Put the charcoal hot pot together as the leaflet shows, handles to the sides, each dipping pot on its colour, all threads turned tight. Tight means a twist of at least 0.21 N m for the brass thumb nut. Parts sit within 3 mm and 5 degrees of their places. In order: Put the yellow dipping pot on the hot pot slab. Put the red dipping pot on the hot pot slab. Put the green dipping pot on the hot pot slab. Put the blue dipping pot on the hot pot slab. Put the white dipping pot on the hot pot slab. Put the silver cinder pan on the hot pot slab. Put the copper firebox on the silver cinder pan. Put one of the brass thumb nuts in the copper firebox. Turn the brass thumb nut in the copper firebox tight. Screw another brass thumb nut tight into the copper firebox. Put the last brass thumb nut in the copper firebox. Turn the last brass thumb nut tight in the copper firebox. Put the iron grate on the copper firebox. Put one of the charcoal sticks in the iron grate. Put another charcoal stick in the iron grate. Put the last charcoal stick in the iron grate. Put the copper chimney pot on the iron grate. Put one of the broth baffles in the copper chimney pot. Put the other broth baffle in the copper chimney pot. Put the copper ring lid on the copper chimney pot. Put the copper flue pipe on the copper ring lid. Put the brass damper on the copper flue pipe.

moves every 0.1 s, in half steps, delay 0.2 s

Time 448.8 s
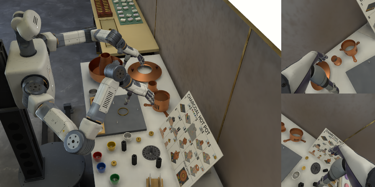C541 R504731504500600500598500522096t515488623i521606624m504606625r487607622l472604602e445733443 L496755606500600500402500478096t515512623i521394624m504394625r487393622l472396602e427738665

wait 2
Ri501500500r500489501l500498501
Ri502500500m501500500r500458494l502476507
Ri502500500m502500500r502437467l506446496
Rm502500500r503449447l507439468
Rr502477457l505461455
Rl501489465
Rr500500496l500500486
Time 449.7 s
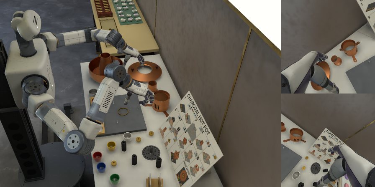C541 R504731504500600500598500522096t515488623i523605624m506606625r489543590l477550597e445733443 L496755606500600500402500478096t515512623i521394624m504394625r487393622l472396602e427738665

Rt500501500i501499500m500499500r500501495l500501493
R496504499500498500500t500512501i500485501m500488500
R491508499500496500500i500485501
R473524494500490500500t500514501i500487500m500488500
R448544489500482500500t500510500i500496500m500489500
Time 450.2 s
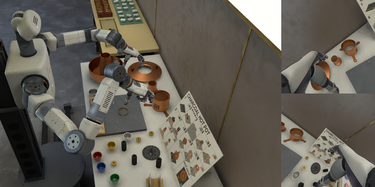C541 R504731504500600500598500522096t515491624i524601625m506603625r490540567l478539560e445733442 L496755606500600500402500478096t515512623i521394624m504394625r487393622l472396602e427738665

R423566483500472500500t500506500i500496500m500495500
R404582476500464500500t500504500i500497500m500495500
R396592477500462500500t500504500i500497500m500499500
R397594481501462502500t500510500i500495500m500496500r500500497l501501498
R418594487503468501500t500503500i500498500m500498500r500500499l501500500
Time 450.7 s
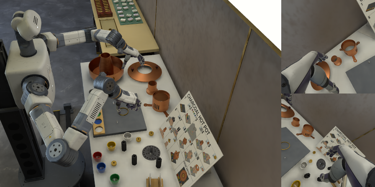C541 R489745500500600499591500541066t515507624i523587625m506588625r490540566l478539559e426733428 L496756606500600500402500478096t515512623i521394624m504394625r487393622l472396602e427738665

R444594491503478501500t500498500i500501500m500499500r500500501
R470598493503488501500t500495500
R488600495r500500501l500500501
R497598499
R500594500
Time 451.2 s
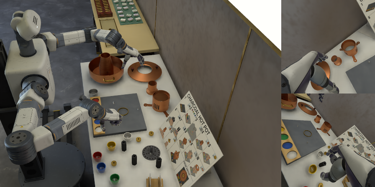C541 R470773497500600500578500562061t515509624i523585625m506585625r490540566l479539559e399712419 L496755607500600500402500478096t515512623i521394624m504394625r487393622l472396602e427738665

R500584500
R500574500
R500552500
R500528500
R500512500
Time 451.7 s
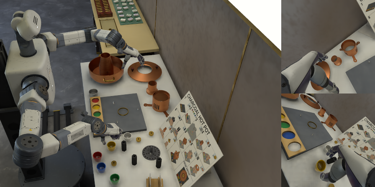C541 R470794497500600500578500562062t515508624i523586625m506585625r490540566l479539560e404718420 L496755606500600500402500478096t515512623i521394624m504394625r487393622l472396602e427738665

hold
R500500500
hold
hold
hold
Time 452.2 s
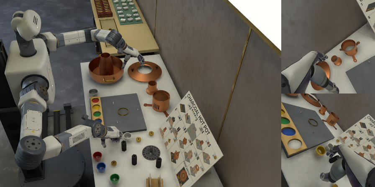C541 R470798497500600500579500562062t515508624i523586625m506585625r490540566l479539560e405720420 L496755606500600500402500478096t515512623i521394624m504394625r487393622l472396602e427738665

R501492502
R501484510
R505484530
R510488549
R513496561
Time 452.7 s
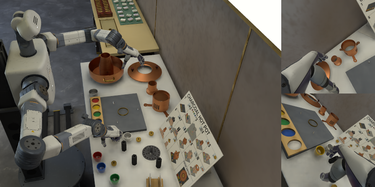C541 R470796498500600500579500562062t515508624i523586625m506585625r490540566l479539560e405720420 L496755606500600500402500478096t515512623i521394624m504394625r487393622l472396602e427738665

R515504558
R509512541
R503516522
R500514506
hold
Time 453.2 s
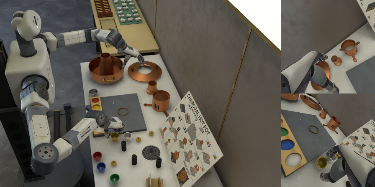C541 R473796511500600500579500562062t515508624i523586625m506585625r490540566l479539560e415735423 L496756606500600500402500478096t515512623i521394624m504394625r487393622l472396602e427738665

hold
hold
hold
R499502504t500502500i500499500m500499500
R500506506t500508500i500496500m500496500r500500498l500500499
R502518506498500501500t500503500i500499500m500499500r500500499l500501500
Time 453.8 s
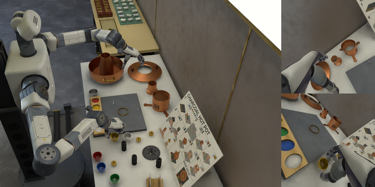C541 R473797512500600500579500562062t515508624i523586625m506585625r490540566l479539560e415737424 L496755606500600500402500478096t515512623i521394624m504394625r487393622l472396602e427738665

R501526502t500508499i500496500m500496499r500500498l500501498
R501528502t500504500i500495500m500495500r500500501l500500501
R500524500e503504501
R500516500t500503500i500495500m500496500e502500499
R502508499t500503500i500495500m500495500e499500498
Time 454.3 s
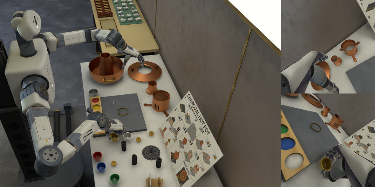C541 R473803513499600499578501562047t515517624i523579625m506579625r490540566l478539560e417741425 L496755606500600500402500478096t515512623i521394624m504394625r487393622l472396602e427738665

Rt500503500i500495500m500495500
Rt500503500i500495500m500495500
Rt500499500i500495500m501500500
Rt500504500i500499500m500498500l501500499
Rt501511498i500497499m500496499r500500497l501500498
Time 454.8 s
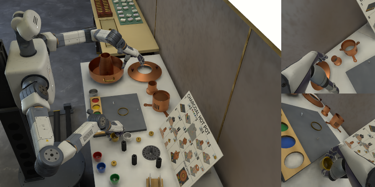C541 R473804513500600499579501562040t515518624i524573626m506574625r490540566l478539560e417741425 L496755606500600500402500478096t515512623i521394624m504394625r487393622l472396602e427738665

Rt501517497i499495499m500493498l501500497
Rt501512498i499495499m500495498r500500497
Rt500512498i499493499m500493498r500500497l501500497
R500498500m500492498r500500497
R498494501t501513498r500500497l501501498
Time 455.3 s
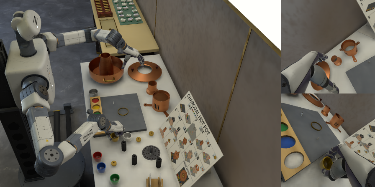C541 R473804513500600499579501562038t515521624i523573625m506574625r490540563l479539557e417741425 L496755606500600500402500478096t515512623i521394624m504394625r487393622l472396602e427738665

R497484503r500500497l500500498
R492466515500494500500t501514497l500500498
R483452531500488500500r500501497l500500498
R470452556500478500500t501515497i499493499l500501498
R458462577500470500500
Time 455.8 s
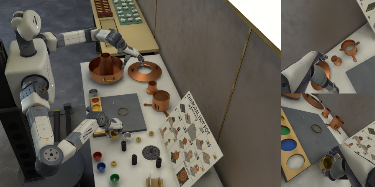C541 R472799515500600499577501564037t515521624i523573625m506573625r490540559l479539553e417740425 L496755606500600500402500478096t515512623i521394624m504394625r487393622l472396602e427738665

R450478592500464500500t501515497r500501499l500501499
R445492598500462500500m500492498l500501499
R444498600500462500500t501516497r499501499
R444500600500462500500i499492499r499501499l500501499e566556575
R445500598500462500500i499492498r499502499e565550584
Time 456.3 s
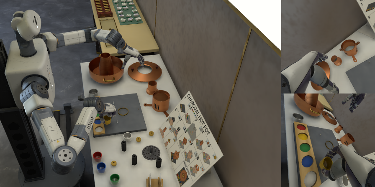C541 R460793537500600499555500584037t515521624i523573626m507573625r490541557l478541551e428751434 L496755606500600500402500478096t515512623i521394624m504394625r487393622l472396602e427738665

R445500598501462502500t501517496i499491498m499491497
R448500592501464502500r500501500
R453500582502468499500
R465508562502476499500
R477514539500484500500
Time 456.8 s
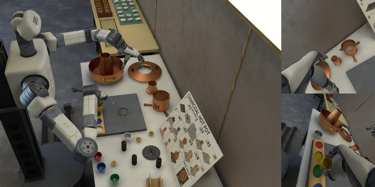C541 R445793564500600499521501598037t515521624i523572625m506573625r490543556l478542551e447766461 L496755606500600500402500478096t515512623i521394624m504394625r487393622l472396602e427738665

R489514518
R497510505
R500504500503500501500
hold
R500500500
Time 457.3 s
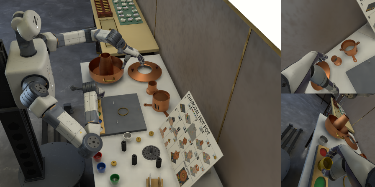C541 R442796570500600500514500599037t515521624i523572625m506573625r490543556l478542551e449769467 L496755606500600500402500478096t515512623i521394624m504394625r487393622l472396602e427738665

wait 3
R500500500498500501500
R499500498497500503500
R499500498495500504500
R500500500497500503500
R498504501
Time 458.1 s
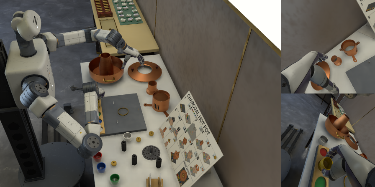C541 R442796570499600499514501599037t515521624i523572625m506573625r490543556l478542551e449769467 L496755606500600500402500478096t515512623i521394624m504394625r487393622l472396602e427738665

R500510500
R500514500
R500516500
R500516500
R500512500
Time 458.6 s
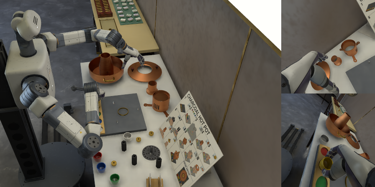C541 R441798570498600497514503599037t515521624i523572625m506573625r490543556l478542551e449769467 L496755606500600500402500478096t515512623i521394624m504394625r487393622l472396602e427738665

R500506500
hold
hold
hold
hold
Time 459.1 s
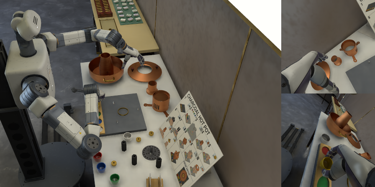C541 R441800570498600498514503599037t515521624i523572625m506573625r490543556l478542551e448770467 L496755606500600500402500478096t515512623i521394624m504394625r487393622l472396602e427738665

hold
Rt500509498i500496499m500496499
Rt500499500i500499500m500499500
Rt500498500i500502500m500502500
Rt500496500i500504500m500504500
Rt500493500i500509500m500509500r500499502l500499501
Rt500493500i500508500r500500504l501498505
Rt500496500i500505500r500499505l500499504
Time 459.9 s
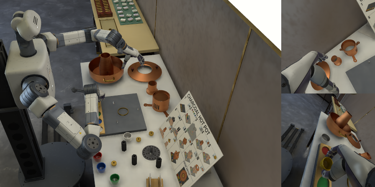C541 R441800570498600497514503599044t515517624i524575625m506576625r490543556l478542551e448770467 L496755606500600500402500478096t515512623i521394624m504394625r487393622l472396602e427738665

Rr500497505l501498504
R500500500r500497504l501499504
Rr500498503l501499504
Rr500500502
Rm501500500r500500502
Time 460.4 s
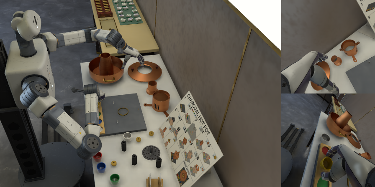C541 R441800570498600497514503599055t515512624i524582625m506582625r490540563l479539557e448770467 L496755606500600500402500478096t515512623i521394624m504394625r487393622l472396602e427738665

Rl500500501
R500498500r500501501
R500492500
R500478500
R502458499500502500500
R511436490500506500500
R526416477500512500500
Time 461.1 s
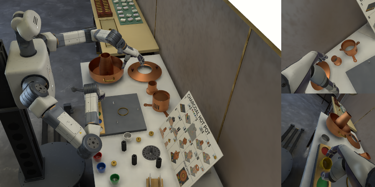C541 R442797569498600497514503599055t515512624i524582625m507582625r490540566l479539559e449768467 L496755606500600500402500478096t515512623i521394624m504394625r487393622l472396602e427738665

R543408459500522500500
R563404440500534500500e505444456
R576404429499540498500
R581406426499542498500
R585404424499544498500
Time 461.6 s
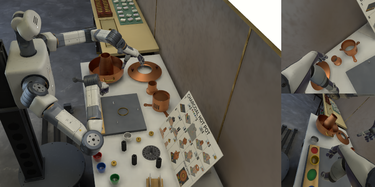C541 R450777561498600498530502595055t515512624i524582625m507582625r490541566l479539559e452757462 L496755607500600500402500478096t515512623i521394624m504394625r487393622l472396602e427738665

R582404423499544498500
R582404423499544498500
R582406423499544498500
R578418429499540498500
R568436438499536498500
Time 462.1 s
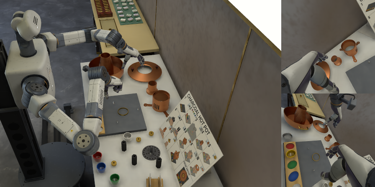C541 R474749539499600499568501574055t515512624i524582625m507582625r490541566l479539559e449739448 L496755606500600500402500478096t515512623i521394624m504394625r487393622l472396602e427738665

R552460454499528498500
R533478471499518498500
R517494486
hold
hold
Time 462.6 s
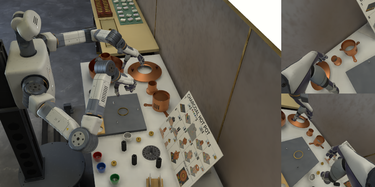C541 R488736526500600500584500554055t515512624i524582625m507582625r490541566l479539559e448734446 L496755606500600500402500478096t515512623i521394624m504394625r487393622l472396602e427738665

R500500500
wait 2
R500498500 L500498500
R500488500e500488500 L500488500e500488500
R500474500e500474500 L500474500e500474500
R498462501e500464500 L500462500e500462500
R498454501e503458503 L500454500e502456499
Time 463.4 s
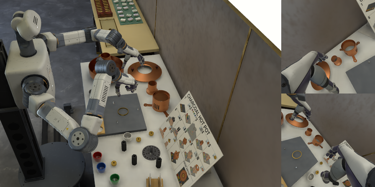C541 R488735526500600500584500554055t515512624i524582625m507582625r490541566l479539559e449731446 L496754606500600500402500478096t515512623i521394624m504394625r487393622l472396602e427735665

R500452500e503458503 L500452500e502458499
R500458500e503460503 L500456500e501460497
R500460500e500460500 L500460500e500460500
R500464500e500460500 L500462500e498460501
R500458500e500458500 L500458500e500458500
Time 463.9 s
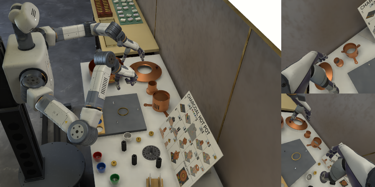C541 R488724526500600500584500554055t515512624i524582625m507582625r490541566l479539559e449722447 L496743606500600500402500478096t515512623i521394624m504394625r487393622l472396602e427727664

R500456500e501456502 L500456500e500456500
R500456500e500456500 L500456500e500456500
R500460500e500458500 L500460500e500458500
R500460500e500458500 L500460500e500460500
R500462500e500460500 L500462500e500460500
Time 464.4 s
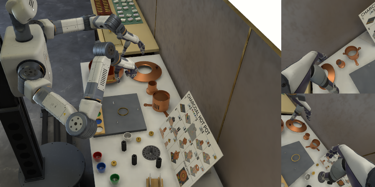C541 R488712526500600500584500554055t515512624i524582625m507582625r490541566l479539559e449709447 L496731606500600500402500478096t515512623i521394624m504394625r487393622l472396602e427713665

R500462500e500462500 L500462500e500462500
R500462500e500462500 L500462500e500464500
R500464500e500464500 L500464500e500464500
R500466500e500464500 L500466500e498464501
R500474500e495466497 L500472500e496466501
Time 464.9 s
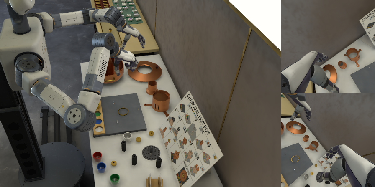C541 R488702526500600500584500554055t515512624i524582625m507582625r490541566l479539559e449700447 L496721606500600500402500478096t515512623i521394624m504394625r487393622l472396602e427705665

R500486500e497478497 L500484500e496480501
R500496500500502500500
hold
hold
hold
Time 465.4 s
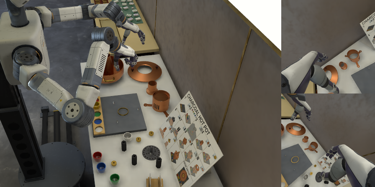C541 R488697526500600500584500554055t515512624i524582625m507582625r490541566l479539559e448694446 L495716606500600500402500478096t515512623i521394624m504394625r487393622l472396602e427698665

hold
B500495500
L500500500 B500481500
B500466500
B500457500
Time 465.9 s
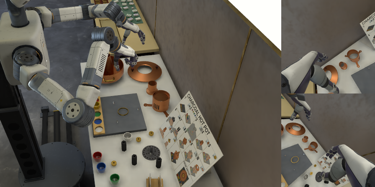C541 R488697525500600499584500554055t515512624i524582625m507582625r490541566l479539559e449694443 L496716606500600500402500478096t515512623i521394624m504394625r487393622l472396602e428698662

B500459500
B500471500
hold
hold
hold
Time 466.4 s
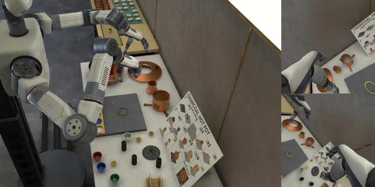C541 R493697504500600500584500554055t515512624i524582625m507582625r490541566l479539559e453694427 L500716585500600501402500479096t515512623i521394624m504394625r487393622l472396602e431698646

hold
hold
hold
hold
hold
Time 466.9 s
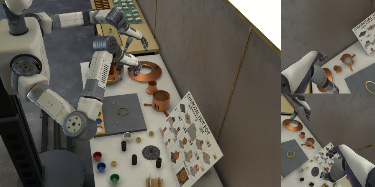C541 R492697507500600500584500554055t515512624i524582625m507582625r490541566l479539559e453694428 L500716588500600500402500478096t515512623i521394624m504394625r487393622l472396602e431699646

hold
hold
hold
hold
R497500503503502501500
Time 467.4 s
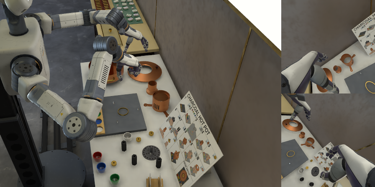C541 R492697508500600499584500554055t515512624i524582625m507582625r490541566l479539559e453694428 L500716588500600500402500478096t515512623i521394624m504394625r487393622l472396602e431698646

R493500511508504506500
R490502514511504509500e496500495
R487502517516506512500e493494492
R483500518520510517500e489492487
R476498524526512521500e490494489
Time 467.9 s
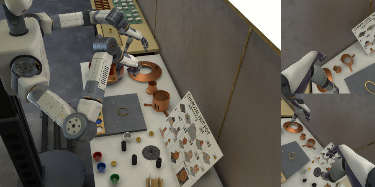C541 R490697510495600506586501552055t515512624i524582625m507582625r490541566l479539559e452694427 L500716588500600500402500478096t515512623i521394624m504394625r487393622l472396602e431699646

R471498528529514524500e487496485
R468496531531516530500e486496483
R467492534535520537500e487496487
R465488534539524542500e484498484
R463482535541526548500e482492483
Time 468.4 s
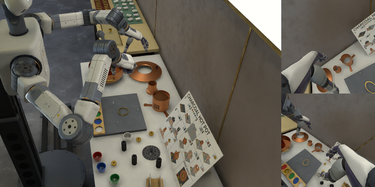C541 R484696517479593529590507543055t515512624i524582625m507582625r490541566l479539559e450692424 L500716588500600500402500478096t515512623i521394624m504394625r487393622l472396602e431698646

R462476533541528554500e478490478
R462470533543532562500e479494481
R466462530544534570500e476494478
R473458526544536576500e474492477
R481452521544538585500e471490476
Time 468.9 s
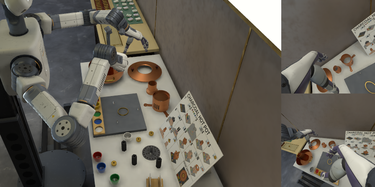C541 R473690528455559567589536527055t515512624i524582625m507582625r490541566l479539559e445691419 L500716588500600500402500478096t515512623i521394624m504394625r487393622l472396602e431699646

R488448514542538591500e475492481
R497444509542538598500e472490478
R508444504544538604500e470490478
R520444498546538611500e470492480
R532448490549536619500e470492480
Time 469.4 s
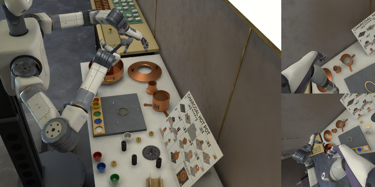C541 R469672534469484594541587528055t515512624i524582625m507582625r490541566l479539559e436688413 L500716588500600500402500478096t515512623i521394624m504394625r487393622l472396602e431698646

R546454481553534624500e470494480
R561466474556536629500e474494483
R572482468559536630500e479496488
R576502461560534628500e482496491
R578526456559536624500
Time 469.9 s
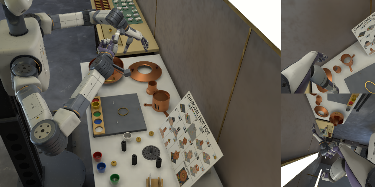C541 R482659530537447576468570564055t515512624i524582625m507582625r490541566l479539559e430686409 L500716588500600500402500478096t515512623i521394624m504394625r487393622l472396602e431699646

R573550453553538618500
R564572452551540612500
R551588450547542607500
R537604450542542604500
R518610452535542596500e492494496
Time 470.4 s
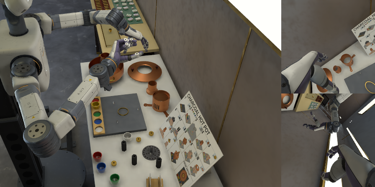C541 R503670516594497533467481592055t515512624i524582625m507582625r490541566l479539559e426685407 L500716588500600500402500478096t515512623i521394624m504394625r487393622l472396602e431698646

R502616453529544591500e494494496
R485614454524544587500e493494498 Le502498499
R470608459519542580500e495498497
R461598462515540573500e497500497
R454588467511538566500e497500497
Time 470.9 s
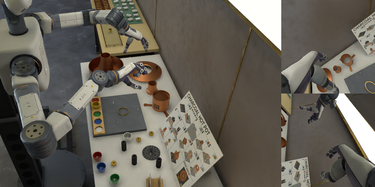C541 R506702503572568509537451579055t515512624i524582625m507582625r490541566l479539559e424684406 L500716588500600500402500478096t515512623i521394624m504394625r487393622l472396602e431698646

R450578468508534558500e497500499
R449564472504530551500e499500498
R453552477501526544500e499500498
R458540482501522535500e502500499
R465532484501518529500e500500500
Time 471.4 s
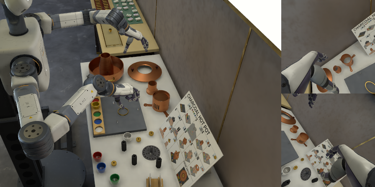C541 R492726493525597501581479555055t515512624i524582625m507582625r490541566l479539559e422684405 L500716588500600500402500478096t515512623i521394624m504394625r487393622l472396602e431698646

R473522488499512521500e502500499
R483512493498506513500e502500499
R493506498500504506500e504500501
hold
hold
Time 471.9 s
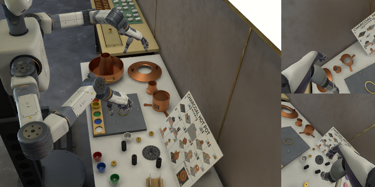C541 R482734490501600500591500542055t515512624i524582625m507582625r490541566l479539559e422685405 L500716588500600500402500478096t515512623i521394624m504394625r487393622l472396602e431698646

R500500500
hold
R500502487500498500500
R500506468
R496522436500494500500
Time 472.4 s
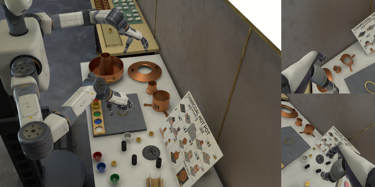C541 R482734490500600500591500542055t515512624i524582625m507582625r490541566l479539559e422685405 L500716588500600500402500478096t515512623i521394624m504394625r487393622l472396602e431698646

R486544397500488500500
R461564391500484500500t500496500i500504500m500504500e371498472
R432580419500480500500e383494483
R413592471500476500500e416492493 Le500498500
R402596523500478500500e461494498
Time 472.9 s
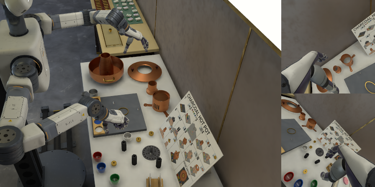C541 R477745469500600500587500550059t515510624i524584625m507584625r490541566l479539559e401684399 L500716587500600500402500478096t515512623i521394624m504394625r487393622l472396602e431698646

R409594557500482500500
R430590571500488500500
R454590565500492500500
R478590536
R494594513
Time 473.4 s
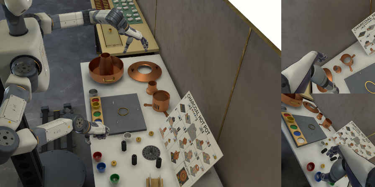C541 R455769478500600500577500563063t515508624i524586625m507586625r490541566l479539559e395684399 L500716588500600500402500478096t515512623i521394624m504394625r487393622l472396602e431698646

R500594500
R500584500e562528522
R500566500
R498546501
R503522501
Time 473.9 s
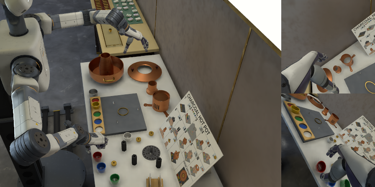C541 R453793481500600500577500564063t515508624i524586625m507586625r490541566l479539559e416691403 L500716588500600500402500478096t515512623i521394624m504394625r487393622l472396602e431698646

R502508499
hold
R500500500
hold
R500500500
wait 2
R501500496
R502500493t500505500i500495500m500495500
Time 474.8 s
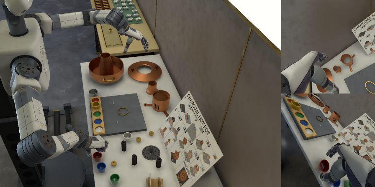C541 R453797481500600500577500564063t515508624i524586625m507586625r490541566l479539559e420694405 L500716588500600500402500478096t515512623i521394624m504394625r487393622l472396602e431698646

R503504495
R503512497t500502500i500499500m499500500
R501522497t501507500i500498500m500498500r500500499l500500499
R500528500t500504500i500495500m500495500r500500501l501500500
R498526501t500504500i500495500m500495500r500500501
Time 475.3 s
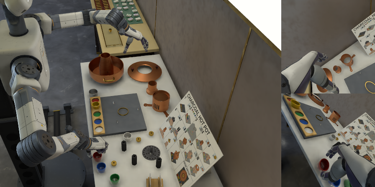C541 R454799480500600500577500564056t515512624i524582625m506583625r490541566l479539559e420694405 L500716588500600500402500478096t515512623i521394624m504394625r487393622l472396602e431698646

R500522500t500504500i500495500m500495500r500500501l500500501
Ri500495500m500495500
R500504500t500504500i500495500
Rt500504500i500495500m500495500
Rt500499500i500499500m500495500
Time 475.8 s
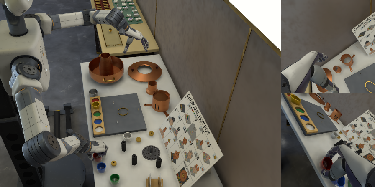C541 R453804480500600500577500564041t515519624i524574625m506575625r490540566l478539560e423698407 L500716588500600500402500478096t515512623i521394624m504394625r487393622l472396602e431698646

Rt500504500i500498500m500499500l501500499
Rt501511498i499495499m500497499r500500497l501500498
Rt501518496i499492498m500495498l501500497
Rt501518496m500493497r500500497
Rt501518496i499490498m499491497r500500497l501500497
Rr500500497
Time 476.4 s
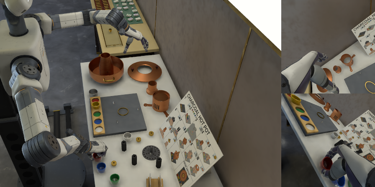C541 R453804480500600500577500564037t515521624i524572625m507574625r490540564l479539558e423698407 L500716588500600500402500478096t515512623i521394624m504394625r487393622l472396602e431698646

Rr500500497l500500498
R500494500m500491498r500500497l500500498
R501486502
R498466513500498500500r500501497l500501498
R497446528500496500500
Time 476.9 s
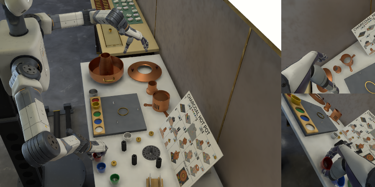C541 R453804480500600500577500564037t515521624i524572625m506573625r490540560l479539554e423697407 L500716588500600500402500478096t515512623i521394624m504394625r487393622l472396602e431698646

R493432555500492500500
R488430581501490502500r499501499l500501499
R484444602501488502500
R484464608500486500500e586528552
R484484612500486500500r500501499l500501499e601540572
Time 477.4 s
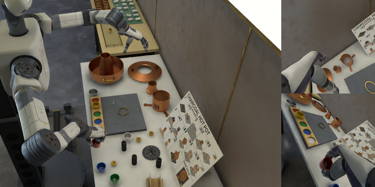C541 R451788494500600500573500568037t515521624i524572625m506573625r490541557l478541552e424695407 L500716588500600500402500478096t515512623i521394624m504394625r487393622l472396602e431698646

R484494612500486500500e598546584
R482500613502486499500e590550595
R484498612502486499500e582544604
R484500612500486500500e573542609
R485500610500486500500e562534614
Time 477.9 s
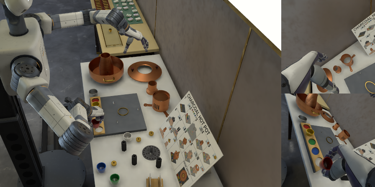C541 R447785526500600500562500578037t515521624i524572625m506573625r490542556l478542551e452708431 L500716588500600500402500478096t515512623i521394624m504394625r487393622l472396602e431698646

R483500611500486500500e554528615
R482498613502486499500e544524618
R482498613502484499500
R484498612500484500500
R485502610500486500500e515512613
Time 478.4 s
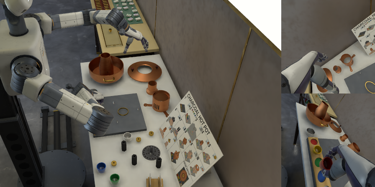C541 R443785553500600500553500585037t515521624i524572625m506573625r490542556l478542551e464714456 L500716588500600500402500478096t515512623i521394624m504394625r487393622l472396602e431698646

R484506606502488499500e507510607
R485522595502488499500
R487538578500490500500
R493544549500494500500
R497540524
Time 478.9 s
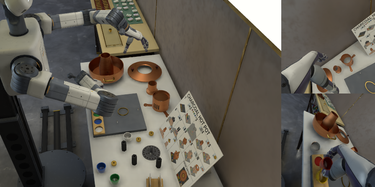C541 R439790583500600499541501591037t515521624i524572625m506573625r490542556l478542551e467720489 L500716588500600500402500478096t515512623i521394624m504394625r487393622l472396602e431698646

R500526506t500517496r500501500
R500512500
hold
hold
hold
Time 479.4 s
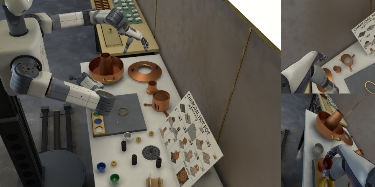C541 R439796586500600500540500592037t515521624i524572625m506573625r490543556l478542551e465723491 L500716588500600500402500478096t515512623i521394624m504394625r487393622l472396602e431698646

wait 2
R499500498
R499500496
R501502496501500502500
R501504497
R501508497
R500512500e499500503
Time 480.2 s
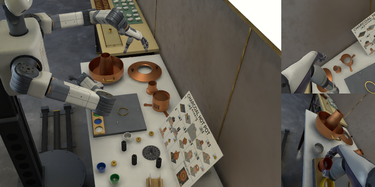C541 R439796585499600500540500592037t514521624i524572625m506573625r490543556l478542551e465724491 L500716588500600500402500478096t515512623i521394624m504394625r487393622l472396602e431698646

R500516500
R500516500
R500512500
R500506500
R500504500
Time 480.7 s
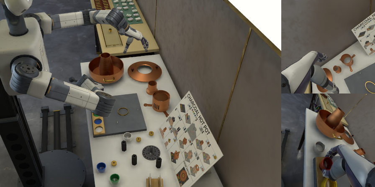C541 R439799585499600500540500592037t514521624i524572625m506573625r490543556l478542551e464725491 L500716588500600500402500478096t515512623i521394624m504394625r487393622l472396602e431698646

hold
hold
Rt502517496
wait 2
Rt501509499i499495499m500496499
Rt499500500i500499500m500500501
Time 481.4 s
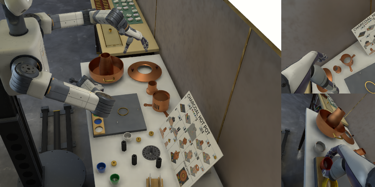C541 R439800585499600500540500592037t514520624i524572625m506573625r490543556l478542551e464725491 L500716588500600500402500478096t515512623i521394624m504394625r487393622l472396602e431698646

Rt500498500i500502500m500502500
Rt500496500i500504500m500504500
Rt500492500i500510500m500509499r500499502l500499501
Rt500493500r500500504l501497503
Rt500496500i500505500m500504500r500499504l500499504
Rt501499500l500499503
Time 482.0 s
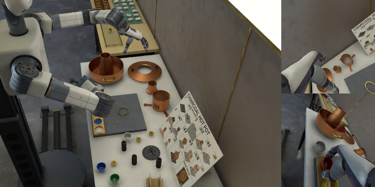C541 R439800585499600500540500592051t514514624i524579625m506580625r490542557l478541552e464725491 L500716588500600500402500478096t515512623i521394624m504394625r487393622l472396602e431698646

Rr500497504l500501504
Rr500498504
Rr500499505
Rr500500502l500500501
Rr500500502
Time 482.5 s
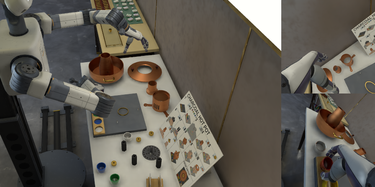C541 R439800585499600500540500592055t515511624i524582625m506582625r490540564l478540557e464725491 L500716588500600500402500478096t515512623i521394624m504394625r487393622l472396602e431698646

R500496500l500499501
R500492500
R502476493l501500501
R507456481500504500500l501500501
R512440458500508500500t500496500i500504500m500504500e521462462
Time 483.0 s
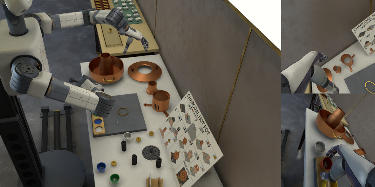C541 R439799585499600500540500592055t515511624i524582625m506582625r490540566l478539559e464725491 L500716588500600500402500478096t515512623i521394624m504394625r487393622l472396602e431698646

R518432433500514500500
R526438412500518500500t500497500
R530456398500520500500e502470396
R532478391498522501500e493474393
R532492391498522501500e481480390
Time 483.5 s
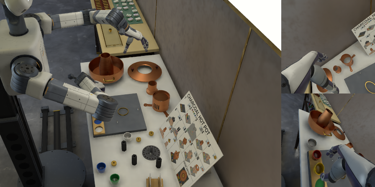C541 R443784569499600501550500586062t515508624i524586625m506585625r490540566l479540559e468717477 L500716588500600500402500478096t515512623i521394624m504394625r487393622l472396602e431698646

R530500392498522501500e470482388
R530502392500522500500e462478388
R532502391500524500500e454474391
R532500391498524501500e445472394
R532500391498522501500e438466398
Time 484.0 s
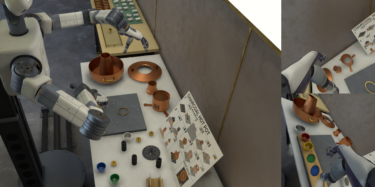C541 R451782540499600501567500574062t515508624i524586625m506585625r490540566l479540559e462711447 L500716588500600500402500478096t515512623i521394624m504394625r487393622l472396602e431698646

R532500391500522500500e431460404
R532500391500522500500
R532500391499522498500
R530502392499522498500
R532500391500522500500
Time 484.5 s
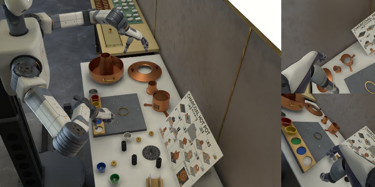C541 R460782511499600501581500559062t515508624i524586625m506585625r490540566l479540559e444702421 L500716588500600500402500478096t515512623i521394624m504394625r487393622l472396602e431698646

R533500393498522501500
R533500393498524501500
R532502391500524500500
R531500393500522500500
R533506393500522500500
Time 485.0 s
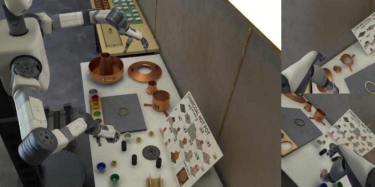C541 R469782479500600501592500539062t515508624i524586625m506585625r490540566l479540559e418690404 L500716588500600500402500478096t515512623i521394624m504394625r487393622l472396602e431698646

R531518393500522500500
R529536400500520500500
R525554416499518498500
R518560439497514499500
R510554467
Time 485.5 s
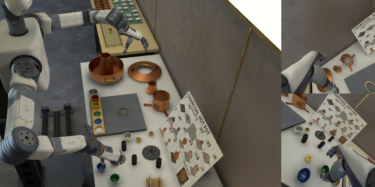C541 R476787455500600501597500523062t515508624i524586625m506585625r490540566l479540559e409686401 L500716588500600500402500478096t515512623i521394624m504394625r487393622l472396602e431698646

R506538486500502500500
R501518496
hold
R499500503
hold
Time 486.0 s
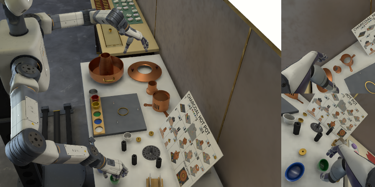C541 R478797448500600501598500518062t515508624i524586625m506585625r490540566l479540559e413689402 L500716588500600500402500478096t515512623i521394624m504394625r487393622l472396602e431698646

hold
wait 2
R501502497500502500500t500505500i500495500m500495500
R501508497498502501500t500506500i500498500m500498500r500500499
R500518500t500504500i500496500m500496500
R500526500t500505500
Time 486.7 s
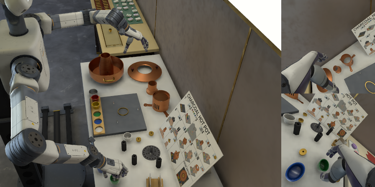C541 R478798448500600501598500518061t515509624i524585625m506585625r490540566l479540559e413690402 L500716588500600500402500478096t515512623i521394624m504394625r487393622l472396602e431698646

R499528498i500495500m500495500
R500524500t500504500i500495500m500495500e521510508
R500516500t500504500i500495500m500495500
Rt500504500i500495500m500495500
Ri500495500m500495500
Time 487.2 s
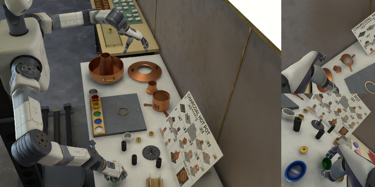C541 R477804448500600500598500517047t515516624i524578625m506578625r490540566l479540559e418692404 L500716588500600500402500478096t515512623i521394624m504394625r487393622l472396602e431698646

R500500500t500504500i500495500m500495500
Rt500499500i500499500m500495500
Rt500506499i500498499m500498499
Rt501513498i499495499m500496499r500501498l500500498
Rt501519496i499492498m500494497r500500497
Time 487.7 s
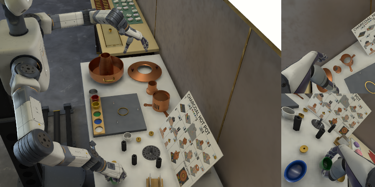C541 R478804448500600500599500517039t515518624i524573625m506572625r490540566l479540559e419692404 L500716588500600500402500478096t515512623i521394624m504394625r487393622l472396602e431698646

Rr500500497l501500497
Rt501517496i499490498m500491497r500500497
Rr500500497l501501498
R501494502r500500497l500500498
R499484504m500492498r500500497l500500498
R496464514500498500500
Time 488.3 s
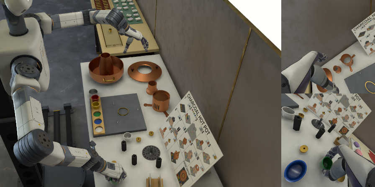C541 R478804448500600500599500517037t515521624i524573625m506572625r490540561l479540556e419692404 L500716588500600500402500478096t515512623i521394624m504394625r487393622l472396602e431698646

R491448530500496500500r500501497l500501498
R480440557500492500500
R473444580500486500500
R470462596500484500500r499501499l500501498
R469480607500482500500
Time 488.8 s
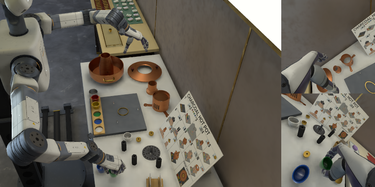C541 R475794455500600500598500520037t515521624i524573625m506572625r490541557l479541553e414689402 L500716588500600500402500478096t515512623i521394624m504394625r487393622l472396602e431698646

R468494609501482502500
R467498607501482502500r500502499e572526534
R465500608500484500500
R467500607500484500500
R464502608501482502500
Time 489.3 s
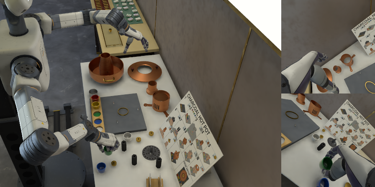C541 R467789482499600500593501535037t515521624i524573625m506572625r490542556l478542551e425694407 L500716588500600500402500478096t515512623i521394624m504394625r487393622l472396602e431698646

R465500608502482499500
R467500607502482499500e575542577
R465500608500482500500
R467498607500482500500
R465500608500484500500e559544599
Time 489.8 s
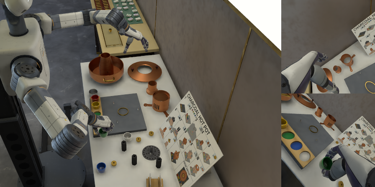C541 R458789513500600500586500551037t515521624i524573625m506572625r490543556l478542551e449707428 L500716588500600500402500478096t515512623i521394624m504394625r487393622l472396602e431698646

R465500608500484500500e555540606
R467500607500482500500e545536607
R469502600500484500500e533532601
R471508593500484500500e522530596
R477522571502488499500e509530573
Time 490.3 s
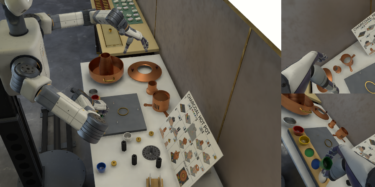C541 R450789539500600500578500563037t515521624i524573625m506572625r490543556l478542551e461716449 L500716588500600500402500478096t515512623i521394624m504394625r487393622l472396602e431698646

R485534545502492499500e500526546
R494530521
R498516507
R500506500
hold
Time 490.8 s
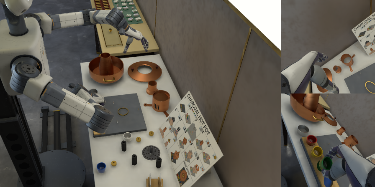C541 R445795556500600500572500570037t515521624i524573625m506572625r490543556l478542551e463723466 L500716588500600500402500478096t515512623i521394624m504394625r487393622l472396602e431698646

hold
hold
hold
R501500497
R501500497499500503500
R499500496499500504500
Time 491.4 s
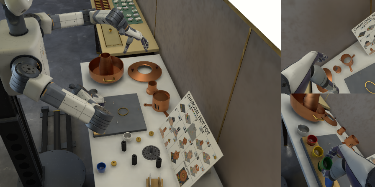C541 R445796556500600500572500570037t515521624i524573625m506572625r490543556l478542551e463723466 L500716588500600500402500478096t515512623i521394624m504394625r487393622l472396602e431698646

hold
R499504498501500502500
R500510500
R500516500
R500516500
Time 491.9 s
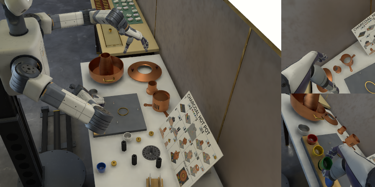C541 R445796555498600500572502570037t515521624i524573625m506572625r490543556l478542551e463723465 L500716588500600500402500478096t515512623i521394624m504394625r487393622l472396602e431698646

R500514500
R500512500
R500508500
hold
hold
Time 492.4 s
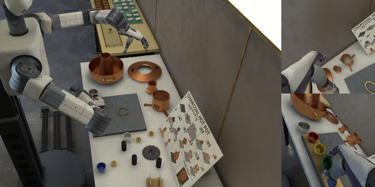C541 R445800555498600500572502570037t515520624i524572625m506572625r490543556l478542551e462725465 L500716588500600500402500478096t515512623i521394624m504394625r487393622l472396602e431698646

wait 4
Rt501509499i500495500m500496499
Rt500499500i500499500m500499500
Rt500498500i500502500m500502500
Rt500496500i500504500m500504500
Rt500493500i500509500m500510500r500499502l500499501
Rr500497503l501497503
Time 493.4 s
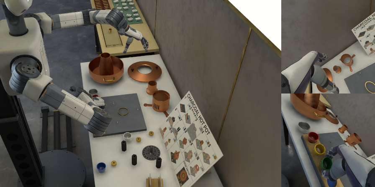C541 R445800555498600500572502570040t515518624i524573625m506572625r490543556l478542551e462725465 L500716588500600500402500478096t515512623i521394624m504394625r487393622l472396602e431698646

Rt500496500m500505500r500499505l501498505
Rt500499500i500501500r500499503
Rr500501505l500500502
Rr500499505l500500503
hold
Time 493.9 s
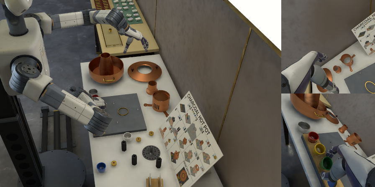C541 R445800555498600500572502570055t515512624i524582625m506582625r490541560l479539555e462725465 L500716588500600500402500478096t515512623i521394624m504394625r487393622l472396602e431698646

Rr500500502l500500503
Rr500500501
R500496500
R499490498l501500501
R503476489
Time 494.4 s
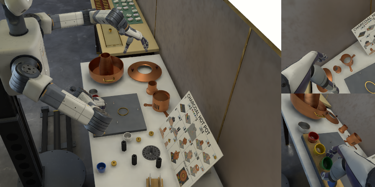C541 R445800555498600500572502570055t515512624i524582625m506582625r490540566l478539559e462725465 L500716588500600500402500478096t515512623i521394624m504394625r487393622l472396602e431698646

R504460473500502500500e508472472
R509456449t500496500i500504500m500504500e504460448
R513468422500504500500e491458419
R519482402500504500500e476456400
R519494391500504500500e460458389
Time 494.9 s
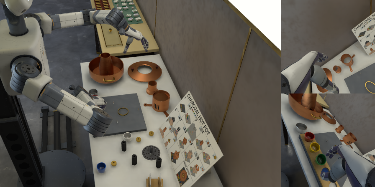C541 R446792547498600500573501569059t515510624i524584625m506584625r490540566l479539560e463720459 L500716588500600500402500478096t515512623i521394624m504394625r487393622l472396602e431698646

R521500388499504498500e449456386
R519500389499506498500e438454392
R519500389e428448395
R519500389500504500500e421446406
R519502389500506500500e410450411
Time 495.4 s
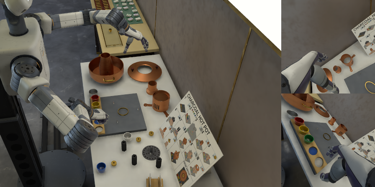C541 R451791518499600500576501565062t515508624i524585625m506585625r490540566l479539560e451708431 L500716588500600500402500478096t515512623i521394624m504394625r487393622l472396602e431698646

R519500391498506501500e400456419
R521500388498504501500
R521500388500504500500
R519502391499506498500
R519502395
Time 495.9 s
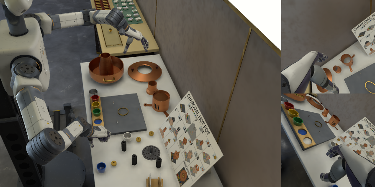C541 R456791489499600500578501562062t515508624i524585625m506585625r490540566l479539560e427695408 L500716588500600500402500478096t515512623i521394624m504394625r487393622l472396602e431698646

R517512408500504500500
R513526431500504500500
R507534456
R503528478
R502518493
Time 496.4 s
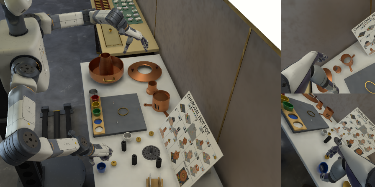C541 R460794465500600500580500559062t515508624i524585625m506585625r490540566l479539560e410688401 L500716588500600500402500478096t515512623i521394624m504394625r487393622l472396602e431698646

R500508500
hold
hold
hold
hold
R501502502t500503500i500499500m500499500
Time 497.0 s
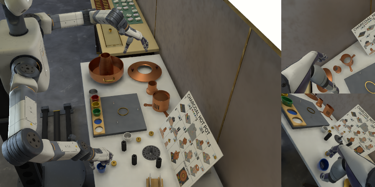C541 R460798464500600499581501559062t515508624i524585625m506585625r490540566l479539560e411689402 L500716588500600500402500478096t515512623i521394624m504394625r487393622l472396602e431698646

R501508502t500509500i499496500m500496500r500500499l500500499
R500518500t500504500i500499500m500499500r500499500l500500499
R501524497t500508500i500496500m500496500r500500498l500500498
R500526500t500504500i500495500m500495500r500500501l500500501
R500524500
R500516500t500503500i500495500m500495500
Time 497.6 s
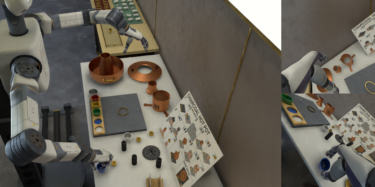C541 R460801464500600499580501559051t515516624i524582625m506582625r490540565l479539558e415691403 L500716588500600500402500478096t515512623i521394624m504394625r487393622l472396602e431698646

R500508500t500503500i500495500m500495500
Rt500503500i500495500m500495500
Rt500504500i500495500m500495500
Rt500499500i500495500m500501500
Rt500503500i500499500m500499500
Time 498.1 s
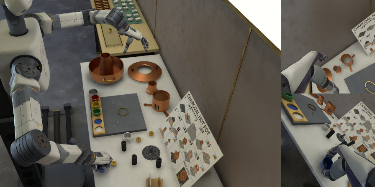C541 R460804464500600500581501559040t515519624i524575625m506575625r490540566l479539560e416692403 L500716588500600500402500478096t515512623i521394624m504394625r487393622l472396602e431698646

Rt501510498i500497499m500496499r500500497l500500498
Rt501517497i499494499m500493498l501500497
Rt501512498i499495499m500495499r500500497
Rt501512498i499493499m500493498r500500497l501501497
R500498500r500500497
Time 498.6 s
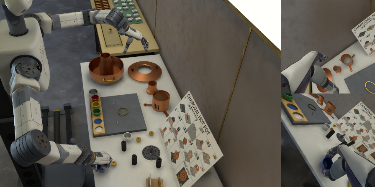C541 R460804464500600499581501559038t515521624i524573625m506574625r490540564l479539558e416692403 L500716588500600500402500478096t515512623i521394624m504394625r487393622l472396602e431698646

R500494500502500499500t500513497r500500497l500500498
R499484504m500493498r500500497l500500498
R497466518i499493498l500500498
R495452535500498500500t501514497i499492498m500492498r500501497l500501498
R489452563500496500500l500501498
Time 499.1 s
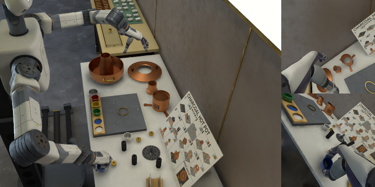C541 R460803464500600500581500559037t515521624i524573626m506574625r490540560l479540554e415691403 L500716588500600500402500478096t515512623i521394624m504394625r487393622l472396602e431698646

R484462587500494500500t501515497
R483478604500492500500r499501499l500501499
R483492609500492500500t502517497i499492499m500492498l500501499
R482498613500492500500r500501499e592544550
R482500613500494500500r500501499
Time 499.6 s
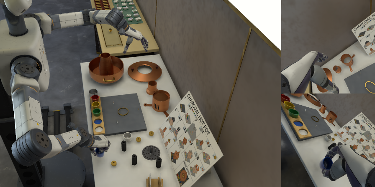C541 R457793482500600500578500562037t515521624i524572625m506573625r490541557l478541552e419693405 L500716588500600500402500478096t515512623i521394624m504394625r487393622l472396602e431698646

R483500611500494500500t501517496i499491498m500491498
R479500612500492500500
R482498613500492500500e581552589
R481500611500492500500e576548598
R483500604500492500500e562544600
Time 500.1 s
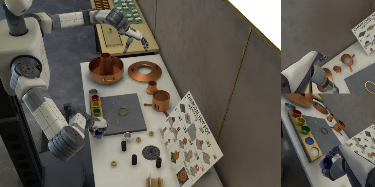C541 R452793512500600500574500568037t516521624i524572625m506573625r490542556l478542551e443706421 L500716588500600500402500478096t515512623i521394624m504394625r487393622l472396602e431698646

R483500596500494500500e547540594
R486506574502496499500e530532574
R491512549
R497514524500498500500
R499512509
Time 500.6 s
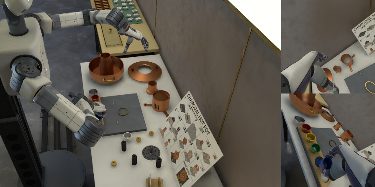C541 R448794539500600500570500572037t515521624i524572625m506573625r490542556l478542551e458718447 L500716588500600500402500478096t515512623i521394624m504394625r487393622l472396602e431698646

hold
R499502498
hold
hold
hold
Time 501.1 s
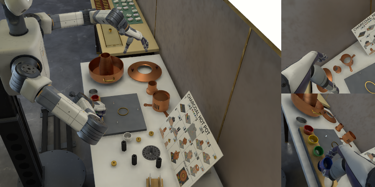C541 R448796541500600500569500572037t515521624i524572625m506573625r490542556l478542551e459720449 L500716588500600500402500478096t515512623i521394624m504394625r487393622l472396602e431698646

hold
R497500499498500501500
hold
R497504499498500501500
R499508498
R500514500
R500516500
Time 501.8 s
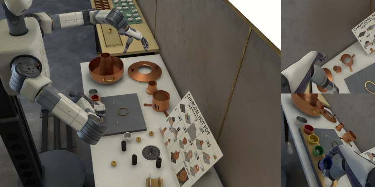C541 R447796540499600499569501572037t515521624i524572625m506573625r490542556l478542551e459720449 L500716588500600500402500478096t515512623i521394624m504394625r487393622l472396602e431698646

R500516500
R500512500
hold
R500502500
hold
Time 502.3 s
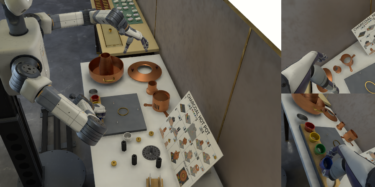C541 R447800540499600498569502572037t515521624i524572625m506573625r490542556l478542551e458722449 L500716588500600500402500478096t515512623i521394624m504394625r487393622l472396602e431698646

hold
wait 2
Rt500509499i500496500m500496499
Rt500501500i500499500m500499500
Rt500498500i500502500m500502500
Rt500496500i500504500m500504500
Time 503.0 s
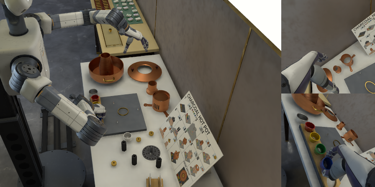C541 R447800540499600499569501572037t515520625i524572626m506573625r490542556l478542551e458722449 L500716588500600500402500478096t515512623i521394624m504394625r487393622l472396602e431698646

Rt500492500i500509500m500509500r500499502l500499501
Rt500492500r500497503l500500503
Rt500495500m500504500r500499506l500499504
Rt500499500r500499504l501497504
Rr500500503l501498505
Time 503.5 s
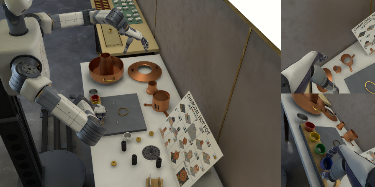C541 R447800540499600499569502572055t515512625i524581626m507582625r490540558l478541553e458722449 L500716588500600500402500478096t515512623i521394624m504394625r487393622l472396602e431698646

Rr500500502
Rr500500502
Rr500500502l500500502
Rr500500502
R500496500r500500502
R500490500
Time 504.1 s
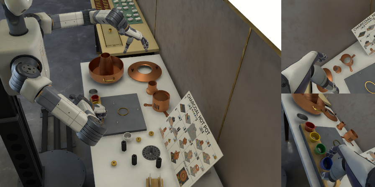C541 R447800540499600499569502572055t515512625i524582626m507582625r490540565l478539559e458722449 L500716588500600500402500478096t515512623i521394624m504394625r487393622l472396602e431698646

R509478495
R523460486500502500500e508464480
R546458473500504500500t500496500i500504500m500504500e505450465
R569468459500506500500e497446451
R584482448502508499500e489448445
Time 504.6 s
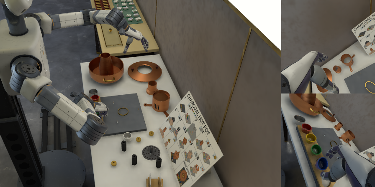C541 R451794538499600499570501572055t515512625i524582626m507582625r490540566l478539560e458718447 L500716588500600500402500478096t515512623i521394624m504394625r487393622l472396602e431698646

R593492443502510499500e483454449
R594498440502510499500e483456455
R597500441500508500500e486458463
R592504445500508500500
R581510451502508499500
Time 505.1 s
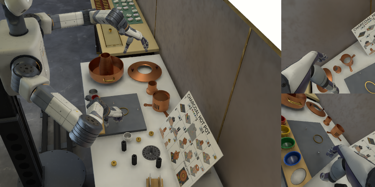C541 R474791524500600500575500566063t515508625i524586626m507586625r490540566l478539560e456705434 L500716588500600500402500478096t515512623i521394624m504394625r487393622l472396602e431698646

R563522461501506497500
R538534475
R519532488500502500500
R507518496
R500506500
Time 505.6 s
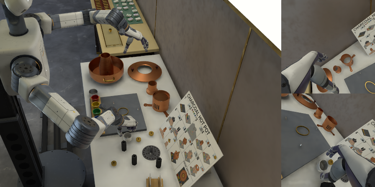C541 R490796513500600500578500562063t515508625i524586626m507586625r490540566l478539560e453702430 L500716588500600500402500478096t515512623i521394624m504394625r487393622l472396602e431698646

hold
hold
hold
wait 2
R501504502t500505500i500495500m500495500
R501508502498500501500
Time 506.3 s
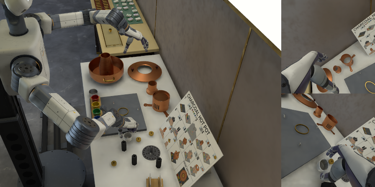C541 R490797513500600501578500562063t515508625i524586626m507586625r490540566l478539560e453703431 L500716588500600500402500478096t515512623i521394624m504394625r487393622l472396602e431698646

R500516500t500502500i500499500m500499500
R502524499t500507499i499497499m500497499r500500499l501500498
R500528500t500504500i500495500m500495500r500500501l501500500
R500526500t500504500i500495500
R500516500t500504500i500495500m500495500r500500501l500500501e504504507
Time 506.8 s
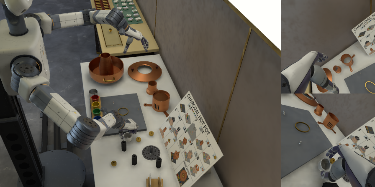C541 R490802513500600500578501562049t515516624i524579625m506580625r490540565l479539559e454706432 L500716588500600500402500478096t515512623i521394624m504394625r487393622l472396602e431698646

R500508500i500495500m500495500e504500505
Rt500504500i500495500m500495500
Rt500504500i500495500m500495500
Rt500499500i500498500m500501500
Rt500506499i500498500m500497499r500500499l500500499
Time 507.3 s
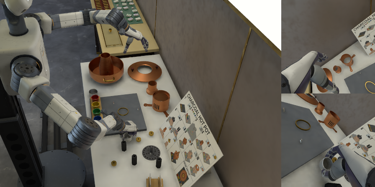C541 R491804514500600500578500562039t515519625i524573625m506573626r490540566l479539560e454707433 L500716588500600500402500478096t515512623i521394624m504394625r487393622l472396602e431698646

Rt500513498i499495499m500494498r500500497l500500497
Rt501518496i499492498m499491497l501500497
Rr500500497
Rt501518496i499491498m500490497r500500497l501501497
R500498500m500491498r500500497
R498492501r500500497l500500498
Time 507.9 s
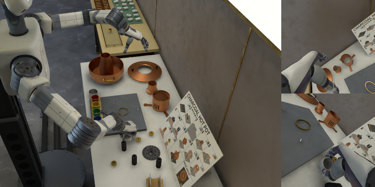C541 R490805513500600500578500562037t515520624i524572625m506573625r490540563l479539557e454707433 L500716588500600500402500478096t515512623i521394624m504394625r487393622l472396602e431698646

R496484501r500500497l500500498
R483468506500498500500
R466452511500496500500r500501498l500501498
R439450520500494500500
R416462525500492500500e491494486
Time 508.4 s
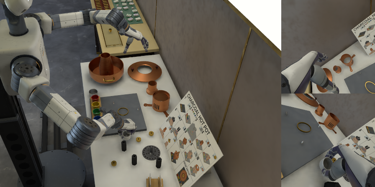C541 R487798515500600500578500563037t515520624i524572625m506573625r490540558l479540553e453704431 L500716588500600500402500478096t515512623i521394624m504394625r487393622l472396602e431698646

R400480530500490500500r499501499l500501499e495510497
R397492531500488500500
R397500531500488500500
R407502530500490500500r500501499
R428508523e504530520
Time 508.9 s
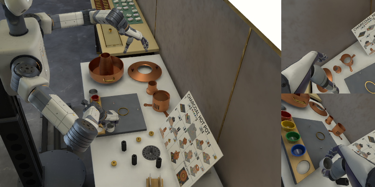C541 R464793521500600500572500569037t515520624i524572625m506573625r490541557l478541552e452706430 L500716588500600500402500478096t515512623i521394624m504394625r487393622l472396602e431698646

R452514515501496502500
R477516507
R492512502498498501500
R498506501
hold
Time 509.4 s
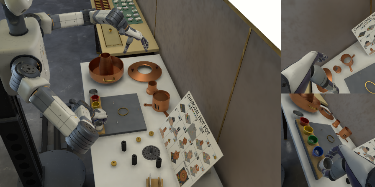C541 R451796526500600500569500572037t515520624i524572625m506573625r490542557l478542551e452714434 L500716588500600500402500478096t515512623i521394624m504394625r487393622l472396602e431698646

hold
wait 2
R499500498501500502500
hold
R499502498
R500504500
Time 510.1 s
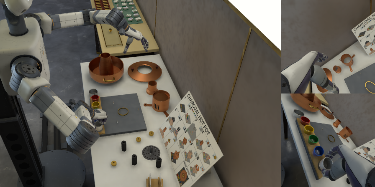C541 R450796526499600499569501572037t515520624i524572625m506573625r490542556l478542551e452714433 L500716588500600500402500478096t515512623i521394624m504394625r487393622l472396602e431698646

R500510500
R498514501
R498516501
R500514500
R502510499
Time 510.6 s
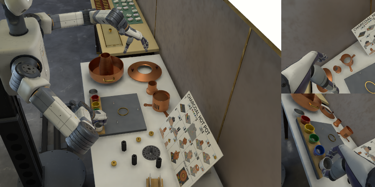C541 R450798526499600499569501573037t515520624i524572625m506573625r490542556l478542551e451715434 L500716588500600500402500478096t515512623i521394624m504394625r487393622l472396602e431698646

R500506500
hold
hold
hold
R500500500501500502500
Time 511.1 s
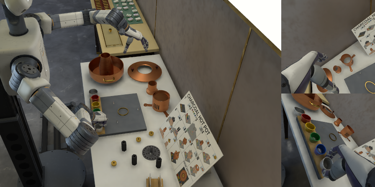C541 R450800526499600499569501573037t515520624i524572625m506573625r490542556l478542551e451716434 L500716588500600500402500478096t515512623i521394624m504394625r487393622l472396602e431698646

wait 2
R500502500t500513498i499493499m500493498r500501499
Rt500504500i500498500m500498500
Rt500499500i500501500m500501500r500499500
Rt500497500i500504500m500504500r500499500
Rt500496500i500505500m500505500
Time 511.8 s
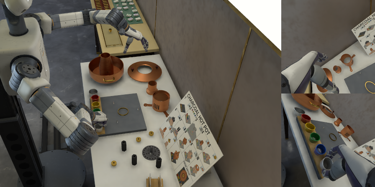C541 R450800526499600500569501573038t515519624i524572625m506573625r490543556l478542551e451716434 L500716588500600500402500478096t515512623i521394624m504394625r487393622l472396602e431698646

Rt500492500i500509500m500508500r500499502l500499501
Rt500494500i500507500r500499506l500498505
Rt500497500r500499505l500499504
Ri500501500m500501500l500499503
Rr500500502l500500502
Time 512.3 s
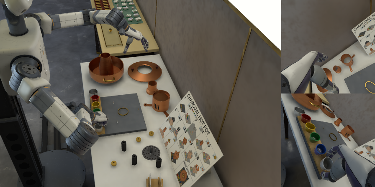C541 R450800526498600500569501573055t515512624i524581625m506582625r490540560l478540554e451716434 L500716588500600500402500478096t515512623i521394624m504394625r487393622l472396602e431698646

Rr500500502
Rr500500502l501500502
Rr500500502
Rr500500502l500500502
Rr500500502l500500502
hold
Lr500502500
Li501500500m501500500r500520501l501508504
Li502500500r501552487l503537506
Li502500500m502500500r502562457l507561486
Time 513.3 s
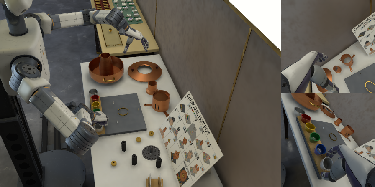C541 R450800526499600500569501573055t515512624i524582625m506582625r490540566l478539560e451716434 L500716588500600500402500478096t515512623i521394624m504394625r488395622l472396602e431698646

Lr502542447l506553460
Lr502514461l505526456
Lr501501487l501504474
Lr500500498l500500492
R500498500 Lt500495501i501508501m500506500r500500497l500500495
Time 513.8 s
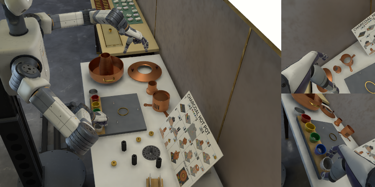C541 R450800526499600500569501573055t515512624i524582625m506582625r490540566l478539560e451716434 L500716588500600500402500478096t515512623i523394624m506394625r490460569l479461565e431698646

R500494500 L494506502t500488501i501514501m500512500
R502488499 L484514503500502500500t500487501m500512500
R503468497 L463532510500508500500t500494500i500505500m500505500
R506446494 L440552515500512500500t500498500
R523426480e498440469 L415574523500516500500t500495500i499503500m500503500l500500499
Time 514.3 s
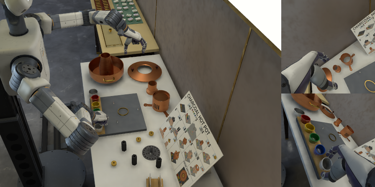C541 R450798526499600500569501573055t515512624i524582625m506582625r490540566l478539560e451715434 L497718588500600500402500480078t515500624i524408625m506406625r490460566l479461560e430699647

R541412464e489418453 L397588527500520500500t500498500i500501500
R561406447500498500500e467406437 L391594527500522500500t500494500i500502500
R575404434e449404432 L390596525501522502500t500501500i500499500
R584404427 L390596525501522502500
R585406426 L389598527501522502500
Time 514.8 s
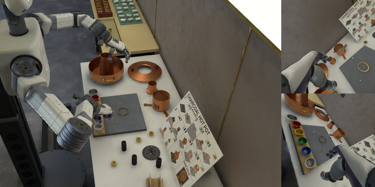C541 R461777517499600500568501573055t515512624i524582625m506582625r490540566l478539560e448699423 L473739595501600500400501496071t515495624i524410625m506408625r490460566l478461559e410709662

R584410429500498500500 L391594527498520501500
R584414429 L393596526498520501500
R575434434500498500500 L401596526500520500500
R562456444 L414596521500516500500
R545478462 L440596515501512502500
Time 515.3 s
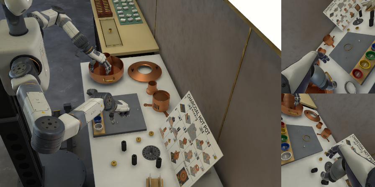C541 R484752496500600501567500574055t515512624i524582625m506582625r490540566l478539560e429682408 L442767602501600500402500517074t515498624i524409625m506409625r490460566l478461559e371709675

R525492481500500500500 L465596509501508502500
R510500493 L487594504
L496588501e507536489
L500568500
L500546500
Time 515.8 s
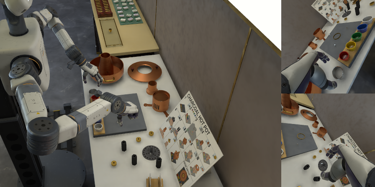C541 R491749490499600501567500574055t515512624i524582625m506582625r490540566l478539560e427682407 L433790605500600501403500524074t515498624i524409625m506409625r490460566l478461559e364711675

L500524500
L500510500
hold
hold
hold
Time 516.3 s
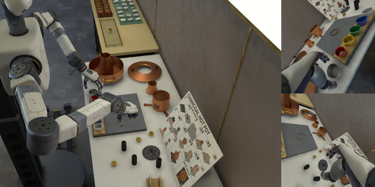C541 R491749490499600501567500574055t515512624i524582625m506582625r490540566l478539560e427682407 L433799605500600501403500523074t515498624i524409625m506409625r490460566l478461559e365716673

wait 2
L501502497498500501500t500498500i500501500m500501500
L501506496t500492500i500504500m500504500r500499499
L501516496t500498500i500501500m500501500r500499500
L499526498t500493500i500504500m500504500r500500499l500499499
L499530498t500496500i500505500m500505500r500500501l501500500
L499526498
L500516500t500496500i500505500m500505500l500500501
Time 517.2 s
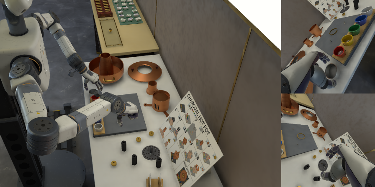C541 R491749490499600501567500574055t515512624i524582625m506582625r490540566l478539560e427682407 L433803604499600500403499523064t515491624i523413625m506412625r490460565l478461559e365719671

Lt500496500i500505500m500505500
Lt500496500i500505500m500505500
L500500500t500496500i500505500m500505500
Lt500498500i500501500m500501500
Lt500490499i500503500m500503499r500500498l501500498
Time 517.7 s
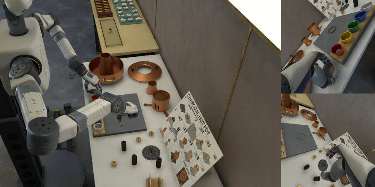C541 R491749490499600501567500574055t515512624i524582625m506582625r490540566l478539560e427682407 L433805604500600500403500523052t515487625i524421626m506420626r490460566l478461560e366721671

Lt501483498i499506499m500506498r500500497
Lt501482497i499508499m500508498l501500497
Lt501482497i499510499m500510498r500500497
Lr500500497l501500497
Lr500500497
L500494500r500500497l500500498
L500486500r500500497l500500498
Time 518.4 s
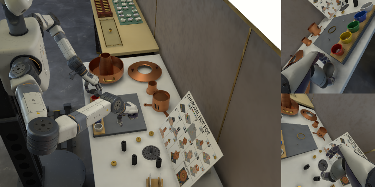C541 R491749490499600501567500574055t515512624i524582625m506582625r490540566l478539560e427682407 L433805604500600500403500523049t515485624i524421625m506420625r490460562l479461556e365721671

L500466500
L502446499r499499498l500499498
L508434493
L522432483499502498500
L541448466500506500500r500499499l500499499
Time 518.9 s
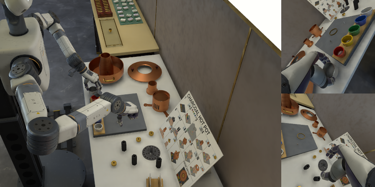C541 R491749490499600501567500574055t515512624i524582625m506582625r490540566l478539560e427682407 L433799604500600500403500523049t515485624i524421625m506420625r490460558l479460553e365717672

L561468449500508500500e568532482
L578484437500510500500
L587494430500512500500r500499499l500499499
L586500428500512500500
R500500500 L585498426500512500500
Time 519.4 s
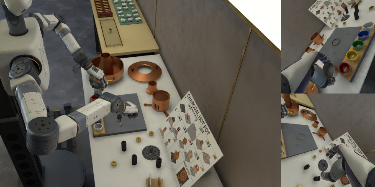C541 R491749490499600500567500574055t515512624i524582625m506582625r490540566l478539560e427682407 L448787591500600500405500530049t515485624i524421625m506420625r490458557l478459551e383724667

L586498428500512500500e594526445
L588500427499512498500e592518441
L585510431499512498500
L574522436500510500500
L558536452500508500500
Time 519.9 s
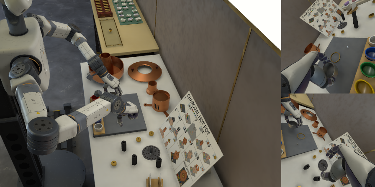C541 R491749490499600500567500574055t515512624i524582625m506582625r490540566l478539560e427682407 L468787574500600500408500539049t515485624i524421625m506420625r490458556l478458551e402731655

L540546466499506498500
L520540483
L505524496
L501510502
hold
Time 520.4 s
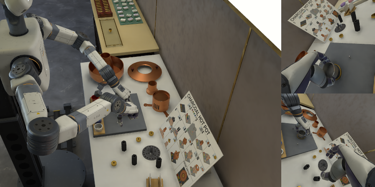C541 R491749490499600501567500574055t515512624i524582625m506582625r490540566l478539560e427682407 L482796562499600500411499545049t515485624i524421625m506420625r490458556l478458551e414735642

hold
hold
hold
L497500499
hold
L497502499
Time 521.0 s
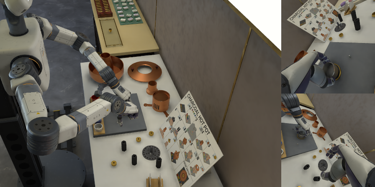C541 R491749490499600501567500574055t515512624i524582625m506582625r490540566l478539560e427682407 L482798562500600500411500545049t515485624i524421625m506420625r490458556l478458551e413736641

L499506498
L499512498
L500514500
L500514500
L500510500
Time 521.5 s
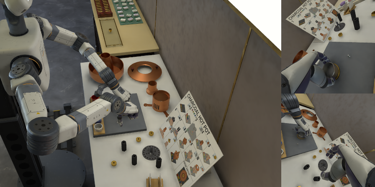C541 R491749490499600501567500574055t515512624i524582625m506582625r490540566l478539560e427682407 L482799562500600500411500545049t515485624i524421625m506420625r490458556l478458551e413737641

L500506500
hold
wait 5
L500502500501500502500t501491499i500505499m500505499
Lt500501500i500501500m500501500
Lt500502500i500498500m500498500
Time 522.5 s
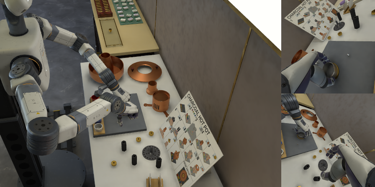C541 R491749490499600501567500574055t515512624i524582625m506582625r490540566l478539560e427682407 L482801562500600500411500545049t515485624i524421625m506420625r490458556l478458551e413738640

Lt500504500i500496500m500496500
Lt500507500i500492500m500492500r500501502l500501501
Lt500507500i500493500m500493500r500503503l501503503
L500500500t500504500i500496500m500496500r500501506l500501504
Lr500501504l500501503
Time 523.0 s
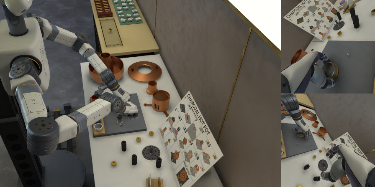C541 R491749490499600501567500574055t515512624i524582625m506582625r490540566l478539560e427682407 L481801562499600500411499545062t515491624i524415625m506414625r490459557l478459551e413738640

Lm500501500r500500503l501501505
Lr500500502
Lr500500502l501500504
Lr500500502l500500502
Lr500500502
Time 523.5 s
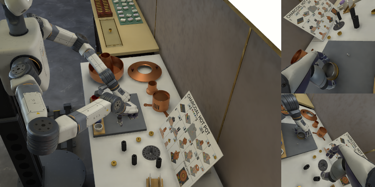C541 R491749490499600501567500574055t515512624i524582625m506582625r490540566l478539560e427682407 L481801562499600500411499545066t515494624i524412625m506413625r490460563l479461558e413738640

L500492500r500500502
L500480500
L500470500
L501464502e507482510
L500470500e507484510
hold
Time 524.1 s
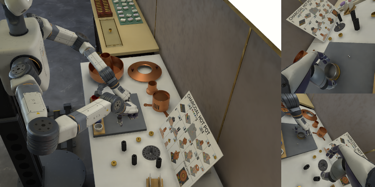C541 R491749490499600501567500574055t515512624i524582625m506582625r490540566l478539560e427682407 L481797562499600500411499545066t515494624i524412625m506413625r490460566l479461559e413736641

hold
L500500500
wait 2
Li500499500
Lt500504501i499495501m500497501r500501505l500500501
Lt500511500i498488500m499491500r499499525l501502514
Lt500515499i498488500m499485500r496474550l499490538
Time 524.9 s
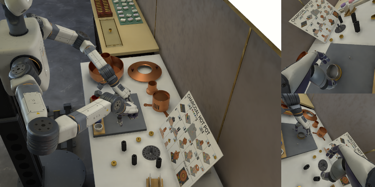C541 R491749490499600501567500574055t515512624i524582625m506582625r490540566l478539560e427682407 L481794562499600500411499545069t515495625i524410626m506412625r490460567l479461560e414734642

Lt500514498i498489498m498485499r497442549l494458546
Li499493498r498441529l492436527
Lm499495500r500458505
Lr501484498l499476495
Lr500492498l501493497
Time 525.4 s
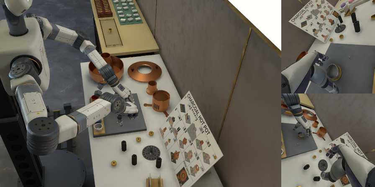C541 R491749490499600501567500574055t515512624i524582625m506582625r490540566l478539560e427682407 L481794562499600500411499545096t515512623i521398625m504395625r487405624l472412608e414734642

L500496500t500488501i500511500m500512500r500510499l501517505
L502490499l500508504
L509476503499498498500t500485501i500511500m500511500r500512500
L522456510t500487500i500510499m500512500r500512500l500507501
L543446522499494496500t500487500i500512500m500512500r500513500l500507501
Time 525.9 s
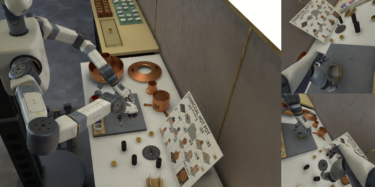C541 R491749490499600501567500574055t515512624i524582625m506582625r490540566l478539560e427682407 L482792562499600500411499545080t515501624i521408626m504404625r487406621l472409609e414734642

L569448530496492495500t500489500i500511500m500512500r500511500l500506500
L586464539496490495500t500496500i500505500m500505500r500505500l500503500
L598478544498488492500t500497500i500502500m500505500r500502500l500503500e529476491
L601492545498488492500i500502500m500501500r500501500e529480484
L601498547498488492500t500492499i500505499m500503499e529486478
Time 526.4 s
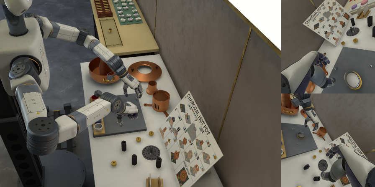C541 R491749490499600501567500574055t515512624i524582625m506582625r490540566l478539560e427682407 L498781569503600498408504539052t515487624i521421625m504419626r487420622l472417609e419728643

L594500543498488492500t500498500i500502500m500501500e527490472
L582502539498488492500t500501500i500499500e525492473
L559508527498492494500
L535518516501496496500i500498500
L515518508501498496500
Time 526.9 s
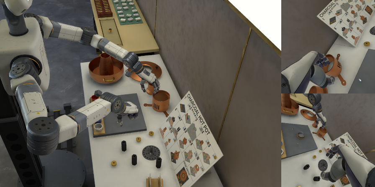C541 R491749490499600500567500574055t515512624i524582625m506582625r490540566l478539560e427681407 L522781580509599496405510529046t515484624i521423625m504421625r487421622l472419609e427724637

L504512501
hold
hold
hold
hold
hold
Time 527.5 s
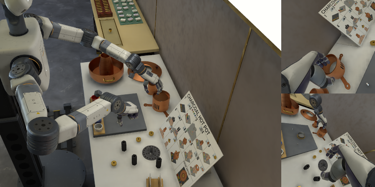C541 R491749490499600501567500574055t515512624i524582625m506582625r490540566l478539560e427682407 L526783581512599496405512528048t515485624i521422625m504421625r487421622l472419609e428725634

hold
L500502500
L500506500t500499500r500503500l500503500
L500516500t500493500i500503500m500502500
L500526500t500497500m500503500
L500538500t501491499i500505500m500503499
L500542500t500497500i500504500m500505500r500505500l500504500
L500540500t500497500i500504500m500505500
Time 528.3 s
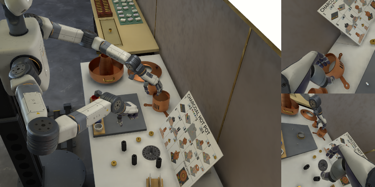C541 R491749490499600501567500574055t515512624i524582625m506582625r490540566l478539560e427682407 L526787581511599496405512528042t515481624i521424625m504423625r487424622l472422609e428727633

L500534500t499498500i500504500m500504500r500505500l500504500
L500522500t500497500i500504500m500505500r500505500l500505500
L500512500i500504500m500505500r500505500l500505500
Lt500497500i500504500m500505500r500505500l500505500
Lt500497500i500504500m500505500r500505500l501505500
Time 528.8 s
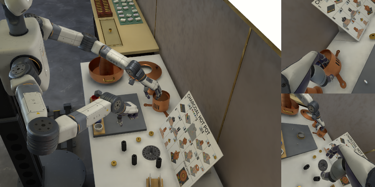C541 R491749490499600501567500574055t515512624i524582625m506582625r490540566l478539560e427682407 L526795581512599496405512528031t515476624i521430625m504429625r487430622l472426609e427730630

Lt500497500i500504500m500505500r500505500l501506500
Lt500497500i500504500m500505500r500505500
Lt500497500i500504500m500505500r500505500
Lt500497500i500504500m500505500r500500499l501505500
Lt500497500i500505500m500505500r500499499l501506500
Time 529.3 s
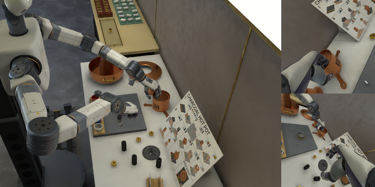C541 R491749490499600501567500574055t515512624i524582625m506582625r490540566l478539560e427682407 L526795581513599497405513528019t515471624i521437625m504438625r487438622l472428610e428730629

Lt500502500i501500500m500505500
Li500499500m500505500
Lm500505500l501506499
Lt500496499i499504499m500501499l501514499
Lt501486497i500509498m500502498r500501500l501516499
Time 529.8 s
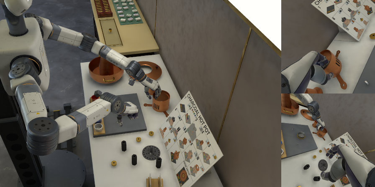C541 R491749490499600501567500574055t515512624i524582625m506582625r490540566l478539560e427682407 L526795581513599497405513528014t515471624i521438626m504445626r487437621l472430610e428730629

Lt502478493i499513496m500504497r500502500
Lt502478492i499512495m500505497r500502499l501504499
Lt502480492i499511495m500505497r500502499l501505499
Li500511496m501505498r500502500
Ll501504499
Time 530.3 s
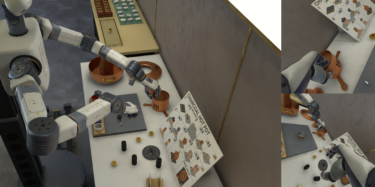C541 R490749490500600501567500574055t515512624i524582625m506582625r490540566l478539560e427682407 L526795581513599498405513529002t516463623i520444624m504448624r487439620l472438610e428730629

L495510504496498501500i500512496m501506498l501505499
L495506504496498499500t501481492i500513495r500502500
L494496502494498494500
L492484502492498488500
L483460499492504488500t500480492r501502499l500504499
L472436497495512491500e479480551
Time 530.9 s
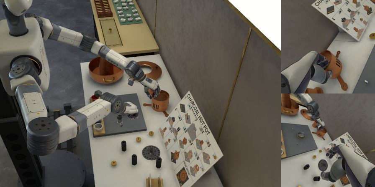C541 R491749490499600501567500574055t515512624i524582625m506582625r490540566l478539560e427682407 L526795581515599497405516529002t517463623i521443625m505449625r487440621l473439610e426731631

L448424489498522494500e477466564
L426430486499530496500i499516494m500506497r500501500l498502500e468460571
L408450483497538499500e464460570
L402468483500542500500e464460564
L398484483500544500500t498481492m500506496l499504499e463462556
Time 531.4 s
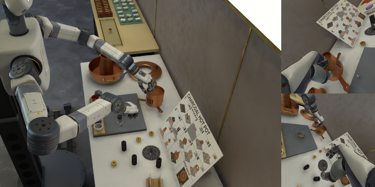C541 R491749490499600501567500574055t515512624i524582625m506582625r490540566l478539560e427682407 L513780579520597490413523543003t518463623i522441626m504448625r488442621l473441610e417724648

L400490482497544499500e467462548
L397496481497544499500
L402498481499544498500
L415508483500538500500
L433518488498530501500
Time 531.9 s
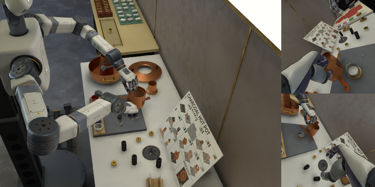C541 R491749490499600501567500574055t515512624i524582625m506582625r490540566l478539560e427682407 L489778575515597483433523571003t518463623i522442626m504449625r488442621l473442610e410717658

L458528493498518501500t497481492r500501500
L480526496497510499500
L493516498
hold
hold
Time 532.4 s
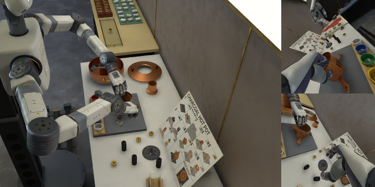C541 R491749490499600501567500574055t515512624i524582625m506582625r490540566l478539560e427682407 L474784572511597480451523584003t518463623i522442626m504449625r488443621l473442610e407717661

hold
Lt496480492i498517493r500502500l498502500
hold
hold
Lm501507496r500502499l499504499
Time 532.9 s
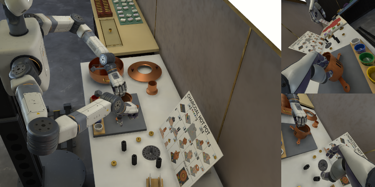C541 R491749490499600501567500574055t515512624i524582625m506582625r490540566l478539560e427682407 L474785572511597480451523584003t517463623i521442626m504449625r488443621l472441610e407717661

L499496498499502496500
L499498498498504494500
L499498498498504494500
L499496498498506492500t496481493
L499496498498506492500
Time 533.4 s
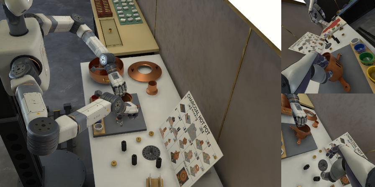C541 R491749490499600501567500574055t515512624i524582625m506582625r490540566l478539560e427682407 L474785572512597480453524585003t517463623i520442626m505449625r488444621l472443610e407717661

L499496498498506492500
L501496496498506492500
L501496496498506492500
L499496496498506494500t495480492m500506497
L499496498498504494500
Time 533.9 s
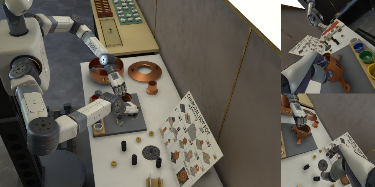C541 R491749490499600501567500574055t515512624i524582625m506582625r490540566l478539560e427682407 L474785571517596477460528587003t517463623i520442626m505449625r488444621l472443610e406718661

hold
hold
hold
hold
hold
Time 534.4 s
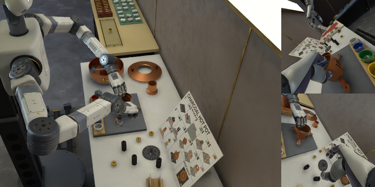C541 R491749490499600501567500574055t515512624i524582625m506582625r490540566l478539560e427682407 L474785571518596477462529588003t517464623i520442626m504449625r488444621l472443610e405719660

hold
L497496499499502498500
hold
L497496499500502500500t494480492m500506496l499502500
L497498499500502500500
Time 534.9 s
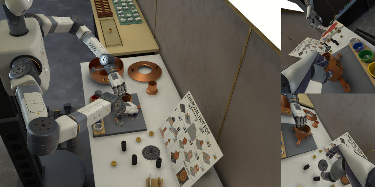C541 R491749490499600501567500574055t515512624i524582625m506582625r490540566l478539560e427682407 L474785571518596477463528588003t517464623i520442626m504449625r488444621l472443610e405719660

hold
hold
hold
hold
hold
hold
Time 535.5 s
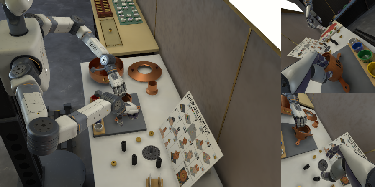C541 R491749490499600501567500574055t515512624i524582625m506582625r490540566l478539560e427682407 L474785571518596477463528589003t516464623i520442626m504449625r488444621l472442610e406719660

L498496501499498498500
L497496499t494480492r500500501l500504499
L497498499499498498500
L499502498e506494498
L500508500r500503499e505498496
L500512500e501506496
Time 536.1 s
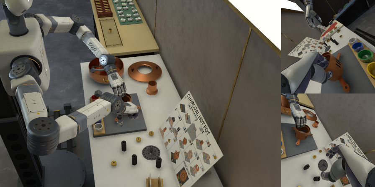C541 R491749490499600501567500574055t515512624i524582625m506582625r490540566l478539560e427682407 L474785571518596478462527588003t516464623i520442626m504449625r488444622l472442610e406718660

L498516501e499510496
L498514501e499510496
L498512501e499510496
L499504498e499508496
L499500498e499504498
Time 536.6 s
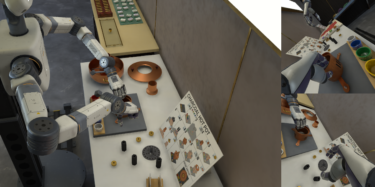C541 R491749490499600501567500574055t515512624i524582625m506582625r490540566l478539560e427682407 L474790571518596478462527588003t516464623i520442626m504449625r488445621l472443610e406719659

Le499502498
hold
hold
hold
hold
L500502500500500500500t496490496i500509497m500503498r500501500l500502500
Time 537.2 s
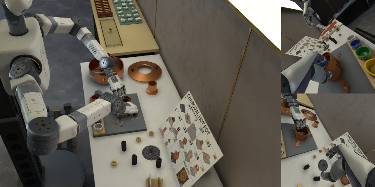C541 R491749490499600501567500574055t515512624i524582625m506582625r490540566l478539560e427682407 L474790571518596478462527588003t516464623i520442626m504449625r488445621l472443610e406720659

Lt500501500i500501500m500501500r500501500l500500501
Lt500502500i500498500m500498500r500498500l500498500
Lt500504500i500496500m500496500r500496500l499495500
Lt499510500i500490499m500483499r500487500l499485499
Lt499521500i500484499m500478500r500482500l500480499
Lt499516501i501485500m500484500r500487500l501485499
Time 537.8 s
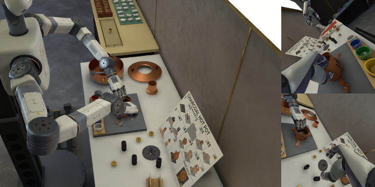C541 R491749490499600501567500574055t515512624i524582625m506582625r490540566l478539560e427682407 L474790571518596478462527589010t516468623i520439626m504446625r487442622l472439611e407720659

Lt500507500i501492500m500490500r500491500l501492499
hold
Lt500498500r500497500
hold
Ll500501500
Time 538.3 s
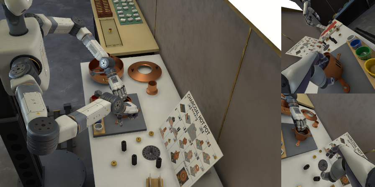C541 R491749490499600501567500574055t515512624i524582625m506582625r490540566l478539560e427682407 L474790571518596478462528588044t515482624i521424625m504424625r487423622l473421609e406720659

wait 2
L500498500
R500498500e497502499 Le499504503
Re497508499 Le499508504
Re495516497 Le500510506
Re495522497 Le500510506
Re495526497 L500498500e501512508
Re495530497 Le501516508
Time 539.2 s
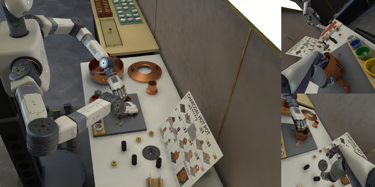C541 R491748490500600501567500574055t515512624i524582625m506582625r490540566l478539560e426684407 L474790571518596478462528588044t515482624i521424625m504424625r487423622l473421609e406722660

Re495534497 Le501518510
Re495536497 Le501520510
Re496538499 Le499522509
Re497534499 Le499522509
Re498536501 Le499522509
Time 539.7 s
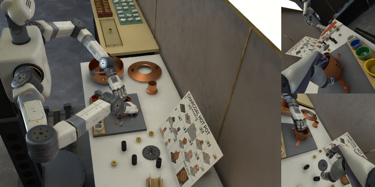C541 R491749490499600501567500574055t515512624i524582625m506582625r490540566l478539560e425691407 L474790571518596478462527588044t515482624i521424625m504424625r487423622l473421609e407726662

Re500536500 Le501524508
Re500534500 Le500522506
Re500530500 L500500500e500522506
Re501526502 Le499518504
Re501524502 Le499516504
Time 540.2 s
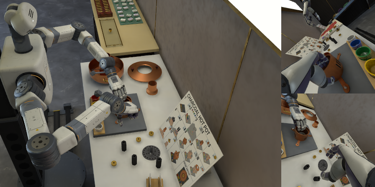C541 R491748490500600501567500574055t515512624i524582625m506582625r490540566l478539560e425701407 L474790571518596478462527588044t515482624i521424625m504424625r487423622l473421609e406732664

R500502500 L500502500
Re500514500 Le501510502
hold
hold
hold
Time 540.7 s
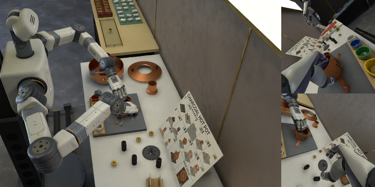C541 R491748490500600501567500574055t515512624i524582625m506582625r490540566l478539560e425706407 L474790571518596478462528588044t515482624i521424625m504424625r487423622l473421609e406735665

hold
L499490498
L499474498
L500450500
L501438502
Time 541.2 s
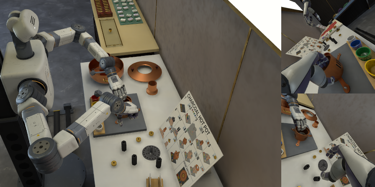C541 R491749490499600501567500574055t515512624i524582625m506582625r490540566l478539560e425707407 L474788570518596478462528588044t515482624i521424625m504424625r487423622l473421609e406735665

L500450500
L500474500
hold
hold
hold
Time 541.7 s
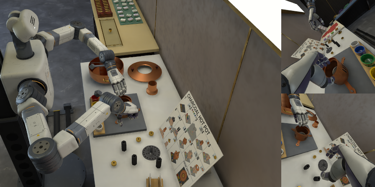C541 R491749490499600501567500574055t515512624i524582625m506582625r490540566l478539560e425707407 L474778571518596478462527588044t515482624i521424625m504424625r487423622l473421609e406731667

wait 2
Lt500501501i500498501
Lt500507501i501491502m501495501r500506498l500501500
Lt500517501i502481501m501485502r501522487l502516497
Lt500525499i502479499m502476501r502534467l506535481
Lt500523498i502481497m502476499r502529454l506536463
Lr501512462l503522459
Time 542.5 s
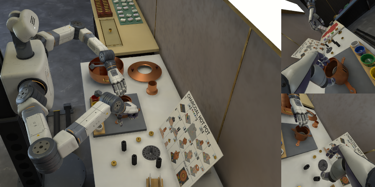C541 R491749490499600501567500574055t515512624i524582625m506582625r490540566l478539560e425707407 L474778571518596478462527588059t515490625i522414627m504418626r488432618l473426609e406731667

Li501494499r501502479l501505471
Ll501500489
Lm500499500r500501497
Lr500500498l500500498
Ll500499497
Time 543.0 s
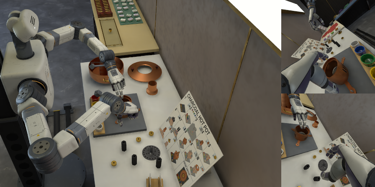C541 R491749490499600501567500574055t515512624i524582625m506582625r490540566l478539560e425707407 L474778571518596478462528588096t515512623i524394624m506394625r490460568l479461562e406731667

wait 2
L501492497t500484501i500514501m500511500
L504484492500498500500t500483501i500515501m500512500
L514480477503492501500t500485501i500513500m500512500
L522482457506488504500t500487500i500511500m500512500
L535490432507482508500t500485500i500513500m500512500
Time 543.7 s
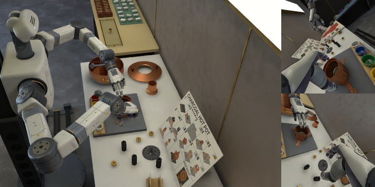C541 R491749490499600501567500574055t515512624i524582625m506582625r490540566l478539560e425707407 L474776570518596478462527588081t515500624i524406626m506402625r490460566l479461560e407730666

L548496413509476508500t500488500i500513500m500512500
L555500402509472510500t500496500i500505500m500511500
L555500398509470510500t500498500i500504500m500505500e594500400
L555506398507470510500t500503500i500501500e586498390
L555516398507470510500t500495499i499504499m500502499r500500499l500500499
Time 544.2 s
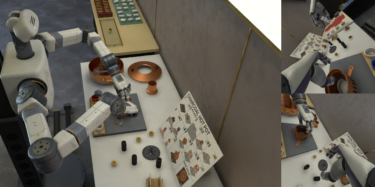C541 R491749490499600500567500574055t515512624i524582625m506582625r490540566l478539560e425707407 L485774549514598489443517580046t515483624i524423625m506422625r490460566l479461560e431730646

L557538397508470512500t500501500i500501500m500501500r500500499l501500500
L556560400508472512500t501493499i500503500m500504499r500500499l500500499
L552580406506474511500t500501500i500499500m500499500r500500501l500501500
L544590416503476510500i500499500m500501500
R500500500 L532586441502482506500t500502501l500500501e506536408
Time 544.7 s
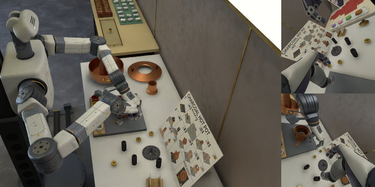C541 R491749490499600500567500574055t515512624i524582625m506582625r490540566l478539560e425707407 L498781526505600498424506565042t515481624i524426625m506424625r490460565l479461559e444733620

L520574464501488504500
L510550486
L503530497
hold
L500504500
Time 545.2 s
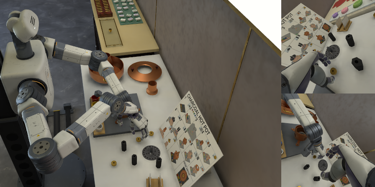C541 R491749490499600501567500574055t515512624i524582625m506582625r490540566l478539560e425707407 L505801512499600500416499554042t515482625i524425625m506425625r490460566l478461560e446742598

L500502500
hold
hold
hold
L498504501t500496499i500501500r500500499l501500499
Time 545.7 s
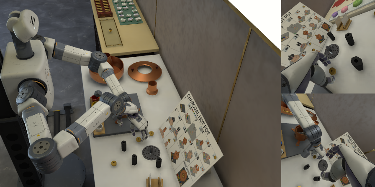C541 R491749490499600501567500574055t515512624i524582625m506582625r490540566l478539560e425707407 L505802512500600500416500554042t515481625i524425625m506425625r490460567l478461560e446743598

L497508499500498500500t500490499i500503500m500503500r500500498l501500498
L499516498t500496499i500501500m500501500r500500499l501500500
L499522498t500493499i500503500m500504500r500500498l500500499
L500522500t500498500i500504500m500504500r500500501l500500501
L501516502m500504500
L500508500t500499501i500504500m500504500
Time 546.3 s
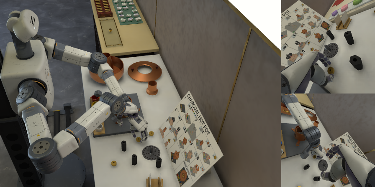C541 R491749490499600501567500574055t515512624i524582625m506582625r490540566l478539560e425707407 L505806511500600500415500553031t515473623i524428625m506428625r490460565l479461559e445745597

Li500504500m500504500
L500500500t500497500i500504500m500504500
Lt500496500i500504500m500504500
Lt500501500i500504500m500499500
Lt500497499i500501499m500501499
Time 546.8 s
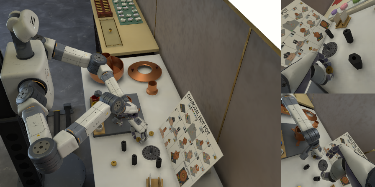C541 R491749490499600501567500574055t515512624i524582625m506582625r490540566l478539560e425707407 L505808512500600500415500553023t515472624i524434625m506433625r490460566l479461560e445745597

Lt501490497i499503499m500505498r500500498l500500498
Lt501487496i499504498m500506498r500500497l501500497
Lt501490498i499504499m500504499
Lt500490498i499505499m500505499r500500497l501499497
Lr500500497
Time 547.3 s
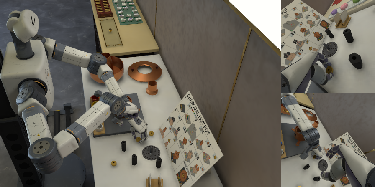C541 R491749490499600501567500574055t515512624i524582625m506582625r490540566l478539560e425707407 L505808512500600500415500553021t516470624i524434625m506434625r490460564l479461558e445745597

L500496500m500505498l500500498
L500488500r500500497l500500498
L497466505500496500500
L492444515500490500500t501490497r500499497l500499498
L479424538500478500500e509462548
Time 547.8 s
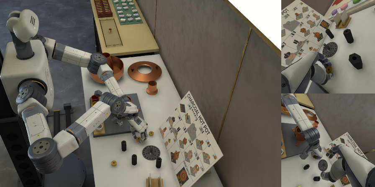C541 R491749490499600501567500574055t515512624i524582625m506582625r490540566l478539560e425707407 L505807512500600500415500553021t515470624i523434625m506434625r490460560l479460554e445745597

L467412559500466500500t501488496i500506498m500506498l500499498
L456406579502454499500t500487496r499499498
L447406591500444500500t501486496i499507498m500507498l500499499
L443416596501440502500i499507498m500508497r500499499l500499499e492464566
L444430600501440502500t501485495i499508498r500498499
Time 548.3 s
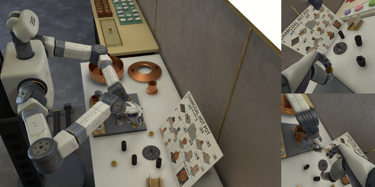C541 R491749490499600501567500574055t515512624i524582625m506582625r490540566l478539560e425707407 L498787523500600500405500531020t516470624i524435625m506434625r490459557l478459552e446737610

L444454600503440501500
L443474598503440503500
L443490598501440504500e483486545
L443500598501440502500e484460549
L443508598503440501500e484446549
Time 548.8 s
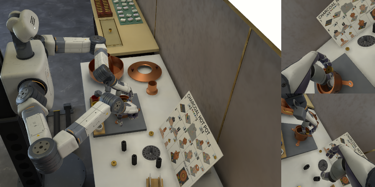C541 R491749490499600501567500574055t515512624i524582625m506582625r490540566l478539560e425707407 L484771549501600500403501477020t515469624i524435625m506434625r490457556l478458551e442732625

L445516596503442503500e482446548
L455536582501450502500e483454537
L464558564501460502500e488462523
L477578539501474502500e499470504
L490584520501488502500e506490487
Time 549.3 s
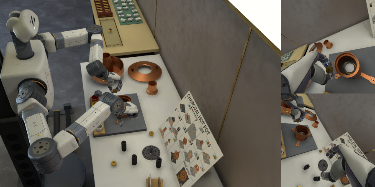C541 R491749490499600501567500574055t515512624i524582625m506582625r490540566l478539560e425707407 L469776575501600500429500430020t515469624i524435625m506434625r490457556l478458551e437719639

L496578508e506514487
L499562503e505526488
L498538501
L500516500
L500506500
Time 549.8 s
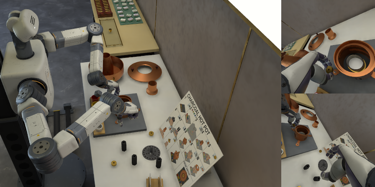C541 R491749490499600501567500574055t515512624i524582625m506582625r490540566l478539560e425707407 L467795580500600500435500424020t515469624i524435625m506434625r490457556l478458551e438721638

hold
hold
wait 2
L499500498
L501500496502498499500
hold
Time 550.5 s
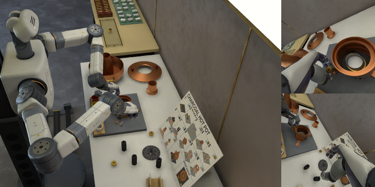C541 R491749490499600501567500574055t515512624i524582625m506582625r490540566l478539560e425707407 L467797580500600500435500424020t515469624i524435625m506434625r490457556l478458551e438722638

L501504497502500499500
L500510500
L500514500
L500516500
L500518500
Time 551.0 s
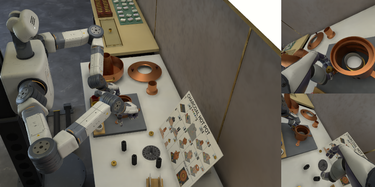C541 R491749490499600501567500574055t515512624i524582625m506582625r490540566l478539560e425707407 L467798579500600501435501424020t515469624i524435625m506434625r490457556l478458551e439722636

L500514500t502486496i498508498m500508497
L500508500
L500504500
hold
hold
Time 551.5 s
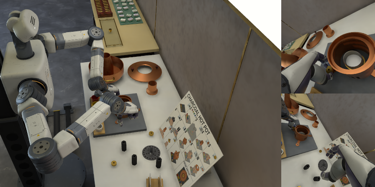C541 R491749490499600501567500574055t515512624i524582625m506582625r490540566l478539560e425707407 L467801579500600501435501424020t516470624i524435625m506434625r490457556l478458551e439725636

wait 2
L499500498500508500500
L499500498500518500500
L500500500500534500500e491482518
L500500500500546500500
L499500498500550500500e483474531
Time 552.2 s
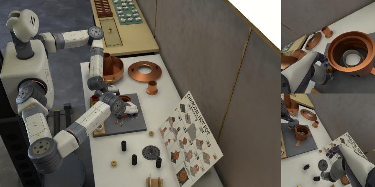C541 R491749490499600501567500574055t515512624i524582625m506582625r490540566l478539560e425707407 L467801579501600501431501428020t516469624i524435625m506434625r490457556l478458551e438724637

L498500501500550500500
L500500500500548500500
L499500498500540500500t500489497i499506498m500506498e484478522
L499500498498524501500t500496499i500502499m500502499
Lt500501500i500499500m500499500
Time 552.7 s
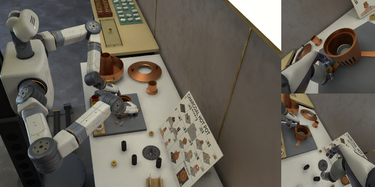C541 R491749490499600501567500574055t515512624i524582625m506582625r490540566l478539560e425707407 L467801579501600501407501464020t517470624i524435625m506435625r490457556l478458551e434718645

hold
L499500498500500500500
hold
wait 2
L499500503500484500500
L496500506500466500500
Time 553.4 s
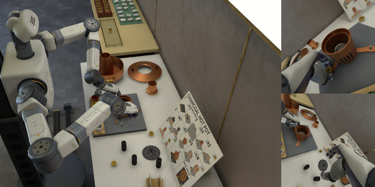C541 R491749490499600501567500574055t515512624i524582625m506582625r490540566l478539560e425707407 L467801579501600501403501474023t516471624i524433625m506433625r490457556l478458551e432716647

L495502510499448503500e517524474
L494502513499438503500e519522473
L492500509501452502500m500501500e514520479
L493500504500472500500i499503499
L480502496
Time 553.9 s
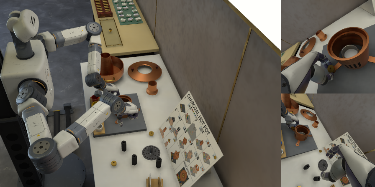C541 R491749490499600501567500574055t515512624i524582625m506582625r490540566l478539560e425707407 L465801581500600500420500440024t516471624i524432625m506433625r490457556l478458551e435720642

L469502489i499503499
L478502484i499506499
L494502481i499510499
L506502479i500514498
L509502476i500517497
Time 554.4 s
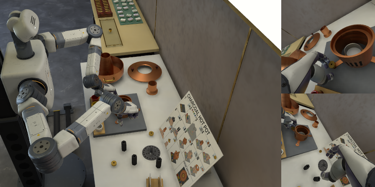C541 R491749490499600500567500574055t515512624i524582625m506582625r490540566l478539560e425707407 L462801581500600500426500433027t516471624i523424626m506434625r490457556l478458551e436723640

L508502474i500519496
L508502474i499521496
L508502472i497522495m501504499e512498479
L505504471i496521495m501508498
L502504474499502503500m501512497
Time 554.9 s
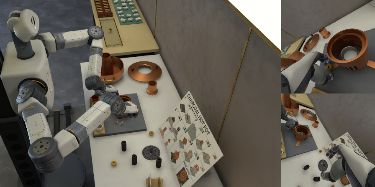C541 R491749491499600500567500574055t515512624i524582625m506582625r490540566l478539560e425707407 L466801577501600500426501433027t516471624i526432626m506425627r490457556l478458551e439724636

L505502484m500516496
L521504514i501493502m499519495
L536504541i502488504m499519495
L524502543i502488503m499514495
L504498526t500501500m500503499r500501501l500500501
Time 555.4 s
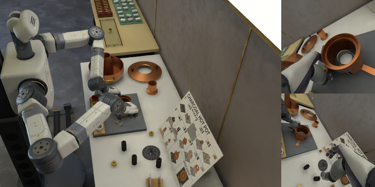C541 R491749490499600501567500574055t515512624i524582625m506582625r490540566l478539560e425707407 L470802577500600500426500433016t516471624i523444623m507435624r490457556l478458551e439724635

L493500517m500494502
L489502518t494496499m500491503r500500501e492488515
L486502521t491494499e492490513
L486502523m500497501
L483502524t486492498
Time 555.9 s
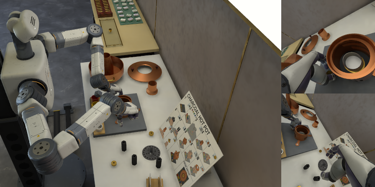C541 R491749490499600501567500574055t515512624i524582625m506582625r490540566l478539560e425707407 L471802581500600499425499433026t526476625i524434625m506436624r490457557l478458552e436722640

L481502525t484490498
L474502517t483486496
L472502503t489483496
L479502492t498493498r500501501l500501501
Lt504503502m500499501r500501502l500500502
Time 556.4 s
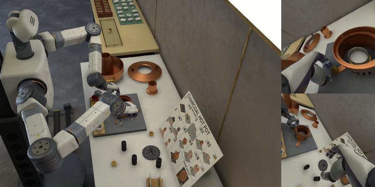C541 R490749490499600501567500574055t515512624i524582625m506582625r490540566l478539560e425707407 L465802585500600500426499433020t511470623i524434625m506434625r490457557l478458552e434722643

Lt506506503i500499501r500503504l501502504
Lt505506502r500501506l501501503
Lr500501505l501503504
L500500500r500500504l501501504
Lt500501500l501501503
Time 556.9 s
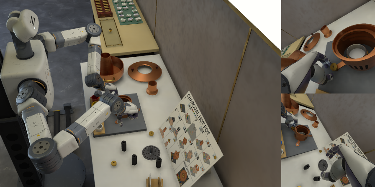C541 R491749490499600501567500574055t515512624i524582625m506582625r490540566l478539560e425707407 L463802584500600500425500433024t515472624i524433626m506433625r490460562l478460555e434723643

Lr500500502
L497500499l500500501
L489500487500502500500
L483500474
L490500474
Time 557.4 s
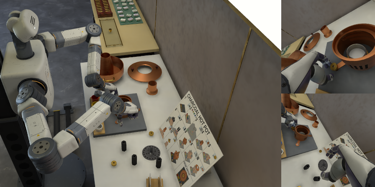C541 R491749490499600501567500574055t515512624i524582625m506582625r490540566l478539560e425707407 L463802583500600500425500433025t515473624i524433626m506433625r490460566l479461559e434723643

L500500475i499507498
L509500476i500511498
L511500475i500515497e513496481
L509500476i500518497
L507500477i499520496
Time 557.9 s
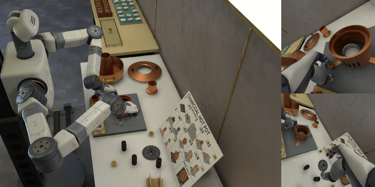C541 R491749490499600500567500574055t515512624i524582625m506582625r490540566l478539560e425707407 L463802579500600500426500433031t515473624i524422627m506432626r490460566l479461559e437724638

L507500475i497520495
L506502473i497519495m501508498
L505502475i497515496m501512497
L507502483m501516496
L523502514i500494502m500518495
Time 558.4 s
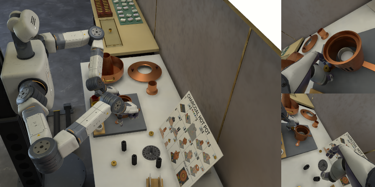C541 R491749490499600500567500574055t515512624i524582625m506582625r490540566l478539560e425707407 L466802575500600501425500434026t515473624i523442622m506422628r490460566l479461559e439724635

L536502541i501489503m499518494
L524500543i501490503m499512495
L502500527m500499500e489490518
L492502520i500498501m500493503
L489502518502500499500t495494499m500492503
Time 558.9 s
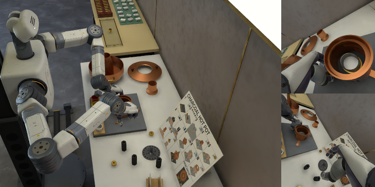C541 R491749490499600501567500574055t515512624i524582625m506582625r490540566l478539560e425707407 L472802580499600499425499434024t518477625i524435625m506442621r490460566l479461559e437723638

L488502521t492493499m500495502
L486502523t490492499
L485504526
L482504523t487488498
L466502500t487483496
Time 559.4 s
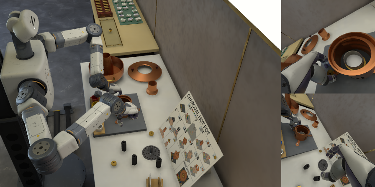C541 R491749490499600501567500574055t515512624i524582625m506582625r490540566l478539560e425707407 L469802583500600499425499434034t522483626i524433626m506433625r490460566l479461559e435722642

L453500473t493484496e513508481
L466500467t500496499
L491500473t505504501
L505502477t506507502i500510498
L509502476i500514498
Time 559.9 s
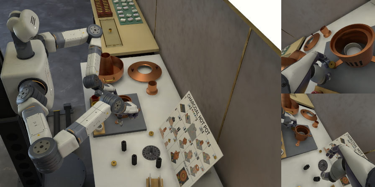C541 R491749490499600500567500574055t515512624i524582625m506582625r490540566l478539560e425707407 L462802581500600501425501434023t510467622i524424627m506433625r490460566l479461560e436723640

L509502476i500517497
L508502474i499519496
L508502474i498520496
L506502473i497519496m501508499
L505502475i497516496m501512498
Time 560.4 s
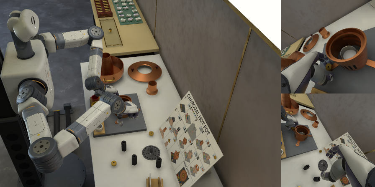C541 R491749491499600500567500574055t515512624i524582625m506582625r490540566l478539560e425707407 L465802577500600501426501433032t515473624i526427626m505425627r490460566l479461560e438724637

L508502485m500516496
L523502514i500494502m499518495
L537502543i501489503m499518495e485482530
L524500543i501490503m499512496
L504500526m500500501
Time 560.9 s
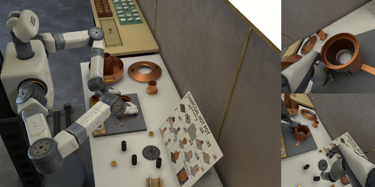C541 R491749490499600501567500574055t515512624i524582625m506582625r490540566l478539560e425707407 L470802576500600500425500434020t515473624i523441624m507435624r490460566l479461560e439725635

L493502517i500498500m500493502
L489502518t495494499i500499500m500492502
L488502521t493493499m500495501
L486502523t490492499
L485502526t489490498
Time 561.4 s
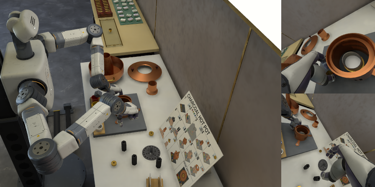C541 R491749490499600501567500574055t515512624i524582625m506582625r490540566l478539560e425707407 L471802581500600499425500434029t523478625i524433625m506434625r490460566l479461560e436722640

L485504526t488487497
L479502513t489483496
L473502496t496485497
L478500490t501497500
L489500493t505505502
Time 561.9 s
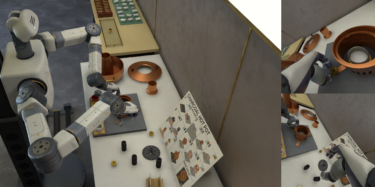C541 R491749490499600500567500574055t515512624i524582625m506582625r490540566l478539560e425707407 L465802585500600500425500434021t510469623i524433625m506434625r490460566l479461560e434723643

Lt505507502
hold
hold
Lt501501500
L499500498
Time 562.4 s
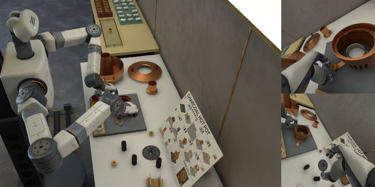C541 R491749490499600501567500574055t515512624i524582625m506582625r490540566l478539560e425707407 L463803583500600500425500434024t514472624i524433625m506434625r490460566l479461560e434724643

L489498487e508498491
L482498476e513500483
L490498474
L503500476i500507499
L509500476i500511498
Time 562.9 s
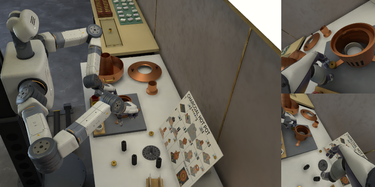C541 R491749490499600500567500574055t515512624i524582625m506582625r490540566l478539560e425707407 L461802581500600501425500434028t515473624i524426626m506434625r490460566l479461560e435724641

L509500476498502501500i500514498
L507502477i500517497
L508500474i499519497
L508500472i498519496
L506502473i497518495m501509498
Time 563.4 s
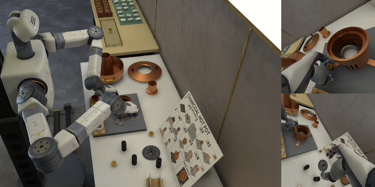C541 R491749491499600500567500574055t515512624i524582625m506582625r490540566l478539560e425707407 L464802578500600501426501433032t515473624i525425627m505428626r490460566l479461560e438724638

L505502477m501513497
L508502485i499504499m500516497
L523502514i501492503m500518496e495488512
L537502543i501490503m499517495e485482530
L525500545i501491502m499511496
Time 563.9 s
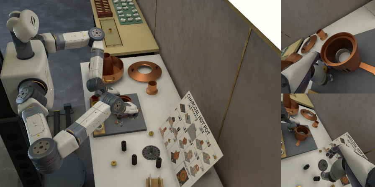C541 R491749490499600501567500574055t515512624i524582625m506582625r490540566l478539560e425707407 L469802575500600500425500434021t515473624i523442623m507432626r490460566l479461560e439724635

L502500527m500498500
L491502518m500493502
L489502518t494495499m500492502
L488502521t491494499m500495502
L484502522t489493499
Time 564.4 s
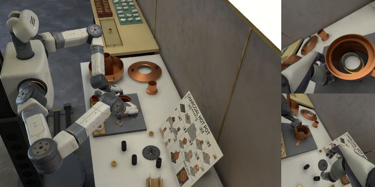C541 R491749490499600501567500574055t515512624i524582625m506582625r490540566l478539560e425707407 L471802581500600499425500434028t523478625i524433625m506435624r490460566l479461560e436723640

L483504524t488492499
L480504523t487489498
L465502501t486485497
L452502476t490483496e513506481
L468502466t498494499e517504476
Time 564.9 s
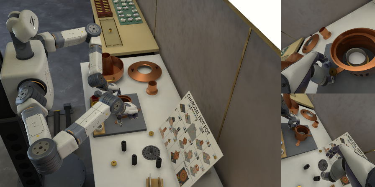C541 R490749490500600501567500574055t515512624i524582625m506582625r490540566l478539560e425707407 L467802584500600500425500434030t514478625i524433625m506433625r490460566l479461560e434723643

L493500473t504503501e513504481
L505502477t506506502i500509499
L510502478i500513499
L509502476i500517498
L509500476t501501500i499518497
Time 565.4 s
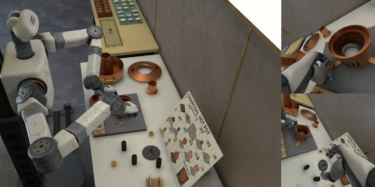C541 R491749491499600500567500574055t515512624i524582625m506582625r490540566l478539560e425707407 L463802579500600500426501433029t514471624i524422627m506433626r490460566l479461560e437724639

L508502474i498519496m501505499
L507502475i497517496m501509498
L505502475i497513497m501513497
L508502485m500516496
L523502514i500494502m499518495
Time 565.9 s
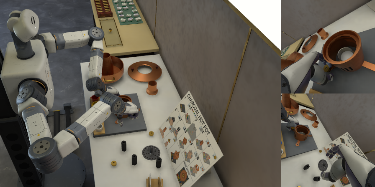C541 R491749490499600500567500574055t515512624i524582625m506582625r490540566l478539560e425707407 L467802575500600501425501434026t515473624i523441623m507422628r490460566l479461560e439725635

L536502541i501490502m499517495e485484530
L526500542i501491502m499512496
L505500528i501495501m500499500
L491500518m500493502
L489502518t495495499i500499500m500492503
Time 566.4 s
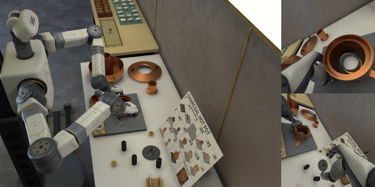C541 R491749490500600501567500574055t515512624i524582625m506582625r490540566l478539560e425707407 L472803580500600499425499434025t519478625i524434625m506442622r490460566l479461560e437723639

L488502521t492494499m500495502
L486502521t490492499
L485502524
L483502524t487489498
L476502516t486485497
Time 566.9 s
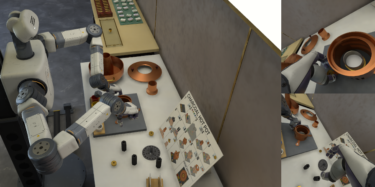C541 R491749490499600501567500574055t515512624i524582625m506582625r490540566l478539560e425707407 L470802582500600499425499434033t525481626i524433625m506434625r490460566l479461560e435723641

L471502501t490482496
L479502492t496490497
Lt503502500e504496494
Lt506507502
L500500500
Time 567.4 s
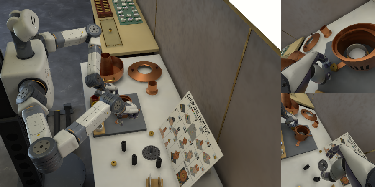C541 R491749490499600501567500574055t515512624i524582625m506582625r490540566l478539560e425707407 L464803584500600500425500434018t509466622i524433625m506434625r490460566l479461560e434724643

hold
hold
L487500485
L479498473
L487498473
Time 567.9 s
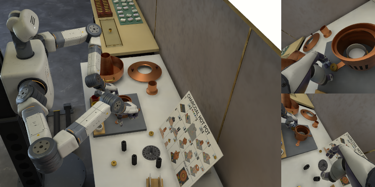C541 R491749490499600501567500574055t515512624i524582625m506582625r490540566l478539560e425707407 L463803583500600500425500434025t514473624i524432625m506434625r490460566l479461560e435724642

L501500477i500508499
L509502476i500513498
L511500475i500515498
L509500476i500518497
L507500475i498520496
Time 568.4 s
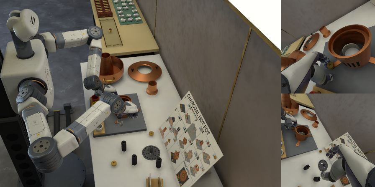C541 R491749491499600500567500574055t515512624i524582625m506582625r490540566l478539560e425707407 L463803579500600500426501433031t514473624i524422627m506433625r490460566l479461560e437725639

L508500472i497520496
L506502473i496519495m501509498
L503502478i497516496m501513497
L506502486i499507498m500517496e507496489
L523502514i501493502m500519495e497488509
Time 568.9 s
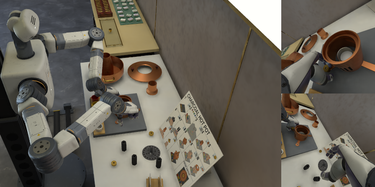C541 R491749490499600501567500574055t515512624i524582625m506582625r490540566l478539560e425707407 L467802574500600500425501434025t514473624i522444622m507422628r490460566l479461560e439726635

L537502543i501488503m499518494e485484530
L525500545i501489503m499512495
L504498526m499500500
L493500517m500493503
L489502518t496494499m500492503
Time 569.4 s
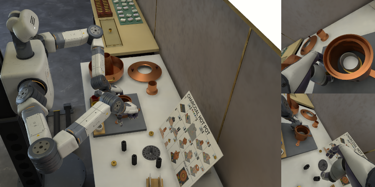C541 R491749490499600501567500574055t515512624i524582625m506582625r490540566l478539560e425707407 L472803580500600499425499434024t518478625i523434625m506442622r490460566l479461560e437723638

L488502521t493493499m500494502
L485502524t490492498
L485502526t489491498
L482502523t488488497
L466502500t487483497
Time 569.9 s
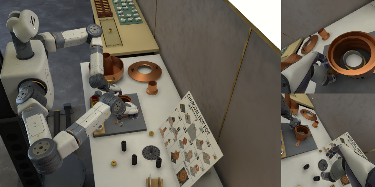C541 R491749490499600501567500574055t515512624i524582625m506582625r490540566l478539560e425707407 L469803583500600499425499434035t521483626i524434625m506433625r490460566l479461560e435723642

L453502473t494484497e513508481
L466502465t499495499
L491500473t505504501
L505502477t505507502i500510498
L512502477t504505502i500514498
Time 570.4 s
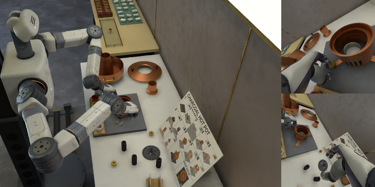C541 R491749490499600500567500574055t515512624i524582625m506582625r490540566l478539560e425707407 L462803580500600500425501433024t510467623i524423627m506433625r490460566l479461560e436724640

L511502475i500518497
L508500474t501501500i499519497
L508500472i498520496m501504499
L508500472i497519496m501508499
L507502475i497517496m502512498
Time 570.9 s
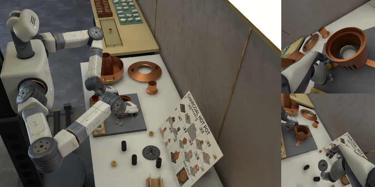C541 R491749491499600500567500574055t515512624i524582625m506582625r490540566l478539560e425707407 L465803577500600501426501433032t515473625i525427626m505425627r490460566l479461560e438725637

L508502480m502516496
L524502509i499503499m501519495
L538500538i501491502m500519494e485486530
L526498540i501489503m499513495e485484530
L505498528i501491502m500499500e488492521
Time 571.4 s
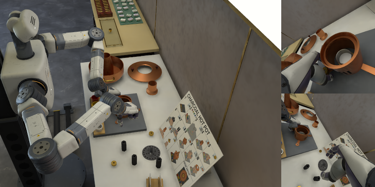C541 R491749490499600501567500574055t515512624i524582625m506582625r490540566l478539560e425707407 L471803577500600500425500434018t515473624i523443623m507438624r490460566l479461560e438725637

L491500518m500493503e490496516
L488502516t495495499i500498500m500492503e492498513
L487502519t492494499e492496513
L484502522t490493499
L483502524m500499500
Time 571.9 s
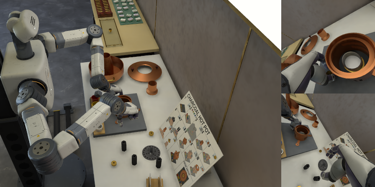C541 R491749490499600501567500574055t515512624i524582625m506582625r490540566l478539560e425707407 L471803581500600499425500434028t524477625i523434625m506435625r490460566l479461560e436723640

L481502525t483492498
L469504516t480492498
L458504507t474490497
L465502507t472490497
Lt491495498
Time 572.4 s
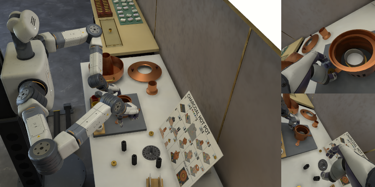C541 R491749489499600501567500574055t515512624i524582625m506582625r490540566l478539560e425707407 L467803582500600499425500434029t525477625i523433625m506433625r490460566l479461560e435723642

Lt505503501
L501502497t509505502
Lt508504502
L498500501
hold
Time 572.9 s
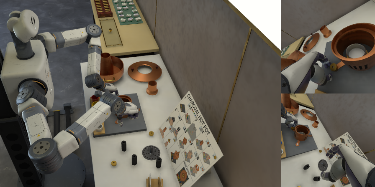C541 R491749490499600501567500574055t515512624i524582625m506582625r490540566l478539560e425707407 L464803583500600500425500434023t512472624i523433625m506433625r490460566l479461560e434724643

hold
hold
hold
hold
L501500497500490500500t500503500i500497500m500497500
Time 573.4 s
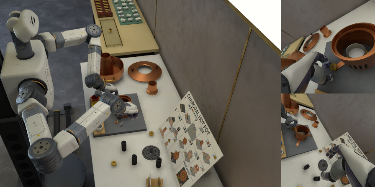C541 R491749490499600501567500574055t515512624i524582625m506582625r490540566l478539560e425707407 L464803583500600500425500434025t515473624i523433625m506433625r490460566l479461560e434724643

L504500494500476500500
L509500489500458500500e521518466
L514498485500444500500e524524457
L513498483500440500500e523528453
L512498486500446500500t501494500i500504500m500505500
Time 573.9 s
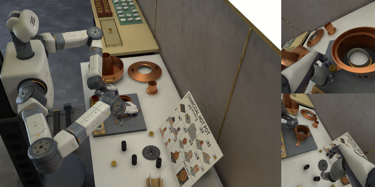C541 R491749490499600500567500574055t515512624i524582625m506582625r490540566l478539560e425707407 L465803581500600500446500416030t514476624i523430625m506430625r490460566l479461560e437728637

L508500491500466500500
L503500495500484500500t500494500i500504500m500505500
Lt500500499i500504500m499500500
L500500500t501494499i500502500m500503499
Lt502483495i499507498m500509497r500500497l500499498
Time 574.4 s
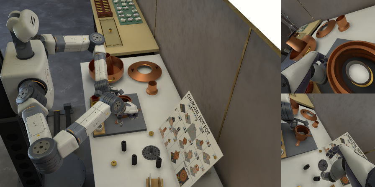C541 R491749490499600501567500574055t515512624i524582625m506582625r490540566l478539560e425707407 L467802579500600500471500404023t515471625i524433625m506434626r490460566l479461560e440732631

Lt503473491i498512496m500513495l501500497
Lt502479493i499510497m499511496r500500497l501500497
L500500500500504500500t503479493i499511497m499512496r500500497l501499498
L500500500500518500500r500500497l501500498
L500500500500534500500t504478492m500512495r500500497l500500498
L500500500500546500500i498512496r500500497l500500498
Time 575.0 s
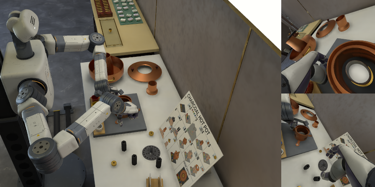C541 R491749490499600501567500574055t515512624i524582625m506582625r490540566l478539560e425707407 L467802579500600500470500405019t514469624i524435625m506435625r490460562l479461556e440732631

L502500499500550500500t501475491i498513496l500500498e493472523
L502500499500552500500t500473489i498515495m500512495r500499497l500499498
L503500497500554500500t498471488i498516495l500499498
L503500497500554500500e485470532
L503498497497554499500t495472488i497516494r499499499l500499499
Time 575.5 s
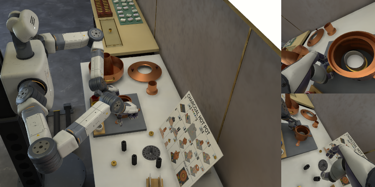C541 R491749490499600501567500574055t515512624i524582625m506582625r490540566l478539560e425707407 L466803580500600500432500426017t520468624i524434625m505438624r490459558l479460553e437726638

L503498497497554499500t494473488
L505498496500554500500e478474535
L504498494500554500500t492473488i498517494r500498499
L504498494499548498500e481474525
L504498492497532499500t489473488m501508496
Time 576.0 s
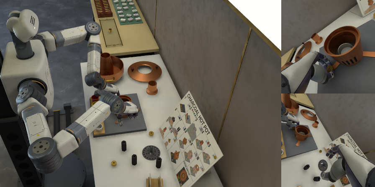C541 R491748490499600501567500574055t515512624i524582625m506582625r490540566l478539560e425707407 L466803580499600501406499465016t523467624i523434625m505440624r490458556l478459551e432719647

L504498492498516501500
L503498491498508501500t487473488
Lt494479492i499513496m501505497
Lt496493498i500505499m500502499
Lt500501500i500499500m500499500
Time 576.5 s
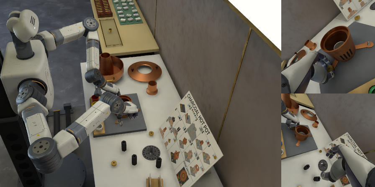C541 R491749490499600500567500574055t515512624i524582625m506582625r490540566l478539560e425707407 L466803581499600500402499482015t523467624i523434625m505441624r490457556l478459551e430717649

L503498491t499503500i499497500m500497500
Lt499505500i499495500m500494500
Lt495510500i500492500m501488501r500502504l500501502
Lt493509500i500496500m502489501r500501503l500502505
Lt493505500i501500500m502492501r500502507l500501504
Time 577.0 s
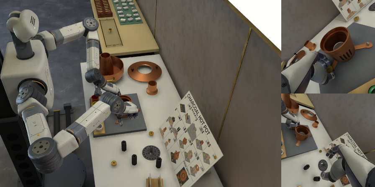C541 R491749490499600500567500574055t515512624i524582625m506582625r490540566l478539560e425707407 L467802580500600499401499484025t524472624i523430625m504435624r490457556l478459551e430717650

Li500502500m501498500r500500504
Lm501501500r500500504l501500502
Lr500500502
Lr500500502l500500502
Lt499499500r500500502l500500502
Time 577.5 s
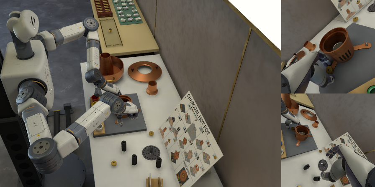C541 R491749490499600501567500574055t515512624i524582625m506582625r490540566l478539560e425707407 L467802579499600499401499484036t516479624i524428625m506427625r490459564l479460557e430717649

hold
Lr500501501
hold
Ll500501501
hold
L500496500
L501486502l501500500
L499466504500502500500
L497446509500504500500
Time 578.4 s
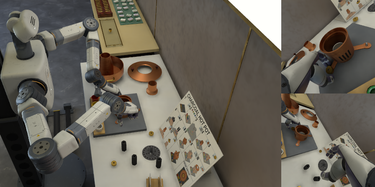C541 R491749490499600501567500574055t515512624i524582625m506582625r490540566l478539560e425707407 L467802579499600499401499484035t515478624i524428625m507428625r490460566l478461560e429716650

L495426529500510500500e459444536
L492412553500516500500e429426559
L488406581500524500500
L484404600500530500500
L481404609500532500500
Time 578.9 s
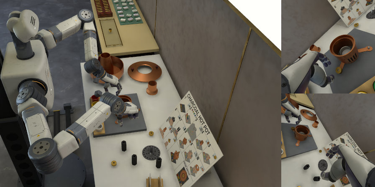C541 R491749490499600501567500574055t515512624i524582625m506582625r490540566l478539560e425707407 L466784588500600500400500493035t515478624i524428625m507428625r490460566l479461559e414701662

L479404612500534500500
L481406609500534500500
L484410608500534500500
L485426595501530502500
L488444580501526502500
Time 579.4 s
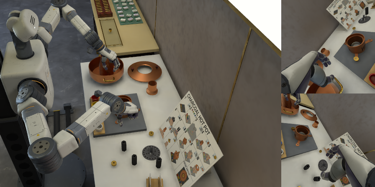C541 R491749490499600501567500574055t515512624i524582625m506582625r490540566l478539560e425707407 L461761614500600500402500519035t515478624i524428625m507428625r490460566l479461559e379698676

L491468551503518501500
L496488527502510499500
L499498511
hold
L500500500501500502500
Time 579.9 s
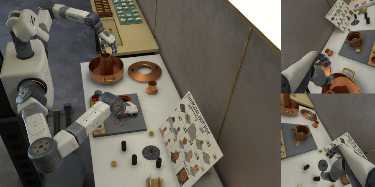C541 R491749490499600501567500574055t515512624i524582625m506582625r490540566l478539560e425707407 L459749631500600500407500538035t515478624i524428625m507428625r490460566l479461559e363704678

hold
hold
B500501500
B500509500
B500523500
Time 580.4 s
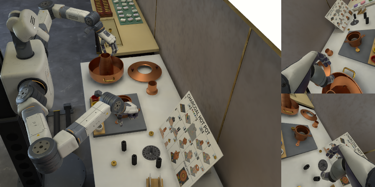C541 R491749490499600501567500574055t515512624i524582625m506582625r490540566l478539560e425707407 L459749631500600500408500538035t515478624i524428625m507428625r490460566l479461559e363704678

B500539500
B500551500
B500556500
B500555500
B500549500
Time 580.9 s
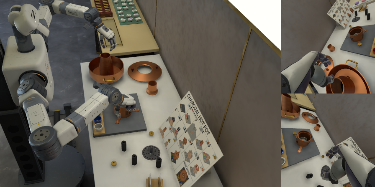C541 R486749511499600501567500574055t515512624i524582625m506582625r490540566l478539560e420707427 L454749652500600500408500538035t515478624i524428625m507428625r490460566l479461559e359704699

B500538500
B500522500
hold
hold
hold
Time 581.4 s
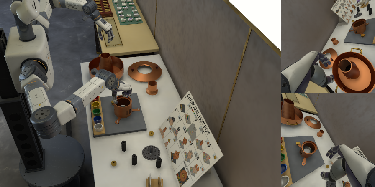C541 R482748528500600500567500574055t515512624i524582625m506582625r490540566l478539560e417707444 L450749670500600500408500538035t515478624i524428625m507428625r490460566l479461559e355704715

hold
hold
hold
hold
hold
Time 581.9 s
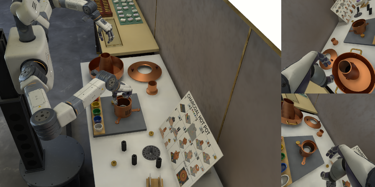C541 R483749527499600500567500574055t515512624i524582625m506582625r490540566l478539560e417707443 L450749668500600500408500538035t515478624i524428625m507428625r490460566l479461559e355704715

hold
hold
R504504501
R515514500500498500500
R539534496500492500500
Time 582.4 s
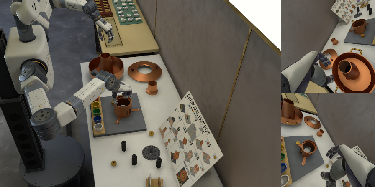C541 R483749527499600501567500574055t515512624i524582625m506582625r490540566l478539560e417707443 L450749668500600500408500538035t515478624i524428625m507428625r490460566l479461559e355704715

R563554492500488500500t500505500i500495500m500495500
R589574490500484500500
R604588490499480498500t500505500i500495500m500495500
R610596488499480498500t500502500i500499500m500499500
R605596487499480498500t500507499i500496500m500496499r500500499l501500499e578522559
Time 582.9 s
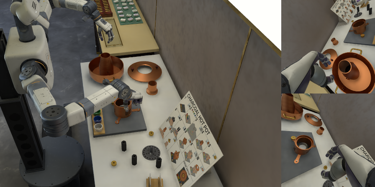C541 R498762525499600500560500580047t515516625i524577625m506578625r490540566l478539560e424706447 L450749668500600500408500538035t515478624i524428625m507428625r490460566l479461559e355704715

R591596489499484498500t500502500i500498500m500498500r499500500l501500500e566532556
R572594494499488498500t500508499i500495499m500495499r500500498l500500498e557540553
R543594497499492498500t500498500i500501500m500501500r500500501l500499500
R520590498
R506572498l500500501
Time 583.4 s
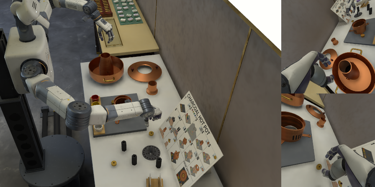C541 R522790522499600500546501589035t515523624i524573625m506573625r490540565l479539558e445716464 L450749668499600500408499538035t515478624i524428625m507428625r490460566l479461559e355704715

R499552498
R500528500
R501514502
hold
hold
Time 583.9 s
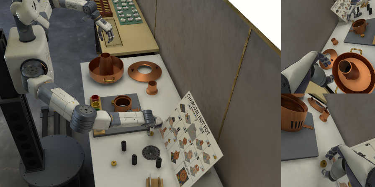C541 R523802522500600500546500589042t515519624i524575625m506575625r490540566l478539559e447723466 L450749668500600500408500538035t515478624i524428625m507428625r490460566l479461559e355704715

hold
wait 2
R500502500502498499500t500502500i500499500
R501508502t501508500i500496500m500497500r500500498l501500499
R501518502t500502500i500499500m500499500r500500499l501500500
R499522503t500507499i500496499m500496499r500500498l500500499
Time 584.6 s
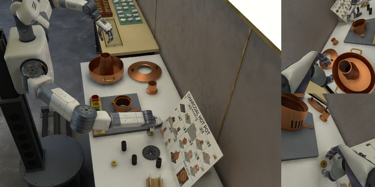C541 R523803522500600500546500589038t515521624i524574625m506575625r490540566l479539559e447723467 L450749668500600500408500538035t515478624i524428625m507428625r490460566l479461559e355704715

R498522501t499503500i500495500m500496500r500500501l500500501e504506505
R500516500i500496500e504504505
Rt500502501i500497501m500497501e503504503
Rt500502500i500496500m500496500
Rt500503500i500495500m500496500
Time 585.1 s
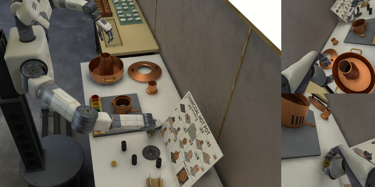C541 R523807522500600500546500589028t515526624i524569625m506570625r490540566l479539560e448725468 L450749668500600500408500538035t515478624i524428625m507428625r490460566l479461559e355705715

R500500500t500504500i500494500m500496500
Ri500495500m500496500
Rt500499500i500500499m500498500
Rt501506498i499496498m500498499r500500499l500500499
Rt501514496i499494498m500496498r500500497l500500497
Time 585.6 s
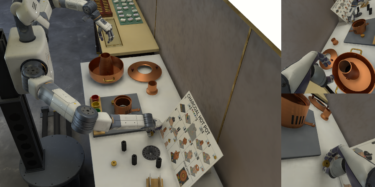C541 R523807522500600500546499589022t515528625i524564626m506565625r490540566l479539560e448725468 L450749668500600500408500538035t515478624i524428625m507428625r490460566l479461559e355705715

Rt502519494i499491498m500494497l501500497
Rt502517495m500493497r500500497
Rr500500497l501501497
R500494500i498491497
R496486501500502500500r500500497l500500498
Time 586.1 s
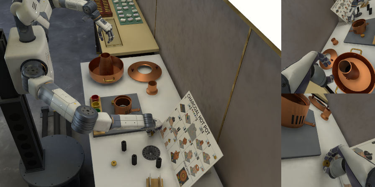C541 R523807522500600500546500589019t515530624i524563625m506565625r490540563l479539557e448725468 L450749668500600500408500538035t515478624i524428625m507428625r490460566l479461559e355705715

R485466505500508500500r500500497l500500498
R470448510500514500500
R451444518500524500500e473436462
R436452523498532501500r500501498l500501498e471430467
R428466525501534502500e469446470
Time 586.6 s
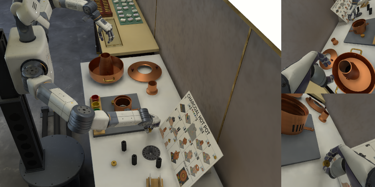C541 R517798524500600500555500584019t515530624i524563625m506565625r490540559l479540553e443717462 L450749668500600500408500538035t515478624i524428625m507428625r490460566l479461559e355705715

R429482527501532502500e470474472
R430494525501532502500r499501499l500501499e470500472
R429498527501536502500e470524472
R417500531500540500500e471536476 Le500504500
R412500533500544500500r500502499
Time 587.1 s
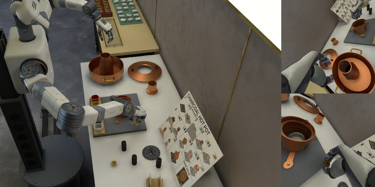C541 R498794531499600500577500564019t515530624i524563625m506565625r490541556l478542551e435712454 L450749668499600500408500538035t515478624i524428625m507428625r490460566l479461559e355704715

R410496533500546500500
R419500530500542500500
R440508523500532500500
R465516515500520500500
R483516507
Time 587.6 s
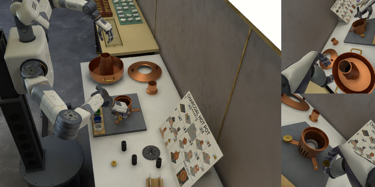C541 R477794539500600500595500532019t515530624i524563625m506565625r490543556l478542551e435719454 L450749668500600500408500538035t515478624i524428625m507428625r490460566l479461559e355704715

R492510502
R497506499
hold
hold
hold
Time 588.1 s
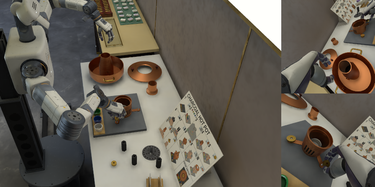C541 R474796540500600500596500528019t515530624i524563625m506565625r490543556l478542551e436720455 L450749668500600500408500538035t515478624i524428625m507428625r490460566l479461559e355704715

hold
R501500502502500499500
R501502502
R501504502504500499500
R501504502
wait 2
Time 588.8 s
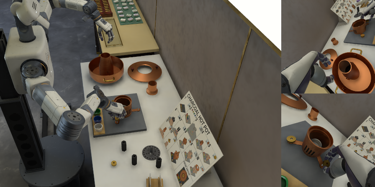C541 R475797541501600502596499528019t515530624i524563625m506565625r490543556l478542551e436721455 L450749668500600500408500538035t515478624i524428625m507428625r490460566l479461559e355704715

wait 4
R501500502
R501502502
R500506500500502500500
R500510500
R500514500
R500516500
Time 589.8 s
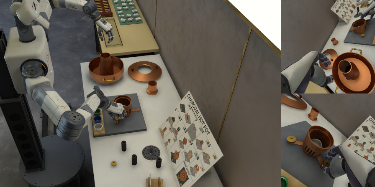C541 R475798541501600502596499528019t515530624i524563625m506565625r490543556l478542551e436721455 L450749668500600500408500538035t515478624i524428625m507428625r490460566l479461559e355704715

R500514500
R500508500
R500504500
hold
hold
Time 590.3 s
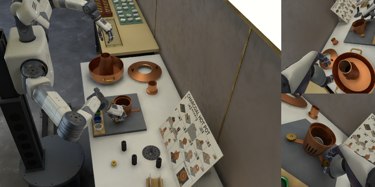C541 R475801541501600502596499528019t515530624i524563625m506565624r490543556l478542551e436723456 L450749668500600500408500538035t515478624i524428625m507428625r490460566l479461559e355704715

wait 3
R501502502500508500500
R501502502500518500500
R500500500500532500500e522506522
R500500500500544500500
R501500502500552500500
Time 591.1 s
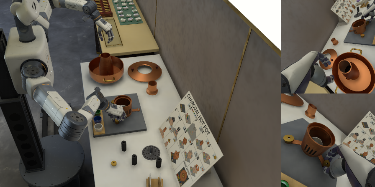C541 R475801541501600502599499515019t515530624i524563625m506565624r490543556l478542551e439724458 L450749668500600500408500538035t515478624i524428625m507428625r490460566l479461559e355704715

R501500502500552500500
R500500500500548500500
R500500500500542500500t502512497i499494499m500494499
R500500500500526500500t501504499i500498499m500498499e518504524
R500500500498510501500t500499500i500501500m500501500
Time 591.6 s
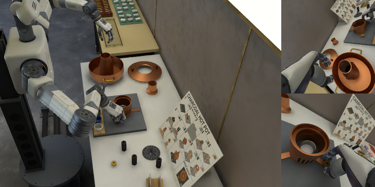C541 R475801541502600502597499475019t515530624i524563625m506565625r490543556l478542551e445728465 L450749668499600500408499538035t515478624i524428625m507428625r490460566l479461559e355704715

Rt500498500i500501500m500501500
Rt500499500m500501500
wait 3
R499502490499500503500
R500504479i499500499
R513504475499500503500m500499500
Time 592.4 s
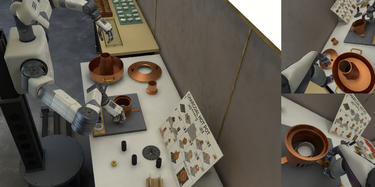C541 R475801541502600501595499468023t514528624i524565626m507567625r490543556l478542551e447729468 L450749668500600500408500538035t515478624i524428625m507428625r490460566l479461559e355704715

R525502479m500498500
R525500494
R516500510t501506499
R510500518
R511500520t506509499
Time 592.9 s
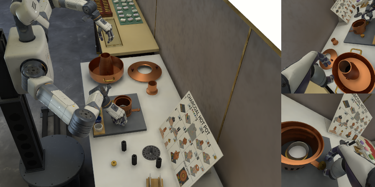C541 R477802536500600500595501468028t512523625i523565625m506566625r490543556l478542551e445728465 L450749668500600500408500538035t515478624i524428625m507428625r490460566l479461559e355704715

R511500522t510510499
R512498524t513512499
R513498527t516513499
R511498528t519515498
R484498535t521519498
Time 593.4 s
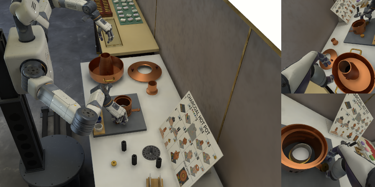C541 R478802539499600500595501468029t503521624i523565625m506565625r490543556l478542551e447729468 L450748667500600500408500538035t515478624i524428625m507428625r490460566l479461559e355704715

R457500531499502498500t514522496e518510530
R454502513t501506499i501501501r500499501l500499501
R473500494t494494502r500499502
R482502483t491490502
R484504478m497487496r500499502l501500501
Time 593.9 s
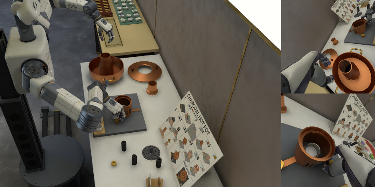C541 R473801546501600500595499468016t524538622i524565625m508573627r490543556l478542551e451730474 L451749668499600500408499538035t515478624i524428625m507428625r490460566l479461559e355704715

R484504478m497483495l501500501
R483504480m497480494r500500501l500500502
R483504480i498496499m498480494
R481504481i497492498m499480493l500500501
R482504485i496488497m500485494
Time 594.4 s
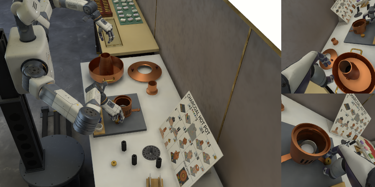C541 R472801541501600500595499468030t515528624i527574627m505572626r490542559l478541553e447730469 L451749668499600500408499538035t515478624i524428625m507428625r490460566l479461559e355704715

R487504485i497484497
R504504486i497482496m501506502
R518502486i498481496m501510504
R516500491i498485496m501510504
R508500498i499491498
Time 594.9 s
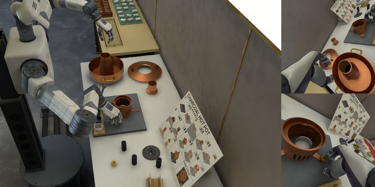C541 R472802537500600500594500467020t515528624i523568625m505558621r490542559l478541554e444729465 L451749668500600500408499538035t515478624i524428625m507428625r490460566l479461559e355704715

Ri500496499
Ri501498500
Ri501500500
Ri501501501
Ri501502501
Ri501503501
R503500501i500503501
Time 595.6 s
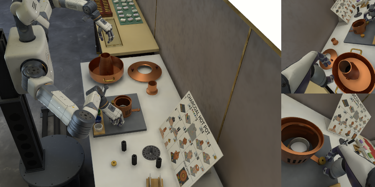C541 R473802536500600500595500467020t515528624i523561624m506565624r490542559l478541554e444729465 L450749668500600500408500538035t515478624i524428625m507428625r490460566l479461559e355704715

R517498501i500503500
R532498502i500503500
R530498507m500501501r500499503l501499502
R515500514t501501500i500502501r500499504l501498503
R510500518t504504500r500499503e516494516
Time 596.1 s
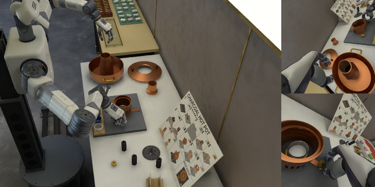C541 R477802536500600500595500468027t511523624i524565625m506566625r490542559l478541554e445728465 L450749668500600500408500538035t515478624i524428625m507428625r490460566l479461559e355704715

R510500518t507506500l500500501e513498515
R511500520t510507500e512504517
R510500524t514509500e514504518
R512500525t517511500
R509500527t519515499
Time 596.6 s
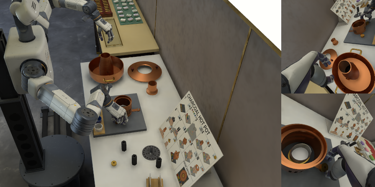C541 R478802540499600500595501468033t504519624i524567626m506566625r490541562l478540556e448728469 L450748667500600500408500538035t515478624i524428625m507428625r490460566l479461559e355704715

R482500529t515519498
R449500525t506515497
R453500511t496499500r500500502l500500502
R473500494t492494501m500497499
R484504484t492492501m499490497r500500502
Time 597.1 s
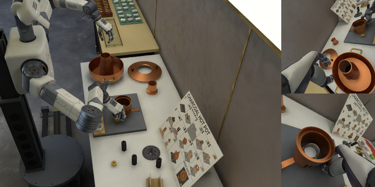C541 R473801546501600500595499468020t524535623i524567626m507574627r490541562l478540556e451730473 L451749668499600500408499538035t515478624i524428625m507428625r490460566l479461559e355704715

R487504479m499486497
R486504475m498483495
R483504478m498480494
R483504478i499497499m498479493
R481504481i498493498m499479493
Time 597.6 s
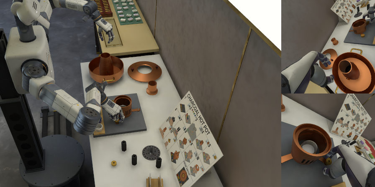C541 R472801543501600500595499468032t515527624i525571626m507577628r490541565l478540558e449731471 L451749668499600500408499538035t515478624i524428625m507428625r490460566l479461559e355704715

R480504483i497489498m500482494e491492486
R489504485i496485497
R522504484i496481497m500504502
R552504485i497481496m500511504
R547500497i499487497m500511504
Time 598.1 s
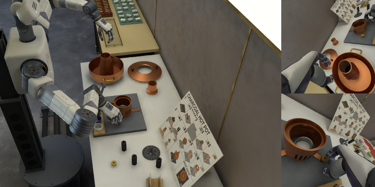C541 R471802538501600500595499467022t515527624i524575626m506554620r490541565l478540558e446729467 L451749668500600500408500538035t515478624i524428625m507428625r490460566l479461559e355704715

R526498508i501501500
R512498517i502507502
R510498518t506506500
R511500522t509508500i501505502
R512500524t512510500i500502501
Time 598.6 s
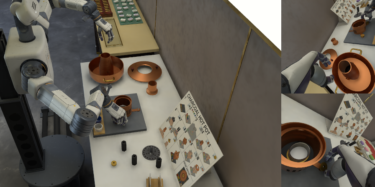C541 R478802538499600500595500468030t507520624i524565625m506566625r490541565l478540558e447728467 L450749668500600500408500538035t515478624i524428625m507428625r490460566l479461559e355704715

R514498523t514513499
R509500522t515517498
R480500523t510519497e514506523
R449500523t504514497e514508523
R451500512t496499501r500500501l501500501
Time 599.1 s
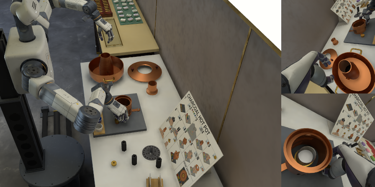C541 R479802544500600500595500468023t520528624i524567626m506566625r490541565l478540558e449729471 L450749668500600500408500538035t515478624i524428625m507428625r490460566l479461559e355704715

R473502496t494493502
R484504484t494492502m500489498
R485506480m499486497
R484506476t498498500m498483496
R483506478m498481495
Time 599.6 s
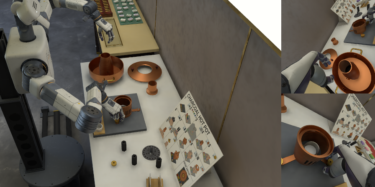C541 R472801545501600500595499468029t516528625i524567626m508578628r490541566l479540559e450730473 L451749668499600500408499538035t515478624i524428625m507428625r490460566l479461559e355704715

R481506479m498479494
R481504481i498492499m499479494
R481504485i497488498m499482494
R487504485i497484497
R503506484i497482497m501506502
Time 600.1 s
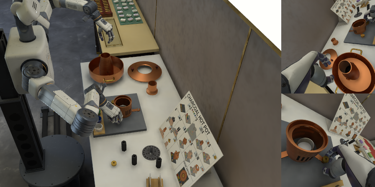C541 R471802539501600500595499467026t515527625i526578627m506558623r490541566l479540559e447730468 L451749668499600500408499538035t515478624i524428625m507428625r490460566l479461559e355704715

R518504484i498481496m501511504
R518502490i499484496m501511504
hold
hold
Ri500497499
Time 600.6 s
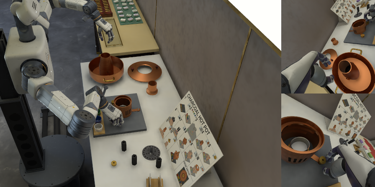C541 R473803536500600500595500467021t515527625i523561624m506566625r490541566l479540559e444729465 L450749668500600500408500538035t515478624i524428625m507428625r490460566l479461559e355704715

Ri500499500
Ri500500501
R503498501i500501501
R518496503500498500500i500502501
R533496504i500502500e508486506
R530498507i500504501e512488511
R517500513i501504501e513496513
R509500516t504505499e511506513
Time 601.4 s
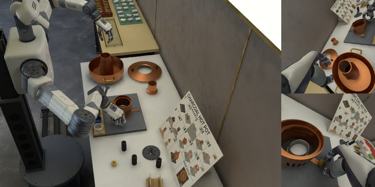C541 R476802536500600500595500468024t514526625i523563625m506567625r490541566l479540559e445727465 L450749668500600500408500538035t515478624i524428625m507428625r490460566l479461559e355704715

R510500518t507507499
R511500520t510508499
R510500524t513510499
R512500525t516513499
R510500524t517516499
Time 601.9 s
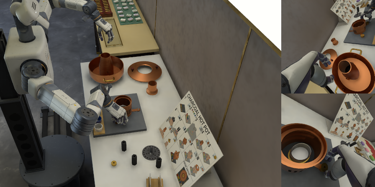C541 R478802539499600500595501469032t505519624i524566626m506567625r490541566l479540559e447728468 L450748668500600500408500538035t515478624i524428625m507428625r490460566l479461559e355704715

R481500525t511519497
R447502524t503512498
R451500512t495498501
R473500496t493493502
R484504484m499489497e494490489
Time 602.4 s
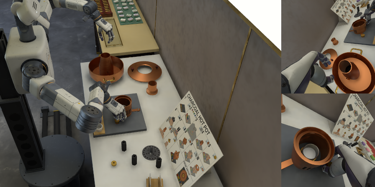C541 R473802546501600500595499468021t522535623i524566626m507575627r490541566l479540559e451731474 L451749668499600500408499538035t515478624i524428625m507428625r490460566l479461559e355704715

R485504480t497496500m498485496e491492484
R486504477m498482495
R485504480m497480494
R483504478i498497499m498478493
R481504481i497494498m499478493
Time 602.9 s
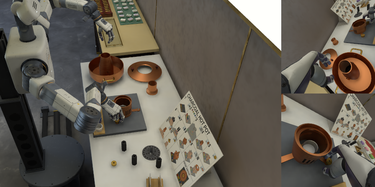C541 R472802543501600500595499469032t516527624i525569626m507578628r490541566l479540559e449730471 L451749668499600500408499538035t515478624i524428625m507428625r490460566l479461559e355704715

R482504483i496490497m500482493
R489504485i497485497
R522504483i497482497m501505502
R553502487i498481497m501511505
R547500497i499486497m501511505
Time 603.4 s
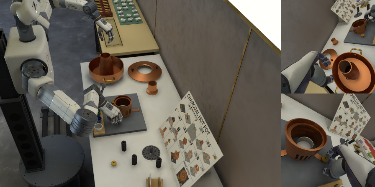C541 R471802538501600500595499468023t515527624i524575626m505554620r490541566l479540559e445729466 L451749668499600500408499538035t515478624i524428625m507428625r490460566l479461559e355704715

R524500509i501501500
R511500515i502507502m500503501e513496515
R510500518t506507499i501508502
R511498522t509508500
R512498524t512510500
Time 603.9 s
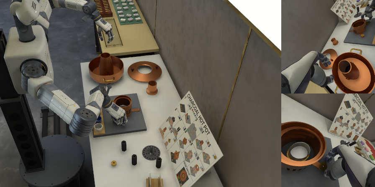C541 R478802538499600500595500468028t508521624i523562624m506566625r490541566l479540559e446728467 L450749668500600500408500538035t515478624i524428625m507428625r490460566l479461559e355704715

R516500522t514513499
R511500520t513517498
R478500522t507518497
R447500524t502512498
R452500513t496498500
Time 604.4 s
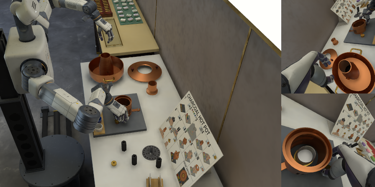C541 R479802543500600500595500469026t520525625i523566625m506567625r490541566l479540559e450729471 L450749668500600500408500538035t515478624i524428625m507428625r490460566l479461559e355704715

R475502495t494493502
R484504484t494492501m500488497
R485504480m499485497e491492486
R484504478t499498500m498482495
R483504480m498480494
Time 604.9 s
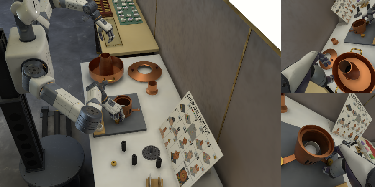C541 R472802545501600500595499469029t516529624i523566625m508579628r490541566l479540559e450731472 L451749668499600500408499538035t515478624i524428625m507428625r490460566l479461559e355704715

R483504478m498478494
R481504479i498493499m499478493
R480504483i498489499m499480493
R485504486i498485498m500490496
R503504484i497481497m501506502
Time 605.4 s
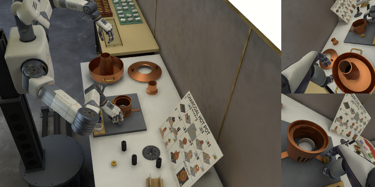C541 R471802539501600500595499468027t515527624i525578627m505559622r490541566l479540559e446729467 L451749668499600500408499538035t515478624i524428625m507428625r490460566l479461559e355704715

R520504483i497480497m501512505
R518502490i498483496m501512504
Ri499490497
R500500500m500502501
Ri500496499
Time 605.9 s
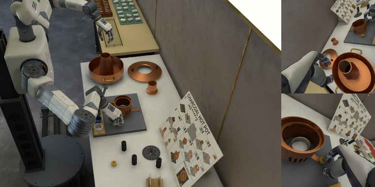C541 R473802536500600500595500468022t515527624i523561624m506566625r490541566l479540559e444728465 L450749668500600500408500538035t515478624i524428625m507428625r490460566l479461559e355704715

Ri500498499
Ri500499500
R503500501i501500500
R517500501i501501500
R532498502i501502500
R528498508i500504501
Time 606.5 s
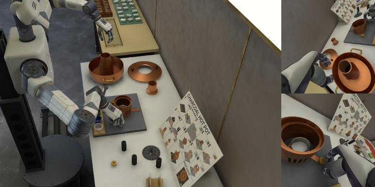C541 R474803536500600500595500468022t515527624i523561624m506567626r490541566l479540559e445728465 L450749668500600500408500538035t515478624i524428625m507428625r490460566l479461559e355704715

R515500514i500504501
R510500518t503504500i500503501
R510500518t506506500
R511500520t509507500i500501500e516494518
R512500524t512509500e517496522
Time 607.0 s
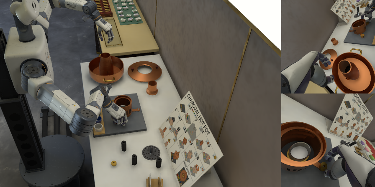C541 R478802538500600500595500468030t507522624i524566625m506567626r490541566l479540559e446728467 L450749668500600500408500538035t515478624i524428625m507428625r490460566l479461559e355704715

R514498525t515511499
R510500524t517516498
R481500525t512519497
R449502525500502500500t504514497
R451500512t496499500
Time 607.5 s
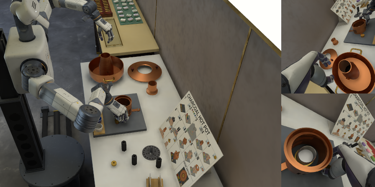C541 R479802544500600500595500468024t520528624i524567625m506567626r490541566l479540559e450728472 L450749668500600500408500538035t515478624i524428625m507428625r490460566l479461559e355704715

R473500494t493493501
R484504482m499490497
R485504480m498486496
R484504478m498483495
R484504478t499499501m498480494
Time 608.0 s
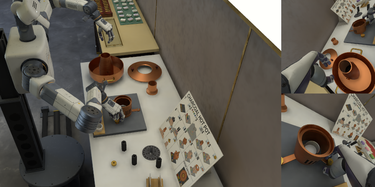C541 R472802544501600500595499468031t516528624i524567625m508579628r490541566l479540559e450730472 L451749668499600500408499538035t515478624i524428625m507428625r490460566l479461559e355704715

R483504478m498478494
R481504479i498493499m499478493
R480504483i497489499m499481493
R489504485i497484498
R522504484i496481497m500505502e494486489
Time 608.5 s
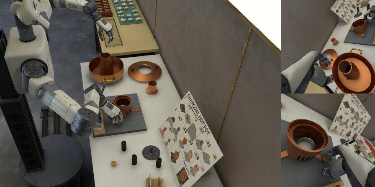C541 R470802539501600500595499468026t515527625i526579627m505557621r490541566l479540559e446730467 L451749668499600500408499538035t515478624i524428625m507428625r490460566l479461559e355704715

R553504487i497480496m501511505e499480492
R547502497i498486497m501511505
R523498507i501500500
R511498515t503504499i502507502
R510500518t506506499i502508502
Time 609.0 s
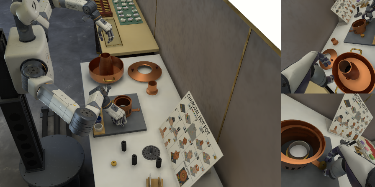C541 R477803537499600500595501468025t510522625i522558624m506566625r490541566l479540559e446727467 L450749668500600500408500538035t515478624i524428625m507428625r490460566l479461559e355704715

R511500520t509508499i501505501
R511498522t511511499
R514498523t512514499i500501500
R511498522t512517498
R480500523t508518497
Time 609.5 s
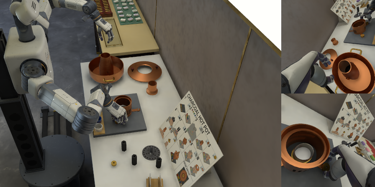C541 R478803541499600500595501468034t511517625i524566625m506566625r490541566l479540559e448728470 L450748668500600500408500538035t515478624i524428625m507428625r490460566l479461559e355704715

R449500525t503513497
R451500512t497499500
R473500496t494493502
R485504486m500489497
R485504480t497495501m499485496e491492486
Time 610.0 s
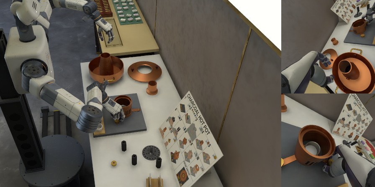C541 R473802546501600500595499468023t519534623i524567625m507577628r490541566l479540559e451731474 L451749668499600500408499538035t515478624i524428625m507428625r490460566l479461559e355704715

R484504476m498483495
R484504476m497480494
R481504475m497478493
R481504473m497476492
R479504473i497493499m497475492
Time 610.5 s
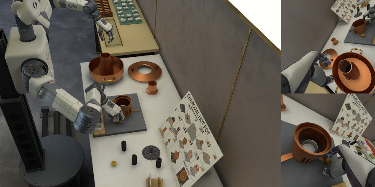C541 R472802543501600501595499469032t515527624i526571626m509578628r490541566l479540559e449729471 L451749668499600500408499538035t515478624i524428625m507428625r490460566l479461559e355704715

R482504476i496489498m498478492
R500502481i495484497m499489495
R518502484i496482497m500508504
R518500490i498484497m501513506
Rm501512505
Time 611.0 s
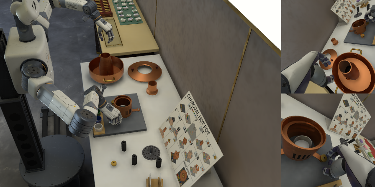C541 R471803537500600500595500468019t515527624i523569626m505553619r490541566l479540559e445728466 L450749668500600500408500538035t515478624i524428625m507428625r490460566l479461559e355704715

R502500499i500498500m501506502
Ri501501500
Ri501503500
Ri502503500
R501500502500498500500t500497500i502507501m500503500
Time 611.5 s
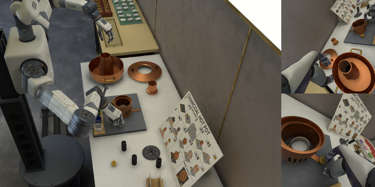C541 R473803536500600500595500468022t515527624i522561624m506566625r490541566l479540559e445728465 L450749668500600500408500538035t515478624i524428625m507428625r490460566l479461559e355704715

R501500504500490500500i501507501
R502500508500478500500i501507501
R504500511500458500500i500503500m500501500
R506498517500444500500i500501500e481478475
R506498517500440500500e479478475
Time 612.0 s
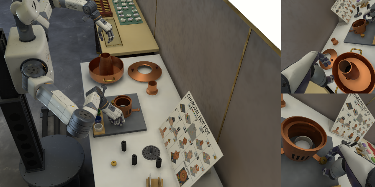C541 R473803537500600500598500479030t515524624i524570625m506569625r490541566l479540559e444727464 L450749668500600500408500538035t515478624i524428625m507428625r490460566l479461559e355704715

R506498517502446499500t500505500i499500500m500495500e480480477
R503498510502464499500
R501500504500484500500t500505500i500501500m500495500
Rt500504500m500499500
Rt500503499i500499500m500497499
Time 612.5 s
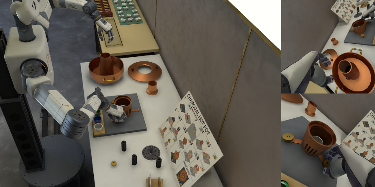C541 R474802541500600500598500522025t515528624i523571625m506566626r490541566l479540559e439723459 L450749668500600500408500538035t515478624i524428625m507428625r490460566l479461559e355704715

R500500500t501512496i499494499m500494497r500500498l500500498
Rt502519494i499490498m499490496r500500497
Rt502520493i499491498m499489496l500500497
R503500501500504500500m499488496r500500497
R503498501500518500500t502520493m500489496r500500497l501501498
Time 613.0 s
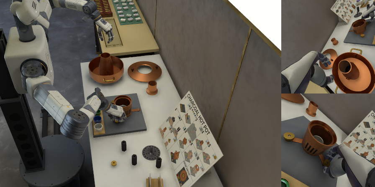C541 R474803541500600500597500523020t515531624i523567624m506565625r490541563l479540558e439723458 L450749668500600500408500538035t515478624i524428625m507428625r490460566l479461559e355704715

R503498501500534500500t502523492i499492498m500488495l501501498
R501500502500544500500t503526490i499491497m500487494r500500497l500501498
R503500501500550500500t505529488i499490497m500485493l500500498
R503500501500554500500r500501497l500500498e534516541
R503498501500554500500t509529488l500501498
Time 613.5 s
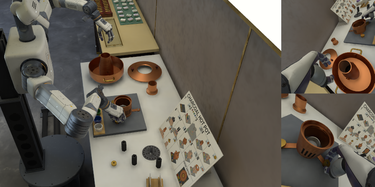C541 R474803541499600500600501498018t512531624i523565624m506564625r490541559l479541554e442725462 L450749668500600500408500538035t515478624i524428625m507428625r490460566l479461559e355704715

R503498501500554500500i498492498m498484493l500501498
R500500500500554500500t512529488r499501499
R500500500497554499500
R500500500498554501500t515529488r499501499e523520545
R502500499498552501500
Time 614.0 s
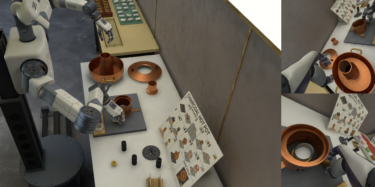C541 R474803541500600501585500448018t508532623i524564624m506565625r490542557l478542551e451732474 L450749668500600500408500538035t515478624i524428625m507428625r490460566l479461559e355704715

R503498501500546500500
R503498503500532500500t517528488i497489496m500487494r500501499
R506498506502516499500
Ri498487496m500490496
Rt513520493i499490497m500492497
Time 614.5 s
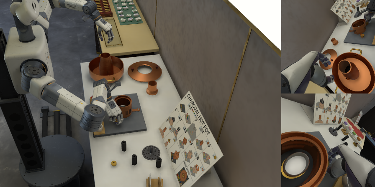C541 R474803540499600500564500423014t509534623i523566624m506560624r490543556l478542551e454736480 L450749668500600500408500538035t515478624i524428625m507428625r490460566l479461559e355704715

Rt505507498i500497499m500497499
Rt500499500i500501500m500501500
Rt500497500i500503500m500503500
Rt501496500i500505500m500504500
R503500503500500500500t505491501i500508501m500508500r500498504l500500503
Rt506490501i500504501m500508500r500499504l500499503
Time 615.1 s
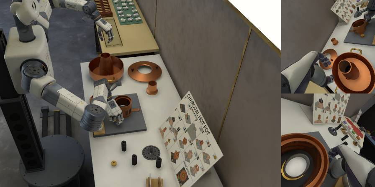C541 R474802541500600500563500423021t508530623i523568625m506564625r490543556l478542551e454735481 L450749668500600500408500538035t515478624i524428625m507428625r490460566l479461559e355704715

R500500500t505494501i500500501m500507500r500498507l501498506
Ri500498500m500502501
Rr500500503l500500503
Rr500500502l500500502
Rr500500502
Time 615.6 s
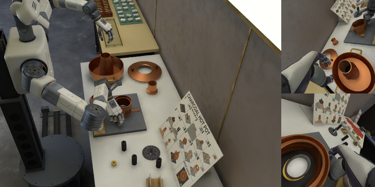C541 R475802541500600500563500423037t514521624i524572626m506573625r490541563l479540557e454735481 L450749668500600500408500538035t515478624i524428625m507428625r490460566l479461559e355704715

Rt501500500
Rr500500502l500500501
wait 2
R500494500
R501484497
R500466485500494500500e496474480
R500448468500486500500t500497500i500503500m500503500e485456454
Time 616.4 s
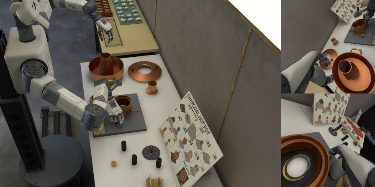C541 R475802541500600500563500423036t515521624i523572625m506572625r490541566l478540559e454735480 L450749668500600500408500538035t515478624i524428625m507428625r490460566l479461559e355704715

R500440441500476500500
R500444416500466500500i500503500
R500460397500460500500
R499478387500456500500
R499492387500454500500
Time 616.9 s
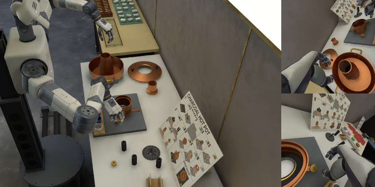C541 R475788527500600500578500437041t515519624i524575625m506575625r490541566l478540559e440723459 L450749668500600500408500538035t515478624i524428625m507428625r490460566l479461559e355704715

R500498389500454500500
R501500386500454500500
R502504388500454500500
R502518388502456499500
R501534392502458499500e400484482
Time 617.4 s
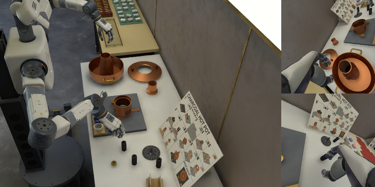C541 R474787500499600500595501470042t515519624i524575625m506575625r490541566l478540559e407717439 L450749668500600500408500538035t515478624i524428625m507428625r490460566l479461559e355704715

R500552410501464497500
R503562430499472498500
R501556458500484500500
R501538483500494500500
R499522496500498500500
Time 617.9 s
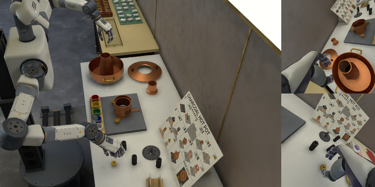C541 R474797475500600500600500505042t515519624i524575625m506575625r490541566l478540559e386712435 L450749668500600500408500538035t515478624i524428625m507428625r490460566l479461559e355704715

hold
hold
hold
R502500499
hold
hold
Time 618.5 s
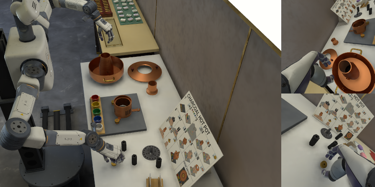C541 R474802472500600500600500508042t515519624i524575625m506575625r490541566l478540559e387712436 L450749668500600500408500538035t515478624i524428625m507428625r490460566l479461559e355704715

hold
R500504500t500503500i500498500m500498500
R500508500t501509499i500496499m500496499r500500498l501500499
R500516500t500503500i500498500m500498500r500500499l501499500
R500522500499500498500t500507499i500496499m500496499r500500498l501500498
R500522500t500502500i500496500m500496500r500500501l500500501
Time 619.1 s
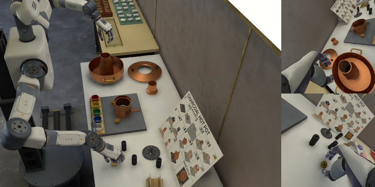C541 R475803472499600500600501508037t515522624i523574625m506573625r490541566l478540559e388713436 L450749668500600500408500538035t515478624i524428625m507428625r490460566l479461559e355704715

R500516500m500496500l500500501
R500508500t500501501i500497501m500496501
Rt500502501i500497501m500496501
Ri500496500m500495500
Rt500504500i500494500m500494500
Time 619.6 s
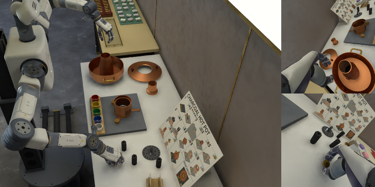C541 R475807472500600500600500508027t515526624i523569625m506568625r490540566l479539560e390714436 L450749668500600500408500538035t515478624i524428625m507428625r490460566l479461559e355704715

Rt499500500i500494500m500499500
Rt500504499i500498499m500498499
Rt501511497i499497498m500496497r500500498l500500498
Rt502517495i499495498m500493497r500500497
Rt501513497m500495498l501500497
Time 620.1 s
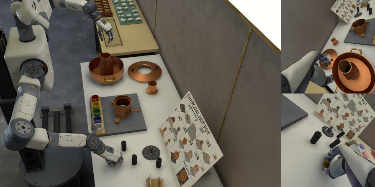C541 R475807472500600500600500508022t515527625i524564626m506564626r490541566l479539560e390714436 L450749668500600500408500538035t515478624i524428625m507428625r490460566l479461559e355704715

Rr500500497
Ri499493498m500494498r500500497l501501497
R500496500t501512497
R501486502r500500497l500500498
R502466508500496500500t501513496l500500498
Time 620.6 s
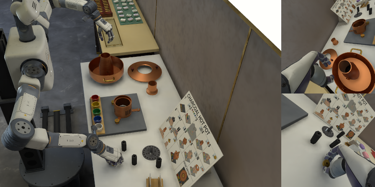C541 R475808472500600500600500508020t515529624i524565625m506563625r490540562l479539556e390714436 L450749668500600500408500538035t515478624i524428625m507428625r490460566l479461559e355704715

R506446519500488500500t501514496i499493498r500501497l500500498
R514426544500476500500m500493498r500501497l500501498
R522412569500462500500m500493497l500501498
R529410589501450502500t502514496i499492498r500501498
R533414601501444502500t502515496l500501499
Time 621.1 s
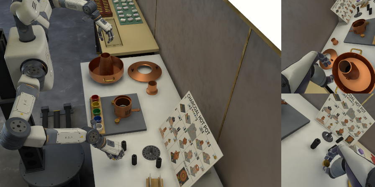C541 R476797477500600500599500517020t515529624i524565625m506563625r490541558l479540553e388712436 L450749668500600500408500538035t515478624i524428625m507428625r490460566l479461559e355704715

R535430608500440500500t502517495i498491497m500492497r500501499
R533454609500440500500r499502499
R533474609502438499500
R535490608502438499500
R534498607500440500500e610514547
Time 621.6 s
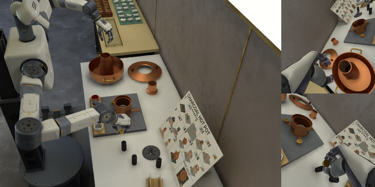C541 R484777503500600499578500562019t516529624i523564625m506563625r490542556l478542551e402714438 L450749668500600500408499538035t515478624i524428625m507428625r490460566l479461559e355704715

R535500608500440500500
R535498608500440500500
R533502609500440500500
R533500609502440499500
R534500607502440499500
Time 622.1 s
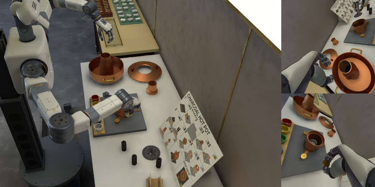C541 R495776535499600500528500596019t516529624i523564625m507563625r490543556l478542551e436720456 L450749668499600500408499538035t515478624i524428625m507428625r490460566l479461559e355704715

R533506601499444498500e586516609
R529516598499446498500e574514613
R523538577499458498500e552518595
R517558551500472500500
R510570524500486500500
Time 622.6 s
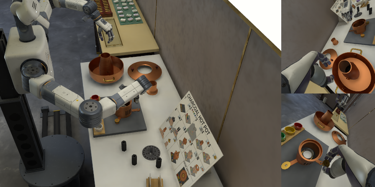C541 R503777559500600500481500598019t516529624i523564625m507563625r490543556l478542551e455724478 L450749668499600500408499538035t515478624i524428625m507428625r490460566l479461559e355704715

R502572508502494499500
R500558500
R500538500
R500518500
hold
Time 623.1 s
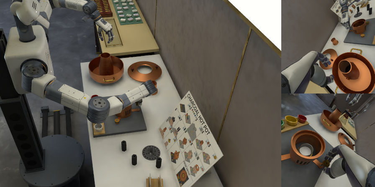C541 R505794566499600501467499594019t516529624i523564625m507563625r490543556l478542551e459733490 L450749668500600500408499538035t515478624i524428625m507428625r490460566l479461559e355704715

hold
hold
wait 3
R501500502497500499500
hold
R499502503
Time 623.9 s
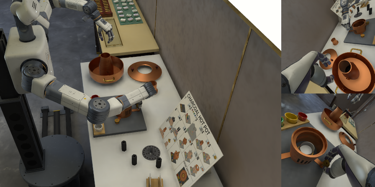C541 R505796566500600500467500594019t516529624i523564625m507563625r490543556l478542551e459734490 L450749668500600500408500538035t515478624i524428625m507428625r490460566l479461559e355704715

R500504500
R500510500
R500514500
R500518500
R501516502
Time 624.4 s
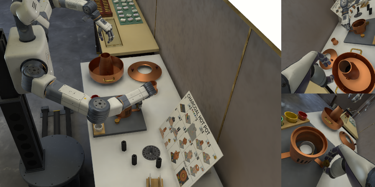C541 R505798567500600499467501594019t516529624i523564625m507563625r490543556l478542551e459735490 L450749668500600500408500538035t515478624i524428625m507428625r490460566l479461559e355704715

R498514501
R500510500
hold
hold
hold
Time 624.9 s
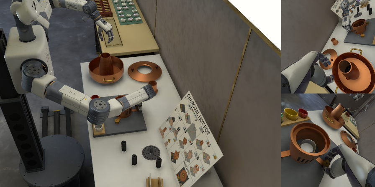C541 R505801567500600500467501594019t515529624i523564625m507563625r490543556l478542551e458736491 L450749668500600500408500538035t515478624i524428625m507428625r490460566l479461559e355704715

hold
Ri500492498m499493497
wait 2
R500500500500508500500e499490492
R500500500500518500500
R500500500500532500500
R500500500500544500500
R500500500500552500500
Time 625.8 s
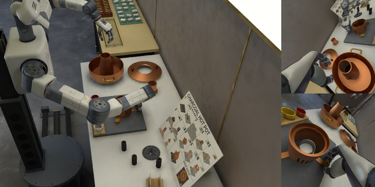C541 R505801567501600499473501596019t515530624i525564625m506563625r490543556l478542551e458735490 L450749668500600500408500538035t515478624i524428625m507428625r490460566l479461559e355704715

R500500500500552500500
R500500500500548500500
R500500500500540500500t502512496i498494498m500495498e496476482
R500500500500526500500t501504499i499498499m500498499
Rt500499500i500501500m500501500
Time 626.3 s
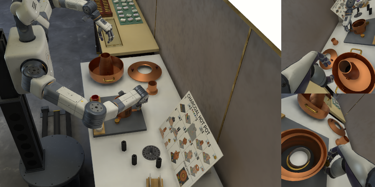C541 R505801567500600499516501599019t515530624i525564625m506563625r490543556l478542551e455732481 L450749668500600500408500538035t515478624i524428625m507428625r490460566l479461559e355704715

Rt500498500i501502500m500502500
Rm500502500
Ri500501500
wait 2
R503502501500486500500
R505502503500468500500
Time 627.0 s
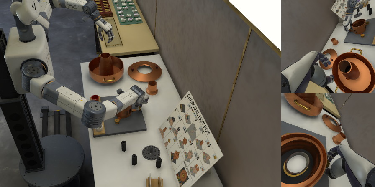C541 R505801567500600499527501596024t515527624i525567625m506565625r490543556l478542551e455730480 L450749668500600500408500538035t515478624i524428625m507428625r490460566l479461559e355704715

R509502503500448500500m500501500
R512500505501436502500
R508500506503450501500
R504500507502472499500
R501500516500488500500r500499502l500499501
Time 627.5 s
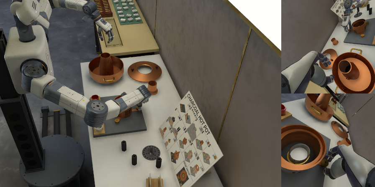C541 R507801567500600499494501600025t515527624i525567625m506566625r490543556l478542551e457734487 L450749668500600500408499538035t515478624i524428625m507428625r490460566l479461559e355704715

R499502530i499500500r500498506l501498505
R493502525
R487502511r500499504
R480502502t503507499r500500502l500500502
R477502499t505509499r500499501
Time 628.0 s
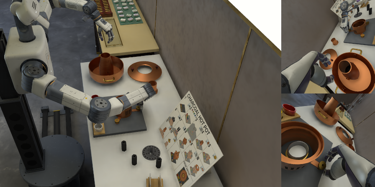C541 R507802571500600500480500598030t513522625i524567625m506566625r490541561l478540555e459736493 L450749668500600500408499538035t515478624i524428625m507428625r490460566l479461559e355704715

R475502500t508510499e498492486
R473502500t512511499
R471500501t515513499
R472502497t517516499
R480502471t517520498
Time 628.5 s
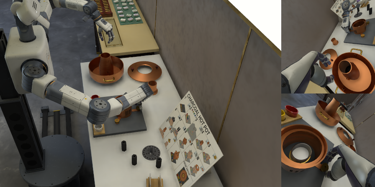C541 R504802571501600499480501598033t505519624i524567625m506566625r490540562l478540557e458735490 L451749668499600500408499538035t515478624i524428625m507428625r490460566l479461559e355704715

R499500446t509519497
R514500451t499504499r500500501l501500501
R519502479t494494501r500500502
R521504493t492491502m500491498
R524504496m499487497
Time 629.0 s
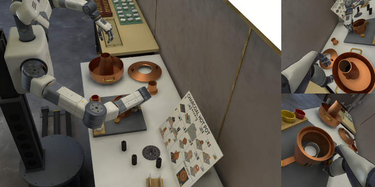C541 R501801563500600500480500598020t523536623i524567625m506575627r490540563l478540557e455735483 L450749668500600500408500538035t515478624i524428625m507428625r490460566l479461559e355704715

R526504496m499485496
R526504496i500499500m499483496
R527504493m499482495
R527504491t500499500i498494499m499482495
R525504492i497490499m499485495
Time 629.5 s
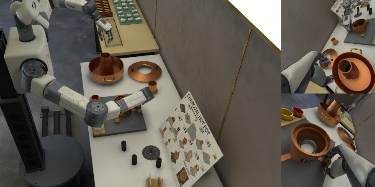C541 R505801564499600500479499598031t515528625i525572626m507574627r490540564l479540558e457736487 L450749668500600500408500538035t515478624i524428625m507428625r490460566l479461559e355704715

R520504496i497486498
R514504510i497483497m500504501
R505506523i498482497m501509503e509494520
R500504519i499485497m501509503
hold
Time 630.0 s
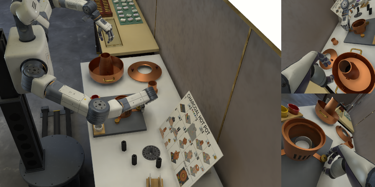C541 R510802565499600500480500598023t515527625i524572626m505557622r490540564l479540558e458736491 L450749668500600500408500538035t515478624i524428625m507428625r490460566l479461559e355704715

Ri500496498
R500500500i500498499
Ri500499499
Ri500500499
Ri500501500
R500498500i500502500
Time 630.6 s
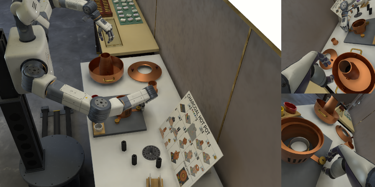C541 R510802568500600500480500598022t515527625i523561624m506566625r490540564l479540558e459735493 L450749668500600500408500538035t515478624i524428625m507428625r490460566l479461559e355704715

Ri500502501
Ri500503501
R494500508i500503501l500500501
R485498524i500503501r500500501
R477498526
R479498513m500501500r500500501
R480500502t502504499
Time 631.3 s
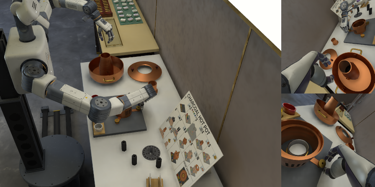C541 R508802571500600500480500598026t514525625i523566625m506566625r490540565l479540559e459735493 L450749668500600500408500538035t515478624i524428625m507428625r490460566l479461559e355704715

R479502500t505506499l500499501
R477502499500500500500t508508499
R474500498t511509499
R472500498t514511499
R471500501t517514499
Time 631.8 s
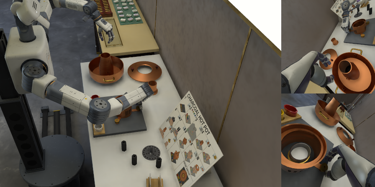C541 R505802571501600499480501598032t505520624i523567625m506567625r490540566l478539560e459735491 L451749668499600500408499538035t515478624i524428625m507428625r490460566l479461559e355704715

R476500485t517518498
R492500454t510520497
R509502444t500508499
R517502467t494496501
R520504489t492492502m500494499e504494507
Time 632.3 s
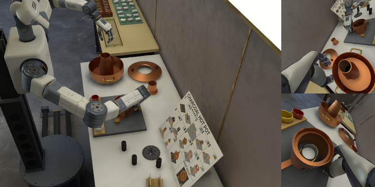C541 R501801564500600500480500598020t523535623i523567625m507573626r490540566l478539560e455735483 L450749668500600500408500538035t515478624i524428625m507428625r490460566l479461559e355704715

R522504495m499489498
R524504496m498486497
R526504496m498484496
R528504495m498482496
R527504493i499495499m499482495
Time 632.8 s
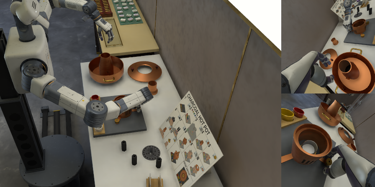C541 R504801564500600500479500598031t515527625i524570626m507576627r490540566l478539560e456735485 L450749668500600500408500538035t515478624i524428625m507428625r490460566l479461559e355704715

R527504491i498491498m500483494
R523504493i498487498
R510504511i497484498m500500499
R493504542i498482497m500508503
R481504550i498484497m501509504
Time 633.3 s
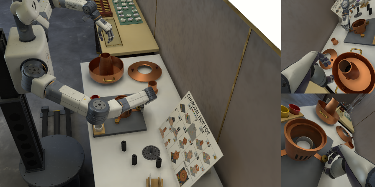C541 R509801565500600500480500598024t515527625i525576627m506556621r490540566l478539560e458735489 L450749668500600500408500538035t515478624i524428625m507428625r490460566l479461559e355704715

R478502530i499494498m501507503
R479500507i501504501
R479500500t505505499i501507502e498492488
R477500499t508507499i501507502
R475500500t511509499
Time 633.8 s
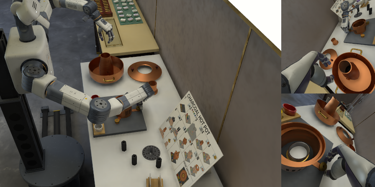C541 R506802571501600499480501598028t508521625i523562624m507566625r490540566l478539560e459736492 L451749668499600500408499538035t515478624i524428625m507428625r490460566l479461559e355704715

R473500502t513512499
R473500502t514516498
R481500487t512519497
R498498454t505517497
R511500444t499505500
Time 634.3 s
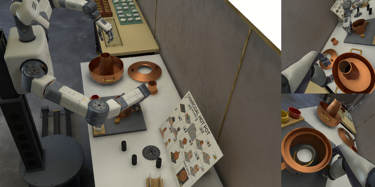C541 R501802570500600499480501598028t520524625i524567626m507567625r490540566l478539560e458735488 L450749668500600500408500538035t515478624i524428625m507428625r490460566l479461559e355704715

R516502465t494495502
R519504488t494493502
R522504497t495494501m498489497
R525504498t498497500m498486496
R526504496m498483496
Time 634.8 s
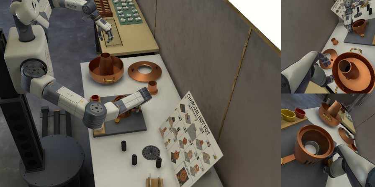C541 R502802563500600500479500598028t516529624i524567626m508577628r490540566l478539560e455735484 L450749668500600500408500538035t515478624i524428625m507428625r490460566l479461559e355704715

R525504494i500498499m498482495
R527504493m498482495
R527504491i498491498m499483494
R523504493i497487498
R516504503i497484497m501498499
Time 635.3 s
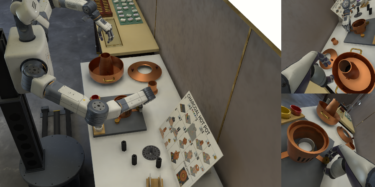C541 R507802565500600500480500598029t515527624i526577627m505565625r490540566l478539560e457736488 L450749668500600500408500538035t515478624i524428625m507428625r490460566l479461559e355704715

R510502518i497482497m501507503e509494520
R504502524i498482496m501510504e508492518
Ri499487497
hold
Ri500496499
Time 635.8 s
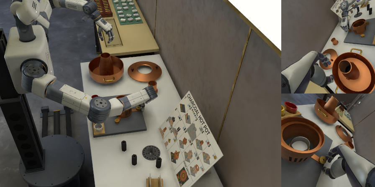C541 R510802568500600500480500598021t515527624i523562624m506565625r490540566l478539560e459735492 L451749668499600500408499538035t515478624i524428625m507428625r490460566l479461559e355704715

Ri500498500
Ri500499500
Ri499500500
R494500508i500501500
R485498524i500502500
R479498528i501503501
R480498515i501504501
R480500502
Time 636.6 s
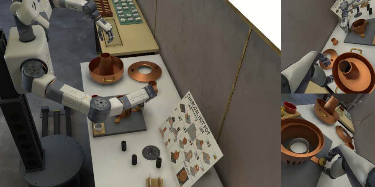C541 R509802570500600499480501598022t515527624i523562624m506566625r490540566l478539560e459735493 L450749668500600500408500538035t515478624i524428625m507428625r490460566l479461559e355704715

R479500499501500502500t504506499i500502500
R477500499t508507499
R475500500t511508500
R473502500t514511499
R471500501t516514499
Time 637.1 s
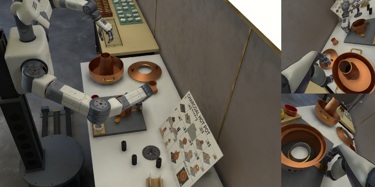C541 R505802571501600500480501598032t506519624i523566625m506566625r490540566l478539560e458735490 L451749668499600500408499538035t515478624i524428625m507428625r490460566l479461559e355704715

R479500486t515518498
R496500455t507518497
R509502444t500506499e485494465
R514502466t494496501e496496489
R519504488500502500500t493493501e504498505
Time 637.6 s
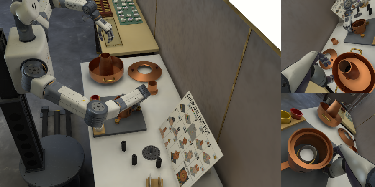C541 R501802565500600500480500598019t522534623i523566625m506570626r490540566l478539560e455735483 L450749668500600500408500538035t515478624i524428625m507428625r490460566l479461559e355704715

R522506497t495494501m499489497
R527504498m498486496
R528504495m498484496
R527504493t499499500m498483495
R527504493m499482494
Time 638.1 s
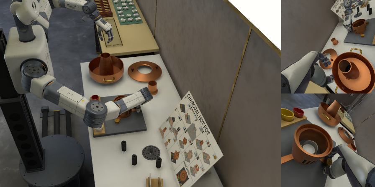C541 R504802564499600501480499598030t516528624i524568625m507577627r490540566l478539560e456735485 L450749668500600500408500538035t515478624i524428625m507428625r490460566l479461559e355704715

R525504492i498491499m500483494
R523504493i498487498
R512504511i497484498m500499500
R495504542i497482497m501508503
R481504550i498484497m501509504
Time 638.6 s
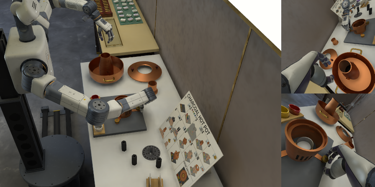C541 R509802565500600501481499598025t515527624i525577627m506557621r490540566l478539560e458736490 L450749668500600500408500538035t515478624i524428625m507428625r490460566l479461559e355704715

R478502530i500494498m501507503
R482500508i501504501
R479500500t505506500i501507502
R477500499t508507500i501506502e498492486
R475500500t511509500
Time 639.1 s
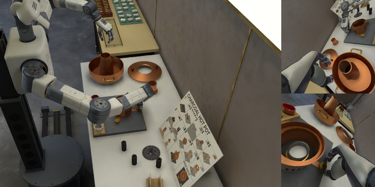C541 R506802571500600500481500598026t509522624i523560624m507566625r490540566l478539560e459736492 L451749668499600500408499538035t515478624i524428625m507428625r490460566l479461559e355704715

R473500502t512512499
R472500503t513515498i500501500
R479500488t511518497
R498500454t505517497
R511500444t500506499
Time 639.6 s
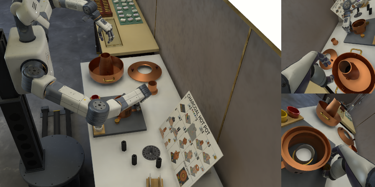C541 R501803570500600500481500598032t517520625i524566626m507566625r490540566l478539560e458735488 L450749668500600500408499538035t515478624i524428625m507428625r490460566l479461559e355704715

R516500465t495496501
R519504488t494493502m499493498
R522504497t495493501m498488497
R527504498m497485496
R526504496m498483495
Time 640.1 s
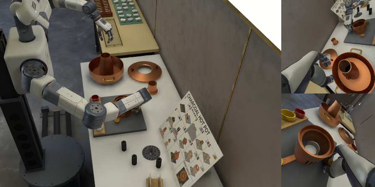C541 R502802563500600501480499598026t517531624i524567626m508577628r490540566l478539560e455735483 L450749668500600500408500538035t515478624i524428625m507428625r490460566l479461559e355704715

R525504494m498482495
R525504494i498494498m499482494
R527504491i498491498m499483494
R523504493i497487497
R516504503i497483497m501498499e507494517
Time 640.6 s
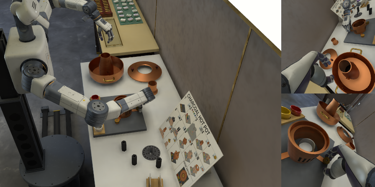C541 R507802565500600501480499598030t515527624i526576627m505567625r490540566l478539560e457736488 L450749668500600500408500538035t515478624i524428625m507428625r490460566l479461559e355704715

R508504518i498481497m501508503
R501504523i499482497m501510504
Ri499487497
Ri499493498
R500500500i499496499
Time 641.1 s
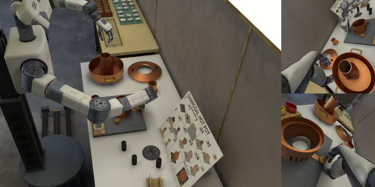C541 R510803567500600500481500598022t515527624i523563625m506563624r490540566l478539560e459736492 L450749668500600500408499538035t515478624i524428625m507428625r490460566l479461559e355704715

Ri500497499
Ri500499499
Ri501500500
R496498508i500501500
R486498523500498500500i500502501
R479498526i500503501
R480498515i500504501
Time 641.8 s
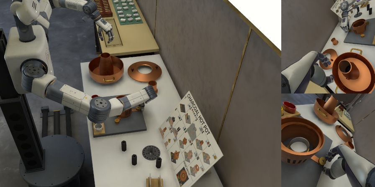C541 R509803569500600500481500598022t515527624i523562624m506566625r490540566l478539560e459736493 L450749668500600500408500538035t515478624i524428625m507428625r490460566l479461559e355704715

R480500502t502503500i501503501
R479500499t505505500
R477500499t508507500i500501500
R475502500t511508500
R473502500t514511499
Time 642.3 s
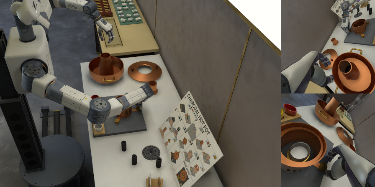C541 R505802571501600500480500598030t506521624i524566626m506566625r490540566l478539560e459735491 L451749668499600500408499538035t515478624i524428625m507428625r490460566l479461559e355704715

R471502501t516514499
R476502485t517518498e493494477
R493500454t510519496e486490463
R509500444t501507498
R515500468t494496501
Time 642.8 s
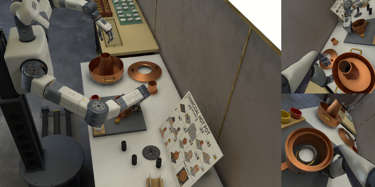C541 R500802568500600500480500598021t522530624i523566625m506566625r490540566l478539560e457735487 L450749668500600500408500538035t515478624i524428625m507428625r490460566l479461559e355704715

R519504488t492493502
R524504496t494494501m499489497
R527504498m498486497
R526504496m498484496
R527504493m499482496
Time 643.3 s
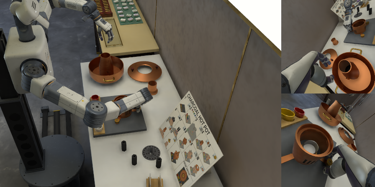C541 R503802564500600501479499598029t516528624i524568625m507577627r490540566l478539560e456735485 L450749668500600500408500538035t515478624i524428625m507428625r490460566l479461559e355704715

R527504493i499495499m500482495
R525504492i498491499m500483495
R522504491i497487498m500489495
R512504511i497484497m500499499
R493506542i497482497m500508503
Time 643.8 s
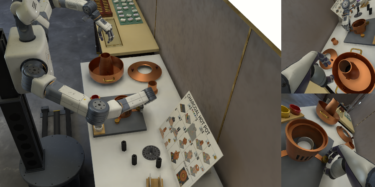C541 R508802564499600501480499598025t515527624i525577627m506558623r490540566l478539560e458735489 L450749668500600500408500538035t515478624i524428625m507428625r490460566l479461559e355704715

R481504550i498484497m501510504
R478502530i500495499
R480500509t501502500i501504501e499492492
R479500500t504506500i501507502m500501500
R477500499t507507500i501506501
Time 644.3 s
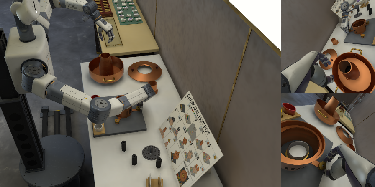C541 R507803571500600500480500598026t511522624i522559624m507566625r490540566l478539560e459736493 L451749668499600500408499538035t515478624i524428625m507428625r490460566l479461559e355704715

R475500500t510509500
R473502500t512512499
R473502502t514515498
R481500487t513518497
R496498455t507518497
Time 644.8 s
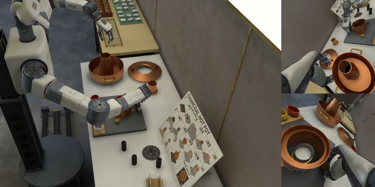C541 R502803570500600500480501598033t515519625i524566625m507566625r490540566l478539560e458735488 L450749668500600500408499538035t515478624i524428625m507428625r490460566l479461559e355704715

R509500444t499506499
R514502466t495496501
R517504488t494493501
R522504497t496494501m499488497
R527504498m498486497
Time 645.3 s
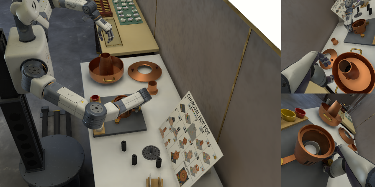C541 R502802563500600501480499598025t518532623i524566625m508577627r490540566l478539560e455735483 L450749668500600500408500538035t515478624i524428625m507428625r490460566l479461559e355704715

R528504495m498484496
R528502495m497482495
R530502495m498481494
R534502493i498495500m498480494
R531504492i497491499m500483494e509492516
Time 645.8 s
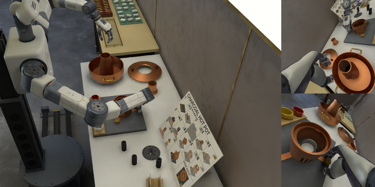C541 R505802564499600500479499598031t516527624i526572626m506575627r490540566l478539560e457736487 L450749668500600500408500538035t515478624i524428625m507428625r490460566l479461559e355704715

R524502503i495486498
R511502520i496483497m501503501
R504502524i497482497m501510504
R499500515i499488497m501510504
Rm500506502
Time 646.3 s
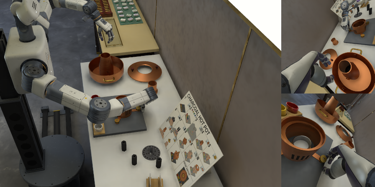C541 R510803567500600500480500598020t516527624i522566625m506558622r490540566l478539560e459735492 L450749668500600500408500538035t515478624i524428625m507428625r490460566l479461559e355704715

Ri501498499
Ri501501500
Ri501502500
Ri501503501
R497500499500494500500t499496500i501507501m500504500
R495500497500484500500i501508501
R489500497500468500500i501508501m500503500
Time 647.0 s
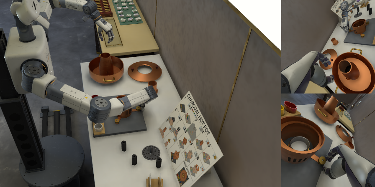C541 R510803568500600500480500598021t516527624i523561624m506566625r490540566l478539560e459735493 L450749668500600500408500538035t515478624i524428625m507428625r490460566l479461559e355704715

R482498497500450500500t500499500i500505501
R480498496500444500500i500501500
R480500496498448501500
R489500497498464501500t500505500i500495500m500496500
R496498499e505492515
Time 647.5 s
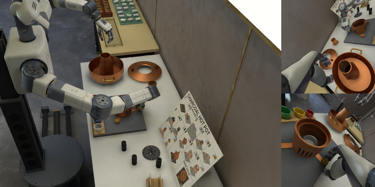C541 R507802567500600500449500586032t515524624i524571625m506570625r490540566l478539560e461736499 L450749668500600500408500538035t515478624i524428625m507428625r490460566l479461559e355704715

R498500501500496500500i500496500m500496500
R499500498t500504500i500495500m500495500
Ri500495500
Rt501500500i500499500m501500500
R502500499500502500500t501512497i499495498m500496498r500500499l501501499
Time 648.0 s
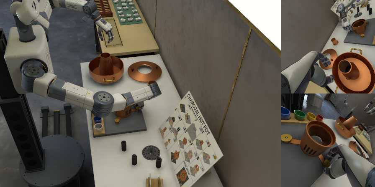C541 R505802567500600500436500577023t515528624i524566625m506565625r490540566l478539560e462736502 L450749668500600500408500538035t515478624i524428625m507428625r490460566l479461559e355704715

R502502499500506500500t503523492i498490496m499490495r500500497l501501497
R500500500500518500500t503530488i497485495m499486494
R500500500500534500500r500500497l501500497
R498500501500544500500i498484495m500486495r500500497l501500498
R498498501500550500500t506528489l500500498
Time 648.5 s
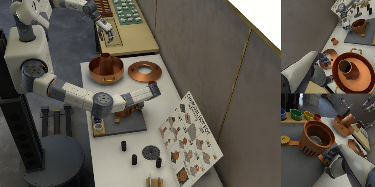C541 R505803567500600499443501582018t513531624i524565625m506564624r490540563l479540557e461736501 L450749668500600500408500538035t515478624i524428625m507428625r490460566l479461559e355704715

R500500500500552500500t508528489m499485494r500500497l500500498e486488450
R500500500502554499500
R500500500502554499500t512529488i496487495m499485493r500501497l500501498
R500500500500554500500
R503500501500552500500t515529489m499484493r500501498l500501498
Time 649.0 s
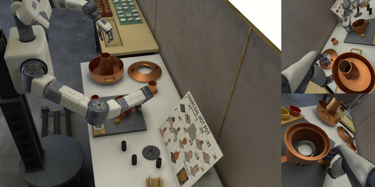C541 R504803567500600500491500600017t508531623i525562625m506564625r490540559l479540554e457734486 L450749668500600500408500538035t515478624i524428625m507428625r490460566l479461559e355704715

R502500499500554500500
R502500499499550498500t517529488r500501499l500501499e495470478
R501500497500544500500
R499500498500532500500
R498500501500518500500t518529488i497484495m500487494r500501499
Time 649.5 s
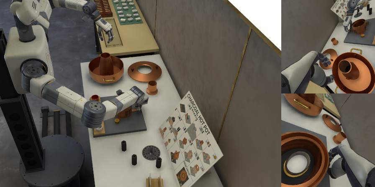C541 R505803567500600500534500594016t508532623i524563625m506562625r490542557l478541551e455729479 L450749668500600500408500538035t515478624i524428625m507428625r490460566l479461559e355704715

Rt510515496i498492498m500494498
Rt500499500i499500500m499500500r500499500
Rt500498500i499502500m500502500r500499501
Rt501496500i499505500m500504500
Rt504491501i500508500m500508500r500499502l500499501
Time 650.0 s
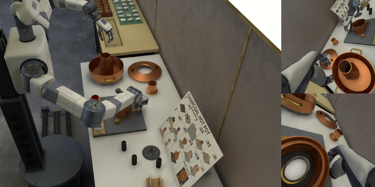C541 R505802567500600500541500591020t506530623i525565625m505564625r490541556l478542551e455728479 L450749668500600500408500538035t515478624i524428625m507428625r490460566l479461559e355704715

Rt507491501i499509500m500509500l500500503
Rt506494501i499503500m500505500r500499506l500499504
Rt504499500r500500504
Rt502501500r500500503l501497504
Rt502501500r500500502l501498503
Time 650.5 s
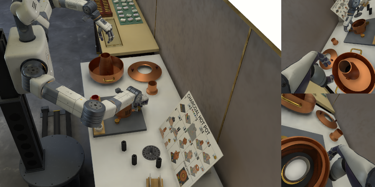C541 R505803567500600500541500591037t513521624i524573625m506573625r490540561l478541555e455728479 L450749668500600500408500538035t515478624i524428625m507428625r490460566l479461559e355704715

Rl501499503
Rr500500502
Rr500500502
Rr500500502
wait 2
R499494498
R501484496
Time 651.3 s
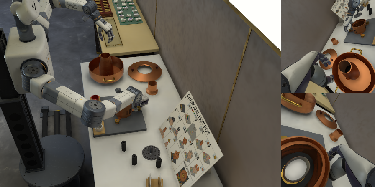C541 R505803567500600500541500591035t515522624i523572625m506572625r490540566l479539559e455728479 L450749668500600500408500538035t515478624i524428625m507428625r490460566l479461559e355704715

R503464484500504500500
R508450466500508500500t500502500i500498500m501497500
R515450436500516500500t500506499i500497499
R519460414501520502500t500502500i500498500e465470444
R522480400501524502500t501508499i500496499m500497499r500500499
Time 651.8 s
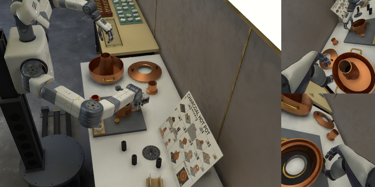C541 R506794562500600500545500589033t515523624i523571625m506571625r490540566l479539559e453725475 L450749668500600500408500538035t515478624i524428625m507428625r490460566l479461559e355704715

R526492393500524500500t500498500i500502500m499500500r499500500
R528500390500526500500t500505499i500498499m500497499r500500499
R527500388500526500500t499496501i500501501m500501501r500500501
R525500389498526501500t500497501
R528500390498526501500i500501501e464492467
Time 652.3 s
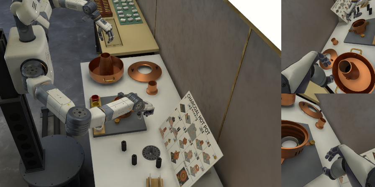C541 R513790531500600500565500576025t515528623i523568625m506568624r490540565l479539559e440721459 L450749668500600500408500538035t515478624i524428625m507428625r490460566l479461559e355704715

R528500390500526500500e468492472
R528500390500526500500e469494474
R523500396500524500500e474494479
R522502405500522500500
R518506427498518501500
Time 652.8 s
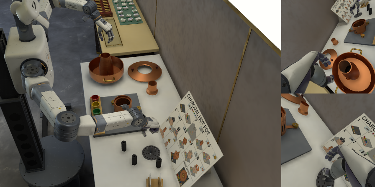C541 R519791505499600500580500560030t515524624i524569626m506569625r490540566l479539559e432719452 L450749668500600500408500538035t515478624i524428625m507428625r490460566l479461559e355704715

R512514452498512501500
R505514477
R501512491
R502506499
hold
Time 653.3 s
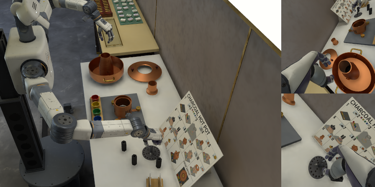C541 R522793491499600500586501551030t515524624i524569626m506569625r490540566l479539559e429720450 L450749668500600500408500538035t515478624i524428625m507428625r490460566l479461559e355705715

hold
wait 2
R498502501501502497500t500505500i500495500m500495500
R499508503
R499518503t500505500i500495500m500495500
R501526502t500504499i500498499m500498499r500500499
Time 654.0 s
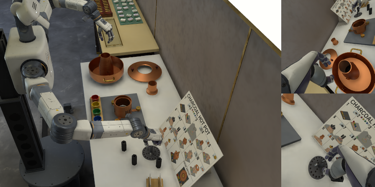C541 R522794491500600500587500550025t515526624i524567626m506567625r490540566l479539559e429720450 L450749668500600500408500538035t515478624i524428625m507428625r490460566l479461559e355705715

R500528500t500503500i500495500m500495500r499500500
R499524498t500503500i500495500m500495500r499500500
R500514500t500503500r500500501
R500506500t500504500i500495500m500495500
Rt500504500i500495500m500495500
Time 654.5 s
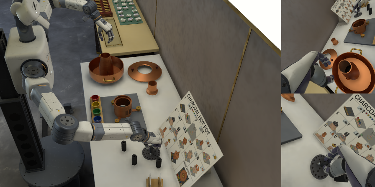C541 R522800491500600500587500550013t515532624i524560625m506560625r490540566l479539559e430722451 L450749668500600500408500538035t515478624i524428625m507428625r490460566l479461559e355705715

Ri500495500m500497500
Rt500500499i500498499
Rt500506498i499497498m500497498r500500498
Rt501511497i499496498m499495497r500500497l500500498
Rt501509498l501500497
Rr500500497
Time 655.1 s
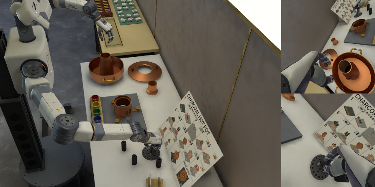C541 R522800491500600500587500550007t515534624i524555625m506556626r490540566l479539559e430722451 L450749668500600500408500538035t515478624i524428625m507428625r490460566l479461559e355705715

Rm500497499r500500497l501501497
Rr500500497
R501496502r500500497l500500498
R501488502r500500497l500500498
R496466508
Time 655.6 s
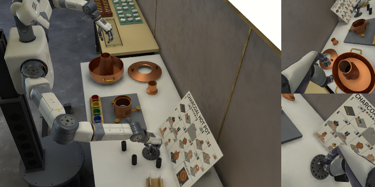C541 R522800491500600500587500550005t516536624i524556625m506555625r490540561l479540555e430722451 L450749668500600500408500538035t515478624i524428625m507428625r490460566l479461559e355705715

R491442518
R477420539500502500500t500509497i498494498m500496498r500501498l500501498
R463408562500504500500t500510497m500495498
R453408582500504500500t500511496i498493498
R448414592500506500500t501511496r499501499l500501499e498474494
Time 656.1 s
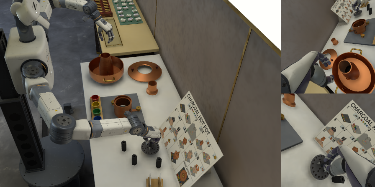C541 R520789495500600500587500549004t516536624i524556625m506556625r490540558l479540553e428719449 L451749668499600500408499538035t515478624i524428625m507428625r490460566l479461559e355705715

R443430598501506502500
R443450598501506502500r500502499
R444474600
R444490600500504500500
R443498598500506500500
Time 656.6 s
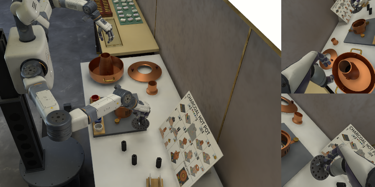C541 R506770519500600500589500545004t515537624i523556626m506556625r490542556l478541551e427714448 L450749668499600500408499538035t515478624i524428625m507428625r490460566l479461559e355704715

R443498598501506502500e548494537
R443500598501504502500e555490547
R445500596500504500500
R450500586500504500500
R457500575501504502500
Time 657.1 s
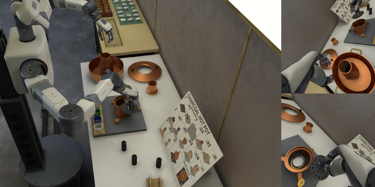C541 R491768545500600500591500541004t515537624i523556626m506556625r490543556l478541551e439713457 L450749668500600500408499538035t515478624i524428625m507428625r490460566l479461559e355704715

R472510549501504502500
R484518528
R493514511
hold
hold
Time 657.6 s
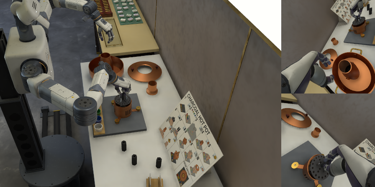C541 R482771562500600500593500538004t515537624i523556626m506556625r490543556l478541551e450714469 L450749668499600500408499538035t515478624i524428625m507428625r490460566l479461559e355704715

hold
hold
hold
hold
R500500500499500498500
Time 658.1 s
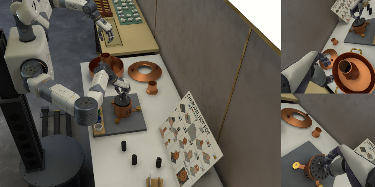C541 R482771562500600500592500538004t515537624i523556626m506556625r490543556l478541551e450715470 L450749668500600500408500538035t515478624i524428625m507428625r490460566l479461559e355704715

hold
R497500499503498495500t500510497i499493497r499501500
R497498499504498492500
R499498498504498492500
R500498500503498495500
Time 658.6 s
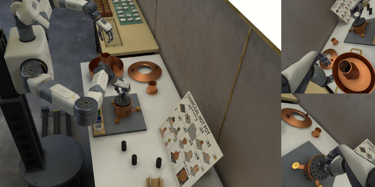C541 R482772562502600501592498539004t515537624i524555626m506556625r490543556l478541551e450715469 L450749668500600500408500538035t515478624i524428625m507428625r490460566l479461559e355704715

R500500500501498497500
R500502500
R500508500
R498514501
R498518501
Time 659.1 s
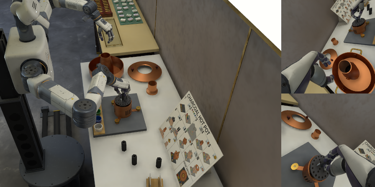C541 R482772562506600503591494540004t515536624i524555625m506555625r490543556l478541551e448716468 L450749668500600500408500538035t515478624i524428625m507428625r490460566l479461559e355704715

R500518500e501506502
R500516500e501504502
R500512500e501504502
R500506500
hold
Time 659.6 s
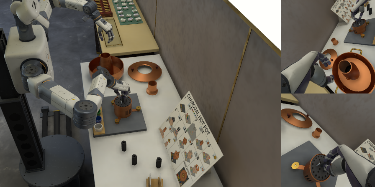C541 R482777562506600503591494540004t515536624i524555625m506555625r490543556l478541551e449718468 L451749668500600500408500538035t515478624i524428625m507428625r490460566l479461559e355704715

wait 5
R500502500t500505498i499497499m500498499
Rt500501500i500499500m500499500
Rt500498500i500502500m500502500
Rt500496500i500504500m500504500
Rt500493500i501509500m500509500r500499502l500499501
Ri500509500m500509500r500498506l501498505
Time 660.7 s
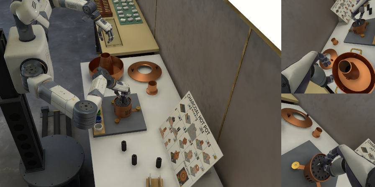C541 R482777562506600503591494540008t515534624i524557625m506557625r490543556l478541551e449719468 L450749668500600500408500538035t515478624i524428625m507428625r490460566l479461559e355704715

Rt500497500i499505500m500505500r500499504
Rr500497504l500499503
Rm500499500r500498504l500500502
Rr500499505
Rl501500502
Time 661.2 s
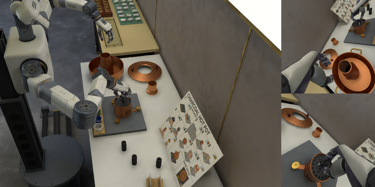C541 R482777562506600503591494540021t515529624i523564625m506565625r490540563l478539556e449719468 L450749668500600500408500538035t515478624i524428625m507428625r490460566l479461559e355704715

hold
Rl500500502
R499496498l500500502
R499488498
R500476487
R503464470
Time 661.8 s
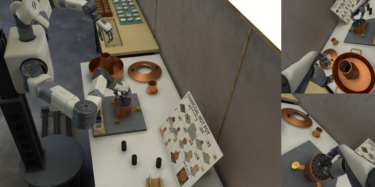C541 R482777562506600503591494540020t515529624i523564625m506564625r490540566l478539559e449718468 L450749668500600500408500538035t515478624i524428625m507428625r490460566l479461559e355704715

R505466444500498500500t500490500i500510500m500510500
R506480420499496503500
R508492401499494503500
R509496392499494503500
R508500388499496503500
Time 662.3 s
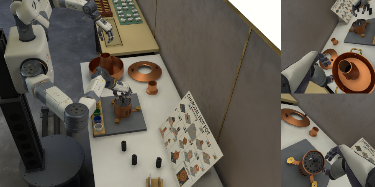C541 R483770551505600502591494541035t515522624i523572625m506572625r490540566l478539559e440715458 L450749668500600500408500538035t515478624i524428625m507428625r490460566l479461559e355704715

R508500388497496505500
R507510386497494505500
R510522388
R509542392499496503500
R509562398497496503500
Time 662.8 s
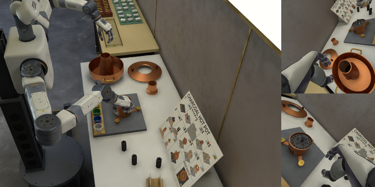C541 R484770522502600501589498546040t515519624i523574625m506574625r490540566l478539559e414714442 L450749668500600500408500538035t515478624i524428625m507428625r490460566l479461559e355704715

R507574416496496501500
R504572442498496501500
R502558466
R500536487
R499518498
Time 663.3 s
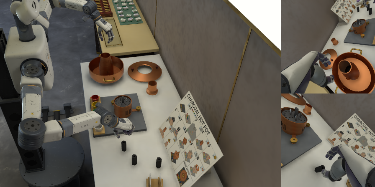C541 R486786498500600500587500549040t515519624i523574625m506574625r490540566l478539559e402715438 L450749668500600500408500538035t515478624i524428625m507428625r490460566l479461559e355704715

hold
hold
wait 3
R501502502t500505500i500495500m500495500
R503508501
R502518499t500501500i501500500m501500500
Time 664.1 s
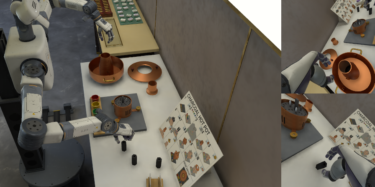C541 R486791496500600500587500549040t515519624i523574625m506574625r490540566l478539559e403715438 L450749668500600500408500538035t515478624i524428625m507428625r490460566l479461559e355704715

R500526500t500505500i500499500m500498500r500500499
R500528500t500503500i500495500m500495500r501500500
R498526501i500495500m500495500
R500516500t500503500i500495500m500495500
R500508500t500503500i500495500m500495500r499500500
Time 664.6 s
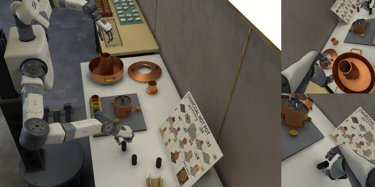C541 R486796496500600500587500549027t515526624i524568625m506568625r490540566l478539559e405716439 L450749668500600500408500538035t515478624i524428625m507428625r490460566l479461559e355704715

Rt500503500i500495500m500495500r499500500
Rt500503500i500495500m500495500
Rt500499500i500495500m500500499
Ri500495500
Rt500505499i500498499m500496499
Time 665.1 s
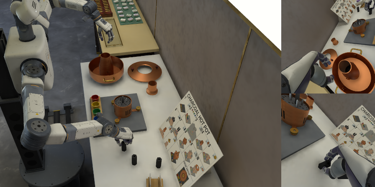C541 R486798497500600500587500549020t515528624i524562626m506563626r490540566l478539559e406716439 L450749668500600500408500538035t515478624i524428625m507428625r490460566l479461559e355704715

Rt501513497i499497498m500493498r500500497l501500498
Rt501512498i499499499m500494499
Rt501512497i499497499m500494498r500500497l501500497
R500498500t501512497m500492497r500500497
R500494500i499496499l501500498
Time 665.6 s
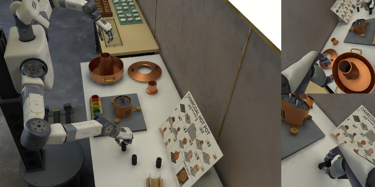C541 R486798496500600500587500549016t515529624i524559625m506562626r490540564l479539558e406716439 L450749668500600500408500538035t515478624i524428625m507428625r490460566l479461559e355704715

R501488502r500500497l500500498
R501468508500502500500r500500497l500500498
R498446520500506500500t500512496i499496498m499491496l500500498
R495424544501512502500t500513496r500501497l500501498
R493412570500518500500l500501498
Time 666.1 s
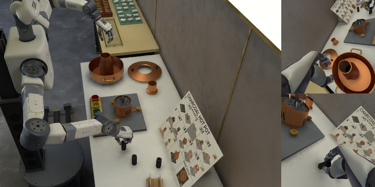C541 R486795497500600500587500549016t516530624i523559625m507562626r490540560l479539554e405716439 L450749668500600500408500538035t515478624i524428625m507428625r490460566l479461559e355704715

R492406593500524500500t500514496i500495499m500491496
R490408606500528500500t500516495m500490495r500501499l500501499
R490420612500530500500l500501499
R488436613500532500500i499495498r500501499l500501499e615490556
R488460613501532502500r500501499
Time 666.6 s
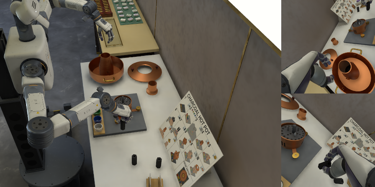C541 R484772516500600500595500532015t516530624i524559625m507562625r490541557l478541552e412715441 L450749668500600500408499538035t515478624i524428625m507428625r490460566l479461559e355704715

R489480611501530502500
R489494609500530500500
R490500600500528500500
R492508574500520500500e569498585
R494514548498514501500e544500559
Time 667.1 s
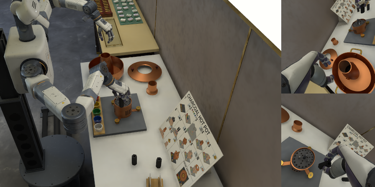C541 R482763546500600500600500505015t515530624i524558625m507562625r490542556l478542551e443714461 L450749668499600500408499538035t515478624i524428625m507428625r490460566l479461559e355704715

R497514522
R499512509
hold
hold
hold
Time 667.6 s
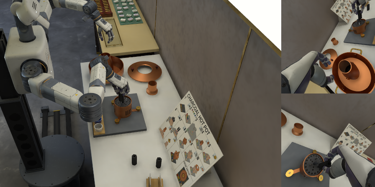C541 R481765557500600499600500493015t515530624i524558625m507562625r490542556l478542551e454715475 L450749668500600500408499538035t515478624i524428625m507428625r490460566l479461559e355704715

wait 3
Ri499496499m499489495r499501500
R501500502496500501500
R501500504494498502500
R501500504494498502500
R501502502
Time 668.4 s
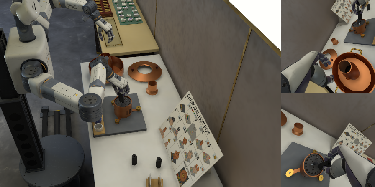C541 R481766557499600498600501494015t515530624i524558625m506562625r490543556l478542551e454715477 L450749668500600500408500538035t515478624i524428625m507428625r490460566l479461559e355704715

R501508502
R500512500
R500518500
R500520500
R500524500
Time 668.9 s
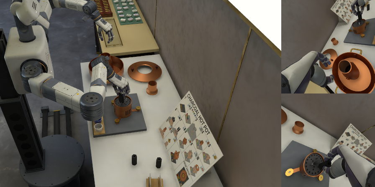C541 R481767558499600496600501494015t515530624i524558625m506562625r490543556l478542551e455715477 L450749668500600500408500538035t515478624i524428625m507428625r490460566l479461559e355704715

R500524500
R500520500
R500516500
R500512500
R500506500
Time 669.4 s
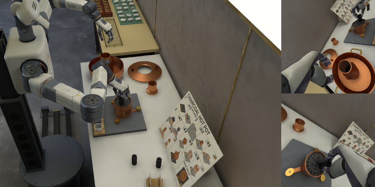C541 R481773558499600496600501494015t515530624i524559625m506562625r490543556l478542551e455718478 L450749668500600500408500538035t515478624i524428625m507428625r490460566l479461559e355704715

R500502500
hold
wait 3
Rt500508498i500498499m500494497
Rt499500500i500499500m500499500
Rt500498500i500502500m500502500
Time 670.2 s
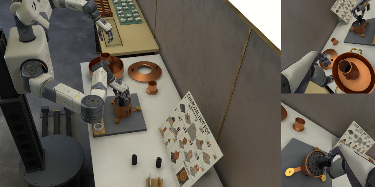C541 R481774558499600496600501494015t515530624i524558625m506562625r490543556l478542551e455719478 L450749668500600500408500538035t515478624i524428625m507428625r490460566l479461559e355704715

Rt500496500i500505500m500504500
Rt500494500i500511500m500508500r500499502l500499501
Rt500494500i500510500r500499504l501497503
Rt500498500m500504500l501498505
Rr500499506l501499503
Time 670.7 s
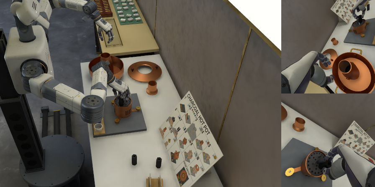C541 R481775558499600496600501494028t515524624i524566625m507568625r490542557l478541552e455719478 L450749668500600500408500538035t515478624i524428625m507428625r490460566l479461559e355704715

Rl500500502
Rr500499505l500500502
Rr500500502
Rr500500502l501500502
Rl501500502
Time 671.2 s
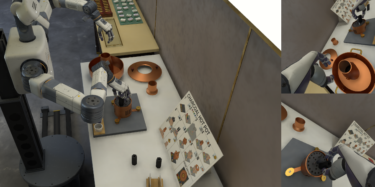C541 R481775558499600496600501494032t515523624i524570625m507570625r490540565l478539557e455719478 L450749668500600500408500538035t515478624i524428625m507428625r490460566l479461559e355704715

R500496500
R500490500l500500502
R501478497l500500501
R502464493
R505464477500496500500t500496500i500504500m500504500e484474471
R511478456500490500500
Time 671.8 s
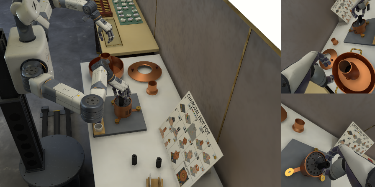C541 R481770557499600496600501494032t515523624i524570625m507570625r490541566l478539559e455718477 L450749668500600500408500538035t515478624i524428625m507428625r490460566l479461559e355704715

R517492429500484500500
R521498407502480499500
R524500393502480499500
R525500389502478499500
R526500391502478499500
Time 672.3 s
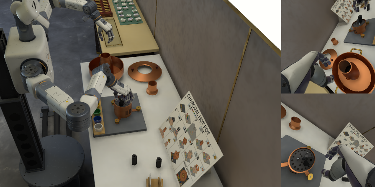C541 R485767541499600497600501507040t515520624i524574625m507574625r490541566l478539559e443715462 L450749668500600500408500538035t515478624i524428625m507428625r490460566l479461559e355704715

R528500390502478499500
R528500390502476499500
R525500389502476499500
R525508389502478499500
R527520388502478499500
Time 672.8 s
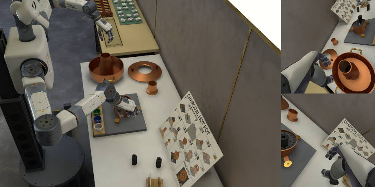C541 R492767512500600498596500527040t515519624i524574625m507574625r490541566l478539559e417715443 L450749668500600500408500538035t515478624i524428625m507428625r490460566l479461559e355704715

R526540393500476500500
R526562393500476500500
R523576409500480500500
R518582427500486500500
R511570455500490500500
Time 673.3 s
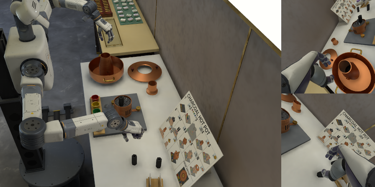C541 R498777483500600500589500546040t515519624i524574625m507574625r490541566l478539559e404714438 L450749668500600500408500538035t515478624i524428625m507428625r490460566l479461559e355704715

R503550478
R501528496
R500512500
R500502500
R500500500
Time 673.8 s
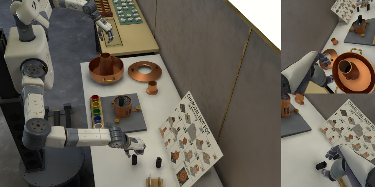C541 R500791475500600500586500551040t515519624i524574625m507574625r490541566l478539559e406716439 L450749668500600500408500538035t515478624i524428625m507428625r490460566l479461559e355704715

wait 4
R500502500t500505500i500496500m500495500
R500508500
R500518500i500496500
R500526500t500502500i499500500m500499500
R500528500t500507499i499498500m500497499r500500498l500500499
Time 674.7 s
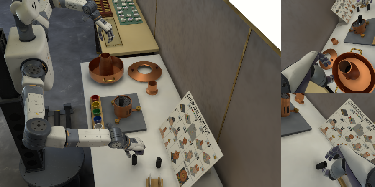C541 R500793475500600500586500551031t515524624i524570625m507570625r490541566l478539559e407716439 L450749668500600500408500538035t515478624i524428625m507428625r490460566l479461559e355704715

R500526500t500503500i500497500m500495500r500499500l501500500
R500516500t500503500
Rt500502501i500497501m500496501r500500501
Ri500497500m500495500
Rt500503500i500496500m500495500
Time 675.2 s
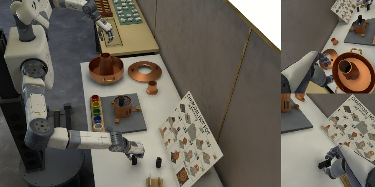C541 R500798475500600500586500551023t515528624i524568625m507565625r490540566l479539559e409717440 L450749668500600500408500538035t515478624i524428625m507428625r490460566l479461559e355704715

Rt500499500i500494500m500500499
R500502500
Ri500495500
Rt500503499i500499499m500499500
Rt500509498i500498499m500496499r500500498l500500499
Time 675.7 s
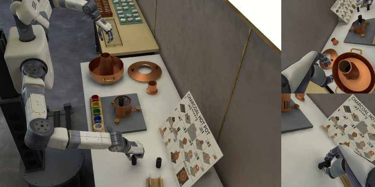C541 R500798475500600500586500551020t515527625i524561626m507564625r490540566l479539559e409717440 L450749668500600500408500538035t515478624i524428625m507428625r490460566l479461559e355704715

Rt500510498i499497499r500500497l500500497
R500498500t501510497i499495498m499495498
R500494500t501511497i499494498m499494498r500500497l501500497
R500486500m499493497r500500497
R499468504500498500500l501501498
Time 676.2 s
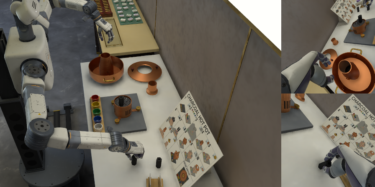C541 R500798475500600500586500551016t515530624i523560625m506564625r490540563l479539557e409717440 L450749668500600500408500538035t515478624i524428625m507428625r490460566l479461559e355704715

R499446511500494500500t500511497r500500497l500501498
R497424530502484499500t500512497l500500498
R493412555500474500500r500501497l500500498
R488404580500462500500t501513496m500493497l500501498
R486404599500452500500t501515495i499494498m500492497r500501498
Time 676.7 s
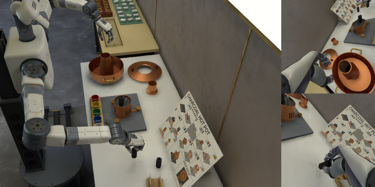C541 R499785479500600500581500558015t515531624i524559625m506563625r490540559l479540553e406716439 L450749668500600500408500538035t515478624i524428625m507428625r490460566l479461559e355704715

R485404610501448502500m500491497r500501498l500501499
R484404614501446502500l500501499
R484406614501444502500r500501499
R482412615501444502500e576488539 Le500502500
R484430612501446502500e580486546
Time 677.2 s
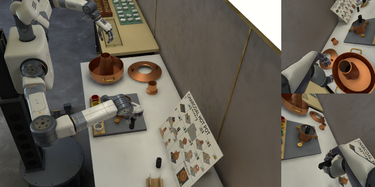C541 R496760506500600500549500587015t515531624i524559625m506563625r490541556l478541551e414715442 L450749668499600500408499538035t515478624i524428625m507428625r490460566l479461559e355704715

R484450612500446500500r499501499e583488555
R484474612500446500500e580494560
R484496612501446502500e578496567
R485522610501446502500
R485540610502448499500
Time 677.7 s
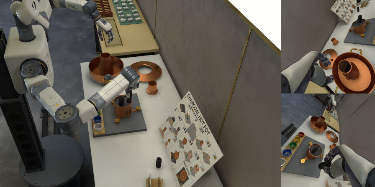C541 R491746539500600499495501600015t515531624i524559625m506563625r490543556l478542551e440712458 L450749668500600500408499538035t515478624i524428625m507428625r490460566l479461559e355704715

R486562599502454499500
R487574582502460499500
R492570553500474500500
R497554528500486500500
R499532509
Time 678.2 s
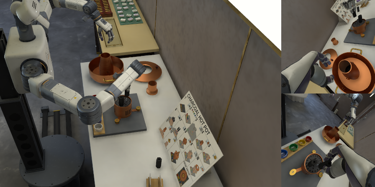C541 R488760561500600500459500591015t515531624i524559625m506563625r490543556l478542551e453718474 L450749668499600500408499538035t515478624i524428625m507428625r490460566l479461559e355704715

R499516503m500490496
hold
hold
hold
hold
hold
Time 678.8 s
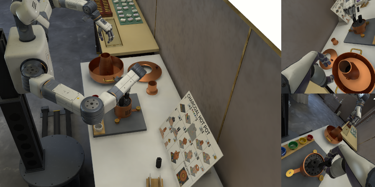C541 R488766563500600500456500590015t515531624i524559625m506563625r490543556l478542551e455722478 L450749668500600500408500538035t515478624i524428625m507428625r490460566l479461559e355704715

Re499492498
R497500499502498499500
R497500497503496497500
R497500497505496496500
R497500497505496496500
R497500499505498496500
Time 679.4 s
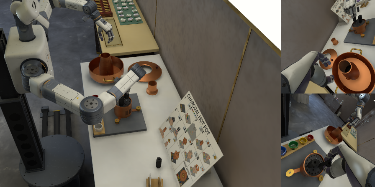C541 R487766563501600502454499589015t515531624i524559625m506563625r490543556l478542551e454721477 L450749668500600500408500538035t515478624i524428625m507428625r490460566l479461559e355704715

R497502499
R499506498
R500512500
R500516500
R500520500m500489495
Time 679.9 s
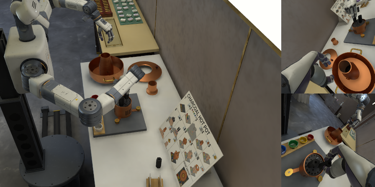C541 R487767563503600504453498588015t515531624i524559625m506563625r490543556l478542551e453722475 L450749668500600500408500538035t515478624i524428625m507428625r490460566l479461559e355704715

R500522500
R500522500
R500522500
R500518500
R500512500
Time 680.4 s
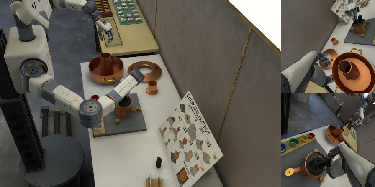C541 R487772563503600504453498588015t515531624i524558624m507563625r490543556l478542551e453724475 L450749668500600500408500538035t515478624i524428625m507428625r490460566l479461559e355704715

R500506500
hold
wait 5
Rt500508498i499498499m500495497
Rt500501500i500499500m500499500
Rt500498500i500502500m500502500
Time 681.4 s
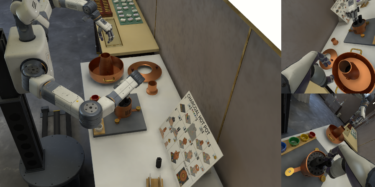C541 R487774563503600504453498588015t515531624i524558624m507563625r490543556l478542551e453725475 L450749668500600500408500538035t515478624i524428625m507428625r490460566l479461559e355704715

Rt500496500i500504500m500504500
Rt500494500i500510500m500507500r500499502l500499501
Rt500494500i500511501r500498506l501497503
Rt500497500i500507501r500499505l501498505
hold
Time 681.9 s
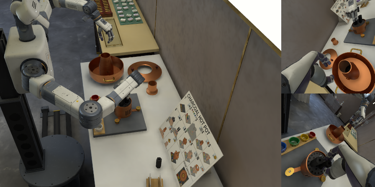C541 R487774563503600504453498588027t515525624i524565625m507569625r490542557l478541551e453725475 L450749668500600500408500538035t515478624i524428625m507428625r490460566l479461559e355704715

Rr500500502l500500502
Rr500500502l500500502
hold
Rr500500502
Rr500500502l501500502
R500498500r500500502
R500494500
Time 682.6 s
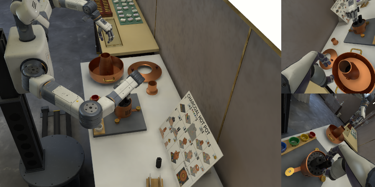C541 R487774563503600504453498588033t515523624i524570625m507571625r490541564l478539558e453725475 L450749668500600500408500538035t515478624i524428625m507428625r490460566l479461559e355704715

R503478495r500499501l500500501
R508456485500504500500
R518436465500512500500t500496500i500504500m500504500e488466475
R529422440501522502500
R539424418499530503500
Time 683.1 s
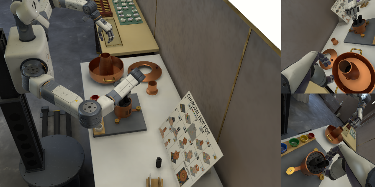C541 R488768561504600504455498589033t515523624i524570625m507571625r490540566l479539559e452724474 L450749668500600500408500538035t515478624i524428625m507428625r490460566l479461559e355704715

R545438404499536503500
R547460399498538501500
R549480398498538501500e461486456
R550492400499536503500e468488466
R550498400499536503500e469492470
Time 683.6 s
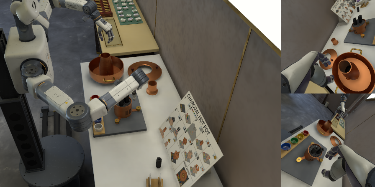C541 R499752537504600503483498599040t515519624i524574625m507575625r490540566l479539559e444716463 L450749668500600500408500538035t515478624i524428625m507428625r490460566l479461559e355704715

R550502400498538501500
R549502398498538501500
R549512398499538503500
R550528400498536501500
R552552399498536501500
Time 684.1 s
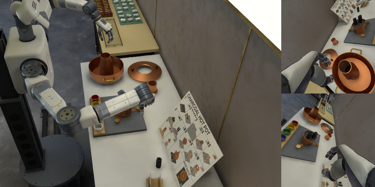C541 R512752510502600501518498598040t515519624i524574625m507575625r490540566l479539559e436715455 L450749668500600500408500538035t515478624i524428625m507428625r490460566l479461559e355704715

R549572398498538501500
R549588398499538503500e501514502
R546594403500536500500
R542594415500532500500
R532594435498524501500
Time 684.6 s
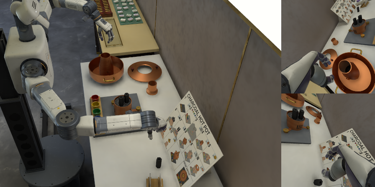C541 R524769483500600501550500587040t515519624i524574625m507575625r490540566l479539559e434718454 L450749668500600500408500538035t515478624i524428625m507428625r490460566l479461559e355704715

R522582457498516501500
R513562481
R504538494499502498500
R500520500
hold
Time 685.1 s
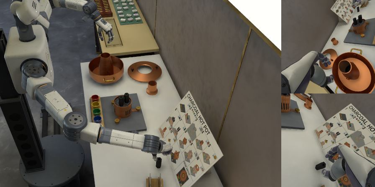C541 R531790470499600500563500578040t515519624i524574625m507575625r490540566l479539559e439727459 L450749668500600500408499538035t515478624i524428625m507428625r490460566l479461559e355704715

hold
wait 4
R501502502t500505500i500495500m500495500
R501508502500502500500
R501518502
R500526500t501504500
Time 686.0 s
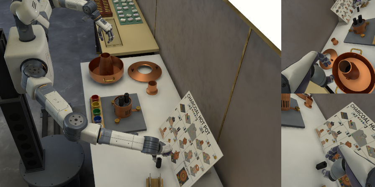C541 R531791471500600500563500578036t515521624i524572626m507572625r490540566l479539559e439728459 L450749668500600500408500538035t515478624i524428625m507428625r490460566l479461559e355704715

R500528500t500503500i500495500m500496500
R502524499t500503500i500495500m500495500
R500518500t500503500i500495500
Rt500504500i500495500m500495500
R500502500i500495500m500495500
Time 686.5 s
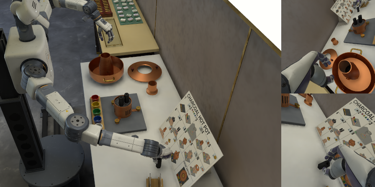C541 R531797471500600500564500577025t515526624i524566626m507567625r490540566l479539559e440730461 L450749668500600500408500538035t515478624i524428625m507428625r490460566l479461559e355704715

Rt500501500i500494500m500495500
Rt500502500i500498500m500499500
Rt501509498i499497499m499497499r500500499l500500499
Rt501516495i499495497m499495497r500500497l501500497
Rt502518494i499493497m499492496
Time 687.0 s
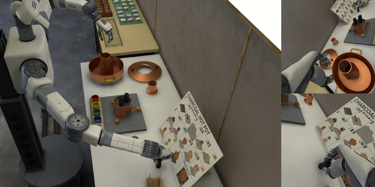C541 R531798471500600500564500577019t515528625i524560626m507563626r490540566l479539559e440731461 L450749668500600500408500538035t515478624i524428625m507428625r490460566l479461559e355704715

Rt501516495r500500497l501501497
Rt501516495i498491497m500490496r500500497l501501497
hold
R500494500r500500497l500500498
R500486500
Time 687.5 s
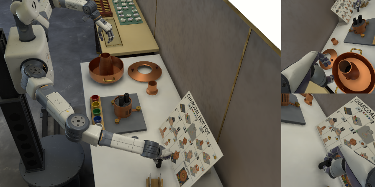C541 R531798471500600500564500577015t515531624i524560625m506563625r490540562l479540555e440731461 L450749668500600500408500538035t515478624i524428625m507428625r490460566l479461559e355704715

R497466503r500501497l500500498
R493446511
R483424531500498500500e472458467
R472412551i499492498r500501499l500501499e462454462
R459404574500498500500e455456460
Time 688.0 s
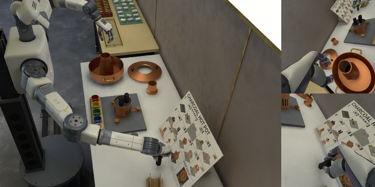C541 R530790472500600500564500577015t515531624i524560625m506563625r490541558l479540552e436725456 L450749668500600500408500538035t515478624i524428625m507428625r490460566l479461559e355704715

R449404590e462462466
R445404598501496502500r500501499l500501499
R445406598
R446414599500496500500
R446428599
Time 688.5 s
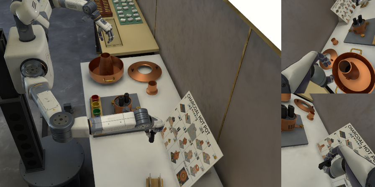C541 R519767491500600500562500578015t515531624i524559625m506563625r490542557l478541551e428717449 L450749668500600500408500538035t515478624i524428625m507428625r490460566l479461559e355704715

R446450599501496502500
R446472599
R446488599503496501500e513490508 Le500502500
R445498598
R445500598500498500500
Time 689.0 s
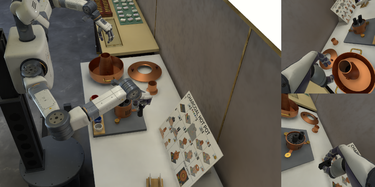C541 R505751518500600499560501580015t515531624i524559625m506563625r490542556l478542551e428714449 L450749668500600500408500538035t515478624i524428625m507428625r490460566l479461559e355704715

R444500600500496500500
R446500599
R445500598503496501500e541492535
R447502597e545488540
R451506589500498500500
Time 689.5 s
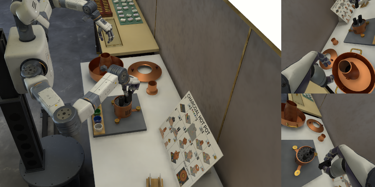C541 R491750544500600499558500582015t515531624i524559625m506563625r490542556l478542551e435713454 L450749668499600500408499538035t515478624i524428625m507428625r490460566l479461559e355704715

R459522574500498500500
R470538552
R484554528
R493562511
R499552503
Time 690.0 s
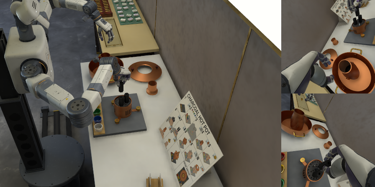C541 R479755565500600500556500583015t515531624i524559625m506563625r490542556l478542551e446712464 L450749668500600500408500538035t515478624i524428625m507428625r490460566l479461559e355704715

R498534501
R500516500
hold
hold
hold
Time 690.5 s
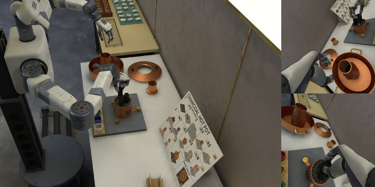C541 R478766567500600500556500583015t515531624i524559625m506563625r490542556l478542551e446717465 L450749668500600500408500538035t515478624i524428625m507428625r490460566l479461559e355704715

hold
R500498500500498500500
R500498500502498499500
R498500501504498499500
R498502501504496499500
hold
R500504500
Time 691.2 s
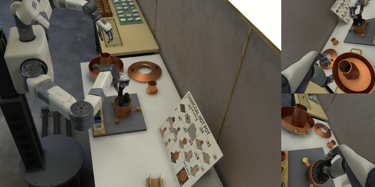C541 R478766567500600502555498584015t515531624i524559625m506563625r490542556l478542551e446718465 L450749668500600500408500538035t515478624i524428625m507428625r490460566l479461559e355704715

R500510500
R500516500
R500520500
R500522500
R500524500i497492497r499501499
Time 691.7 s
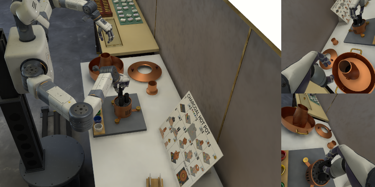C541 R478768567501600502554498584015t515531624i524559625m506563625r490542556l478542551e446718464 L450749668500600500408500538035t515478624i524428625m507428625r490460566l479461559e355704715

R500522500
R500518500
R500512500
hold
R500502500
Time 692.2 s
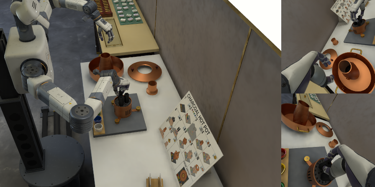C541 R478774567501600502554498584015t515531624i523559625m506563625r490543556l478542551e445721465 L450749668500600500408500538035t515478624i524428625m507428625r490460566l479461559e355704715

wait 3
Rt500515495
hold
hold
Rt501508498i500496499m500495498
Rt501500500i500501500m500500501
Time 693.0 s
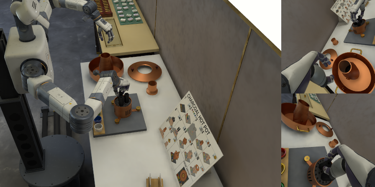C541 R478774567501600502554498584016t514530624i523559625m506563625r489543556l478542551e445721465 L450749668500600500408500538035t515478624i524428625m507428625r490460566l479461559e355704715

Rt501498500i500503500m500502500
Rt500496500i500505500m500504500
Rt500494500i500510500m500507499r500499502l500499501
Rt500494500r501497503l501498505
Rt500497500r500498506l500499504
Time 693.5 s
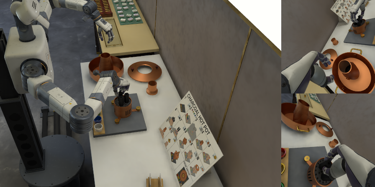C541 R478774567501600502554498584023t515527624i523563625m506566625r490543556l478542551e445721465 L450749668500600500408500538035t515478624i524428625m507428625r490460566l479461559e355704715

Rm500501500r500499504l501498504
Rl501499504
Rr500500502l501499504
Rr500500502
Rr500500502
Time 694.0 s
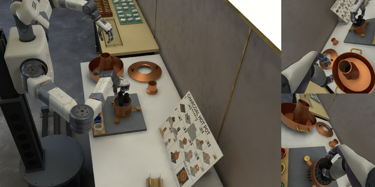C541 R478774567501600502554498584033t515523624i523571625m506571625r490540562l479539558e445721465 L450749668500600500408500538035t515478624i524428625m507428625r490460566l479461559e355704715

Rr500500502l500500501
R499500503r500500502 L499502503500498500500
R496500508500504500500r500500502 L497508505500496500500
R491500524500510500500e516496518 L492522515500486500500
R482500548500518500500 L487542531500472500500
R471500574498526501500t500487500i500513500m500513500 L482566550500460500500t500513500i500487500m500487500
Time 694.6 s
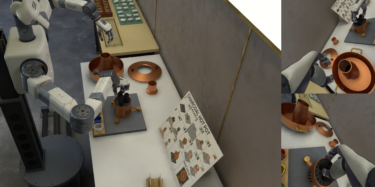C541 R478774568501600502556498583033t515523624i523571625m506571625r490540565l478539559e446721465 L450750669500600500407500536035t515478624i524428625m507428625r490460566l479461559e355705715

R465500593498536501500t500476500i500525500m500525500 L477584564500448500500t500525500i500475500m500475500
R462500603498540501500t501472500i500528500m500529500 L473592566500446500500t500526501i500476501m500473500
R459500608500542500500 L475594560499448498500i500486500
R460500605500542500500t500490500i500508500e543514652 L481590544501460497500t500509499i500493499
R460500605498542501500e529510661 L488580529502474499500
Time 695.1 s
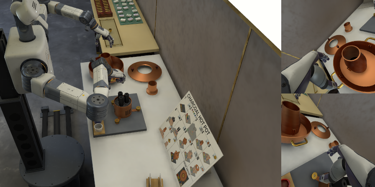C541 R470775590500600501577499564086t515497625i523598626m506598626r490540566l478539560e459725486 L445770683499600499400499495086t515503625i524402626m507402625r490460566l479461559e345714715

R462506603498540501500e512516656 L494560514502488499500
R461518601500538500500e496520650 L497538505500496500500
R467532586500534500500 L498518501
R474548563500526500500
R485550538500516500500
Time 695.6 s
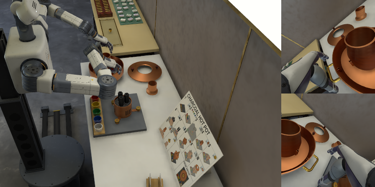C541 R460777617500600501595500532095t515492624i523600626m506602625r490540566l478539560e465730526 L442786688500600500402500478095t515509624i524398625m507398625r490460566l479461559e344715714

R493536517
R497520505
R500508500
R500500500500500500500
hold
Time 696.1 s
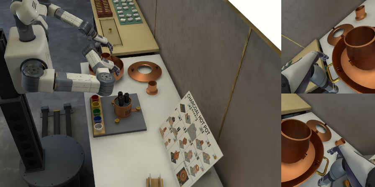C541 R457786624500600500598500522095t515492624i523600626m506602625r490540566l478539560e461736540 L442786688500600500402500478095t515509624i524398625m507398625r490460566l479461559e344715714

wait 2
R502502499 L500502500
R502506499t500506500i500499499m500495500 L501506502t500493500i500506500m500506500
R500514500i500499499 L501514502
R500524500t500505500i500500499m500495500 L501524502t500495500i500505500
R500532500i501503498m500497500 L500532500t500493501i500503500m500504500
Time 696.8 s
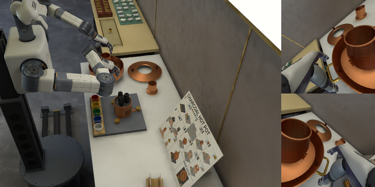C541 R457787624500600500598500522086t515496624i523596627m506598625r490540566l478539560e461737540 L442787689500600500402500478085t515503624i524403625m507403625r490460566l479461559e345715714

R500536500i501504498 L500536500t500500501i500501500m500501500
R500534500i501504498 L500534500t500501500
R500528500t500505501i500507498m500498500 L500528500t500497499i500505500m500505500e513504500
R500518500t500515501i500502499m500494500r500500498l501501498 L500518500t500497499e508506499
R500508500t500505500i500504498m500495500r500500501l501500500e500498500 L500508500500498500500t500496500i500505500m500505500e503506501
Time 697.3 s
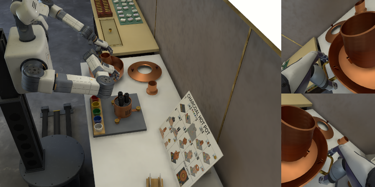C541 R457795624500600500598500522082t515498624i524595627m506596625r490540566l478539560e460741540 L442795689500600500402500478081t515501625i524406625m507405625r490460566l479461559e348715715

Rt500501499i500503498m500495500r500500501 L500502500t500494500i500505500m500505500
Rt500494499i500508498m500495500l500500501 Lt500494500i500505500m500505500
Rt500496500m500495500 Lt500495500i500501500m500505500
Rm500495500 Lt500495500i500499500m500505500
Rm500495500 Lt500500501m500505500
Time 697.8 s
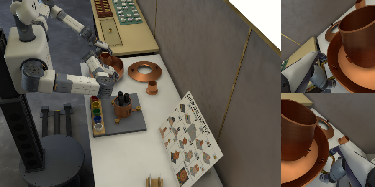C541 R457797624500600500598500522076t515503624i523599626m506588625r490540566l479539560e460741540 L442797689500600500403500478064t515493624i524413625m506414625r490460566l479461559e349715715

Rm500495500 Lm500505500
Rm500495500 Lt500501500m500505500
Rt500499500m500495500 Lt500494500i500503500m500501500
Rt500505501i500498501m500498500 Lt501481498i499509500m500505499r500500498l500500498
Rt501517500i500492502m500494498r500500497l500500498 Lt502471496i499514500m500510498r500500497
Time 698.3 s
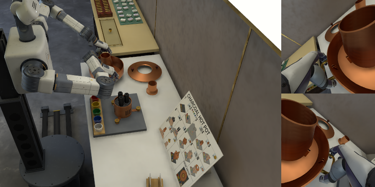C541 R457797624500600500598500522076t515501625i523603625m506581625r490540566l479539560e460741540 L442797689500600500403500478062t515493625i524412625m506420625r490460566l479461559e349715715

Rt501528498i500487503m500489497l501500497 Lt502471496i499514500m499512497r500500497l501500497
Rt501526498i500488503m500488497r500500497 Lt502471495i499518499m499515497r500500497
Rt502525496i500490501m500484496r500500497l501501497 Lr500500497l501499497
R502492499t502524496i499487500m500482496r500500497 L502492499m500513497r500500497
R500486500m500484496r500500497l500500498 L500484500m500512497r500500497l500500498
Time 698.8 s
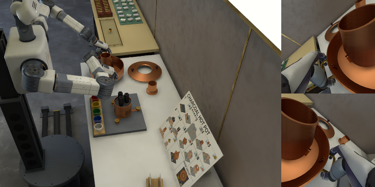C541 R457797624500600500598500522060t515512625i524596627m506578625r490540563l479539557e460742540 L442797689500600500403500478054t515488624i523414625m506423625r490460562l479461556e349716715

R500466500r500500497l500500498 L499466498r500499497l500500498
R499444496t501525496i500494500m499485496l500500498 L499446496
R502422487r500501497l500501498 L502420487
R505412477e516456484 L507410475t502471494r499499498l500499499
R514406458e520450464 L516406457
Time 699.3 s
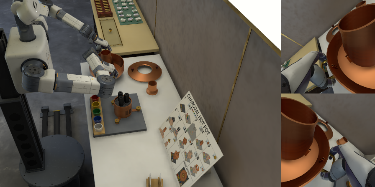C541 R457788623499600500597500522056t515512624i523589627m506576625r490540558l479540553e461738539 L443788688500600500403500477054t515488624i524415625m506423625r491459558l479460553e345715715

R521410441500502500500m500484496r500501499l500501499e520452445 L520410439
R526410424e518454431 L527410422r500499499l500499499
R529412413e515454415 L531412412
R529416409r499501499e510450406 L531416408500502500500
R529426409e503434405 L531424408
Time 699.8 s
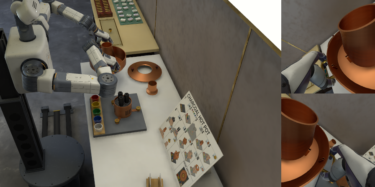C541 R463765608500600500598500522056t515512624i524590627m506576625r490542557l478542551e466726523 L449766672500600500403500478054t515488624i524415625m506423625r490458556l478459551e356710715

R528448411e494444403 L530446410
R530464410e485468402 L532466410500502500500e602466478
R530482410500502500500e478490400 L532482410e603472469
R530492410e470500400 L531492408e603474461
R530494410e464498402 L532492410e599470455
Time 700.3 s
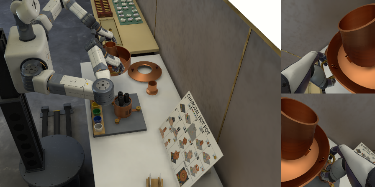C541 R471754584500600500598500521056t515512624i523590627m506576625r490542556l478542551e463716497 L457754649500600500402500479054t515488624i523415625m506423625r490458556l478458551e382699710

R527494409e456500403 L529496409e599476447
R526494412 L530494410e591476443
R528494411 L530494410500502500500e587482436
R530494410500502500500 L530494410e583486431
R528494411 L530494410e577486427
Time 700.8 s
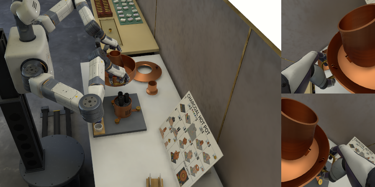C541 R478754562499600500598500521056t515512624i523590627m506576625r490542556l478542551e454717476 L465754627500600500402500479054t515488624i523415625m506423625r490458556l478458551e403694699

R528494411 L530492410e572488422
R527494414 L529494413e562492425
R524494423 L525494422e553496428
R521494434 L521494434e541496438
R512494454 L514492453e526498458
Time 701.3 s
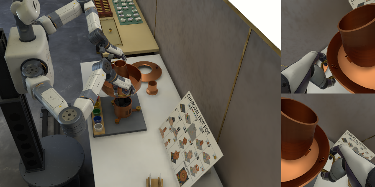C541 R486754539499600500598501520056t515512624i523590627m506576625r490542556l478542551e437716456 L473754604499600500402499480054t515488624i523415625m506423625r490458556l478458551e422691680

R506492473 L508494472e515498474
R501494489 L501496489e506498487
R499496498 L499498496e503498495
Le500498500
L498494501500502500500
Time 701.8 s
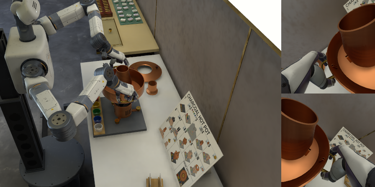C541 R489754530499600501598501520056t515512624i523590627m506576625r490542556l478542551e429716449 L476754595500600500402500480054t515488624i524415625m506423625r490458556l478458551e429691670

hold
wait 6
R496492501 L496494499
R494492502
L496492499
L496492499
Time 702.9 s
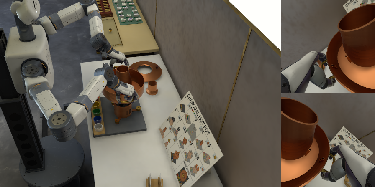C541 R489754530499600500598501520056t515512624i523590627m506576625r490542556l478542551e429716449 L476755595499600500402499480054t515488624i523415625m506423625r490458556l478458551e429691670

hold
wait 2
R496494499 L495494497
R494498500 L495498497
R494504500 L493506498
R496516499 L496518499
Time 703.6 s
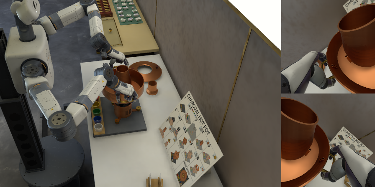C541 R489754530499600501598501520056t515512624i523590627m506576625r490542556l478542551e428716449 L476754595499600500402499480054t515488624i523415625m506423625r490458556l478458551e429691670

R498528501 L497528499
R498534501 L497532499
R498534501 L497534499e506516494
R496534501 L497534499e506516494
R496532501 L496532499e506518494
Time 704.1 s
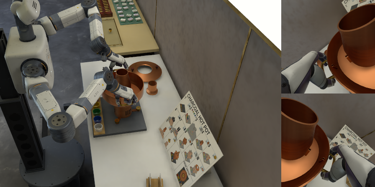C541 R488762530499600501598501520056t515512624i523590627m506576625r490542556l478542551e428718449 L475762595499600500402499480054t515488624i523415625m506423625r490458556l478458551e431696669

R496524501 L496524499e505514496
R496512501 L497512499e503508497
R498502501 L498502501e501504497
Le501500497
hold
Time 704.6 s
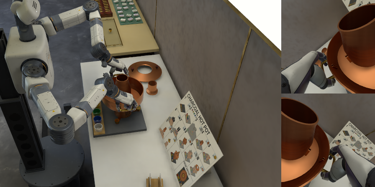C541 R488770530499600501598501520056t515512624i523590627m506576625r490542556l478542551e427720449 L475770595499600500402499480054t515488624i523415625m506423625r490458556l478458551e432700669

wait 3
Lt501472495m500511498r500499500
R496494501 L497496499
R496498501 L498498501
R498504501 L498504501
R498508501 L498508501
R498510501 L497508499
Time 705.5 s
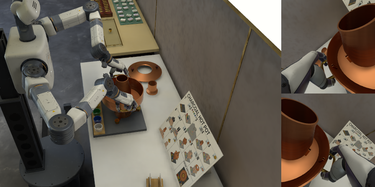C541 R488770530499600501598501520056t515512624i523590627m506576625r490542556l478542551e427720449 L475770595499600500402499480054t515488624i523415625m506423625r490457556l478458551e432700669

R498508501 L497506499
hold
L496496499
R496494501
hold
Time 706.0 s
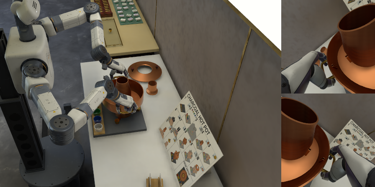C541 R488773530499600501598501520056t515512624i523590627m506576625r490542556l478542551e427721449 L475773595499600500402499480054t515488624i523415625m506423625r490457556l478458551e432702668

L498494501
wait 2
R498500501t501512499i500498500m500492498 L497500499t500485499i499509500m500506499
Rt499500500i500499500m500499500 Lt501500500i500501500m500501500
Rt500498500i500502500m500502500 Lt500502500i500498500m500498500
Rt500496500i500504501m500503500 Lt500504500i500496500m500496500
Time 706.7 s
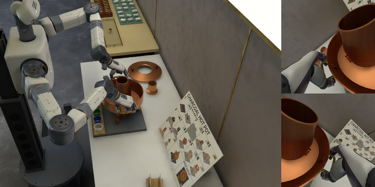C541 R488773530500600501598500520057t515512624i523590627m506577625r490542556l478542551e427721449 L475773595500600500402500480055t514488624i523414625m506423625r490457556l478458551e432702669

Rt500488500i500507500m500516500r500499502l500499502 Lt500509500i500490500m500486500r500501502l500501501
Rt500485500i500509499m500521500r501497503l500498504 Lt500515500i500485500m500479500r500500504l500501504
Rt500490500i500511497m500518500r500499506l500499503 Lt501511500i500490500m500484500r500501504l500501503
Rt500497500i500510497m500506500r500499504l501498503 Lt500504500i500501500m500494500r500503504l501501505
Rt500501500i500505499m500499500r500500503l501498503 Lt500499500m500501500r500502504l500500503
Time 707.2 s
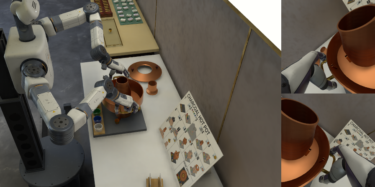C541 R488773530500600501598500520086t515497625i524600626m506596625r490540559l478540554e427721449 L475773595500600500402500480085t514502624i523399625m506405626r490458559l478459554e432702668

Ri500497501m500497500r500500502l501499503 Lt500499500i500504500r500502504l500500503
Ri500493502r500500502 Lr500500502l500500502
Ri500492501r500500502 Lr500500502
Rr500500502l500500502
Ri500496500r500500502 Lr500500502
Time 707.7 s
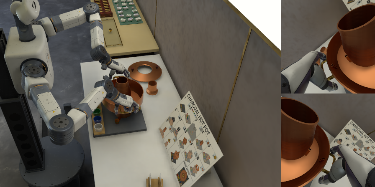C541 R488773530500600500598500520087t515497624i524602625m506597625r490540564l479539558e427721449 L475773595500600500402500480084t515503624i523404626m506403625r490460564l478460558e432702668

Ll501501501
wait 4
R502500499 L503500501
hold
hold
hold
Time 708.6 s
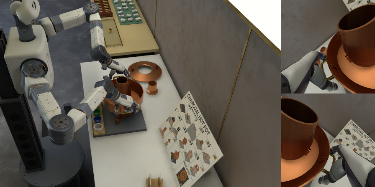C541 R488773530500600500598500520085t515497624i523596626m506597625r490540566l478539560e427721449 L475773595500600500402500480084t515503624i523404626m506403625r490460566l479461559e432702669

R500496500 L500494500
R501486497 L500486500
R507466489500502500500 L500466500e494474502
R512446477t500506500i500495500m500494500 L499448498e493464498
R523428453500502500500t500512500i500489500m500488500 L495432497500506500500e487460506
R534420430498504501500t500511500i500489500m500488500 L486430496500514500500e482462514
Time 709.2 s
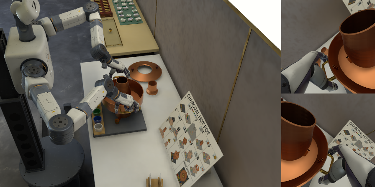C541 R489770529499600500598500519085t515497624i523596626m506597625r490540566l478539560e427720449 L475770595500600500402500480084t515503624i523404626m506403625r490460566l479461559e432700669

R545428412500506500500t500511500i500489500m500488500 L472446492500530500500e478470522
R548448402500506500500t500511500i500489500m500488500 L460466488500544500500
R551470397499506498500t500510500i500489500m500488500 L453484484500554500500
R552488399499506498500t500509500i500488500m500488500 L448496483500558500500
R550498400500506500500t500509500i500489500m500495500 L446502484500560500500
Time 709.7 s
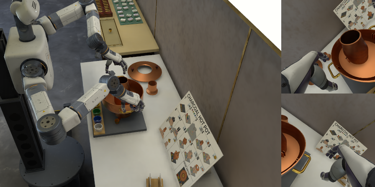C541 R498753510499600500599501515052t515513625i523580626m506579625r490540566l478539560e419715444 L470756593500600500400500500084t515503624i523404626m506403625r490460566l479461559e427691674

R552500399500506500500t500509500i500494500m500495500 L444502482498562501500e474506536
R552502399497508499500t500502499i500498499 L446500482498560501500
R549510398497508499500t501510497i499493498m500491498r500500498l501501498 L449498485500556500500
R549528398499506498500t500503499i500497499m500499499r500501500l500501500 L458500486500546500500
R552550399500506500500t501511498i500495499m500496498r500500498l500501499 L469500489498534501500
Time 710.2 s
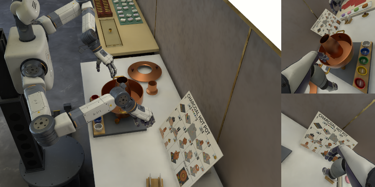C541 R511751483500600500600500510027t515525624i523567625m506568625r490540566l478539560e415714442 L456755589501600500415500552084t515503624i523404626m506403625r490460566l479461559e421693683

R552572399500506500500t500498501i501503501m500503501r500500501l500500501 L484500495499520503500
R550588400497506499500t500501500i500500501m500498500 L496500499
R548594407497506499500t499495502i500503501m500502502 L500500500500502500500
R543596417499506498500
R530590438499504498500m500502501e536520522
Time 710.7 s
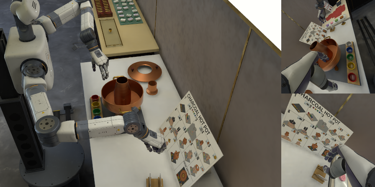C541 R525768453499600500600501504018t515531623i524564625m506564624r490540566l479539559e421719445 L449755587500600500432500573084t515503624i523404626m506403625r490460566l479461559e418694686

R519580460497504499500t500499500e531522519
R511556482e517518513 L500500500
R503536497
R500516500
hold
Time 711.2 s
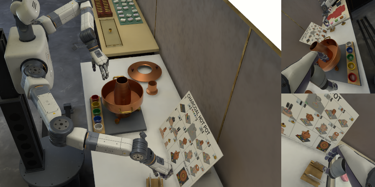C541 R531787441500600499600500501022t515528624i523565625m506566626r490540566l479539559e427724449 L449755587500600500432500573084t515503624i523404626m506403625r490460566l479461559e418694686

hold
hold
hold
R502502499502500499500t500502500i500499500m500498499
R501506497t501507499i500497500m500496499r500500499l500500499
R501518497503500501500t500502500i500499500m500499500r500500501l501500500
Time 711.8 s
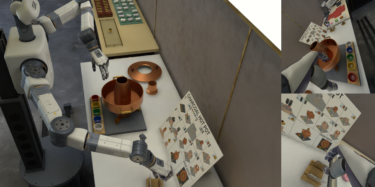C541 R531789441500600500600500501022t515528624i523565625m506565625r490540566l479539559e427725449 L449755587500600500432500573084t515503624i523404626m506403625r490460566l479461559e418694686

R500526500t501506498i500497499m500497499r500500499l500500499
R500528500t500502500i500495500m500496500r500500501l500500501
R499524498i500496500
R500514500i500497501m500497501
R500506500t499502501i500496500m500496500
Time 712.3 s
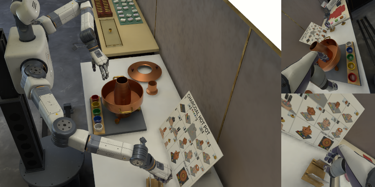C541 R531794441500600501600500501011t516534623i523560625m506560625r490540566l478539559e429726451 L449755587500600500432500573084t515503624i523404626m506403625r490460566l479461559e418694686

R500502500i500495500m500495500
Rt500503500i500494500m500495500
Rt500505500i500495500m500495500
Rt500505500i500496500m500496500
Rt500501500i500498500m500499500
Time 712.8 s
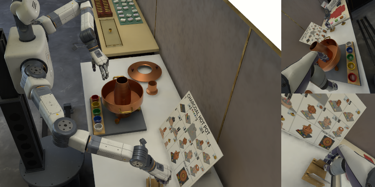C541 R531796441500600501600500501002t515537624i524553626m506553625r490540566l478539560e429727451 L449755587500600500432500573084t515503624i523404626m506403625r490460566l479461559e418694686

Rt501506497i499496498m500498498r500500499l501500499
Rt501511495i498494497m500495497r500500497l501500497
Rt502515495i498493497m499494497
Rt501513495r500500497l501500497
R500494500m499494497r500500497l501500497
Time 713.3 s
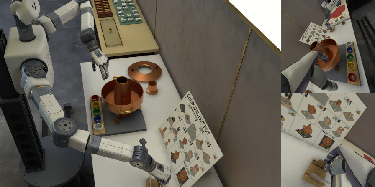C541 R531796441500600501600500501000t515538624i523552625m507552625r490540564l479539558e429727451 L449755586500600500432500573084t515503624i523404626m506403625r490460566l479461559e418694686

R499486503r500500497
R497466505r500500497l500500498
R495446510500498500500r500500497l500500498
R486422530
R475410554500496500500r500501498l500501498
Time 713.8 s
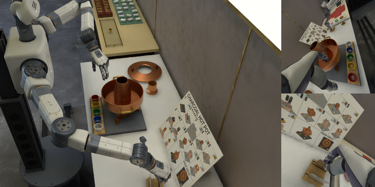C541 R531789442500600501600500501000t515539624i523552625m506552625r490540560l479539554e427725449 L449755586500600500432500573084t515503624i523404626m506403625r490460566l479461559e418694686

R464404577500496500500
R457402594500496500500
R455402603500494500500r499501499l500501499
R454406605501494502500
R452412606501494502500
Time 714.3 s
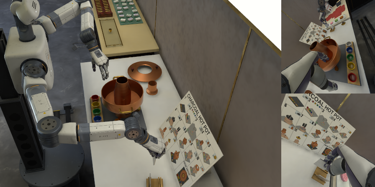C541 R522765462501600500600499505000t515539624i523552625m506552625r490541558l479541552e417717443 L449755586500600500432500573084t515503624i523404626m506403625r490460566l479461559e418695686

R453426603501494502500r500501499l500501499
R453448603501494502500
R454470605501494502500e512494505
R454488605503492501500e517496507
R455498603e522498510
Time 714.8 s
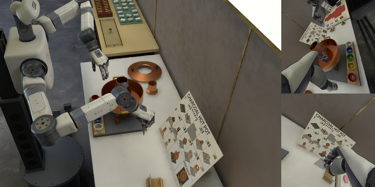C541 R511748487500600500600500509000t515539624i523552625m506552625r490542556l478542551e416715443 L449755587500600500432500573084t515503624i523404626m506403625r490460566l479461559e418694686

R453500603501494502500e530502514
R453498603501494502500e538500519
R454500605500494500500e543500524
R452500606500494500500
R453500603501494502500
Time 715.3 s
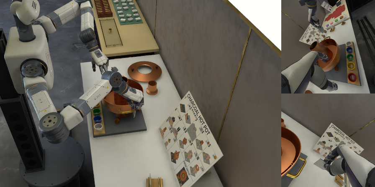C541 R499747514500600500599500514000t515539624i523552625m506552625r490542556l478542551e422715446 L449755586500600500432500573084t515503624i523404626m506403625r490460566l479461559e418694686

R457502596501494502500
R463514581500494500500
R472526562
R483532537
R491528518501498502500
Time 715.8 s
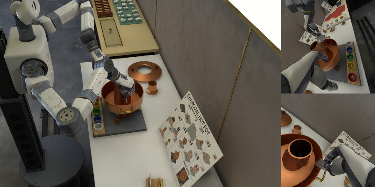C541 R488749539500600500598500519000t515539624i523552625m506552625r490542556l478542551e436716455 L449755587500600500432500573084t515503624i523404626m506403625r490460566l479461559e418694686

R497516505
R500506500
hold
hold
hold
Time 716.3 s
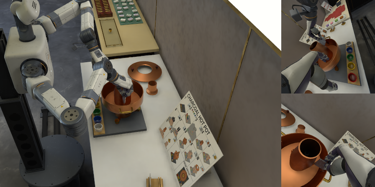C541 R486754542499600500598501520000t515539624i523552625m506552625r490542556l478542551e439718458 L449755586500600500432500573084t515503624i523404626m506403625r490460566l479461559e418694686

R498502501503502495500
R498504501503504491500
R497504499503504489500
R497504499503504489500
R497504499501502491500
R498500501500502494500
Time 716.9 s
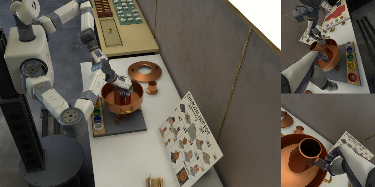C541 R486755543505600502598495518000t515539624i523552625m506552625r490542556l478542551e438719457 L449755586500600500432500573084t515503624i523404626m506403625r490460566l479461559e418694686

R500498500
hold
R500500500
hold
hold
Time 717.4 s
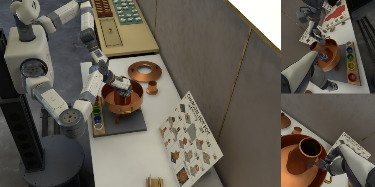C541 R486755542510600502598490517000t515539624i523552625m506552625r490542556l478542551e437719456 L449755587500600500432500573084t515503624i523404626m506403625r490460566l479461559e418694686

R500504500500496500500
R502508499
R501510497502496499500
R499510498e495494497
R498506501500500500500e500492500
Re503498503
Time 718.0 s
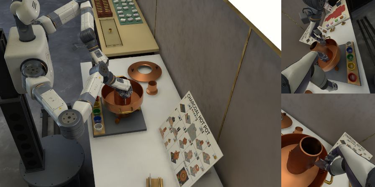C541 R486757542510599503598490519000t515539623i523552625m506552625r490542556l478542551e436719455 L449755586500600500432500573084t515503624i523404626m506403625r490460566l479461559e418695686

Rt502512496i498492497r500501499
hold
hold
hold
R500498500
R500494500
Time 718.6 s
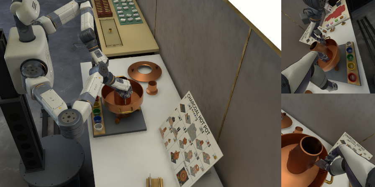C541 R486757542510599503598490519000t514539624i523551625m506552625r490543556l478542551e436719455 L448755586500600500432500573084t515503624i523404626m506403625r490460566l479461559e418695686

R500492500498500501500
R503492501496500501500
R503494501496500501500
R500498500497500503500
hold
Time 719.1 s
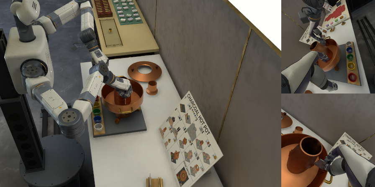C541 R486756542509600502598491519000t515538624i523551625m506552625r490543556l478542551e437718456 L449755586500600500432500573084t515503624i523404626m506403625r490460566l479461559e418695686

hold
hold
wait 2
R501500502500502500500
R501500502500504500500
hold
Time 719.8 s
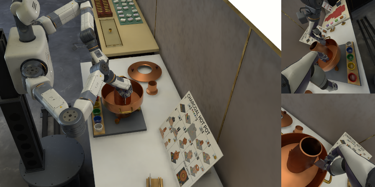C541 R486756542508600500598492519000t515538624i523551625m506552625r490543556l478542551e438718457 L449755586500600500432500573084t515503624i523404626m506403625r490460566l479461559e418695686

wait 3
R500500500
hold
hold
R500504500
R500506500
R500508500
R500508500
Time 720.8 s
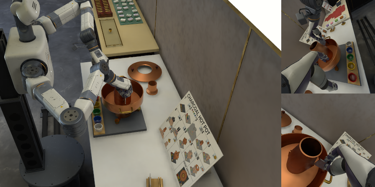C541 R486756543508600500598492517000t515538624i523551625m506552625r490543556l478542551e438718457 L449755587500600500432500573084t515503624i523404626m506403625r490460566l479461559e418695686

hold
hold
hold
hold
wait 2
R500504500
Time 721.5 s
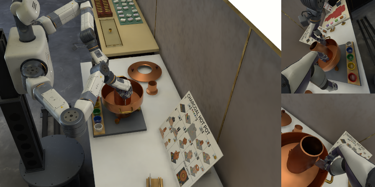C541 R486758543508600500598492517000t515538624i523551625m506552625r490543556l478542551e438719457 L449755587500600500432500573084t515503624i523404626m506403625r490460566l479461559e418695686

R500508500
R500516500
R500518500
R500514500
hold
hold
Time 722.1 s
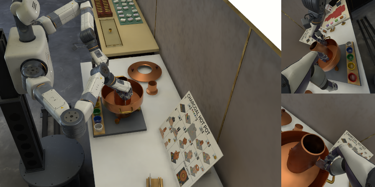C541 R486761543508600500598492517000t515538624i523551625m506552625r490543556l478542551e438720457 L449755586500600500432500573084t515503624i523404626m506403625r490460566l479461559e418695686

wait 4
R500504500
R500510500
R500518500
R500524500
R500528500
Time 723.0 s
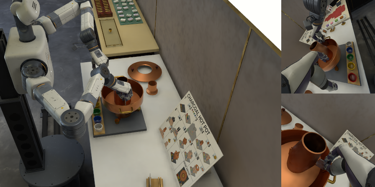C541 R487762543508600500598492517000t515538624i523551625m506552625r490543556l478542551e438721457 L449755587500600500432500573084t515503624i523404626m506403625r490460566l479461559e418695686

R498528501
R500522500
R500516500t501511497
R500508500
hold
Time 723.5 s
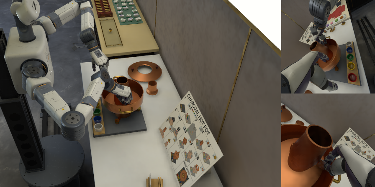C541 R487769543508600500598492517000t515538624i523551625m506552625r490543556l478542551e437724457 L449755586500600500432500573084t515503624i523404626m506403625r490460566l479461559e418695686

hold
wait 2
R500500500t501506498i499496498m500497498
Rt500500499i500499500m500499500
Rt500498500i500502500m500502500
Rt500496500i500504500m500504500
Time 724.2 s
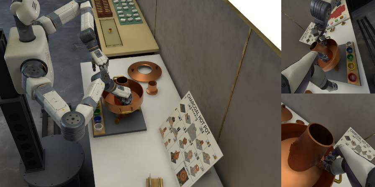C541 R486770543508600500598492517000t515538624i523551625m506552625r490543556l478542551e437724457 L449755587500600500432500573084t515503624i523404626m506403625r490460566l479461559e418695686

Rt500493500i500511500m500510500r500499502l500499501
Ri500510500r500498506l501497503
Rt501498500i500506500r500499504l500499504
Rr500497504l500499503
Rr500499505l500499506
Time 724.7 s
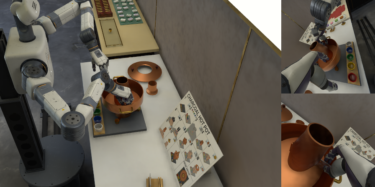C541 R486770543508600500598492517015t514531624i523561626m506561625r490542558l478541552e437724457 L449755587500600500432500573084t515503624i523404626m506403625r490460566l479461559e418695686

hold
Rr500501503
Rr500500502l501500501
Rr500500501
R500498500 L500496500
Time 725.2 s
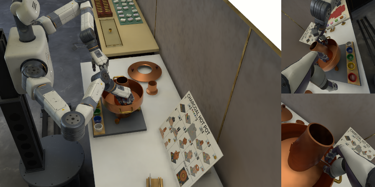C541 R486770543508600500598492517016t515531624i523562625m506563625r490540566l479539559e437724457 L449755587500600500432500573084t515503624i523404626m506403625r490460566l479461559e418695686

R500492500 L501488502
R502476493 L502478514500496500500
R505456484 L506470532500490500500e473480521
R511436463500502500500t500496500i500504500m500503500 L511472555500484500500e457484537
R520422439501504502500 L518484580500478500500e443498550
R527426416501504502500 L521496598501474502500e432512558
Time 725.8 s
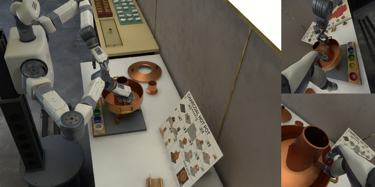C541 R487765541508600500598492517016t515531624i523562625m506563625r490540566l479539559e436722456 L449751589500600500430500571084t515503624i523404626m506403625r490460566l479461559e415692688

R535436400501504502500 L524498608501470502500e426516557
R537458393499506503500 L525500610500470500500e426518549
R535480394499506503500 L523500604502470499500e430516544
R535494392501504502500 L521500592502474499500e443514531
R536498392501504502500 L517500572502480499500e455510523
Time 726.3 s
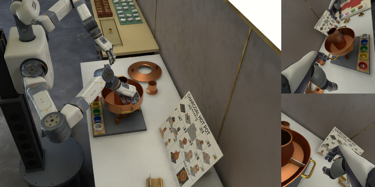C541 R494748519506600500599494513023t515528624i523566625m506566625r490540566l479539559e422715446 L455749615500600499415500552084t515503624i523404626m506403625r490460566l479461559e398695703

R536500392499506503500 L510500545500486500500
R536502392499506503500 L507500521
R536510392501506502500
R537522393501506502500
R536544392499506503500 L500500500
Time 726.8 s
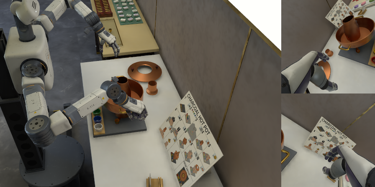C541 R503747490504600500600496509023t515528624i523566625m506566625r490540566l479539559e410714440 L459749631500600499407501538084t515503624i523404626m506403625r490460566l479461559e387697708

R535566394499504503500
R535584392501504502500
R537592393501506502500
R533596401
R529598415498504501500
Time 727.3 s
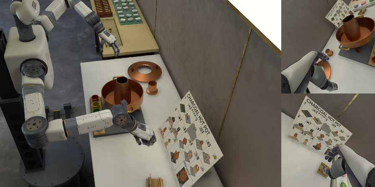C541 R512761462501600500600499505023t515528624i523566625m506566625r490540566l479539559e408714439 L459749631500600499407500538084t515503624i523404626m506403625r490460566l479461559e387697708

R520590439498504501500
R514578464
R505556484
R503532495
R500514500
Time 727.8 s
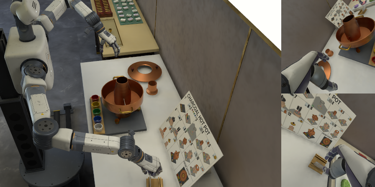C541 R519784442499600500600501501023t515528624i523566625m506566625r490540566l479539559e415719442 L459749631500600500407500538084t515503624i523404626m506403625r490460566l479461559e387697708

R501506502
hold
hold
hold
hold
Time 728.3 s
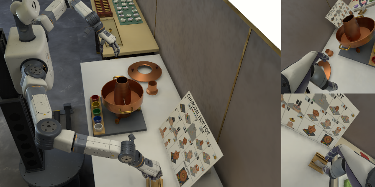C541 R519789441500600500600500501023t515528624i523566625m506566625r490540566l479539559e416720443 L459749631500600500407500538084t515503624i523404626m506403625r490460566l479461559e387697708

R501502502t500504500i500495500m500495500
R501506502502502499500
R501518502t500504500
R500526500t500503499i500498499m500499499e505500503
R500528500t500503500i500495500m500495500e508502504
R502522499e508504504
R500516500t500502501e505502503
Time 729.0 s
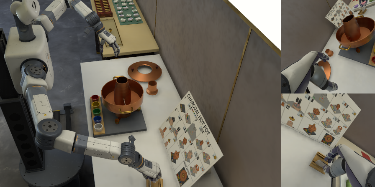C541 R519792442500600500600500500014t515532624i523561625m506561625r490540566l479539559e416721443 L459749631500600500407500538084t515503624i523404626m506403625r490460566l479461559e387697708

Rt500503501i500495500m500495500
R500500500t500504500i500495500m500495500
Rt500505500i500494500m500495500
Rt500506500
Rt500504499i500498499m500498499
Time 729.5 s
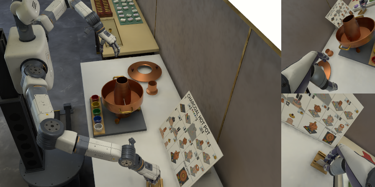C541 R519796442500600500600500500002t515536625i523553626m506553626r490540566l479539559e417721444 L459749631500600499407500538084t515503624i523404626m506403625r490460566l479461559e387697708

Rt500509496i499496497m500496497r500501498l500501498
Rt501514494i498493497m499493496r500500497l500500497
Rt501515494i498493497r500500497
Rr500500497l501500498
Rr500500497l501501498
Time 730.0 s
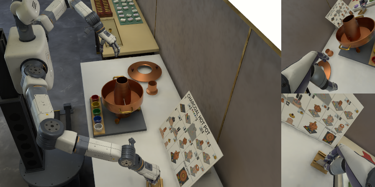C541 R519796441500600500600500500000t515538624i524552625m506552625r490541564l479539558e417721444 L459749631500600500407500538084t515503624i523404626m506403625r490460566l479461559e387697708

R500496500r500500497l501501498
R500486500r500500497l500500498
R500466500500498500500
R499444503500496500500r500501497l500500498
R495424516500490500500
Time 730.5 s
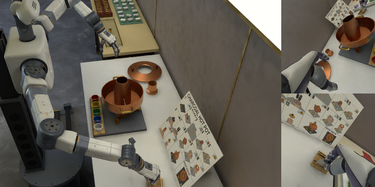C541 R519795442500600501600500500000t515539624i523552625m505552625r490540560l479540554e417721443 L459749631500600500407500538084t515503624i523404626m506403625r490460566l479461559e387697708

R490410533500480500500
R484402554500464500500r499501499l500501499
R479404572501450502500
R475404586501442502500
R474402590500438500500r500501499l500501499
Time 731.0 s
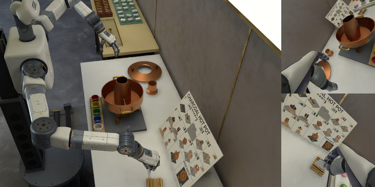C541 R517775448500600500599500516000t515539624i523552625m505552625r490541557l479540552e412717441 L459749631500600500407500538084t515503624i523404626m506403625r490460566l479461559e387697708

R473402593500438500500
R473402593503438501500
R473404593503438501500
R473404593501436502500e550486524 Le500502500
R473406593501436502500
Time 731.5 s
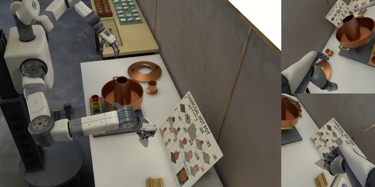C541 R510749471500600500577500564000t515539624i523552625m505552625r490542556l478542551e414715442 L459749631500600500407500538084t515503624i523404626m506403625r490460566l479461559e387697708

R473410593501438502500
R473430593501438502500
R473450593501436502500
R473472593501436502500
R474488595501438502500
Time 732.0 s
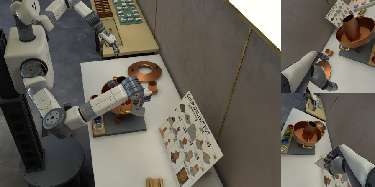C541 R503726495500600500530500595000t515539624i523552625m505552625r490542556l478542551e429711450 L459749631500600500407500538084t515503624i523404626m506403625r490460566l479461559e387698708

R473498593501438502500e548492545
R474500590501438502500
R473498591500438500500
R473500591500440500500
R473500591500438500500
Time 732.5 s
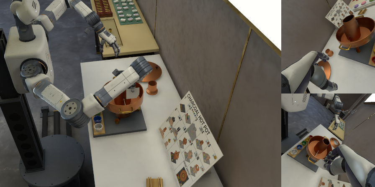C541 R496723519500600500473500596000t515539624i523552625m505552625r490542556l478542551e443709462 L459749631500600500407500538084t515503624i523404626m506403625r490460566l479461559e387697708

R473500591501438502500e550488576
R473500591501440502500e541474575
R473498591500440500500e535466577
R473498591500438500500e531464583
R473500591500438500500e529462591
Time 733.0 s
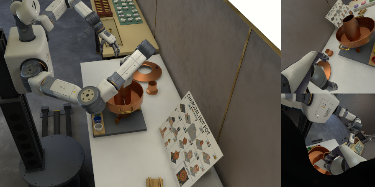C541 R489723545500600500422500563000t515539624i523552625m505552625r490542556l478542551e458705484 L459749631500600500407500538084t515503624i523404626m506403625r490460566l479461559e387698708

R473502591500440500500e522458594
R473506591500440500500e512444595
R473522586500442500500e505448595
R473540580500444500500e502466592
R480564563500456500500e506502572
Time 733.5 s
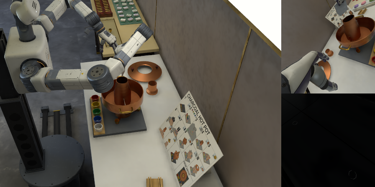C541 R482723567500600499401500516000t515539624i523552625m505552625r490542556l478542551e463695504 L459749631500600500407500538084t515503624i523404626m506403625r490460566l479461559e387697708

R488582546502470499500e508528546
R495592523502484499500e511542522
R498588507t502513496i498492497m500492496r500501500e510544505
R498574501500498500500e508540499
R498558501e503526497
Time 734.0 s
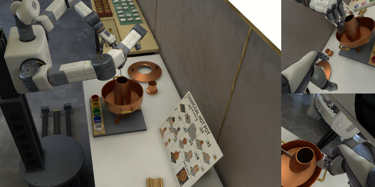C541 R478743582500600499402500481000t515539624i523552625m505552625r490542556l478542551e465698520 L459749631500600500407500538084t515503624i523404626m506403625r490460566l479461559e387697708

R500536500e501514497
R500518500
hold
hold
hold
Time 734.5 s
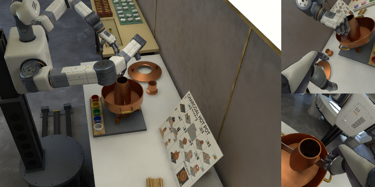C541 R478754582500600499402500481000t515538624i523552625m506551625r490543556l478542551e466703520 L459749631500600499407500538084t515503624i523404626m506403625r490460566l479461559e387698708

hold
hold
R501500497499498504500
R501502497499498509500
R500504500498498507500
R500504500499498504500
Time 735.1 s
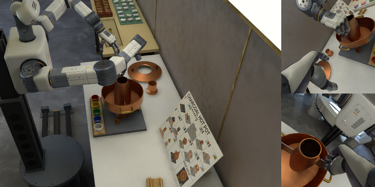C541 R478755582498600499402498480000t515538624i523552625m506551625r490543556l478542551e466703520 L459749631500600500407500538084t515503624i523404626m506403625r490460566l479461559e387698708

hold
hold
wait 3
R499504498
R499508498500498500500
R499512498
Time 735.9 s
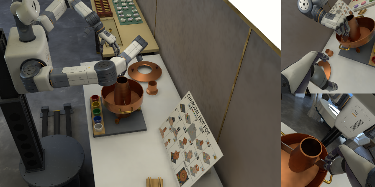C541 R478755582495600499402495479000t515538624i523552625m506551625r490543556l478542551e466704522 L459749631500600500407500538084t515503624i523404626m506403625r490460566l479461559e387698708

R500510500
R500506500
hold
hold
R500500500
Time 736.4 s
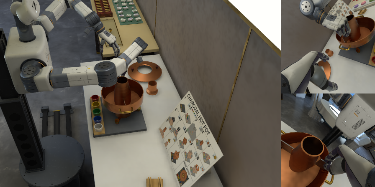C541 R478758582495600499403495478000t515538624i523552625m506551625r490543556l478542551e466706521 L459749631500600500407500538084t515503624i523404626m506403625r490460566l479461559e387698708

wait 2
R500504500
R500508500
R500514500
R500518500
R498514501
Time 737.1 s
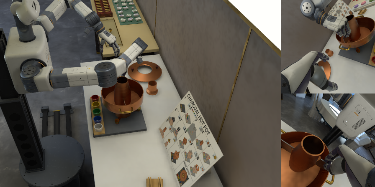C541 R478759582495600499403495478000t515538624i523552625m506551625r490543556l478542551e466706522 L459749631500600500407500538084t515503624i523404626m506403625r490460566l479461559e387698708

Rt502514495m500494497
hold
hold
hold
hold
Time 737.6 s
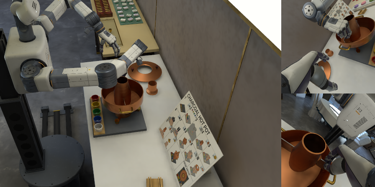C541 R478761582495600499403495478000t516538624i523552625m507552625r490543556l478542551e466708522 L459749631500600500407500538084t515503624i523404626m506403625r490460566l479461559e387698708

hold
R500504500
R500510500
R500518500
R500524500
R500528500e501508502
R500528500
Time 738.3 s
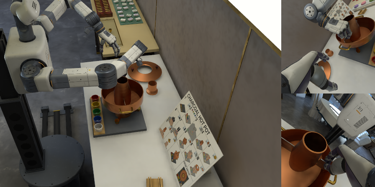C541 R478763582495600499403495478000t516538624i523552625m507552625r490543556l478542551e467709522 L459749631500600500407500538084t515503624i523404626m506403625r490460566l479461559e387698708

R500522500
R500516500
R500508500
hold
hold
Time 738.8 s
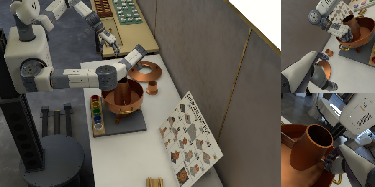C541 R478769582495600499403495478000t516538624i523552625m507552625r490543556l478542551e467711522 L459749631500600500407500538084t515503624i523404626m506403625r490460566l479461559e387697708

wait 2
Rt501507498i499497499m499497498
Rt500499500i500499500m500499500
Rt500498500i500502500m500502500
Rt500496500i500505500m500504500
Rt500493499i500508499m500511499r500499502l500499501
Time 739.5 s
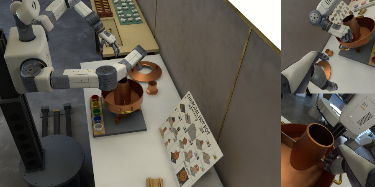C541 R478770582495600499403495478001t516536625i523553626m507552626r490543556l478542551e467712522 L459749631500600500407500538084t515503624i523404626m506403625r490460566l479461559e387697708

Rt500493500i500509500m500509500r500497503l501497503
Rt500497500r500499505l501498505
Ri500503500r500499503
Rr500500502l500500502
Rr500500503l500500502
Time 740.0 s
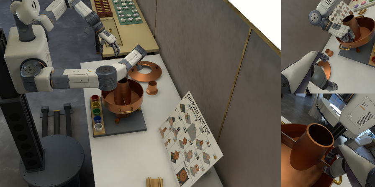C541 R478770582495600499403495478017t515530624i523562625m507562625r490541560l479539555e467712522 L459749631500600500407500538084t515503624i523404626m506403625r490460566l479461559e387697708

Rr500500504
Rl500500502
Rl500500502
R500498500r500500502 L503502501
R500494500r500499501l501500502 L506502506
R500478500r500499501 L518510517499502496500
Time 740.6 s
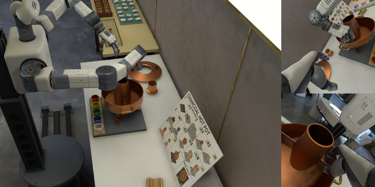C541 R478770582495600499403495478017t516531624i523563625m507562625r490541565l478539558e467712522 L459749631500600500407500538084t515503624i523404626m506403625r490460566l479461559e387697708

R500458500 L534526535498506492500
R500436500e496462495 L553548552496508489500t500487500i500511500m500512500
R500418500500502500500 L568570568494510487500
R501408491500508500500 L578586578493512485500t500488500i500510500m500512500e497540505
R503408476500518500500 L580592579493512483500t500489500i501510500m500512500
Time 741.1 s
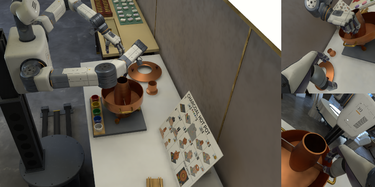C541 R478757582496600499402496479017t516531624i523563625m507562625r490540566l479539560e466705521 L470758641507600496410508543066t515493624i523412626m506412626r490460566l479461559e385705710

R507418458500532500500 L579596575493512483500t500490500i501511500m500511500
R510432440500546500500e486466416 L575598570493510485500t500497500i500505500m500505500
R510456427500556500500e483476401 L561592558494508487500t500498500i500504500m500503500
R511478423500560500500e476490392 L542586539495506491500
R512492420500562500500e469500390 L524574524498502492500t501492499i500506499m500505499r500499498l500500499
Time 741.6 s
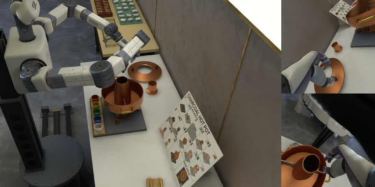C541 R479738572496600500400496506017t516531624i523563625m507562625r490540566l479539560e464697509 L489781658517598489416520550045t515483624i524423626m506424626r490460566l479461559e389714709

R513498422500560500500e462504395 L511552509t500498499i500502499m500502499r500499500l500499500
R511498423500560500500e454504397 L503528501499500498500t500499500i500499500m500499500l500500501
R510500421499562498500 L499512498i500498500r500500501l500500501
R510500421499562498500
R510500421500562500500
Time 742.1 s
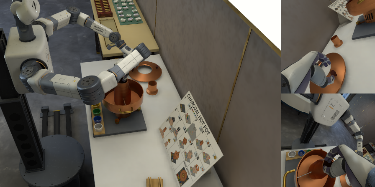C541 R482736551497600502419497558017t516531624i523563625m507562625r490540566l479539560e455696481 L494795663521597487418524552039t515480624i524426625m506426625r490459566l479461560e392726707

R511500423500560500500
R511500425498560501500e432510427
R513500422497562499500e430508434
R511498423497560499500
R511500423500560500500
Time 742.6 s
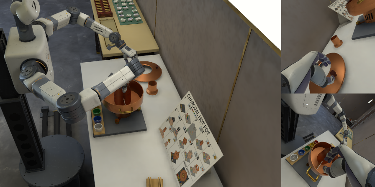C541 R485736531499600502463498593017t516531624i523563625m507562625r490540566l479539560e439699459 L494795662521597487418525552040t515480624i524426625m506425625r490460566l479461560e392726707

R513500424500560500500
R513500424497562499500
R511498423497562499500
R511502423498560501500
R511510425498560501500
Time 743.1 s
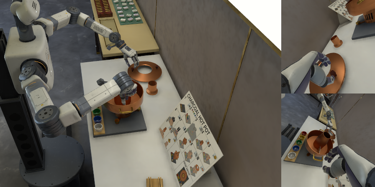C541 R488736508500600501524499597017t516531624i523563625m507562625r490540566l479539560e417706443 L494795662521597487418525552040t515480624i524426625m506425625r490460566l479461560e392726707

R511524431498556501500
R508542441498546501500
R507552456498534501500
R503550476500520500500
R501534491499508498500
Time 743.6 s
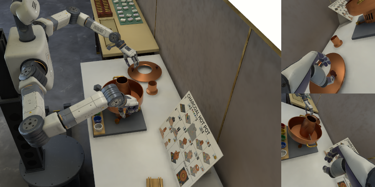C541 R491744491499600500565501576017t516531624i523563625m507562625r490540566l479539560e405713439 L493795662521597487418525552040t515480624i524426625m506425625r490460566l479461560e392726707

R501518497
hold
hold
hold
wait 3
L500502500t500495500i500504500m500505500
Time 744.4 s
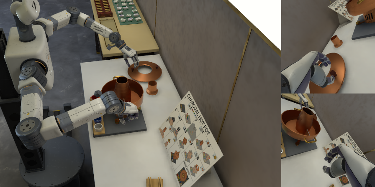C541 R491749490500600500567500574017t516531624i523563625m507562625r490540566l479539560e403714438 L493795663521597487418525552040t515480624i524426625m506425625r490460566l479461560e392726707

L500506500
L499514503t500495500i500504500m500505500
L499520503t500499500i500499500m500501500
L501524502t500495499i500502500m500503499r500500499l500500499
L500524500t500497500i500504500m500505500
L500516500501500502500t500497500i500504500
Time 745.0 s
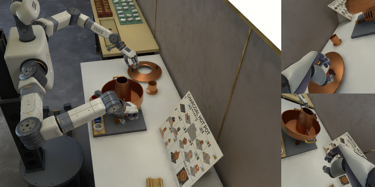C541 R491749490500600500567500574017t516531624i523563625m507562625r490540566l479539560e403714438 L493799663521597487418524552029t515475624i524429625m506431625r490460566l479461560e392728706

L500508500t500498500i500504500m500504500
Lt500497500i500504500m500505500r500500501l500500501
Lt500497500i500504500m500505500
L500500500t500497500i500504500m500502500
Lt500497500i500504500m500499499
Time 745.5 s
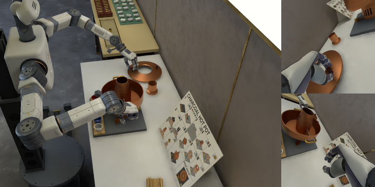C541 R491749490500600500567500574017t516531624i523563625m507562625r490540566l479539560e403714438 L493801663520597487418524552018t515470624i524436625m506438626r490460566l478461560e393730706

Lt499501500i500504500
Li500504500
Lt500499500i499500500m500501500
Lt501492498i499503499m500504499r500500498l501500499
Lt501485496i499506498m500507498r500500497l501500497
hold
R500494500 L497500499i499506498m500507498r500500497l501500497
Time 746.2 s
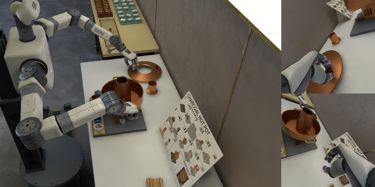C541 R491749490500600500567500574017t516531624i523563625m507562625r490540566l479539560e403714438 L493801663520597487418524552015t515468624i523440625m506437625r490460566l479461560e393730706

R499484504 L492500496t501487496i498507497m500507497r500500497l501500497
R499466517 L479500492m500508497
R501450535t499494500i500506500m499507500 L464500486i499507498r500500497l500500498
R501448563500498500500t499489500i500512500m499512500 L450500482t502486496l500500498
R501456588 L441500479r499500497l500500498e469470516
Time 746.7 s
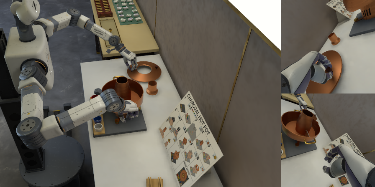C541 R491745491500600500567500574017t516531624i523563625m507562625r490540566l479539560e404713438 L491801662520597487418524552012t515467624i523441625m506438625r491460561l480461555e392729707

R502476602500496500500m500506500 L438500478t502484495i498508497m499509496l500499498e468464517
R504490610500496500500e557462528 L438500478t502483494m499511495r500499498e469472514
R503498613501496502500e561458533 L438500476500502500500l500499499e463486514
R503498613 L436500477t502482494i498509497m500512495l500499499e454504513
R501502613500496500500 L436500477r499499499e445514513
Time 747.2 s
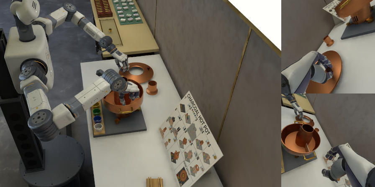C541 R492736517500600499565501576039t514520624i523574625m506574625r490540566l479539560e420704445 L475801657520597487418524552011t515466624i524442625m506438625r490460558l479460552e382721711

R501500613 L438500476e447516511
R503498613502496499500 L440500477
R503500613 L445500478r500498499l500499499
R503500613502496499500e563464572 L455500483
R503500613e559460580 L469500487
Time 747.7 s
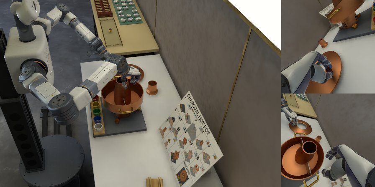C541 R493736544499600499563501578040t514520624i523574625m506575625r490540566l479539560e434696456 L460801651520597487418524552010t515465624i524442625m506438625r490459557l478459551e371725714

R503500613499496498500 L484500495
R503500613 L493500498
R501500613500496500500 Lt501488496i499505498m500509496
R501502613e541480596
R503506613502496499500e536484598
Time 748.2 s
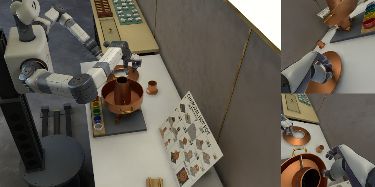C541 R494736574500600499561501579040t514520624i523575625m506575625r490540566l479539560e450688477 L453801649520597487418524552010t515465624i524443625m506438625r490457556l478458550e366725714

R503514613
R503536613501498497500
R503560613501496497500
R503580613e523534610
R503592613500496500500e516542615
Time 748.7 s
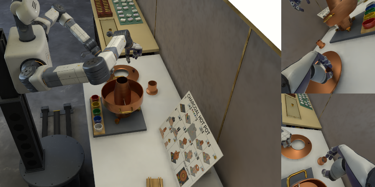C541 R494740604499600499558501581040t514520624i523575625m506575625r490540566l479539560e460686504 L453801649520597487418524552011t515466624i524442625m506438625r490457556l478458550e366725714

R503596613e508552615
R502596611502498499500e501566615
R504598610501496497500e491576614
R503598608501496497500e481598609
R503598594e472616595
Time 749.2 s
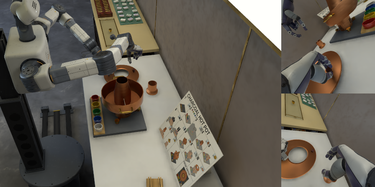C541 R495763634499600499556501583040t514520624i523575625m506575625r490540566l479539560e464699534 L453801649520597487418524552011t515466624i524442625m506438625r490457556l478458550e366725714

R504596570e466616576
R505586541e468598550
R504574518e475568527
R503552503e487538511
R502530499
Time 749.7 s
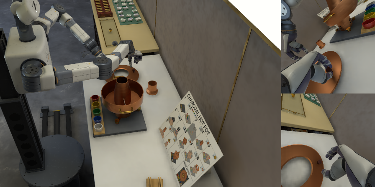C541 R496788656499600499554501584040t514520624i523575625m506575625r490540566l479539560e457726558 L453801649520597487418524552011t515466624i524442625m506438625r490457556l478458550e366725714

R502512499500498500500
R500504500500498500500
hold
R501500497
hold
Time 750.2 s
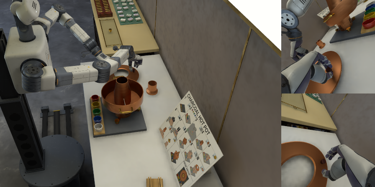C541 R496795657499600500553501585040t514520624i523575625m506575625r490540566l479539560e455731560 L453801649520597487418524552011t515466624i524442625m506438625r490457556l478458550e366725714

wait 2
Lt500494498i499502499m500505498
Lt500501500i500501500m500501500
Lt500502500i500498500m500498500
Lt500504500i500496500m500496500
Lt500510500i501487500m500490499r500501502l500501501
Lt500513500i500483500m500488500r500503503l501503503
Lt500510500i500488500m500493500r500502506l500502504
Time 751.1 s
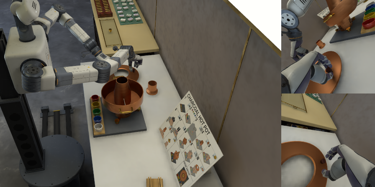C541 R496795656500600500553500585040t514520624i523575625m506575625r490540566l479539560e455731560 L453801649520597487418524552016t515469624i524440625m506435626r490457556l478458550e366725714

Li499496500r500501504l501502506
Lt500501500
Lr500500502l501500504
Lr500500502l500500502
Lr500500502l500500502
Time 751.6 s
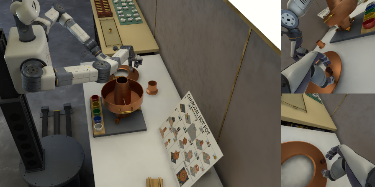C541 R496795656500600500553500585040t514520624i523575625m506575625r490540566l479539560e455731560 L453801649520597487418524552040t515481624i524426625m506425625r490459561l479461557e366725714

Lr500500502
Lr500500502
Lr500500502
R500496500 L500496500
R500488500500502500500 L500490500
R499486498500508500500 L500482506500504500500
R500490494500514500500 L500474513500512500500
R501494491500516500500e504506492 L500470521500516500500
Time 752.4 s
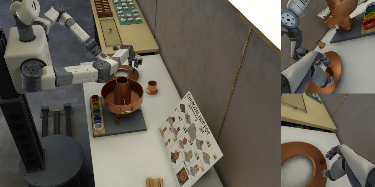C541 R496794656500600500554500584040t514520624i523575625m506575625r490540566l479539560e455731560 L453800649520597487418524552040t515481624i523426625m506425625r490460566l478461560e365725714

R501494491500520500500e503506489 L501472523500516500500
R501498489500526500500e503500491 L502482527501518502500
R500498487500532500500e503498495 L500492527501520502500
R500500485500534500500e501506496 L502494525500522500500
R501502485500538500500e497512497 L499504517499518498500
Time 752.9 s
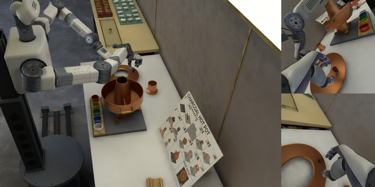C541 R496792654500600500570500572040t514520624i523575625m506575625r490540566l479539560e457730557 L453794655517597485427523564040t515481624i523426625m506425625r490460566l478461560e364718715

R503504482500540500500e496512501 L501512510497512499500
R500510487500530500500 L502512506
R498518494498516501500
R499516498498506501500
hold
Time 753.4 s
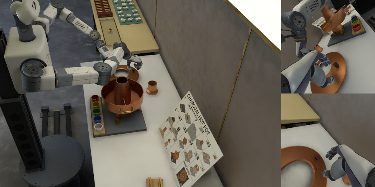C541 R496794650500600501588500548040t514520624i523575625m506575625r490540566l479539560e456733558 L453795658516597482434524571040t515481624i523426625m506425625r490460566l478461560e364720715

R500502500
hold
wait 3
R501492502 L499492498500498500500
R499484504500496500500 L499486496502494499500
R500484513500484500500 L497486490503484501500
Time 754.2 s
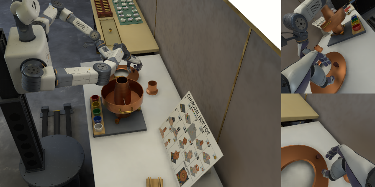C541 R496795650499600500589501547040t514520624i523575625m506575625r490540566l479539560e455734558 L453795658516597482434524571040t515481624i523426625m506425625r490460566l478461560e364720715

R500488521500474500500 L496490482501476502500
R501496523500474500500 L498498480500474500500
R500504521500478500500 L498504480500476500500
R499510517502480499500 L498506482497480499500
R500512513502486499500 L500510487497486499500
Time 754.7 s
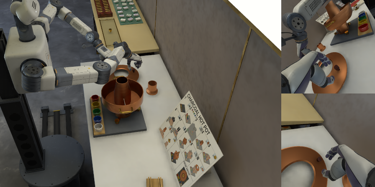C541 R496792654499600500581501559040t514520624i523575625m506575625r490540566l479539560e455733560 L453793655518597486424523561040t515481624i523426625m506425625r490460566l478461560e363717715

R500514506500492500500 L501514496500492500500
R499510503
hold
L500500500
hold
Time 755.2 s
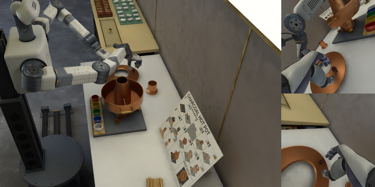C541 R496795657499600500574501568040t514520624i523575625m506575625r490540566l479539560e453735562 L453795652520597487418524552040t515481624i523426625m506425625r490460566l478461560e364719715

hold
R500494500
R499486503500498500500
R490466509500492500500
R480448521500482500500
R462440538500468500500
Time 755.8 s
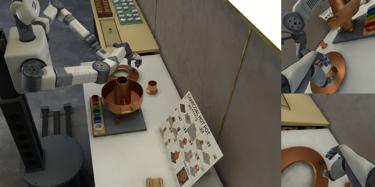C541 R496793657499600500573501569040t514520624i523575625m506575625r490540566l479539560e454734561 L453795652520597487418524552040t515481624i523426625m506425625r490460566l478461560e364719715

R445444551500456500500e490474528
R433460559500446500500e480484536
R431480554500440500500e476494537
R432494537500438500500e483498526
R438498518500438500500e491498511
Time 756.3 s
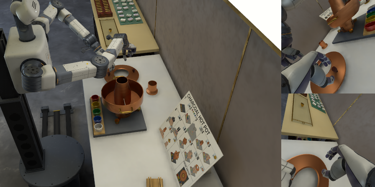C541 R481780670500600499538501593040t514520624i523575625m506575625r490540566l479539560e450728569 L453795652520597487418524552040t515481624i523426625m506425625r490460566l478461560e364719715

R441498500500438500500e498506501
R443500487501438502500e504504494
R448502469501438502500e514506479
R451502453500438500500e522504464
R455512433500438500500e529508453
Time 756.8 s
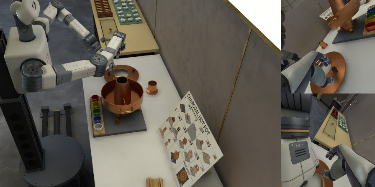C541 R467780671500600499488501599040t514520624i523575625m506575625r490540566l479539560e450729569 L453795652520597487418524552040t515481624i523426625m506425625r490460566l478461560e364719715

R460526421501440502500e527522447
R467548423499448503500e518536450
R466568427496454501500i503495500e510542459
R499500503500500500500t501497500i505487501m501502500 L499500503500500500500
R505492509499506498500i509480503m501502500 L509496508501502497500
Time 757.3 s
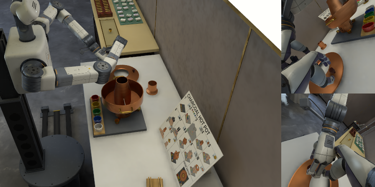C541 R458783656499600502444498583048t514520624i515589623m505575625r490540566l479539560e455732559 L450796649519597487417523551040t515481624i523426625m506425625r490460566l479461560e363720715

Ri506479502m501502500
Rt500499500i503486500
Ri503488500
Ri504490499m500499500 L501500502492500502500
R502510493501498496500t500503500i502497500m500498500
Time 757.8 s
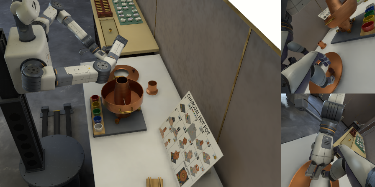C541 R458782658497600502446497584045t515517624i522576625m506577625r490540566l479539560e455732560 L450796649520597490417522552040t515481624i523426625m506425625r490460566l479461560e363721715

R506510492501500496500t500508499i501496499m500496499r500500498l500500498
R518508490501508497500t500503500i500498500m500499500r499500500l500500499
R533508491499522498500t500506499i500493499m500497499r500501498l500500498
R549506495499534498500t500497500i500497500m500500501r500500501l500500501
R556502499501544497500
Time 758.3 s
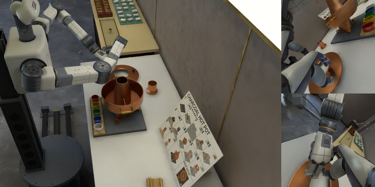C541 R460782658498600502451498587038t515522624i523576625m506574625r490540565l479539559e455732559 L450796649520597489417523551040t515481624i523426625m506425625r490460566l479461560e363721715

R559502502499550498500e512478479
R562502503499552498500e510474486
R564500504499554498500e506476494
R560500504499552498500i500501500
R562498503499552498500
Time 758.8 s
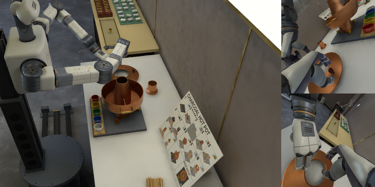C541 R475783657500600501491499600039t515520624i523573625m506574626r490540566l479539560e458728555 L450796649519597487417523551040t515481624i523426625m506425625r490460566l479461560e363721715

R560500504499552498500
R558500504497550499500e490500520
R554504504497546499500
R543516503499538498500
R530526503499526498500
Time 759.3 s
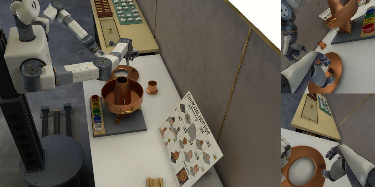C541 R492783658501600499540501591040t515519624i523574625m506574626r490540566l479539560e457725559 L450796649519597487417523551040t515481624i523426625m506425625r490460566l479461560e363720715

R515538501500514500500
R506548500
R500546500
R500538500
R500524500e493524504
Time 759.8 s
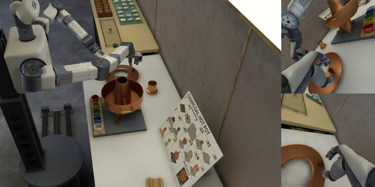C541 R496792658501600499552501586040t515519624i523574625m506574626r490540566l479539560e454729562 L450796649519597487417523551040t515481624i523426625m506425625r490460566l479461560e363720715

R500514500
hold
hold
hold
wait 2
R498500501 L502500499
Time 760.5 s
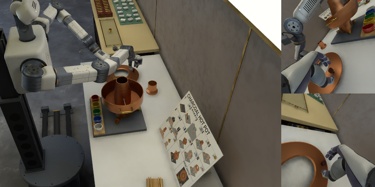C541 R496796659501600499552500586040t515519624i523574625m506574626r490540566l479539560e453734563 L450796649519597487417523551040t515481624i523426625m506425625r490460566l479461560e363720715

R499500503500502500500 L506500500
R499500504 L510500499500502500500
R497500505501502502500 L514502498
R497500505501502502500 L512502498501502497500
R499502503t500504500i500496500m500494499 L508502499t500495500i500504500m500505500
R499506503500502500500 L504506501
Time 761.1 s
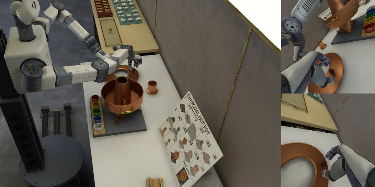C541 R496796660500600499553500585040t515519624i523574625m506574626r490540566l479539560e452734564 L453796649520597487418524552040t515481624i523426625m506425625r490460566l479461560e365721715

R498510501i500496501m500495500 L502510499i500504500m500505500
R500514500t500503500i500496500 L500516500t500501500i500499500m500501500
R502516499t500499500i501500500m501500500 L500518500t500495499i500502500m500503499r500500499l500500499
R500514500t500505499i500497499m500497499r500500499l500500499 L500516500t500498500m500501500r500501500l501500500
R500512500t500503500i500495500m500495500r500501500l501500500 L500514500t500495499m500503499r500500499l500500499
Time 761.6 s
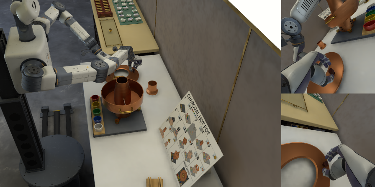C541 R496799660500600499554501584030t515524624i523569625m506568625r490540566l479539560e451735565 L453799649520597487418524552032t515477624i523429625m506431625r490460566l479461560e366722715

R500508500i500496500l501500500 Lt500498501i500503501m500504501r500500501l500500501
Rt500502501i500496500m500496500r500500501l500500501 L500504500i500504500
Rt500503501i500496500m500495500 Lt500498501i500505500m500504501
Rt500503500i500496500m501500500 Lt500496500i500506500m500506500
Rt500505500i500496500m500501500 L500500500t500495500i500505500m500506500
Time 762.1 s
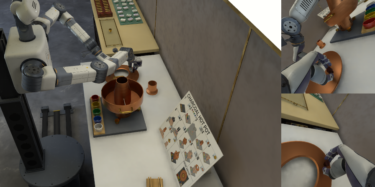C541 R496801660500600499554500584021t515527624i524564625m506563625r490540566l479539560e450736565 L453801649520597487418524552022t515472624i523435626m506436626r490460566l479461560e367723714

Rt500505500i500495500 Lt500495500i500505500m500504499
Ri500495500 Lt500500499i500506500m500500499
Rt499500500i500499500m500499500 Lt500494498i500503499m500505498r500500499l500500499
R500502500t500506498i499497499m500496499r500500499l500500499 Lt501487496i499506498m500509497r500500497l501500497
Rt501513495i498494497m500493497r500500497l501500497 Lt501484496i499506497m500510497
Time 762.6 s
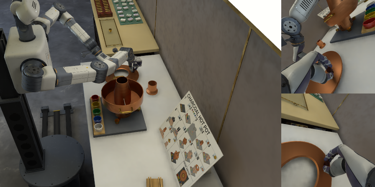C541 R496801660500600499554500584014t515532625i524559626m506564626r490540566l479539560e450736565 L453801649520597487418524552015t515469625i524440626m506439626r490460566l479461560e367724714

Rt502518494i498492497m500492497 Lr500500497l501499497
Rt501513496i499494498m500494498r500500497l501501497 Lt501486496r500500497l501500497
R502496499r500500497l501500497 L500498500m499509496r500500497
R502492499r500500497 L500494500r500500497l500500498
R500480500r500500497l500500498 L499480498
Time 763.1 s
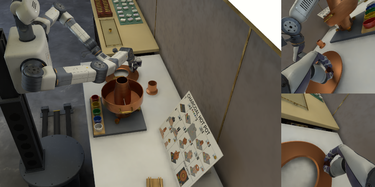C541 R495801660500600499554501584012t515533624i524558625m507562625r490540563l479540556e450736565 L453801649520597487418524552012t515468624i524441625m507440626r490460562l479461555e367724714

R498460501t502515495i499493497m499493497r500500497l500500498 L497460499t501485495i498507497r500499497l500500498
R500438500t502517494l500500498 L498440501t501483494i498508497m500510495l500499498
R500422500t502518494i498492497m499491496r500501497l500501498 L499424498t501485495i498506498m500509496r500499498
R501416497 L499416496t501484494i498508497m500510495r499499498l500499499
R501414496t502519494l500501499e518448484 L498414494t502482494i498509497m499511495l500499499
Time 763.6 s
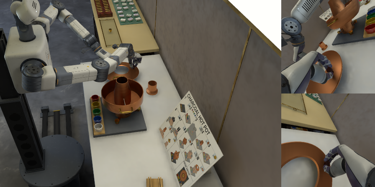C541 R496790660500600499554500584010t515534624i524557625m506562625r491540558l479540553e453731563 L454790649520597487418524552012t515467624i524441625m506440626r491459558l479460552e364718715

R502412487r499501499l500501499 L500414487t502481494r499499499
R503410472 L502414472r500498499l500499499
R506412452 L504414453e520478498
R509412430t503518493m500490496r500502499 L505414431500502500500e543472497
R510412415501502502500 L507414416e565470492
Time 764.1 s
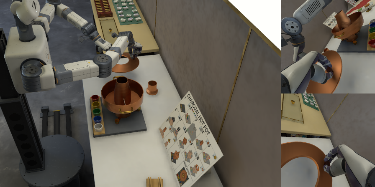C541 R496767654501600499554500584010t515534624i523557625m505562625r490541556l478541551e460718554 L454767644520597487418524552011t515467624i523441625m505440626r490457556l478458551e362713715

R510412406 L507414410e577462486
R509412403500502500500 L507412405498502501500
R510412402500502500500 L507414405
R509414403e507458410 L505418406500502500500
R510418402500502500500e501458413 L505420406500502500500
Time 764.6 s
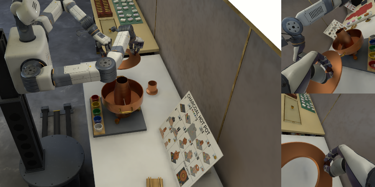C541 R498747633501600500555500584010t515534624i523557625m505562625r490543556l478541551e465710535 L456747623520597487419524553011t515467624i523441625m505440626r490457556l478458551e378705712

R510432402500504500500e496468415 L505434406
R510454402e494488416 L505456406500502500500
R510474402499502503500e490494417 L508474407500504500500
R511488404 L508488407
R510496402498502501500 L508496407
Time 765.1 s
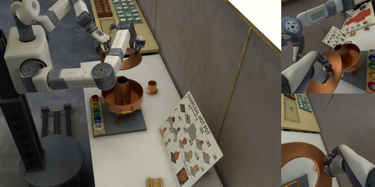C541 R500731608501600500556500583010t515534624i523557625m505561625r490543556l478541551e465702512 L457731598519597487420523555011t515467624i523441625m505440626r490457556l478458551e401691700

R509496403500502500500 L508498407497502499500
R509498403500502500500 L508500407e565480420
R509498405500502500500 L506500408499502498500e558480418
R510500413 L507498416e548484421
R509500424501502502500 L506500427500502500500e539492431
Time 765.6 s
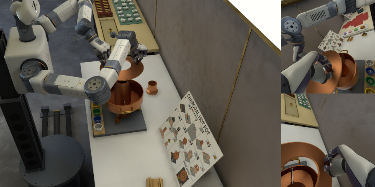C541 R502730582501600500557500582010t515534624i523557625m505562625r490543556l478541551e460704490 L459730574519597486420524556011t515467624i523441625m505440626r490457556l478458551e420685680

R507498443 L506500446e527496447
R503500463500502500500 L503502465e517500467
R503510482 L501510483e512508484
R502522493 L500522494e509512495
R502536499 L500536500e508520499
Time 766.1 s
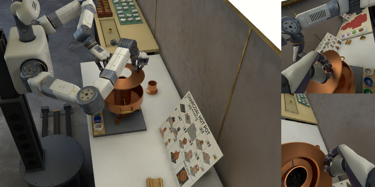C541 R503730567500600500559500581010t515534624i523557625m505562625r490543556l478541551e454706477 L460731559519597487421523557011t515467624i523441625m505440626r490457556l478458551e429682663

R503546501 L500546500e511528501
R502552499 L500554500e513534500
R500556500 L498556501e513536502
R500554500 L499556503t501482493i498510496e511534503
R501550502 L499552503
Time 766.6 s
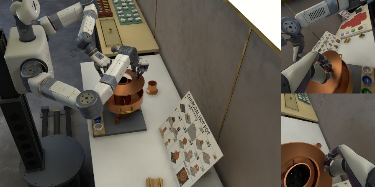C541 R503743566500600500559500581010t515534624i523557625m505561625r490543556l478541551e453711474 L460743558519597486421524556011t515467624i523441625m505440626r490457556l478458551e432690662

R501542502 L500544500
R500530500 L500532500
R502516499 L500518500
hold
L499502503
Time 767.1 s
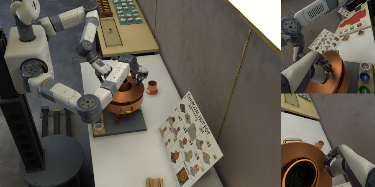C541 R503752566500600500559500581010t515534624i523557625m505562625r490543556l478541551e453715474 L460752558519597486421524556011t515467624i523441625m505440626r490457556l478458551e434696661

L499500503
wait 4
R500498500 L499502503
R501500502 L499504503
R499502504 L499506504
R499502504 L497506505
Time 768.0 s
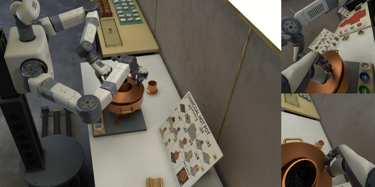C541 R503753566500600500558500581010t515534624i523557625m505561625r490543556l478541551e453716473 L460753558519597486421524556011t515467624i523441625m505440626r490457556l478458551e435696661

hold
hold
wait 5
R500500500 L498502501
R500502500 L498506501
R500508500 L501510502
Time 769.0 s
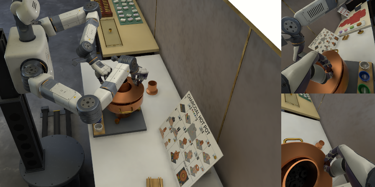C541 R503754567500600500559500581010t515534624i523557625m505561625r490543556l478541551e453716474 L460754559519597486421524556011t515467624i523441625m505440626r490457556l478458551e434697662

R503512501 L501514502
R503514501 L501516502
R500512500 L498514501
L498508501
R500500500
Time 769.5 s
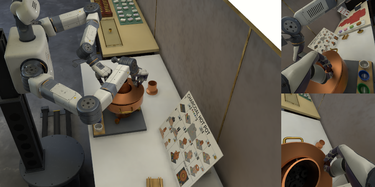C541 R503757567500600500559500581010t515534624i523557625m505561625r490543556l478541551e453718474 L460757559519597486421524557011t515467624i523441625m505440626r490457556l478458551e435700662

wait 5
R500500500t501510497i499496499m500495498 L500502500t501491497i499505498m500506497
Rt501500500i500499500m500499500 Lt499500500i500501500m500501500
Rt500498500i500502500m500502500 L498500501t500502500i500498500m500498500
Rt500496500i500504500m500504500 Lt500504500i500496500m500496500
R500500500t500493500i500510500m500508500r500499502l500499502 Lt500508500i500492500m500491499r500501502l500501501
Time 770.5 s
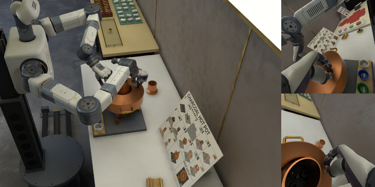C541 R503757567500600500559500581012t515532624i524557625m505562626r490543556l478541551e453718474 L460758559519597486421524557014t514468624i523440625m505439626r490457556l478458551e435701662

Rt500493500i500511500r500497503l501497503 Lt501506500i500492500m501491499r500503504l501503503
Ri500507500m501503500r500498506l500498505 Li500495500m501495499r500501505l500501504
Rt500498500r500499503 Lm501499500r500501503l500501503
Rr500500502l500500502 Lm500501500r500500502l500499504
Rr500500502l501500502 Lm500501500r500500502l501501504
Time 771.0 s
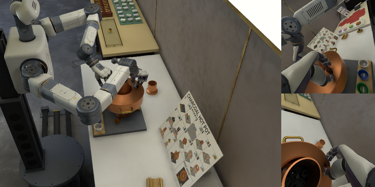C541 R503757567500600500559500581029t515525624i524569625m506570626r490540559l479539554e453718474 L460758559519597486421524557030t515475624i523431625m506430625r490459559l478460554e435701662

Lm500501500r500500502l501501504
Rr500500502 Lr500500502
Rr500500502l500500502 Lr500500502
R500496500r500500502 L500498500r500500502
R499490498r500500502 L500492500r500500502
R498476488r500500502 L500476500e496478499
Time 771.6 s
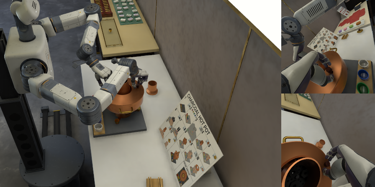C541 R503757567500600500559500581030t515524624i524569625m506569626r490540564l479539559e453718474 L460758559519597486421524557029t515475624i523431625m506431625r490459564l479461559e435701662

R495460472500502500500 L500454500r500501501e491462505
R492458448 L505438503t500513500i501487500m500487500e486454509
R487470420500504500500 L514432510t500523500i501477500m500477500e480450517
R485484402 L532442528501500504500i500480500
R485494394498504501500 L554462544504502505500t500512500
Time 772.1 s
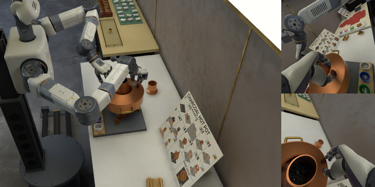C541 R502750561500600500559500580030t515524624i524569625m506569626r490540566l479539559e450715469 L460750559519597486421524557034t515478624i523428625m506428625r490460566l479461559e433694663

R485502389499504503500 L572480561504502507500
R485502389501506502500 L582492570504502507500
R483502388500506500500 L585500574504500507500e481506533
R482500386 L587504575504500507500e487508525
R483500388498504501500 L587514573506502506500
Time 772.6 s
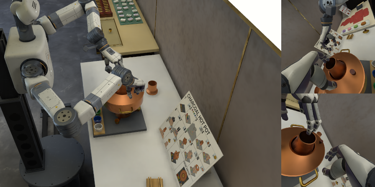C541 R497749530500600500563500577030t515524624i524569625m506569626r490540566l479539559e427715449 L477740574514598489421518559075t515498624i523409625m506408625r490460566l479461559e426690674

R485500387499506503500 L589532574506502506500
R486500393 L587554573506500506500
R486500399500504500500 L587574573504500507500
R488500416500504500500 L587590575506502506500e518558490
R491500440 L587596575506502506500
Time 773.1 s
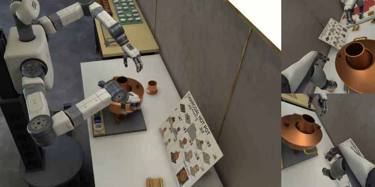C541 R493748504500600500566500575030t515524624i524569625m506569626r490540566l479539559e411714441 L498747591508599493420510560075t515498624i523409625m506408625r490460566l479461559e427696676

R496500468 L583596570506500506500
R500502487 L578596565506500506500
L564594555
R500500500 L544588538503500501500
L523572520
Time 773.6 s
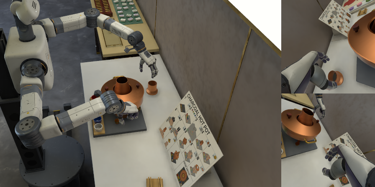C541 R491748490500600500567500574030t515524624i524569625m506569626r490540566l479539559e403713438 L520771610500600498421502561075t515498624i523409625m506408625r490460566l479461559e432714670

L510552505502500499500e505526482
L503528501e502510493
L500512500e501502497
hold
hold
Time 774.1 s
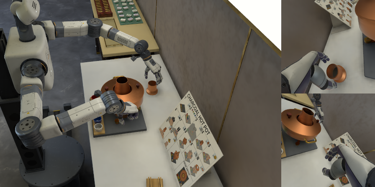C541 R491748490500600500567500574030t515524624i524569625m506569626r490540566l479539559e403713438 L526789615499600499421500561075t515498624i523409625m506408625r490460566l479461559e435725664

hold
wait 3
L501502497t500497500i500501500m500501500
L503508497502500499500t500489501i500505501m500505500r500500499l500499499
L503518497t500496500i500502500m500502500r500499500l500499500
L502526499t500489500i500506500m500506500r500499498l500500499
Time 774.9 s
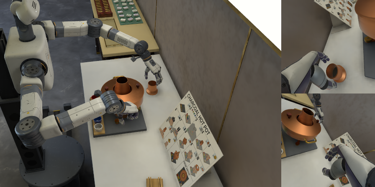C541 R491748490500600500567500574030t515524624i524569625m506569626r490540566l479539559e403713438 L526789615500600500421500561070t515495625i523410626m506410625r490460566l479461559e435725663

L500530500t500500499i500499500m500502500r500500501l500500501
L500530500t500492499i500504500m500507499r500500498l500500499
L499522498t500497500i500504500m500505500r500500501l500500501
L500512500t500496500i500503499m500505500r500500501
Lt500502500i500504499m500504500
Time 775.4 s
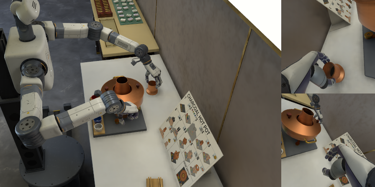C541 R491748490500600500567500574030t515524624i524569625m506569626r490540566l479539559e403713438 L527796615500600500421500561055t515486624i523415626m506417625r490459564l478461559e435729661

L500502500i500505500m500499500
Li500505500m500499500
Li500505500
Lt500492500i500503500m500504500r500500499l501500499
Lt501482498i500507499m500509498r500500497l501500497
Lt502475496i499510499m500512498
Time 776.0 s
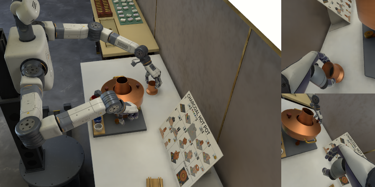C541 R491748490500600500567500574030t515524624i524569625m506569626r490540566l479539559e403713438 L527797615500600500421500561055t515489624i524421625m506418625r490460566l478461560e435730661

Li499511499r500500497l501500497
Lt501476496i499513499m500512498r500500497l501500498
Li499513498l500500498
Lr500500497l500500498
L500496500l500500498
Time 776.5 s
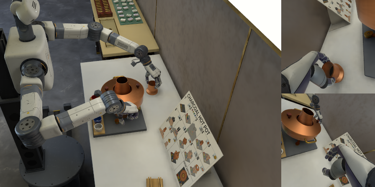C541 R491748490500600500567500574030t515524624i524569625m506569626r490540566l479539559e403713438 L527797615500600500421500561050t515486624i524421625m506421625r490460562l479461556e435730661

L500488500r500500497l500499498
L500466500
L500444500
L500422500t503476495r499499499l500499498e502454514
L500408500e500444515
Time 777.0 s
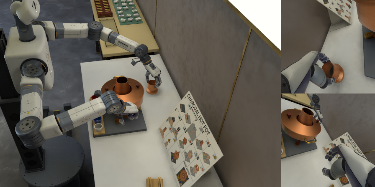C541 R491749490500600500567500574030t515524624i524569625m506569626r490540566l479539559e403713438 L527794615500600500421500561049t515486624i524422625m506421625r491460558l479460553e435728662

L500402500e498448513
L497402499r500499499l500499499e499448511
L493404492e498450507
L483402480e496448508
L466404460r500498499e494442508
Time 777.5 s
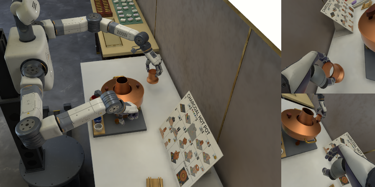C541 R491748490500600500567500574030t515524624i524569625m506569626r490540566l479539559e403713438 L526768615500600500421500561049t516486624i524422625m506421625r490459557l478458551e435712666

L451402440500502500500e490434507
L437402423500504500500e490432501
L431404417e488432495
L428410414498502501500e490434489
L427418412499504503500e491438480
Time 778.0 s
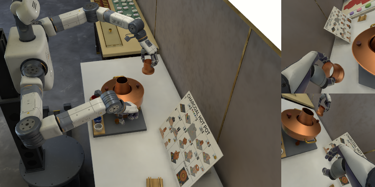C541 R491748490500600500567500574030t515524624i524569625m506569626r490540566l479539559e403713438 L517745603500600500421500562049t516486624i524422625m506421625r490457556l478458551e432699667

L427440412
L427462412500504500500
L428482414
L431494415e502468466
L441500427501502502500e502472466
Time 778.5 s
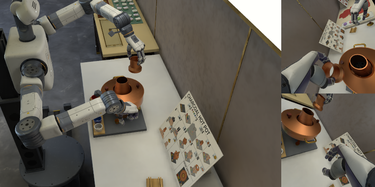C541 R491748490500600500567500574030t515524624i524569625m506569626r490540566l479539559e403713438 L497727580500600500423500564049t516486624i524422625m506421625r490457556l478458551e430685663

L451504440501504502500e503482470
L469512464
L484518482
hold
L500504500
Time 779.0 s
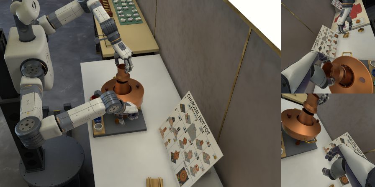C541 R491749490500600500567500574030t515524624i524569625m506569626r490540566l479539559e403713438 L482728562500600501424499565049t516486624i524422625m506421625r490457556l478458551e431679655

hold
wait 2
L500500500
hold
hold
L498498501499500498500
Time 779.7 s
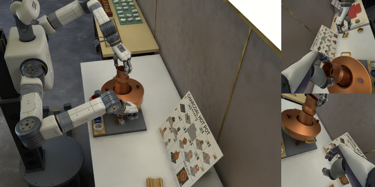C541 R491748490500600500567500574030t515524624i524569625m506569626r490540566l479539559e403713438 L482730562500600500424499565049t516486624i524422625m506421625r490457556l478458551e431680655

hold
L498500501
L497504499
L499510498501500497500
L500514500
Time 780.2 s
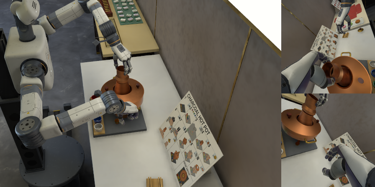C541 R491748490500600500567500574030t515524624i524569625m506569626r490540566l479539559e403713438 L482730562500600500424500565049t516486624i524422625m506421625r490457556l478458551e431679655

L498518501500500500500
L498518501
L500514500
L502508499
L500504500
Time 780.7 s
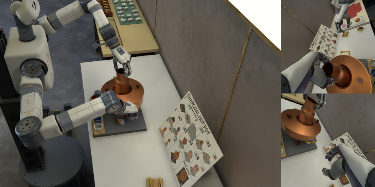C541 R491748490500600500567500574030t515524624i524569625m506569626r490540566l479539559e403713438 L482734562501600500424500565049t516486624i524422625m506421625r490457556l478458551e432681655

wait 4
Lt500488499i499506500m500506499
Lt500501500i500501500m500501500
Lt500502500i500498500m500498500
Lt500504500i500496500m500496500
Lt500508500i500491500m500491500r500501502l500501501
Lr500504504l501502505
Lt500504500m500496500r500501505l500501504
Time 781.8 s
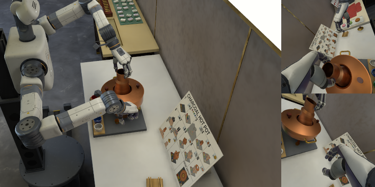C541 R491748490500600500567500574030t515524624i524569625m506569626r490540566l479539559e403713438 L482735562501600500424501565055t516489624i524419626m506419625r490457556l478458551e432681655

Lr500501503l501502504
Lr500499504l500501504
Ll501501504
Lr500499503
Lt500499500r500500502
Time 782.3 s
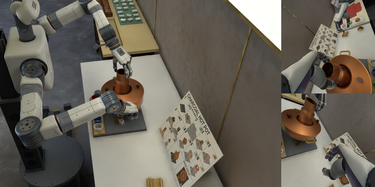C541 R491748490500600500567500574030t515524624i524569625m506569626r490540566l479539559e403713438 L482735562501600500424501565068t515495624i524412626m506412626r490459562l478461557e432681655

Ll500500501
R499500496500502500500 L500498500r500501501
R499500492500506500500 L500492500r500501501
R496500474500512500500 L500476500
R492502450500522500500 L501456502e491478497
R490508423500536500500t500497500i500503500m500503499 L495446512500498500500
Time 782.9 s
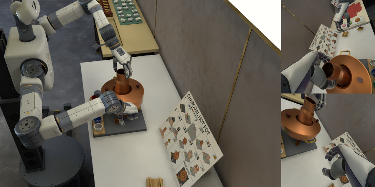C541 R491748489500600500569500573030t515524624i524569625m506569626r490540566l479539559e402713438 L482734562501600500424501565067t515494624i524412626m506412626r490459565l479461559e432681655

R488518403500546500500e439498488 L488450527500496500500
R486538393500550500500m500503500e434500490 L481466550500494500500
R485560389500552500500 L475484578500490500500
R485580389498552501500 L468496596500486500500
R487590389498552501500 L465500606501486502500e444498587
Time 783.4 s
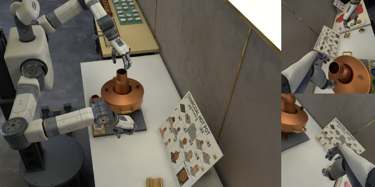C541 R488753468500600500589500546035t514522624i524572625m506572625r490540566l479539559e389712436 L480723568501600500423501563067t515494624i524412626m506412626r490460566l479461559e427676660

R488594390499552498500 L463500607501486502500e437500585
R485596389499552498500 L463500607501486502500e433508585
R487596401498546501500 L463506607501486502500e430516583
R490594423498536501500 L464516608501486502500e428524578
R495586453497524499500 L465536608501486502500e426536576
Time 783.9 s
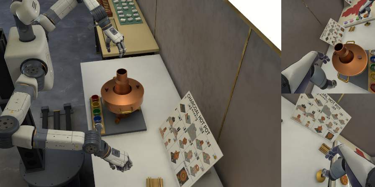C541 R484776439500600500600500500036t514521624i524572625m506573625r490540566l479539559e380710435 L471722595501600500415501553067t515494624i524412626m506412626r490460566l479461559e413676683

R499570477 L465560606501486502500e426548570
R501548491500504500500 L466578597501486502500e428554563
R499524498 L471586581501490502500e439558551
R500510500 L481580559500492500500e455548536
L490562533
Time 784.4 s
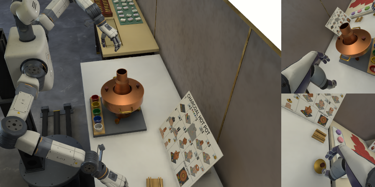C541 R482796427500600500598501481036t514521624i524572625m506573625r490540566l479539559e385710435 L462734623500600500409500541067t515494624i524412626m506412626r490460566l479461559e393687702

L495542512
L499522503
L500506500
hold
hold
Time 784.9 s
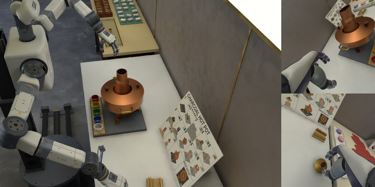C541 R482797427499600500598501481036t514521624i524572625m506573625r490540566l479539559e386711435 L459749631500600500408501538067t515494624i524412626m506412626r490460566l479461559e387695708

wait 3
R500502500t501505500i500496500m500495500
R500508500
R500518500
R500526500499498498500t500503499r500500499
R500528500t500503500i500497500m500496500r499500500
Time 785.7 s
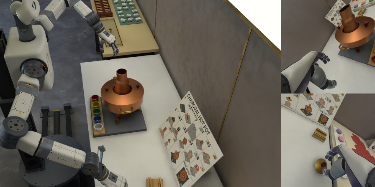C541 R482798427499600500598501481029t515525624i524569625m506569625r490540566l479539559e386711435 L459749631500600500408500538067t515494624i524412626m506412626r490460566l479461559e387695708

R500524500t500503500i500497500m500495500
R500514500i500496500m500495500
R500506500t500503500i500496500m500495500
Rt500503500i500496500m500495500r501500500
Rt500503500i500496500m500495500
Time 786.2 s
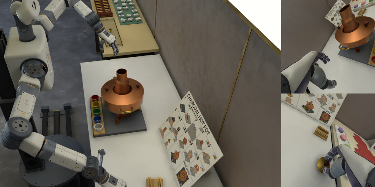C541 R482804428500600500598500482020t515529624i524565625m506563625r489540566l478539559e389711436 L459749631500600500408500538067t515494624i524412626m506412626r490460566l479461559e387695708

Rt500503500i500496500m500495500
Rt499499500i500496500m500500499
Ri500496500m500501499
Ri500496500
Rt500501500i500499500
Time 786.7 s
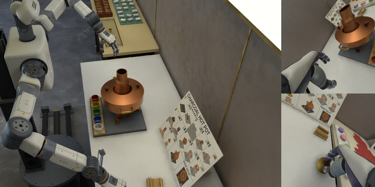C541 R483804427500600500598500482013t515531624i524559625m506559626r490540566l479539559e389711436 L459749631500600500408500538067t515494624i524412626m506412626r490460566l479461559e387695708

Rt501507498i499498499m500497499r500500499
Rt501510498i499498499m500496499r500500497l501500497
R500496500i499497499
R500486500t500509498i499495498m499495498r500500497
R500466500t500510497i499494498m499494497r500500497l501501497
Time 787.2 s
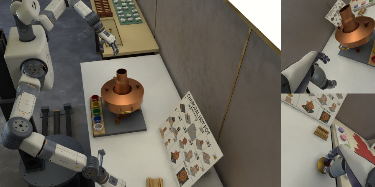C541 R482804428500600500598500482011t515532624i523557625m507559625r490540565l479539559e389711436 L459749631500600500408500538067t515494624i524412626m506412626r490460566l479461559e387695708

R499446503t501511497m499493497
R500424515500498500500t501512496i499494498r499500497
R500410532500496500500t501514496i499493498m500492497r499500497l500500498
R500404559500490500500t501515495i499493497l500500498e462498500
R499404582501486502500t501517494i498492497m500491496r500501497
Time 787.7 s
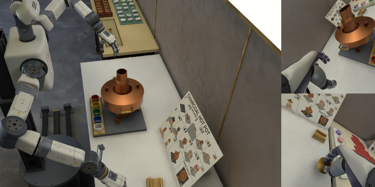C541 R483793429500600500598500482010t515533624i523556625m506559625r490540560l480540554e384710435 L459749631500600500408500538067t515494624i524412626m506412626r490460566l479461559e387695708

R499402601501482502500l500501499
R498404612500482500500l500501499
R499404614500482500500r500501499
R500402616501480502500
R500404616503480501500r500501499l500501499
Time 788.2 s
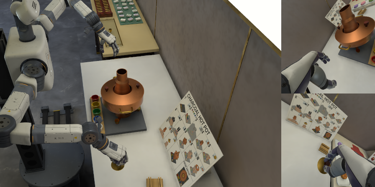C541 R482765453501600499600499496009t515533624i523556625m506559625r490541557l479541552e378708436 L459749631500600500408500538067t515494624i524412626m506412626r490460566l479461559e387695708

R500404616503480501500
R499404614501480502500
R499406614500480500500
R500406616500480500500
R500410616503480501500
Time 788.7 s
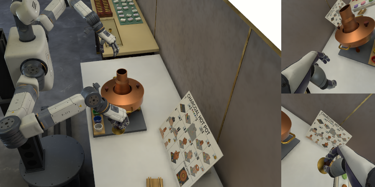C541 R482742480500600499599500512009t515533624i523556625m506559625r490542556l478542551e388710436 L459749631500600500408500538067t515494624i524412626m506412626r490460566l479461559e387695708

R501426615503480501500
R501446613501480502500e608492543
R499468614500482500500e598484548
R497484614500482500500
R497496614500480500500t500516495m500490495r499501500
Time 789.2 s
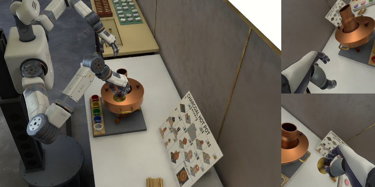C541 R482721511500600500596500530009t515533624i523556625m506559625r490542556l478542551e416711443 L459749631500600500408500538067t515494624i524412626m506412626r490460566l479461559e387695708

R499498614500480500500
R498502612500480500500
R498500612502482499500
R498500604503482501500e563490570
R498502593500484500500e552488565
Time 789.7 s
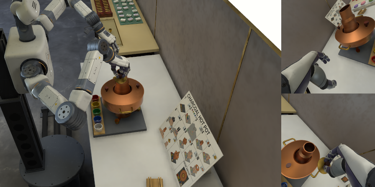C541 R482719541500600499589500546009t514533624i523555625m507558625r490543556l478542551e440709458 L459749631500600500408500538067t515494624i524412626m506412626r490460566l479461559e387695708

R499508568500488500500e533492544
R499516542502492499500e519504525
R500514519 L499500498
R499508504
hold
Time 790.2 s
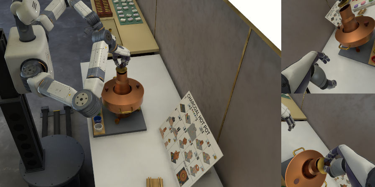C541 R482721562500600499582500557009t514533624i523555625m507558625r490543556l478542551e452707472 L459749632500600500408500538067t515494624i524412626m506412626r490460566l479461559e387695708

Ri499494497
R500500500
hold
hold
hold
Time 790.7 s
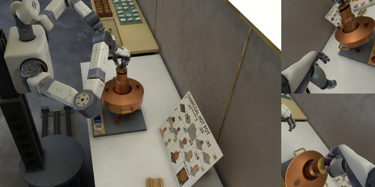C541 R482722562500600500582500557009t514533624i523555624m507558625r490543556l478542551e452708473 L459749631500600500408500538067t515494624i524412626m506412626r490460566l479461559e387695708

R501500502
R501500504499500498500
R501502504
R501504502499500498500
R500508500
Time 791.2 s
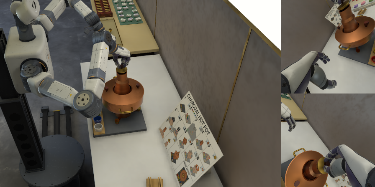C541 R482723563501600500582499557009t514533624i523555624m507558625r490543556l478542551e452708473 L459749631500600500408500538067t515494624i524412626m506412626r490460566l479461559e387695708

R500512500
R500514500
R500514500t501517494i499495498
R500510500
R500506500
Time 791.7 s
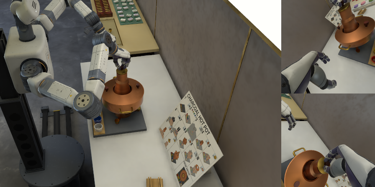C541 R482726563501600500582499557009t514533624i524555624m507558625r490543556l478542551e452709472 L459749631500600500408500538067t515494624i524412626m506412626r490460566l479461559e387695708

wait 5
Rt500508498i499497500m499494498
Rt500499500i500499500m500499500
Rt500498500i500502500m500502500
Rt500496500i500504500m501504500
Rt500493500i501511500m500509500r500499502l500499501
Rt500493500i500510500m500508500r500500504l501497503
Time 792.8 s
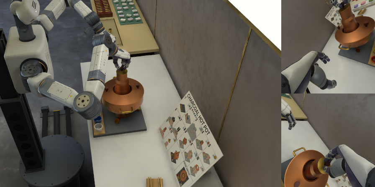C541 R482727563501600500582499557014t514530624i524558625m507561625r490543556l478542551e452710472 L459749631500600500408500538067t515494624i524412626m506412626r490460566l479461559e387695708

Rt501497500r500499503l501498505
Rr500498506
Rr500498505l500500502
Rr500499505l500501503
Rr500500502
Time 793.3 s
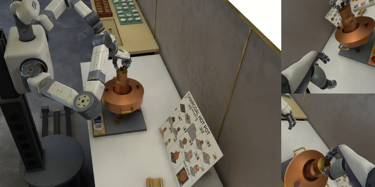C541 R482727563501600500582499557028t515525624i524568625m507569625r490541562l479539556e452710472 L459749631500600500408500538067t515494624i524412626m506412626r490460566l479461559e387695708

Rr500500502l500500502
Rl500500501
R500496500
R501490497l501500501
R501476491
R503458476500498500500
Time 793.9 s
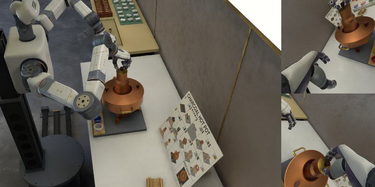C541 R482726563501600500582499557028t515525624i524568625m507569625r490540566l478540558e452709472 L459749631500600500408500538067t515494624i524412626m506412626r490460566l479461559e387695708

R506448452500496500500l500499501
R510452425500494500500
R512466401500492500500t500487500i500513500m500512500
R513484391501490502500t500478500i500523500m500522500
R514498388499490503500t500480500i500520500
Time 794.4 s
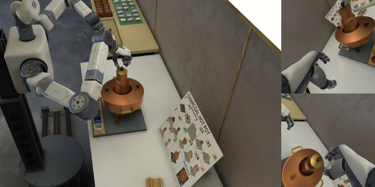C541 R483716553502600500581499559028t515525624i524568625m507569625r490540566l478539560e447707467 L459749631500600500408501538067t515494624i524412626m506412626r490460566l479461559e387695708

R514504388498490501500i500511500
R515518390500490500500
R514536388501490502500
R514560388501490502500
R514578388500490500500
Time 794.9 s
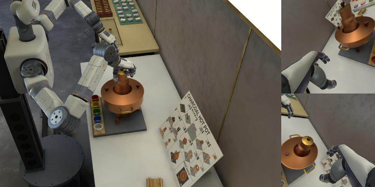C541 R487716524501600500575500566072t515503624i524591625m507590625r490540566l478539560e429711450 L459749631500600500408501538067t515494624i524412626m506412626r490460566l479461559e387695708

R514590395500490500500
R512592408500492500500
R510588432498494501500
R505576456
R504554480
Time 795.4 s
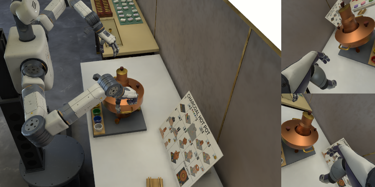C541 R490736496500600500569500572073t515503624i524591625m507591625r490540566l478539560e407713439 L459749631500600500408501538067t515494624i524412626m506412626r490460566l479461559e387695708

R502532493
R500514500
hold
R498502501500498500500
hold
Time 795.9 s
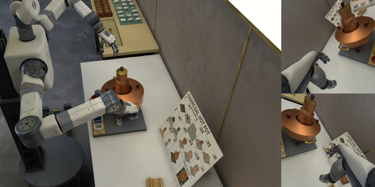C541 R491748490500600500568500573073t515503624i524591625m507591625r490540566l478539560e403712438 L459749631500600500408500538067t515494624i524412626m506412626r490460566l479461559e387695708

hold
hold
hold
hold
hold
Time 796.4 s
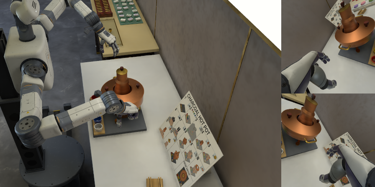C541 R491749490500600500567500574073t515503624i524591625m507591625r490540566l478539560e403712438 L459749631500600500408500538067t515494624i524412626m506412626r490460566l479461559e387695708

hold
hold
hold
hold
hold
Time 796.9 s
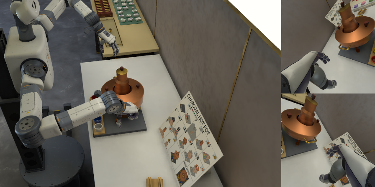C541 R491749490500600500567500574073t515503624i524591625m507591625r490540566l478539560e403712438 L459749631500600500408500538067t515494624i524412626m506412626r490460566l479461559e387695708

done
